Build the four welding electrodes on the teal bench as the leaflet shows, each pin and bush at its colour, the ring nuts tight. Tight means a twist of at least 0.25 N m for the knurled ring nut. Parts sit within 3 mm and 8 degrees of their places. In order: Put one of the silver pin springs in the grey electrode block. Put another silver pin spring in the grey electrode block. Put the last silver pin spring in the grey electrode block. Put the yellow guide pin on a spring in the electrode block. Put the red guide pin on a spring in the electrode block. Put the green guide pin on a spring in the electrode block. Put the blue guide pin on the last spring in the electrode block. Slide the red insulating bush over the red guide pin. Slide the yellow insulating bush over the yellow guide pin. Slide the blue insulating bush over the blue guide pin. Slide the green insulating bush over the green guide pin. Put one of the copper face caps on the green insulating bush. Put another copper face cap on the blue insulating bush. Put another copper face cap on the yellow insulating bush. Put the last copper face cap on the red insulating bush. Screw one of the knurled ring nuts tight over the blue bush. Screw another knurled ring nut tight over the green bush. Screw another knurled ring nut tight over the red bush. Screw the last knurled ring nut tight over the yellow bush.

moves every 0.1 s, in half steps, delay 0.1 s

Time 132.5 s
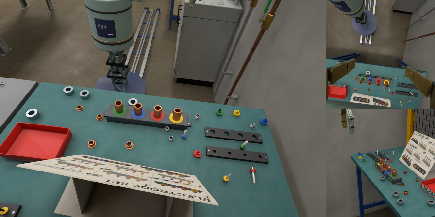C551 R508571434500600500600500490176e456414511

hold
B504500502
B514500508
B527500515
B540500522
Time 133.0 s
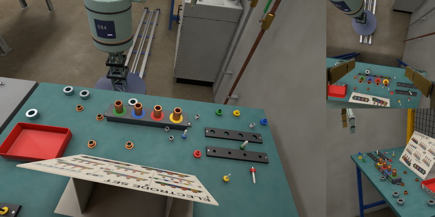C551 R510571432500600499600500492176e456414510

B549499527
B554497531
B556496532
B554495530
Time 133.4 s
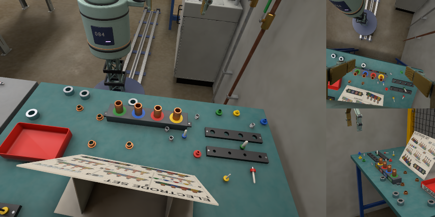C551 R519571418500600500600500500176e459414492

B549494527
B540495523
B529496517
B513497509
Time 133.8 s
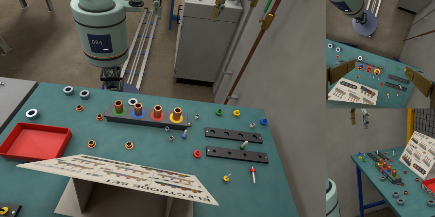C551 R527571405499600500600500508176e461414474

hold
hold
hold
hold
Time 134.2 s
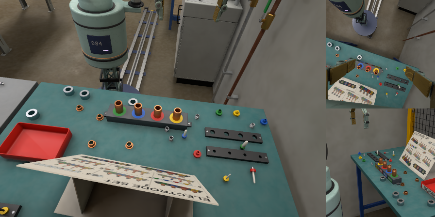C551 R527571405500600500600500509176e461414471

hold
hold
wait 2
R500502500
R500510500e500510500
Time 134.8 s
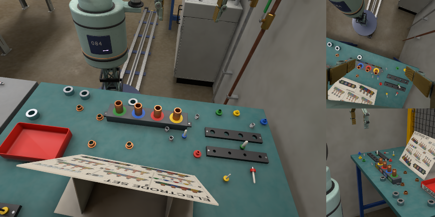C551 R527571405500600500600500509176e461414471

R500524500e500524500
R500538500e500536500
R500546500e502542499
R500550500e502544496
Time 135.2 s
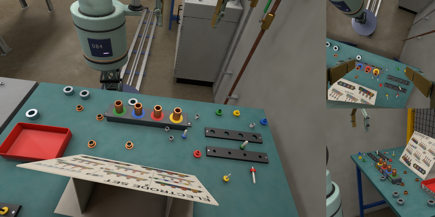C551 R527578405500600500600500509176e462419471

R500546500e502542499
R500540500e498540501
R500538500e498540501
R500540500e498540501
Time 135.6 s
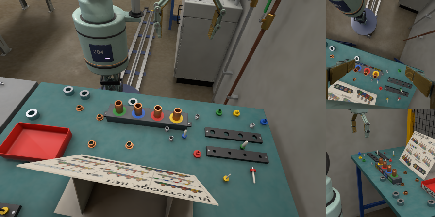C551 R527588405500600500600500509176e462429470

R500540500e500540500
R500538500e500540500
R500540500e500540500
R500540500e500540500
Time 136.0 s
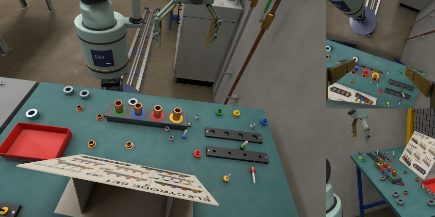C551 R527597405500600500600500509176e462437470

R500540500e500540500
R500538500e498540501
R500536500e497540502
R500528500e496538505
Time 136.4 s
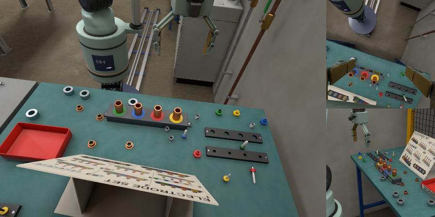C551 R527606405500600500600500509176e462446470

R500518500e496526505
hold
hold
hold
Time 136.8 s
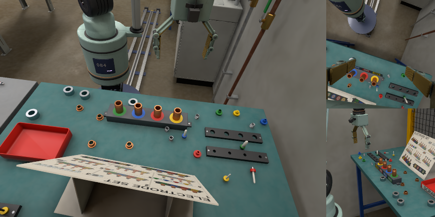C551 R527609405500600500600500509176e461452471

hold
hold
R515504494500500500460
R532510484500500500460
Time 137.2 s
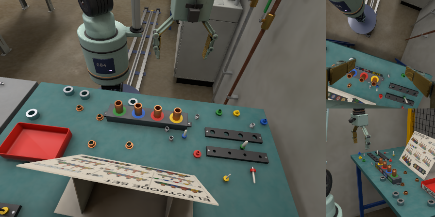C551 R527609405500600500600500509176e461452471

R556524473500500500460
R573532463500500500460
R586540458500500500460
R591544457499500498460
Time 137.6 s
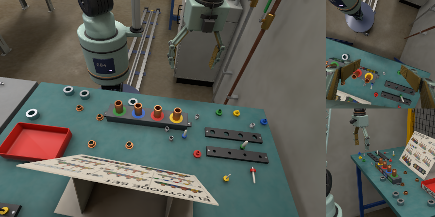C551 R541614398499600501600501509141e471457464

R591546457498500497460
R593546456498500497460
R592544455497500495460
R593544456497500495460
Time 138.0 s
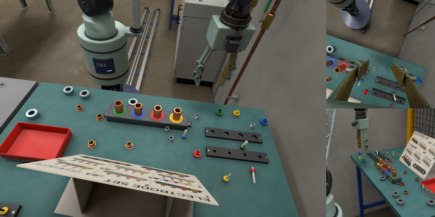C551 R560624388498600502600502509084e488469452

R591544457497500495460
R593544456497500495473
R592544455
R592544455
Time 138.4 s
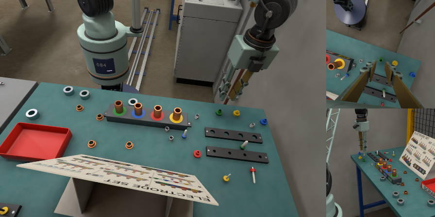C551 R580633378498600502600502509035e504484442

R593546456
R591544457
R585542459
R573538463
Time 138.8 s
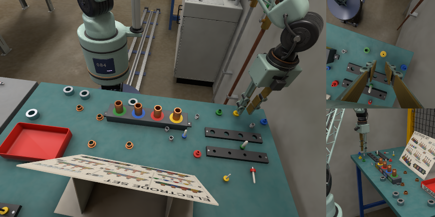C551 R600643368498600502600502509035e518502433

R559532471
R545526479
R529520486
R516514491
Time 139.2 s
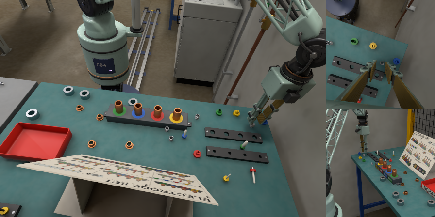C551 R612650362498600502600501509035e527517428

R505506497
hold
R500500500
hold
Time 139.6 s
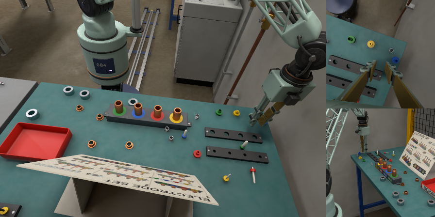C551 R613651361500600501600500509035e528518427

hold
R506494510
R512490525
R521488545
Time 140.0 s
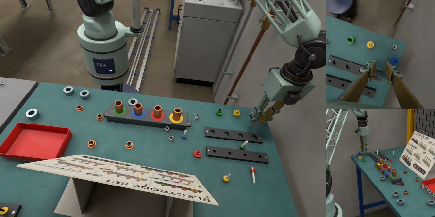C551 R614650363500600501600500509035e528517428

R529488559
R531492565
R528498560
R522504547
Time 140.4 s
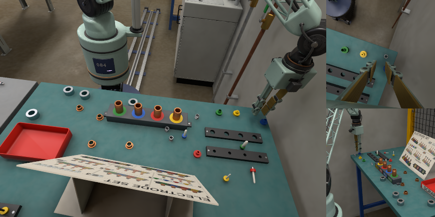C551 R620648376500600500600500509035e531514435

R518508536
R510512522
R503514510
hold
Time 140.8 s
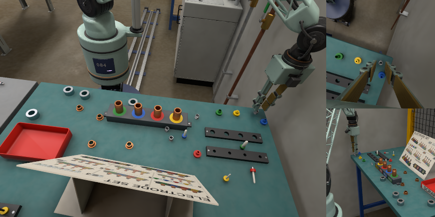C551 R623650382500600500600500509035e534514440

R500502500
R500500500500500500500
hold
R500502500
R500508500
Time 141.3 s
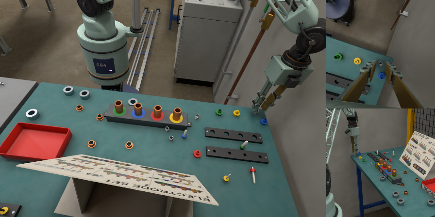C551 R623651382500600500600500509035e534514440

R500516500
R502522499
R500520500
R500514500
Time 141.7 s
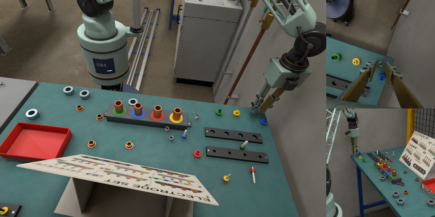C551 R623655382500600500600500509035e535516439

R500508500
hold
hold
hold
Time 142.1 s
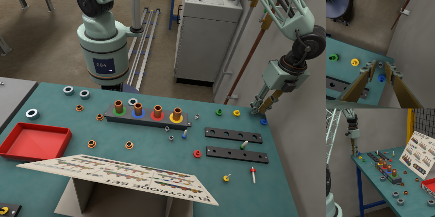C551 R623656382500600500600500509035e535517439

R500500500
R500500500500500500476
R500500500
hold
hold
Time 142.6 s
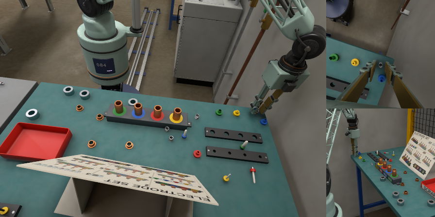C551 R623656382500600500600500509031e535517439

hold
hold
R500498500
R495486499
R484472496500500500490
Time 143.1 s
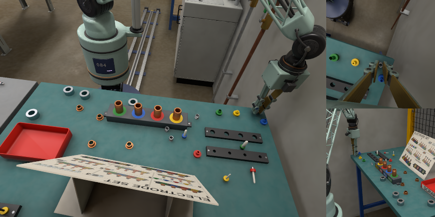C551 R623656382500600500600500509017e535517439

R453462490
R424464484
R405466478
R397470476
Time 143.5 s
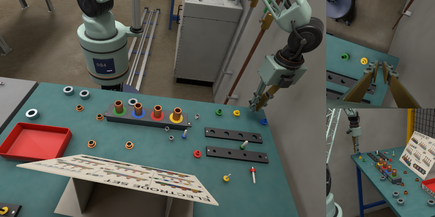C551 R614649380501600499600499509017e528507439

R393474478
R393474478
R394474475
R394474475
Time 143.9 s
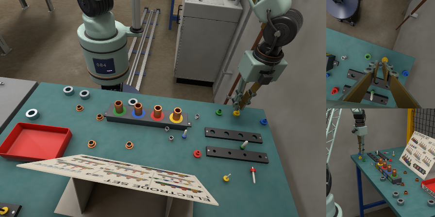C551 R590643376502600499600498509017e512493438

R395474477
R394474475
R394474475
R394476475
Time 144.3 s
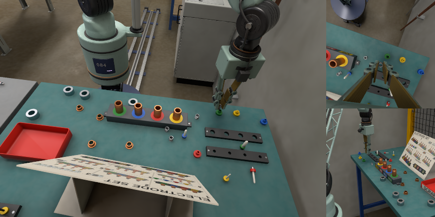C551 R567637371502600499600498509017e497482438

R395474477
R397476476
R402478478
R412484479
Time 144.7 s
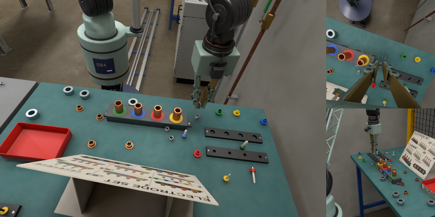C551 R544632367502600500600498509017e483474438

R428494483
R446504487
R470512492
R489514497
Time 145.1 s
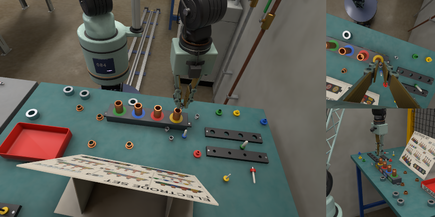C551 R527630364501600500600499509017e473470437

R499510498
hold
R500500500
hold
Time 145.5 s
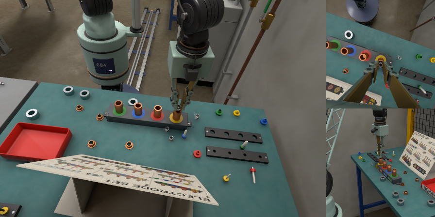C551 R526632363500600500600500509017e474471436

hold
R501502502
R501504502
R500506500
R500506500
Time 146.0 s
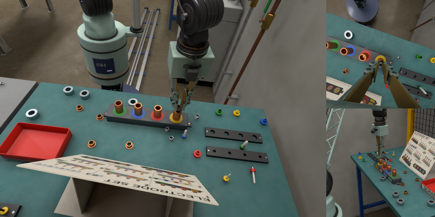C551 R526633363500600500600500509017e474471436

R500506500
R500504500
R500504500
R500506500
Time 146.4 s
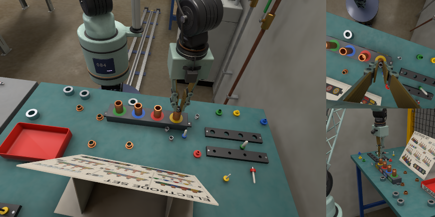C551 R526634363500600500600500509017e474471436

R500508500
R500510500
R500508500
R500504500
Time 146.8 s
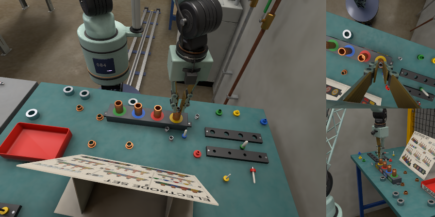C551 R526636363500600500600500509017e475472435

hold
R500500500
hold
R500500500500500500518
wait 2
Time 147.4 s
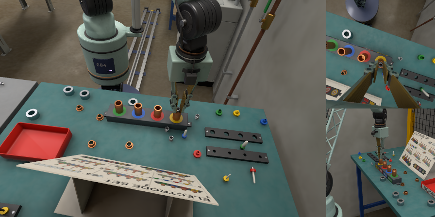C551 R526636363500600500600500509018e475472435

hold
hold
hold
R503496501
R509486504
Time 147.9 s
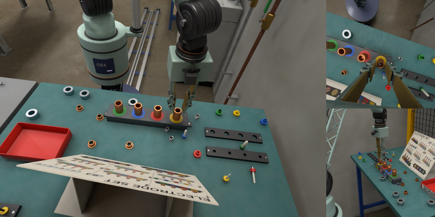C551 R526636363500600500600500509035e475472435

R527478510
R555478519
R579490526
R590512532
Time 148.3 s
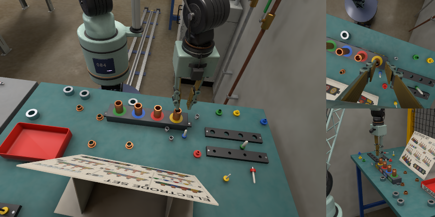C551 R532632365500600500600500509035e477472437

R580534528
R554558518
R528570509
R514566504
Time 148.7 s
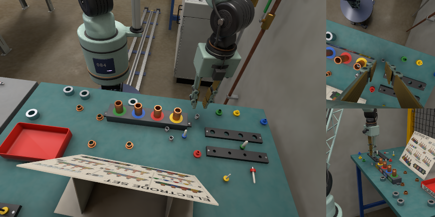C551 R549639371498600500600502509035e489478437

R505548501
R500530500
R498516501
R498508501
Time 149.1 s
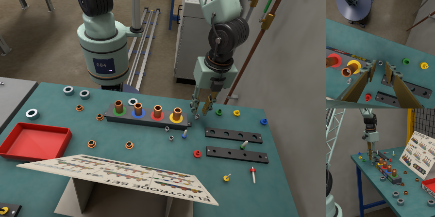C551 R551650371499600500600501509035e494483433

hold
hold
R500508500
R500516500
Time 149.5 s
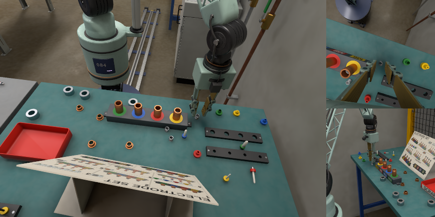C551 R551651371500600500600500509035e494483433

R500520500
R500518500
R502516499
R502510499
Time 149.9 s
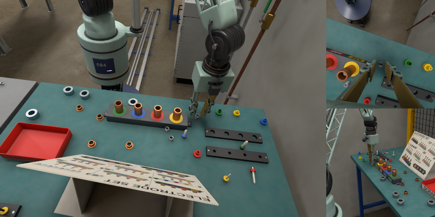C551 R551655371500600500600500509035e495485431

R500504500
hold
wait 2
R500500500500500500476
hold
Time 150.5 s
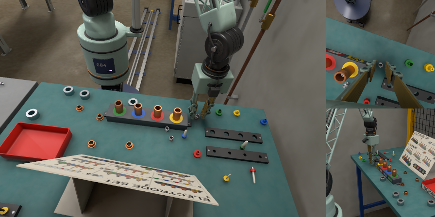C551 R551656371500600500600500509035e496486431

hold
hold
hold
hold
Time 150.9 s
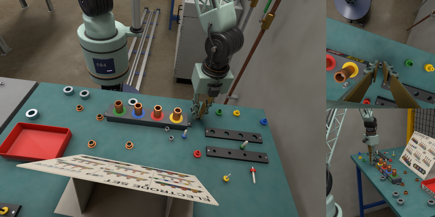C551 R551656371500600500600500509017e496486431

R500492500
R500476500
R496454500500500500490
R490430499
R475418496
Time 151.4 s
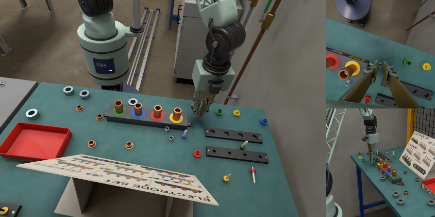C551 R551651371500600500600500509017e493483433

R454414492
R433430488
R414454487
R402476485
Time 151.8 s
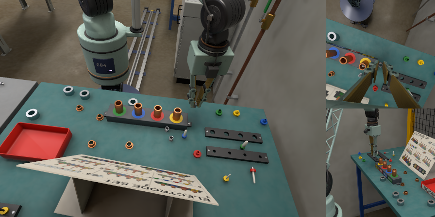C551 R541633370501600499600499509017e482473439

R396484483
R401492483
R411498486
R427502489
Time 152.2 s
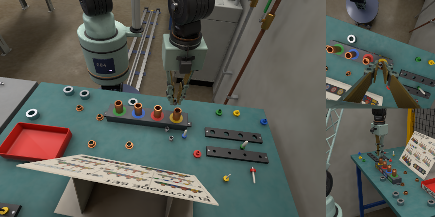C551 R519629367502600500600498509017e468466440

R444508491
R462516494
R482518497
R495512499
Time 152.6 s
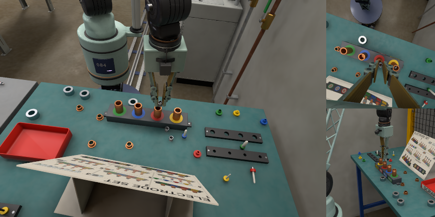C551 R507631365501600500600499509017e462465439

R500506500
hold
hold
hold
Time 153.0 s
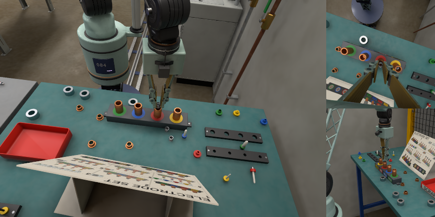C551 R506632365500600500600500509017e463466438

R500504500
R500506500
R500506500
R501504502
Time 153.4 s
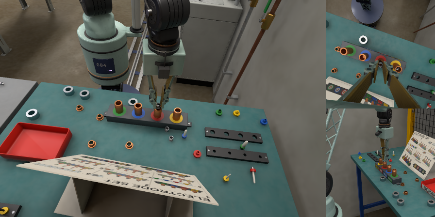C551 R506633365500600500600500509017e463466438

R500504500
R500506500
R500506500
R500506500
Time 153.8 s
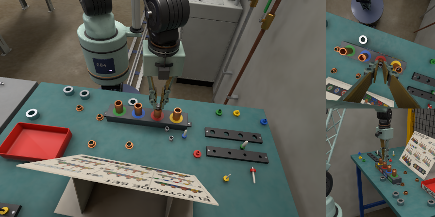C551 R506634365500600500600500509017e464466437

R500508500
R500510500
hold
hold
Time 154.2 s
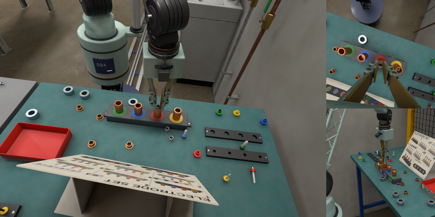C551 R506636365500600500600500509017e464467436

hold
R500502500500500500518
hold
hold
hold
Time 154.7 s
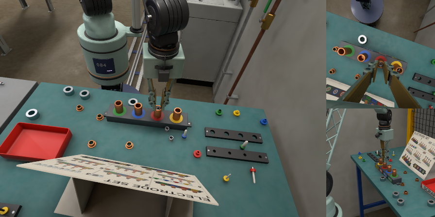C551 R506636365500600500600500509027e464467436

hold
hold
R502492499
R504478495500502500500
R515476478500510500500
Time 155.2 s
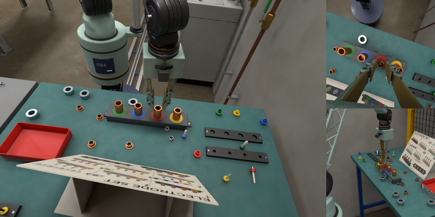C551 R506636365500600500600500509035e464467437

R533488449500522500500
R548508427500530500500
R554524416500536500500
R548542427500536500500
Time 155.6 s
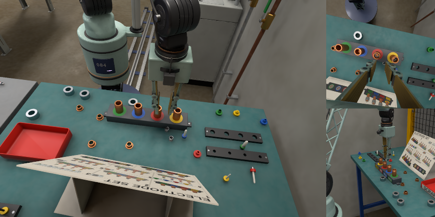C551 R512633355500600500600500494035e467471432

R537558444497532499500
R524562466496524498500
R512556481496514498500
R504544491496508498500
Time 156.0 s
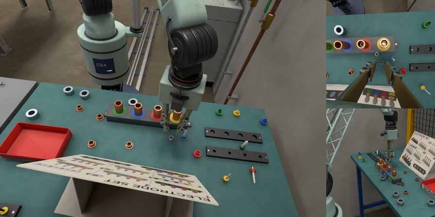C551 R520644343499600502596502471035e475483419

R501528497
R500514500496500498500
hold
hold
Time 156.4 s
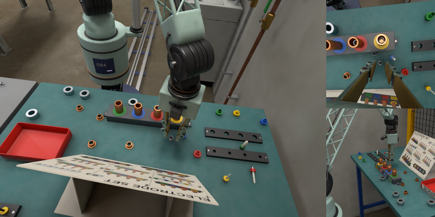C551 R521651342500600501595501468035e477486416

hold
R497508499
R498516501
R498522501
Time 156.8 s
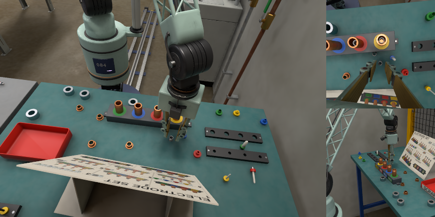C551 R521651342500600500595500468035e477486416

R498520501
R500516500
R500510500
R500504500
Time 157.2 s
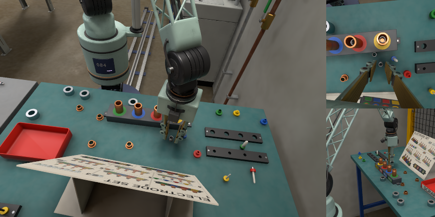C551 R521656342500600500595500468035e478488414

hold
hold
R500500500500500500476
hold
hold
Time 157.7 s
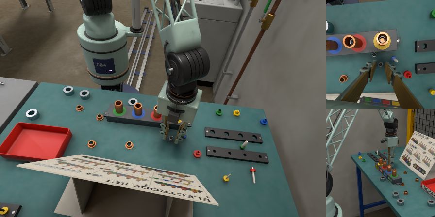C551 R521656342500600500595500468035e478488414

hold
hold
hold
R500492500
R498478501500500500490
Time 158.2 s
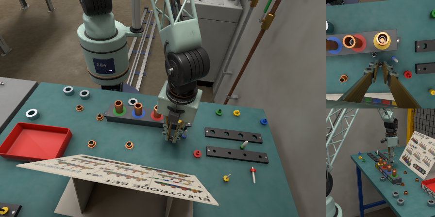C551 R521656342500600500595500468017e478488414

R484460509
R464446518
R442440528
R426444535
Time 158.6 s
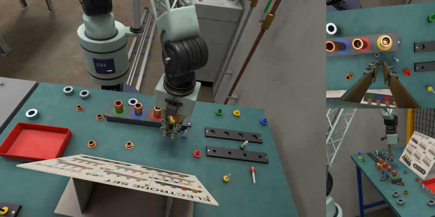C551 R517648344500600499595500468017e474482419

R416452539
R413458541
R411460542
R411460542
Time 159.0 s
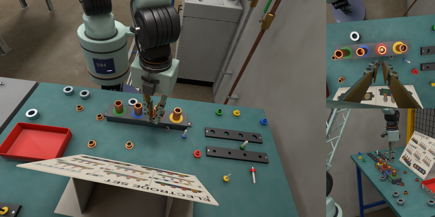C551 R500637352502600498595498468017e461470430

R411460542
R411460542
R416470539
R423484535
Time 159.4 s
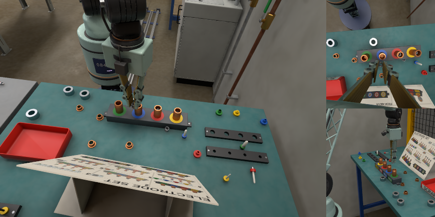C551 R480628362502600499595498468017e448460441

R440506528
R460524518
R480532509
R492526502
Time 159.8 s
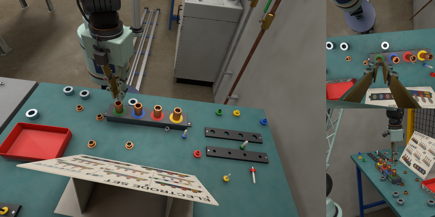C551 R467628369502600499595498468017e441457445

R500516500
hold
R500500500
hold
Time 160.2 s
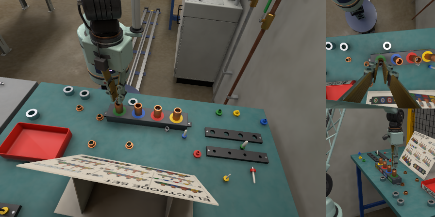C551 R466632369500600500595500468017e442459442

hold
hold
R498504501
R498506501
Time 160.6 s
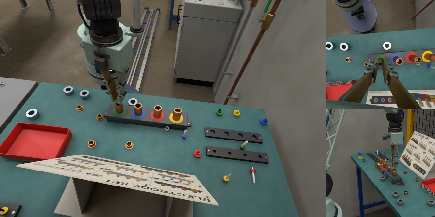C551 R466632369500600500595500468017e442458443

R500506500
R500504500
R500504500
R500504500
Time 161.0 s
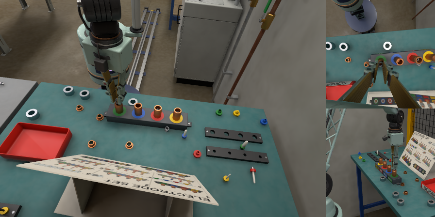C551 R466634369500600500595500468017e442459442

R502506499
R502508499
R500510500
R498510501
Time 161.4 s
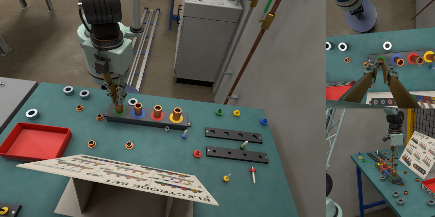C551 R466635369500600500595500468017e443459441

R500506500
R500502500
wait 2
R500500500500500500518
hold
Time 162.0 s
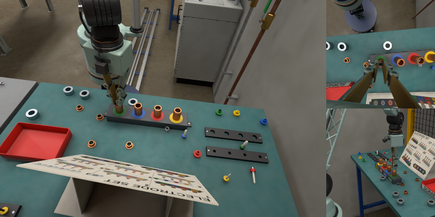C551 R466636369500600500595500468017e443460440

hold
hold
hold
hold
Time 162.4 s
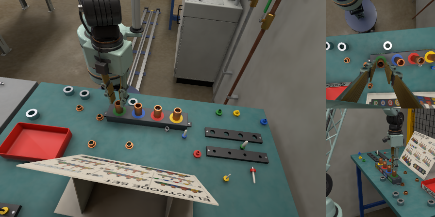C551 R466636369500600500595500468035e443460440

R500494500
R502480499
R518468495500498500500
R548466484500494500500
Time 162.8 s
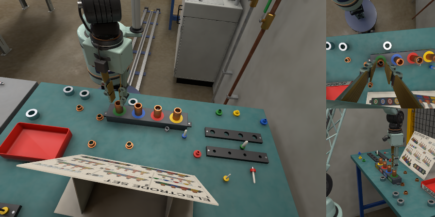C551 R467633369500600500595500468035e443459441

R576478472500492500500
R596496466500490500500
R604512464500490500500
R605520463500488500500
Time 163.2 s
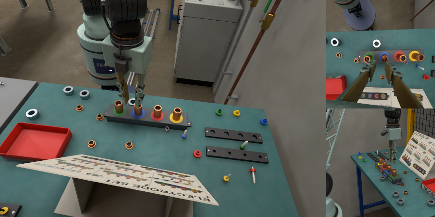C551 R484630363499600500597501474035e449461440

R604522464499488498500
R602528465498488497500
R594538467497490495500
R575552473499490494500
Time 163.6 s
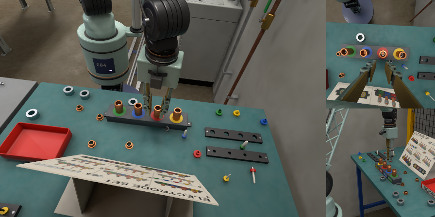C551 R506635354498600501598502483035e464470431

R552560482498492497500
R531560489498494497500
R516550496
R502534496
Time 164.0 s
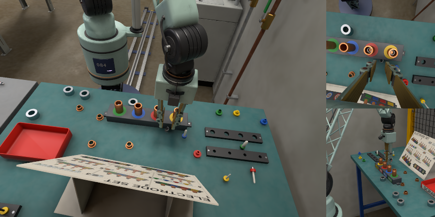C551 R516647351498600501599502488035e474479423

R498520501
hold
R500500500
hold
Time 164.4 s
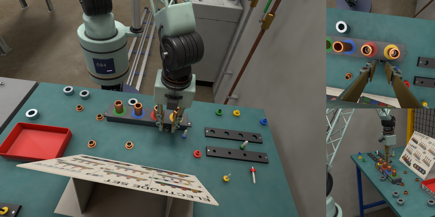C551 R516651350499600500599501488035e475481421

hold
R500508500
R500516500
R500522500
R500520500
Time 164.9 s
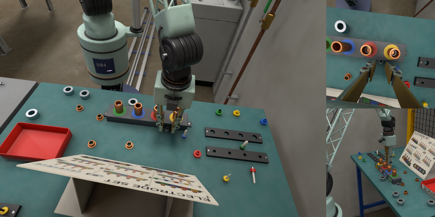C551 R516653350500600500599500488035e475482420

R500516500
R500510500
hold
R500502500
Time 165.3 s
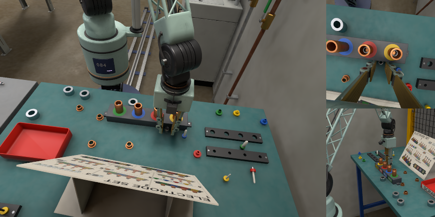C551 R516656350500600500599500488035e476484418

hold
hold
R500500500500500500476
hold
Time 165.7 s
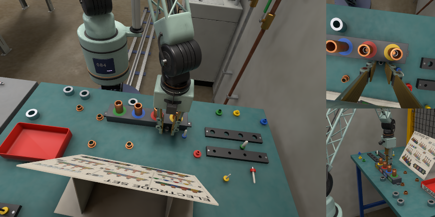C551 R516656350500600500599500488035e476484418

hold
hold
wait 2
R498498501
R498486501500500500490
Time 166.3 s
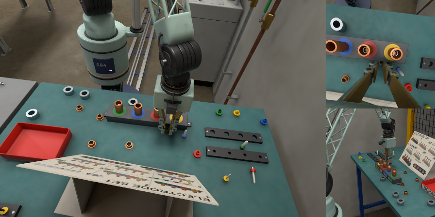C551 R516656350500600500599500488017e476484418

R500470500
R498448501
R495428503
R486412508
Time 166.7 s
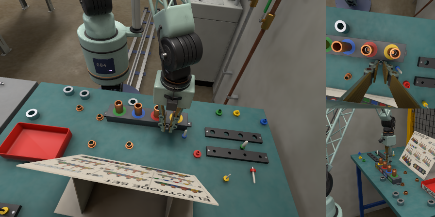C551 R516650350500600500599500488017e474480422

R476410511
R457420518
R439438526
R425466534
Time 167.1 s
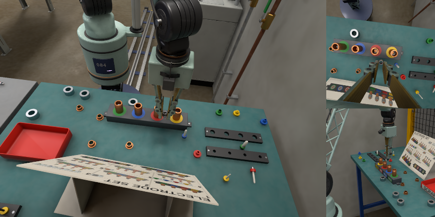C551 R511631353500600499599500488017e465470432

R419490535
R424506532
R435512528
R450518522
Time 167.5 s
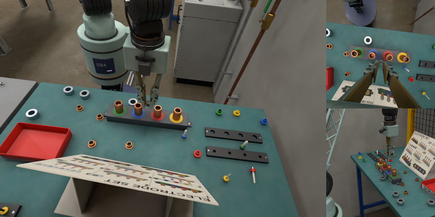C551 R494627361501600499599499488017e455463440

R465520515
R482518508
R495514503
R500510500
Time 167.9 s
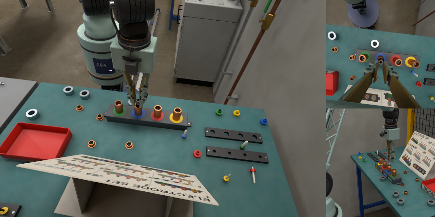C551 R486631365500600500599500488017e452462440

hold
hold
hold
R498502501
R498504501
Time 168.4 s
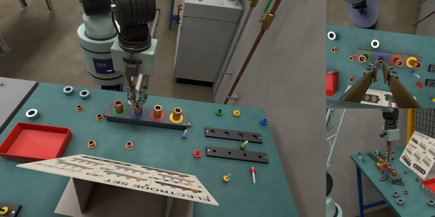C551 R486632365500600500599500488017e453462439

R500506500
R500506500
R500506500
R500504500
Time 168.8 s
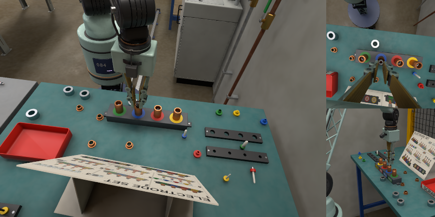C551 R486634365500600500599500488017e453463438

R500504500
R500506500
R500508500
R500510500
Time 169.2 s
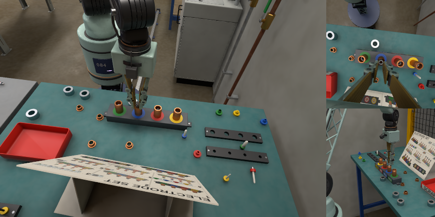C551 R486635365500600500599500488017e453463438

R500508500
hold
hold
R500500500499500498512
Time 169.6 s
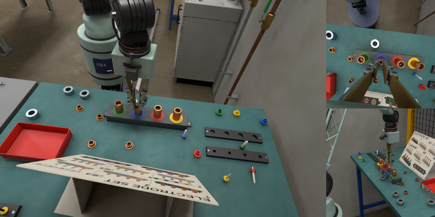C551 R486636365500600500599500488017e454464437

hold
hold
hold
hold
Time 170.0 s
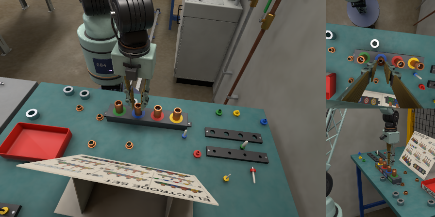C551 R486636365500600500599500488029e453464437

R503490498
R506478494
R524476482
R551486464
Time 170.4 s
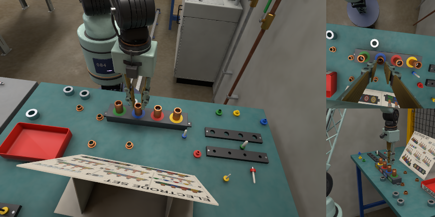C551 R487633364501600500599499488029e453463438

R572498449
R580504443
R584510441
R584512441
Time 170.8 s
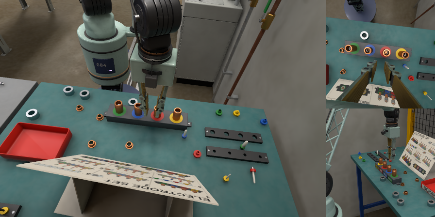C551 R502632352499600501599501488029e460468432

R584512441
R584512441
R584512441
R583510439
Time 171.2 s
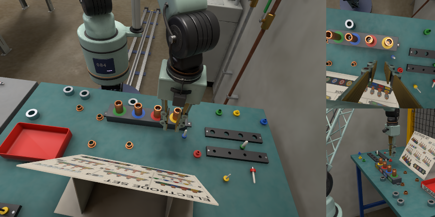C551 R520634339499600501599501488029e472479422

R585512440
R584512441
R584512441
R584512441
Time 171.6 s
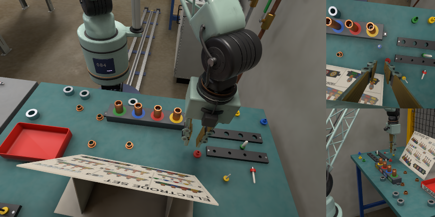C551 R538636325499600502599501488029e483492412

R583514439
R581512440
R577512445
R569514451
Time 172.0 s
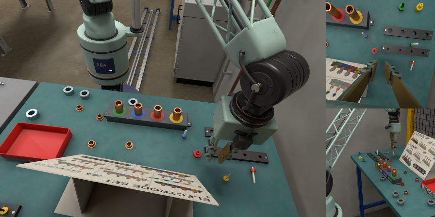C551 R556638312499600502599501488029e493509403

R555514459
R542512469
R529510479
R516510488
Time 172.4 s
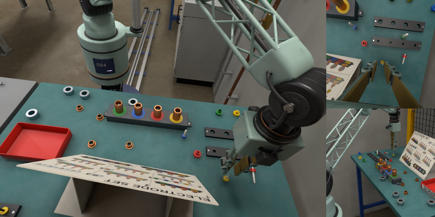C551 R567641304499600501599501488029e501525397

R508508493
hold
hold
hold
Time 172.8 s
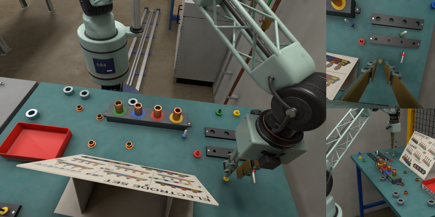C551 R569642303500600500599500488029e502527396

R498510501
R498522501
R500532500
R500534500
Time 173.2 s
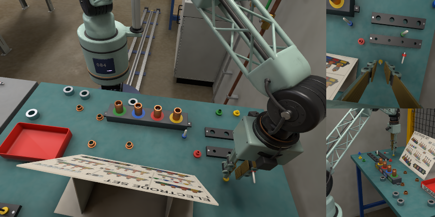C551 R568645303500600500599500488029e502527396

R500532500
R500526500
R500518500
R500512500
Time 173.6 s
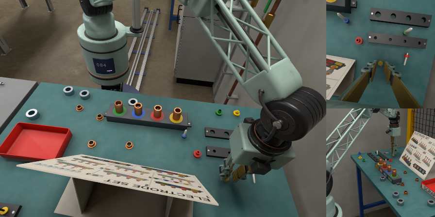C551 R568652303500600500599500488029e503530395

hold
hold
hold
hold
R500500500500500500471
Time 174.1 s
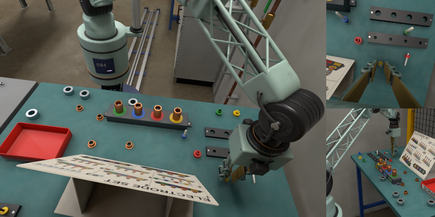C551 R568653303500600500599500488029e503530394

hold
hold
hold
hold
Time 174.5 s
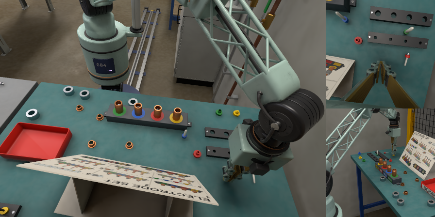C551 R568653303500600500599500488004e503530394

hold
R498498501
R496490505
R489480513
R474472535
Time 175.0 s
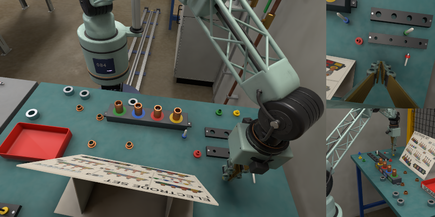C551 R568651304500600500599500488003e503529395

R458470556
R450464570
R446464575
R443466578
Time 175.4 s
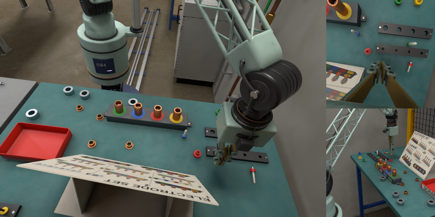C551 R559645316502600498599498488003e497512403

R443466578
R443466578
R442466577
R442468577
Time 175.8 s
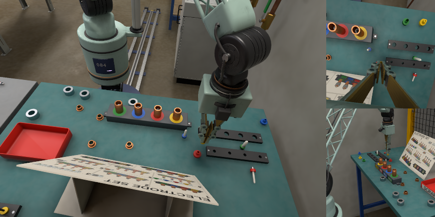C551 R546637334502600498599498488003e488492416

R445468577
R447468576
R446468575
R451472567
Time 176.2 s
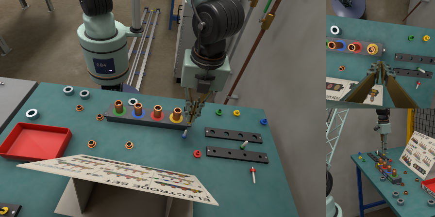C551 R534631351502600498599498488003e479477429

R458480556
R472498539
R483514523
R493518508
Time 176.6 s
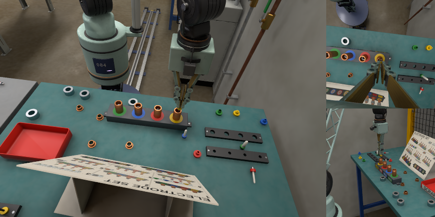C551 R526628363501600498599499488003e472469438

R498514501
R500508500
hold
R500500500
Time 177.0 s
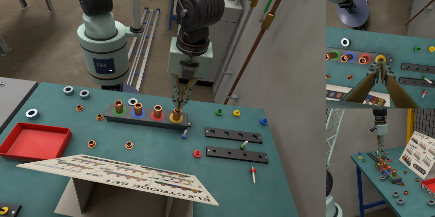C551 R526631363500600500599500488003e473470437

hold
hold
R500502500
R500504500
R500506500
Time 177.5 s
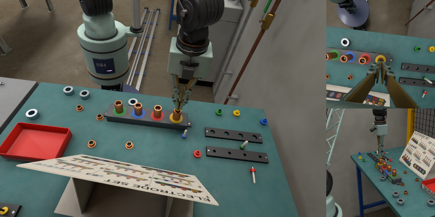C551 R526631363500600500599500488003e473470437

R500506500
R500506500
R500506500
R500506500
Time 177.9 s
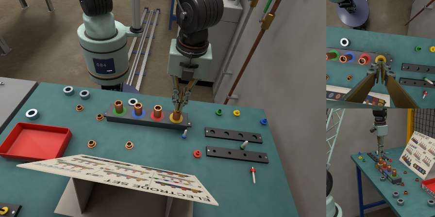C551 R526632363500600500599500488003e474471436

R500506500
R500508500
R500510500
R500510500
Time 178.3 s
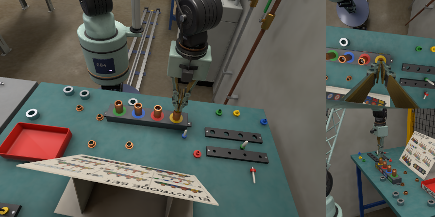C551 R526634363500600500599500488003e474471436

R500510500
hold
R500502500
hold
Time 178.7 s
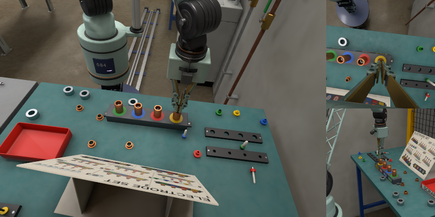C551 R526636363500600500599500488003e475472435

hold
R500500500500500500528
hold
hold
hold
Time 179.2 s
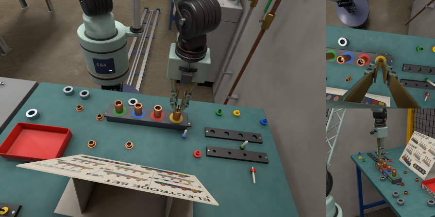C551 R526636363500600500599500488022e475472435

hold
hold
R500496500
R502482499
R502462499500496500500
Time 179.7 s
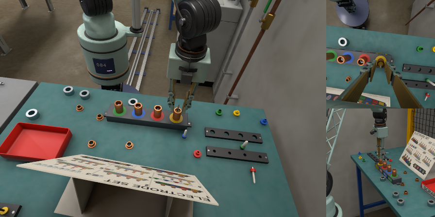C551 R526635363500600500599500488034e475472435

R505438497500490500500
R515428489501476502500
R530434476501452502500
R544456464501434502500
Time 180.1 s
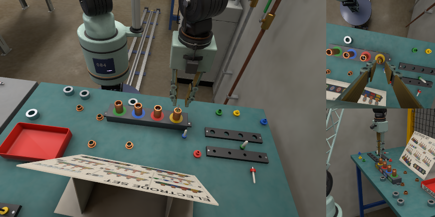C551 R527623362500600499600500497034e472468440

R555486455501426502500
R564514450500424500500
R563532448500424500500
R561536449499426498500
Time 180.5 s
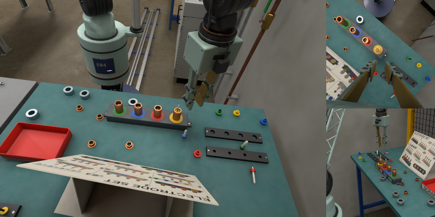C551 R539618353499600500587500549034e478474434

R562536451498426497500
R562536451498424497500
R562536451496424498500
R564538450496426498500
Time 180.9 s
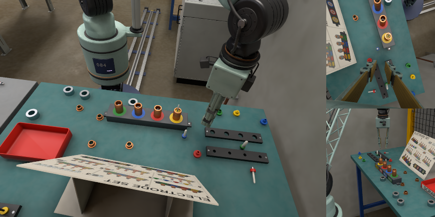C551 R552625342499600501546499589034e488486424

R562538451498426497500
R561538449498426497500
R561536449496426498500
R561538449496424498500
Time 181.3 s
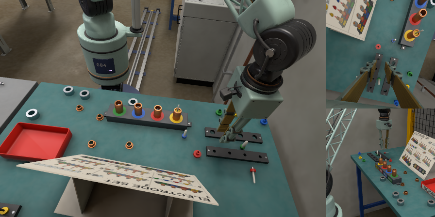C551 R565633331499600502490498600034e498501414

R561538449498424497500
R562538451498426497500
R562538451497426495500
R562538451495426496500
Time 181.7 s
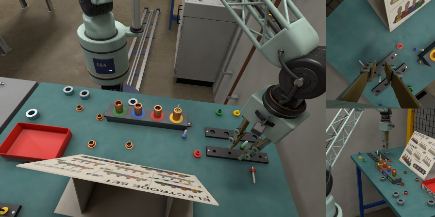C551 R578640320498600502437498578034e508520405

R559538450496428498500
R558538456498432497500
R546536460498442497500
R533530469496456498500
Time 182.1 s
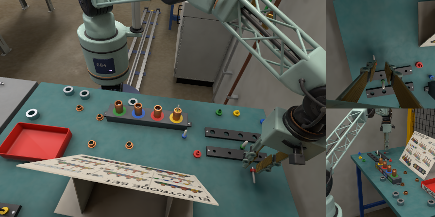C551 R591647309499600501406498533034e516543397

R521524481496472498500
R513516490498486497500
R506508494
hold
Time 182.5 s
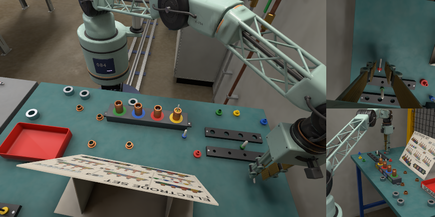C551 R596652305499600501401499510034e520557394

hold
hold
R498510501500500500484
R498522504500502500500
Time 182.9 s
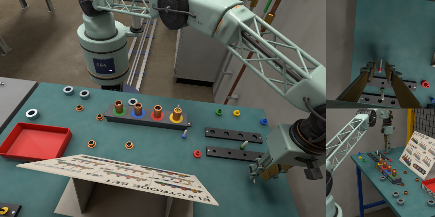C551 R596652305500600500401500510034e520556394

R498528504500504500500
R501526502
R500520500500502500500
R500514500
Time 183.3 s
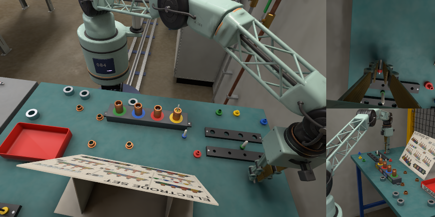C551 R595657305500600500401500512018e520556394

R500506500
hold
R500500500
hold
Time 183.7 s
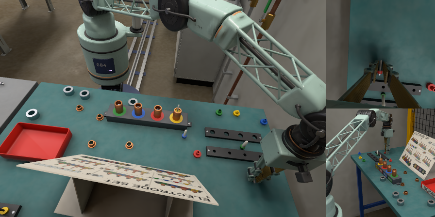C551 R596659305500600500401500512018e520557394

R500500500500500500482
hold
hold
hold
hold
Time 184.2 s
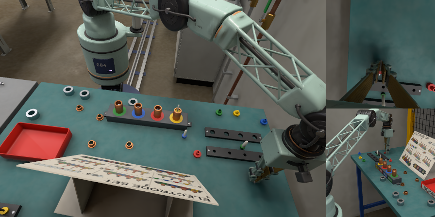C551 R596659305500600500401500512006e520557394

hold
R500498500
R498486501498500501500
R495472503496500500500
R484472512489500501500
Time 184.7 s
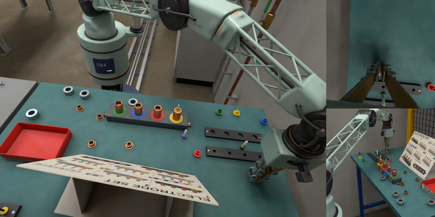C551 R595658305500600500401500512005e520556394

R471478519484502504500
R467482523481502504500
R466480524480500505500
R460480530479500507500
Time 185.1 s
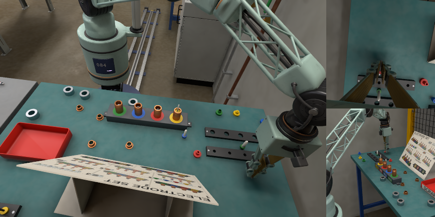C551 R590654309498599490401500514005e517536402

R451478535475502509500
R446476538473504509500
R444474539470502508500
R442476540469502511500
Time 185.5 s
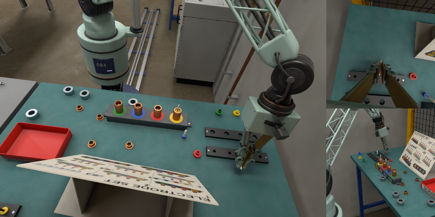C551 R580650316495596472401499515005e513513415

R441476543469504511500
R441476543469504511500
R442476540471504510500
R444478539471506510500
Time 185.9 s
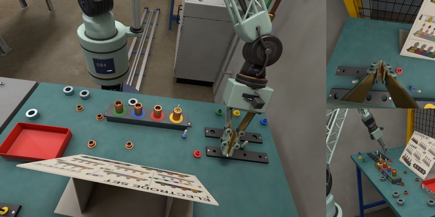C551 R567645325490586450401498516005e509496430

R443478537469506511500
R441476538469504511500
R438476540467506510500
R432472546462506510500
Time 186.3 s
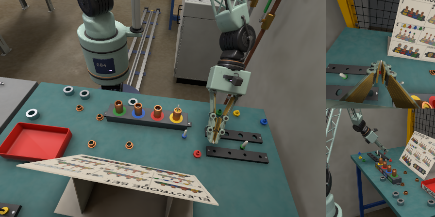C551 R555640335486572432402497517005e508488440

R425470550458506510500
R420468553454506512500
R418466554451506512500
R417464557450508510500
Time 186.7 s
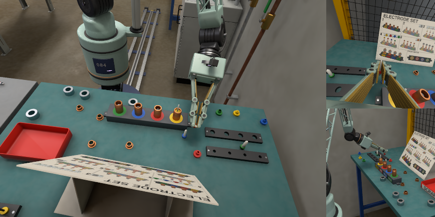C551 R538634346482549415402498519005e511486448

R417466557450508510500
R419470556449508511500
R421474555449508511500
R431492549452508509500
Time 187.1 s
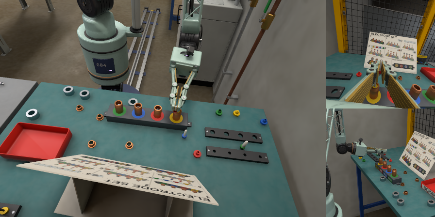C551 R520626360480519404402499520005e522494450

R444512539457508509500
R464530525465508506500
R482540513472506504500
R495540503
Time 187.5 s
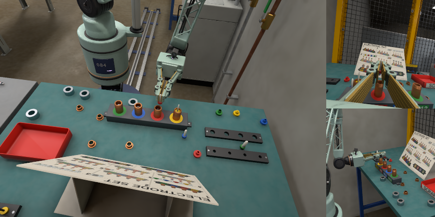C551 R508628369478491403402500522005e539518443

R502530499494502501500
R500514500
hold
hold
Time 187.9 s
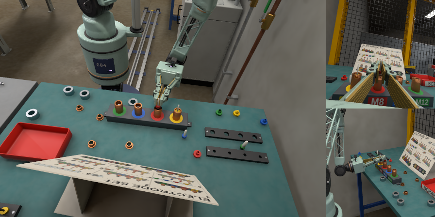C551 R507634369477484404403500524005e545531439

R500502500
hold
hold
R500502500
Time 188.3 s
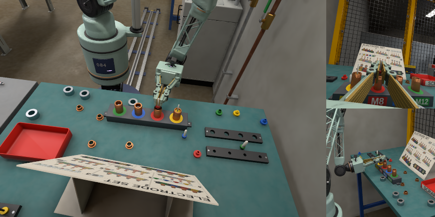C551 R507634369477484404403500523005e545531440

R500504500
R500506500
R500508500
R500508500
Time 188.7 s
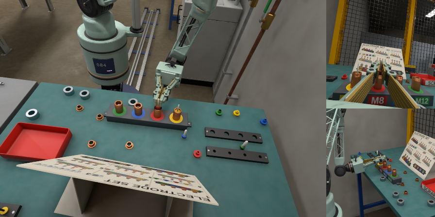C551 R507635369477484404403500523005e545532439

R500506500
R500504500
R500506500
R500510500
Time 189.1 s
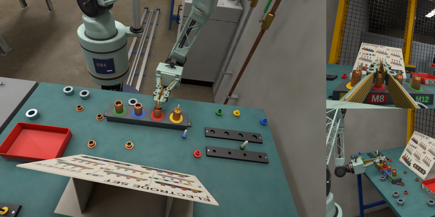C551 R507636369477484404403500523005e546534439

R500510500
R500506500
hold
hold
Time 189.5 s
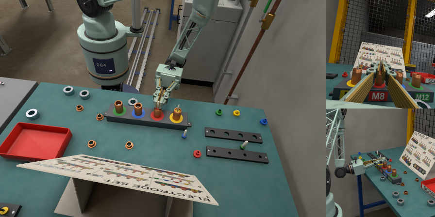C551 R507638369477484404403500523005e547536438

hold
R500500500500500500523
hold
hold
hold
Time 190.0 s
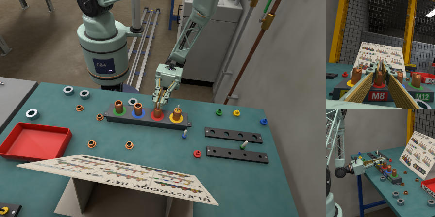C551 R507638369477484404403500523016e547536438

hold
hold
R502498503
R503492510
R504484519
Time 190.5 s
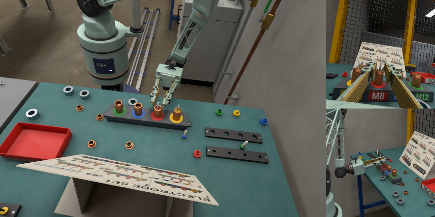C551 R507638370477484404403500523029e547535439

R506476527
R507470524
R502468512
R508464498504502500500
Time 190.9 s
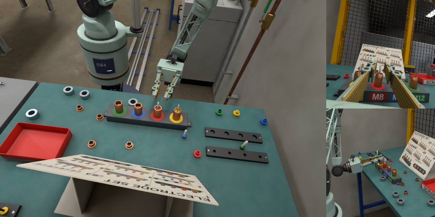C551 R508633375477485404403500523029e548530445

R521460488512502498500
R531460485520500495500
R544472480528500493500
R560488475536500491500
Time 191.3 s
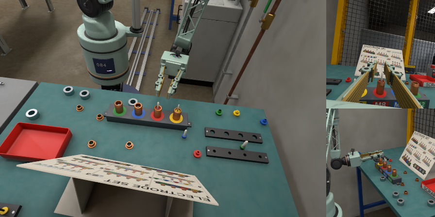C551 R512625372476493403403500524029e539513451

R570500469541498491500
R573508467545496490500
R577514465549496488500
R578516467548496487500
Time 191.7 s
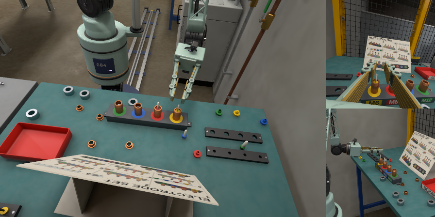C551 R526625366475520405403499526029e525492458

R578516467548494487500
R577514465549494486500
R577512465549494486500
R574514465548494487500
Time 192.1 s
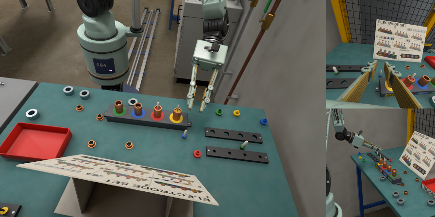C551 R543628358477552418404499526029e512482458

R571514467543494487500
R565514469538496485500
R560512472536496486500
R558512472534496487500
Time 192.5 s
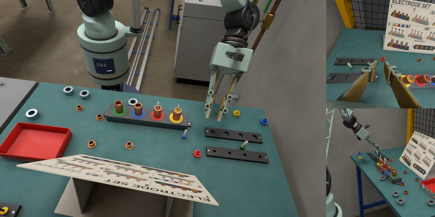C551 R559631351482576437403498525029e507481451

R557514470534498487500
R559516471535498489500
R561516470537498488500
R565518469539498487500
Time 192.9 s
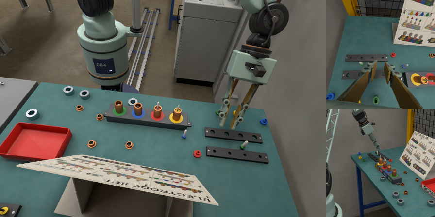C551 R572633345488590459403498525029e508488440

R567522468539498487500
R565526469539498487500
R555528475534500487500
R540530482528500489500
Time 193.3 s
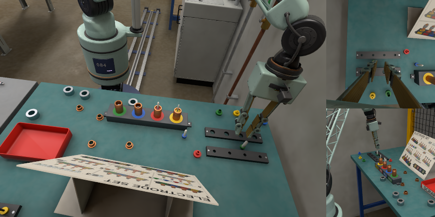C551 R587636338494599486403498524029e513504424

R523526492517500490500
R509522495508500493500
hold
R500506500
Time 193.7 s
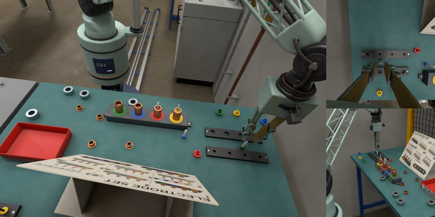C551 R593641335499600500403499524029e515516415

hold
R500502500500500500500
hold
hold
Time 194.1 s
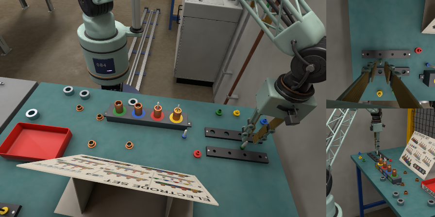C551 R593642335500600500403500523029e515516415

R498508501
R498520501
R500532500
R502536499
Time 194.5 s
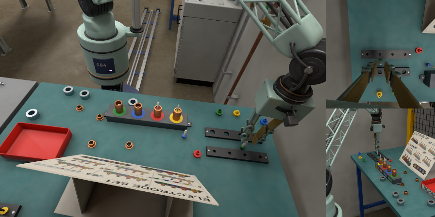C551 R592644335500600500403500523029e515517414

R500534500
R499528503
R500518500
R500512500
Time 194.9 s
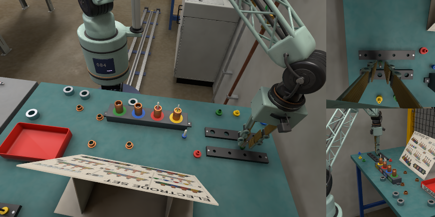C551 R593651335500600500403500523029e517520413

R500506500
hold
hold
R500500500500500500471
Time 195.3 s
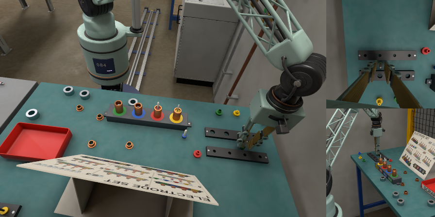C551 R593653335500600500403500523029e517521413

hold
hold
hold
hold
hold
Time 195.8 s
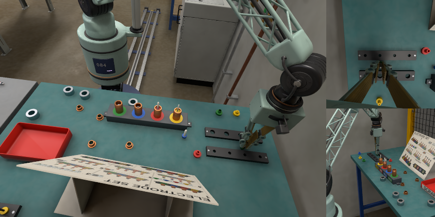C551 R593653335500600500403500524010e517521413

R498498501
R492490502
R481480504
R456472511
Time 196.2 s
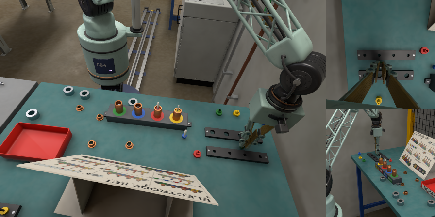C551 R591651336500600500403500523009e517520413

R429472517
R409468522
R403468523
R399468525
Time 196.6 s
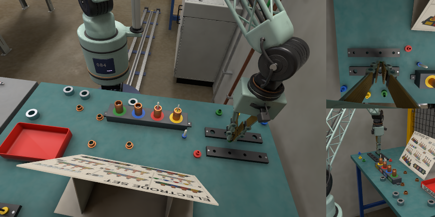C551 R575645340502600498403502523009e507505417

R398468524
R401468524
R401470524
R401470524
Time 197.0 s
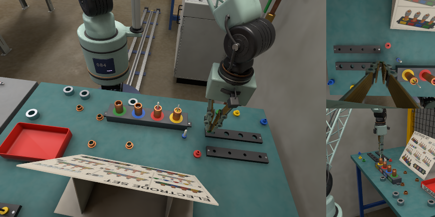C551 R553638346502600498403502523009e492489423

R400470523
R398468524
R400470523
R401470524
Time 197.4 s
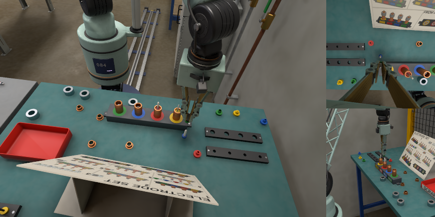C551 R531632352502600499403502523009e478477429

R401470524
R398468524
R400468523
R400470523
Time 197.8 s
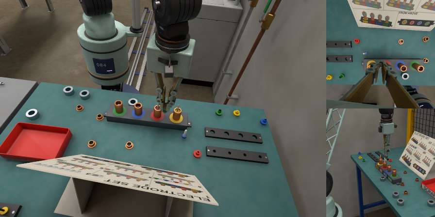C551 R509625358502600499403502523009e464467437

R400470523
R400470523
R401470524
R398480524
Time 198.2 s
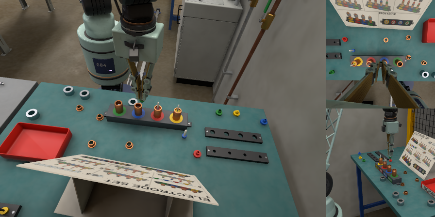C551 R487619364502600499403502523009e450459446

R400492523
R422522517
R446548510
R472560504
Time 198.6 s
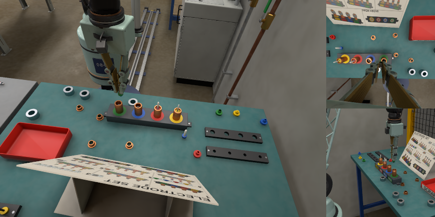C551 R469620369502600499403502524009e440454451

R489552501
R499536498
R500520500
R500510500
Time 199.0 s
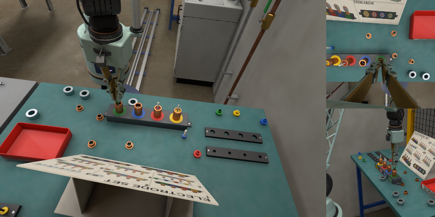C551 R466630369500600500403500523009e442458444

R500504500
hold
hold
hold
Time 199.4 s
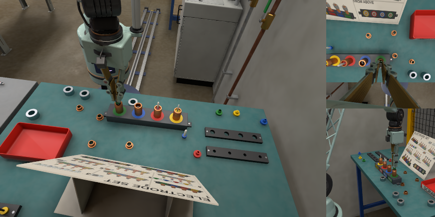C551 R466631369500600500403500523009e442458444

R500502500
R501504502
R501506502
R500504500
R500504500
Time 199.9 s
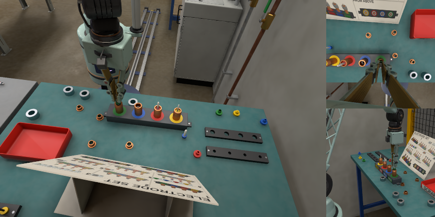C551 R466632369500600500403500523009e442458443

R500504500
R500506500
R500506500
R500508500
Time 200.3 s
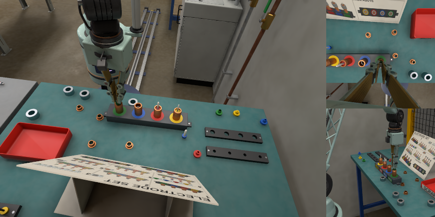C551 R466633369500600500403500523009e442459442

R500508500
R499510498
R500510500
R500508500
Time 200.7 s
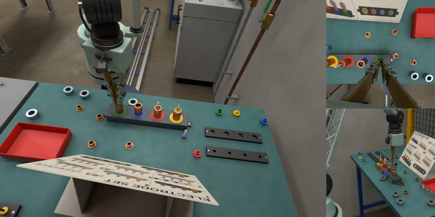C551 R466635369500600500403500523009e443459441

hold
hold
R500500500500500500519
hold
hold
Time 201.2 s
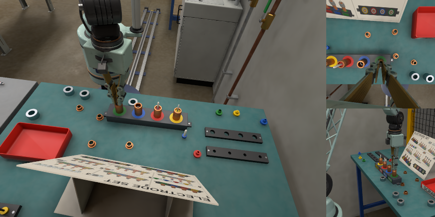C551 R466636369500600500403500523009e443460441

hold
hold
R500492500
R500476500
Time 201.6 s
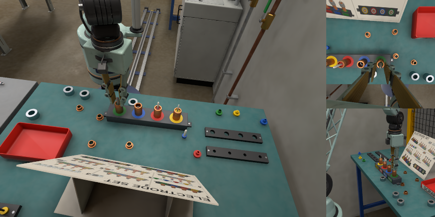C551 R466636369500600500403500523029e443460440

R502450499
R505426497
R516412496
R532408491
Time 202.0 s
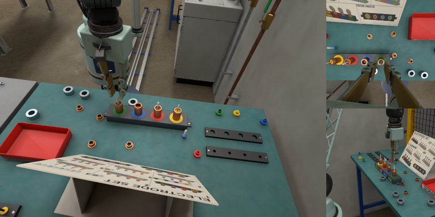C551 R467623369500600499403500523029e441456448

R555434483
R579476473
R594518467
R595540469
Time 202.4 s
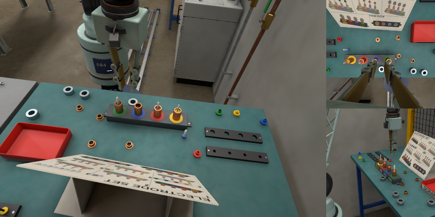C551 R481612364499600500403500524029e444454452

R592548471
R592550471
R592550471
R593552470
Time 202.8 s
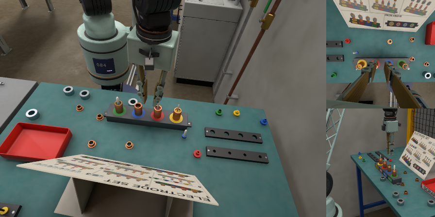C551 R500622357498600501403498524029e457463440

R593552470
R592550471
R585546472
R576544475
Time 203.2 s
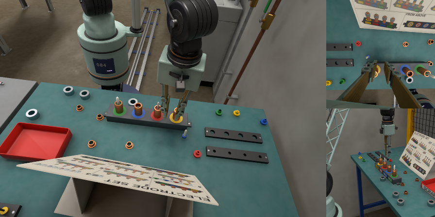C551 R520632350498600501403498524029e471474429

R563538480
R548532484
R533524490
R519518494
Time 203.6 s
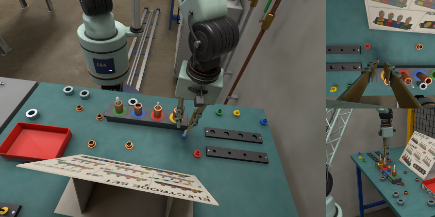C551 R533640346498600501403498524029e480483423

R508510498
R502506499
hold
hold
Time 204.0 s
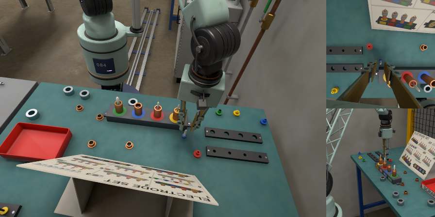C551 R534642346500600500403500523029e482484422

hold
R500510500
R500520500
R500532500
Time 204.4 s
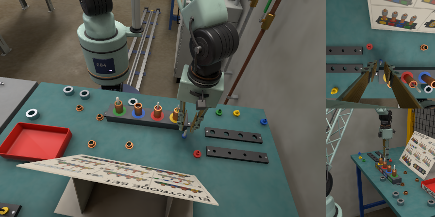C551 R534643346500600500403500523029e482484422

R500536500
R500532500
R500526500
R500518500
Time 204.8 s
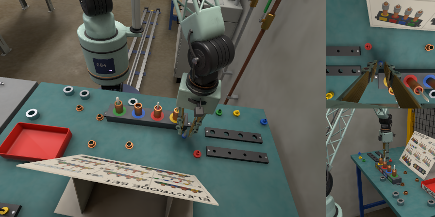C551 R534650346500600500403500523029e484488419

R500512500
R501504502
hold
R500500500
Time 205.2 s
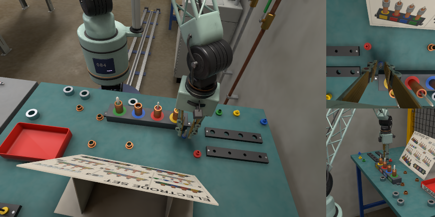C551 R534653346500600500403500523029e485489418

hold
R500500500500500500471
hold
hold
hold
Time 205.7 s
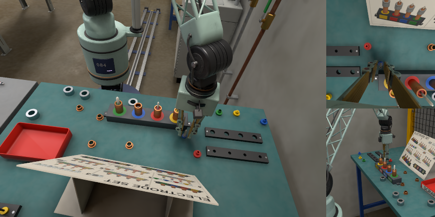C551 R534653346500600500403500523021e485489418

hold
hold
R499498498
R499484498
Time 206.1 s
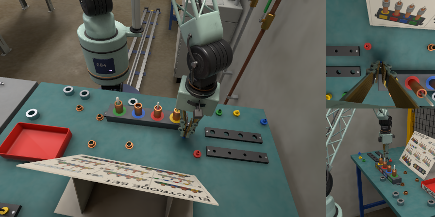C551 R534653346500600500403500523007e485489418

R498468501
R493442504
R486424508
R468414513
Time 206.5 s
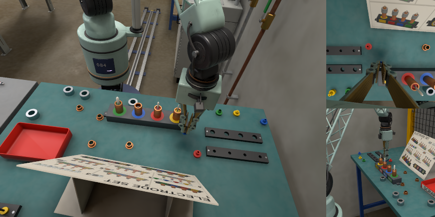C551 R533643346500600499403500523007e482485421

R450420522
R430440531
R415462537
R407480539
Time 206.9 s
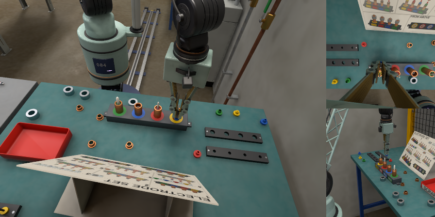C551 R521628352501600498403501523007e472473431

R404486541
R404490541
R405492540
R415498537
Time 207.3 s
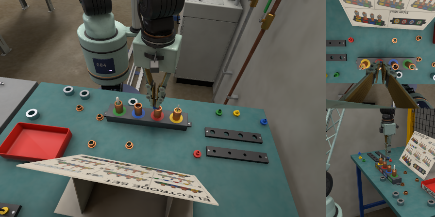C551 R500625361502600499403502523007e459464440

R427506530
R450520522
R472530511
R490528506
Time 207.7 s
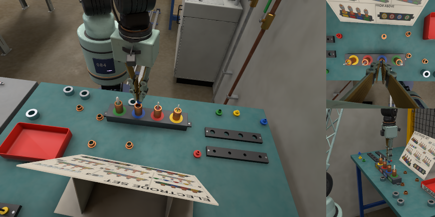C551 R487627367501600499403501524007e451459444

R497520502
R500510500
hold
hold
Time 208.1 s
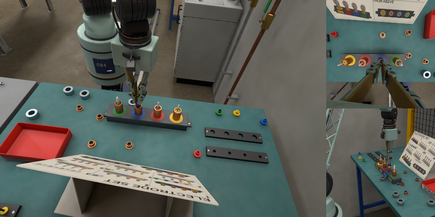C551 R486631367500600500403500523007e452461442

hold
R500502500
R500506500
R500506500
R500504500
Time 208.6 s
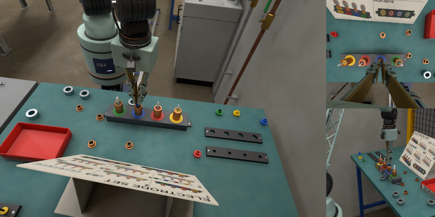C551 R486631367500600500403500523007e452461441

R501504502
R500506500
R500506500
R500506500
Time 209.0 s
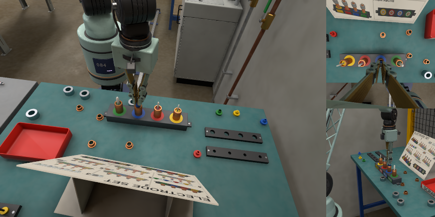C551 R486632367500600500403500523007e452461441

R500508500
R500510500
R500510500
R500510500
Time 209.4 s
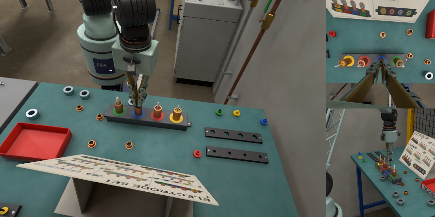C551 R486634367500600500403500523007e453462440

R500508500
hold
hold
R500500500500500500528
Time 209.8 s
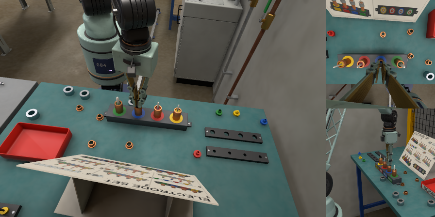C551 R486636367500600500403500523007e453463439

hold
hold
hold
hold
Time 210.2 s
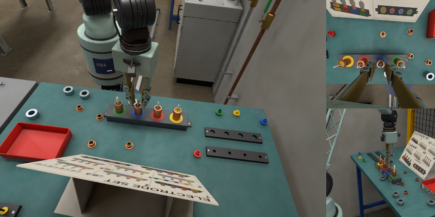C551 R486636367500600500403500523036e453463439

R500490500
R500474500
R503452498500502500500
R509432495500504500500
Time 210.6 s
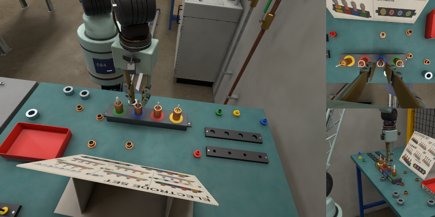C551 R486632367500600500403500524036e453462440

R527428482500510500500
R550440467500520500500
R568478454503526501500
R575516450503528501500
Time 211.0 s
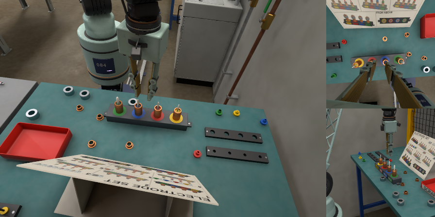C551 R494618362500600499406500534036e452459446

R578544446500528500500
R579550448499526498500
R577548449498526497500
R577550449496526498500
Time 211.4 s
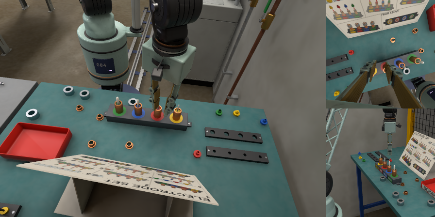C551 R511626351499600501415498553036e464469433

R575550450496526498500
R577550449496528498500
R576548447496528498500
R575548450495526496500
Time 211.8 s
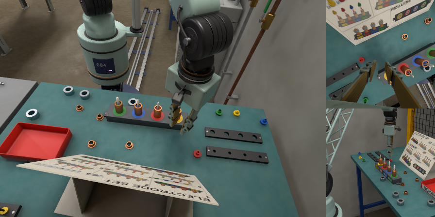C551 R527636339498600502428497570036e476481421

R570546453495524496500
R560542459495522496500
R548536468496518498500
R539530475498512497500
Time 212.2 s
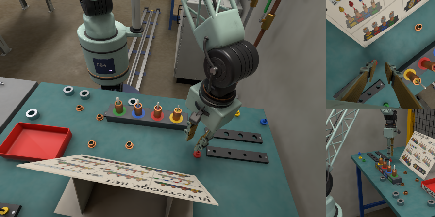C551 R541645330498600501442498581036e486495412

R525524483497508495500
R511518491496506498500
R505510497
hold
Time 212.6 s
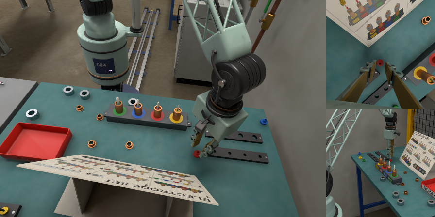C551 R546649327499600501447499585036e490501408

hold
hold
R500510500
R500518500
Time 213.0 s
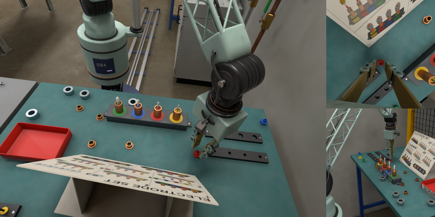C551 R546650327499600500446500584036e490501409

R500524500
R500524500
R502518499
R500512500
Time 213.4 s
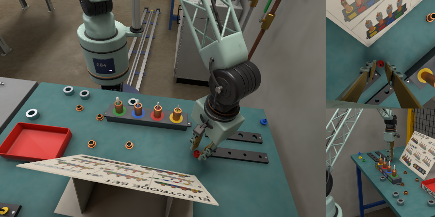C551 R546655327499600500446500584036e491503407

R500504500
hold
hold
hold
R500500500499500498464
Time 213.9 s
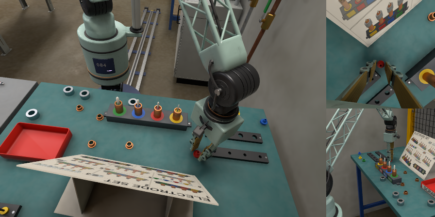C551 R546656326499600500446500584036e492504407

hold
R500498500500500500500
R500500500
hold
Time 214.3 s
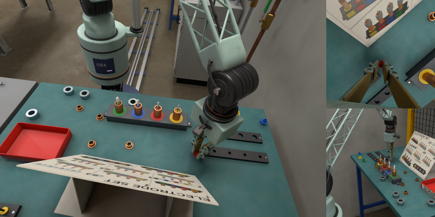C551 R546656327500600500446500584014e491503407

hold
R497494502
R492482507
R478466522
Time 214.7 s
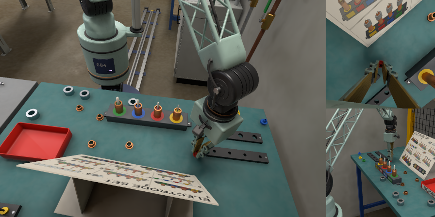C551 R545655327500600500446500584013e491503407

R458454540
R443446553
R435442560
R433442564
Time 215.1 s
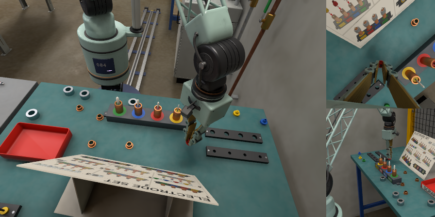C551 R536645336501600498446503584013e484491415

R431442565
R431442565
R433442564
R437446559
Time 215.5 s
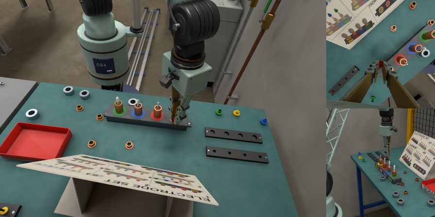C551 R521632351502600497446503584013e472475429

R441452554
R449464548
R458478540
R471494526
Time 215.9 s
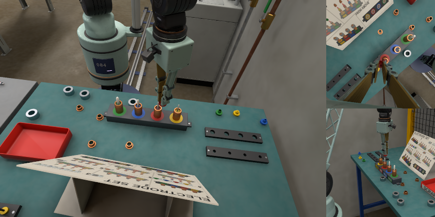C551 R509622363501600498446502584013e462464442

R486506512
R497510502
R500506500
hold
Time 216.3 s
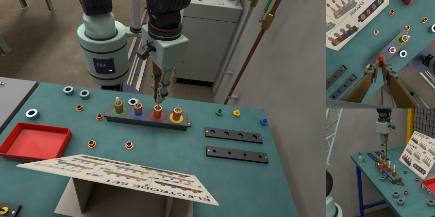C551 R506623365500600500446500584013e460462443

hold
R500502500
R500504500
R500506500
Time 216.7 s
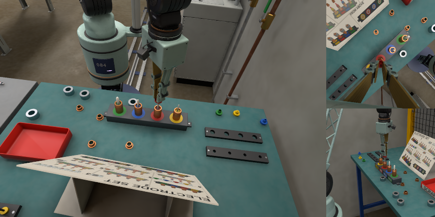C551 R506623365500600500446500584013e460462443

R500508500
R500510500
R500512500
R500512500
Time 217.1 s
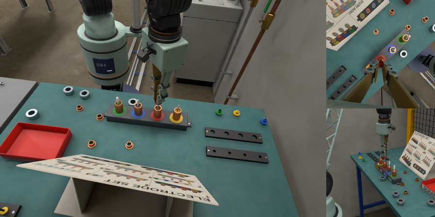C551 R506625365500600500446500584013e461463442

R500512500
R500510500
R500510500
R500510500
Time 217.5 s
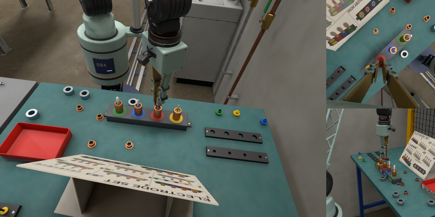C551 R506628365500600500446500584013e462464441

R500512500
R500510500
R500510500
R500512500
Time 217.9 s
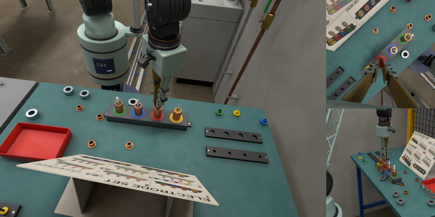C551 R506630365500600500446500584013e462465440

R500512500
R500512500
R500508500
R500506500
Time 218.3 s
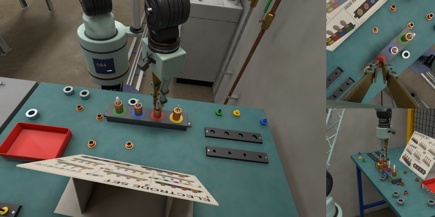C551 R506633365500600500446500584013e463466438

R500504500
R500506500
R500506500
hold
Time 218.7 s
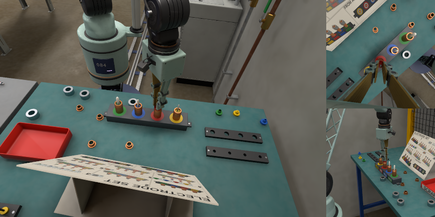C551 R506634365500600500446500584013e464466438

R500500500
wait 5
R500500500500500500522
hold
hold
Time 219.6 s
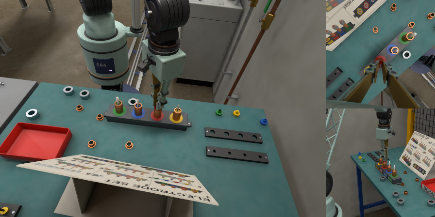C551 R506634365500600500446500584017e464466438

hold
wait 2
R500498500
R500486500
R503468501
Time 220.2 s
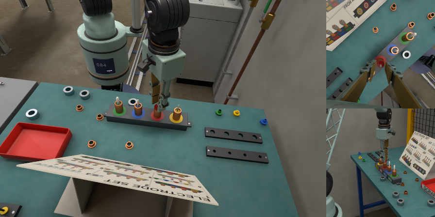C551 R506634365500600500446500584036e464466438

R514446504
R531436505
R562454511
R587486515
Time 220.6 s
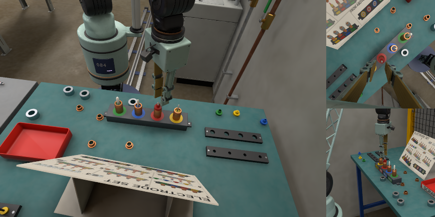C551 R509623366500600499446501584036e462463444

R599514517
R598528515
R598536515
R599538517
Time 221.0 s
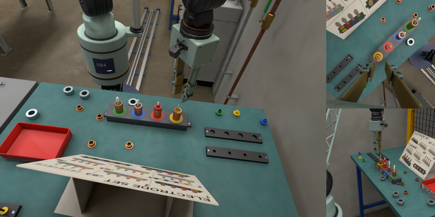C551 R529624369499600500447500585036e473467443

R598536518
R597536516
R598536515
R599536517
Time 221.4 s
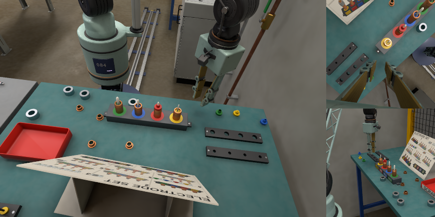C551 R551631372498600500447499584036e488475440

R598536518
R597536516
R597536516
R595536517
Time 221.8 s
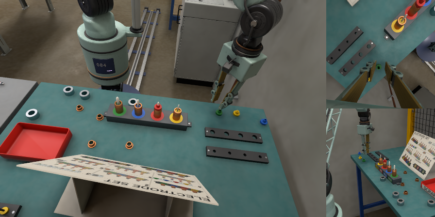C551 R572639375498600500447499585036e503485439

R585534516
R576530512
R560526507
R545524506
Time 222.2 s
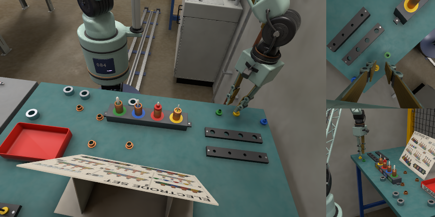C551 R591645378498600500447499585036e515495439

R528518505
R514514504
R505506501
R502502499
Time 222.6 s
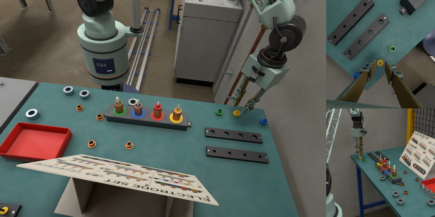C551 R598649379499600500446499584036e520500438

hold
hold
R500510500
R500520500
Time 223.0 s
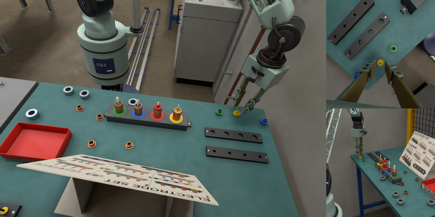C551 R598650379500600500446500584036e520500438

R500524500
R500522500
R500516500
R500512500
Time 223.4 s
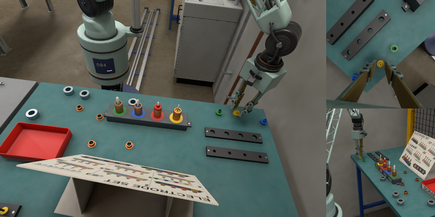C551 R599654379500600500446500584036e521502437

R500506500
hold
hold
hold
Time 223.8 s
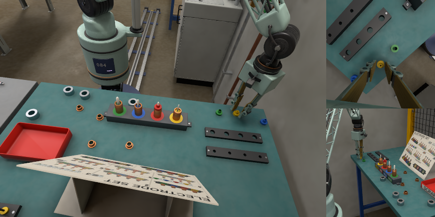C551 R599656379500600500446500584036e522503437

R500500500500500500464
hold
hold
hold
hold
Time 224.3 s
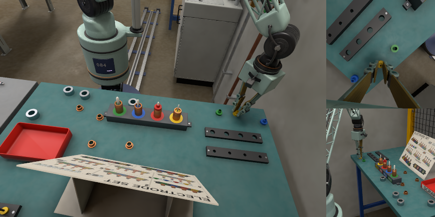C551 R599656379500600500446500584014e522503437

hold
R496494500
R490484499
R473472493
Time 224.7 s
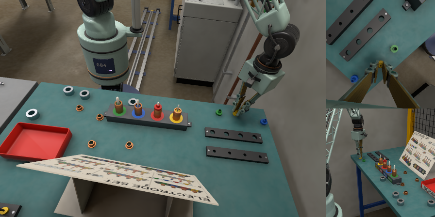C551 R598655379500600500446500584013e521502437

R448464486
R425458481
R412456479
R410456480
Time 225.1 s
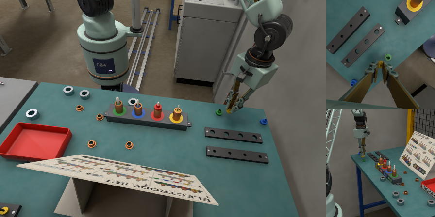C551 R585647376501600499446501584013e513494437

R410456480
R409458478
R411458477
R411458477
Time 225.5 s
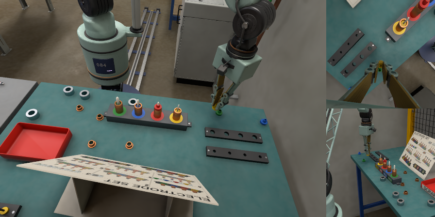C551 R565638372502600499446502584013e498482438

R409456478
R409456478
R410458480502500503500
R415462480
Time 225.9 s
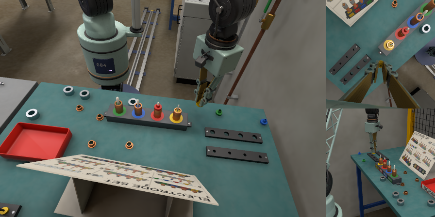C551 R545628368502600499446501584013e484473440

R425468481
R437478483
R448490486
R465502490
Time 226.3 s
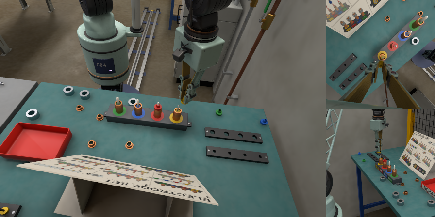C551 R529622364502600500446501584013e473468441

R484510496
R497510499
hold
hold
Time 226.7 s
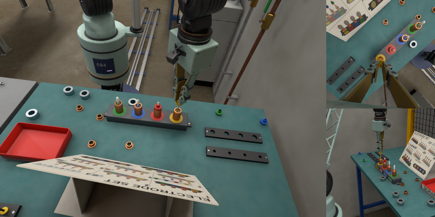C551 R526623363500600500446500584013e471467440

hold
R500502500
R500504500
R502506499
R502510499
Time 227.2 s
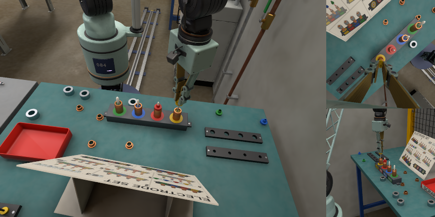C551 R526624363500600500446500584013e471468440

R500512500
R498512501
R500510500
R500510500
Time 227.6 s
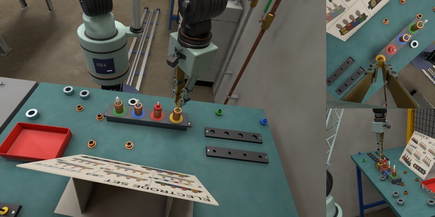C551 R526626363500600500446500584013e472469439

R500510500
R500510500
R500510500
R500510500
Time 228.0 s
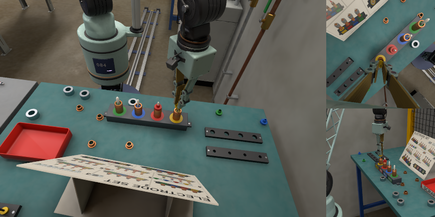C551 R526629363500600500446500584013e473469438

R500510500
R500512500
R500512500
R500512500
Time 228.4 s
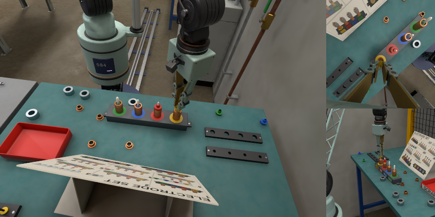C551 R526631363500600500446500584013e473470437

R500510500
R500508500
R500506500
R500506500
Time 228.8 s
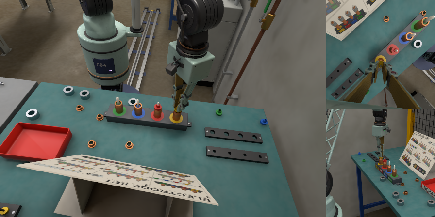C551 R526633363500600500446500584013e474471436

R500506500
R500504500
R500502500
R500502500
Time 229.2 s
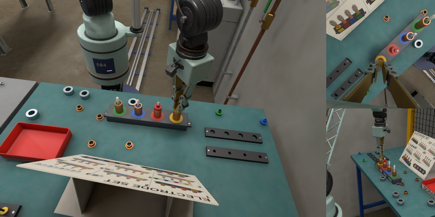C551 R526634363500600500446500584013e475472435

hold
hold
R500502500500500500522
hold
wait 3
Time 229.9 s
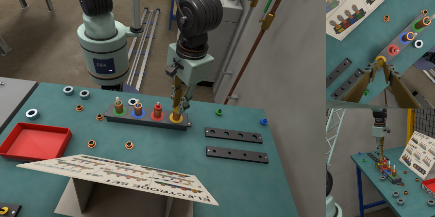C551 R526634363500600500446500584033e475472435

hold
R500494500
R500480500
R505458501
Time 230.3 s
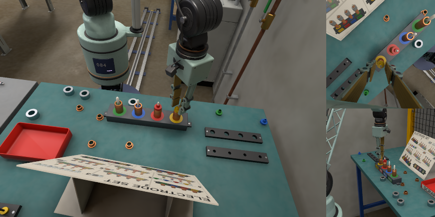C551 R526634363500600500446500584035e474471435

R519438501
R543436503
R574456504
R595486505
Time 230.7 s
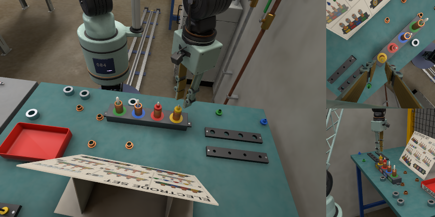C551 R531622364501600500446500584035e473468440

R602510506
R603522508
R603526508
R602526506
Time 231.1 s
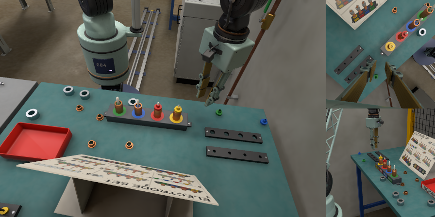C551 R552622365499600500447499585035e486475439

R601524507
R602526506
R603526508
R603526508
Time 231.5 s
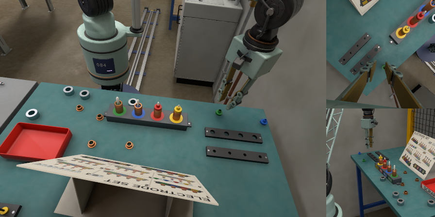C551 R574627366498600501447498585035e501485436

R601526507
R602526506
R603526508
R603528508
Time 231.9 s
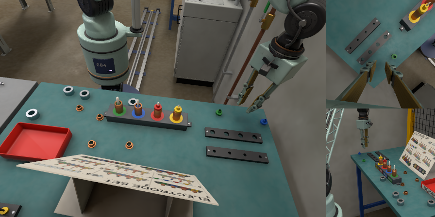C551 R597632367498600501447498585035e515498434

R602530506
R593536505
R578542504
R559548503
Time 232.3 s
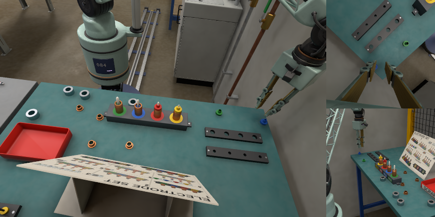C551 R618638368498600501447498584035e530515433

R538548501
R518540499
R507528500
R503516501
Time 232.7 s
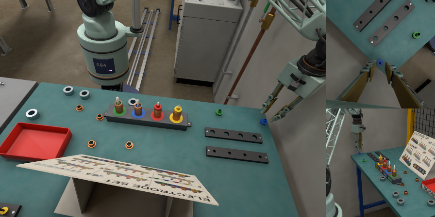C551 R627647369499600501446499584035e536525432

R500504500
hold
hold
hold
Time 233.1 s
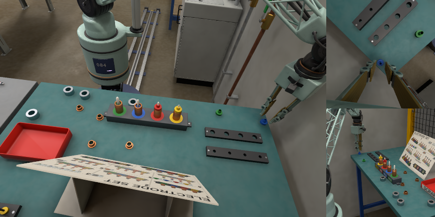C551 R628650369500600500446500584035e536525432

R500510500
R502520499
R502524499
R500522500
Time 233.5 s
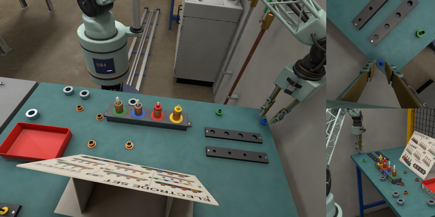C551 R628652369500600500446500584035e537526431

R500516500
R500512500
R500506500
hold
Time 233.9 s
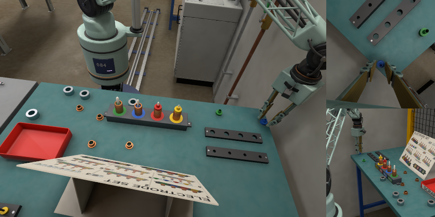C551 R628655369500600500446500584035e537528431

hold
hold
R500500500500500500464
hold
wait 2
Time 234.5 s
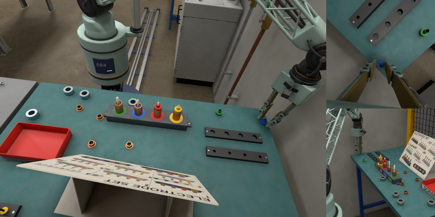C551 R628656368500600500446500584034e537528431

hold
hold
R498498501
R493488500
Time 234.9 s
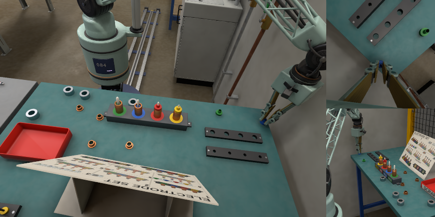C551 R628656368500600500446500584013e537528431

R481478499
R453472499
R426470499
R406466496
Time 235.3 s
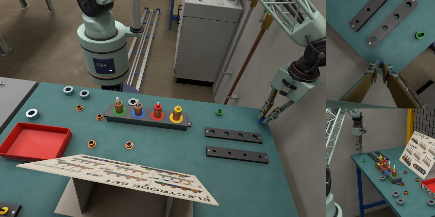C551 R623652369500600500446500584013e534521432

R401464497
R400466498
R400466498
R400466498
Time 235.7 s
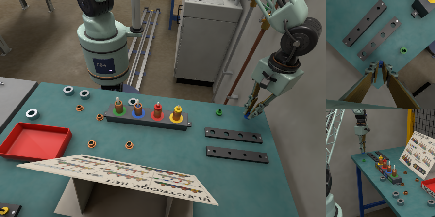C551 R602645368502600499446502584013e519503433

R399466496
R400466495
R400466495
R400468498
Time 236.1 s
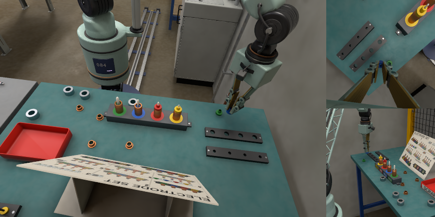C551 R579638368502600499446502584013e504488435

R400468498
R399466496
R399466496
R400468495
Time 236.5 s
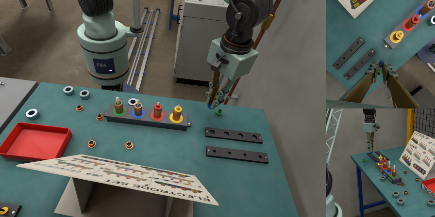C551 R557631368502600499446502584013e489477439

R401468497
R400468498
R399466496
R400466495
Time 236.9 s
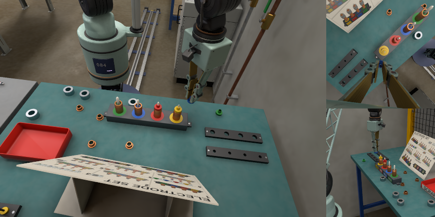C551 R535623368502600499446502584013e475468443

R400468495
R399468496
R399468496
R399472496
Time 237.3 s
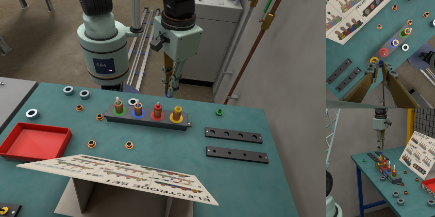C551 R513616368502600500446501584013e461460448

R401482497
R415508496
R435532496
R461546497
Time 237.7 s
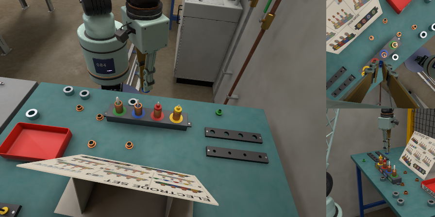C551 R492613368502600500446501584013e449456451

R483544498
R496534498
R499520498
R500508500
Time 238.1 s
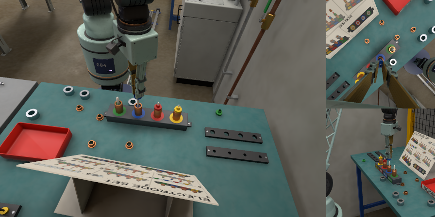C551 R486622368500600501446500584013e450458446

hold
hold
hold
hold
R500504500
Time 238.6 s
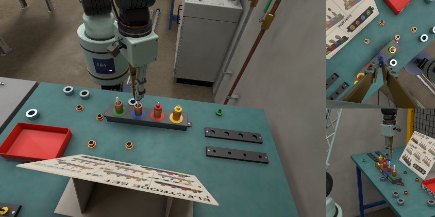C551 R486623367500600500446500584013e450458446

R500508500
R500510500
R500510500
R500510500
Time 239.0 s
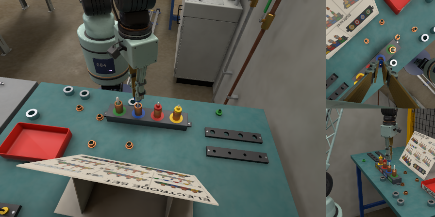C551 R486625367500600500446500584013e450459445

R500512500
R500512500
R500510500
R500510500
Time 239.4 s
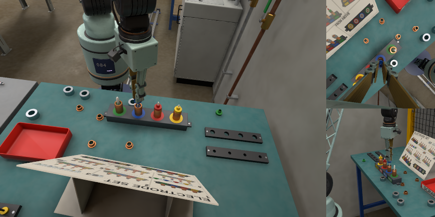C551 R486628367500600500446500584013e451460444

R500512500
R500512500
R500510500
R500510500
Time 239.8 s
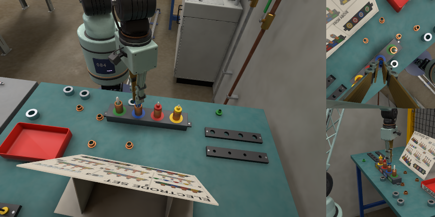C551 R486630368500600500446500584013e452461442

R500510500
R500510500
R500510500
R500510500
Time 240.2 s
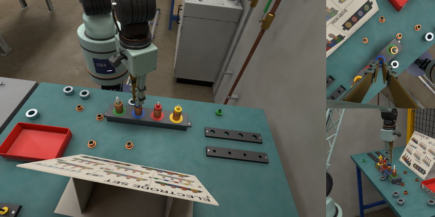C551 R486632367500600500446500584013e452461441

R500506500
R500506500
hold
R500504500
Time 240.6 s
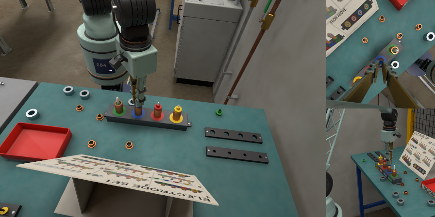C551 R486634367500600500446500584013e453462440

hold
R500502500
hold
R500502500
hold
R500502500500500500522
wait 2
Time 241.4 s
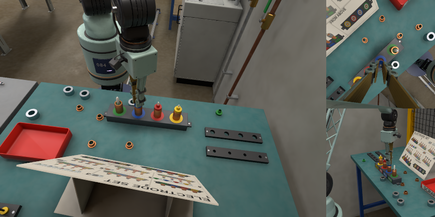C551 R486634367500600500446500584015e453462439

hold
hold
hold
R500496500
R500482500
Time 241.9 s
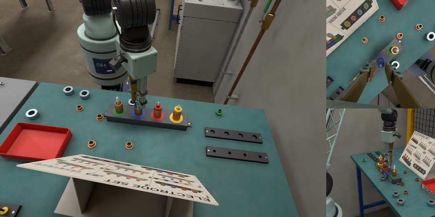C551 R486635367500600500446500584035e453462439

R503462501
R510436501
R523420503
R551428508
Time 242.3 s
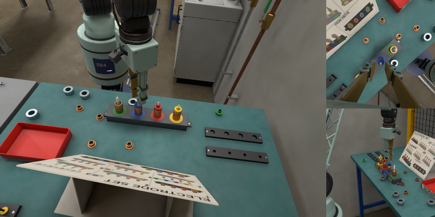C551 R487626367500600500446500584035e451459445

R579454510
R597494513
R601522516
R603538515
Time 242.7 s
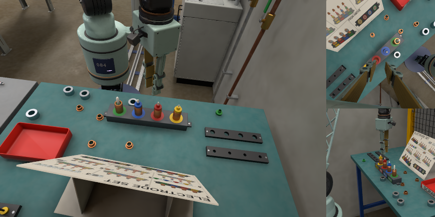C551 R502616370499600500447500585035e456458450

R603540515
R603538515
R603538515
R603538515
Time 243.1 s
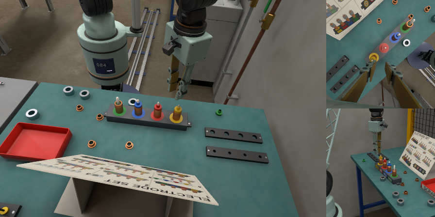C551 R525624372498600500447499585035e471465445

R603540515
R604540517
R604540517
R603540515
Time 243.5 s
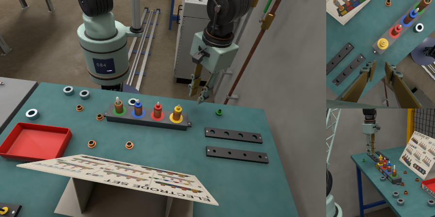C551 R548632375498600501447499585035e486473442

R600540514
R590542513
R576542512
R555542508
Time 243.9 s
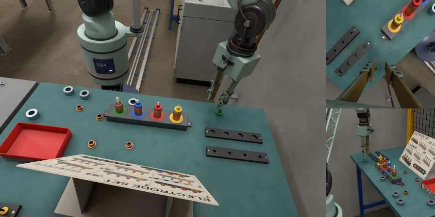C551 R569640378498600501447498585035e501483440

R537540504
R519530501
R507520500
R501510502
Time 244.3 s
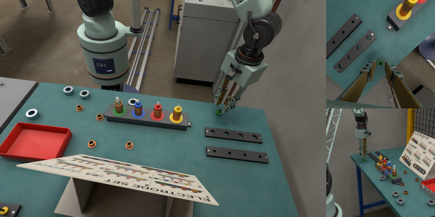C551 R578648379499600500446499584035e508490438

hold
hold
R500502500
R500510500
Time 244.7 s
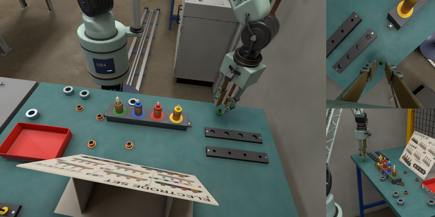C551 R578650379500600500446500584035e508490438

R499518498
R499522498
R500522500
R501518502
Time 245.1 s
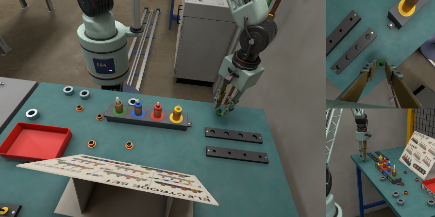C551 R578653379500600500446500584035e509491437

R500512500
hold
R500500500
hold
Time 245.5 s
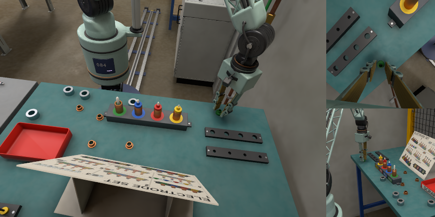C551 R578656379500600500446500584035e510493436

hold
R500500500500500500464
hold
hold
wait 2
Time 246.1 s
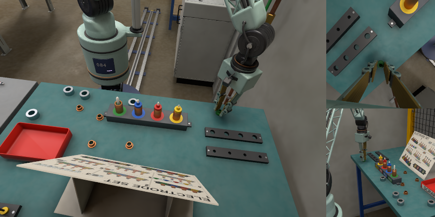C551 R578656379500600500446500584020e510493436

hold
R500498500
R498484501
R496464500
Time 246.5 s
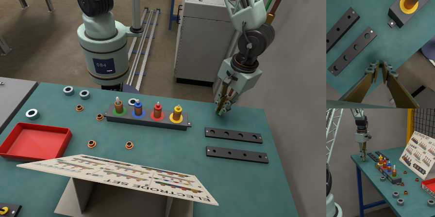C551 R578656379500600500446500584013e510493436

R485438497
R470424496
R441426494
R416440490
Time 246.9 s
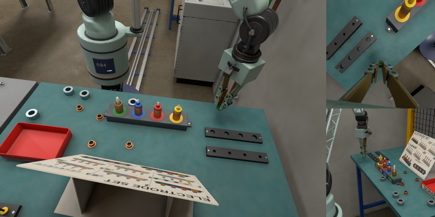C551 R574643379501600500446501584013e504485440

R401458488
R396472488
R392480488
R392480488
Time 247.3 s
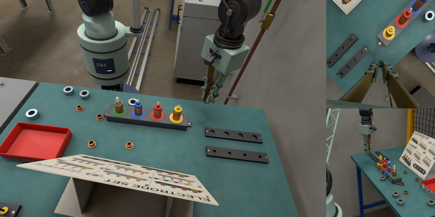C551 R554633377502600499446502584013e488474443

R392478488
R392480488
R389480487
R391480486
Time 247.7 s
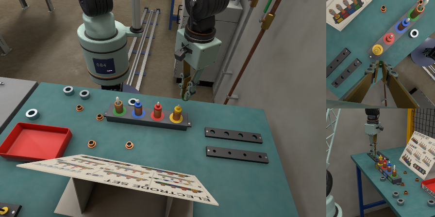C551 R530628375502600500446501584013e473466445

R394480487
R394480487
R392480488
R390480489
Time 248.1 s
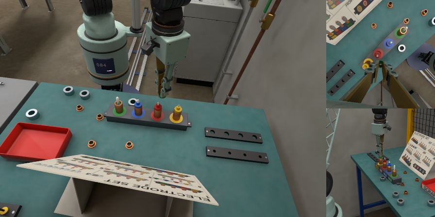C551 R507624373502600500446501584013e459460448

R392480488
R394482487
R401488488
R412496491
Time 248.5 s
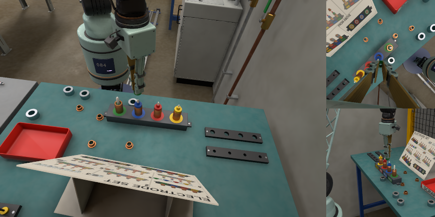C551 R483619371502600500446501584013e446455451

R433510492
R452520493
R475524496
R490518499
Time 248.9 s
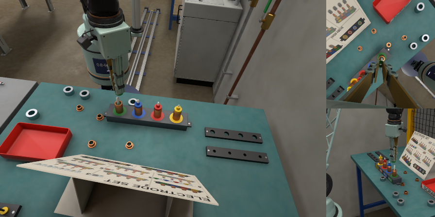C551 R468621370502600500446501584013e440454451

R500510500
hold
hold
hold
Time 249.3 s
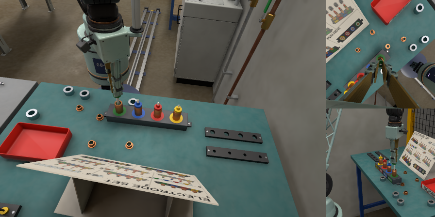C551 R466623370500600500446500584013e440455449

hold
R499502498
R499504498
R500508500
R500510500
R500512500
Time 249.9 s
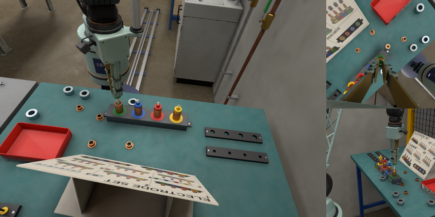C551 R466624369500600500446500584013e440456448

R500512500
R500510500
R500510500
R500510500
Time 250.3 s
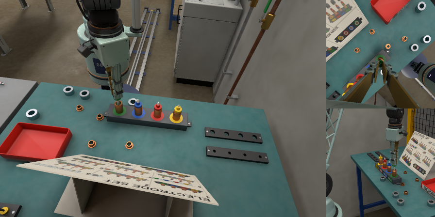C551 R466627369500600500446500584013e441456447

R500512500
R500512500
R500512500
R501510502
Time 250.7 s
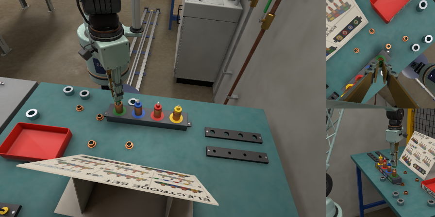C551 R466629369500600500446500584013e441457445

R501510502
R500512500
R500512500
R500510500
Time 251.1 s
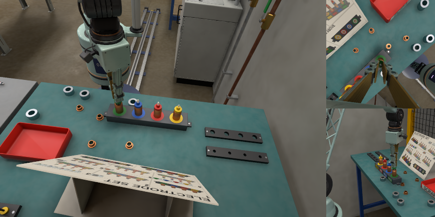C551 R466632369500600500446500584013e442458443

R500506500
R500506500
R500506500
hold
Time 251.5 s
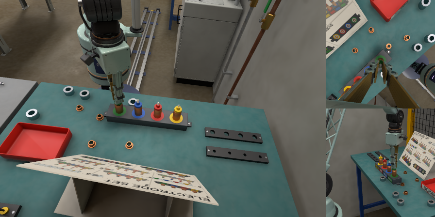C551 R466633370500600500446500584013e442459442

R499502498
R500502500
hold
R500500500
hold
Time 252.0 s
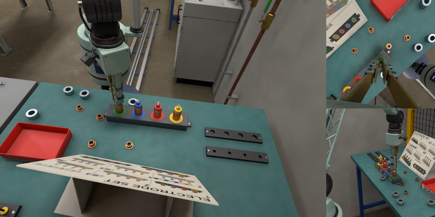C551 R466634369500600500446500584013e443459442

hold
hold
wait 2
R500500500500500500527
hold
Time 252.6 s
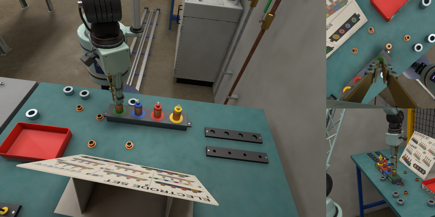C551 R466634369500600500446500584013e443459442

hold
hold
hold
hold
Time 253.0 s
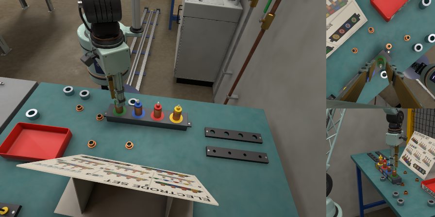C551 R466634369500600500446500584040e443459442

R502496499
R500484500
R496466500
R485444502
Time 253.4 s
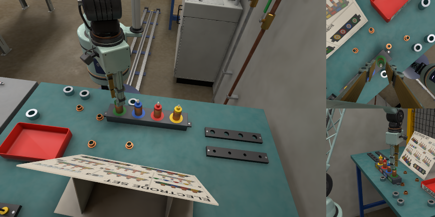C551 R466632369500600500446500584040e442459443

R467440507
R438464512
R413498513
R404524513
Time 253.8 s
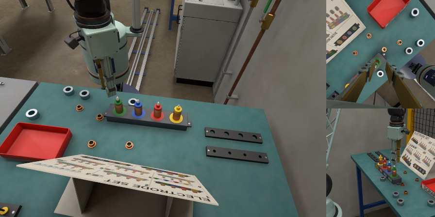C551 R456622371501600500446501584040e436454452

R407538514
R409544515
R412546516
R418554514
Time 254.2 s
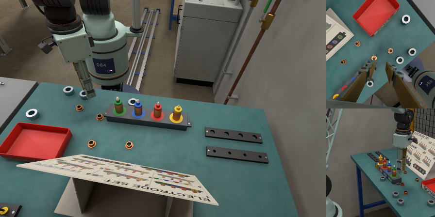C551 R436630374502600500446501584040e427454449

R430562510
R448566509
R466564505
R482556505
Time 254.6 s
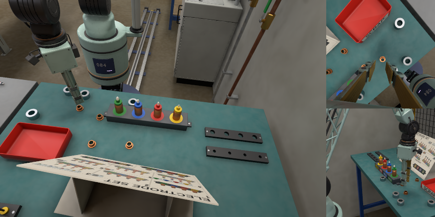C551 R423643377502600500447501584040e420458441

R492542502
R497528502
R498516501
hold
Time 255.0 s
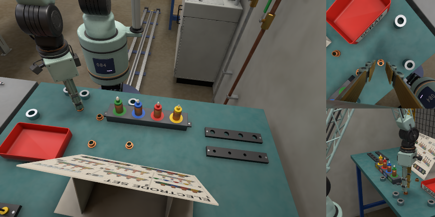C551 R421652377501600501446500584040e420462432

R500502500
hold
hold
R500508500
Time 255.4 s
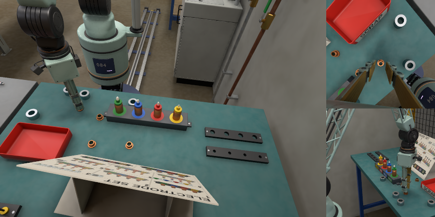C551 R421652377500600500446500584040e420463431

R500518500
R500524500
R500520500
R500514500
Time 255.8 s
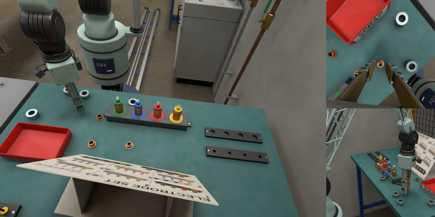C551 R421656377500600501446500584040e420464428

R500510500
R500506500
hold
hold
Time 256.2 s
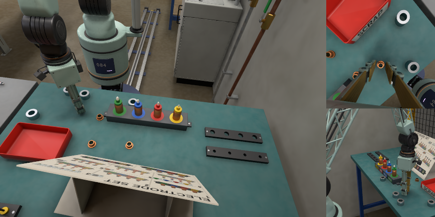C551 R421658377500600500446500584040e420466426

hold
R500500500500500500460
hold
hold
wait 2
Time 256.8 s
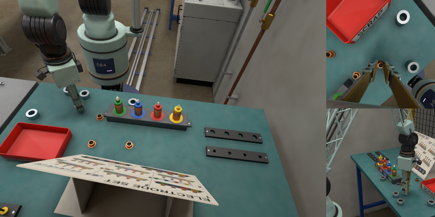C551 R421658377500600500446500584022e420466426

hold
R502492499
R509480500
R526466497
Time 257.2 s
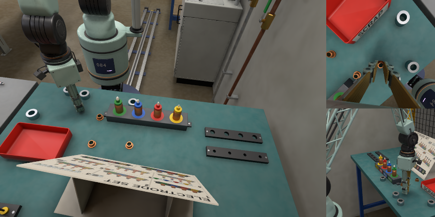C551 R421657377500600500446500584021e420465427

R551456492
R569448488
R578444488
R583440487
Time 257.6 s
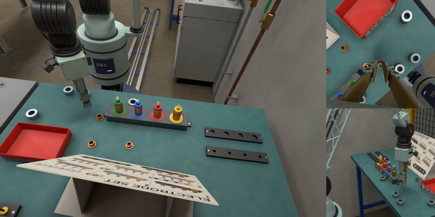C551 R433646375499600500447499584021e426461434

R585440488
R584440486
R584442486
R578446488
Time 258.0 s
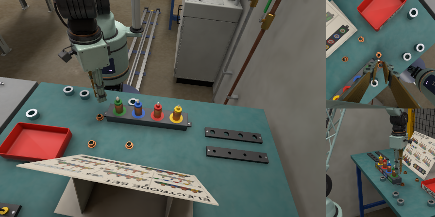C551 R451633372498600500446499584021e435457444

R572454489
R555474492
R534502495
R514520497
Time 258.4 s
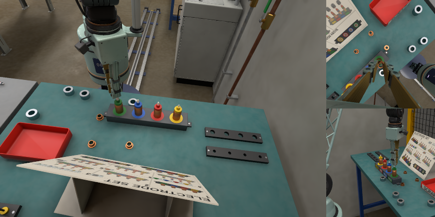C551 R465625370499600500446499584021e440456448

R503522498
R500514500
hold
R500500500
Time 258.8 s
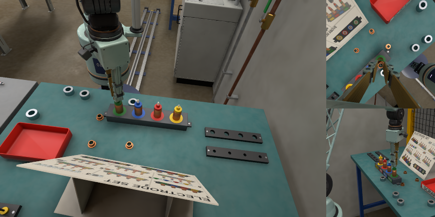C551 R466629369500600500446500584021e441457445

hold
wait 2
R500502500
R500506500
R500506500
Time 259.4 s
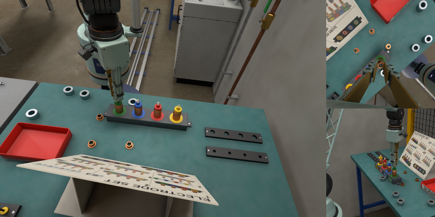C551 R466629369500600500446500584021e441457445

R501506502
R501504502
R502506499
R500506500
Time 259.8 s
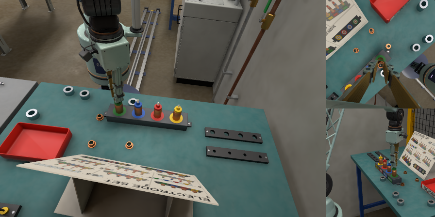C551 R466630369500600500446500584021e442458444

R500506500
R500508500
R500510500
R500512500
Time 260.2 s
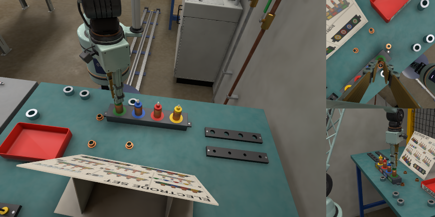C551 R466632369500600500446500584021e442458443

R500508500
hold
R500500500
hold
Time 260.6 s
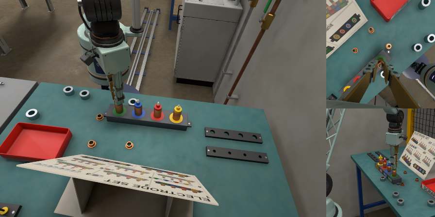C551 R466633369500600500446500584021e442459442

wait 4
R500500500500500500519
hold
hold
hold
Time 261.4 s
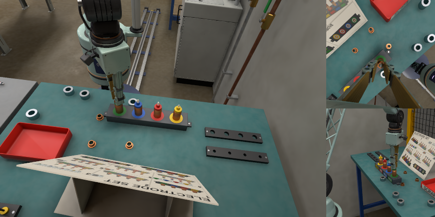C551 R466633369500600500446500584032e442459442

R500496500
R500482500
R495464499
R482446497
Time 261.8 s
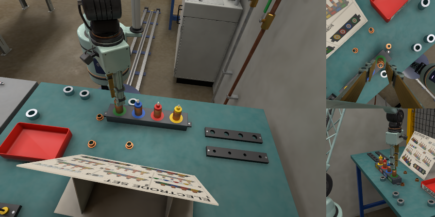C551 R466632369500600500446500584041e442458443

R464452493500502500500
R440496488500504500500
R427546484501506502500
R429574485501506502500
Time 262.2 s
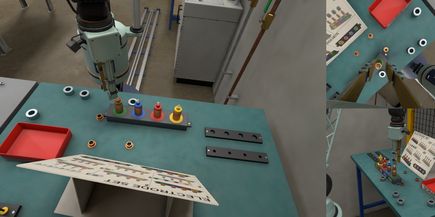C551 R458624368501600500448501585041e437455448

R442580492501506502500
R459580493
R475574496498504504500
R486558499
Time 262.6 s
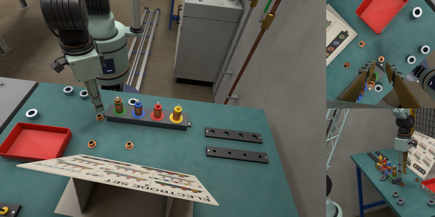C551 R446641366501600501451499587041e433462434

R493546500
R497530499498500501500
R500518500
hold
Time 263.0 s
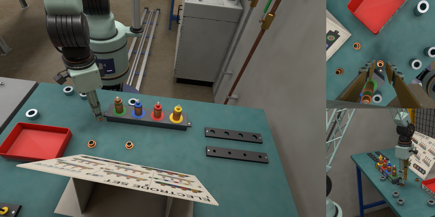C551 R444651365500600501452500588041e433466427

R500502500
hold
hold
R500508500
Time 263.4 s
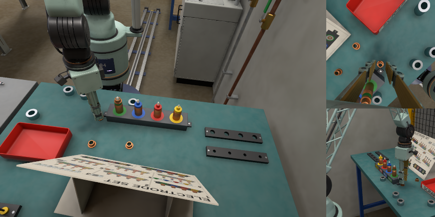C551 R444652365500600500452500588041e434467426

R500518500
R502524499
R500522500
R500516500
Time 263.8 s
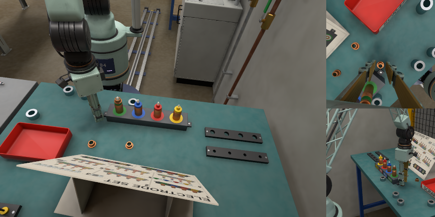C551 R444655365500600500452500588041e434468423

R500510500
R500504500
hold
hold
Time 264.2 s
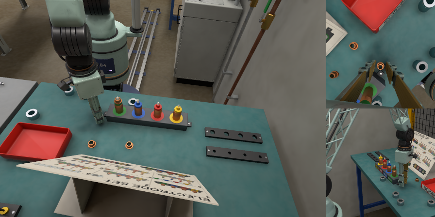C551 R444658365500600500452500588041e434470421

R500500500500500500460
hold
hold
hold
hold
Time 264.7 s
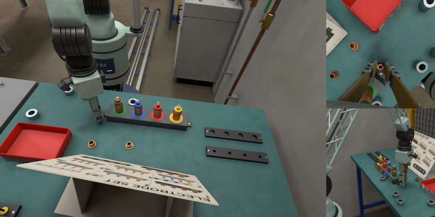C551 R444658365500600500452500588022e434470421

hold
R500498500
R500484500
R500466500
R503440501
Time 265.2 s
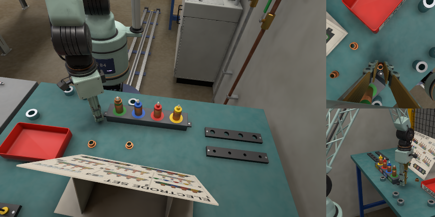C551 R444657365500600500452500588021e434469423

R505422501
R512406500
R519402501
R533406502
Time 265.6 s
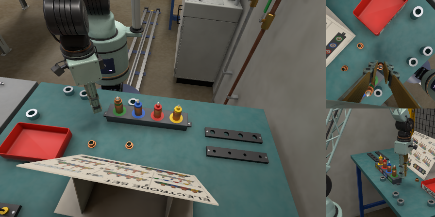C551 R445640365500600499452501588021e433461436

R551416501
R574442501
R593468505
R601492504
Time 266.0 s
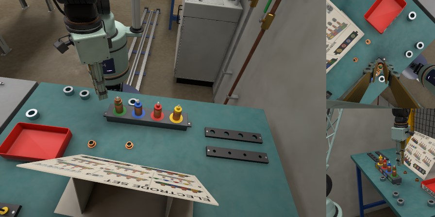C551 R456622366499600499452500588021e436455448

R602506506
R595514505
R581516504
R552524502
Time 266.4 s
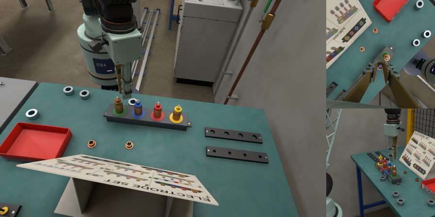C551 R477622366498600500452499588021e446457447

R529534502
R510530501
R503520501
R500510500
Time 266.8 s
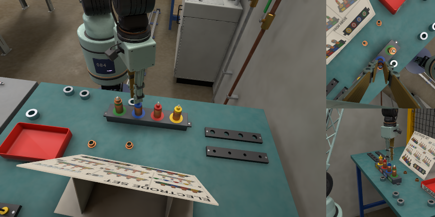C551 R485627367499600500452499588021e451460443

hold
hold
hold
hold
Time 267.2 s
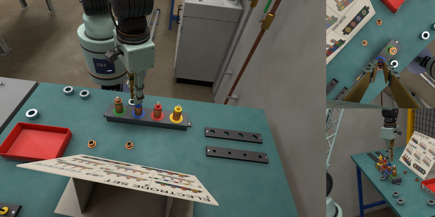C551 R485629367500600500452500588021e451460443

R500502500
R500504500
R500506500
R500504500
R500504500
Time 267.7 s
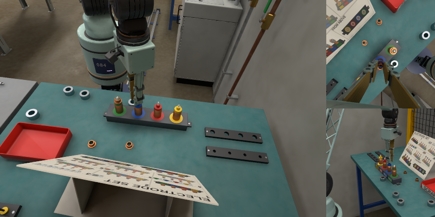C551 R485629367500600500452500588021e451460442

R500504500
R500506500
R500506500
R502508499
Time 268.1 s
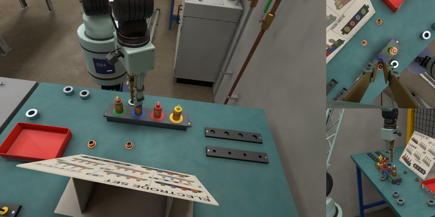C551 R485630367500600500452500588021e451461441

R500510500
R500510500
R500510500
hold
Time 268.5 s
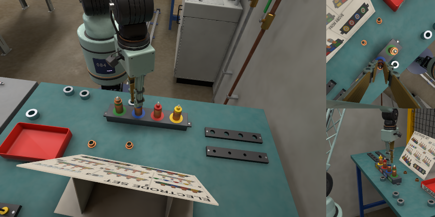C551 R485633367500600500452500588021e452462440

hold
R500500500
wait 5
R500500500500500500519
hold
hold
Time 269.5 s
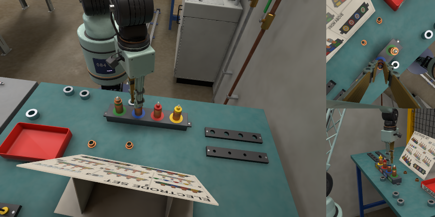C551 R485633367500600500452500588021e452462440

hold
hold
hold
R498494501
R498480501
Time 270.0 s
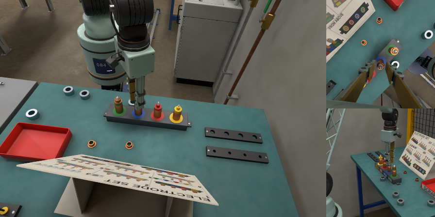C551 R485633367500600500452500588041e452462440

R491466492
R469462474
R446478455
R433512444
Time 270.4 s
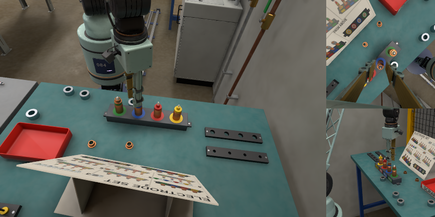C551 R482627364500600500452500588041e449460442

R428540438
R426552439
R426552439
R428552438
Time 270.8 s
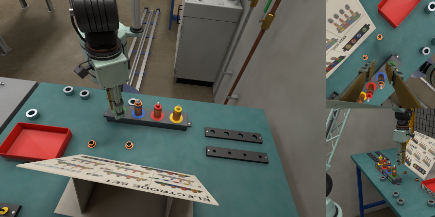C551 R466633352501600501452499588041e442465431

R430552441
R436550449
R447544456
R461540467
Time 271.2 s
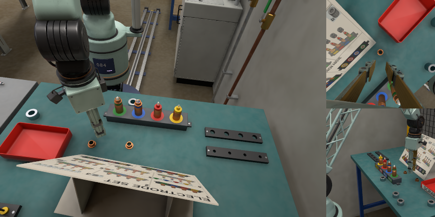C551 R451644339501600502452499588041e436473417

R474534478
R487524489
R495516496
hold
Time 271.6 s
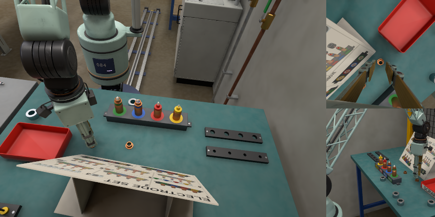C551 R444651334501600501452499588041e433478411

R500502500
hold
hold
R500508500
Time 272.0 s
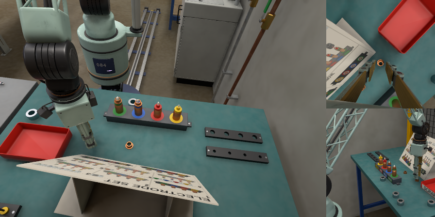C551 R444652334500600500452500588041e433478410

R499518498
R499522498
R500520500
R501516502
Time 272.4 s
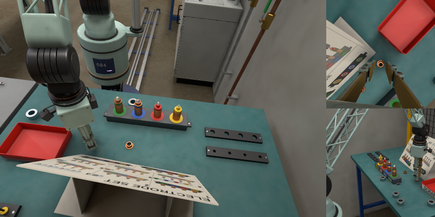C551 R444655334500600500452500588041e434480408

R500512500
R500506500
hold
hold
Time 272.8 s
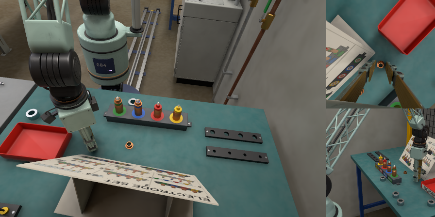C551 R444658334500600500452500588041e434481407

hold
R500500500500500500460
hold
hold
hold
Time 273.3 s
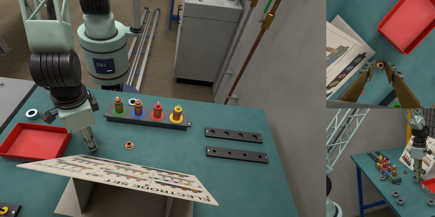C551 R444658334500600500452500588034e434481407

hold
hold
R504492502
R512480505
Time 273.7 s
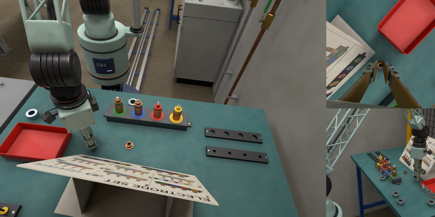C551 R444658334500600500452500588021e434481407

R532468512
R559462522
R580456531
R589452534
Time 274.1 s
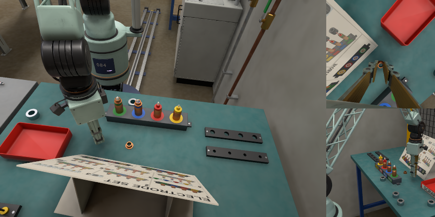C551 R454650337500600499452500588021e438477412

R593452534
R594452536
R594454536
R593454537
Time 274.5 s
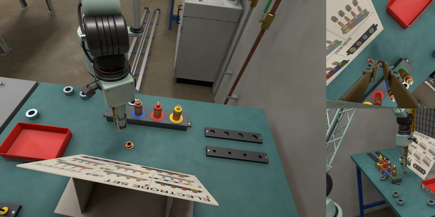C551 R474640345499600499452500588021e448471423

R593454534
R593452534
R594452536
R594454536
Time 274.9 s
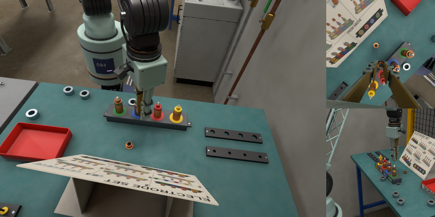C551 R495629352499600499452500588021e457467432

R595454533
R593456534
R591472533
R580498531
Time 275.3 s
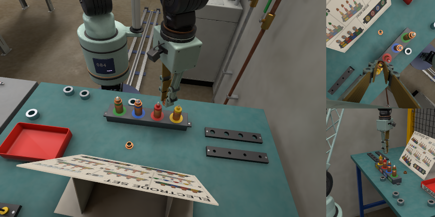C551 R516619360499600499452500588021e464465440

R558526520
R528544509
R508544502
R500532500
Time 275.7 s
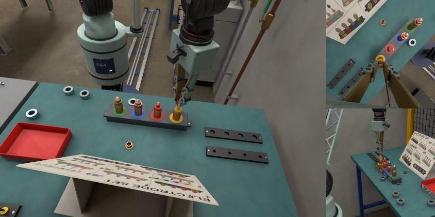C551 R526625364499600500452499588021e472468440

R497516499
hold
hold
hold
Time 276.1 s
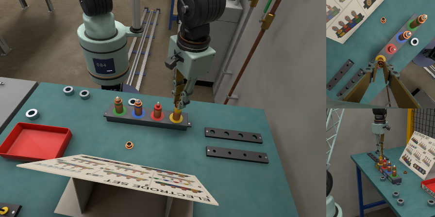C551 R526629363500600500452500588021e473469438

R502500499
R502504499
hold
R500504500
R500504500
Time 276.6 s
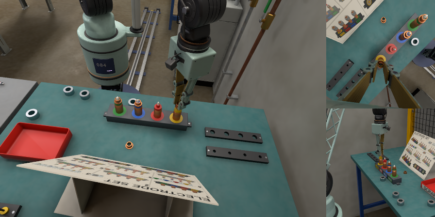C551 R526629363500600500452500588021e473470438

R500506500
R500506500
R500506500
R500508500
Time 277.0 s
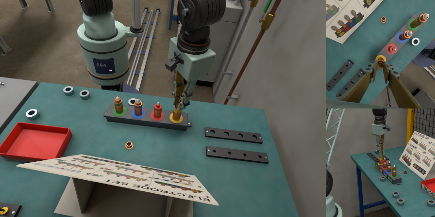C551 R526630363500600500452500588021e473470437

R500510500
R500510500
R500510500
R500508500
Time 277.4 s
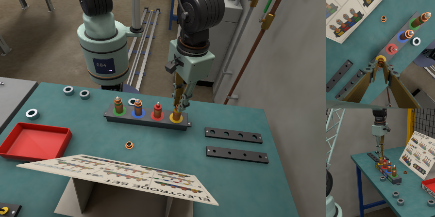C551 R526632363500600500452500588021e474471436

hold
hold
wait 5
R500500500500500500519
hold
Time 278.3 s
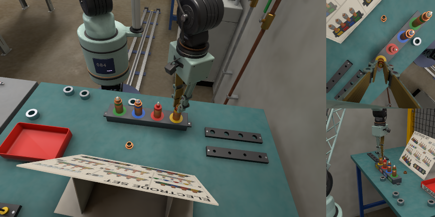C551 R526633363500600500452500588021e474471436

hold
hold
hold
R500492500
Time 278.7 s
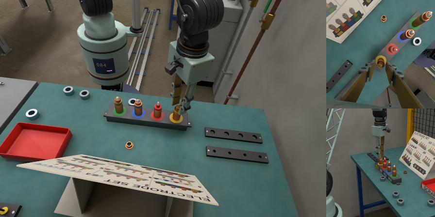C551 R526633363500600500452500588040e474471436

R498478501
R482468489
R459470473
R437484458
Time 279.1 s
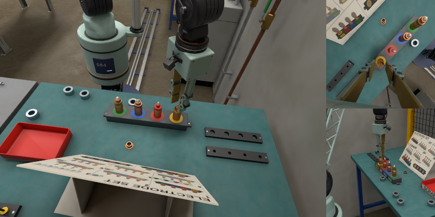C551 R523628362500600500452500588040e472469437

R425502449
R418516445
R417522444
R418522445
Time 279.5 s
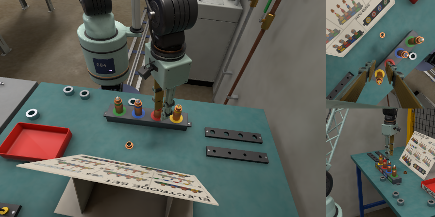C551 R506629351501600501452500588040e464469432

R418524445
R422532448
R427542452
R441552462
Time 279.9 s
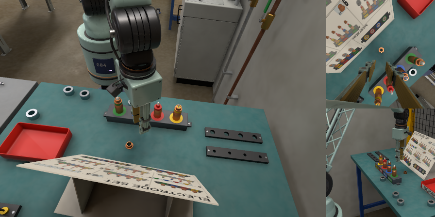C551 R489635339501600501452500588040e456473423

R457558474
R475556484
R486550492
R495536496
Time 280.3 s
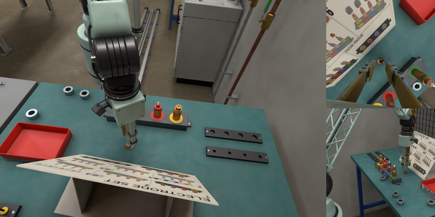C551 R480648334501600501452499588040e453479414

R499524498
R501512502
hold
hold
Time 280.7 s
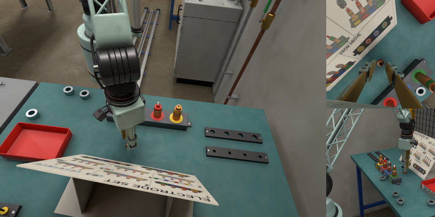C551 R480652334500600500452500588040e454482411

hold
R500502500
R500508500
R500518500
R500522500
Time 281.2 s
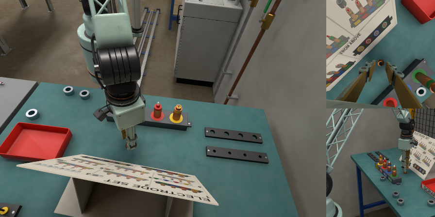C551 R480653334500600500452500588040e454482410

R500522500
R500516500
R500512500
hold
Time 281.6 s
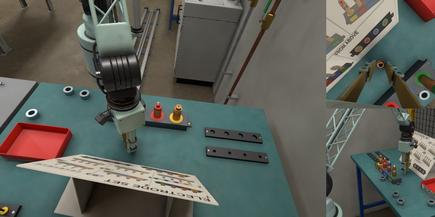C551 R480657334500600500452500588040e455484408

hold
hold
R500500500500500500460
hold
hold
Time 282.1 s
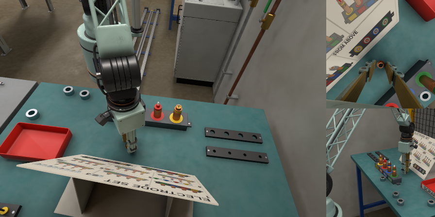C551 R480658334500600500452500588040e455485408

hold
hold
hold
R500498500
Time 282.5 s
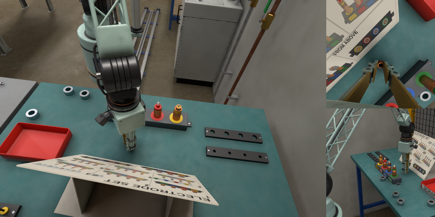C551 R480658334500600500452500588021e455485408

R502488503
R509474511
R522460527
R534450540
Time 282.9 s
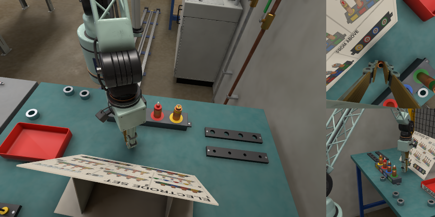C551 R481654336500600500452500588021e455483410

R543442551
R545440559
R546438561
R548436560
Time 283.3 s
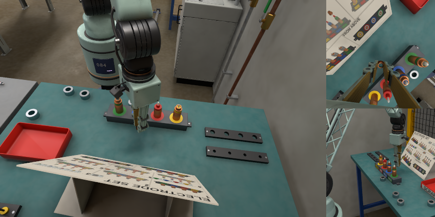C551 R491641347500600498452501588021e458474423

R547438558
R546442557
R543450551
R537462545
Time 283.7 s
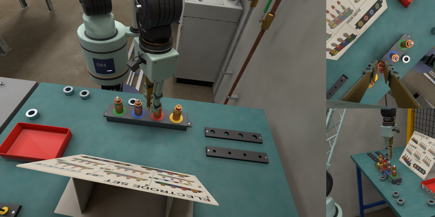C551 R501628360499600498452501588021e460465437

R523490528
R511514515
R504524502
R500518500
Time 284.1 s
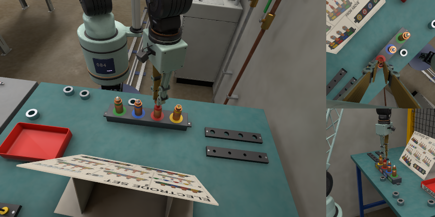C551 R506627365499600500452500588021e461463442

hold
hold
hold
R501502502
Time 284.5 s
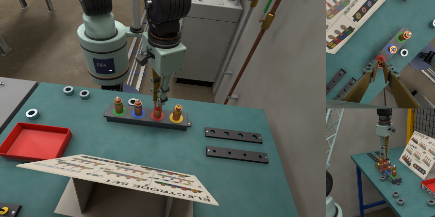C551 R506628365500600500452500588021e462464440

R501504502
R502504499
R502504499
R500504500
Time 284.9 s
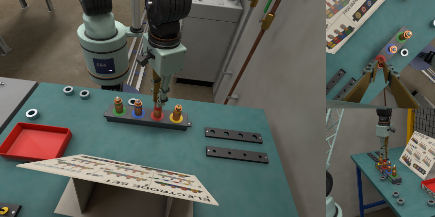C551 R506629365500600500452500588021e462464440

R500506500
R500506500
R500506500
R500506500
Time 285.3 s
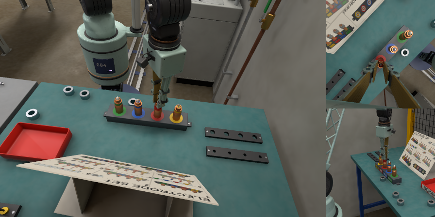C551 R506630365500600500452500588021e463465439

R500508500
R501510502
R501512502
R500508500
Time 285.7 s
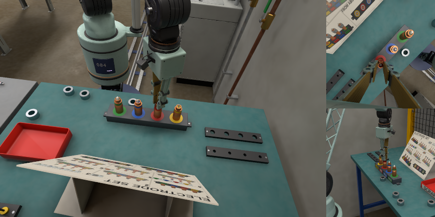C551 R506632366500600500452500588021e463466439

hold
R500500500
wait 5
R500500500500500500538
hold
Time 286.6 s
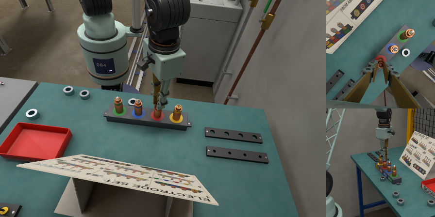C551 R506633366500600500452500588021e463466438

hold
hold
hold
hold
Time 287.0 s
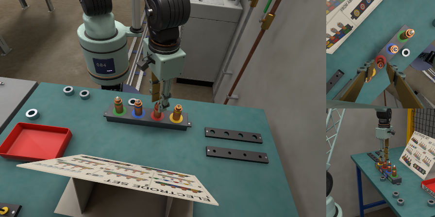C551 R506633366500600500452500588055e463466438

R499496498
R497484499
R492468502
R474450510500494500500
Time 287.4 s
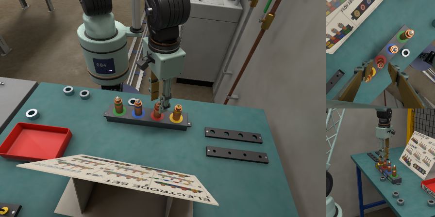C551 R506632365500600500452500588060e463465439

R450446517500486500500
R425462527500482500500
R408488532503480501500
R400504534503478501500
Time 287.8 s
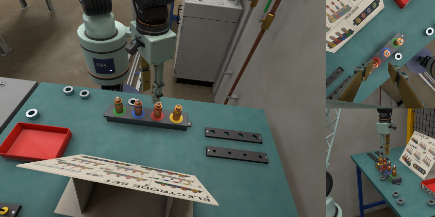C551 R496622369501600499445501583060e454458448

R397508533501478502500
R397510533500480504500
R398510535502480503500
R400510534502478503500
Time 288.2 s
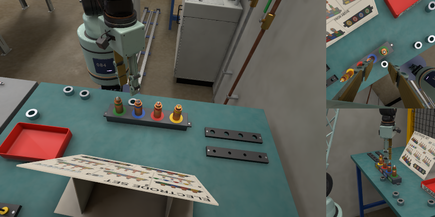C551 R474623377502600499432502573060e442453454

R400510534500478504500
R400510534501478506500
R397510533501480506500
R400512534501480506500
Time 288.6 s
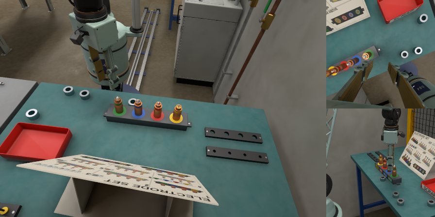C551 R452625385502600499420502560060e432450460

R403518535501478506500
R409536531501478506500
R421556527501480506500
R445570517501482506500
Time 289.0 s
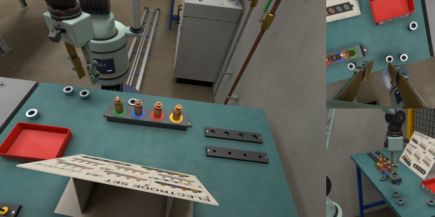C551 R431630393502600499411502546060e423449462

R468572512501484506500
R482564505
R493550504500496504500
R498534501
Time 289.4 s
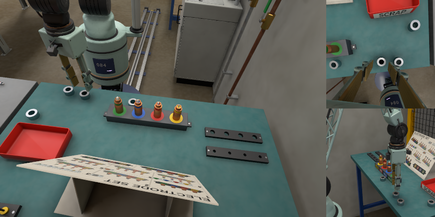C551 R422644396501600500407501536060e420454448

R498520501
hold
hold
hold
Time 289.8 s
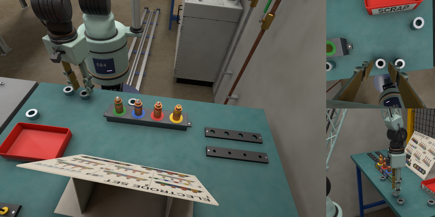C551 R422649396500600500406500535060e421457443

hold
R500512500
R502526499
R502532499
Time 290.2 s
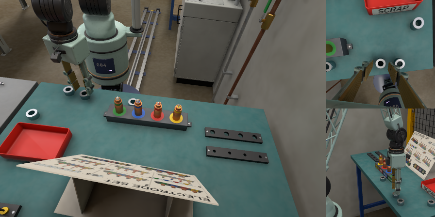C551 R422650396500600500407500535060e421457442

R500530500
R498522501
R500516500
hold
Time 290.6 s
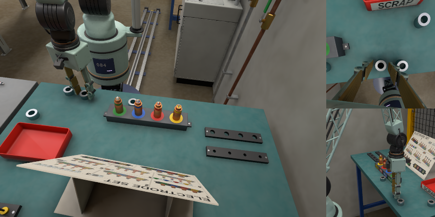C551 R422657396500600500407500536060e421461435

hold
hold
hold
R500500500500500500460
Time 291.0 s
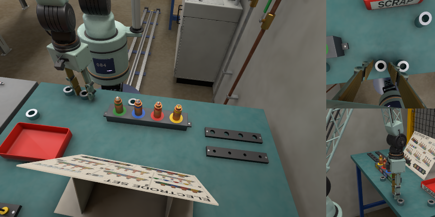C551 R422657396500600500407500536060e421461434

R500500500500500500460
R500500500500500500460
R500500500500500500460
R500500500500500500460
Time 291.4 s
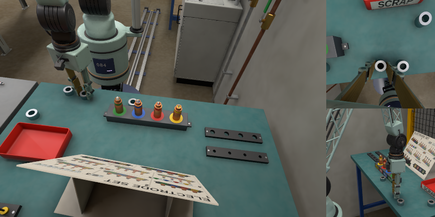C551 R422657396500600500407500536042e421461434

R500500500500500500490
R500498500500500500490
R500484500500500500490
R502466499
R510442497500496500500
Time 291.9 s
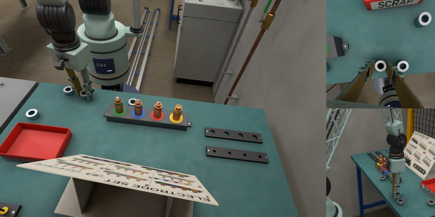C551 R422656396500600500407500536041e421460436

R522426490500490500500
R543420482502486499500
R561428474502482499500
R578444467502478499500
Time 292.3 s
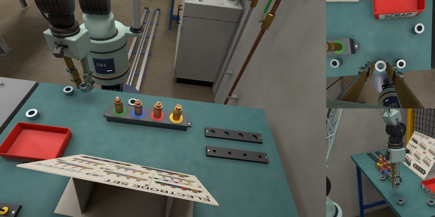C551 R427641394499600499404500530041e424453451

R588456464501478497500
R591462462501478497500
R591464462501478495500
R593466461501480495500
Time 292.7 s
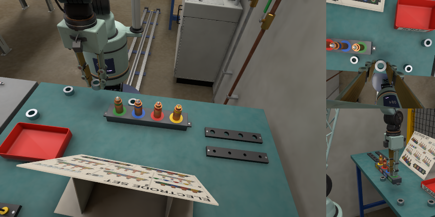C551 R445630386497600500401497513041e432452456

R593466461500480496500
R593464461500478496500
R591464462499478494500
R593472461500480496500
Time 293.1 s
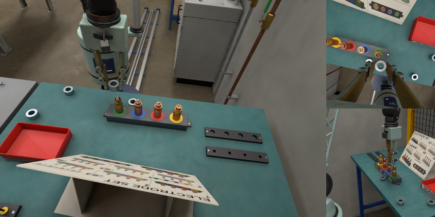C551 R465622377498600500400498497041e440453454

R589486463500480496500
R573516470500482496500
R548544479500484496500
R525554488
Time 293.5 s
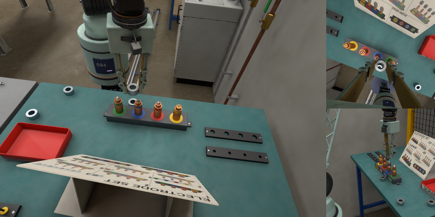C551 R483619369498600501402498482041e448457449

R507548496498496497500
R501534502
R499522503
hold
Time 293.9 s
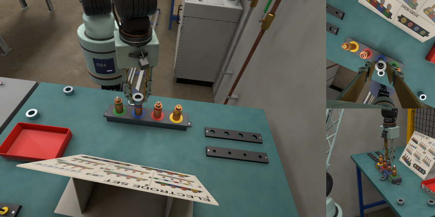C551 R486629367500600501403500478041e452461442

R500502500
hold
hold
hold
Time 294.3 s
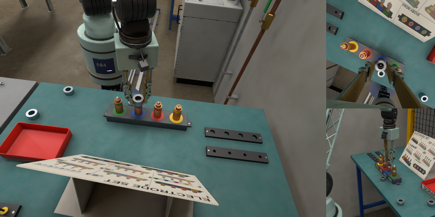C551 R486631367500600500402500478041e452461442

R499502498
R499504498
R500504500
R500502500
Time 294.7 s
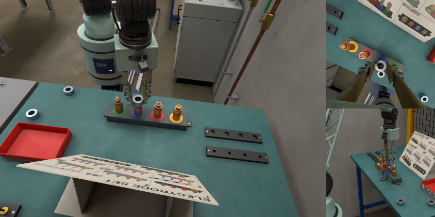C551 R486631367500600500402500478041e452461441

R500504500
R500504500
R500504500
R498504501
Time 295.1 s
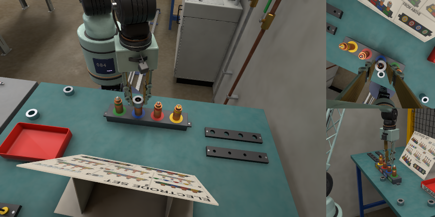C551 R486632367500600500402500478041e452461441

R500508500
R500508500
R500508500
R498506501
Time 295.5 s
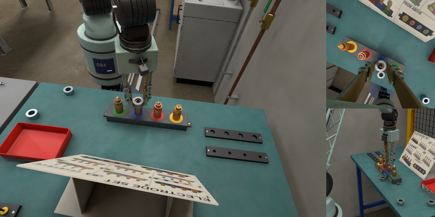C551 R486634367500600500402500478041e453462440

R498504501
R500500500
hold
hold
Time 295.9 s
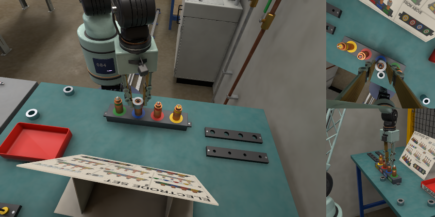C551 R486634367500600500402500478041e453462439

hold
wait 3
R499500503
hold
R499504503
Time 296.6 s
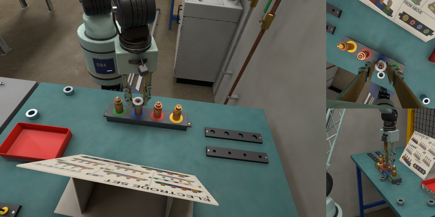C551 R486634368500600500402500478041e453462439

R500506500
R500504500
R500502500
R500502500
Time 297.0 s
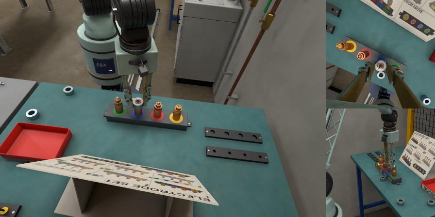C551 R486635368500600500402500478041e453463439

R500502500
hold
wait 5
R500500500500534500500
R500500500500568500500
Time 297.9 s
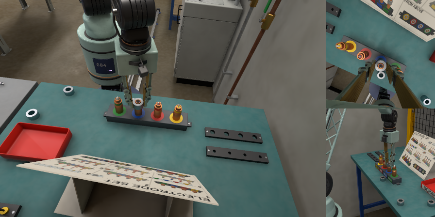C551 R486636368500600500402500478041e453463439

R500502500500578500500
R500502500500578500500
R498502501500578500500
R498502501500578500500
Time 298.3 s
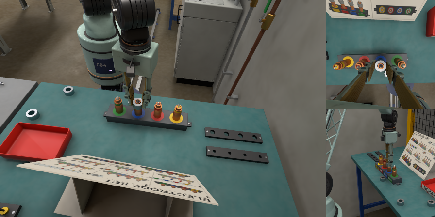C551 R486636368500600500406500533041e453463439

R498502501500578500500
R498502501500578500500
R498502501500578500500
R498502501500578500500
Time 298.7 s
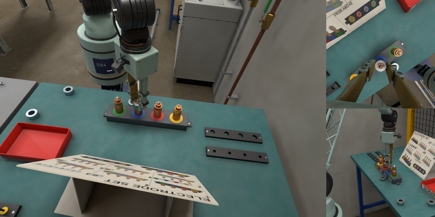C551 R486636367500600500442500581041e453463439

R498502501500578500500
R497502502500578500500
R497502502500578500500
R497502502501578502500
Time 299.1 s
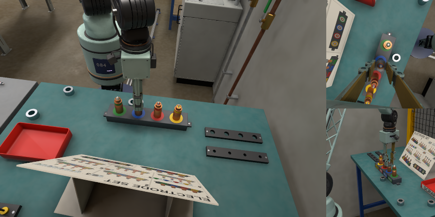C551 R486636367500600500499500600041e453463439

R497502502501578502500
R498502504501578502500
R498502504500578500500
R498502504500578500500
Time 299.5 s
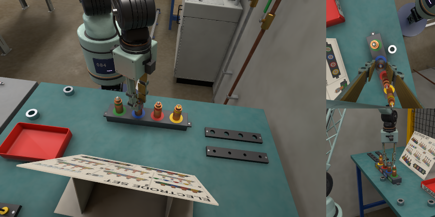C551 R486636367500600500556500583041e453463439

R498502504503578501500
R498502504503578501500
R498502504503578501500
R498502504500578500500
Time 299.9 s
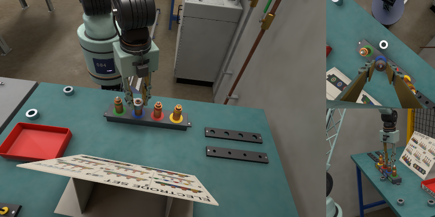C551 R486636367500600500593500536041e453463439

R498502504500578500500
R500502504502578499500
R500502504502578499500
R500502504502578499500
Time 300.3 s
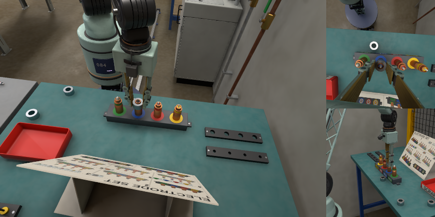C551 R486636367500600499597500476041e453463439

R499502503502578499500
R499502503502578499500
R500502504502578499500
R500502504500578500500
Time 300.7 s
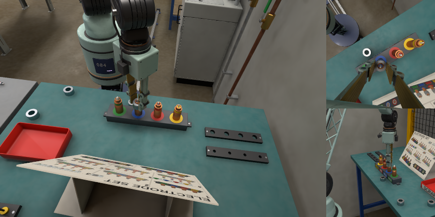C551 R486636367500600500566500424041e453463438

R500502504500580500500
R502502503500578500500
R501502502502578499500
R501502502500578500500
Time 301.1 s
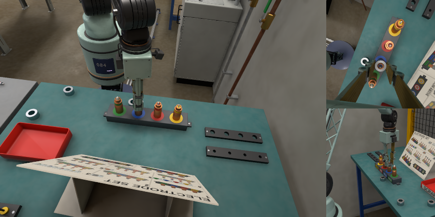C551 R486636367499600500510500401041e454463439

R501502502500578500500
R501502502500578500500
R501502502499578498500
R501502502499568498500
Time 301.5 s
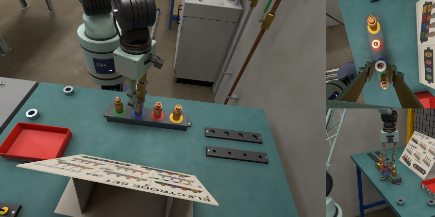C551 R486636367499600500451500413041e454463438

R501500502500538500500
hold
hold
R501502502500498500511
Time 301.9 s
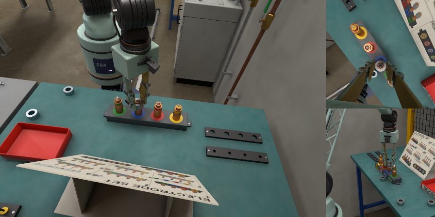C551 R486636367500600500426500433041e453463439

hold
hold
R500500500
hold
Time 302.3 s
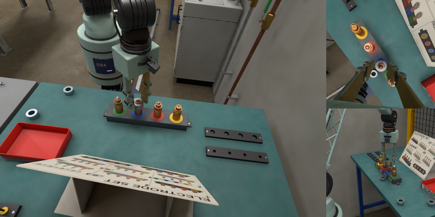C551 R486636368500600500426500432052e454463439

R500500500500476500500
R500500500500444500500
R500500500500426500500
R499500498500420500500
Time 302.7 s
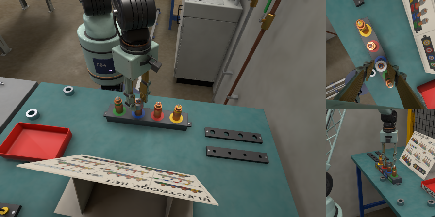C551 R486636368500600500442500419052e454463439

R500500500500420500500
R500500500500422500500
R500500500500422500500
R500500500500422500500
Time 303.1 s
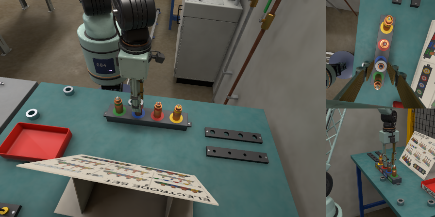C551 R486636368500600500500500400052e454463439

R500500500500422500500
R500500500500424500500
R500500500500422500500
R500500500500422500500
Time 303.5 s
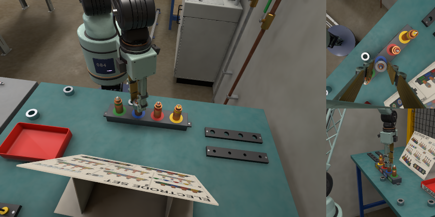C551 R486636368500600500557500418052e453463439

R500500500500422500500
R502500499500422500500
R500500500501422502500
R500500500501422502500
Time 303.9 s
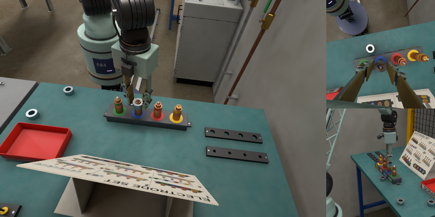C551 R486636368500600500594500465052e453463439

R500500500500422500500
R500500500500422500500
R500500500500422500500
R500500500500422500500
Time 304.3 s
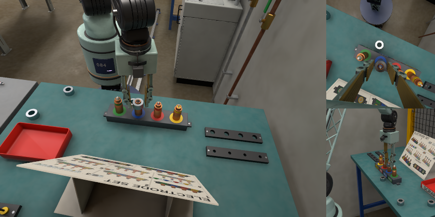C551 R486636368500600500597500525052e454463438

R500500500500422500500
R500500500500424500500
R500500500500424500500
R500500500500422500500
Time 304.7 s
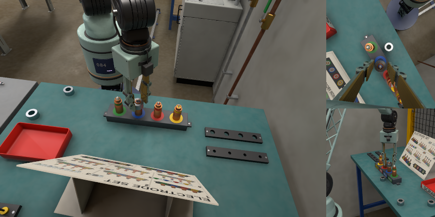C551 R486636368500600500565500576052e454463438

R500500500500422500500
R499500498500422500500
R499500498500422500500
R500500500500422500500
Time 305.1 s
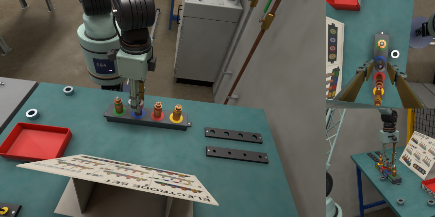C551 R486636367500600500510500600053e453463438

R501500502500422500500
R500500500500422500500
R500500500500422500500
R500500500500422500500
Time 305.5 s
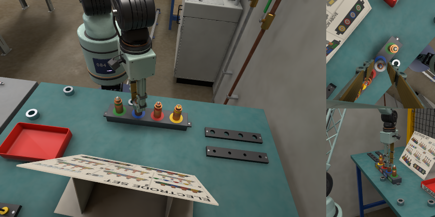C551 R486636367500600500451500587053e453463438

R500500500500422500500
R502500499500422500500
R500500500500422500500
R500500500500422500500
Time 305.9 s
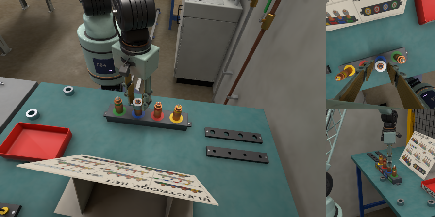C551 R486636367500600500410500543052e454463438

R500500500500422500500
R500500500500426500500
R500500500500454500500
R500500500500484500500
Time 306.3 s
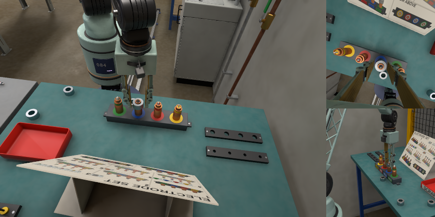C551 R486636367500600500401500485052e454463438

hold
hold
R500500500500502500460
R500500500500502500460
R500500500500500500460
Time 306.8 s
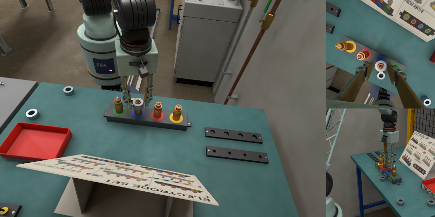C551 R486636367500600500402500478052e454463438

R500500500500500500460
R500500500500504500490
R500500500500530500490
R500500500500562500490
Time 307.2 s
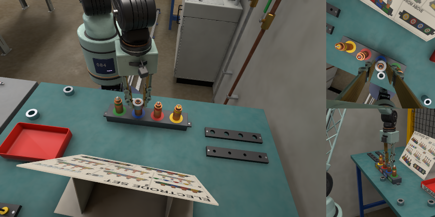C551 R486636367500600500402500479041e454463438

R500500500500576500500
R500500500500578500500
R500500500500578500500
R500500500500578500500
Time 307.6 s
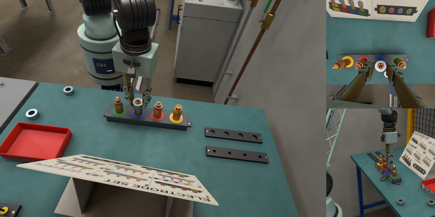C551 R486636367500600500405500532041e454463438

R500500500500578500500
R500500500500578500500
R500500500500578500500
R500500500500578500500
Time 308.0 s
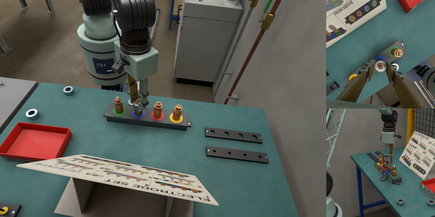C551 R486636367500600500441500581041e454463438

R500500500500578500500
R500500500500578500500
R500500500500578500500
R500500500500578500500
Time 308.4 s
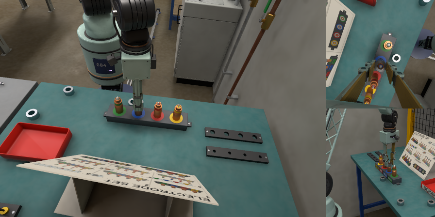C551 R486636367500600500497500600041e454463438

R500500500500578500500
R500500500500578500500
R500500500500578500500
R500500500500578500500
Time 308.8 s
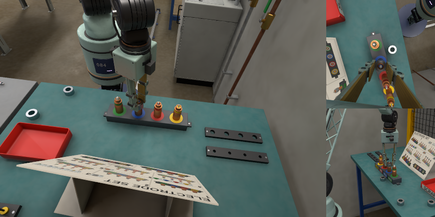C551 R486636367500600500555500584041e453463438

R500500500500578500500
R500500500500578500500
R500500500500578500500
R500500500500578500500
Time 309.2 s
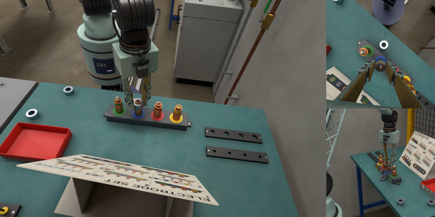C551 R486636367500600500593500537041e453463438

R501500502500578500500
R501500502500578500500
R500500500500578500500
R500500500502578499500
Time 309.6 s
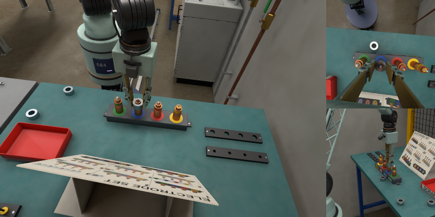C551 R486636367500600499597500477041e453463438

R500500500502578499500
R501500502500578500500
R501500502501578502500
R500500500502578499500
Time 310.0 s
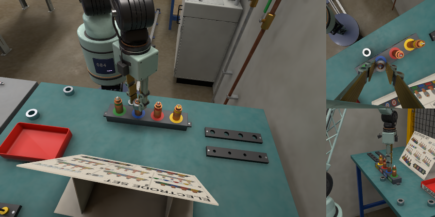C551 R486636367500600500567500425041e453463438

R500500500501578497500
R500500500500580500500
R500500500499578503500
R500500500500576500500
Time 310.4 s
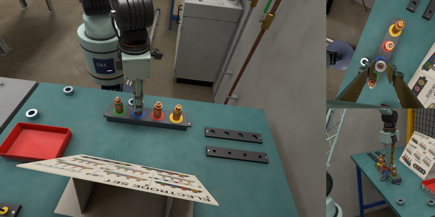C551 R486636367500600500511500401041e453463438

R500500500501578497500
R500500500499578498500
R500500500501578502500
R500500500500570500500
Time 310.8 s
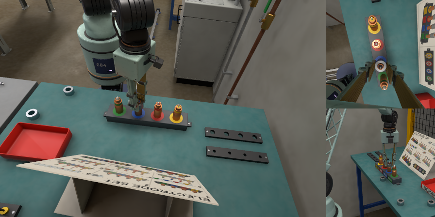C551 R486636367500600500453500412041e453463438

R500500500500542500500
hold
hold
R500500500500500500511
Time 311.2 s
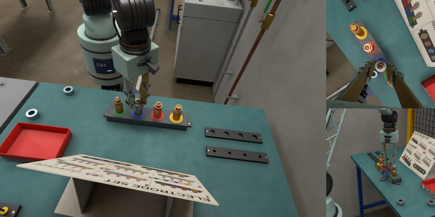C551 R486636367500600500426500432041e454463438

hold
hold
hold
hold
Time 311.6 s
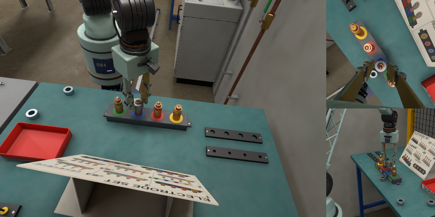C551 R486636367500600500426500433052e454463438

R500500500500478500500
R500500500500446500500
R500500500500426500500
R500500500500422500500
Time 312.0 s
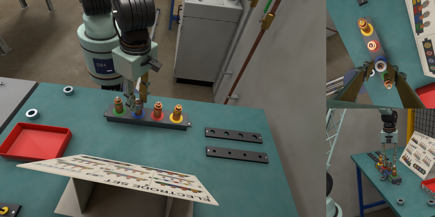C551 R486636367500600500447500415052e454463438

R500500500500422500500
R500500500500422500500
R500500500500422500500
R500500500500422500500
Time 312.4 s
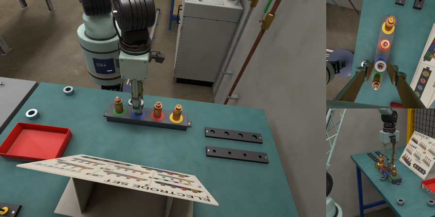C551 R486636367500600500506500400052e454463438

R500500500500422500500
R500500500500422500500
R500500500500422500500
R500500500500422500500
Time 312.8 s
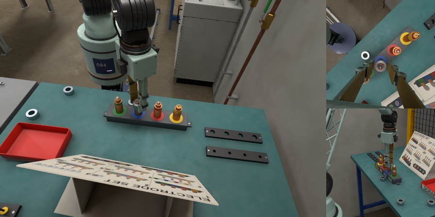C551 R486636367500600500562500421052e454463438

R500500500500422500500
R500500500500422500500
R500500500500422500500
R500500500500422500500
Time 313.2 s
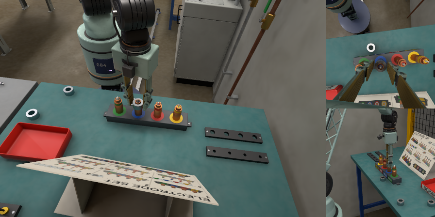C551 R486636367500600500596500471052e454463438

R500500500500422500500
R500500500500422500500
R500500500500422500500
R500500500500422500500
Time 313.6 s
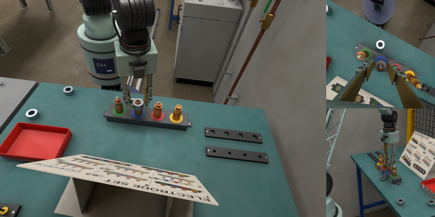C551 R486636367500600500595500531052e453463438

R500500500500424500500
R500500500500424500500
R500500500500422500500
R500500500500422500500
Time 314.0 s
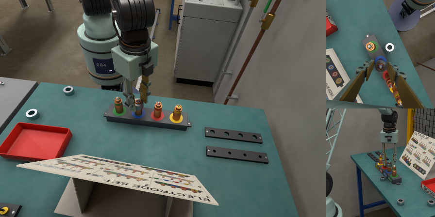C551 R486636367500600500560500580052e453463438

R500500500500422500500
R500500500500422500500
R500500500500422500500
R500500500500422500500
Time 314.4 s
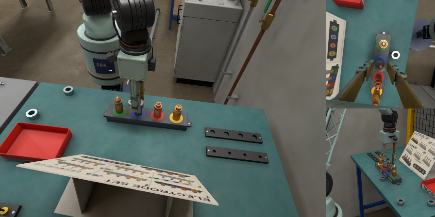C551 R486636367500600500504500600052e453463438

R500500500500422500500
R500500500500422500500
R500500500500422500500
R500500500500422500500
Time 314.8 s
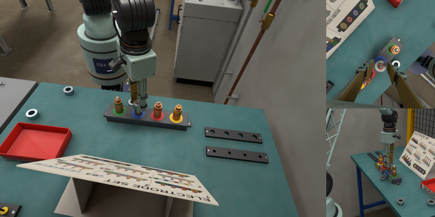C551 R486636367500600501446499584052e454463438

R500500500499422498500
R500500500499422498500
R500500500500422500500
R500500500500424500500
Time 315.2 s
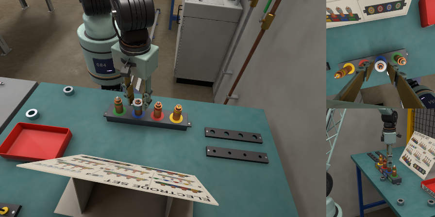C551 R486636367500600500407500538052e453463438

R500500500500422500500
R500500500500424500500
R500500500500450500500
R500500500500482500500
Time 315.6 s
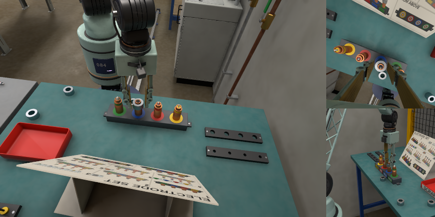C551 R486637367500600500402500482052e454463438

hold
hold
R500500500500500500460
R500500500500500500460
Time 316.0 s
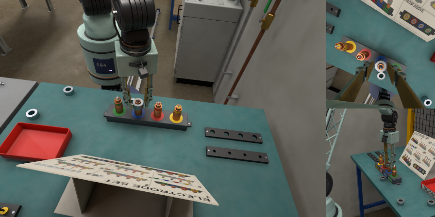C551 R486636367500600500402500478052e454463438

R500500500500500500460
R500500500500500500460
R500500500500502500490
R500500500500528500490
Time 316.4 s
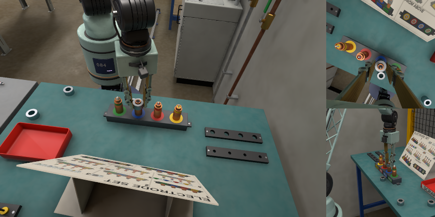C551 R486636367500600500402500478041e454463438

R500500500500560500490
R500500500500576500500
R500500500500578500500
R500500500500578500500
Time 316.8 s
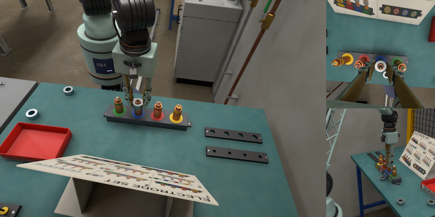C551 R486637367500600500403500523041e454463438

R500500500500578500500
R500500500500578500500
R500500500500578500500
R500500500500578500500
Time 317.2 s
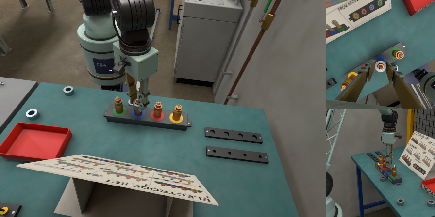C551 R486637367500600500434500575041e453463438

R500500500500578500500
R500500500500578500500
R500500500500578500500
R500500500500578500500
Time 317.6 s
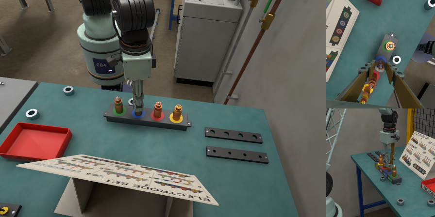C551 R486637367500600500488500599041e453463438

R500500500500578500500
R500500500500578500500
R500500500500578500500
R500500500500578500500
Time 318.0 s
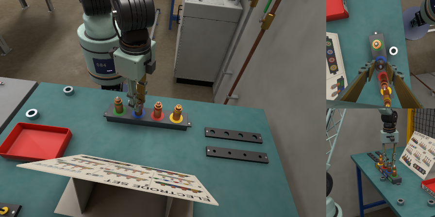C551 R486637367500600500547500588041e453463438

R500500500500578500500
R500500500500578500500
R500500500500580500500
R500500500500578500500
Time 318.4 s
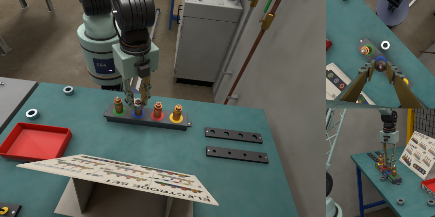C551 R486637367500600500589500545041e454463438

R500500500500578500500
R500500500500578500500
R500500500500578500500
R500500500500578500500
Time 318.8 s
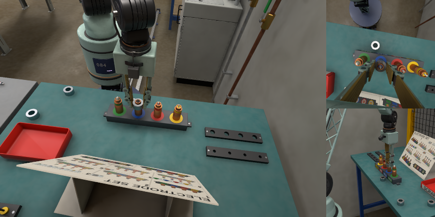C551 R486637367500600500599500486041e454463438

R500500500500578500500
R500500500500578500500
R500500500500578500500
R500500500500578500500
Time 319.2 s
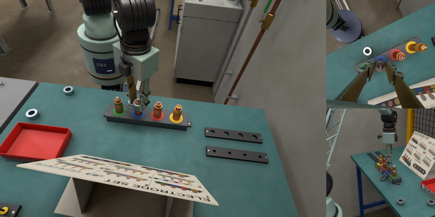C551 R486637367500600500573500432041e454463438

R500500500500578500500
R500500500500578500500
R500500500500578500500
R500500500500578500500
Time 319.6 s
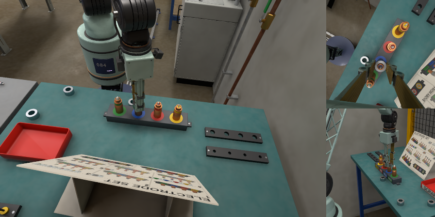C551 R486637367500600500521500402041e454463438

R500500500500578500500
R500500500500578500500
R500500500500578500500
R500500500500578500500
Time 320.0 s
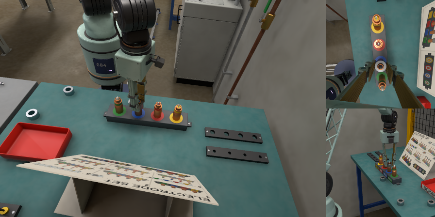C551 R486637367500600500461500408041e454463438

R500500500500572500500
R500500500500544500500
R500500500500514500500
hold
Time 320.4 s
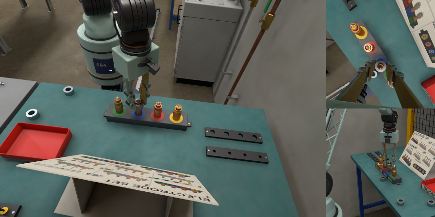C551 R486637367500600500427500432041e454463438

hold
R500500500500500500511
hold
hold
hold
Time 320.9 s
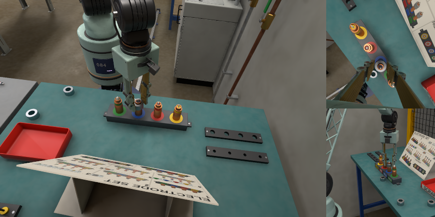C551 R486637367500600500426500432052e454463438

R500500500500482500500
R500500500500450500500
R500500500500428500500
R500500500500422500500
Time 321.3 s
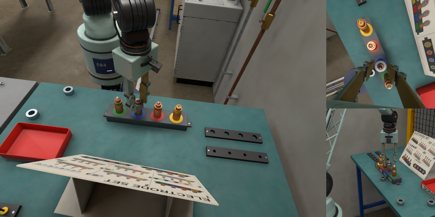C551 R486637367500600500446500416052e454463438

R500500500500422500500
R500500500500422500500
R500500500500422500500
R500500500500422500500
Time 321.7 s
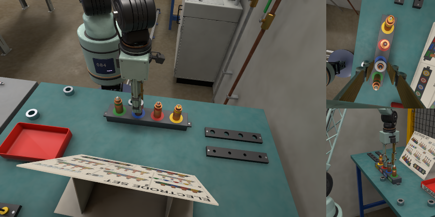C551 R486637367500600500504500400052e454463438

R500500500500422500500
R500500500500422500500
R500500500500422500500
R500500500500422500500
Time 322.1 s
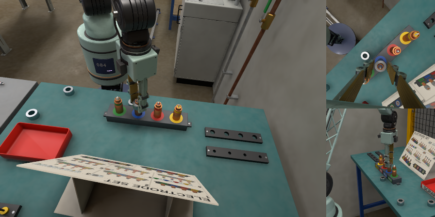C551 R486637367500600500561500420052e454463438

R500500500500422500500
R500500500500422500500
R500500500500422500500
R500500500500422500500
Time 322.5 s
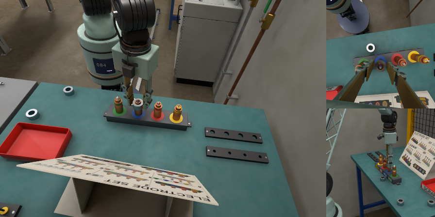C551 R486637367500600500595500470052e454463438

R500500500500422500500
R500500500500422500500
R500500500500422500500
R500500500500422500500
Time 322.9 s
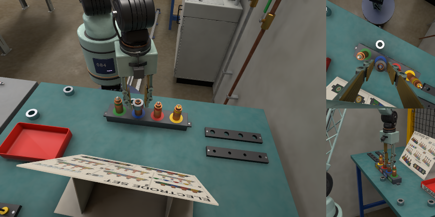C551 R486637367500600500595500530052e454463438

R500500500500422500500
R500500500500422500500
R500500500500424500500
R500500500500422500500
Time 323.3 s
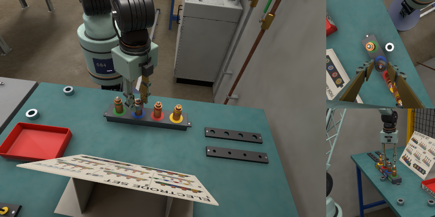C551 R486637367500600500561500579052e453463438

R500500500500422500500
R500500500498422501500
R500500500498422501500
R500500500500422500500
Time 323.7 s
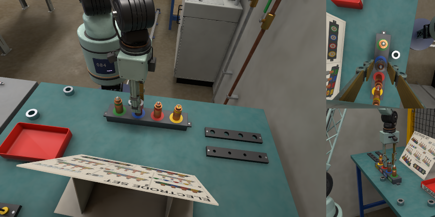C551 R486637367500600500505500600052e454463438

R500500500500422500500
R500500500500422500500
R500500500500422500500
R500500500500422500500
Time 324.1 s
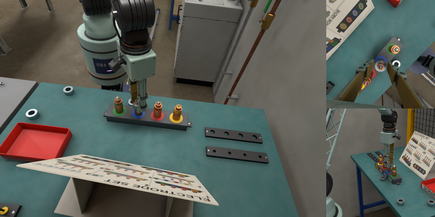C551 R486637367500600500447500585052e454463438

R500500500500422500500
R500500500500422500500
R500500500500422500500
R500500500500424500500
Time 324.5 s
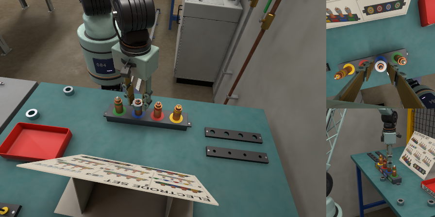C551 R486637367500600500408500539052e454463438

R500500500500424500500
R500500500500424500500
R500500500500446500500
R500500500500478500500
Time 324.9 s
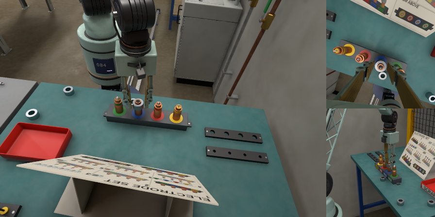C551 R486637367500600500402500483052e454463438

hold
hold
R500500500500502500460
R500500500500500500460
R500500500500500500460
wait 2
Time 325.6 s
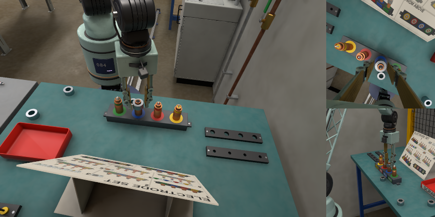C551 R486637367500600500402500478052e454463438

hold
R500500500500500500460
R500500500500500500490
R500500500500510500490
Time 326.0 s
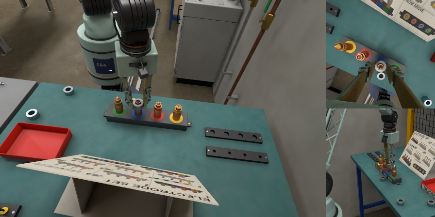C551 R486637367500600500402500478041e454463438

R500500500500540500490
R500500500500568500500
R500500500500578500500
R500500500500578500500
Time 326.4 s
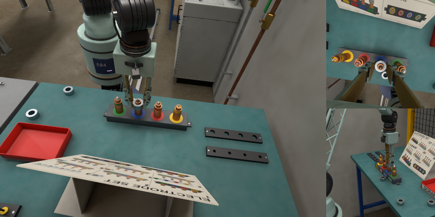C551 R486637367500600500401500515041e454463438

R500500500500578500500
R500500500500578500500
R500500500500578500500
R500500500500578500500
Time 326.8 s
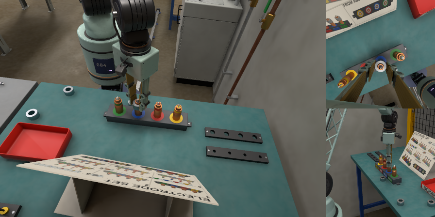C551 R486637367500600500427500568041e454463438

R500500500500578500500
R500500500500578500500
R500500500500578500500
R500500500500578500500
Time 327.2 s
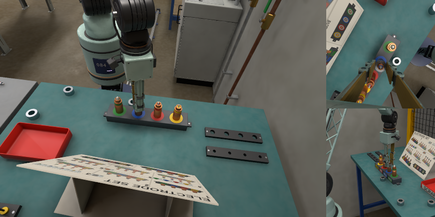C551 R486637367500600500480500598041e454463438

R500500500500578500500
R500500500500578500500
R500500500500578500500
R500500500500578500500
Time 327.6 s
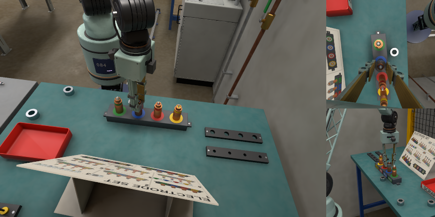C551 R486637367500600500539500592041e454463438

R500500500500578500500
R500500500500578500500
R500500500500578500500
R500500500500578500500
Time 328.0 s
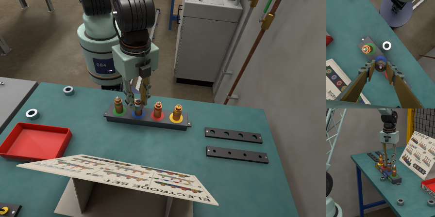C551 R486637367500600500585500553041e454463438

R500500500500578500500
R500500500500578500500
R500500500500578500500
R500500500500578500500
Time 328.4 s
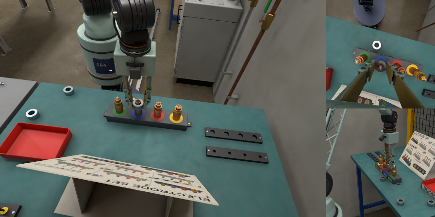C551 R486637367500600500600500495041e454463438

R500500500500578500500
R500500500500578500500
R500500500500578500500
R500500500500578500500
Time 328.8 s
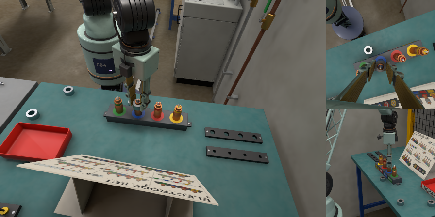C551 R486637367500600500579500439041e454463438

R500500500500578500500
R500500500500578500500
R500500500500578500500
R500500500500578500500
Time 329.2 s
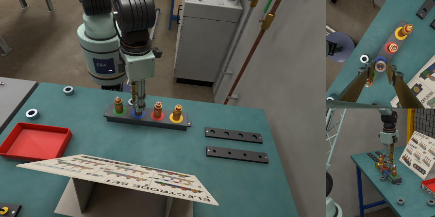C551 R486637367500600500530500405041e454463438

R500500500500578500500
R500500500500578500500
R500500500500578500500
R500500500500578500500
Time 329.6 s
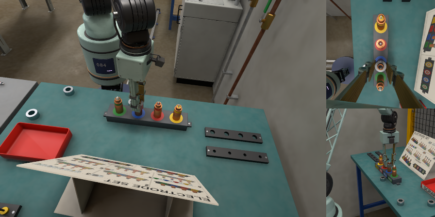C551 R486637367500600500470500405041e454463438

R500500500500578500500
R500500500500564500500
R500500500500532500500
hold
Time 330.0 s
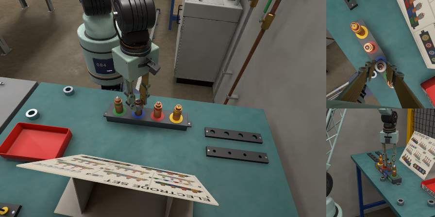C551 R486637367500600500427500432041e454463438

hold
R500500500500500500512
hold
hold
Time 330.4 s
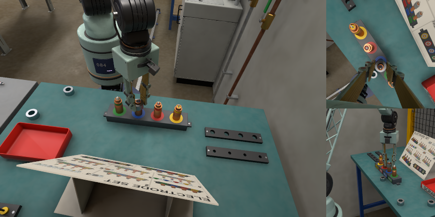C551 R486637367500600500426500433048e454463438

hold
R500500500500496500500
R500500500500468500500
R500500500500436500500
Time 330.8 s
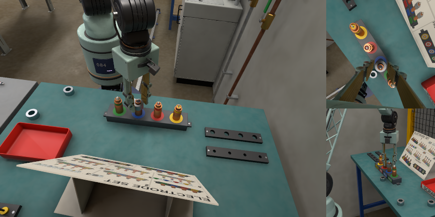C551 R486637367500600500429500429053e454463438

R500500500500422500500
R500500500500420500500
R500500500500420500500
R500500500500420500500
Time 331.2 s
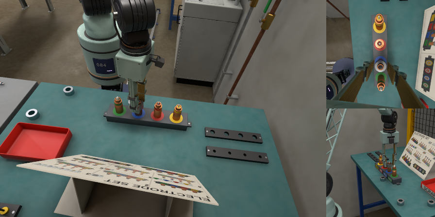C551 R486637367500600500481500402053e454463438

R500500500500422500500
R500500500500422500500
R500500500500420500500
R500500500500420500500
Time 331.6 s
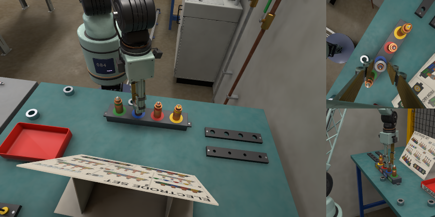C551 R486637367500600500542500409053e454463438

R500500500500422500500
R500500500500422500500
R500500500500420500500
R500500500500420500500
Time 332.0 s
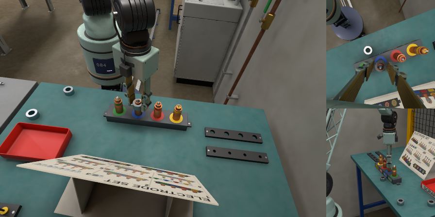C551 R486637367500600500587500450053e454463438

R500498500500422500500
R500498500500422500500
R500500500500420500500
R500502500500420500500
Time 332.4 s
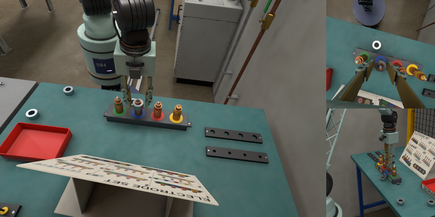C551 R486637367500600500600500510053e454463438

R500500500500422500500
R500500500500422500500
R500500500500420500500
R500500500500420500500
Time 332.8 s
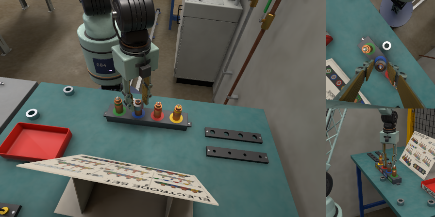C551 R486637367500600500575500566053e454463438

R500500500500422500500
R500500500500422500500
R500500500498420501500
R500500500498420501500
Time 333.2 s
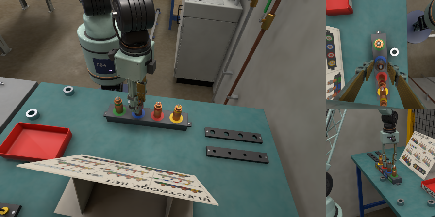C551 R486637367500600500523500597053e454463438

R500500500500422500500
R500500500500422500500
R500500500500420500500
R500500500500420500500
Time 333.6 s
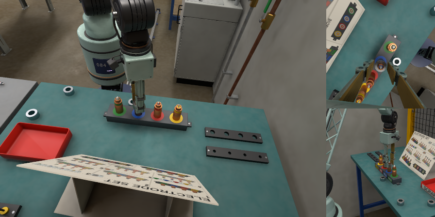C551 R486637367500600500463500593053e454463438

R500500500500422500500
R500500500500422500500
R500500500500420500500
R500500500500428500500
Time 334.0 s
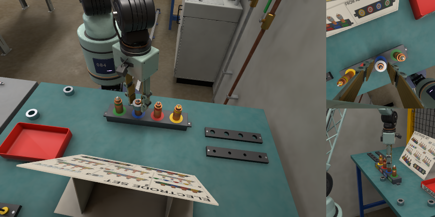C551 R486637367500600500416500554053e454463438

R500500500500458500500
hold
hold
hold
R500500500500502500460
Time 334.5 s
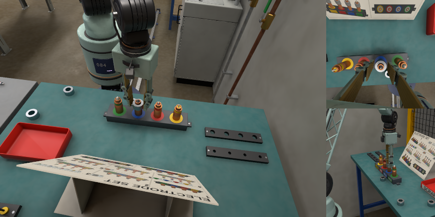C551 R486637367500600500404500530053e454463438

R500500500500500500460
R500500500500500500460
R500500500500500500460
R500500500500500500460
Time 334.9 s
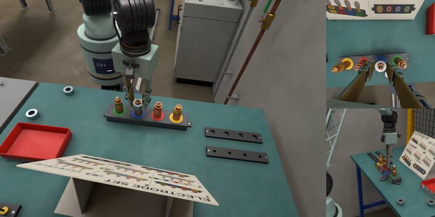C551 R486637367500600500405500530041e454463438

R500500500500500500490
R500500500500508500490
R500500500500538500490
R500500500500568500500
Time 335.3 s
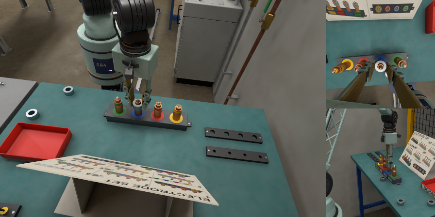C551 R486637367500600500407500536041e454463438

R500500500500580500500
R500500500500580500500
R500500500500580500500
R500500500500580500500
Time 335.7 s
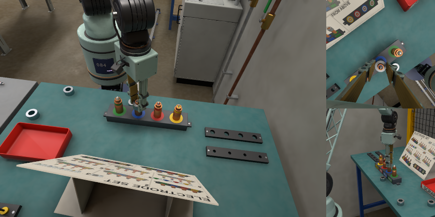C551 R486637367500600500444500583041e454463438

R500500500500580500500
R500500500500580500500
R500500500500580500500
R500500500500580500500
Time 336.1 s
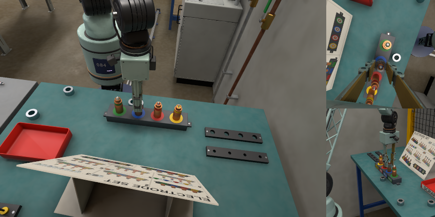C551 R486637367500600500503500600041e454463438

R500500500500580500500
R500500500500580500500
R500500500500580500500
R500500500500580500500
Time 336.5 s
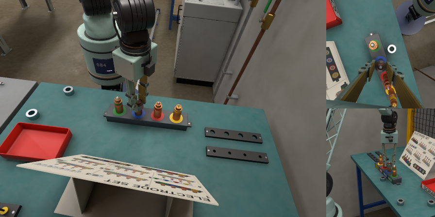C551 R486637367500600500561500579041e454463438

R500500500500580500500
R500500500500580500500
R500500500500582500500
R500500500500584500500
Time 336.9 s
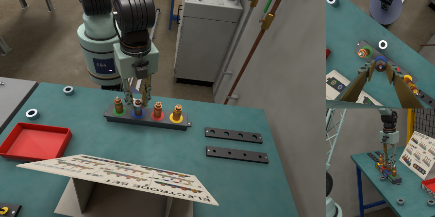C551 R486637367500600500595500531042e454463438

R500500500500584500500
R500500500502582499500
R500500500500576500500
R500500500500570496500
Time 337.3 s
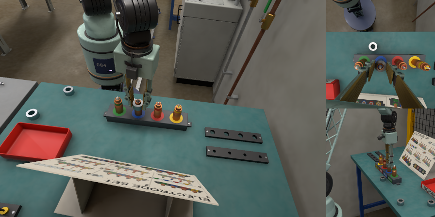C551 R486637367499600501595501470042e455464437

R500502500500558500500
R500502500499544503500
R500500500498532501500
R500500500500524500500
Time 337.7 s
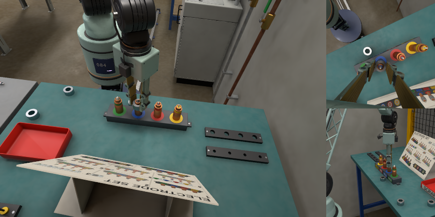C551 R486637367499600500577500436042e454464437

hold
hold
R500500500500504500518
hold
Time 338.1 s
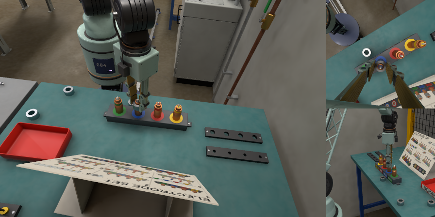C551 R486637367500600500572500431042e454464437

R500500500500502500500
hold
hold
R500490500
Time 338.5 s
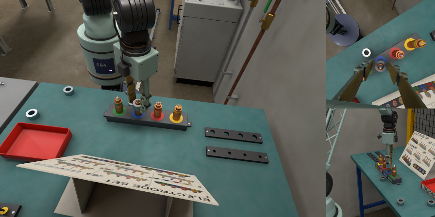C551 R486637367500600500572500430060e454463437

R500474500
R494448501500496500500
R486426499500490500500
R462422499500480500500
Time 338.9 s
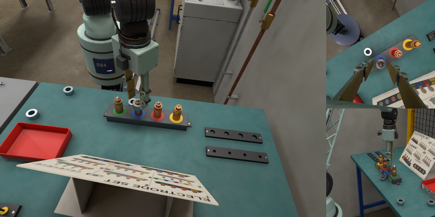C551 R485629367500600500573500432060e452461441

R434436497500468500500
R409470494503462501500
R398504494503460501500
R393530494501458502500
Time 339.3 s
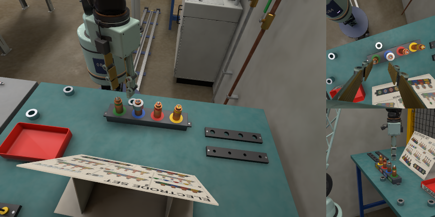C551 R470618367501600500587499452060e442455450

R391534495499458503500
R394534496500458504500
R394536496500460504500
R392536497499460505500
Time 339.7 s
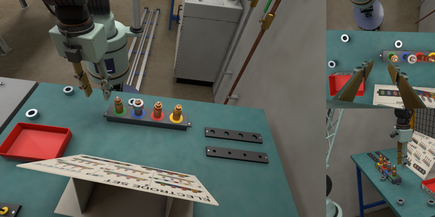C551 R447625366502600501598498482060e432455447

R391536495499458505500
R393534494499458505500
R392536497499460505500
R392534497499460505500
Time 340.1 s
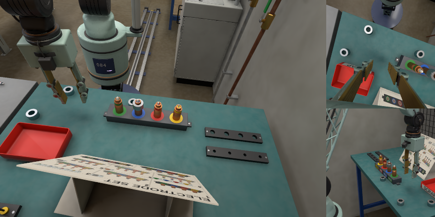C551 R423633366502600500599498514060e422457442

R391536495499458505500
R393536494499458505500
R394536496499460505500
R400534498499462505500
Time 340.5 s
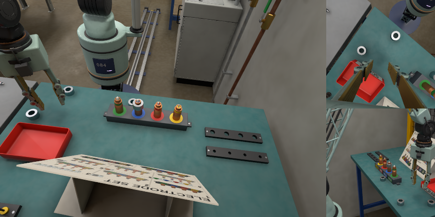C551 R400640365503600500590498544060e410460436

R407530495499464505500
R423528498500470507500
R439526498501476506500
R459520500500484504500
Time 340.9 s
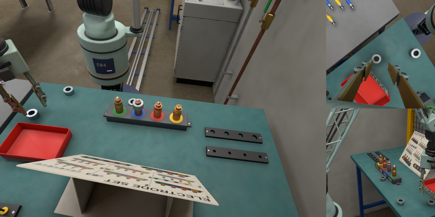C551 R382647365502600500576498565060e398465431

R477516500499492505500
R488510500499496505500
R496504500499498503500
R498502501
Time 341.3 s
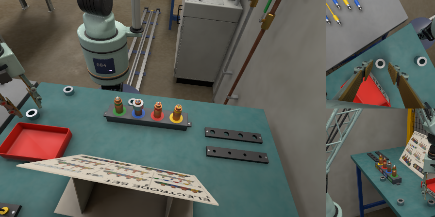C551 R377649365501600500571500570060e395467428

hold
hold
R500508500
R502520499
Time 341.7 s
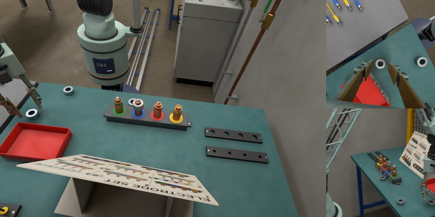C551 R377650365500600500571500570060e395467428

R501528497
R501530497
R500526500
R500518500
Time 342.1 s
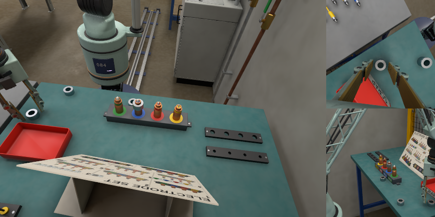C551 R378656365500600500571500570060e394470424

R500510500
hold
hold
R500498500500500500460
R500500500500500500460
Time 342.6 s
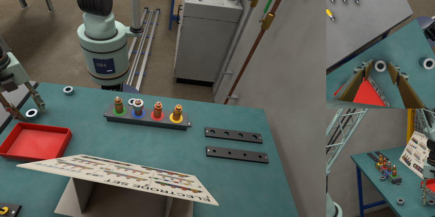C551 R378658365500600500571500570060e394471422

R500500500500500500460
hold
R500500500500500500460
R500500500500500500490
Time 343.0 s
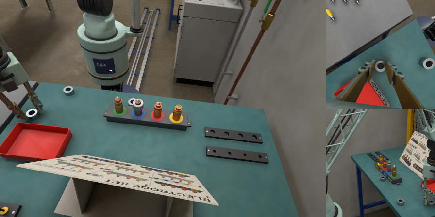C551 R378657365500600500571500570041e394471422

R500500500500500500490
R504494500500496500490
R512482500500490500500
R534472503500472500500
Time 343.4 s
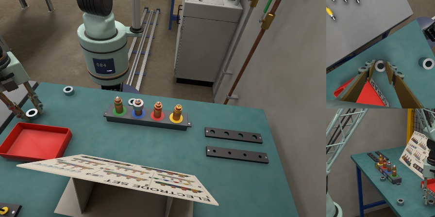C551 R378657365500600500570500572041e394471422

R560468505500450500500
R579466505500438500500
R586466506502432499500
R589466507501428497500
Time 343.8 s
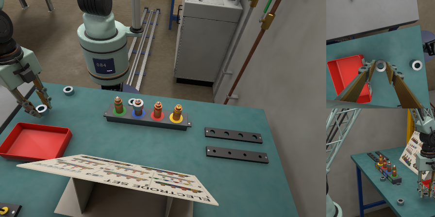C551 R392650365499600500537501593041e402466427

R592466507501428497500
R592466507502430496500
R591466506502430496500
R589466507502428496500
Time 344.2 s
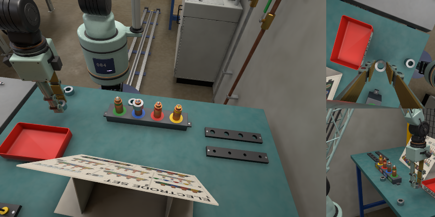C551 R412642367498600500482500598041e415461434

R589466507501428495500
R589466507501430495500
R591466506502430496500
R591466506502428496500
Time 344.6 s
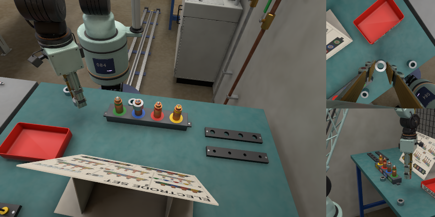C551 R432634368498600500433499574041e425458441

R591468506502428496500
R589466507501430495500
R591466506501430495500
R586472506502432496500
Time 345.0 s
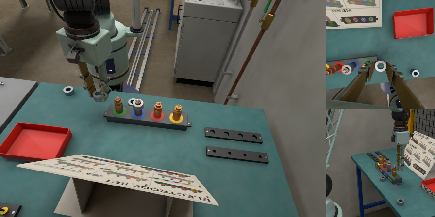C551 R452627369498600499404498528041e434456446

R579482505502438496500
R555504503501458495500
R524528502501482495500
R504536500
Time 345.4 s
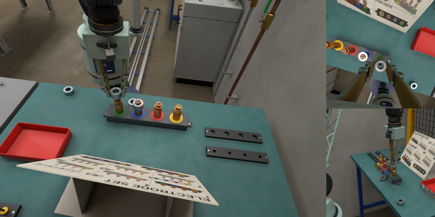C551 R466625370498600500401498489041e441456448

R499526498
R497512499
hold
hold
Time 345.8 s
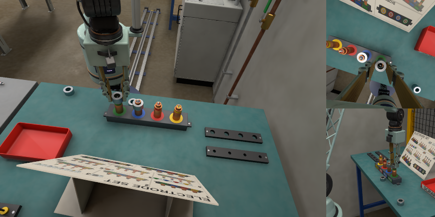C551 R466630369500600500401500489041e442458444

hold
R501502502
R501504502
R500504500
R500504500
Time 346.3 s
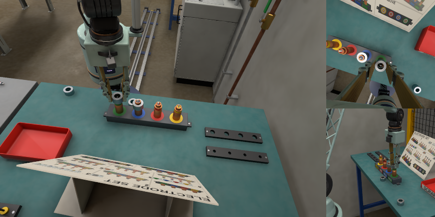C551 R466631369500600500401500489041e442458444

R500504500
R500504500
R500504500
R500504500
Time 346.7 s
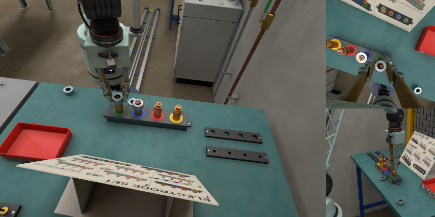C551 R466632369500600500401500489041e442458443

R500506500
R500508500
R500508500
R500504500
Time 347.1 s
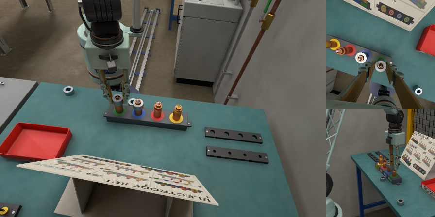C551 R466634370500600500401500489041e442459442

R500504500
R500504500
R499506498
R500506500
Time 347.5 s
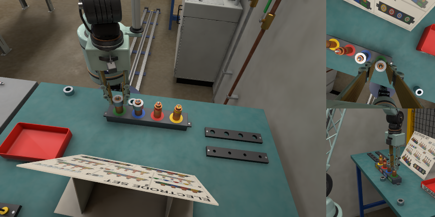C551 R466635369500600500401500489041e443459441

hold
R500500500
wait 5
R500500500500534500500
R500500500500568500500
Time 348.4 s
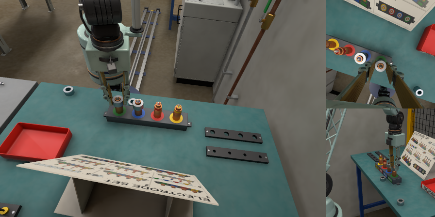C551 R466636369500600500401500489041e443460441

R500502500500578500500
R500502500500578500500
R500502500500578500500
R500502500500578500500
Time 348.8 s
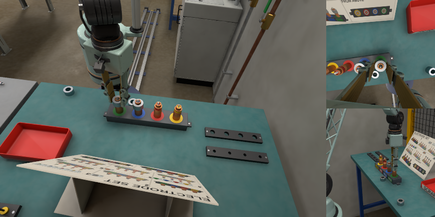C551 R466636369500600500410500544041e443460440

R500502500500578500500
R500502500500578500500
R500502500500578500500
R500502500500578500500
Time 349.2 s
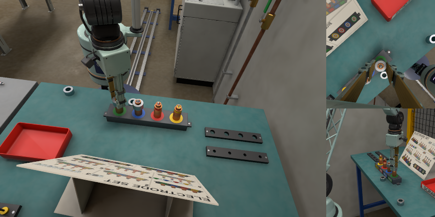C551 R466636369500600500452500588041e443460440

R500502500500578500500
R500502500500578500500
R500502500500578500500
R498502501500578500500
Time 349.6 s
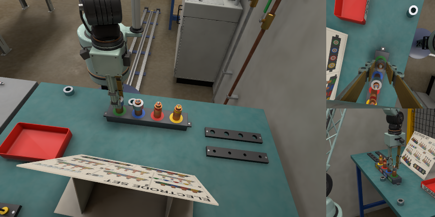C551 R466636369500600500510500599041e443460440

R498502501500578500500
R500502500500578500500
R501502502500578500500
R500502500500578500500
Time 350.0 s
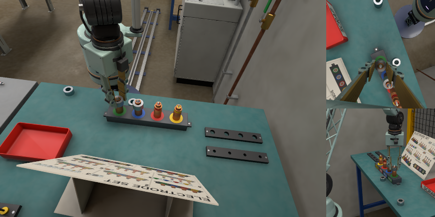C551 R466636369500600500565500576041e443460440

R498502501500578500500
R498502501500578500500
R501502502500578500500
R501502502500578500500
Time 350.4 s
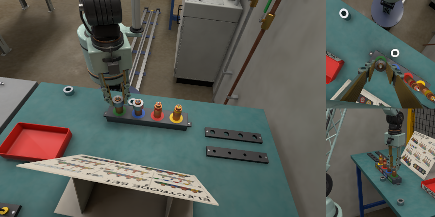C551 R466636369500600500597500525041e443460440

R501502502500578500500
R501502502500578500500
R501502502500578500500
R501502502500578500500
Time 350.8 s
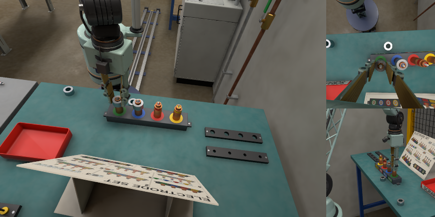C551 R466636369500600500594500465041e443460440

R501502502500578500500
R501502502500578500500
R501502502500580500500
R501502502500578500500
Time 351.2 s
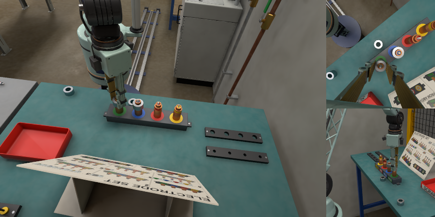C551 R466636369500600500557500418041e443460440

R501502502500578500500
R501502502500578500500
R501502502500578500500
R501502502500578500500
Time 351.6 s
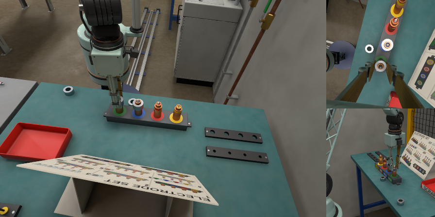C551 R466636369500600500499500400041e443460440

R501502502500578500500
R501502502500578500500
R500502500500578500500
R500502500500568500500
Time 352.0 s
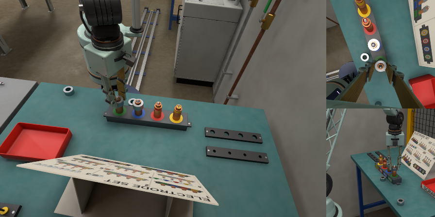C551 R466636369500600500442500419041e443460440

R500502500500538500500
hold
hold
R500500500500500500500
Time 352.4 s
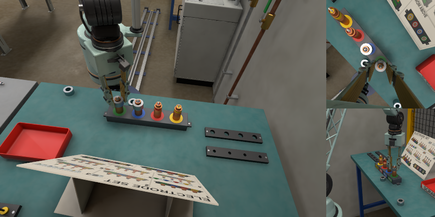C551 R466636369500600500419500441041e443460440

hold
hold
hold
hold
R500500500500500500511
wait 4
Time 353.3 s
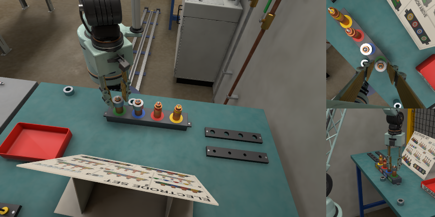C551 R466636369500600500419500441052e443460440

hold
R500500500500482500500
R500502500500448500500
R500502500500426500500
R500500500500422500500
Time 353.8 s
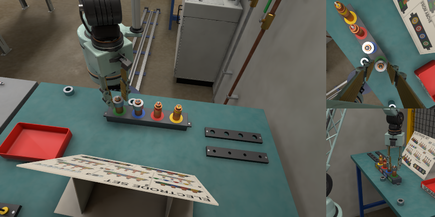C551 R466636369500600500431500427052e443460440

R500500500500422500500
R500500500500422500500
R500500500500422500500
R500500500500422500500
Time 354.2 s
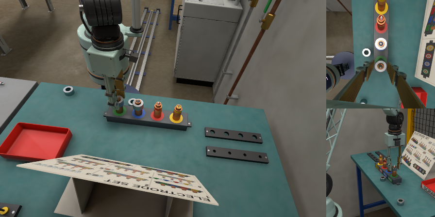C551 R466636369500600500485500401052e443460440

R500500500500422500500
R500500500500422500500
R500500500500422500500
R500500500500422500500
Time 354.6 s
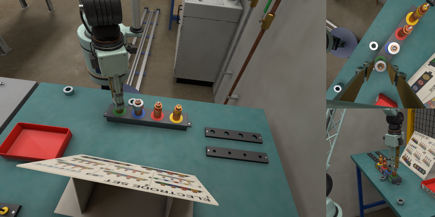C551 R466636369500600500545500411052e443460440

R500500500500422500500
R500500500500424500500
R500500500500422500500
R500500500500422500500
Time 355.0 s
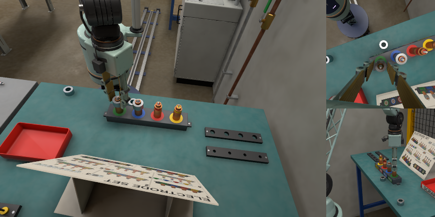C551 R466636369500600500588500452052e443460440

R500500500500422500500
R500500500500422500500
R500500500500422500500
R500500500500422500500
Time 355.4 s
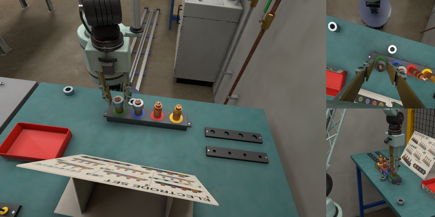C551 R466636369500600500599500511052e443460440

R500500500500422500500
R500500500500422500500
R500500500500424500500
R500500500500422500500
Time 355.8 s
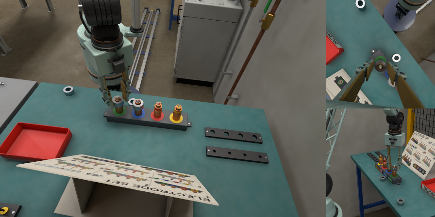C551 R466636369500600500575500566052e443460440

R500500500500422500500
R500500500500422500500
R500500500498422501500
R500500500498422501500
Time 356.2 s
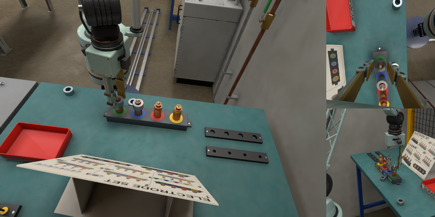C551 R466636369500600500524500597052e443460440

R500500500500422500500
R500500500500422500500
R500500500500424500500
R500500500500424500500
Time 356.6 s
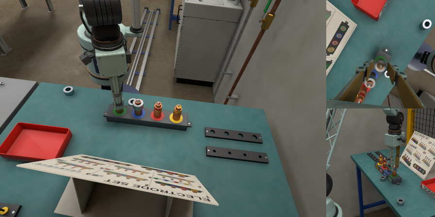C551 R466636369500600500464500593052e443460440

R499502498500422500500
R500500500500422500500
R500500500500422500500
R500500500500422500500
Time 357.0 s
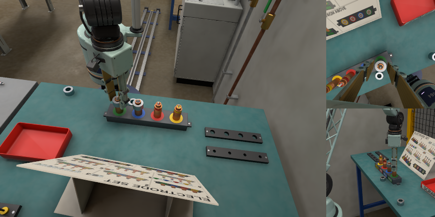C551 R466636369500600500417500556052e443460440

R500500500500422500500
R500500500500424500500
R500500500500446500500
R500500500500478500500
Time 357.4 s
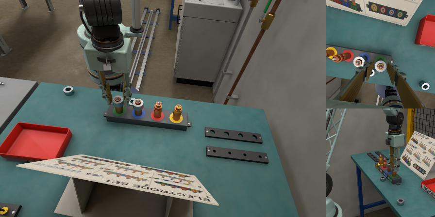C551 R466636369500600500400500499052e443460440

hold
hold
R500500500500502500460
R500500500500502500460
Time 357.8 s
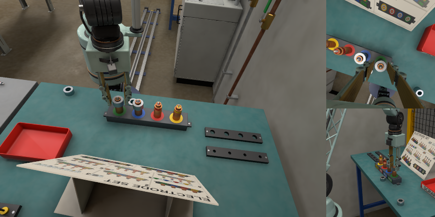C551 R466636369500600500401500489052e443460440

R500500500500500500460
R500500500500500500490
R500500500500502500490
R500500500500524500490
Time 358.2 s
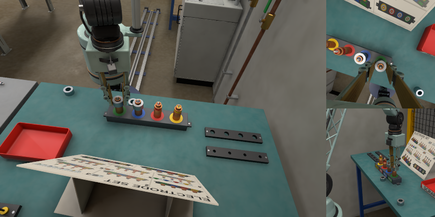C551 R466636369500600500401500489041e443460440

R500500500500556500500
R500500500500574500500
R500500500500578500500
R500500500500578500500
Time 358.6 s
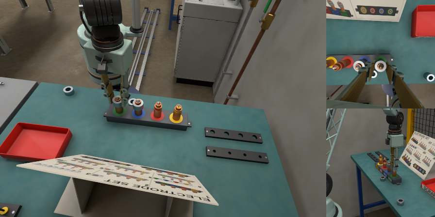C551 R466636369500600500406500533041e443460440

R500500500500578500500
R500500500500578500500
R500500500500578500500
R500500500500578500500
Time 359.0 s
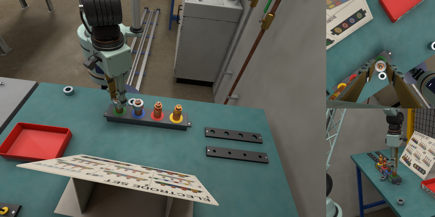C551 R466636369500600500441500581041e443460440

R500500500500578500500
R500500500500578500500
R500500500500578500500
R500500500500578500500
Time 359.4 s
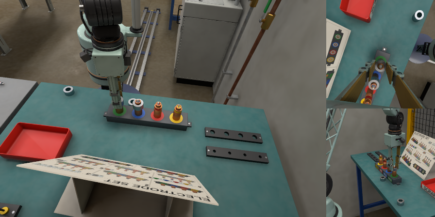C551 R466636369500600500498500600041e443460440

R500500500500578500500
R500500500500578500500
R500500500500578500500
R500500500500578500500
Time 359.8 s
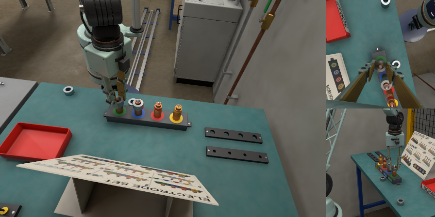C551 R466636369500600500556500583041e443460440

R500500500500578500500
R500500500500578500500
R500500500500578500500
R500500500500578500500
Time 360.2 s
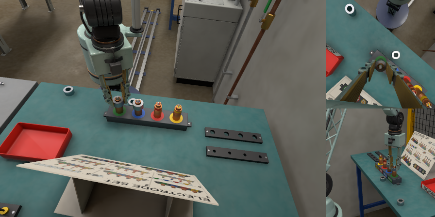C551 R466636369500600500593500536041e443460440

R500500500500580500500
R500500500500580500500
R500500500500578500500
R500500500500578500500
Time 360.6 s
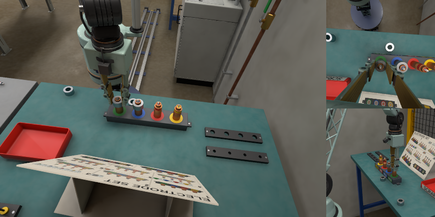C551 R466636369500600500597500476041e443460440

R500500500500578500500
R500500500500578500500
R500500500500578500500
R500500500500578500500
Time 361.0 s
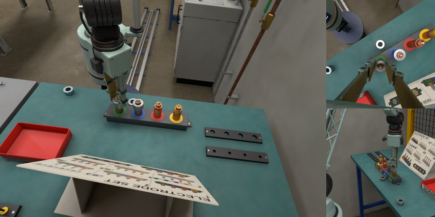C551 R466636369500600500566500425041e443460440

R500500500500578500500
R500500500500578500500
R500500500500578500500
R500500500500578500500
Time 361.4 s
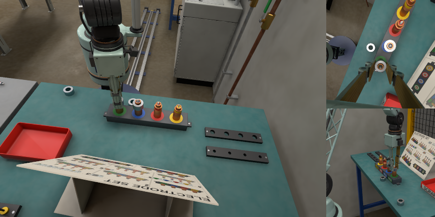C551 R466636369500600500511500401041e443460440

R500500500500578500500
R500500500500578500500
R500500500500578500500
R500500500500578500500
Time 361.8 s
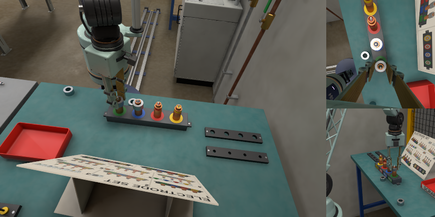C551 R466636369500600500452500412041e443460440

R500500500500574500500
R500500500500548500500
hold
hold
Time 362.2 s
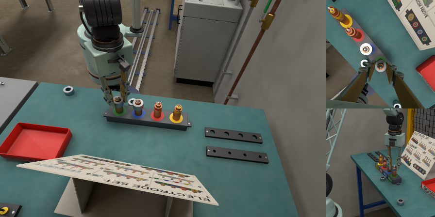C551 R466636369500600500419500441041e443460440

hold
R500500500500500500512
hold
hold
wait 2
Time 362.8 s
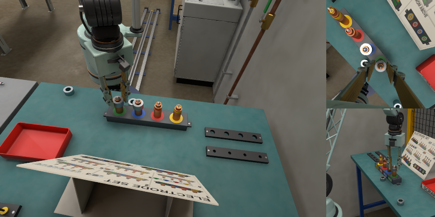C551 R466636369500600500419500441052e443460440

hold
R500500500500484500500
R500500500500452500500
R500500500500430500500
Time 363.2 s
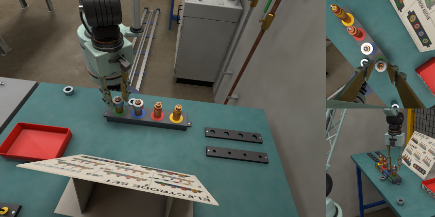C551 R466636369500600500426500433053e443460440

R500500500500422500500
R500500500500422500500
R500500500500422500500
R500500500500422500500
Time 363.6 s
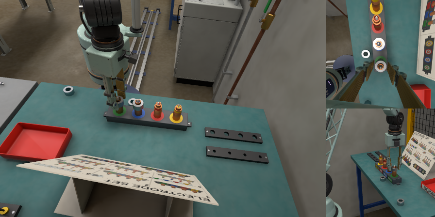C551 R466636369500600500476500403053e443460440

R500500500500422500500
R500500500500422500500
R500500500500422500500
R500500500500422500500
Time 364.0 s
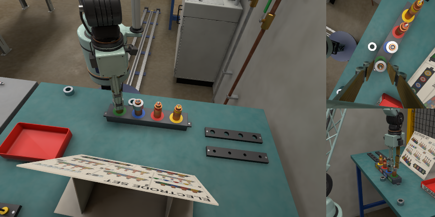C551 R466636369500600500536500407053e443460440

R500500500500422500500
R500500500500422500500
R500500500500422500500
R500500500500422500500
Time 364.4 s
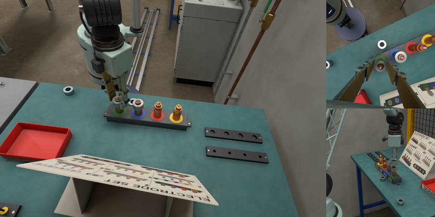C551 R466636369500600500583500444053e443460440

R500500500500422500500
R500500500500422500500
R500500500500422500500
R500500500500424500500
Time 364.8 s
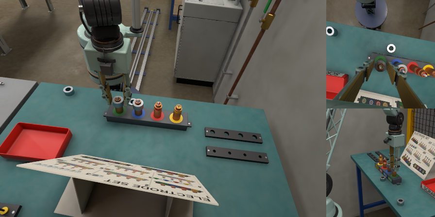C551 R466636369500600500600500502053e443460440

R500500500500424500500
R500500500500422500500
R500500500500422500500
R500500500500422500500
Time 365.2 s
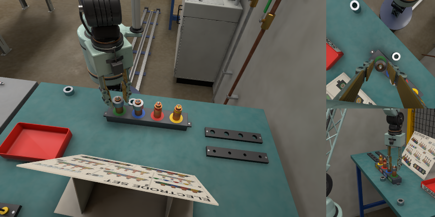C551 R466636369500600500581500559053e443460440

R500500500500422500500
R500500500500422500500
R500500500498422501500
R500500500498422501500
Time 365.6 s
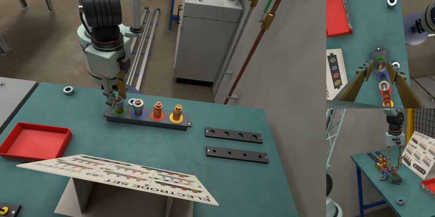C551 R466636369500600500533500595053e443460440

R500500500500422500500
R500500500500422500500
R500500500500422500500
R500500500500422500500
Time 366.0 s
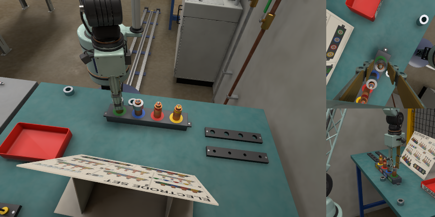C551 R466636369500600500472500596053e443460440

R499500498500424500500
R500500500500424500500
R500500500500422500500
R500500500500422500500
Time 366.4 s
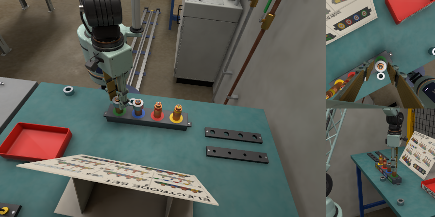C551 R466636369500600500423500563053e443460440

R500500500500422500500
R500500500500422500500
R500500500500422500500
R500500500500444500500
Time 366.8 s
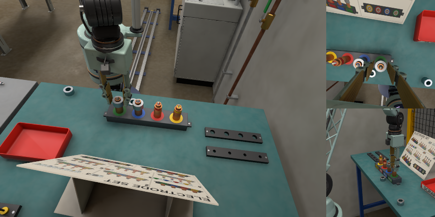C551 R466636369500600500400500507053e443460440

R500500500500476500500
hold
hold
R500500500500502500460
R500500500500502500460
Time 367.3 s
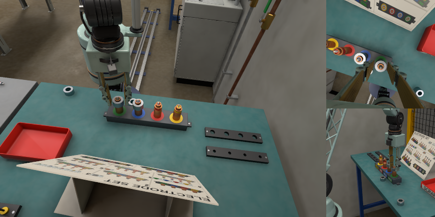C551 R466636369500600500401500489053e443460440

R500500500500500500460
R500500500500500500460
R500500500500500500490
R500500500500500500490
R500500500500508500490
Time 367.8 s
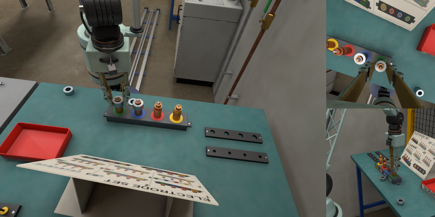C551 R466636369500600500401500489041e443460440

R500500500500536500500
R500500500500566500500
R500500500500578500500
R500500500500578500500
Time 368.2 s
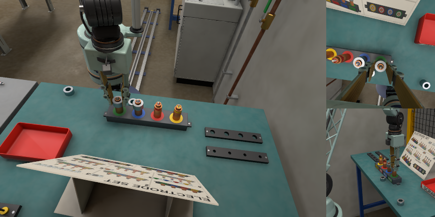C551 R466636369500600500401500517041e443460440

R500500500500578500500
R500500500500578500500
R500500500500578500500
R500500500500578500500
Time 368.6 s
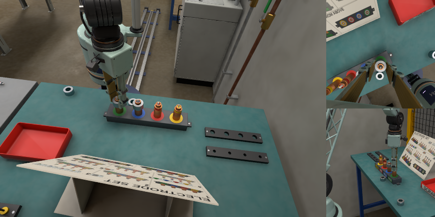C551 R466636369500600500429500570041e443460440

R500500500500578500500
R500500500500578500500
R500500500500578500500
R500500500500578500500
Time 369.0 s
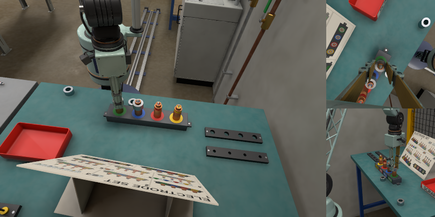C551 R466636369500600500482500598041e443460440

R500500500500578500500
R500500500500578500500
R500500500500578500500
R500500500500578500500
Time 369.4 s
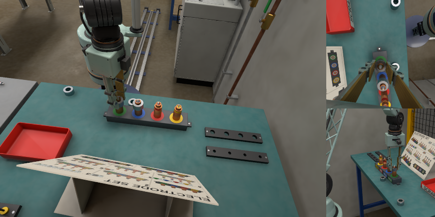C551 R466637369500600500541500591041e443460440

R500500500500578500500
R500500500500578500500
R500500500500578500500
R500500500500578500500
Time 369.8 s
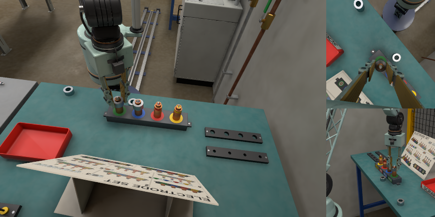C551 R466637369500600500586500551041e443460440

R500500500500578500500
R500500500500578500500
R500500500500578500500
R500500500500578500500
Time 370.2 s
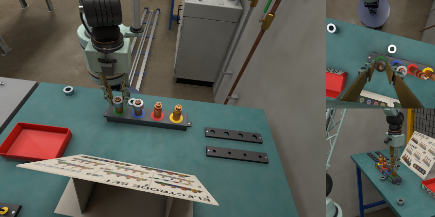C551 R466637369500600500600500493041e443460440

R500500500500578500500
R500500500500578500500
R500500500500578500500
R500500500500578500500
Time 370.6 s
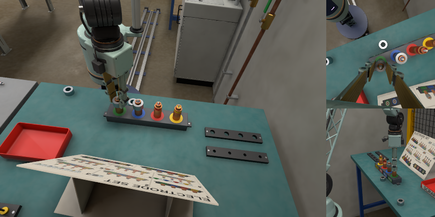C551 R466637369500600500578500437041e443460440

R500500500500578500500
R500500500500578500500
R500500500500578500500
R500500500500578500500
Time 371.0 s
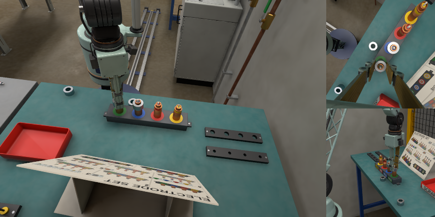C551 R466637369500600500528500404041e443460440

R500500500500578500500
R500500500500578500500
R500500500500578500500
R500500500500578500500
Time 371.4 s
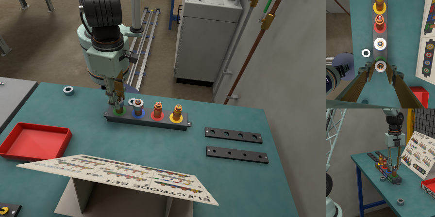C551 R466637369500600500468500405041e443460440

R500500500500578500500
R500500500500566500500
R500500500500534500500
R500500500500510500500
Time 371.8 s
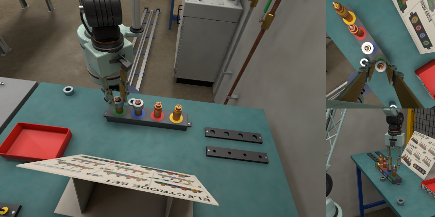C551 R466637369500600500422500438041e443460440

hold
hold
R500500500500498500512
hold
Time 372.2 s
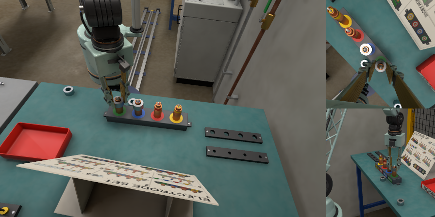C551 R466637369500600500419500441041e443460440

hold
hold
hold
hold
R500500500500488500500
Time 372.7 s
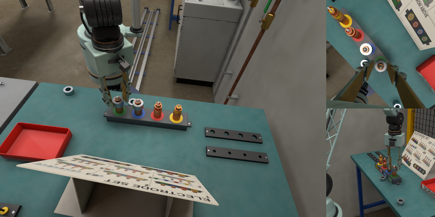C551 R466637369500600500419500441053e443460440

R500500500500458500500
R500500500500432500500
R500500500500422500500
R500500500500420500500
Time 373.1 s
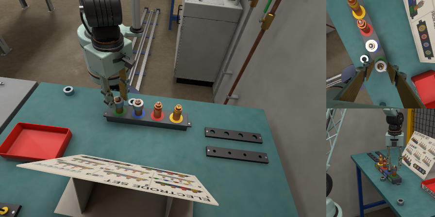C551 R466637369500600500446500416053e443460440

R500500500500422500500
R500500500500422500500
R500500500500422500500
R500500500500422500500
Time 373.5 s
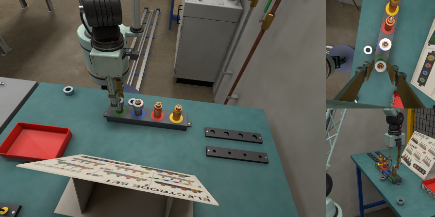C551 R466637369500600500505500400053e443460440

R500500500500422500500
R500500500500422500500
R500500500500422500500
R500500500500422500500
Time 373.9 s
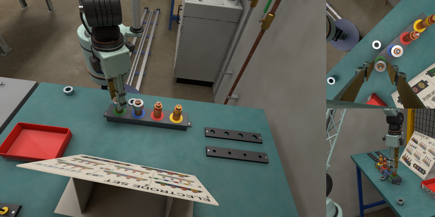C551 R466637369500600500561500421053e443460440

R500500500500422500500
R500500500500422500500
R500500500500422500500
R500500500500422500500
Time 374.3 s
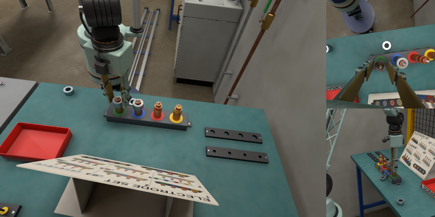C551 R466637369500600500596500470053e443460440

R500500500500422500500
R498500501500422500500
R498500501498422501500
R500500500498422501500
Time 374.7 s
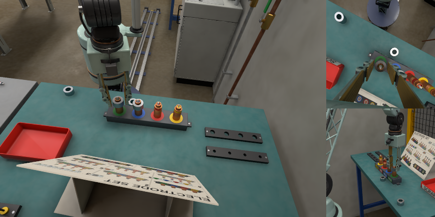C551 R466637369500600500595500531053e443460440

R502500499500424500500
R500502500500424500500
R500500500500422500500
R500500500500422500500
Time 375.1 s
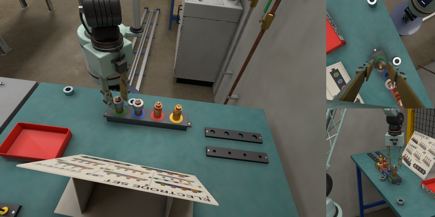C551 R466637369500600500561500579053e443460440

R500500500500422500500
R500500500500422500500
R500500500500422500500
R500500500500422500500
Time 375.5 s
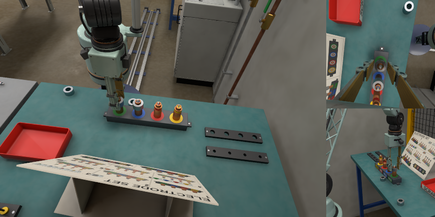C551 R466637369500600500504500600053e443460440

R500500500500422500500
R500500500498422501500
R500500500498422501500
R500500500500422500500
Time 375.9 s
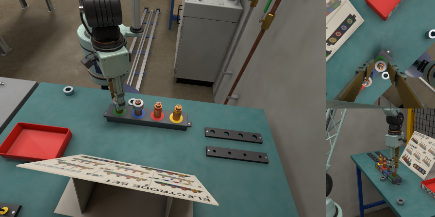C551 R466637369500600500446500584053e443460440

R500500500500422500500
R500500500500424500500
R500500500500422500500
R499500498500422500500
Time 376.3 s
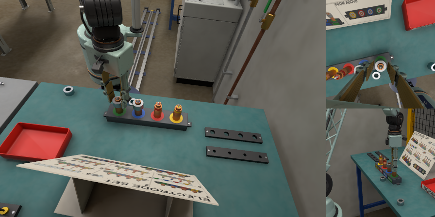C551 R466637369500600500408500539053e443460440

R500500500500422500500
R500500500500440500500
R500500500500474500500
R500500500500496500500
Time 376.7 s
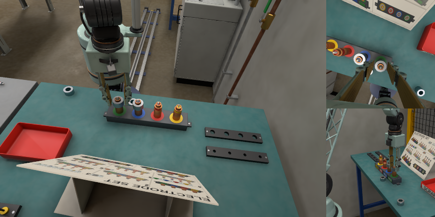C551 R466637369500600500401500489053e443460440

hold
hold
R500500500500500500460
R500500500500500500460
R500500500500500500460
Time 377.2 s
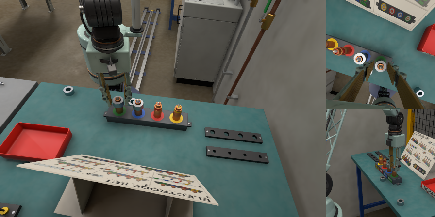C551 R466637369500600500401500489050e443460440

R500500500500500500460
R500500500500500500490
R500500500500500500490
R500500500500518500490
R500500500500550500500
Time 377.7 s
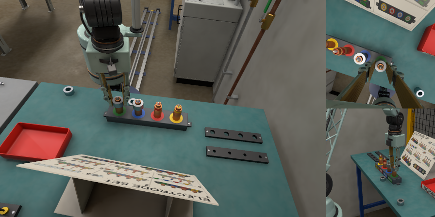C551 R466637369500600500401500489041e443460440

R500500500500572500500
R500500500500578500500
R500500500500580500500
R500500500500578500500
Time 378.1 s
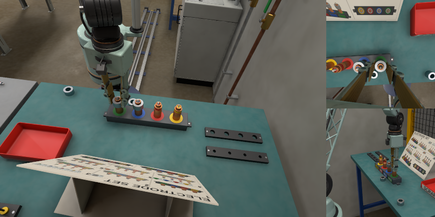C551 R466637369500600500407500537041e443460440

R500500500500578500500
R500500500500578500500
R500500500500578500500
R500500500500578500500
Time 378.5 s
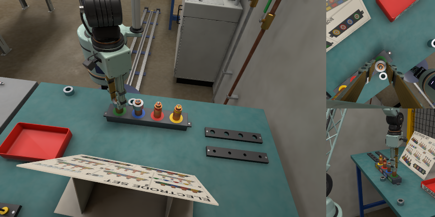C551 R466637369500600500445500584041e443460440

R500500500500578500500
R500500500500578500500
R500500500500578500500
R500500500500578500500
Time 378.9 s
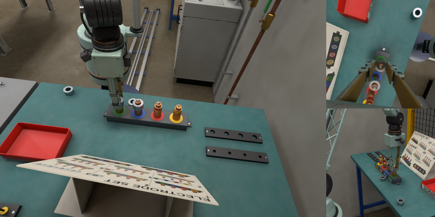C551 R466637369500600500503500600041e443460440

R500500500500578500500
R500500500500578500500
R500500500500578500500
R500500500500578500500
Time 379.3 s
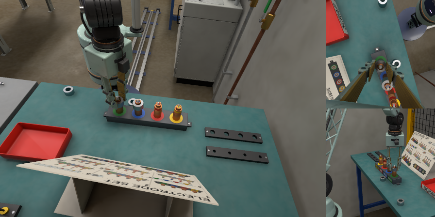C551 R466637369500600500560500580041e443460439

R500500500500578500500
R500500500500578500500
R500500500500578500500
R500500500500578500500
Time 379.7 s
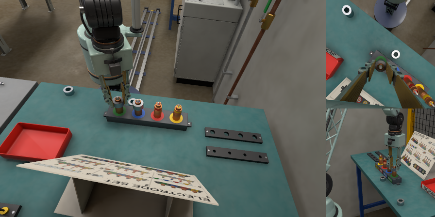C551 R466637369500600500595500532041e443460439

R500500500500578500500
R500500500500578500500
R500500500500578500500
R500500500500578500500
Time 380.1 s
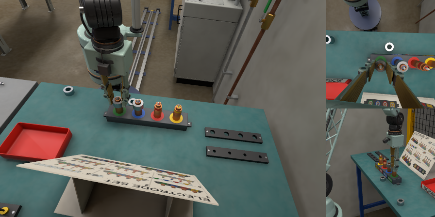C551 R466637369500600500596500472041e443460439

R500500500500578500500
R500500500500578500500
R500500500500578500500
R500500500500578500500
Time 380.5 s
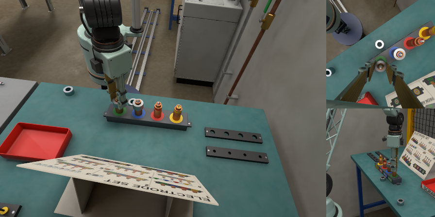C551 R466637369500600500563500422041e443460439

R500500500500578500500
R500500500500578500500
R500500500500578500500
R500500500500578500500
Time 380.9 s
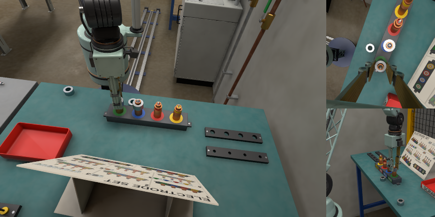C551 R466637369500600500507500400041e443460439

R500500500500578500500
R500500500500578500500
R500500500500578500500
R500500500500578500500
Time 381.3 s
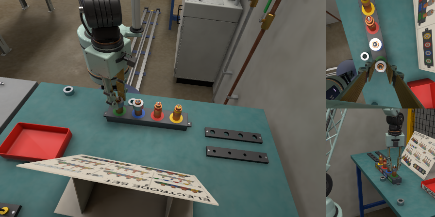C551 R466637369500600500449500414041e443460439

R500500500500554500500
R500500500500522500500
hold
hold
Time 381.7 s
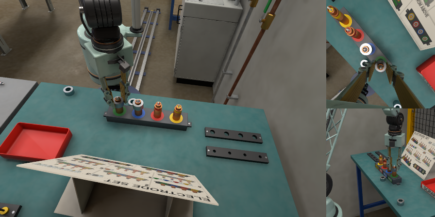C551 R466637369500600500419500441041e443460439

R500500500500500500511
hold
hold
hold
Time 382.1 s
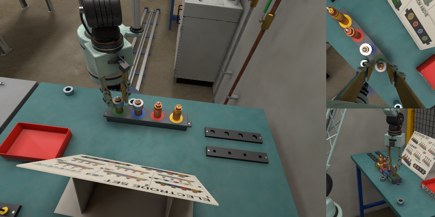C551 R466637369500600500419500441052e443460439

R500500500500488500500
R500500500500458500500
R500500500500432500500
R500500500500422500500
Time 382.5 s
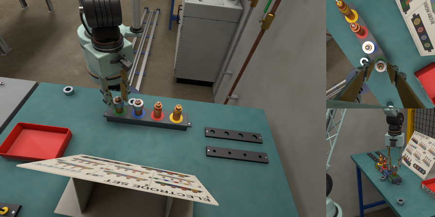C551 R466637369500600500434500425052e443460439

R500500500500420500500
R500500500500420500500
R500500500500420500500
R500500500500420500500
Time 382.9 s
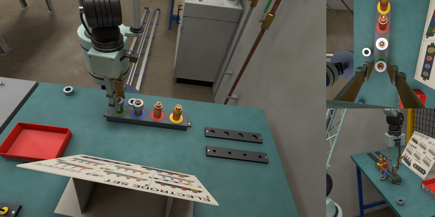C551 R466637369500600500490500401052e443460439

R500500500500420500500
R500500500500422500500
R500500500500422500500
R500500500500420500500
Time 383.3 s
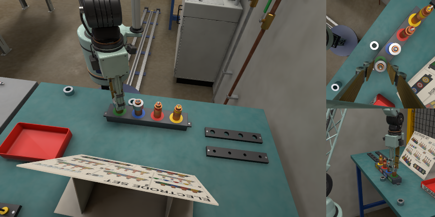C551 R466637369500600500549500413052e443460439

R500500500500420500500
R500500500500422500500
R500500500500422500500
R500500500500420500500
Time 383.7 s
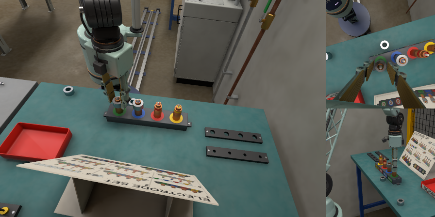C551 R466637369500600500591500458052e443460439

R500500500500420500500
R500500500500422500500
R500500500500422500500
R500500500500420500500
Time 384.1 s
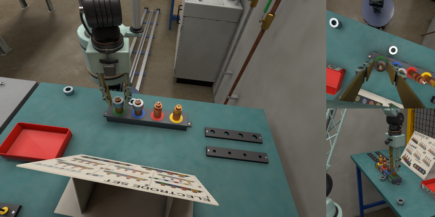C551 R466637369500600500598500518052e443460439

R500500500500420500500
R500500500500422500500
R500500500500422500500
R500500500500420500500
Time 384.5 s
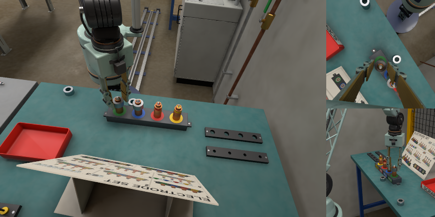C551 R466637369500600500570500572052e443460439

R500500500500420500500
R500500500500420500500
R500500500500420500500
R500500500500422500500
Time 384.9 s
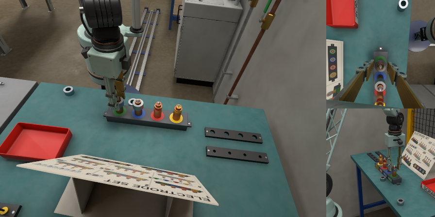C551 R466637369500600500514500599052e443460439

R500500500500422500500
R500500500500420500500
R500500500500420500500
R500500500500422500500
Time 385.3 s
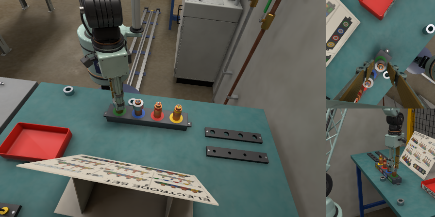C551 R466637369500600500454499589052e443460439

R500500500499422498500
R500500500499420498500
R498500501500436500500
R500500500500470500500
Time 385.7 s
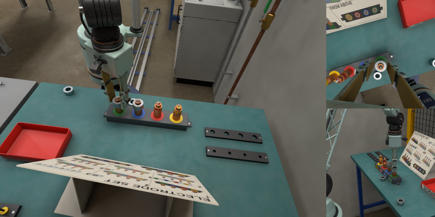C551 R466637369500600500412500547052e443460439

R500500500500494500500
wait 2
R500500500500500500460
R500500500500500500460
R500500500500500500460
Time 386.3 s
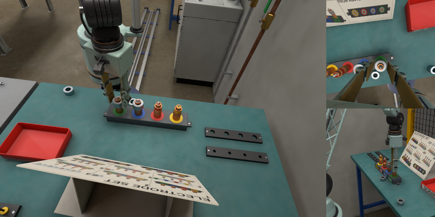C551 R466637369500600500409500540052e443460439

R500500500500500500460
R500500500500500500490
R500500500500500500490
R500500500500516500490
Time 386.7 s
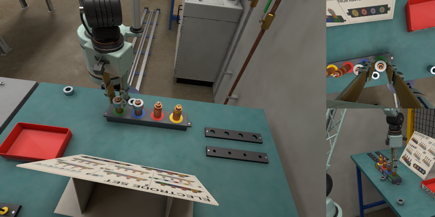C551 R466637369500600500409500540041e443460439

R500500500500548500500
R500500500500572500500
R500500500500580500500
R500500500500580500500
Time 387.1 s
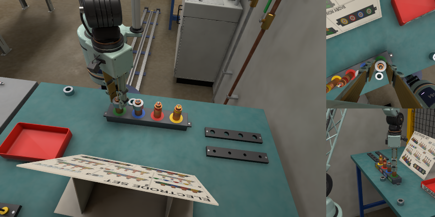C551 R466637369500600500426500568041e443460439

R500500500500580500500
R500500500500580500500
R500500500500580500500
R498500501500580500500
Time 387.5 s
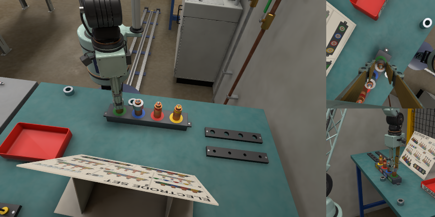C551 R466637369500600500480500598041e443460439

R498500501500580500500
R498500501500580500500
R498500501500580500500
R498500501500580500500
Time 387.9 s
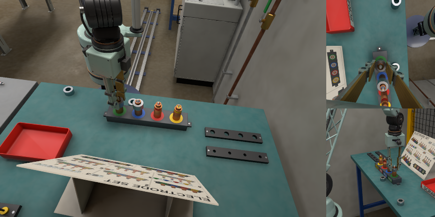C551 R466637369500600500541500591041e443460439

R498500501500580500500
R498500501500582500500
R498500501500580500500
R499500503500580500500
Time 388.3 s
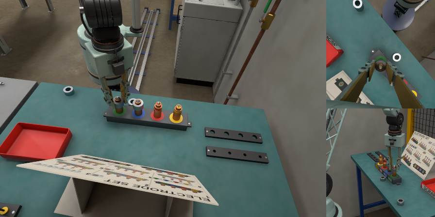C551 R466637369500600500587500550041e443460439

R500500500500582500500
R500500500500584500500
R500500500502584499500
R500502500502580499500
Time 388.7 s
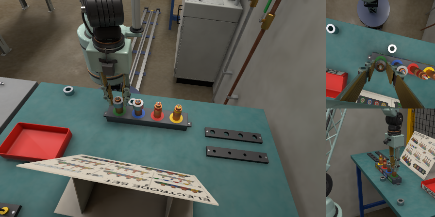C551 R466637369499600500600501491041e444460440

R500500500500574500500
R500502500498566497500
R500502500499554498500
R499500498500540500500
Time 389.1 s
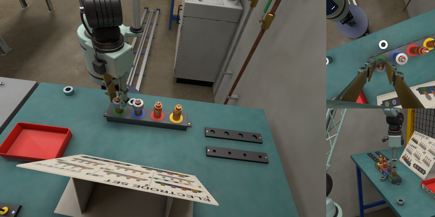C551 R466637369500600500580500439042e443460439

R500500500501526502500
R500500500500518500500
R500500500500512500500
hold
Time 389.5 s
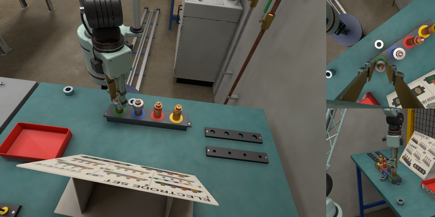C551 R466637369500600500565500424042e443460439

hold
R500500500500504500518
hold
hold
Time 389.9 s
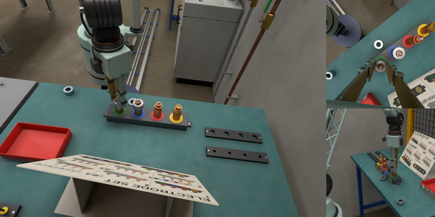C551 R466637369500600500564500423042e443460439

hold
hold
hold
R500498500
R500486500
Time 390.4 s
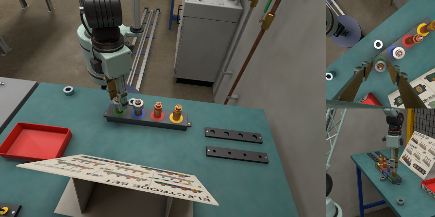C551 R466637369500600500563500422060e443460439

R498468501500498500500
R493440504500490500500
R483420507500480500500
R456432520500462500500
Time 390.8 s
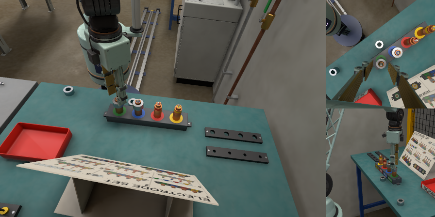C551 R465628370500600500567500426060e441457445

R431460532503444501500
R418496538503436501500
R417526540501436502500
R418544538501436502500
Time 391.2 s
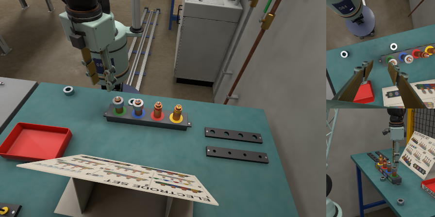C551 R451621377501600499592499460060e433451456

R418544538502436503500
R416544539500438504500
R417544540500438504500
R419544539500438504500
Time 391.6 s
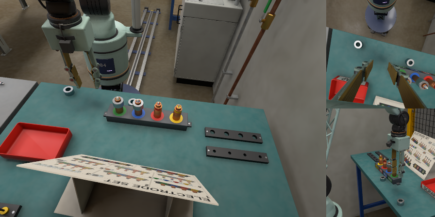C551 R433631386502600500600498507060e425451456

R421544538500438504500
R421544538500440504500
R424542536500442504500
R428540534501444506500
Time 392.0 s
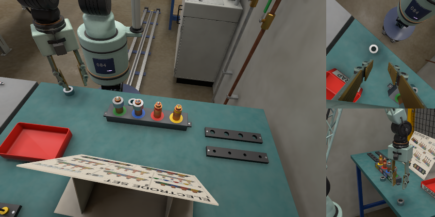C551 R416641394503600500586498552060e417452452

R439536530501454506500
R454530524500464504500
R471522514500476504500
R484516509500488504500
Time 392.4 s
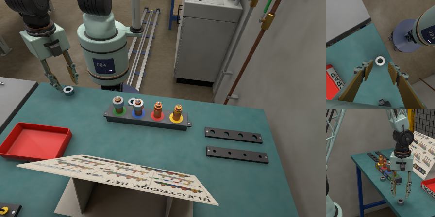C551 R404648400502600500564499577060e410455447

R493510504
hold
hold
R502512499
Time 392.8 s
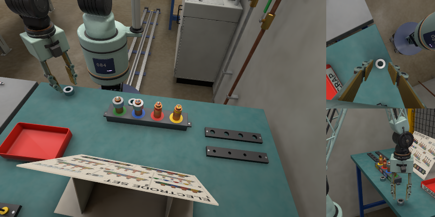C551 R402649401501600500562500579060e409456446

R501524497
R501532497501498502500
R501530502
R500524500
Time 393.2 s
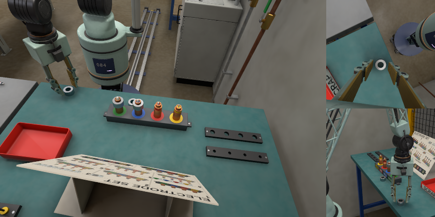C551 R403655401500600501561499579060e408458440

R498514501
hold
hold
R500500500
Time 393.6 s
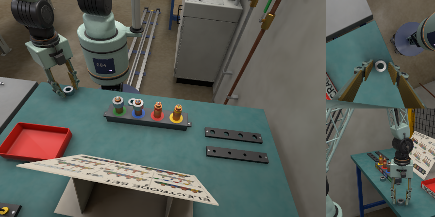C551 R403657401500600501561500579060e408460436

hold
R500500500500500500460
R500500500500500500460
R500500500500500500460
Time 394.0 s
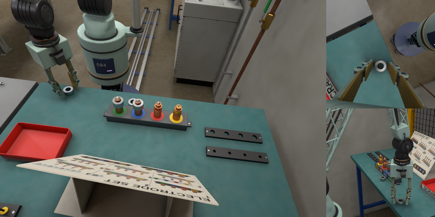C551 R403657401500600500561500579059e408460436

R500500500500500500460
R500500500500500500460
R500500500500500500490
R500496500500500500490
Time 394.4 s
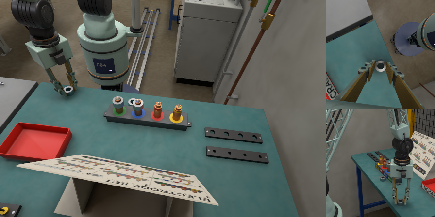C551 R403658401500600500561500579042e408460436

R500484500500500500490
R502466499500498500500
R512442498500486500500
R527424491500470500500
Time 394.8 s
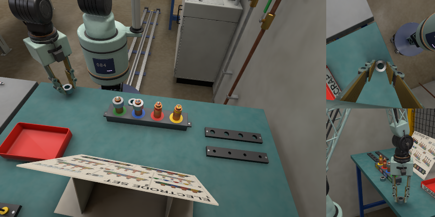C551 R403652400500600500560500580042e409458440

R551424485500454500500
R573436474502442499500
R590454472501436497500
R598466469502436496500
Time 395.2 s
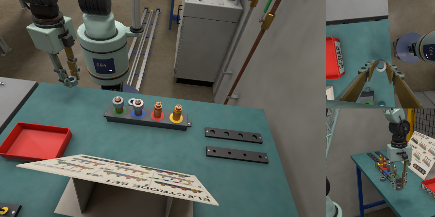C551 R415637396498600500526501597042e417451456

R601474468501436495500
R601476468500436493500
R599476468500436493500
R601476468500436493500
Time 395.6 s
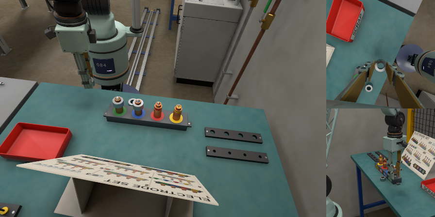C551 R437631389497600500477499597042e427451458

R601476468501434495500
R601476468500434496500
R601476468499436494500
R601478468500436493500
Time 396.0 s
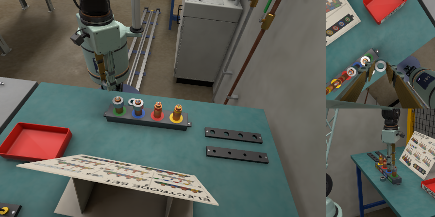C551 R459625382497600500433498574042e436452456

R601478468501436495500
R601476468500436496500
R601476468500436496500
R601478468500436496500
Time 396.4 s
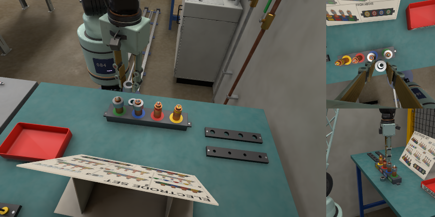C551 R480619374498600500406498534042e445454453

R601486468500436496500
R598496469500436496500
R580524475500442496500
R555550483500452496500
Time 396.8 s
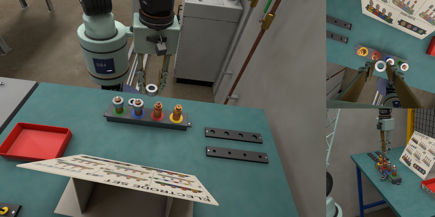C551 R501617367498600500401498486042e455458448

R526558490499470494500
R508548498
R500536500
R500522500
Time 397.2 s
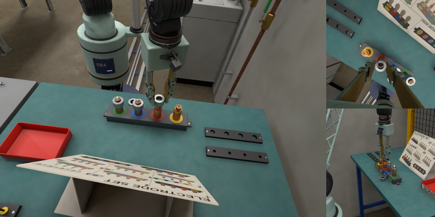C551 R506628365500600500405500468042e462464441

hold
R500502500
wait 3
R500502500
R500504500
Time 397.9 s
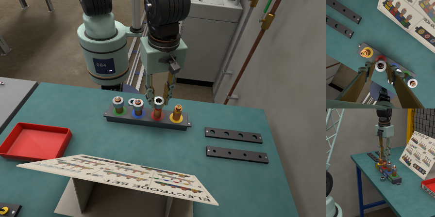C551 R506630365500600500405500468042e462465440

R500504500
R500504500
R500506500
R500506500
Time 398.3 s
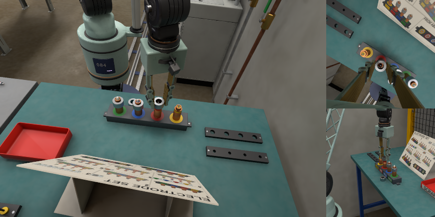C551 R506631365500600500405500468042e463465439

R500504500
R500504500
R500506500
R500508500
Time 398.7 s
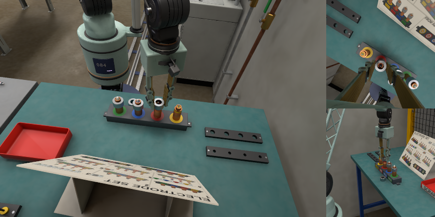C551 R506633365500600500405500468042e463466438

R500506500
R499504498
R500504500
R500506500
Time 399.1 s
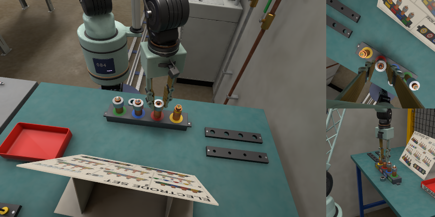C551 R506634365500600500405500468042e463466438

R500500500
hold
hold
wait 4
R501500502
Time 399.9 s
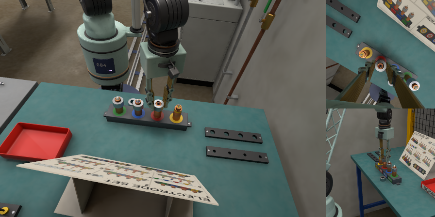C551 R506634365500600500405500468042e463466437

R499502503
R499504503
R500506500
R500508500
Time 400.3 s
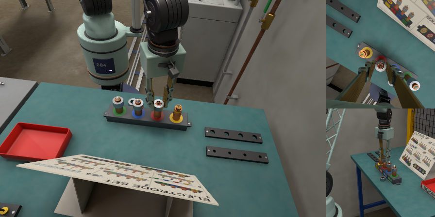C551 R506634365500600500405500468042e463466438

R500500500
hold
hold
hold
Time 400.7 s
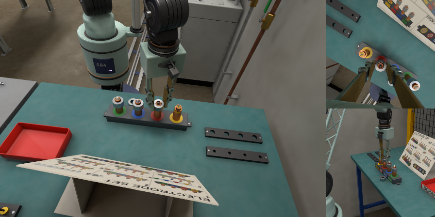C551 R506634365500600500405500468042e463466438

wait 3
R497500499
hold
R499500498
R502500499
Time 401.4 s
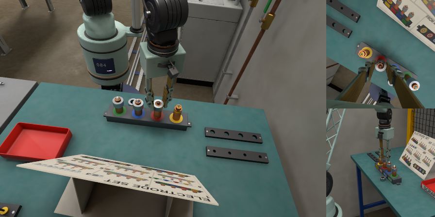C551 R506634365500600500405500469042e463466438

hold
R503500501
hold
R499500503
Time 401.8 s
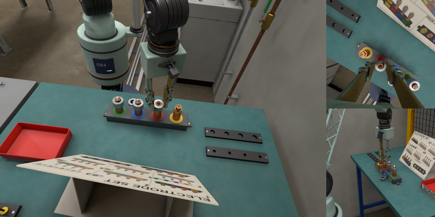C551 R506634365500600500405500468042e464466437

hold
hold
R497500499
hold
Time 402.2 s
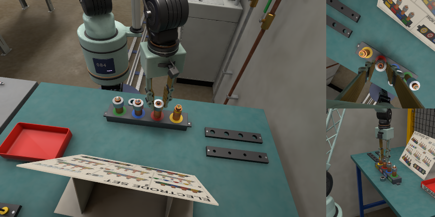C551 R506634366500600500405500468042e463466438

R499502498
R502504499
R502506499
R500500500
hold
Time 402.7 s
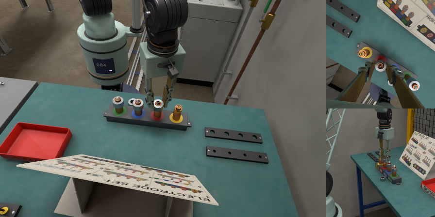C551 R506634365500600500405500468042e463466437

R500500500
hold
hold
hold
hold
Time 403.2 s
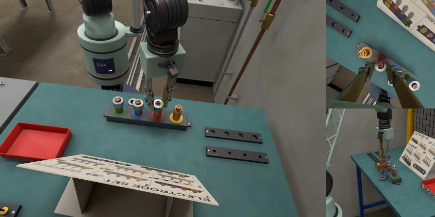C551 R506634365500600500405500468042e463466438

R502500499
R504500500
R505500501
hold
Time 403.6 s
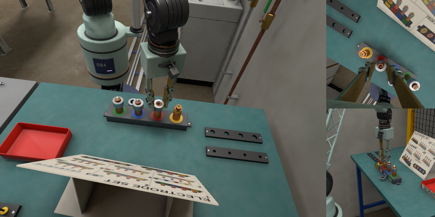C551 R506634365500600500405500468042e464466437

R499500503
R497500502
R496500500
R498500497
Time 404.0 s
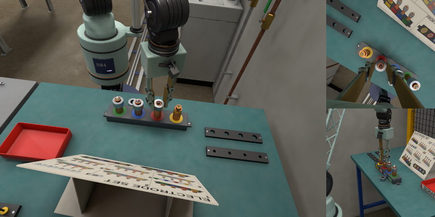C551 R506634366500600500405500468042e464466438

R500500496
R502498496
R503498498
R503500501
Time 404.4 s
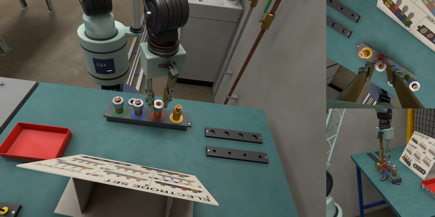C551 R506634365500600500405500469042e464466437

R504500502
R501502502
R497504499
R497506499
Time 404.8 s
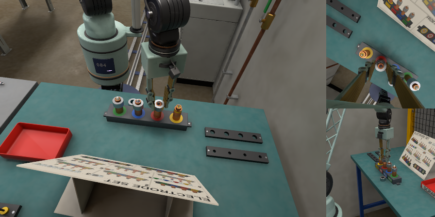C551 R507634365500600500405500468042e464466437

R497508499
R500500500
hold
hold
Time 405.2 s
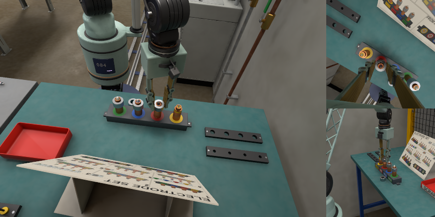C551 R506634365500600500405500468042e464466437

hold
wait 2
R496498500
hold
hold
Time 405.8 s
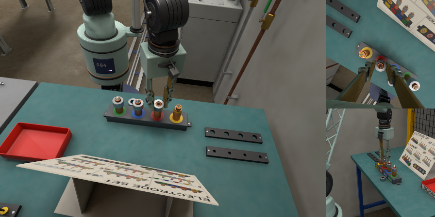C551 R506634365500600500405500468042e464466437

R500500500
hold
hold
hold
R500502500
hold
R500504500
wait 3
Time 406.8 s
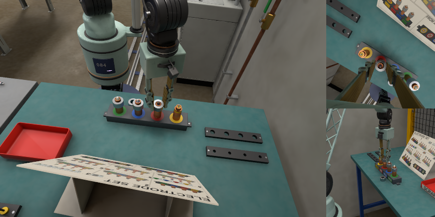C551 R506634365500600500405500469042e463466437

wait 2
R499502498
R497502499
hold
R498504504
R500504504
R502502503
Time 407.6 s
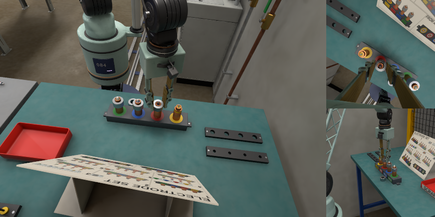C551 R506634365501600500405501469042e463466437

R503502501
R503502498
R502502499
hold
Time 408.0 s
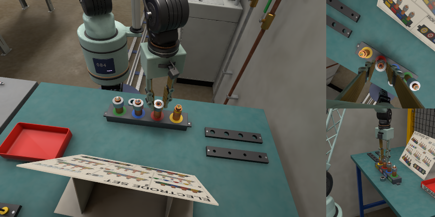C551 R506635365500600500405500468042e464466437

R498502501
hold
R500502500
R500504500
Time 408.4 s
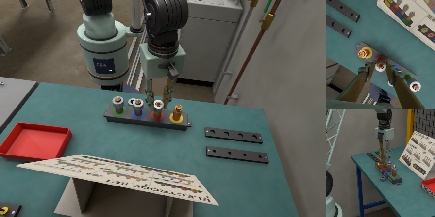C551 R506635365500600500405500468042e464467437

R500504500
R500504500
hold
R500506500
R500504500
hold
hold
R500500500
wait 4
R500500500500534500500
R500502500500568500500
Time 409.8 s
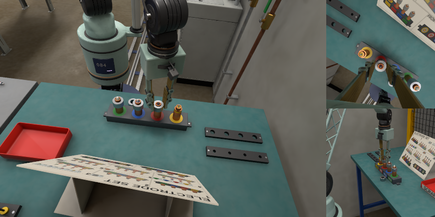C551 R506636365500600500405500468042e464467437

R500502500500578500500
R500502500500578500500
R500502500500578500500
R500502500500578500500
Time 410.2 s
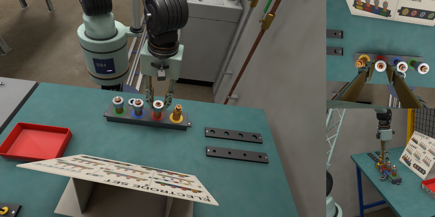C551 R506636366500600500403500524042e464467437

R500502500502578499500
R500502500502578499500
R498502501500578500500
R498502501500578500500
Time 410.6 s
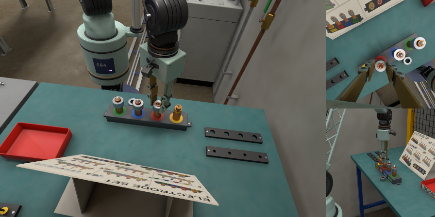C551 R506636365501600500434500575042e464467437

R498502501500578500500
R498502501500578500500
R498502501500578500500
R498502501500578500500
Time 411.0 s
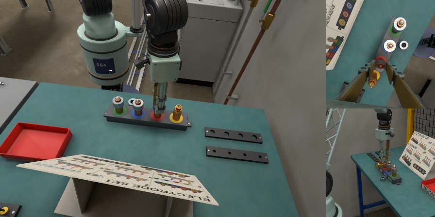C551 R506636365500600500489500599042e464467437

R498502501500578500500
R498502501503578501500
R498502501502578499500
R498502501500578500500
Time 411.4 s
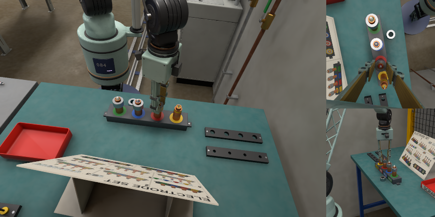C551 R506636365500600500548500588042e464467437

R498502501502578499500
R498502501503578501500
R499502503502578499500
R499502503500578500500
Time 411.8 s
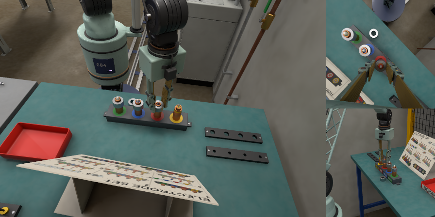C551 R506636365500600500589500545042e464467437

R499502503500578500500
R498502501502578499500
R498502501502578499500
R499502503502578499500
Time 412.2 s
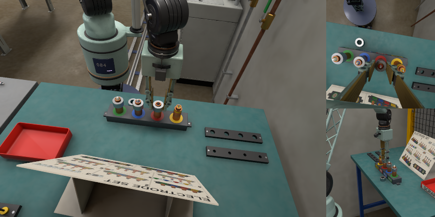C551 R506636365500600499599500486042e464467437

R499502503502578499500
R499502503502580499500
R501502502502578499500
R501502502500578500500
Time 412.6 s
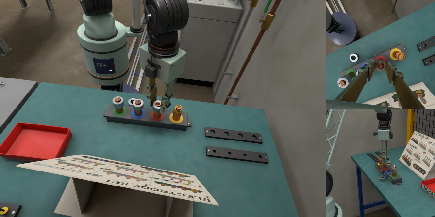C551 R506636365500600500573500431042e464467437

R501502502500578500500
R501502502501578497500
R501502502501578497500
R501502502500578500500
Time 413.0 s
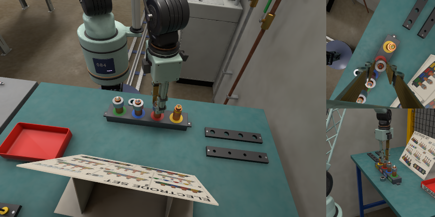C551 R506636365500600500521500402042e464467437

R501502502501578502500
R501502502502578499500
R500502500501578497500
R500502500499568498500
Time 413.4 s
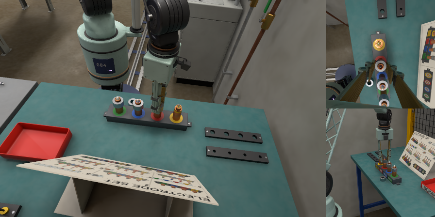C551 R506636365500600500461500408042e464467437

R500502500500538500500
hold
hold
R500500500500500500500
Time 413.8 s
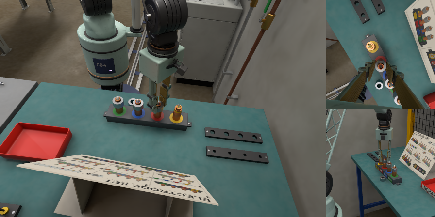C551 R506636365500600499433500425042e464467437

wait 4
R500500500500500500511
hold
hold
hold
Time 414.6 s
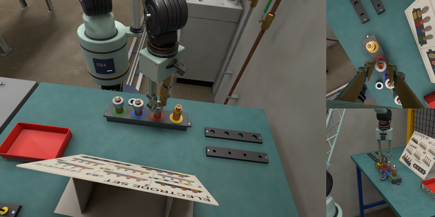C551 R506636365500600499433500426052e464467437

R500500500500482500500
R500500500500452500500
R500502500500432500500
R500502500500426500500
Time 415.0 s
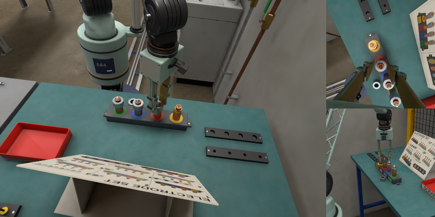C551 R506636365500600499447500415053e464467437

R500500500500424500500
R500500500500422500500
R502500499500422500500
R502500499500422500500
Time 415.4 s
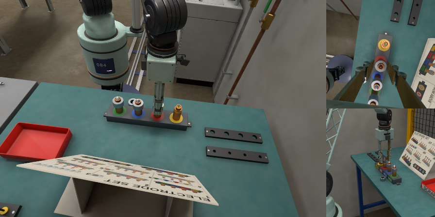C551 R506636366501600500503500400053e464467437

R500500500498422501500
R500500500498422501500
R500500500500422500500
R499500498500422500500
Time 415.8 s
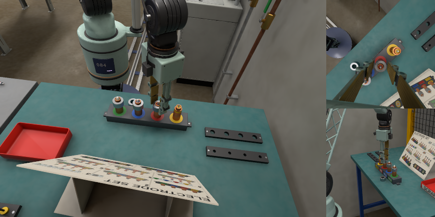C551 R506636365501600499560499420053e464467437

R499500498500422500500
R500500500500422500500
R500500500500422500500
R500500500498422501500
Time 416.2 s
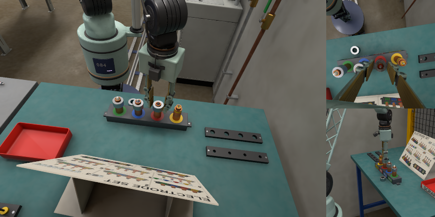C551 R506636365501600500595499469053e464467436

R500500500498422501500
R500500500500422500500
R500500500500422500500
R500500500500422500500
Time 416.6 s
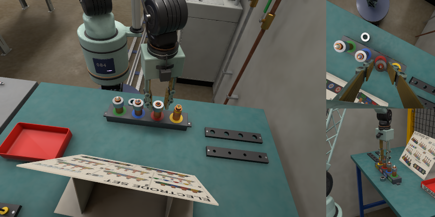C551 R506636365501600500596499529053e464467436

R500500500498422501500
R500500500498424501500
R501500502500424500500
R500500500500422500500
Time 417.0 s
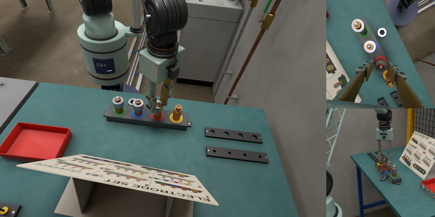C551 R506636365500600500562500579053e464467437

R499500498500422500500
R500500500500422500500
R500500500500422500500
R500500500498422501500
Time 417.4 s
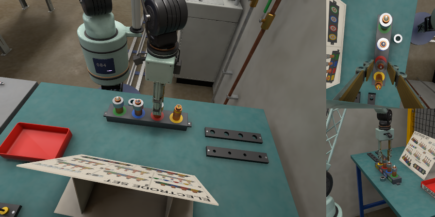C551 R506636365501600500506500600053e464467436

R500500500498422501500
R500500500500422500500
R499500498500422500500
R500500500500422500500
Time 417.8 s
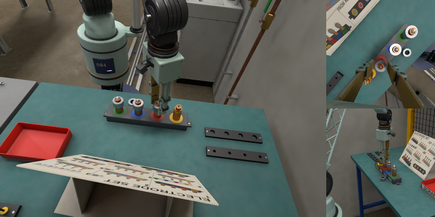C551 R506636365500600500447500585053e464467436

R500500500500422500500
R500500500500424500500
R500500500500424500500
R502502499498422501500
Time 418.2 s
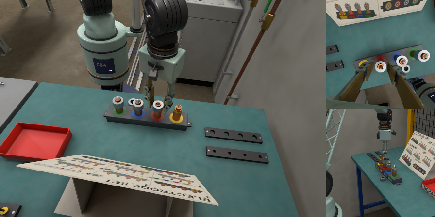C551 R506636365500600500408500540053e464467436

R500502500498422501500
R500500500500422500500
R500498500500440500500
R500500500500472500500
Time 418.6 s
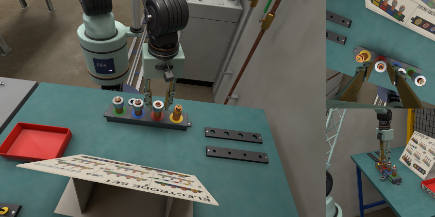C551 R506636365500600500402500480053e464467436

hold
hold
hold
R500500500500502500460
R500500500500502500460
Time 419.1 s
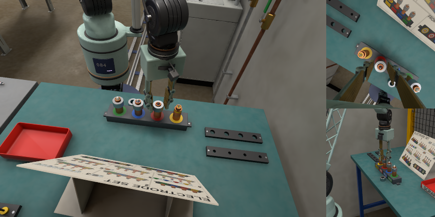C551 R506636365500600500405500468053e464467436

R500500500500500500460
hold
R500500500500500500460
R500500500500500500490
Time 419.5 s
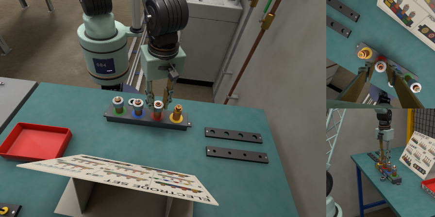C551 R506636365500600500405500468042e464467436

R500500500500518500490
R500500500500550500490
R500500500500572500500
R500500500500578500500
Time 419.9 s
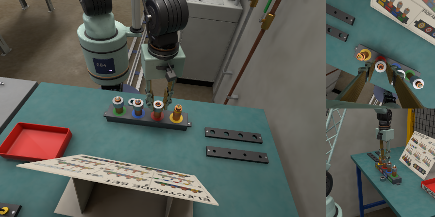C551 R506636365500600500401500486042e464467436

R500500500500578500500
R500500500502578499500
R502500499502578499500
R502500499500578500500
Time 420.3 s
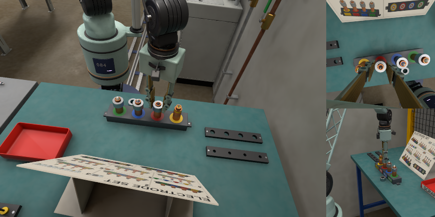C551 R506636365500600500411500545042e464467436

R502500499498578501500
R502500499500578500500
R502500499501578497500
R502500499501580497500
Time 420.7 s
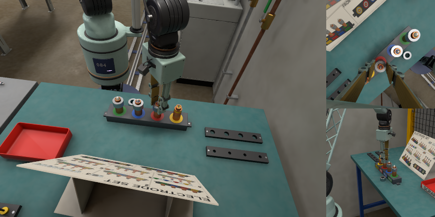C551 R506636365499600500453500588042e464467436

R503500498500580500500
R503500498500578500500
R503500498499578498500
R502500496499578498500
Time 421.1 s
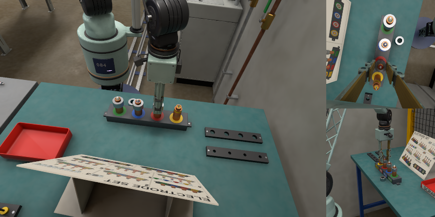C551 R506636365499600500512500599042e464467436

R502500496499578498500
R502500496499578498500
R502500496499578498500
R502500496500578500500
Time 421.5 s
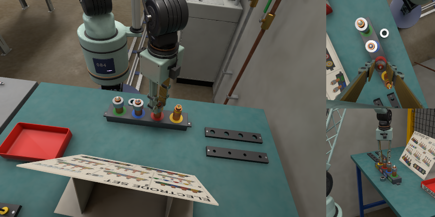C551 R506637366500600500567500574042e464467436

R502500496500578500500
R501500495499578498500
R501500495497578499500
R501500495497578499500
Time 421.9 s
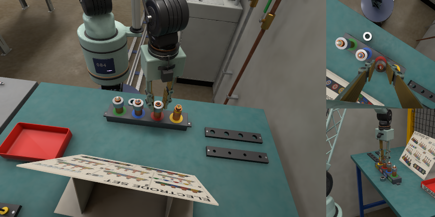C551 R506637366500600501597500523042e464467436

R501500495499578498500
R500500496499578498500
R500500496499578498500
R500500496498578501500
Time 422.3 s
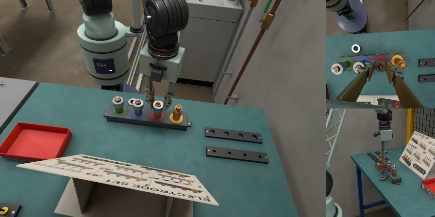C551 R506637366500600501593500463042e464467436

R500500496498578501500
R500500496498578501500
R500500496500578500500
R498500497499578498500
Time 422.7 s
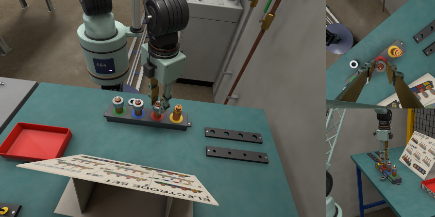C551 R506637365500600500555500417042e464467436

R498500497500578500500
R498500497500578500500
R498500497498578501500
R498500497500578500500
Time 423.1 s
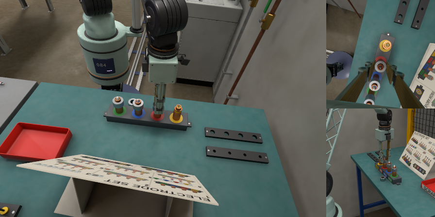C551 R506637365501600500497500400042e464467436

R499500498500578500500
R499500498500576500500
R499500498500554500500
R499500498500522500500
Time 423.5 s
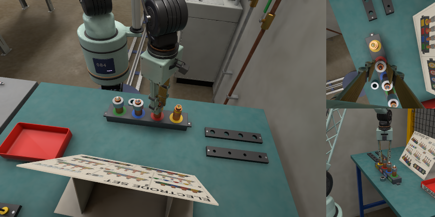C551 R506637365501600500441500419042e464467436

hold
hold
R499500498500498500511
hold
hold
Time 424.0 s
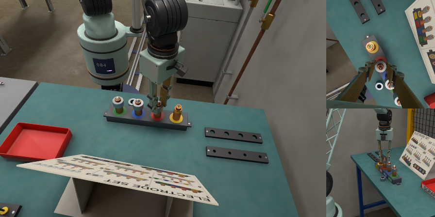C551 R506637365501600500433500425042e464467436

hold
R500500500500490500500
R500500500500460500500
R500500500500432500500
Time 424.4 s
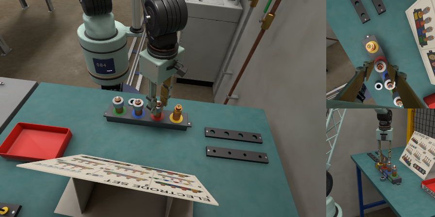C551 R506637365501600500436500423053e464467436

R500500500500422500500
R500500500498422501500
R500500500498422501500
R501500502500422500500
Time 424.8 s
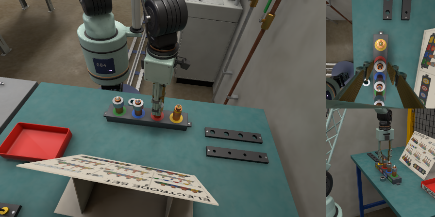C551 R506637365501600500486500401053e464467436

R500500500500422500500
R500500500500422500500
R500500500500422500500
R500500500500422500500
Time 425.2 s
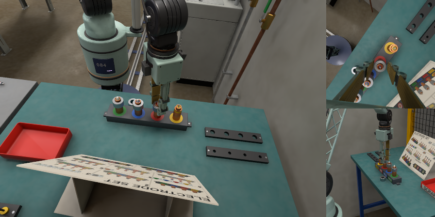C551 R506637365501600500546500411053e464467436

R500500500500422500500
R500500500498422501500
R498500501498422501500
R498500501500422500500
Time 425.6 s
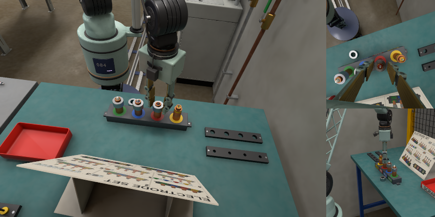C551 R506637365501600500588499453053e464467436

R500500500500422500500
R502500499500422500500
R500500500500422500500
R500500500500422500500
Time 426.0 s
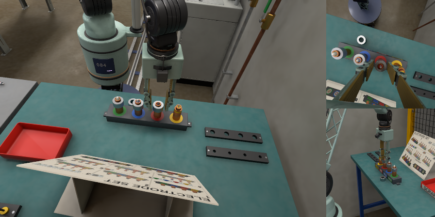C551 R506637365501600500599499513053e464467436

R500500500498422501500
R500500500498422501500
R500500500500422500500
R500500500500422500500
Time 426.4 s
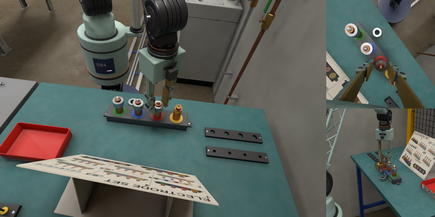C551 R506637365500600500574500567053e464467436

R500500500500422500500
R501500502500422500500
R500500500498424501500
R498500501498424501500
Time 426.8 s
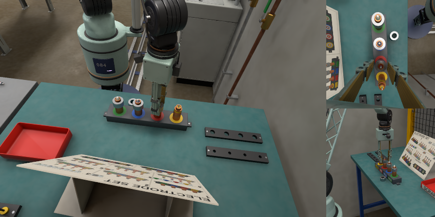C551 R506637365501600500522500598053e464467436

R500500500500422500500
R500500500500422500500
R500500500500422500500
R500500500500422500500
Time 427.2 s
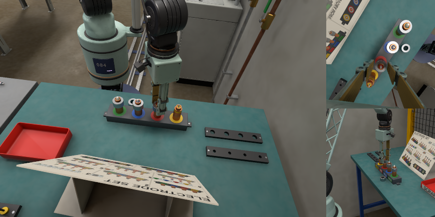C551 R506637365500600500463500593053e464467436

R500500500500422500500
R500500500500422500500
R500500500498422501500
R500500500498422501500
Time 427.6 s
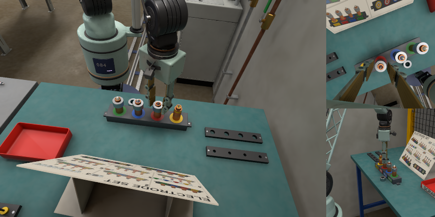C551 R506637365501600500416500555053e464467436

R501500502500422500500
R500500500500422500500
R500500500500422500500
R500500500500438500500
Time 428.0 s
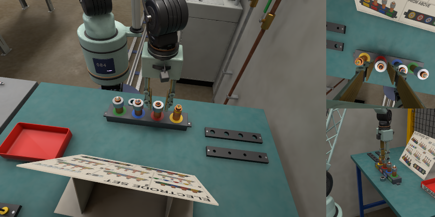C551 R506637365500600500400500497053e464467436

R500500500500470500500
hold
hold
hold
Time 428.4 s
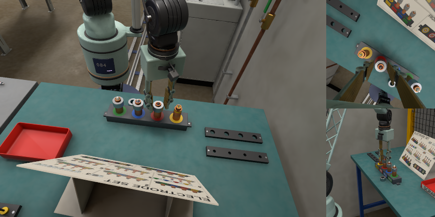C551 R506637365500600500405500468053e464467436

R500500500500500500460
R500500500500500500460
R500500500500500500460
R500500500500500500490
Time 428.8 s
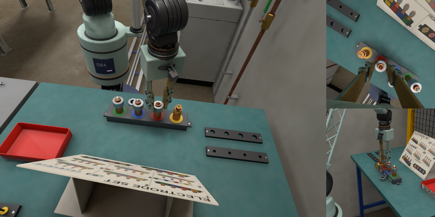C551 R506637365500600500405500468042e464467436

R500500500500516500490
R500500500500548500490
R500500500500570500500
R500500500500578500500
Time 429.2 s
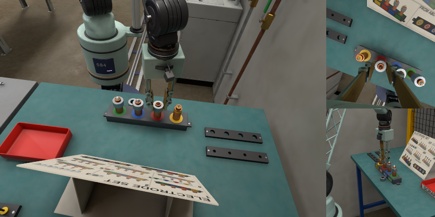C551 R506637365500600500400500492042e464467436

R500500500500578500500
R500500500500578500500
R500500500500578500500
R500500500502578499500
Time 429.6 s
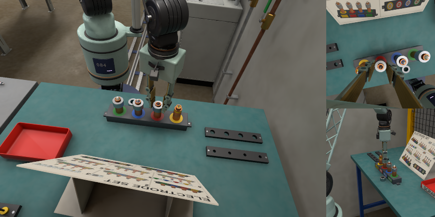C551 R506637365500600500414500551042e464467436

R500500500502578499500
R500500500500578500500
R500500500498578501500
R500500500500578500500
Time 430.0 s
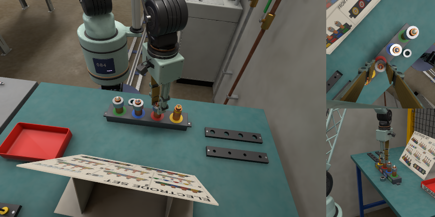C551 R506637365500600500459500591042e464467436

R500500500501578497500
R500500500501578497500
R500500500500578500500
R500500500501578502500
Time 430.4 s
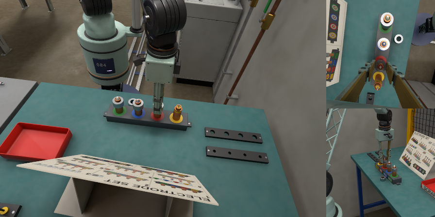C551 R506637365501600500518500598042e464467436

R500500500501578502500
R500500500500578500500
R500500500499578498500
R500500500499578498500
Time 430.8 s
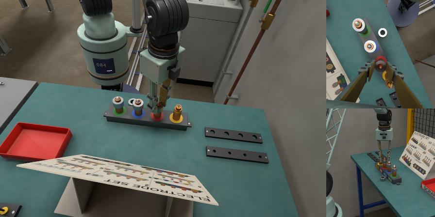C551 R506637365500600500571500570042e464467436

R500500500502578499500
R500500500502578499500
R500500500502578499500
R500500500499578498500
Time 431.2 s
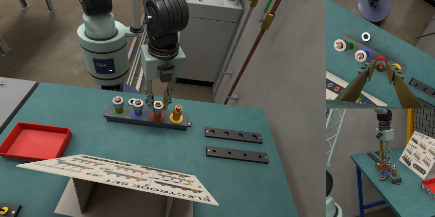C551 R506637365500600500599500517042e464467436

R500500500499578498500
R500500500500578500500
R500500500502578499500
R500500500501578497500
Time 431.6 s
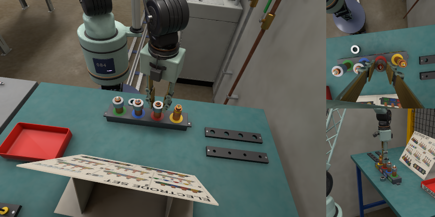C551 R506637365500600500591500458042e465467436

R500500500499578498500
R500500500500578500500
R500500500500578500500
R500500500499578498500
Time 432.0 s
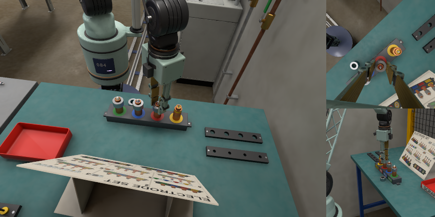C551 R506637365500600500550500413042e464467436

R500500500500578500500
R500500500500578500500
R500500500500578500500
R500500500499578498500
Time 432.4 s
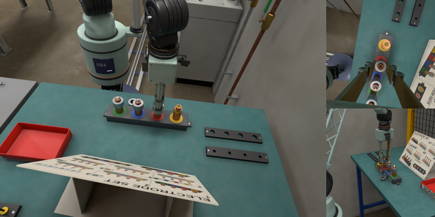C551 R506637365500600500491500400042e464467436

R500500500499578498500
R500500500500578500500
R500500500501556502500
R500500500500524500500
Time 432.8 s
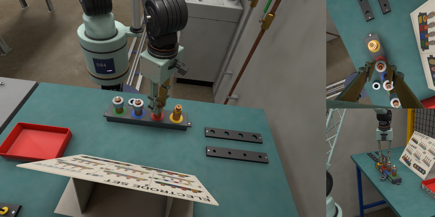C551 R506637365500600500438500422042e464467436

hold
hold
R500500500503500501511
hold
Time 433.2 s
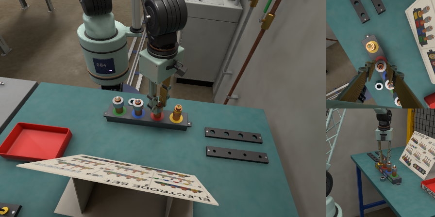C551 R506637365500600499434500425042e464467436

R500500500500500500500
hold
R500500500500492500500
R500500500500462500500
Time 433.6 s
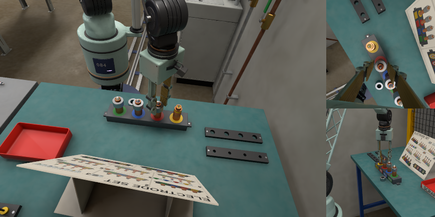C551 R506637365500600500434500425053e464467436

R500500500500434500500
R500500500500424500500
R500500500500422500500
R500500500500420500500
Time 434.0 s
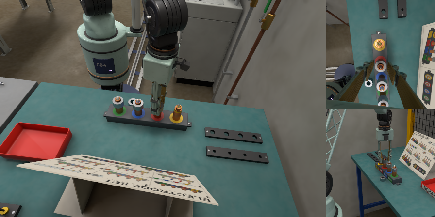C551 R506637365500600500477500403053e464467436

R500500500500422500500
R500500500500422500500
R500500500500422500500
R500500500500422500500
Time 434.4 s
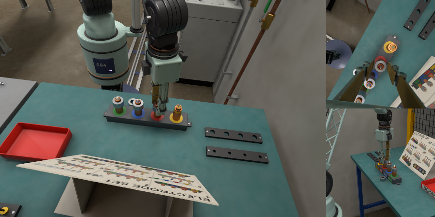C551 R506637365500600500538500407053e464467436

R500500500500422500500
R500500500500422500500
R500500500500422500500
R500500500500422500500
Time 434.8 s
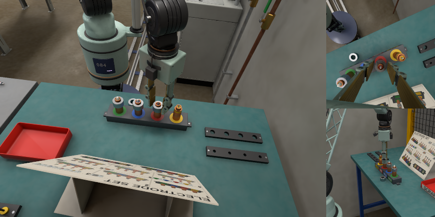C551 R506637365500600500584500446053e464467436

R500500500500422500500
R500500500500422500500
R500500500500422500500
R500500500500424500500
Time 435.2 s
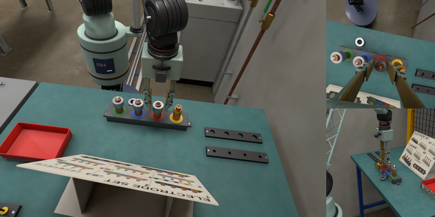C551 R506637365500600500600500504053e464467436

R500500500500424500500
R500500500500422500500
R500500500500422500500
R500500500499422498500
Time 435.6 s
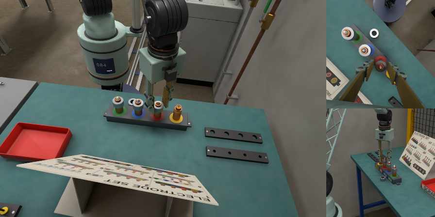C551 R506637365500600500580500560053e464467436

R500500500499422498500
R500500500498422501500
R500500500498422501500
R500500500500422500500
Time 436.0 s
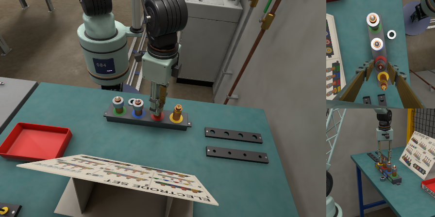C551 R506637365500600500531500595053e464467436

R499500498500422500500
R500500500500422500500
R500500500500422500500
R500500500500422500500
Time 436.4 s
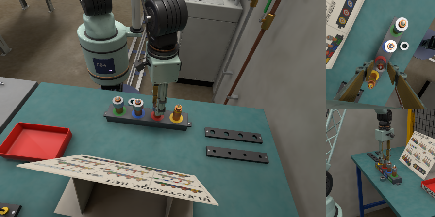C551 R506637365500600500471500596053e464467436

R500500500498422501500
R500500500498422501500
R500500500500422500500
R500500500500422500500
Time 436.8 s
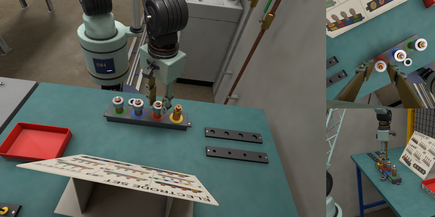C551 R506637365500600500421500562053e464467436

R500500500500424500500
R501500502500424500500
R500500500500422500500
R500500500500422500500
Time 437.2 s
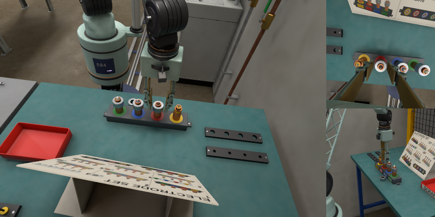C551 R506637365500600500400500506053e464467436

R500500500500436500500
R500500500500466500500
hold
R500500500500500500500
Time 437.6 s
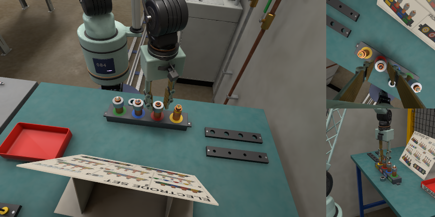C551 R506637365500600500405500468053e464467436

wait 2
R500500500500500500460
R500500500500500500460
R500500500500500500460
R500500500500500500460
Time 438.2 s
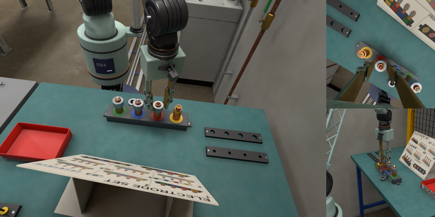C551 R506637365500600500405500468045e464467436

R500500500500500500490
R500500500500500500490
R500500500500514500490
R500502500500544500500
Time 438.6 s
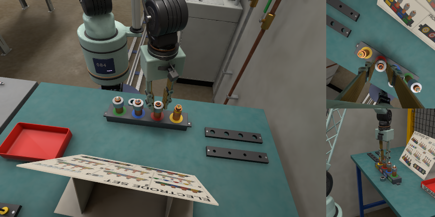C551 R506637365500600500405500469042e464467436

R500502500500570500500
R500502500500578500500
R500502500500578500500
R500502500500578500500
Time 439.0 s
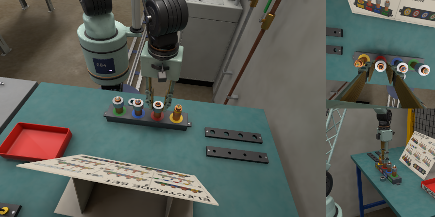C551 R506637365500600500402500521042e464467436

R500502500500578500500
R500502500500578500500
R499502498500578500500
R499502498500578500500
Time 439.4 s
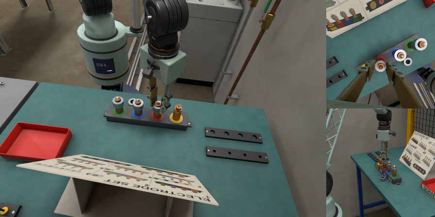C551 R506637365500600500432500573042e464467436

R498502501500578500500
R498502501500578500500
R498502501499578498500
R498502501499578498500
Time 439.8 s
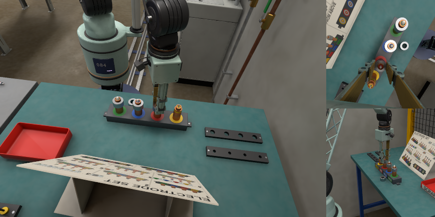C551 R506637365500600500486500599042e465467436

R498502501500578500500
R498502501501578502500
R498502501503578501500
R498502501502578499500
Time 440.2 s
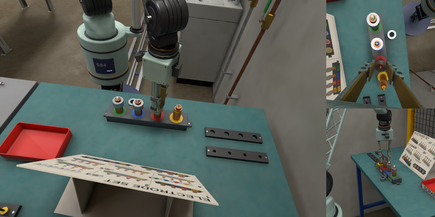C551 R506637365500600500545500589042e464467436

R498502501502578499500
R498500501502578499500
R498500501502578499500
R498500501502578499500
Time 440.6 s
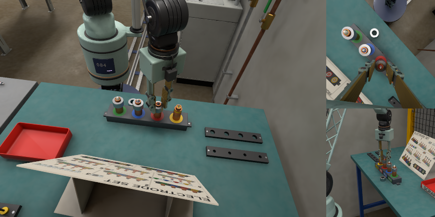C551 R506637365500600499588500547042e464467436

R498500501502578499500
R498500501502578499500
R498500501501578497500
R498500501499578498500
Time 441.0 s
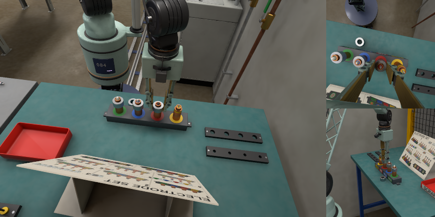C551 R506637365500600500599500488042e465467436

R499500503500578500500
R501500502502578499500
R500500500502578499500
R500500500502578499500
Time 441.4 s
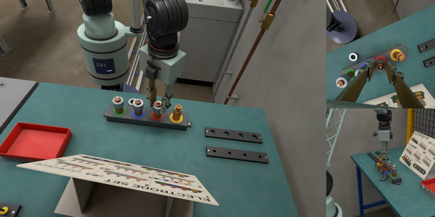C551 R506637365500600500575500434042e464467436

R500500500500578500500
R501500502500578500500
R501500502500578500500
R501500502500578500500
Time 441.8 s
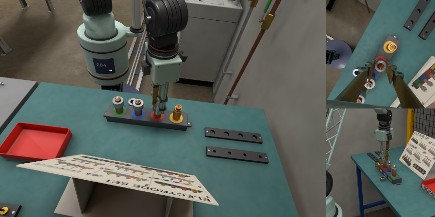C551 R506637365500600500523500403042e464467436

R500500500500578500500
R500500500499578498500
R500500500499578498500
R500500500500578500500
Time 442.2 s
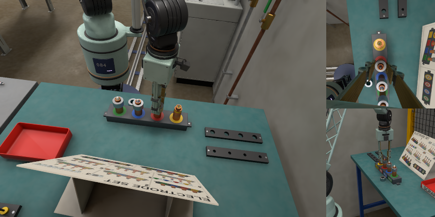C551 R506637365500600500463500407042e464467436

R500500500503560501500
R500500500500528500500
R500500500499506498500
hold
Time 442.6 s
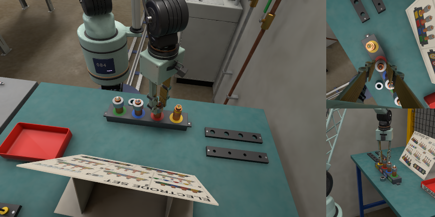C551 R506637365500600500433500425042e465467436

hold
R500500500500500500511
hold
R500500500500500500500
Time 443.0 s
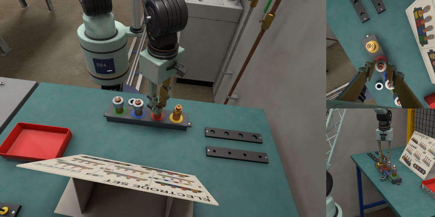C551 R506637365500600500433500425046e464467436

hold
R500500500500482500500
R500500500500448500500
R500500500500426500500
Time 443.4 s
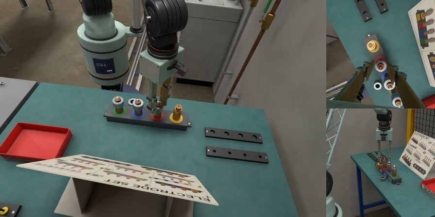C551 R506637365500600500442500418053e464467436

R500500500500420500500
R500500500500420500500
R500500500500420500500
R500500500500420500500
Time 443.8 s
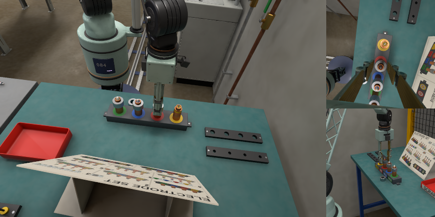C551 R506637365500600500500500400053e464467436

R500500500500422500500
R500500500500422500500
R500500500500420500500
R500500500500420500500
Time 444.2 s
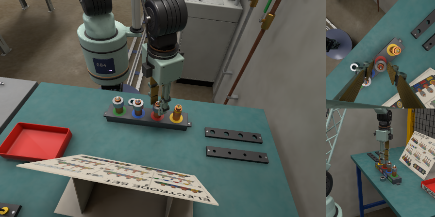C551 R506637365500600500558500419053e464467436

R500502500498422501500
R500502500498422501500
R500500500500420500500
R500498500500420500500
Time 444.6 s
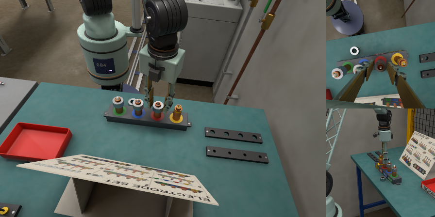C551 R506638365500600500595500468053e464467436

R500500500500422500500
R500500500500422500500
R500500500500420500500
R500500500500420500500
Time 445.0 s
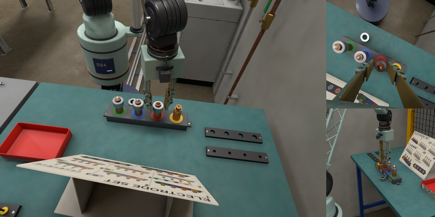C551 R506637365501600500596500529053e464467436

R500500500500422500500
R500500500500422500500
R500500500498420501500
R500500500498420501500
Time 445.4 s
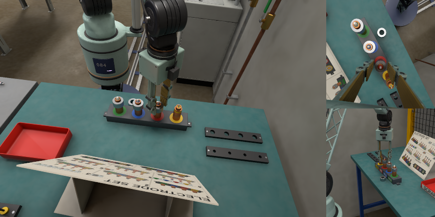C551 R506637365501600500561500579053e464467436

R500500500500422500500
R500500500500422500500
R500500500500420500500
R500500500500420500500
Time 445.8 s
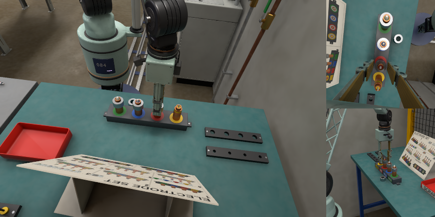C551 R506637365500600500504500600053e464467436

R500500500500422500500
R500500500500420500500
R500500500498420501500
R500500500498422501500
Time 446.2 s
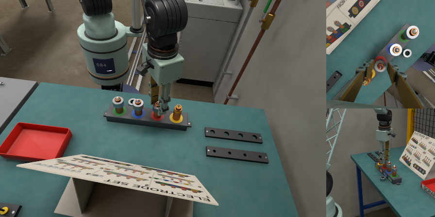C551 R506637365500600500445500584053e464467436

R500500500500422500500
R500500500500420500500
R500500500500422500500
R500500500500446500500
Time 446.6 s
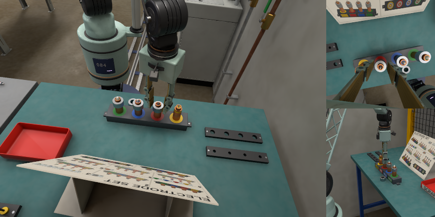C551 R506637365500600500407500536053e464467436

R499500498500478500500
R500500500
hold
R500500500500502500460
R500500500500502500460
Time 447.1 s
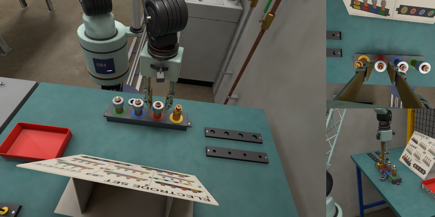C551 R506637365500600500402500520053e464467436

R500500500500500500460
R500500500500500500460
R500500500500500500490
R500500500500500500490
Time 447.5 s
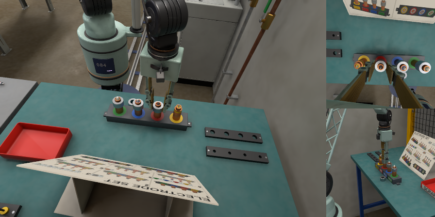C551 R506637365500600500402500520042e464467436

R500500500500502500490
R500500500500524500500
R500500500500558500500
R500500500500576500500
R500500500500580500500
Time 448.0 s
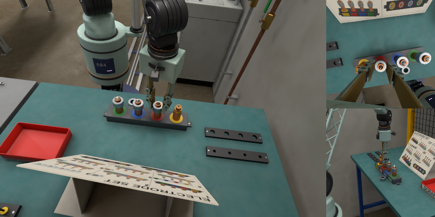C551 R506637365500600500412500548041e464467436

R500500500502580499500
R498500501502580499500
R498500501500580500500
R500500500501580502500
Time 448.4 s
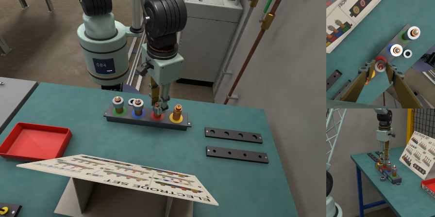C551 R506637365501600500457500590041e464467436

R500500500500580500500
R498500501500580500500
R498500501500580500500
R500500500500580500500
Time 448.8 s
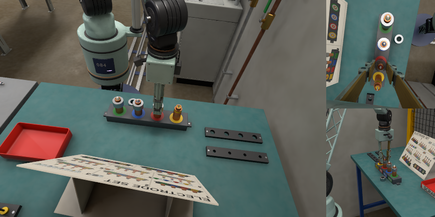C551 R506637365500600500518500598041e464467436

R498500501502580499500
R498500501502580499500
R498500501502580499500
R500500500502580499500
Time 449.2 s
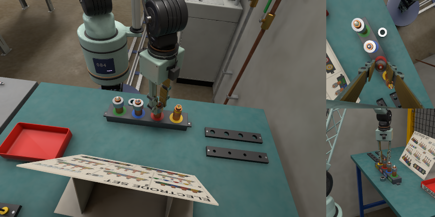C551 R506637365500600499572500570041e464467436

R500500500502580499500
R500500500502582499500
R500500500500584500500
R500500500500582500500
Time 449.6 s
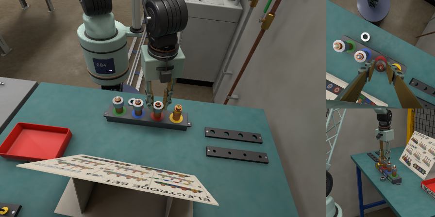C551 R506637365500600500599500516042e464467436

R500500500500580500500
R500500500500574500500
R499502498499562498500
R500500500500548500500
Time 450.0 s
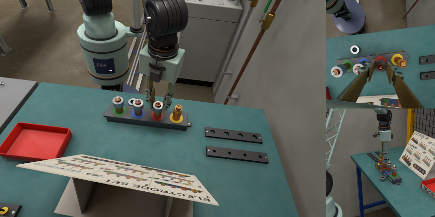C551 R506637365501600500591499459041e464467436

R500500500501536502500
R500500500501526502500
R498500501499516498500
hold
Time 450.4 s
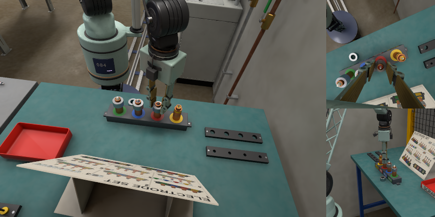C551 R506637365500600500579500439042e465468436

hold
R500500500500532500500
R500500500502560499500
R499500498500550500500
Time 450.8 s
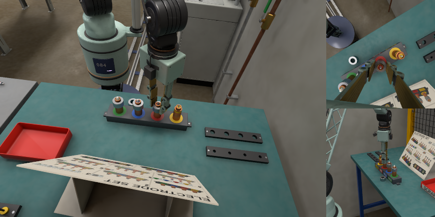C551 R506638366501600499567499426041e464467436

R497502499500526500500
R498502501498514497500
hold
hold
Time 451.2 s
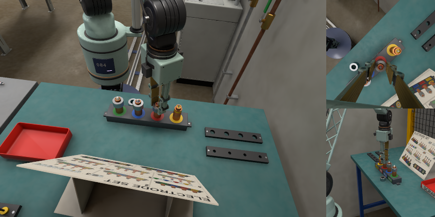C551 R506637365501600500553499415042e464467436

R500500500499502503518
hold
hold
hold
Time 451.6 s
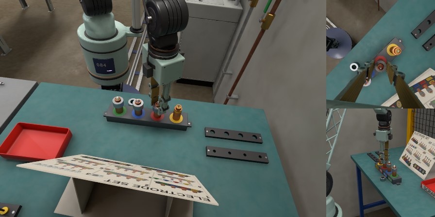C551 R506638365500600499552500415052e465467436

hold
hold
R500498500
R500486500
R498468501
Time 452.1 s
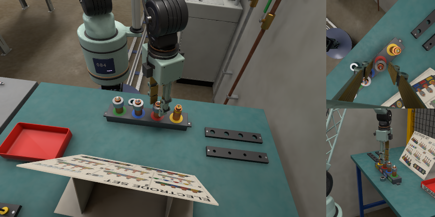C551 R506637365500600500552500415060e464467436

R496442505500494500500
R487428510502482499500
R465442527502460499500
R441472543501440502500
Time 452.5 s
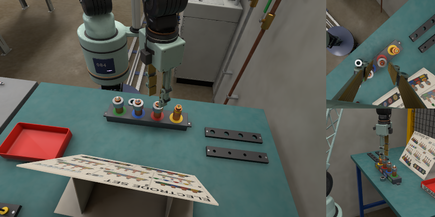C551 R504624367501600499561499421060e460462443

R432512550501430502500
R433544548501428502500
R435564547501428502500
R439566546502430503500
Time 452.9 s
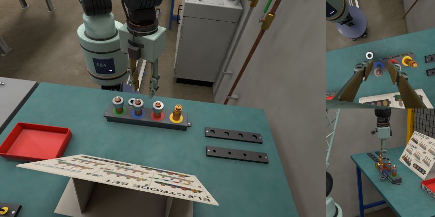C551 R490629378501600499593499463060e452457450

R450564538502436503500
R463564528501446502500
R474556519501460502500
R485544511501472502500
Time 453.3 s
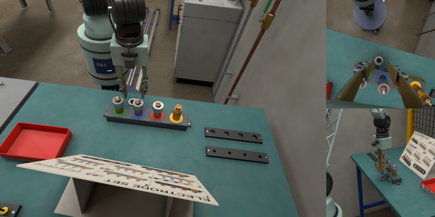C551 R479643386501600500600499508060e451459445

R496530505
R498518501499498503500
R500508500
R500502500
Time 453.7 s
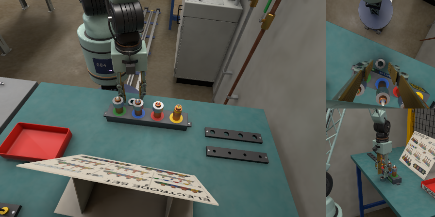C551 R478649387500600500599500517060e453462440

R500500500500500500500
hold
hold
R500512500
R499524498
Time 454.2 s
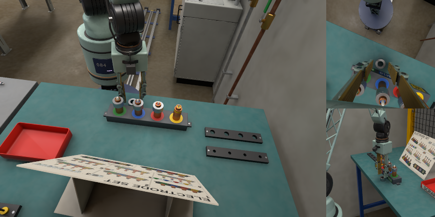C551 R478650387500600500599500517060e453462440

R499532498
R500530500
R500522500
R500514500
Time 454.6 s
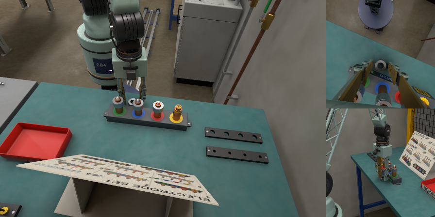C551 R478656386500600500599500517060e456466434

hold
hold
R500500500
hold
hold
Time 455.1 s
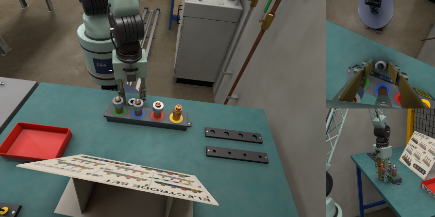C551 R478658386500600500599500517060e456467433

hold
R501500497
hold
hold
hold
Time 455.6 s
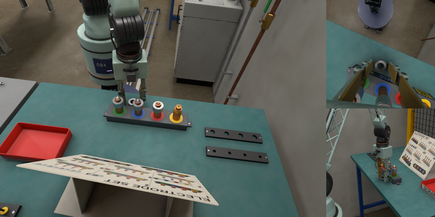C551 R478658386500600500599500517060e456467433

R500500500500500500460
R500500500500500500460
R500500500500500500460
R500500500500500500460
R500500500500500500490
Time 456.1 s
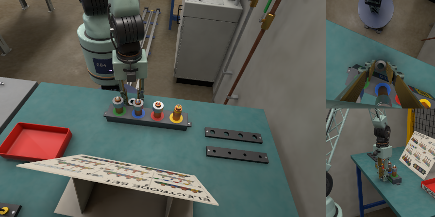C551 R478658386500600500599500517041e456467433

R500500500500500500490
R500492500500500500490
R500476500
R502454499
R504436500
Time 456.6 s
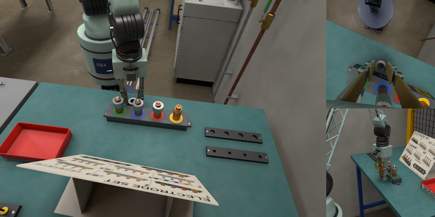C551 R478655386500600500599500517041e456465435

R506434499500488500500
R507442496501466502500
R510448494503446501500
R512452493503434501500
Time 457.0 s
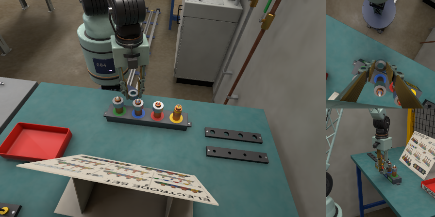C551 R480642386500600499596500529041e451459446

R516454491500428500500
R522456490500426500500
R526458490500426500500
R532464487502426499500
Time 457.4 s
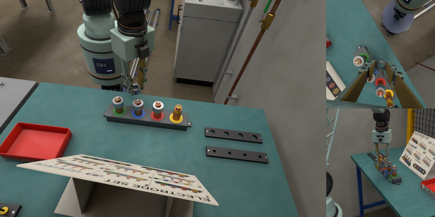C551 R483631384500600500567500574041e450456452

R536472482502428499500
R539478480500428500500
R542482481499426498500
R545486481499426498500
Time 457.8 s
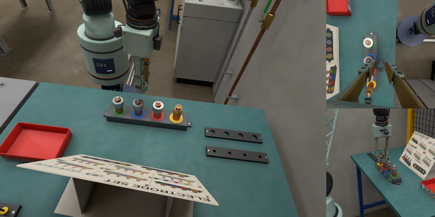C551 R491624380499600501516499599041e452456453

R545490479499426498500
R545492479499426498500
R545492479501426497500
R544492480501428497500
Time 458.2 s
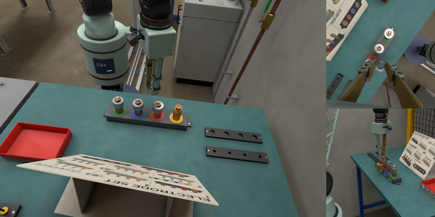C551 R501622375499600500459499591041e457458450

R545492479499428498500
R545490479498426497500
R545492479499426498500
R545494479499428498500
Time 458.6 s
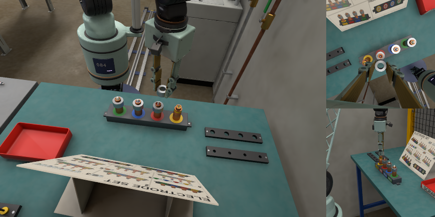C551 R511620371499600500416499554041e461461447

R546498480499428498500
R545500479499426498500
R542510481499426498500
R535522485499426498500
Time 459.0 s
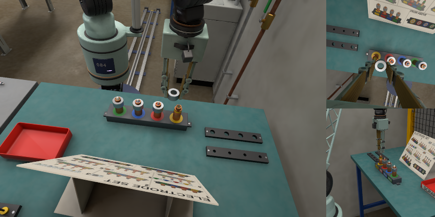C551 R521619366499600500400499500041e467464444

R525536488498444497500
R510542494498474497500
R500540500499492498500
R498528501
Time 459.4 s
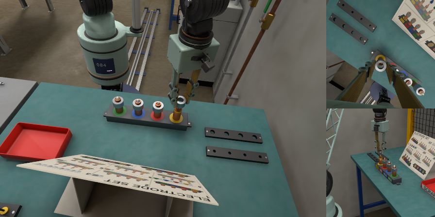C551 R526626363499600500408499461041e472469438

R500512500
hold
R501500502
hold
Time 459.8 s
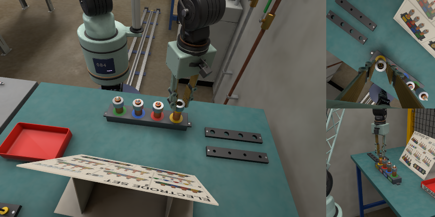C551 R526630363500600500408500460041e473470437

hold
R498500501
R498502501
R498504501
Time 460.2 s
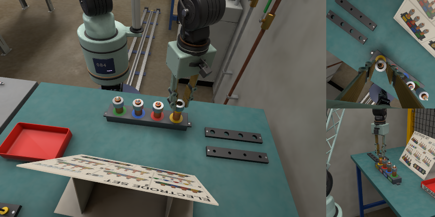C551 R526630363500600500408500460041e473470437

R500506500
R500506500
R500504500
R501504502
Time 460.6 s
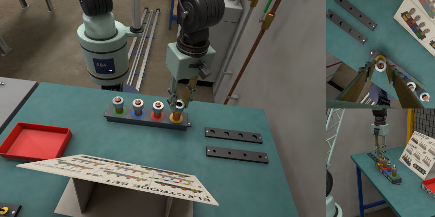C551 R526632363500600500408500460041e474471437

R501504502
R500506500
R499508498
R500508500
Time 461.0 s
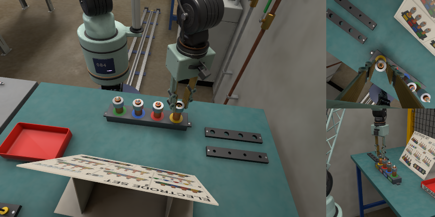C551 R526633363500600500408500460041e474471436

R498506501
R498504501
R500504500
R500508500
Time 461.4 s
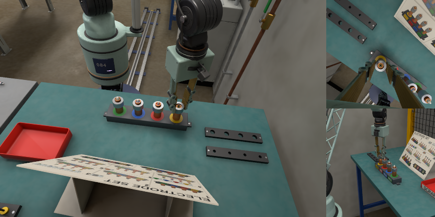C551 R526634363500600500408500460041e474471436

R500510500
R500500500500500500500
hold
hold
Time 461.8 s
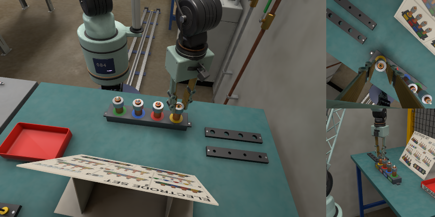C551 R526634363500600499408500460041e474471436

hold
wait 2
R501498502
hold
R501500502
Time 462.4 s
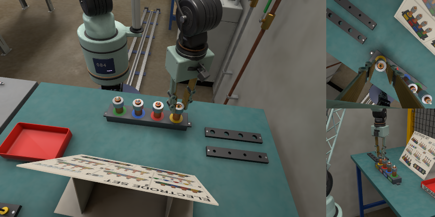C551 R526634363500600500408500460041e474471436

R500504500
R498506501
R498508501
R500500500
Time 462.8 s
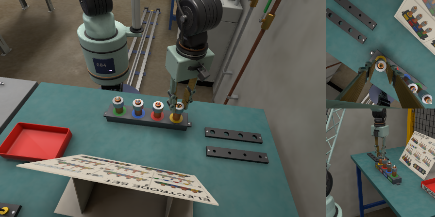C551 R526634364500600499408500460041e474471436

hold
R500500500
hold
hold
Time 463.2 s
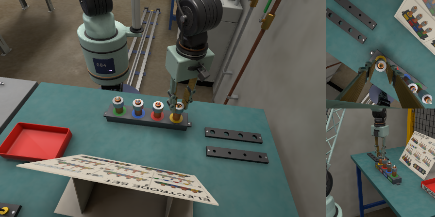C551 R526634364500600500408500460041e474471436

hold
hold
R499500498
hold
R502498499
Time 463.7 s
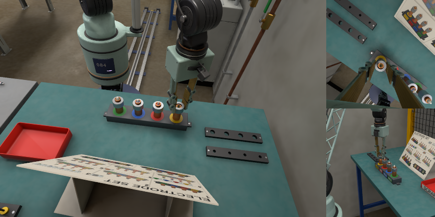C551 R526634363500600500408500460041e474471436

hold
R501500502
R499500503
R497500502
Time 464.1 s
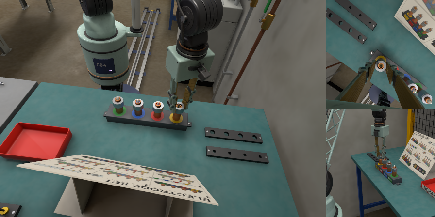C551 R526634364500600500408500460041e475471436

hold
hold
R499498498
R501498497
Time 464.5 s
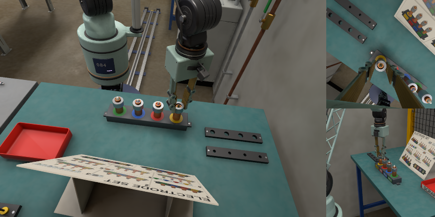C551 R526634364500600500408500460041e474471436

R501500497
R501504502
R499506503
R501504502
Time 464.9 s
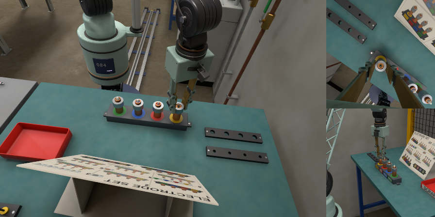C551 R526635364500600500408500460041e474471436

R500504500
hold
hold
hold
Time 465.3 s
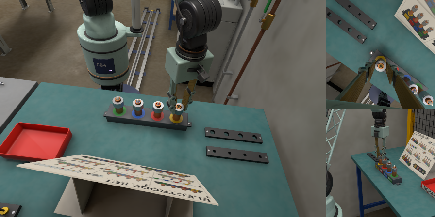C551 R526636364500600500408500460041e475472435

R500500500502534499500
R498500501502568499500
R498500501500578500500
R498500501500578500500
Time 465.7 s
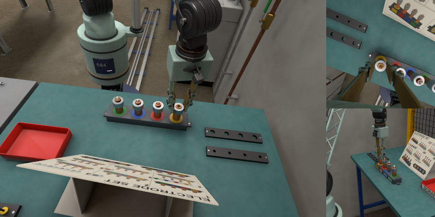C551 R526636364500600500400500492041e475472435

R498500501500580500500
R498500501500580500500
R498500501500578500500
R498500501500578500500
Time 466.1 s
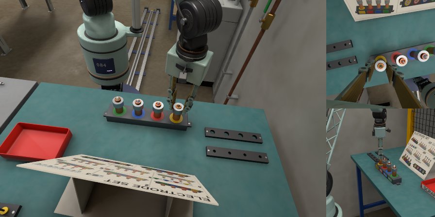C551 R526636364500600500414500551041e475472435

R498500501500578500500
R497500502500578500500
R497500502500580500500
R497500502500580500500
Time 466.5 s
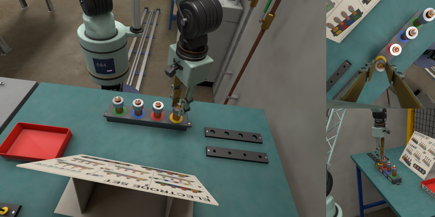C551 R526636363500600500458500591041e475472435

R497500502500578500500
R497500502500578500500
R497500502500578500500
R498500504500578500500
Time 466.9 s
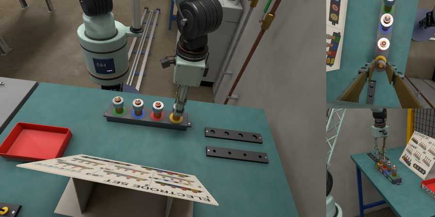C551 R526636363500600500518500598041e475472435

R498500504500580500500
R498500504500580500500
R498500504500578500500
R498500504500578500500
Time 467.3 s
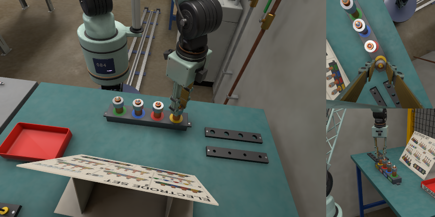C551 R526636363500600500571500570041e475472435

R498500504500578500500
R498500504500578500500
R498500504500578500500
R498500504500580500500
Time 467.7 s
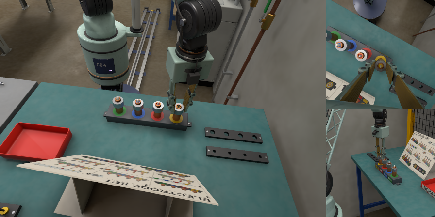C551 R526636363500600500598500517041e475472435

R499500505500580500500
R499500505500578500500
R499500505502578499500
R500500504502578499500
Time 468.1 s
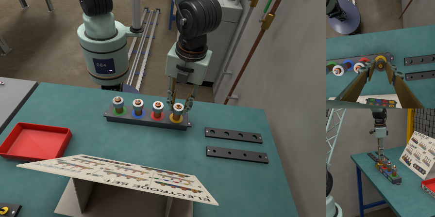C551 R526636363500600499591500457041e475472435

R500500504502578499500
R500500504502580499500
R500500504500580500500
R500500504500578500500
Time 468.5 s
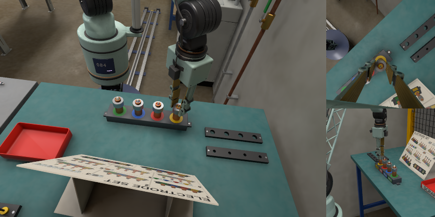C551 R526636363500600500549500413041e475472435

R500500504502578499500
R499500503502578499500
R499500503500578500500
R499500503500578500500
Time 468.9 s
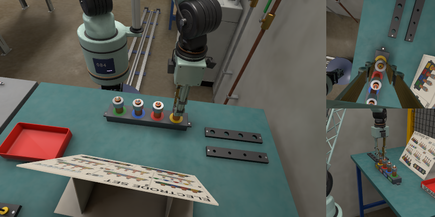C551 R526636363500600500491500400041e475472435

R501500502500578500500
R501500502500570500500
R501500502499540498500
hold
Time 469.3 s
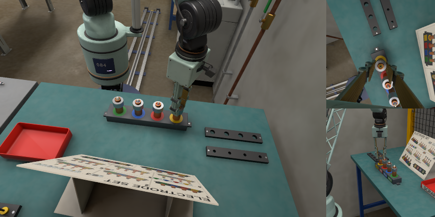C551 R526636363500600500441500419041e475472435

hold
R501500502500498500511
hold
hold
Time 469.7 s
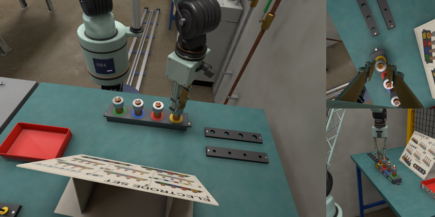C551 R526636363500600500440500420041e475472435

hold
hold
R500500500500476500500
R500500500500444500500
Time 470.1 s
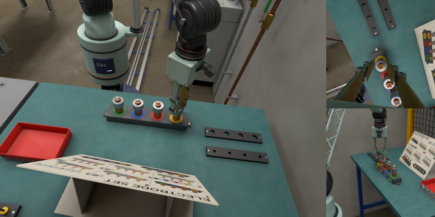C551 R526636364500600500443500418052e475472435

R500500500500426500500
R499500498500420500500
R499500498500420500500
R500500500501422502500
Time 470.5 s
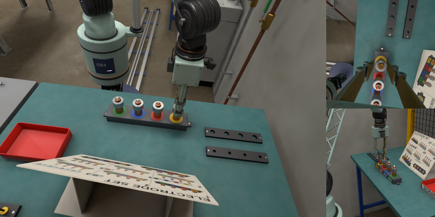C551 R526636364500600500496500400052e475472435

R500500500500422500500
R500500500500422500500
R500500500500422500500
R503500501500422500500
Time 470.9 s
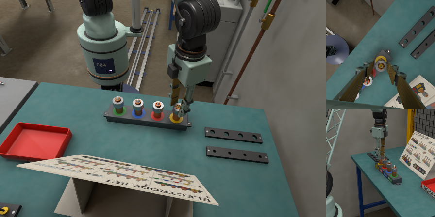C551 R526636364500600500554500416052e475472435

R500500500500422500500
R500500500500422500500
R500500500500424500500
R500500500500424500500
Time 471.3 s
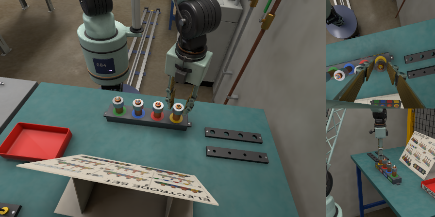C551 R526636364500600500592500462052e475472435

R500500500500422500500
R499500498500422500500
R500500500500422500500
R500500500500422500500
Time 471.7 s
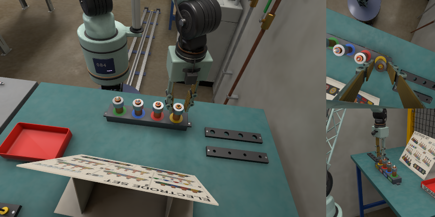C551 R526636363500600500598500521052e475472435

R500500500500422500500
R500500500500422500500
R500500500500422500500
R500500500498422501500
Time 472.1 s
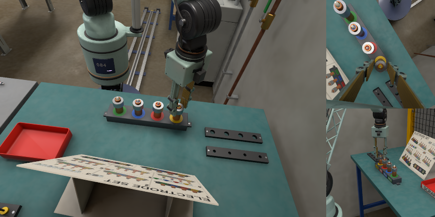C551 R526636364500600500568500573052e475472435

R500500500498422501500
R500500500500422500500
R500500500500422500500
R500500500500424500500
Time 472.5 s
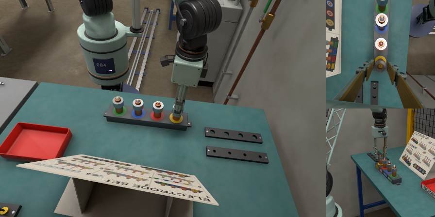C551 R526636363500600500513500599052e475472435

R500500500500422500500
R499500498500422500500
R500500500500422500500
R500500500500422500500
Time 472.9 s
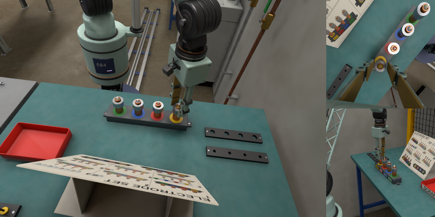C551 R526636363500600500455500589052e475472435

R500500500500422500500
R500500500500422500500
R500500500500422500500
R500500500500422500500
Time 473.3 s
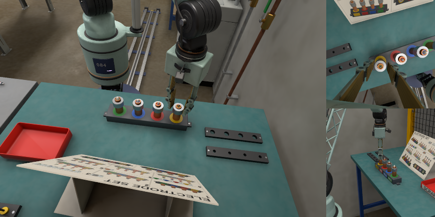C551 R526636363500600500412500547052e475472435

R500500500500422500500
R500500500500422500500
R500500500500422500500
R500500500500428500500
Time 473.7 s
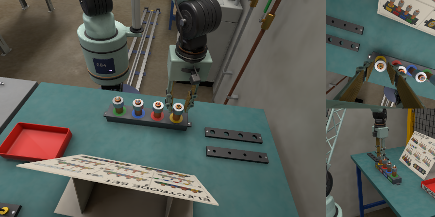C551 R526636363500600500401500488052e475472435

R500500500500454500500
R500500500500484500500
hold
hold
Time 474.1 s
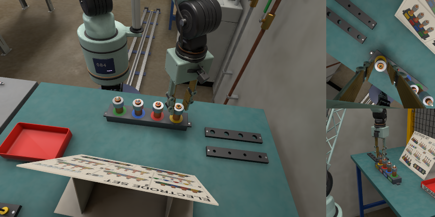C551 R526636363500600500408500460052e475472435

R500500500500500500460
R500500500500500500460
R500500500500500500460
R500500500500500500460
R500500500500500500490
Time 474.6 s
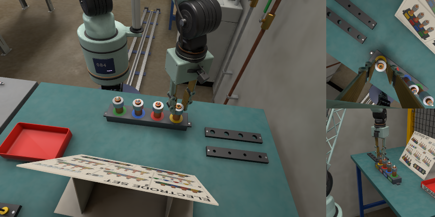C551 R526636364500600500408500460041e475472435

R500500500500502500490
R500500500500516500490
R500500500500546500500
R500500500500570500500
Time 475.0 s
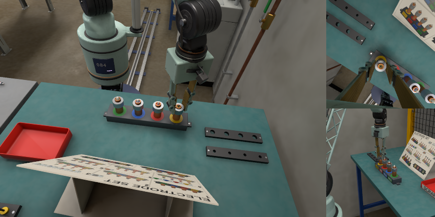C551 R526636364500600500405500469041e475472435

R500500500500578500500
R499500498500580500500
R499500498500578500500
R499500498500578500500
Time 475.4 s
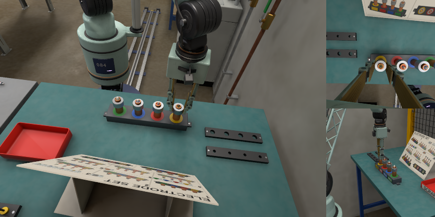C551 R526636364500600500404500529041e475472435

R500500500500578500500
R498500501500578500500
R497500499500578500500
R497500499500578500500
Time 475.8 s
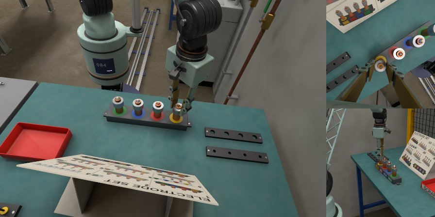C551 R526636363500600500438500578041e475472435

R497500499500578500500
R498500501500578500500
R498500501500578500500
R498500501500578500500
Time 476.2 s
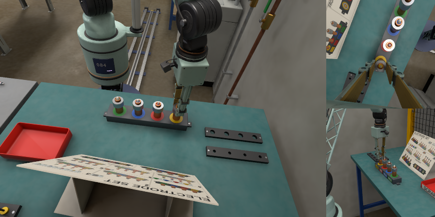C551 R526636363500600500494500600041e475472435

R498500501500578500500
R498500501500578500500
R498500501500578500500
R498500501500578500500
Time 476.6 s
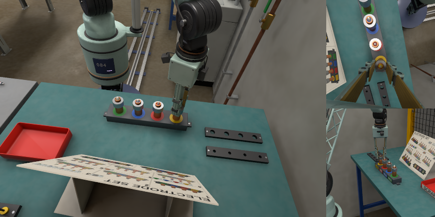C551 R526636363500600500552500585041e475472435

R498500501500578500500
R498500501500578500500
R498500501500578500500
R498500501500578500500
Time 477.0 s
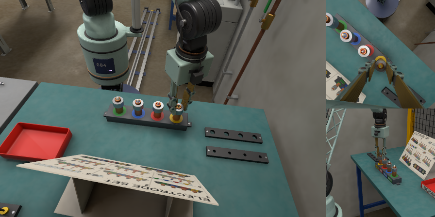C551 R526636363500600500592500540041e475472434

R499500503500578500500
R499500503500578500500
R499500503500578500500
R499500503502578499500
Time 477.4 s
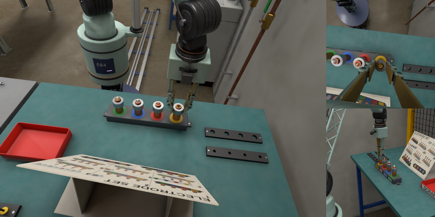C551 R526636363500600499598500481041e475472435

R499500503502578499500
R499500503502578499500
R499500503500578500500
R501500502500578500500
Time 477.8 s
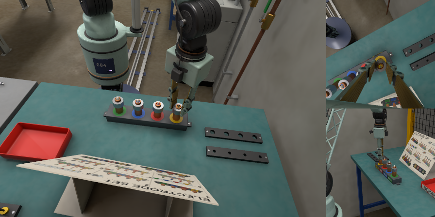C551 R526636363500600500569500428041e475472435

R501500502502578499500
R500500500502578499500
R500500500500578500500
R501500502500578500500
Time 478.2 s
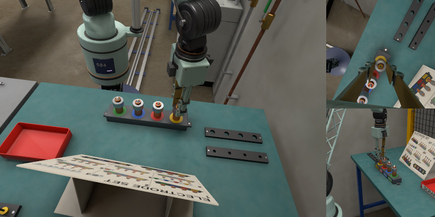C551 R526636363500600500516500401041e475472434

R501500502500578500500
R500500500499578498500
R500500500499578498500
R500500500500558500500
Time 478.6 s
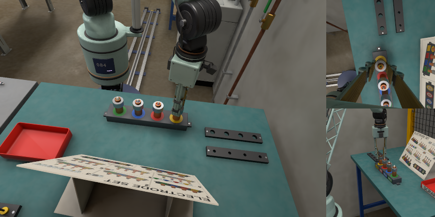C551 R526636363500600500456500410041e475472435

R500500500500524500500
hold
R500500500500500500500
hold
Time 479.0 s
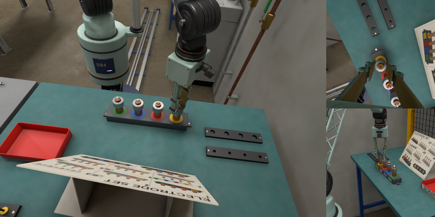C551 R526636363500600500440500420041e475472435

R500500500500500500512
hold
hold
hold
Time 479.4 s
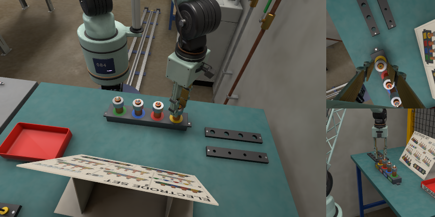C551 R526636363500600500440500420053e475472435

hold
R500500500500478500500
R500500500500446500500
R500500500500426500500
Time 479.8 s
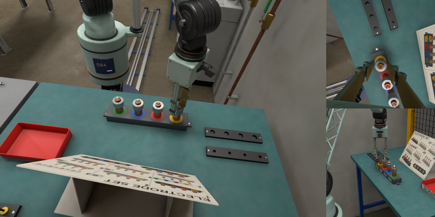C551 R526636363500600500451500413053e475472435

R500500500500422500500
R500498500500422500500
R500498500500422500500
R500500500500422500500
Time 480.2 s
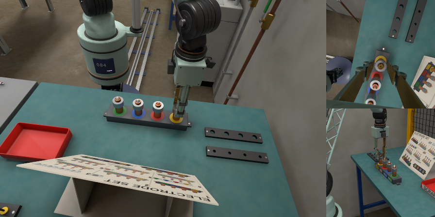C551 R526636363500600500509500400053e475472435

R500502500500422500500
R500500500500422500500
R500500500500422500500
R500500500500422500500
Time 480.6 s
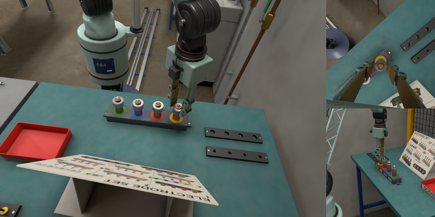C551 R526636363500600500565500424053e475472435

R500500500500422500500
R500500500500422500500
R500500500500424500500
R500500500500422500500
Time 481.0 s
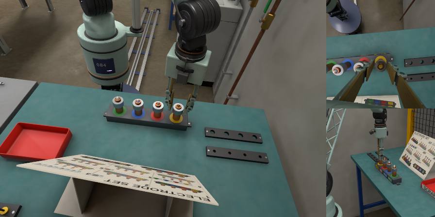C551 R526636363500600500597500475053e475472435

R500500500500422500500
R500500500498422501500
R500500500498422501500
R500500500500422500500
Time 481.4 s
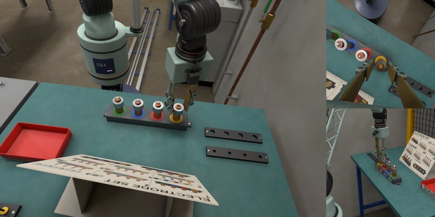C551 R526636364500600500594500535053e475472435

R500500500500422500500
R500500500500422500500
R500500500500424500500
R502500499500422500500
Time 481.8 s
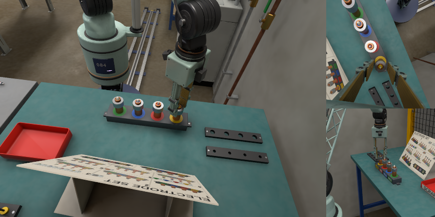C551 R526636364500600500557500582053e475472435

R500500500500422500500
R500500500500422500500
R500500500500422500500
R500500500500422500500
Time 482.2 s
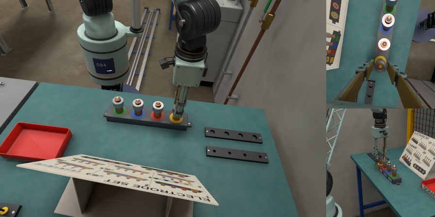C551 R526636363500600500500500600053e475472435

R500500500500422500500
R500500500500422500500
R500500500498424501500
R500500500498424501500
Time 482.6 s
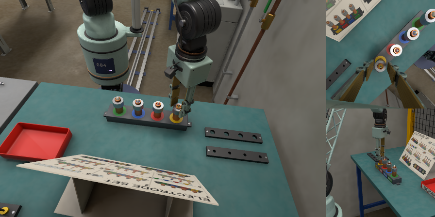C551 R526636363500600500443500582053e475472434

R500500500500422500500
R500500500500422500500
R500500500500422500500
R500500500500422500500
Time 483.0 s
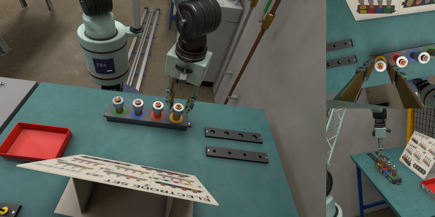C551 R526636363500600500406500535053e475472435

R500500500500422500500
R500500500500422500500
R500500500500424500500
R500500500500450500500
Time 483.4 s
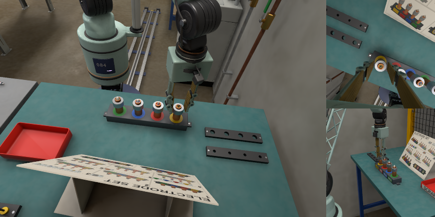C551 R526636363500600500403500475053e475472435

R500500500500482500500
hold
hold
R500500500500500500460
R500500500500500500460
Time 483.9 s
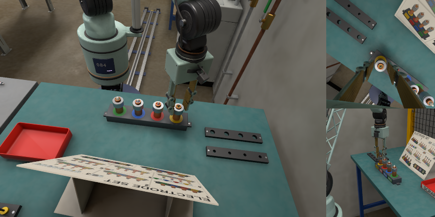C551 R526636363500600500408500460053e475472435

R500500500500500500460
R500500500500500500460
R500500500500500500490
R500500500500500500490
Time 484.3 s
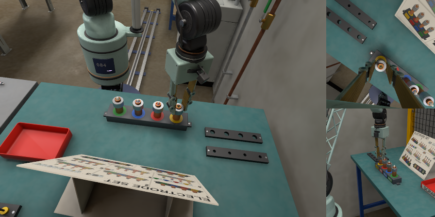C551 R526636363500600500408500460041e475472435

R500500500500514500490
R500500500500544500500
R500500500500570500500
R500500500500578500500
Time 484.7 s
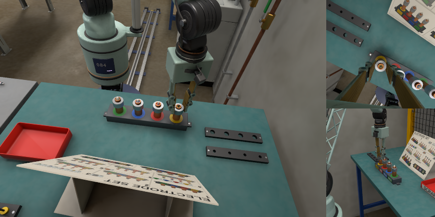C551 R526636363500600500402500482041e475472435

R500500500500578500500
R500500500500578500500
R500500500500578500500
R499500498500578500500
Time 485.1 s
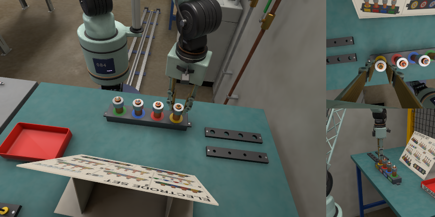C551 R526636363500600500409500542041e475472435

R497500499500578500500
R498500501500578500500
R498500501500578500500
R498500501500578500500
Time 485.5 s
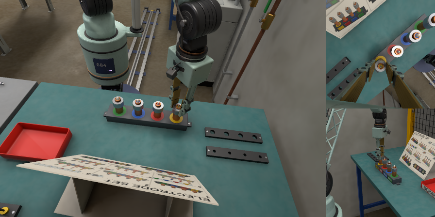C551 R526636363500600500449500586041e475472435

R498500501500578500500
R498500501500578500500
R498500501500578500500
R498500501500578500500
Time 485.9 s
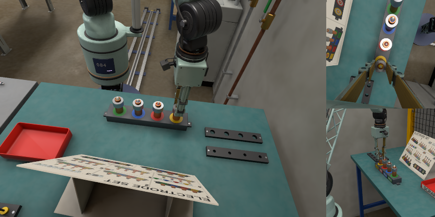C551 R526636363500600500508500600041e475472434

R498500501500578500500
R498500501500578500500
R498500501500578500500
R498500501500578500500
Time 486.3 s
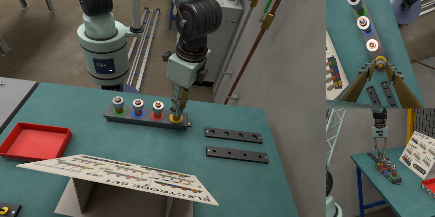C551 R526637363500600500563500577041e475472434

R498500501500578500500
R498500501500578500500
R498500501500578500500
R499500503500578500500
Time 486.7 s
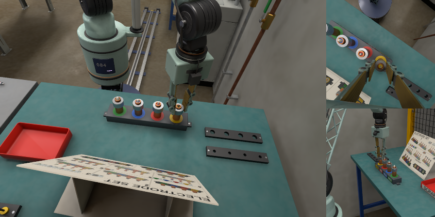C551 R526637363500600500596500527041e475472434

R499500503500578500500
R499500503500578500500
R499500503500578500500
R499500503500578500500
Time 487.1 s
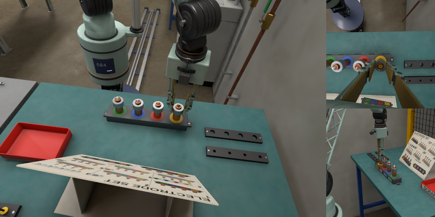C551 R526637363500600500595500467041e475472434

R499500503500578500500
R501500502502578499500
R501500502502578499500
R501500502502578499500
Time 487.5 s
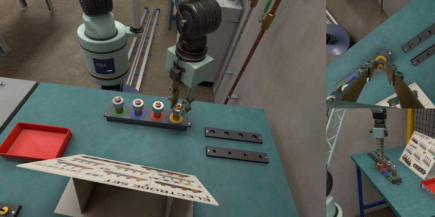C551 R526637363500600500559500419041e475472435

R501500502500578500500
R500500500500578500500
R501500502500578500500
R500500500499578498500
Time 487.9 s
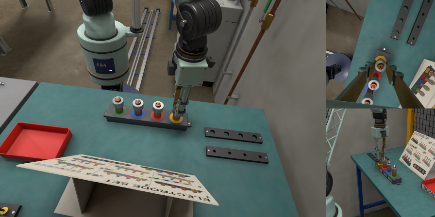C551 R526637363499600500502500400041e475472434

R500500500499578498500
R500500500500578500500
R500500500500560500500
R500500500500528500500
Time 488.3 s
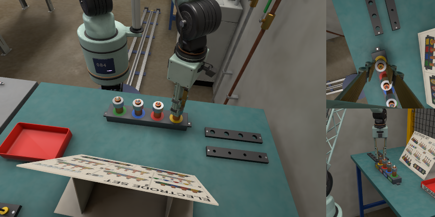C551 R526637363500600500446500416041e475472434

hold
hold
R500500500500500500512
hold
hold
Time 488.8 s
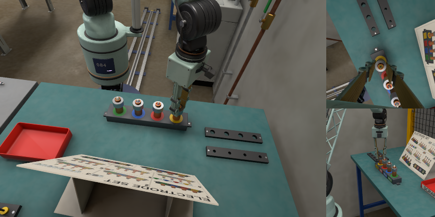C551 R526637363500600500440500420041e475472434

hold
hold
hold
R500500500500494500500
R500500500500466500500
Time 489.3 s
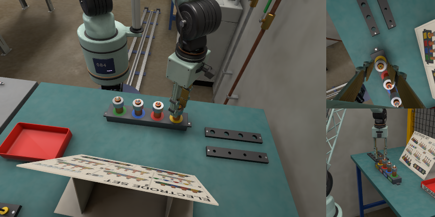C551 R526637363500600500440500420053e475472434

R500500500500436500500
R500500500500424500500
R500500500500422500500
R500500500500422500500
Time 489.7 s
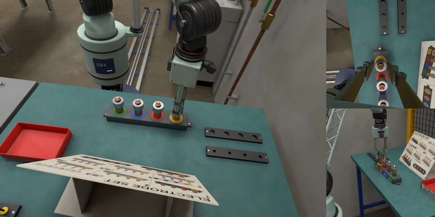C551 R526637363500600500477500403053e475472434

R500500500500422500500
R500500500500422500500
R500498500500422500500
R500498500500422500500
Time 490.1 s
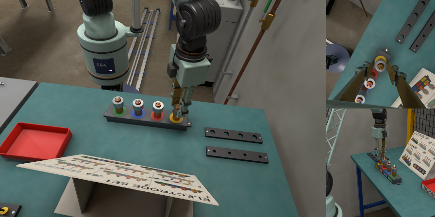C551 R526637363500600500537500407053e475472435

R500500500500422500500
R500502500500422500500
R500500500500422500500
R500500500500422500500
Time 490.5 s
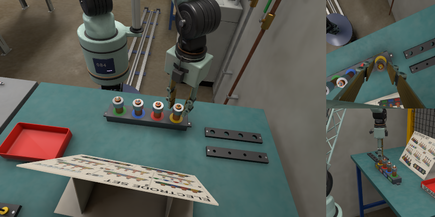C551 R526637363500600500584500445053e475472435

R500500500500422500500
R500500500500422500500
R500500500500422500500
R500500500500422500500
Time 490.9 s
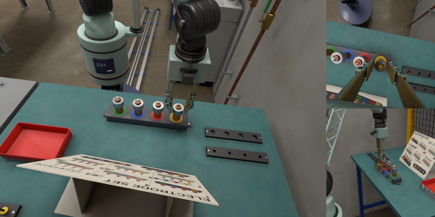C551 R526637363500600500600500503053e475472435

R500500500500422500500
R500500500500422500500
R500500500498422501500
R500500500498422501500
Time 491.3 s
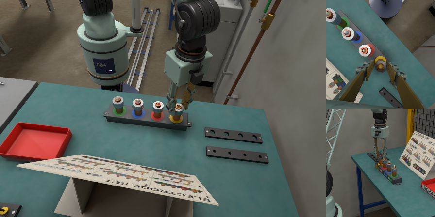C551 R526637364501600500580499560053e475472434

R500500500500424500500
R502500499500424500500
R500500500500422500500
R500500500500422500500
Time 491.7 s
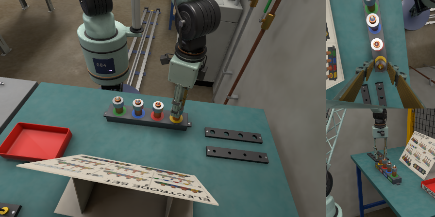C551 R526637363500600500532500595053e475472434

R500500500500422500500
R500500500500422500500
R500500500500422500500
R500500500500422500500
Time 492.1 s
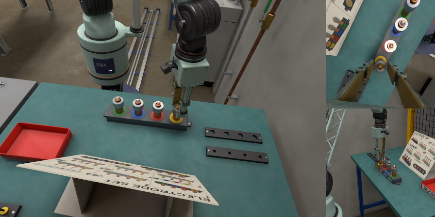C551 R526637363500600500471500596053e475472434

R500500500498422501500
R500500500498422501500
R500500500500422500500
R500500500500422500500
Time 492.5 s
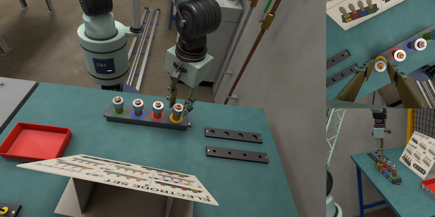C551 R526637363500600500422500562053e475472435

R500500500500424500500
R500500500500424500500
R500500500500422500500
R500500500500422500500
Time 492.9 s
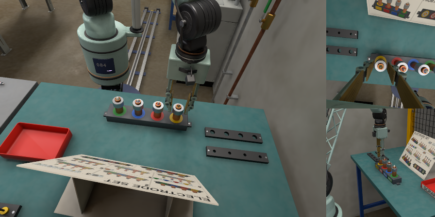C551 R526637363500600500400500507053e475472435

R500500500500432500500
R500500500500462500500
hold
hold
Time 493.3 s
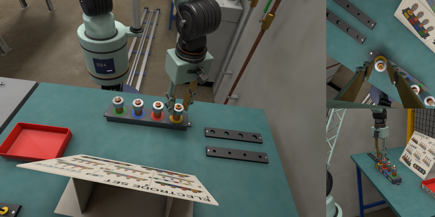C551 R526637363500600500408500460053e475472435

R500500500500502500460
R500500500500500500460
R500500500500500500460
hold
R500500500500500500490
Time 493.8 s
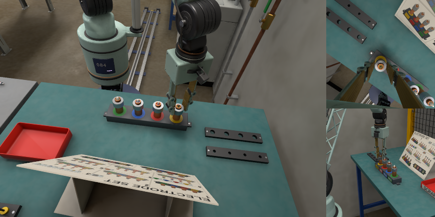C551 R526637363500600500408500460042e475472435

R500500500500500500490
R500500500500502500490
R500500500500524500500
R500500500500556500500
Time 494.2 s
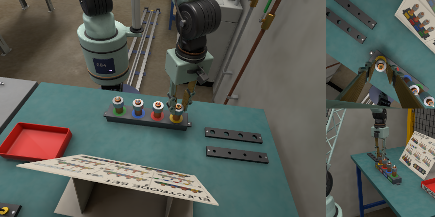C551 R526637363500600500408500461041e475472435

R500500500500574500500
R500500500500578500500
R500500500500578500500
R500500500500578500500
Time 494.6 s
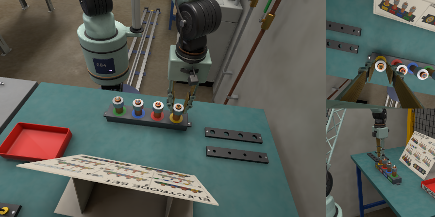C551 R526637363500600500401500511041e475472435

R500500500500578500500
R499500498500578500500
R499500498500578500500
R498500501500578500500
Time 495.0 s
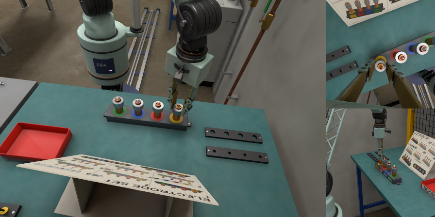C551 R526637363500600500425500566041e475473434

R498500501500578500500
R498500501500578500500
R498500501500578500500
R498500501500580500500
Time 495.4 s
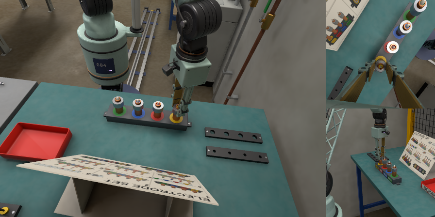C551 R526637363500600500476500597041e475473434

R498500501500578500500
R498500501500578500500
R498500501500578500500
R498500501500578500500
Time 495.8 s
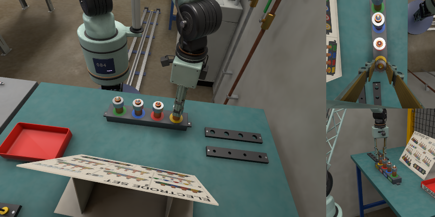C551 R526637363500600500536500593041e475473434

R498500501500578500500
R498500501500578500500
R498500501500578500500
R498500501500578500500
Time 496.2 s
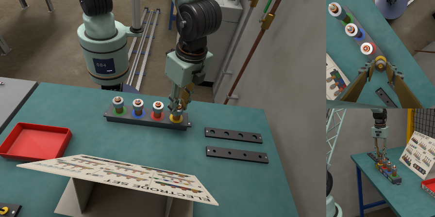C551 R526637363500600500583500556041e475473434

R499500503500578500500
R499500503500578500500
R499500503500578500500
R499500503500578500500
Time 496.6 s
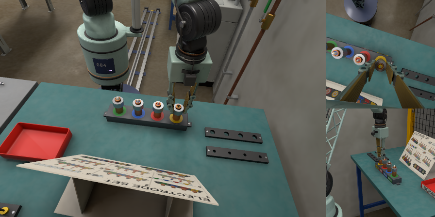C551 R526637363500600500600500499041e475473434

R499500503500578500500
R499500503500578500500
R501500502500578500500
R501500502500578500500
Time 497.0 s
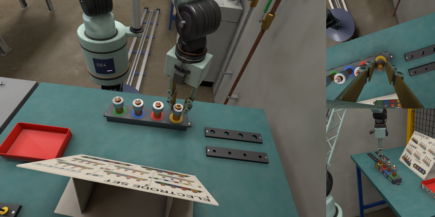C551 R526637363500600500581500442041e475473434

R501500502500578500500
R501500502500578500500
R501500502500578500500
R501500502500578500500
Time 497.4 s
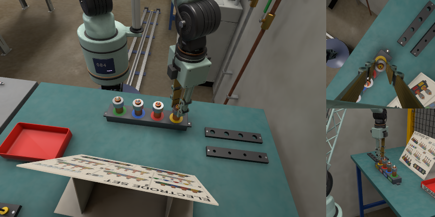C551 R526637363500600500533500406041e475473434

R501500502500578500500
R501500502500578500500
R500500500500580500500
R500500500500576500500
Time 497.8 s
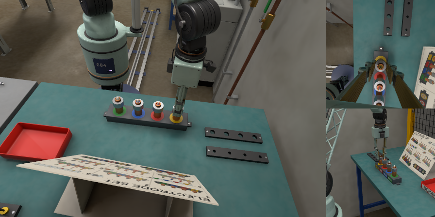C551 R526637363500600500473500404041e475472434

R500500500500548500500
hold
hold
R500500500500500500511
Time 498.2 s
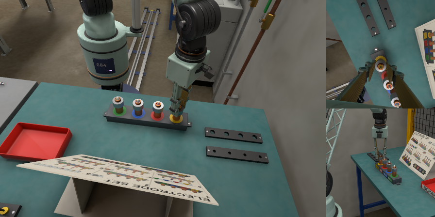C551 R526637363500600500440500420041e475472434

hold
hold
hold
hold
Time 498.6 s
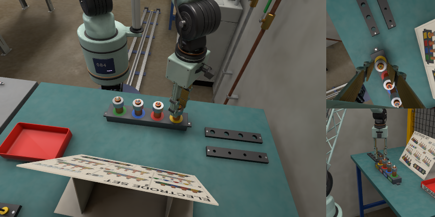C551 R526637363500600500440500420052e475472434

hold
R500500500500496500500
R500500500500468500500
R500500500500438500500
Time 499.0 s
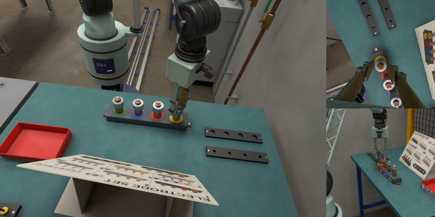C551 R526637363500600500444500417052e475472434

R500500500500424500500
R500500500500422500500
R500500500500422500500
R500500500500422500500
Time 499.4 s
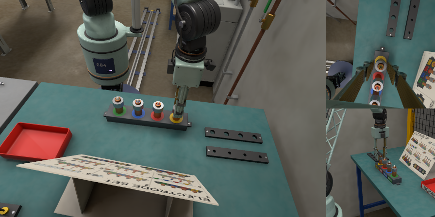C551 R526637363500600500499500400052e475472434

R500500500500422500500
R500500500500422500500
R500500500500422500500
R500500500500422500500
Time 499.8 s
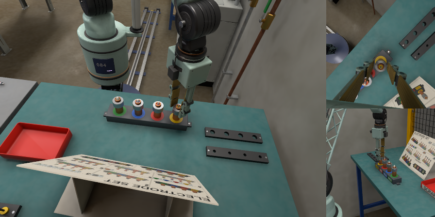C551 R526637363500600500556500417052e475472434

R500500500500422500500
R500500500500422500500
R500500500500422500500
R500500500500422500500
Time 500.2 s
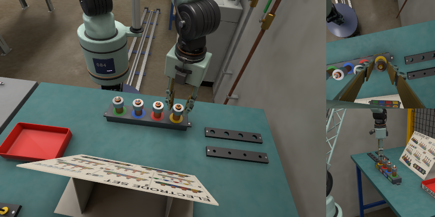C551 R526637363500600500593500465052e475472434

R502500499500424500500
R502500499500422500500
R500500500500422500500
R498500501500422500500
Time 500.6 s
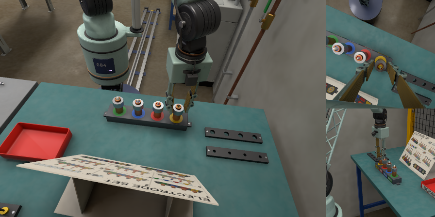C551 R526637363500600500597500524052e475473434

R500500500498422501500
R500500500498422501500
R500498500500424500500
R500500500500424500500
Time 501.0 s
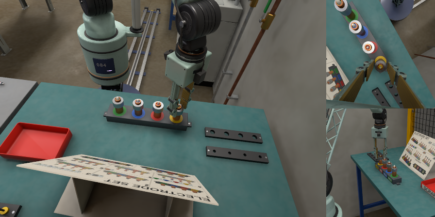C551 R526637363500600500566500576052e475472434

R500500500500422500500
R500500500500422500500
R500500500500422500500
R500500500500422500500
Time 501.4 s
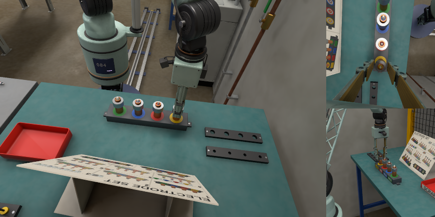C551 R526637363500600500511500599052e475472434

R500500500500422500500
R500500500500438500500
R500500500500470500500
hold
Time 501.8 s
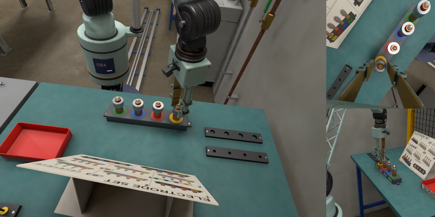C551 R526637363500600500461500592052e475473434

R500500500500500500500
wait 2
R500500500500500500460
R500500500500500500460
R500500500500502500460
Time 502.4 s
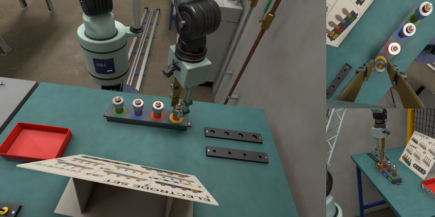C551 R526637363500600500460500592050e475473434

R500500500500502500460
R500500500500500500490
R500500500500500500490
R500500500500516500490
R500500500500548500500
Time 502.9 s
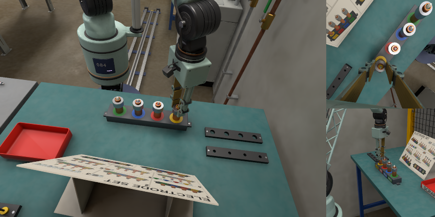C551 R526637363500600500460500592041e475473434

R500500500500572500500
R500500500500580500500
R500500500500580500500
R500500500500580500500
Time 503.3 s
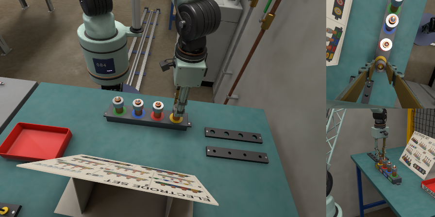C551 R526637363500600500508500600041e475473434

R500500500500580500500
R500500500500580500500
R500500500500580500500
R500500500500580500500
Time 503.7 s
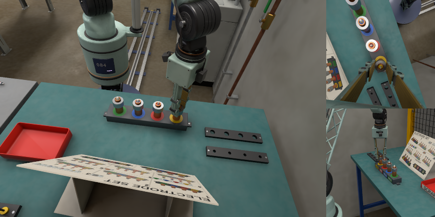C551 R526637363500600500565500576041e475473434

R500500500500580500500
R500500500500580500500
R500500500500580500500
R500500500500580500500
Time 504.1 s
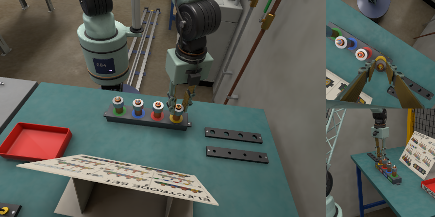C551 R526637363500600500597500524041e475473434

R500500500500580500500
R500500500500580500500
R500500500500580500500
R500500500500580500500
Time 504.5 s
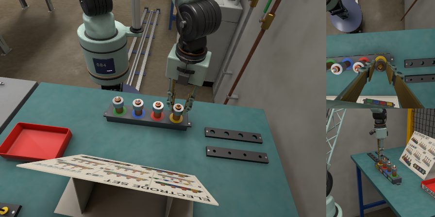C551 R526637363500600500593500463041e476473434

R500500500500580500500
R500500500500580500500
R498500501498580497460
R499500503497576495490
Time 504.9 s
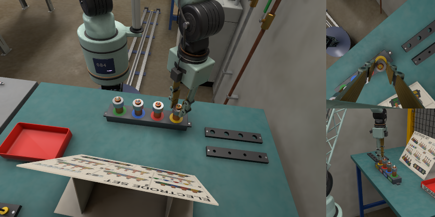C551 R526637363498600501555502416042e476473434

R501500502499566498490
R501500502500552500490
R500500500500540500500
R500500500500530500500
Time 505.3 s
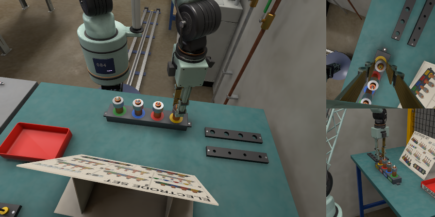C551 R526637363500600500509500400042e475473434

R500500500500518500500
R500500500500508500500
hold
hold
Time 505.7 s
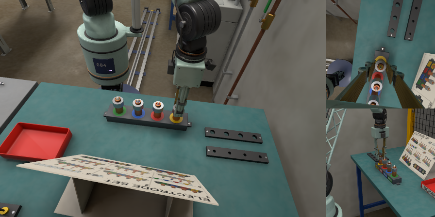C551 R526637363500600500494500400041e475473434

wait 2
R500500500500532500500
R500500500500560500500
R500500500500552500500
R500500500500530500500
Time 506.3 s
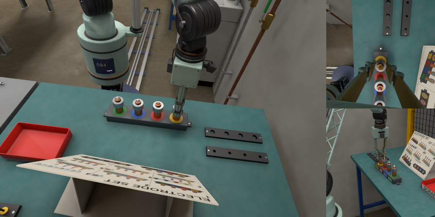C551 R526637363500600500473500404042e475472434

R500500500500514500500
hold
hold
R500500500500502500528
hold
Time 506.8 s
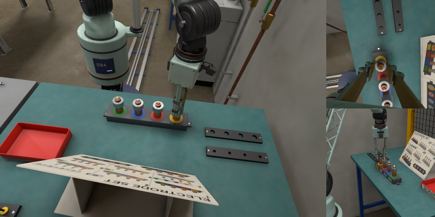C551 R526637363500600500461500408042e475473434

hold
hold
hold
hold
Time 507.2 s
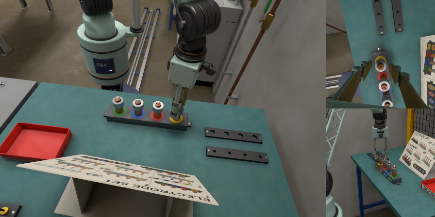C551 R526637363500600500460500408070e475473434

R500492500
R500480500
R500458500
R500434500
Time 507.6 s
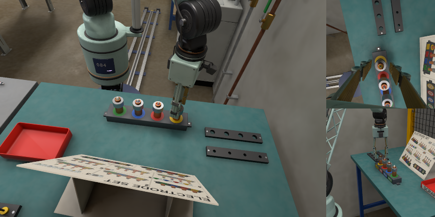C551 R526635363500600500460500408070e475472435

R498422501
R500424500
R500436500
R500448500
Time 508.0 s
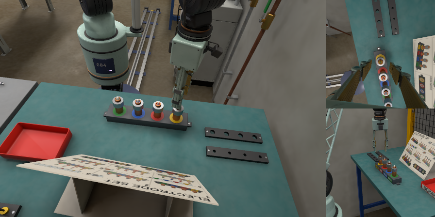C551 R526619363501600499460499408070e470466442

R500462500
R502476499
R500488500
hold
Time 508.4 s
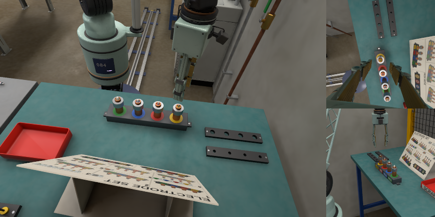C551 R526610363500600499460500408070e467463446

R500500500
hold
hold
hold
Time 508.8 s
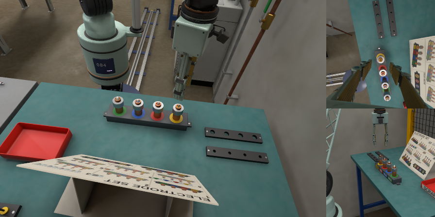C551 R526610363500600500460500408070e467463446

hold
hold
hold
hold
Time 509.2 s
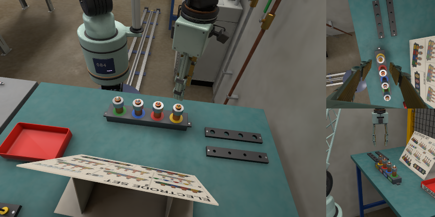C551 R526610363500600500460500408070e467463446

done
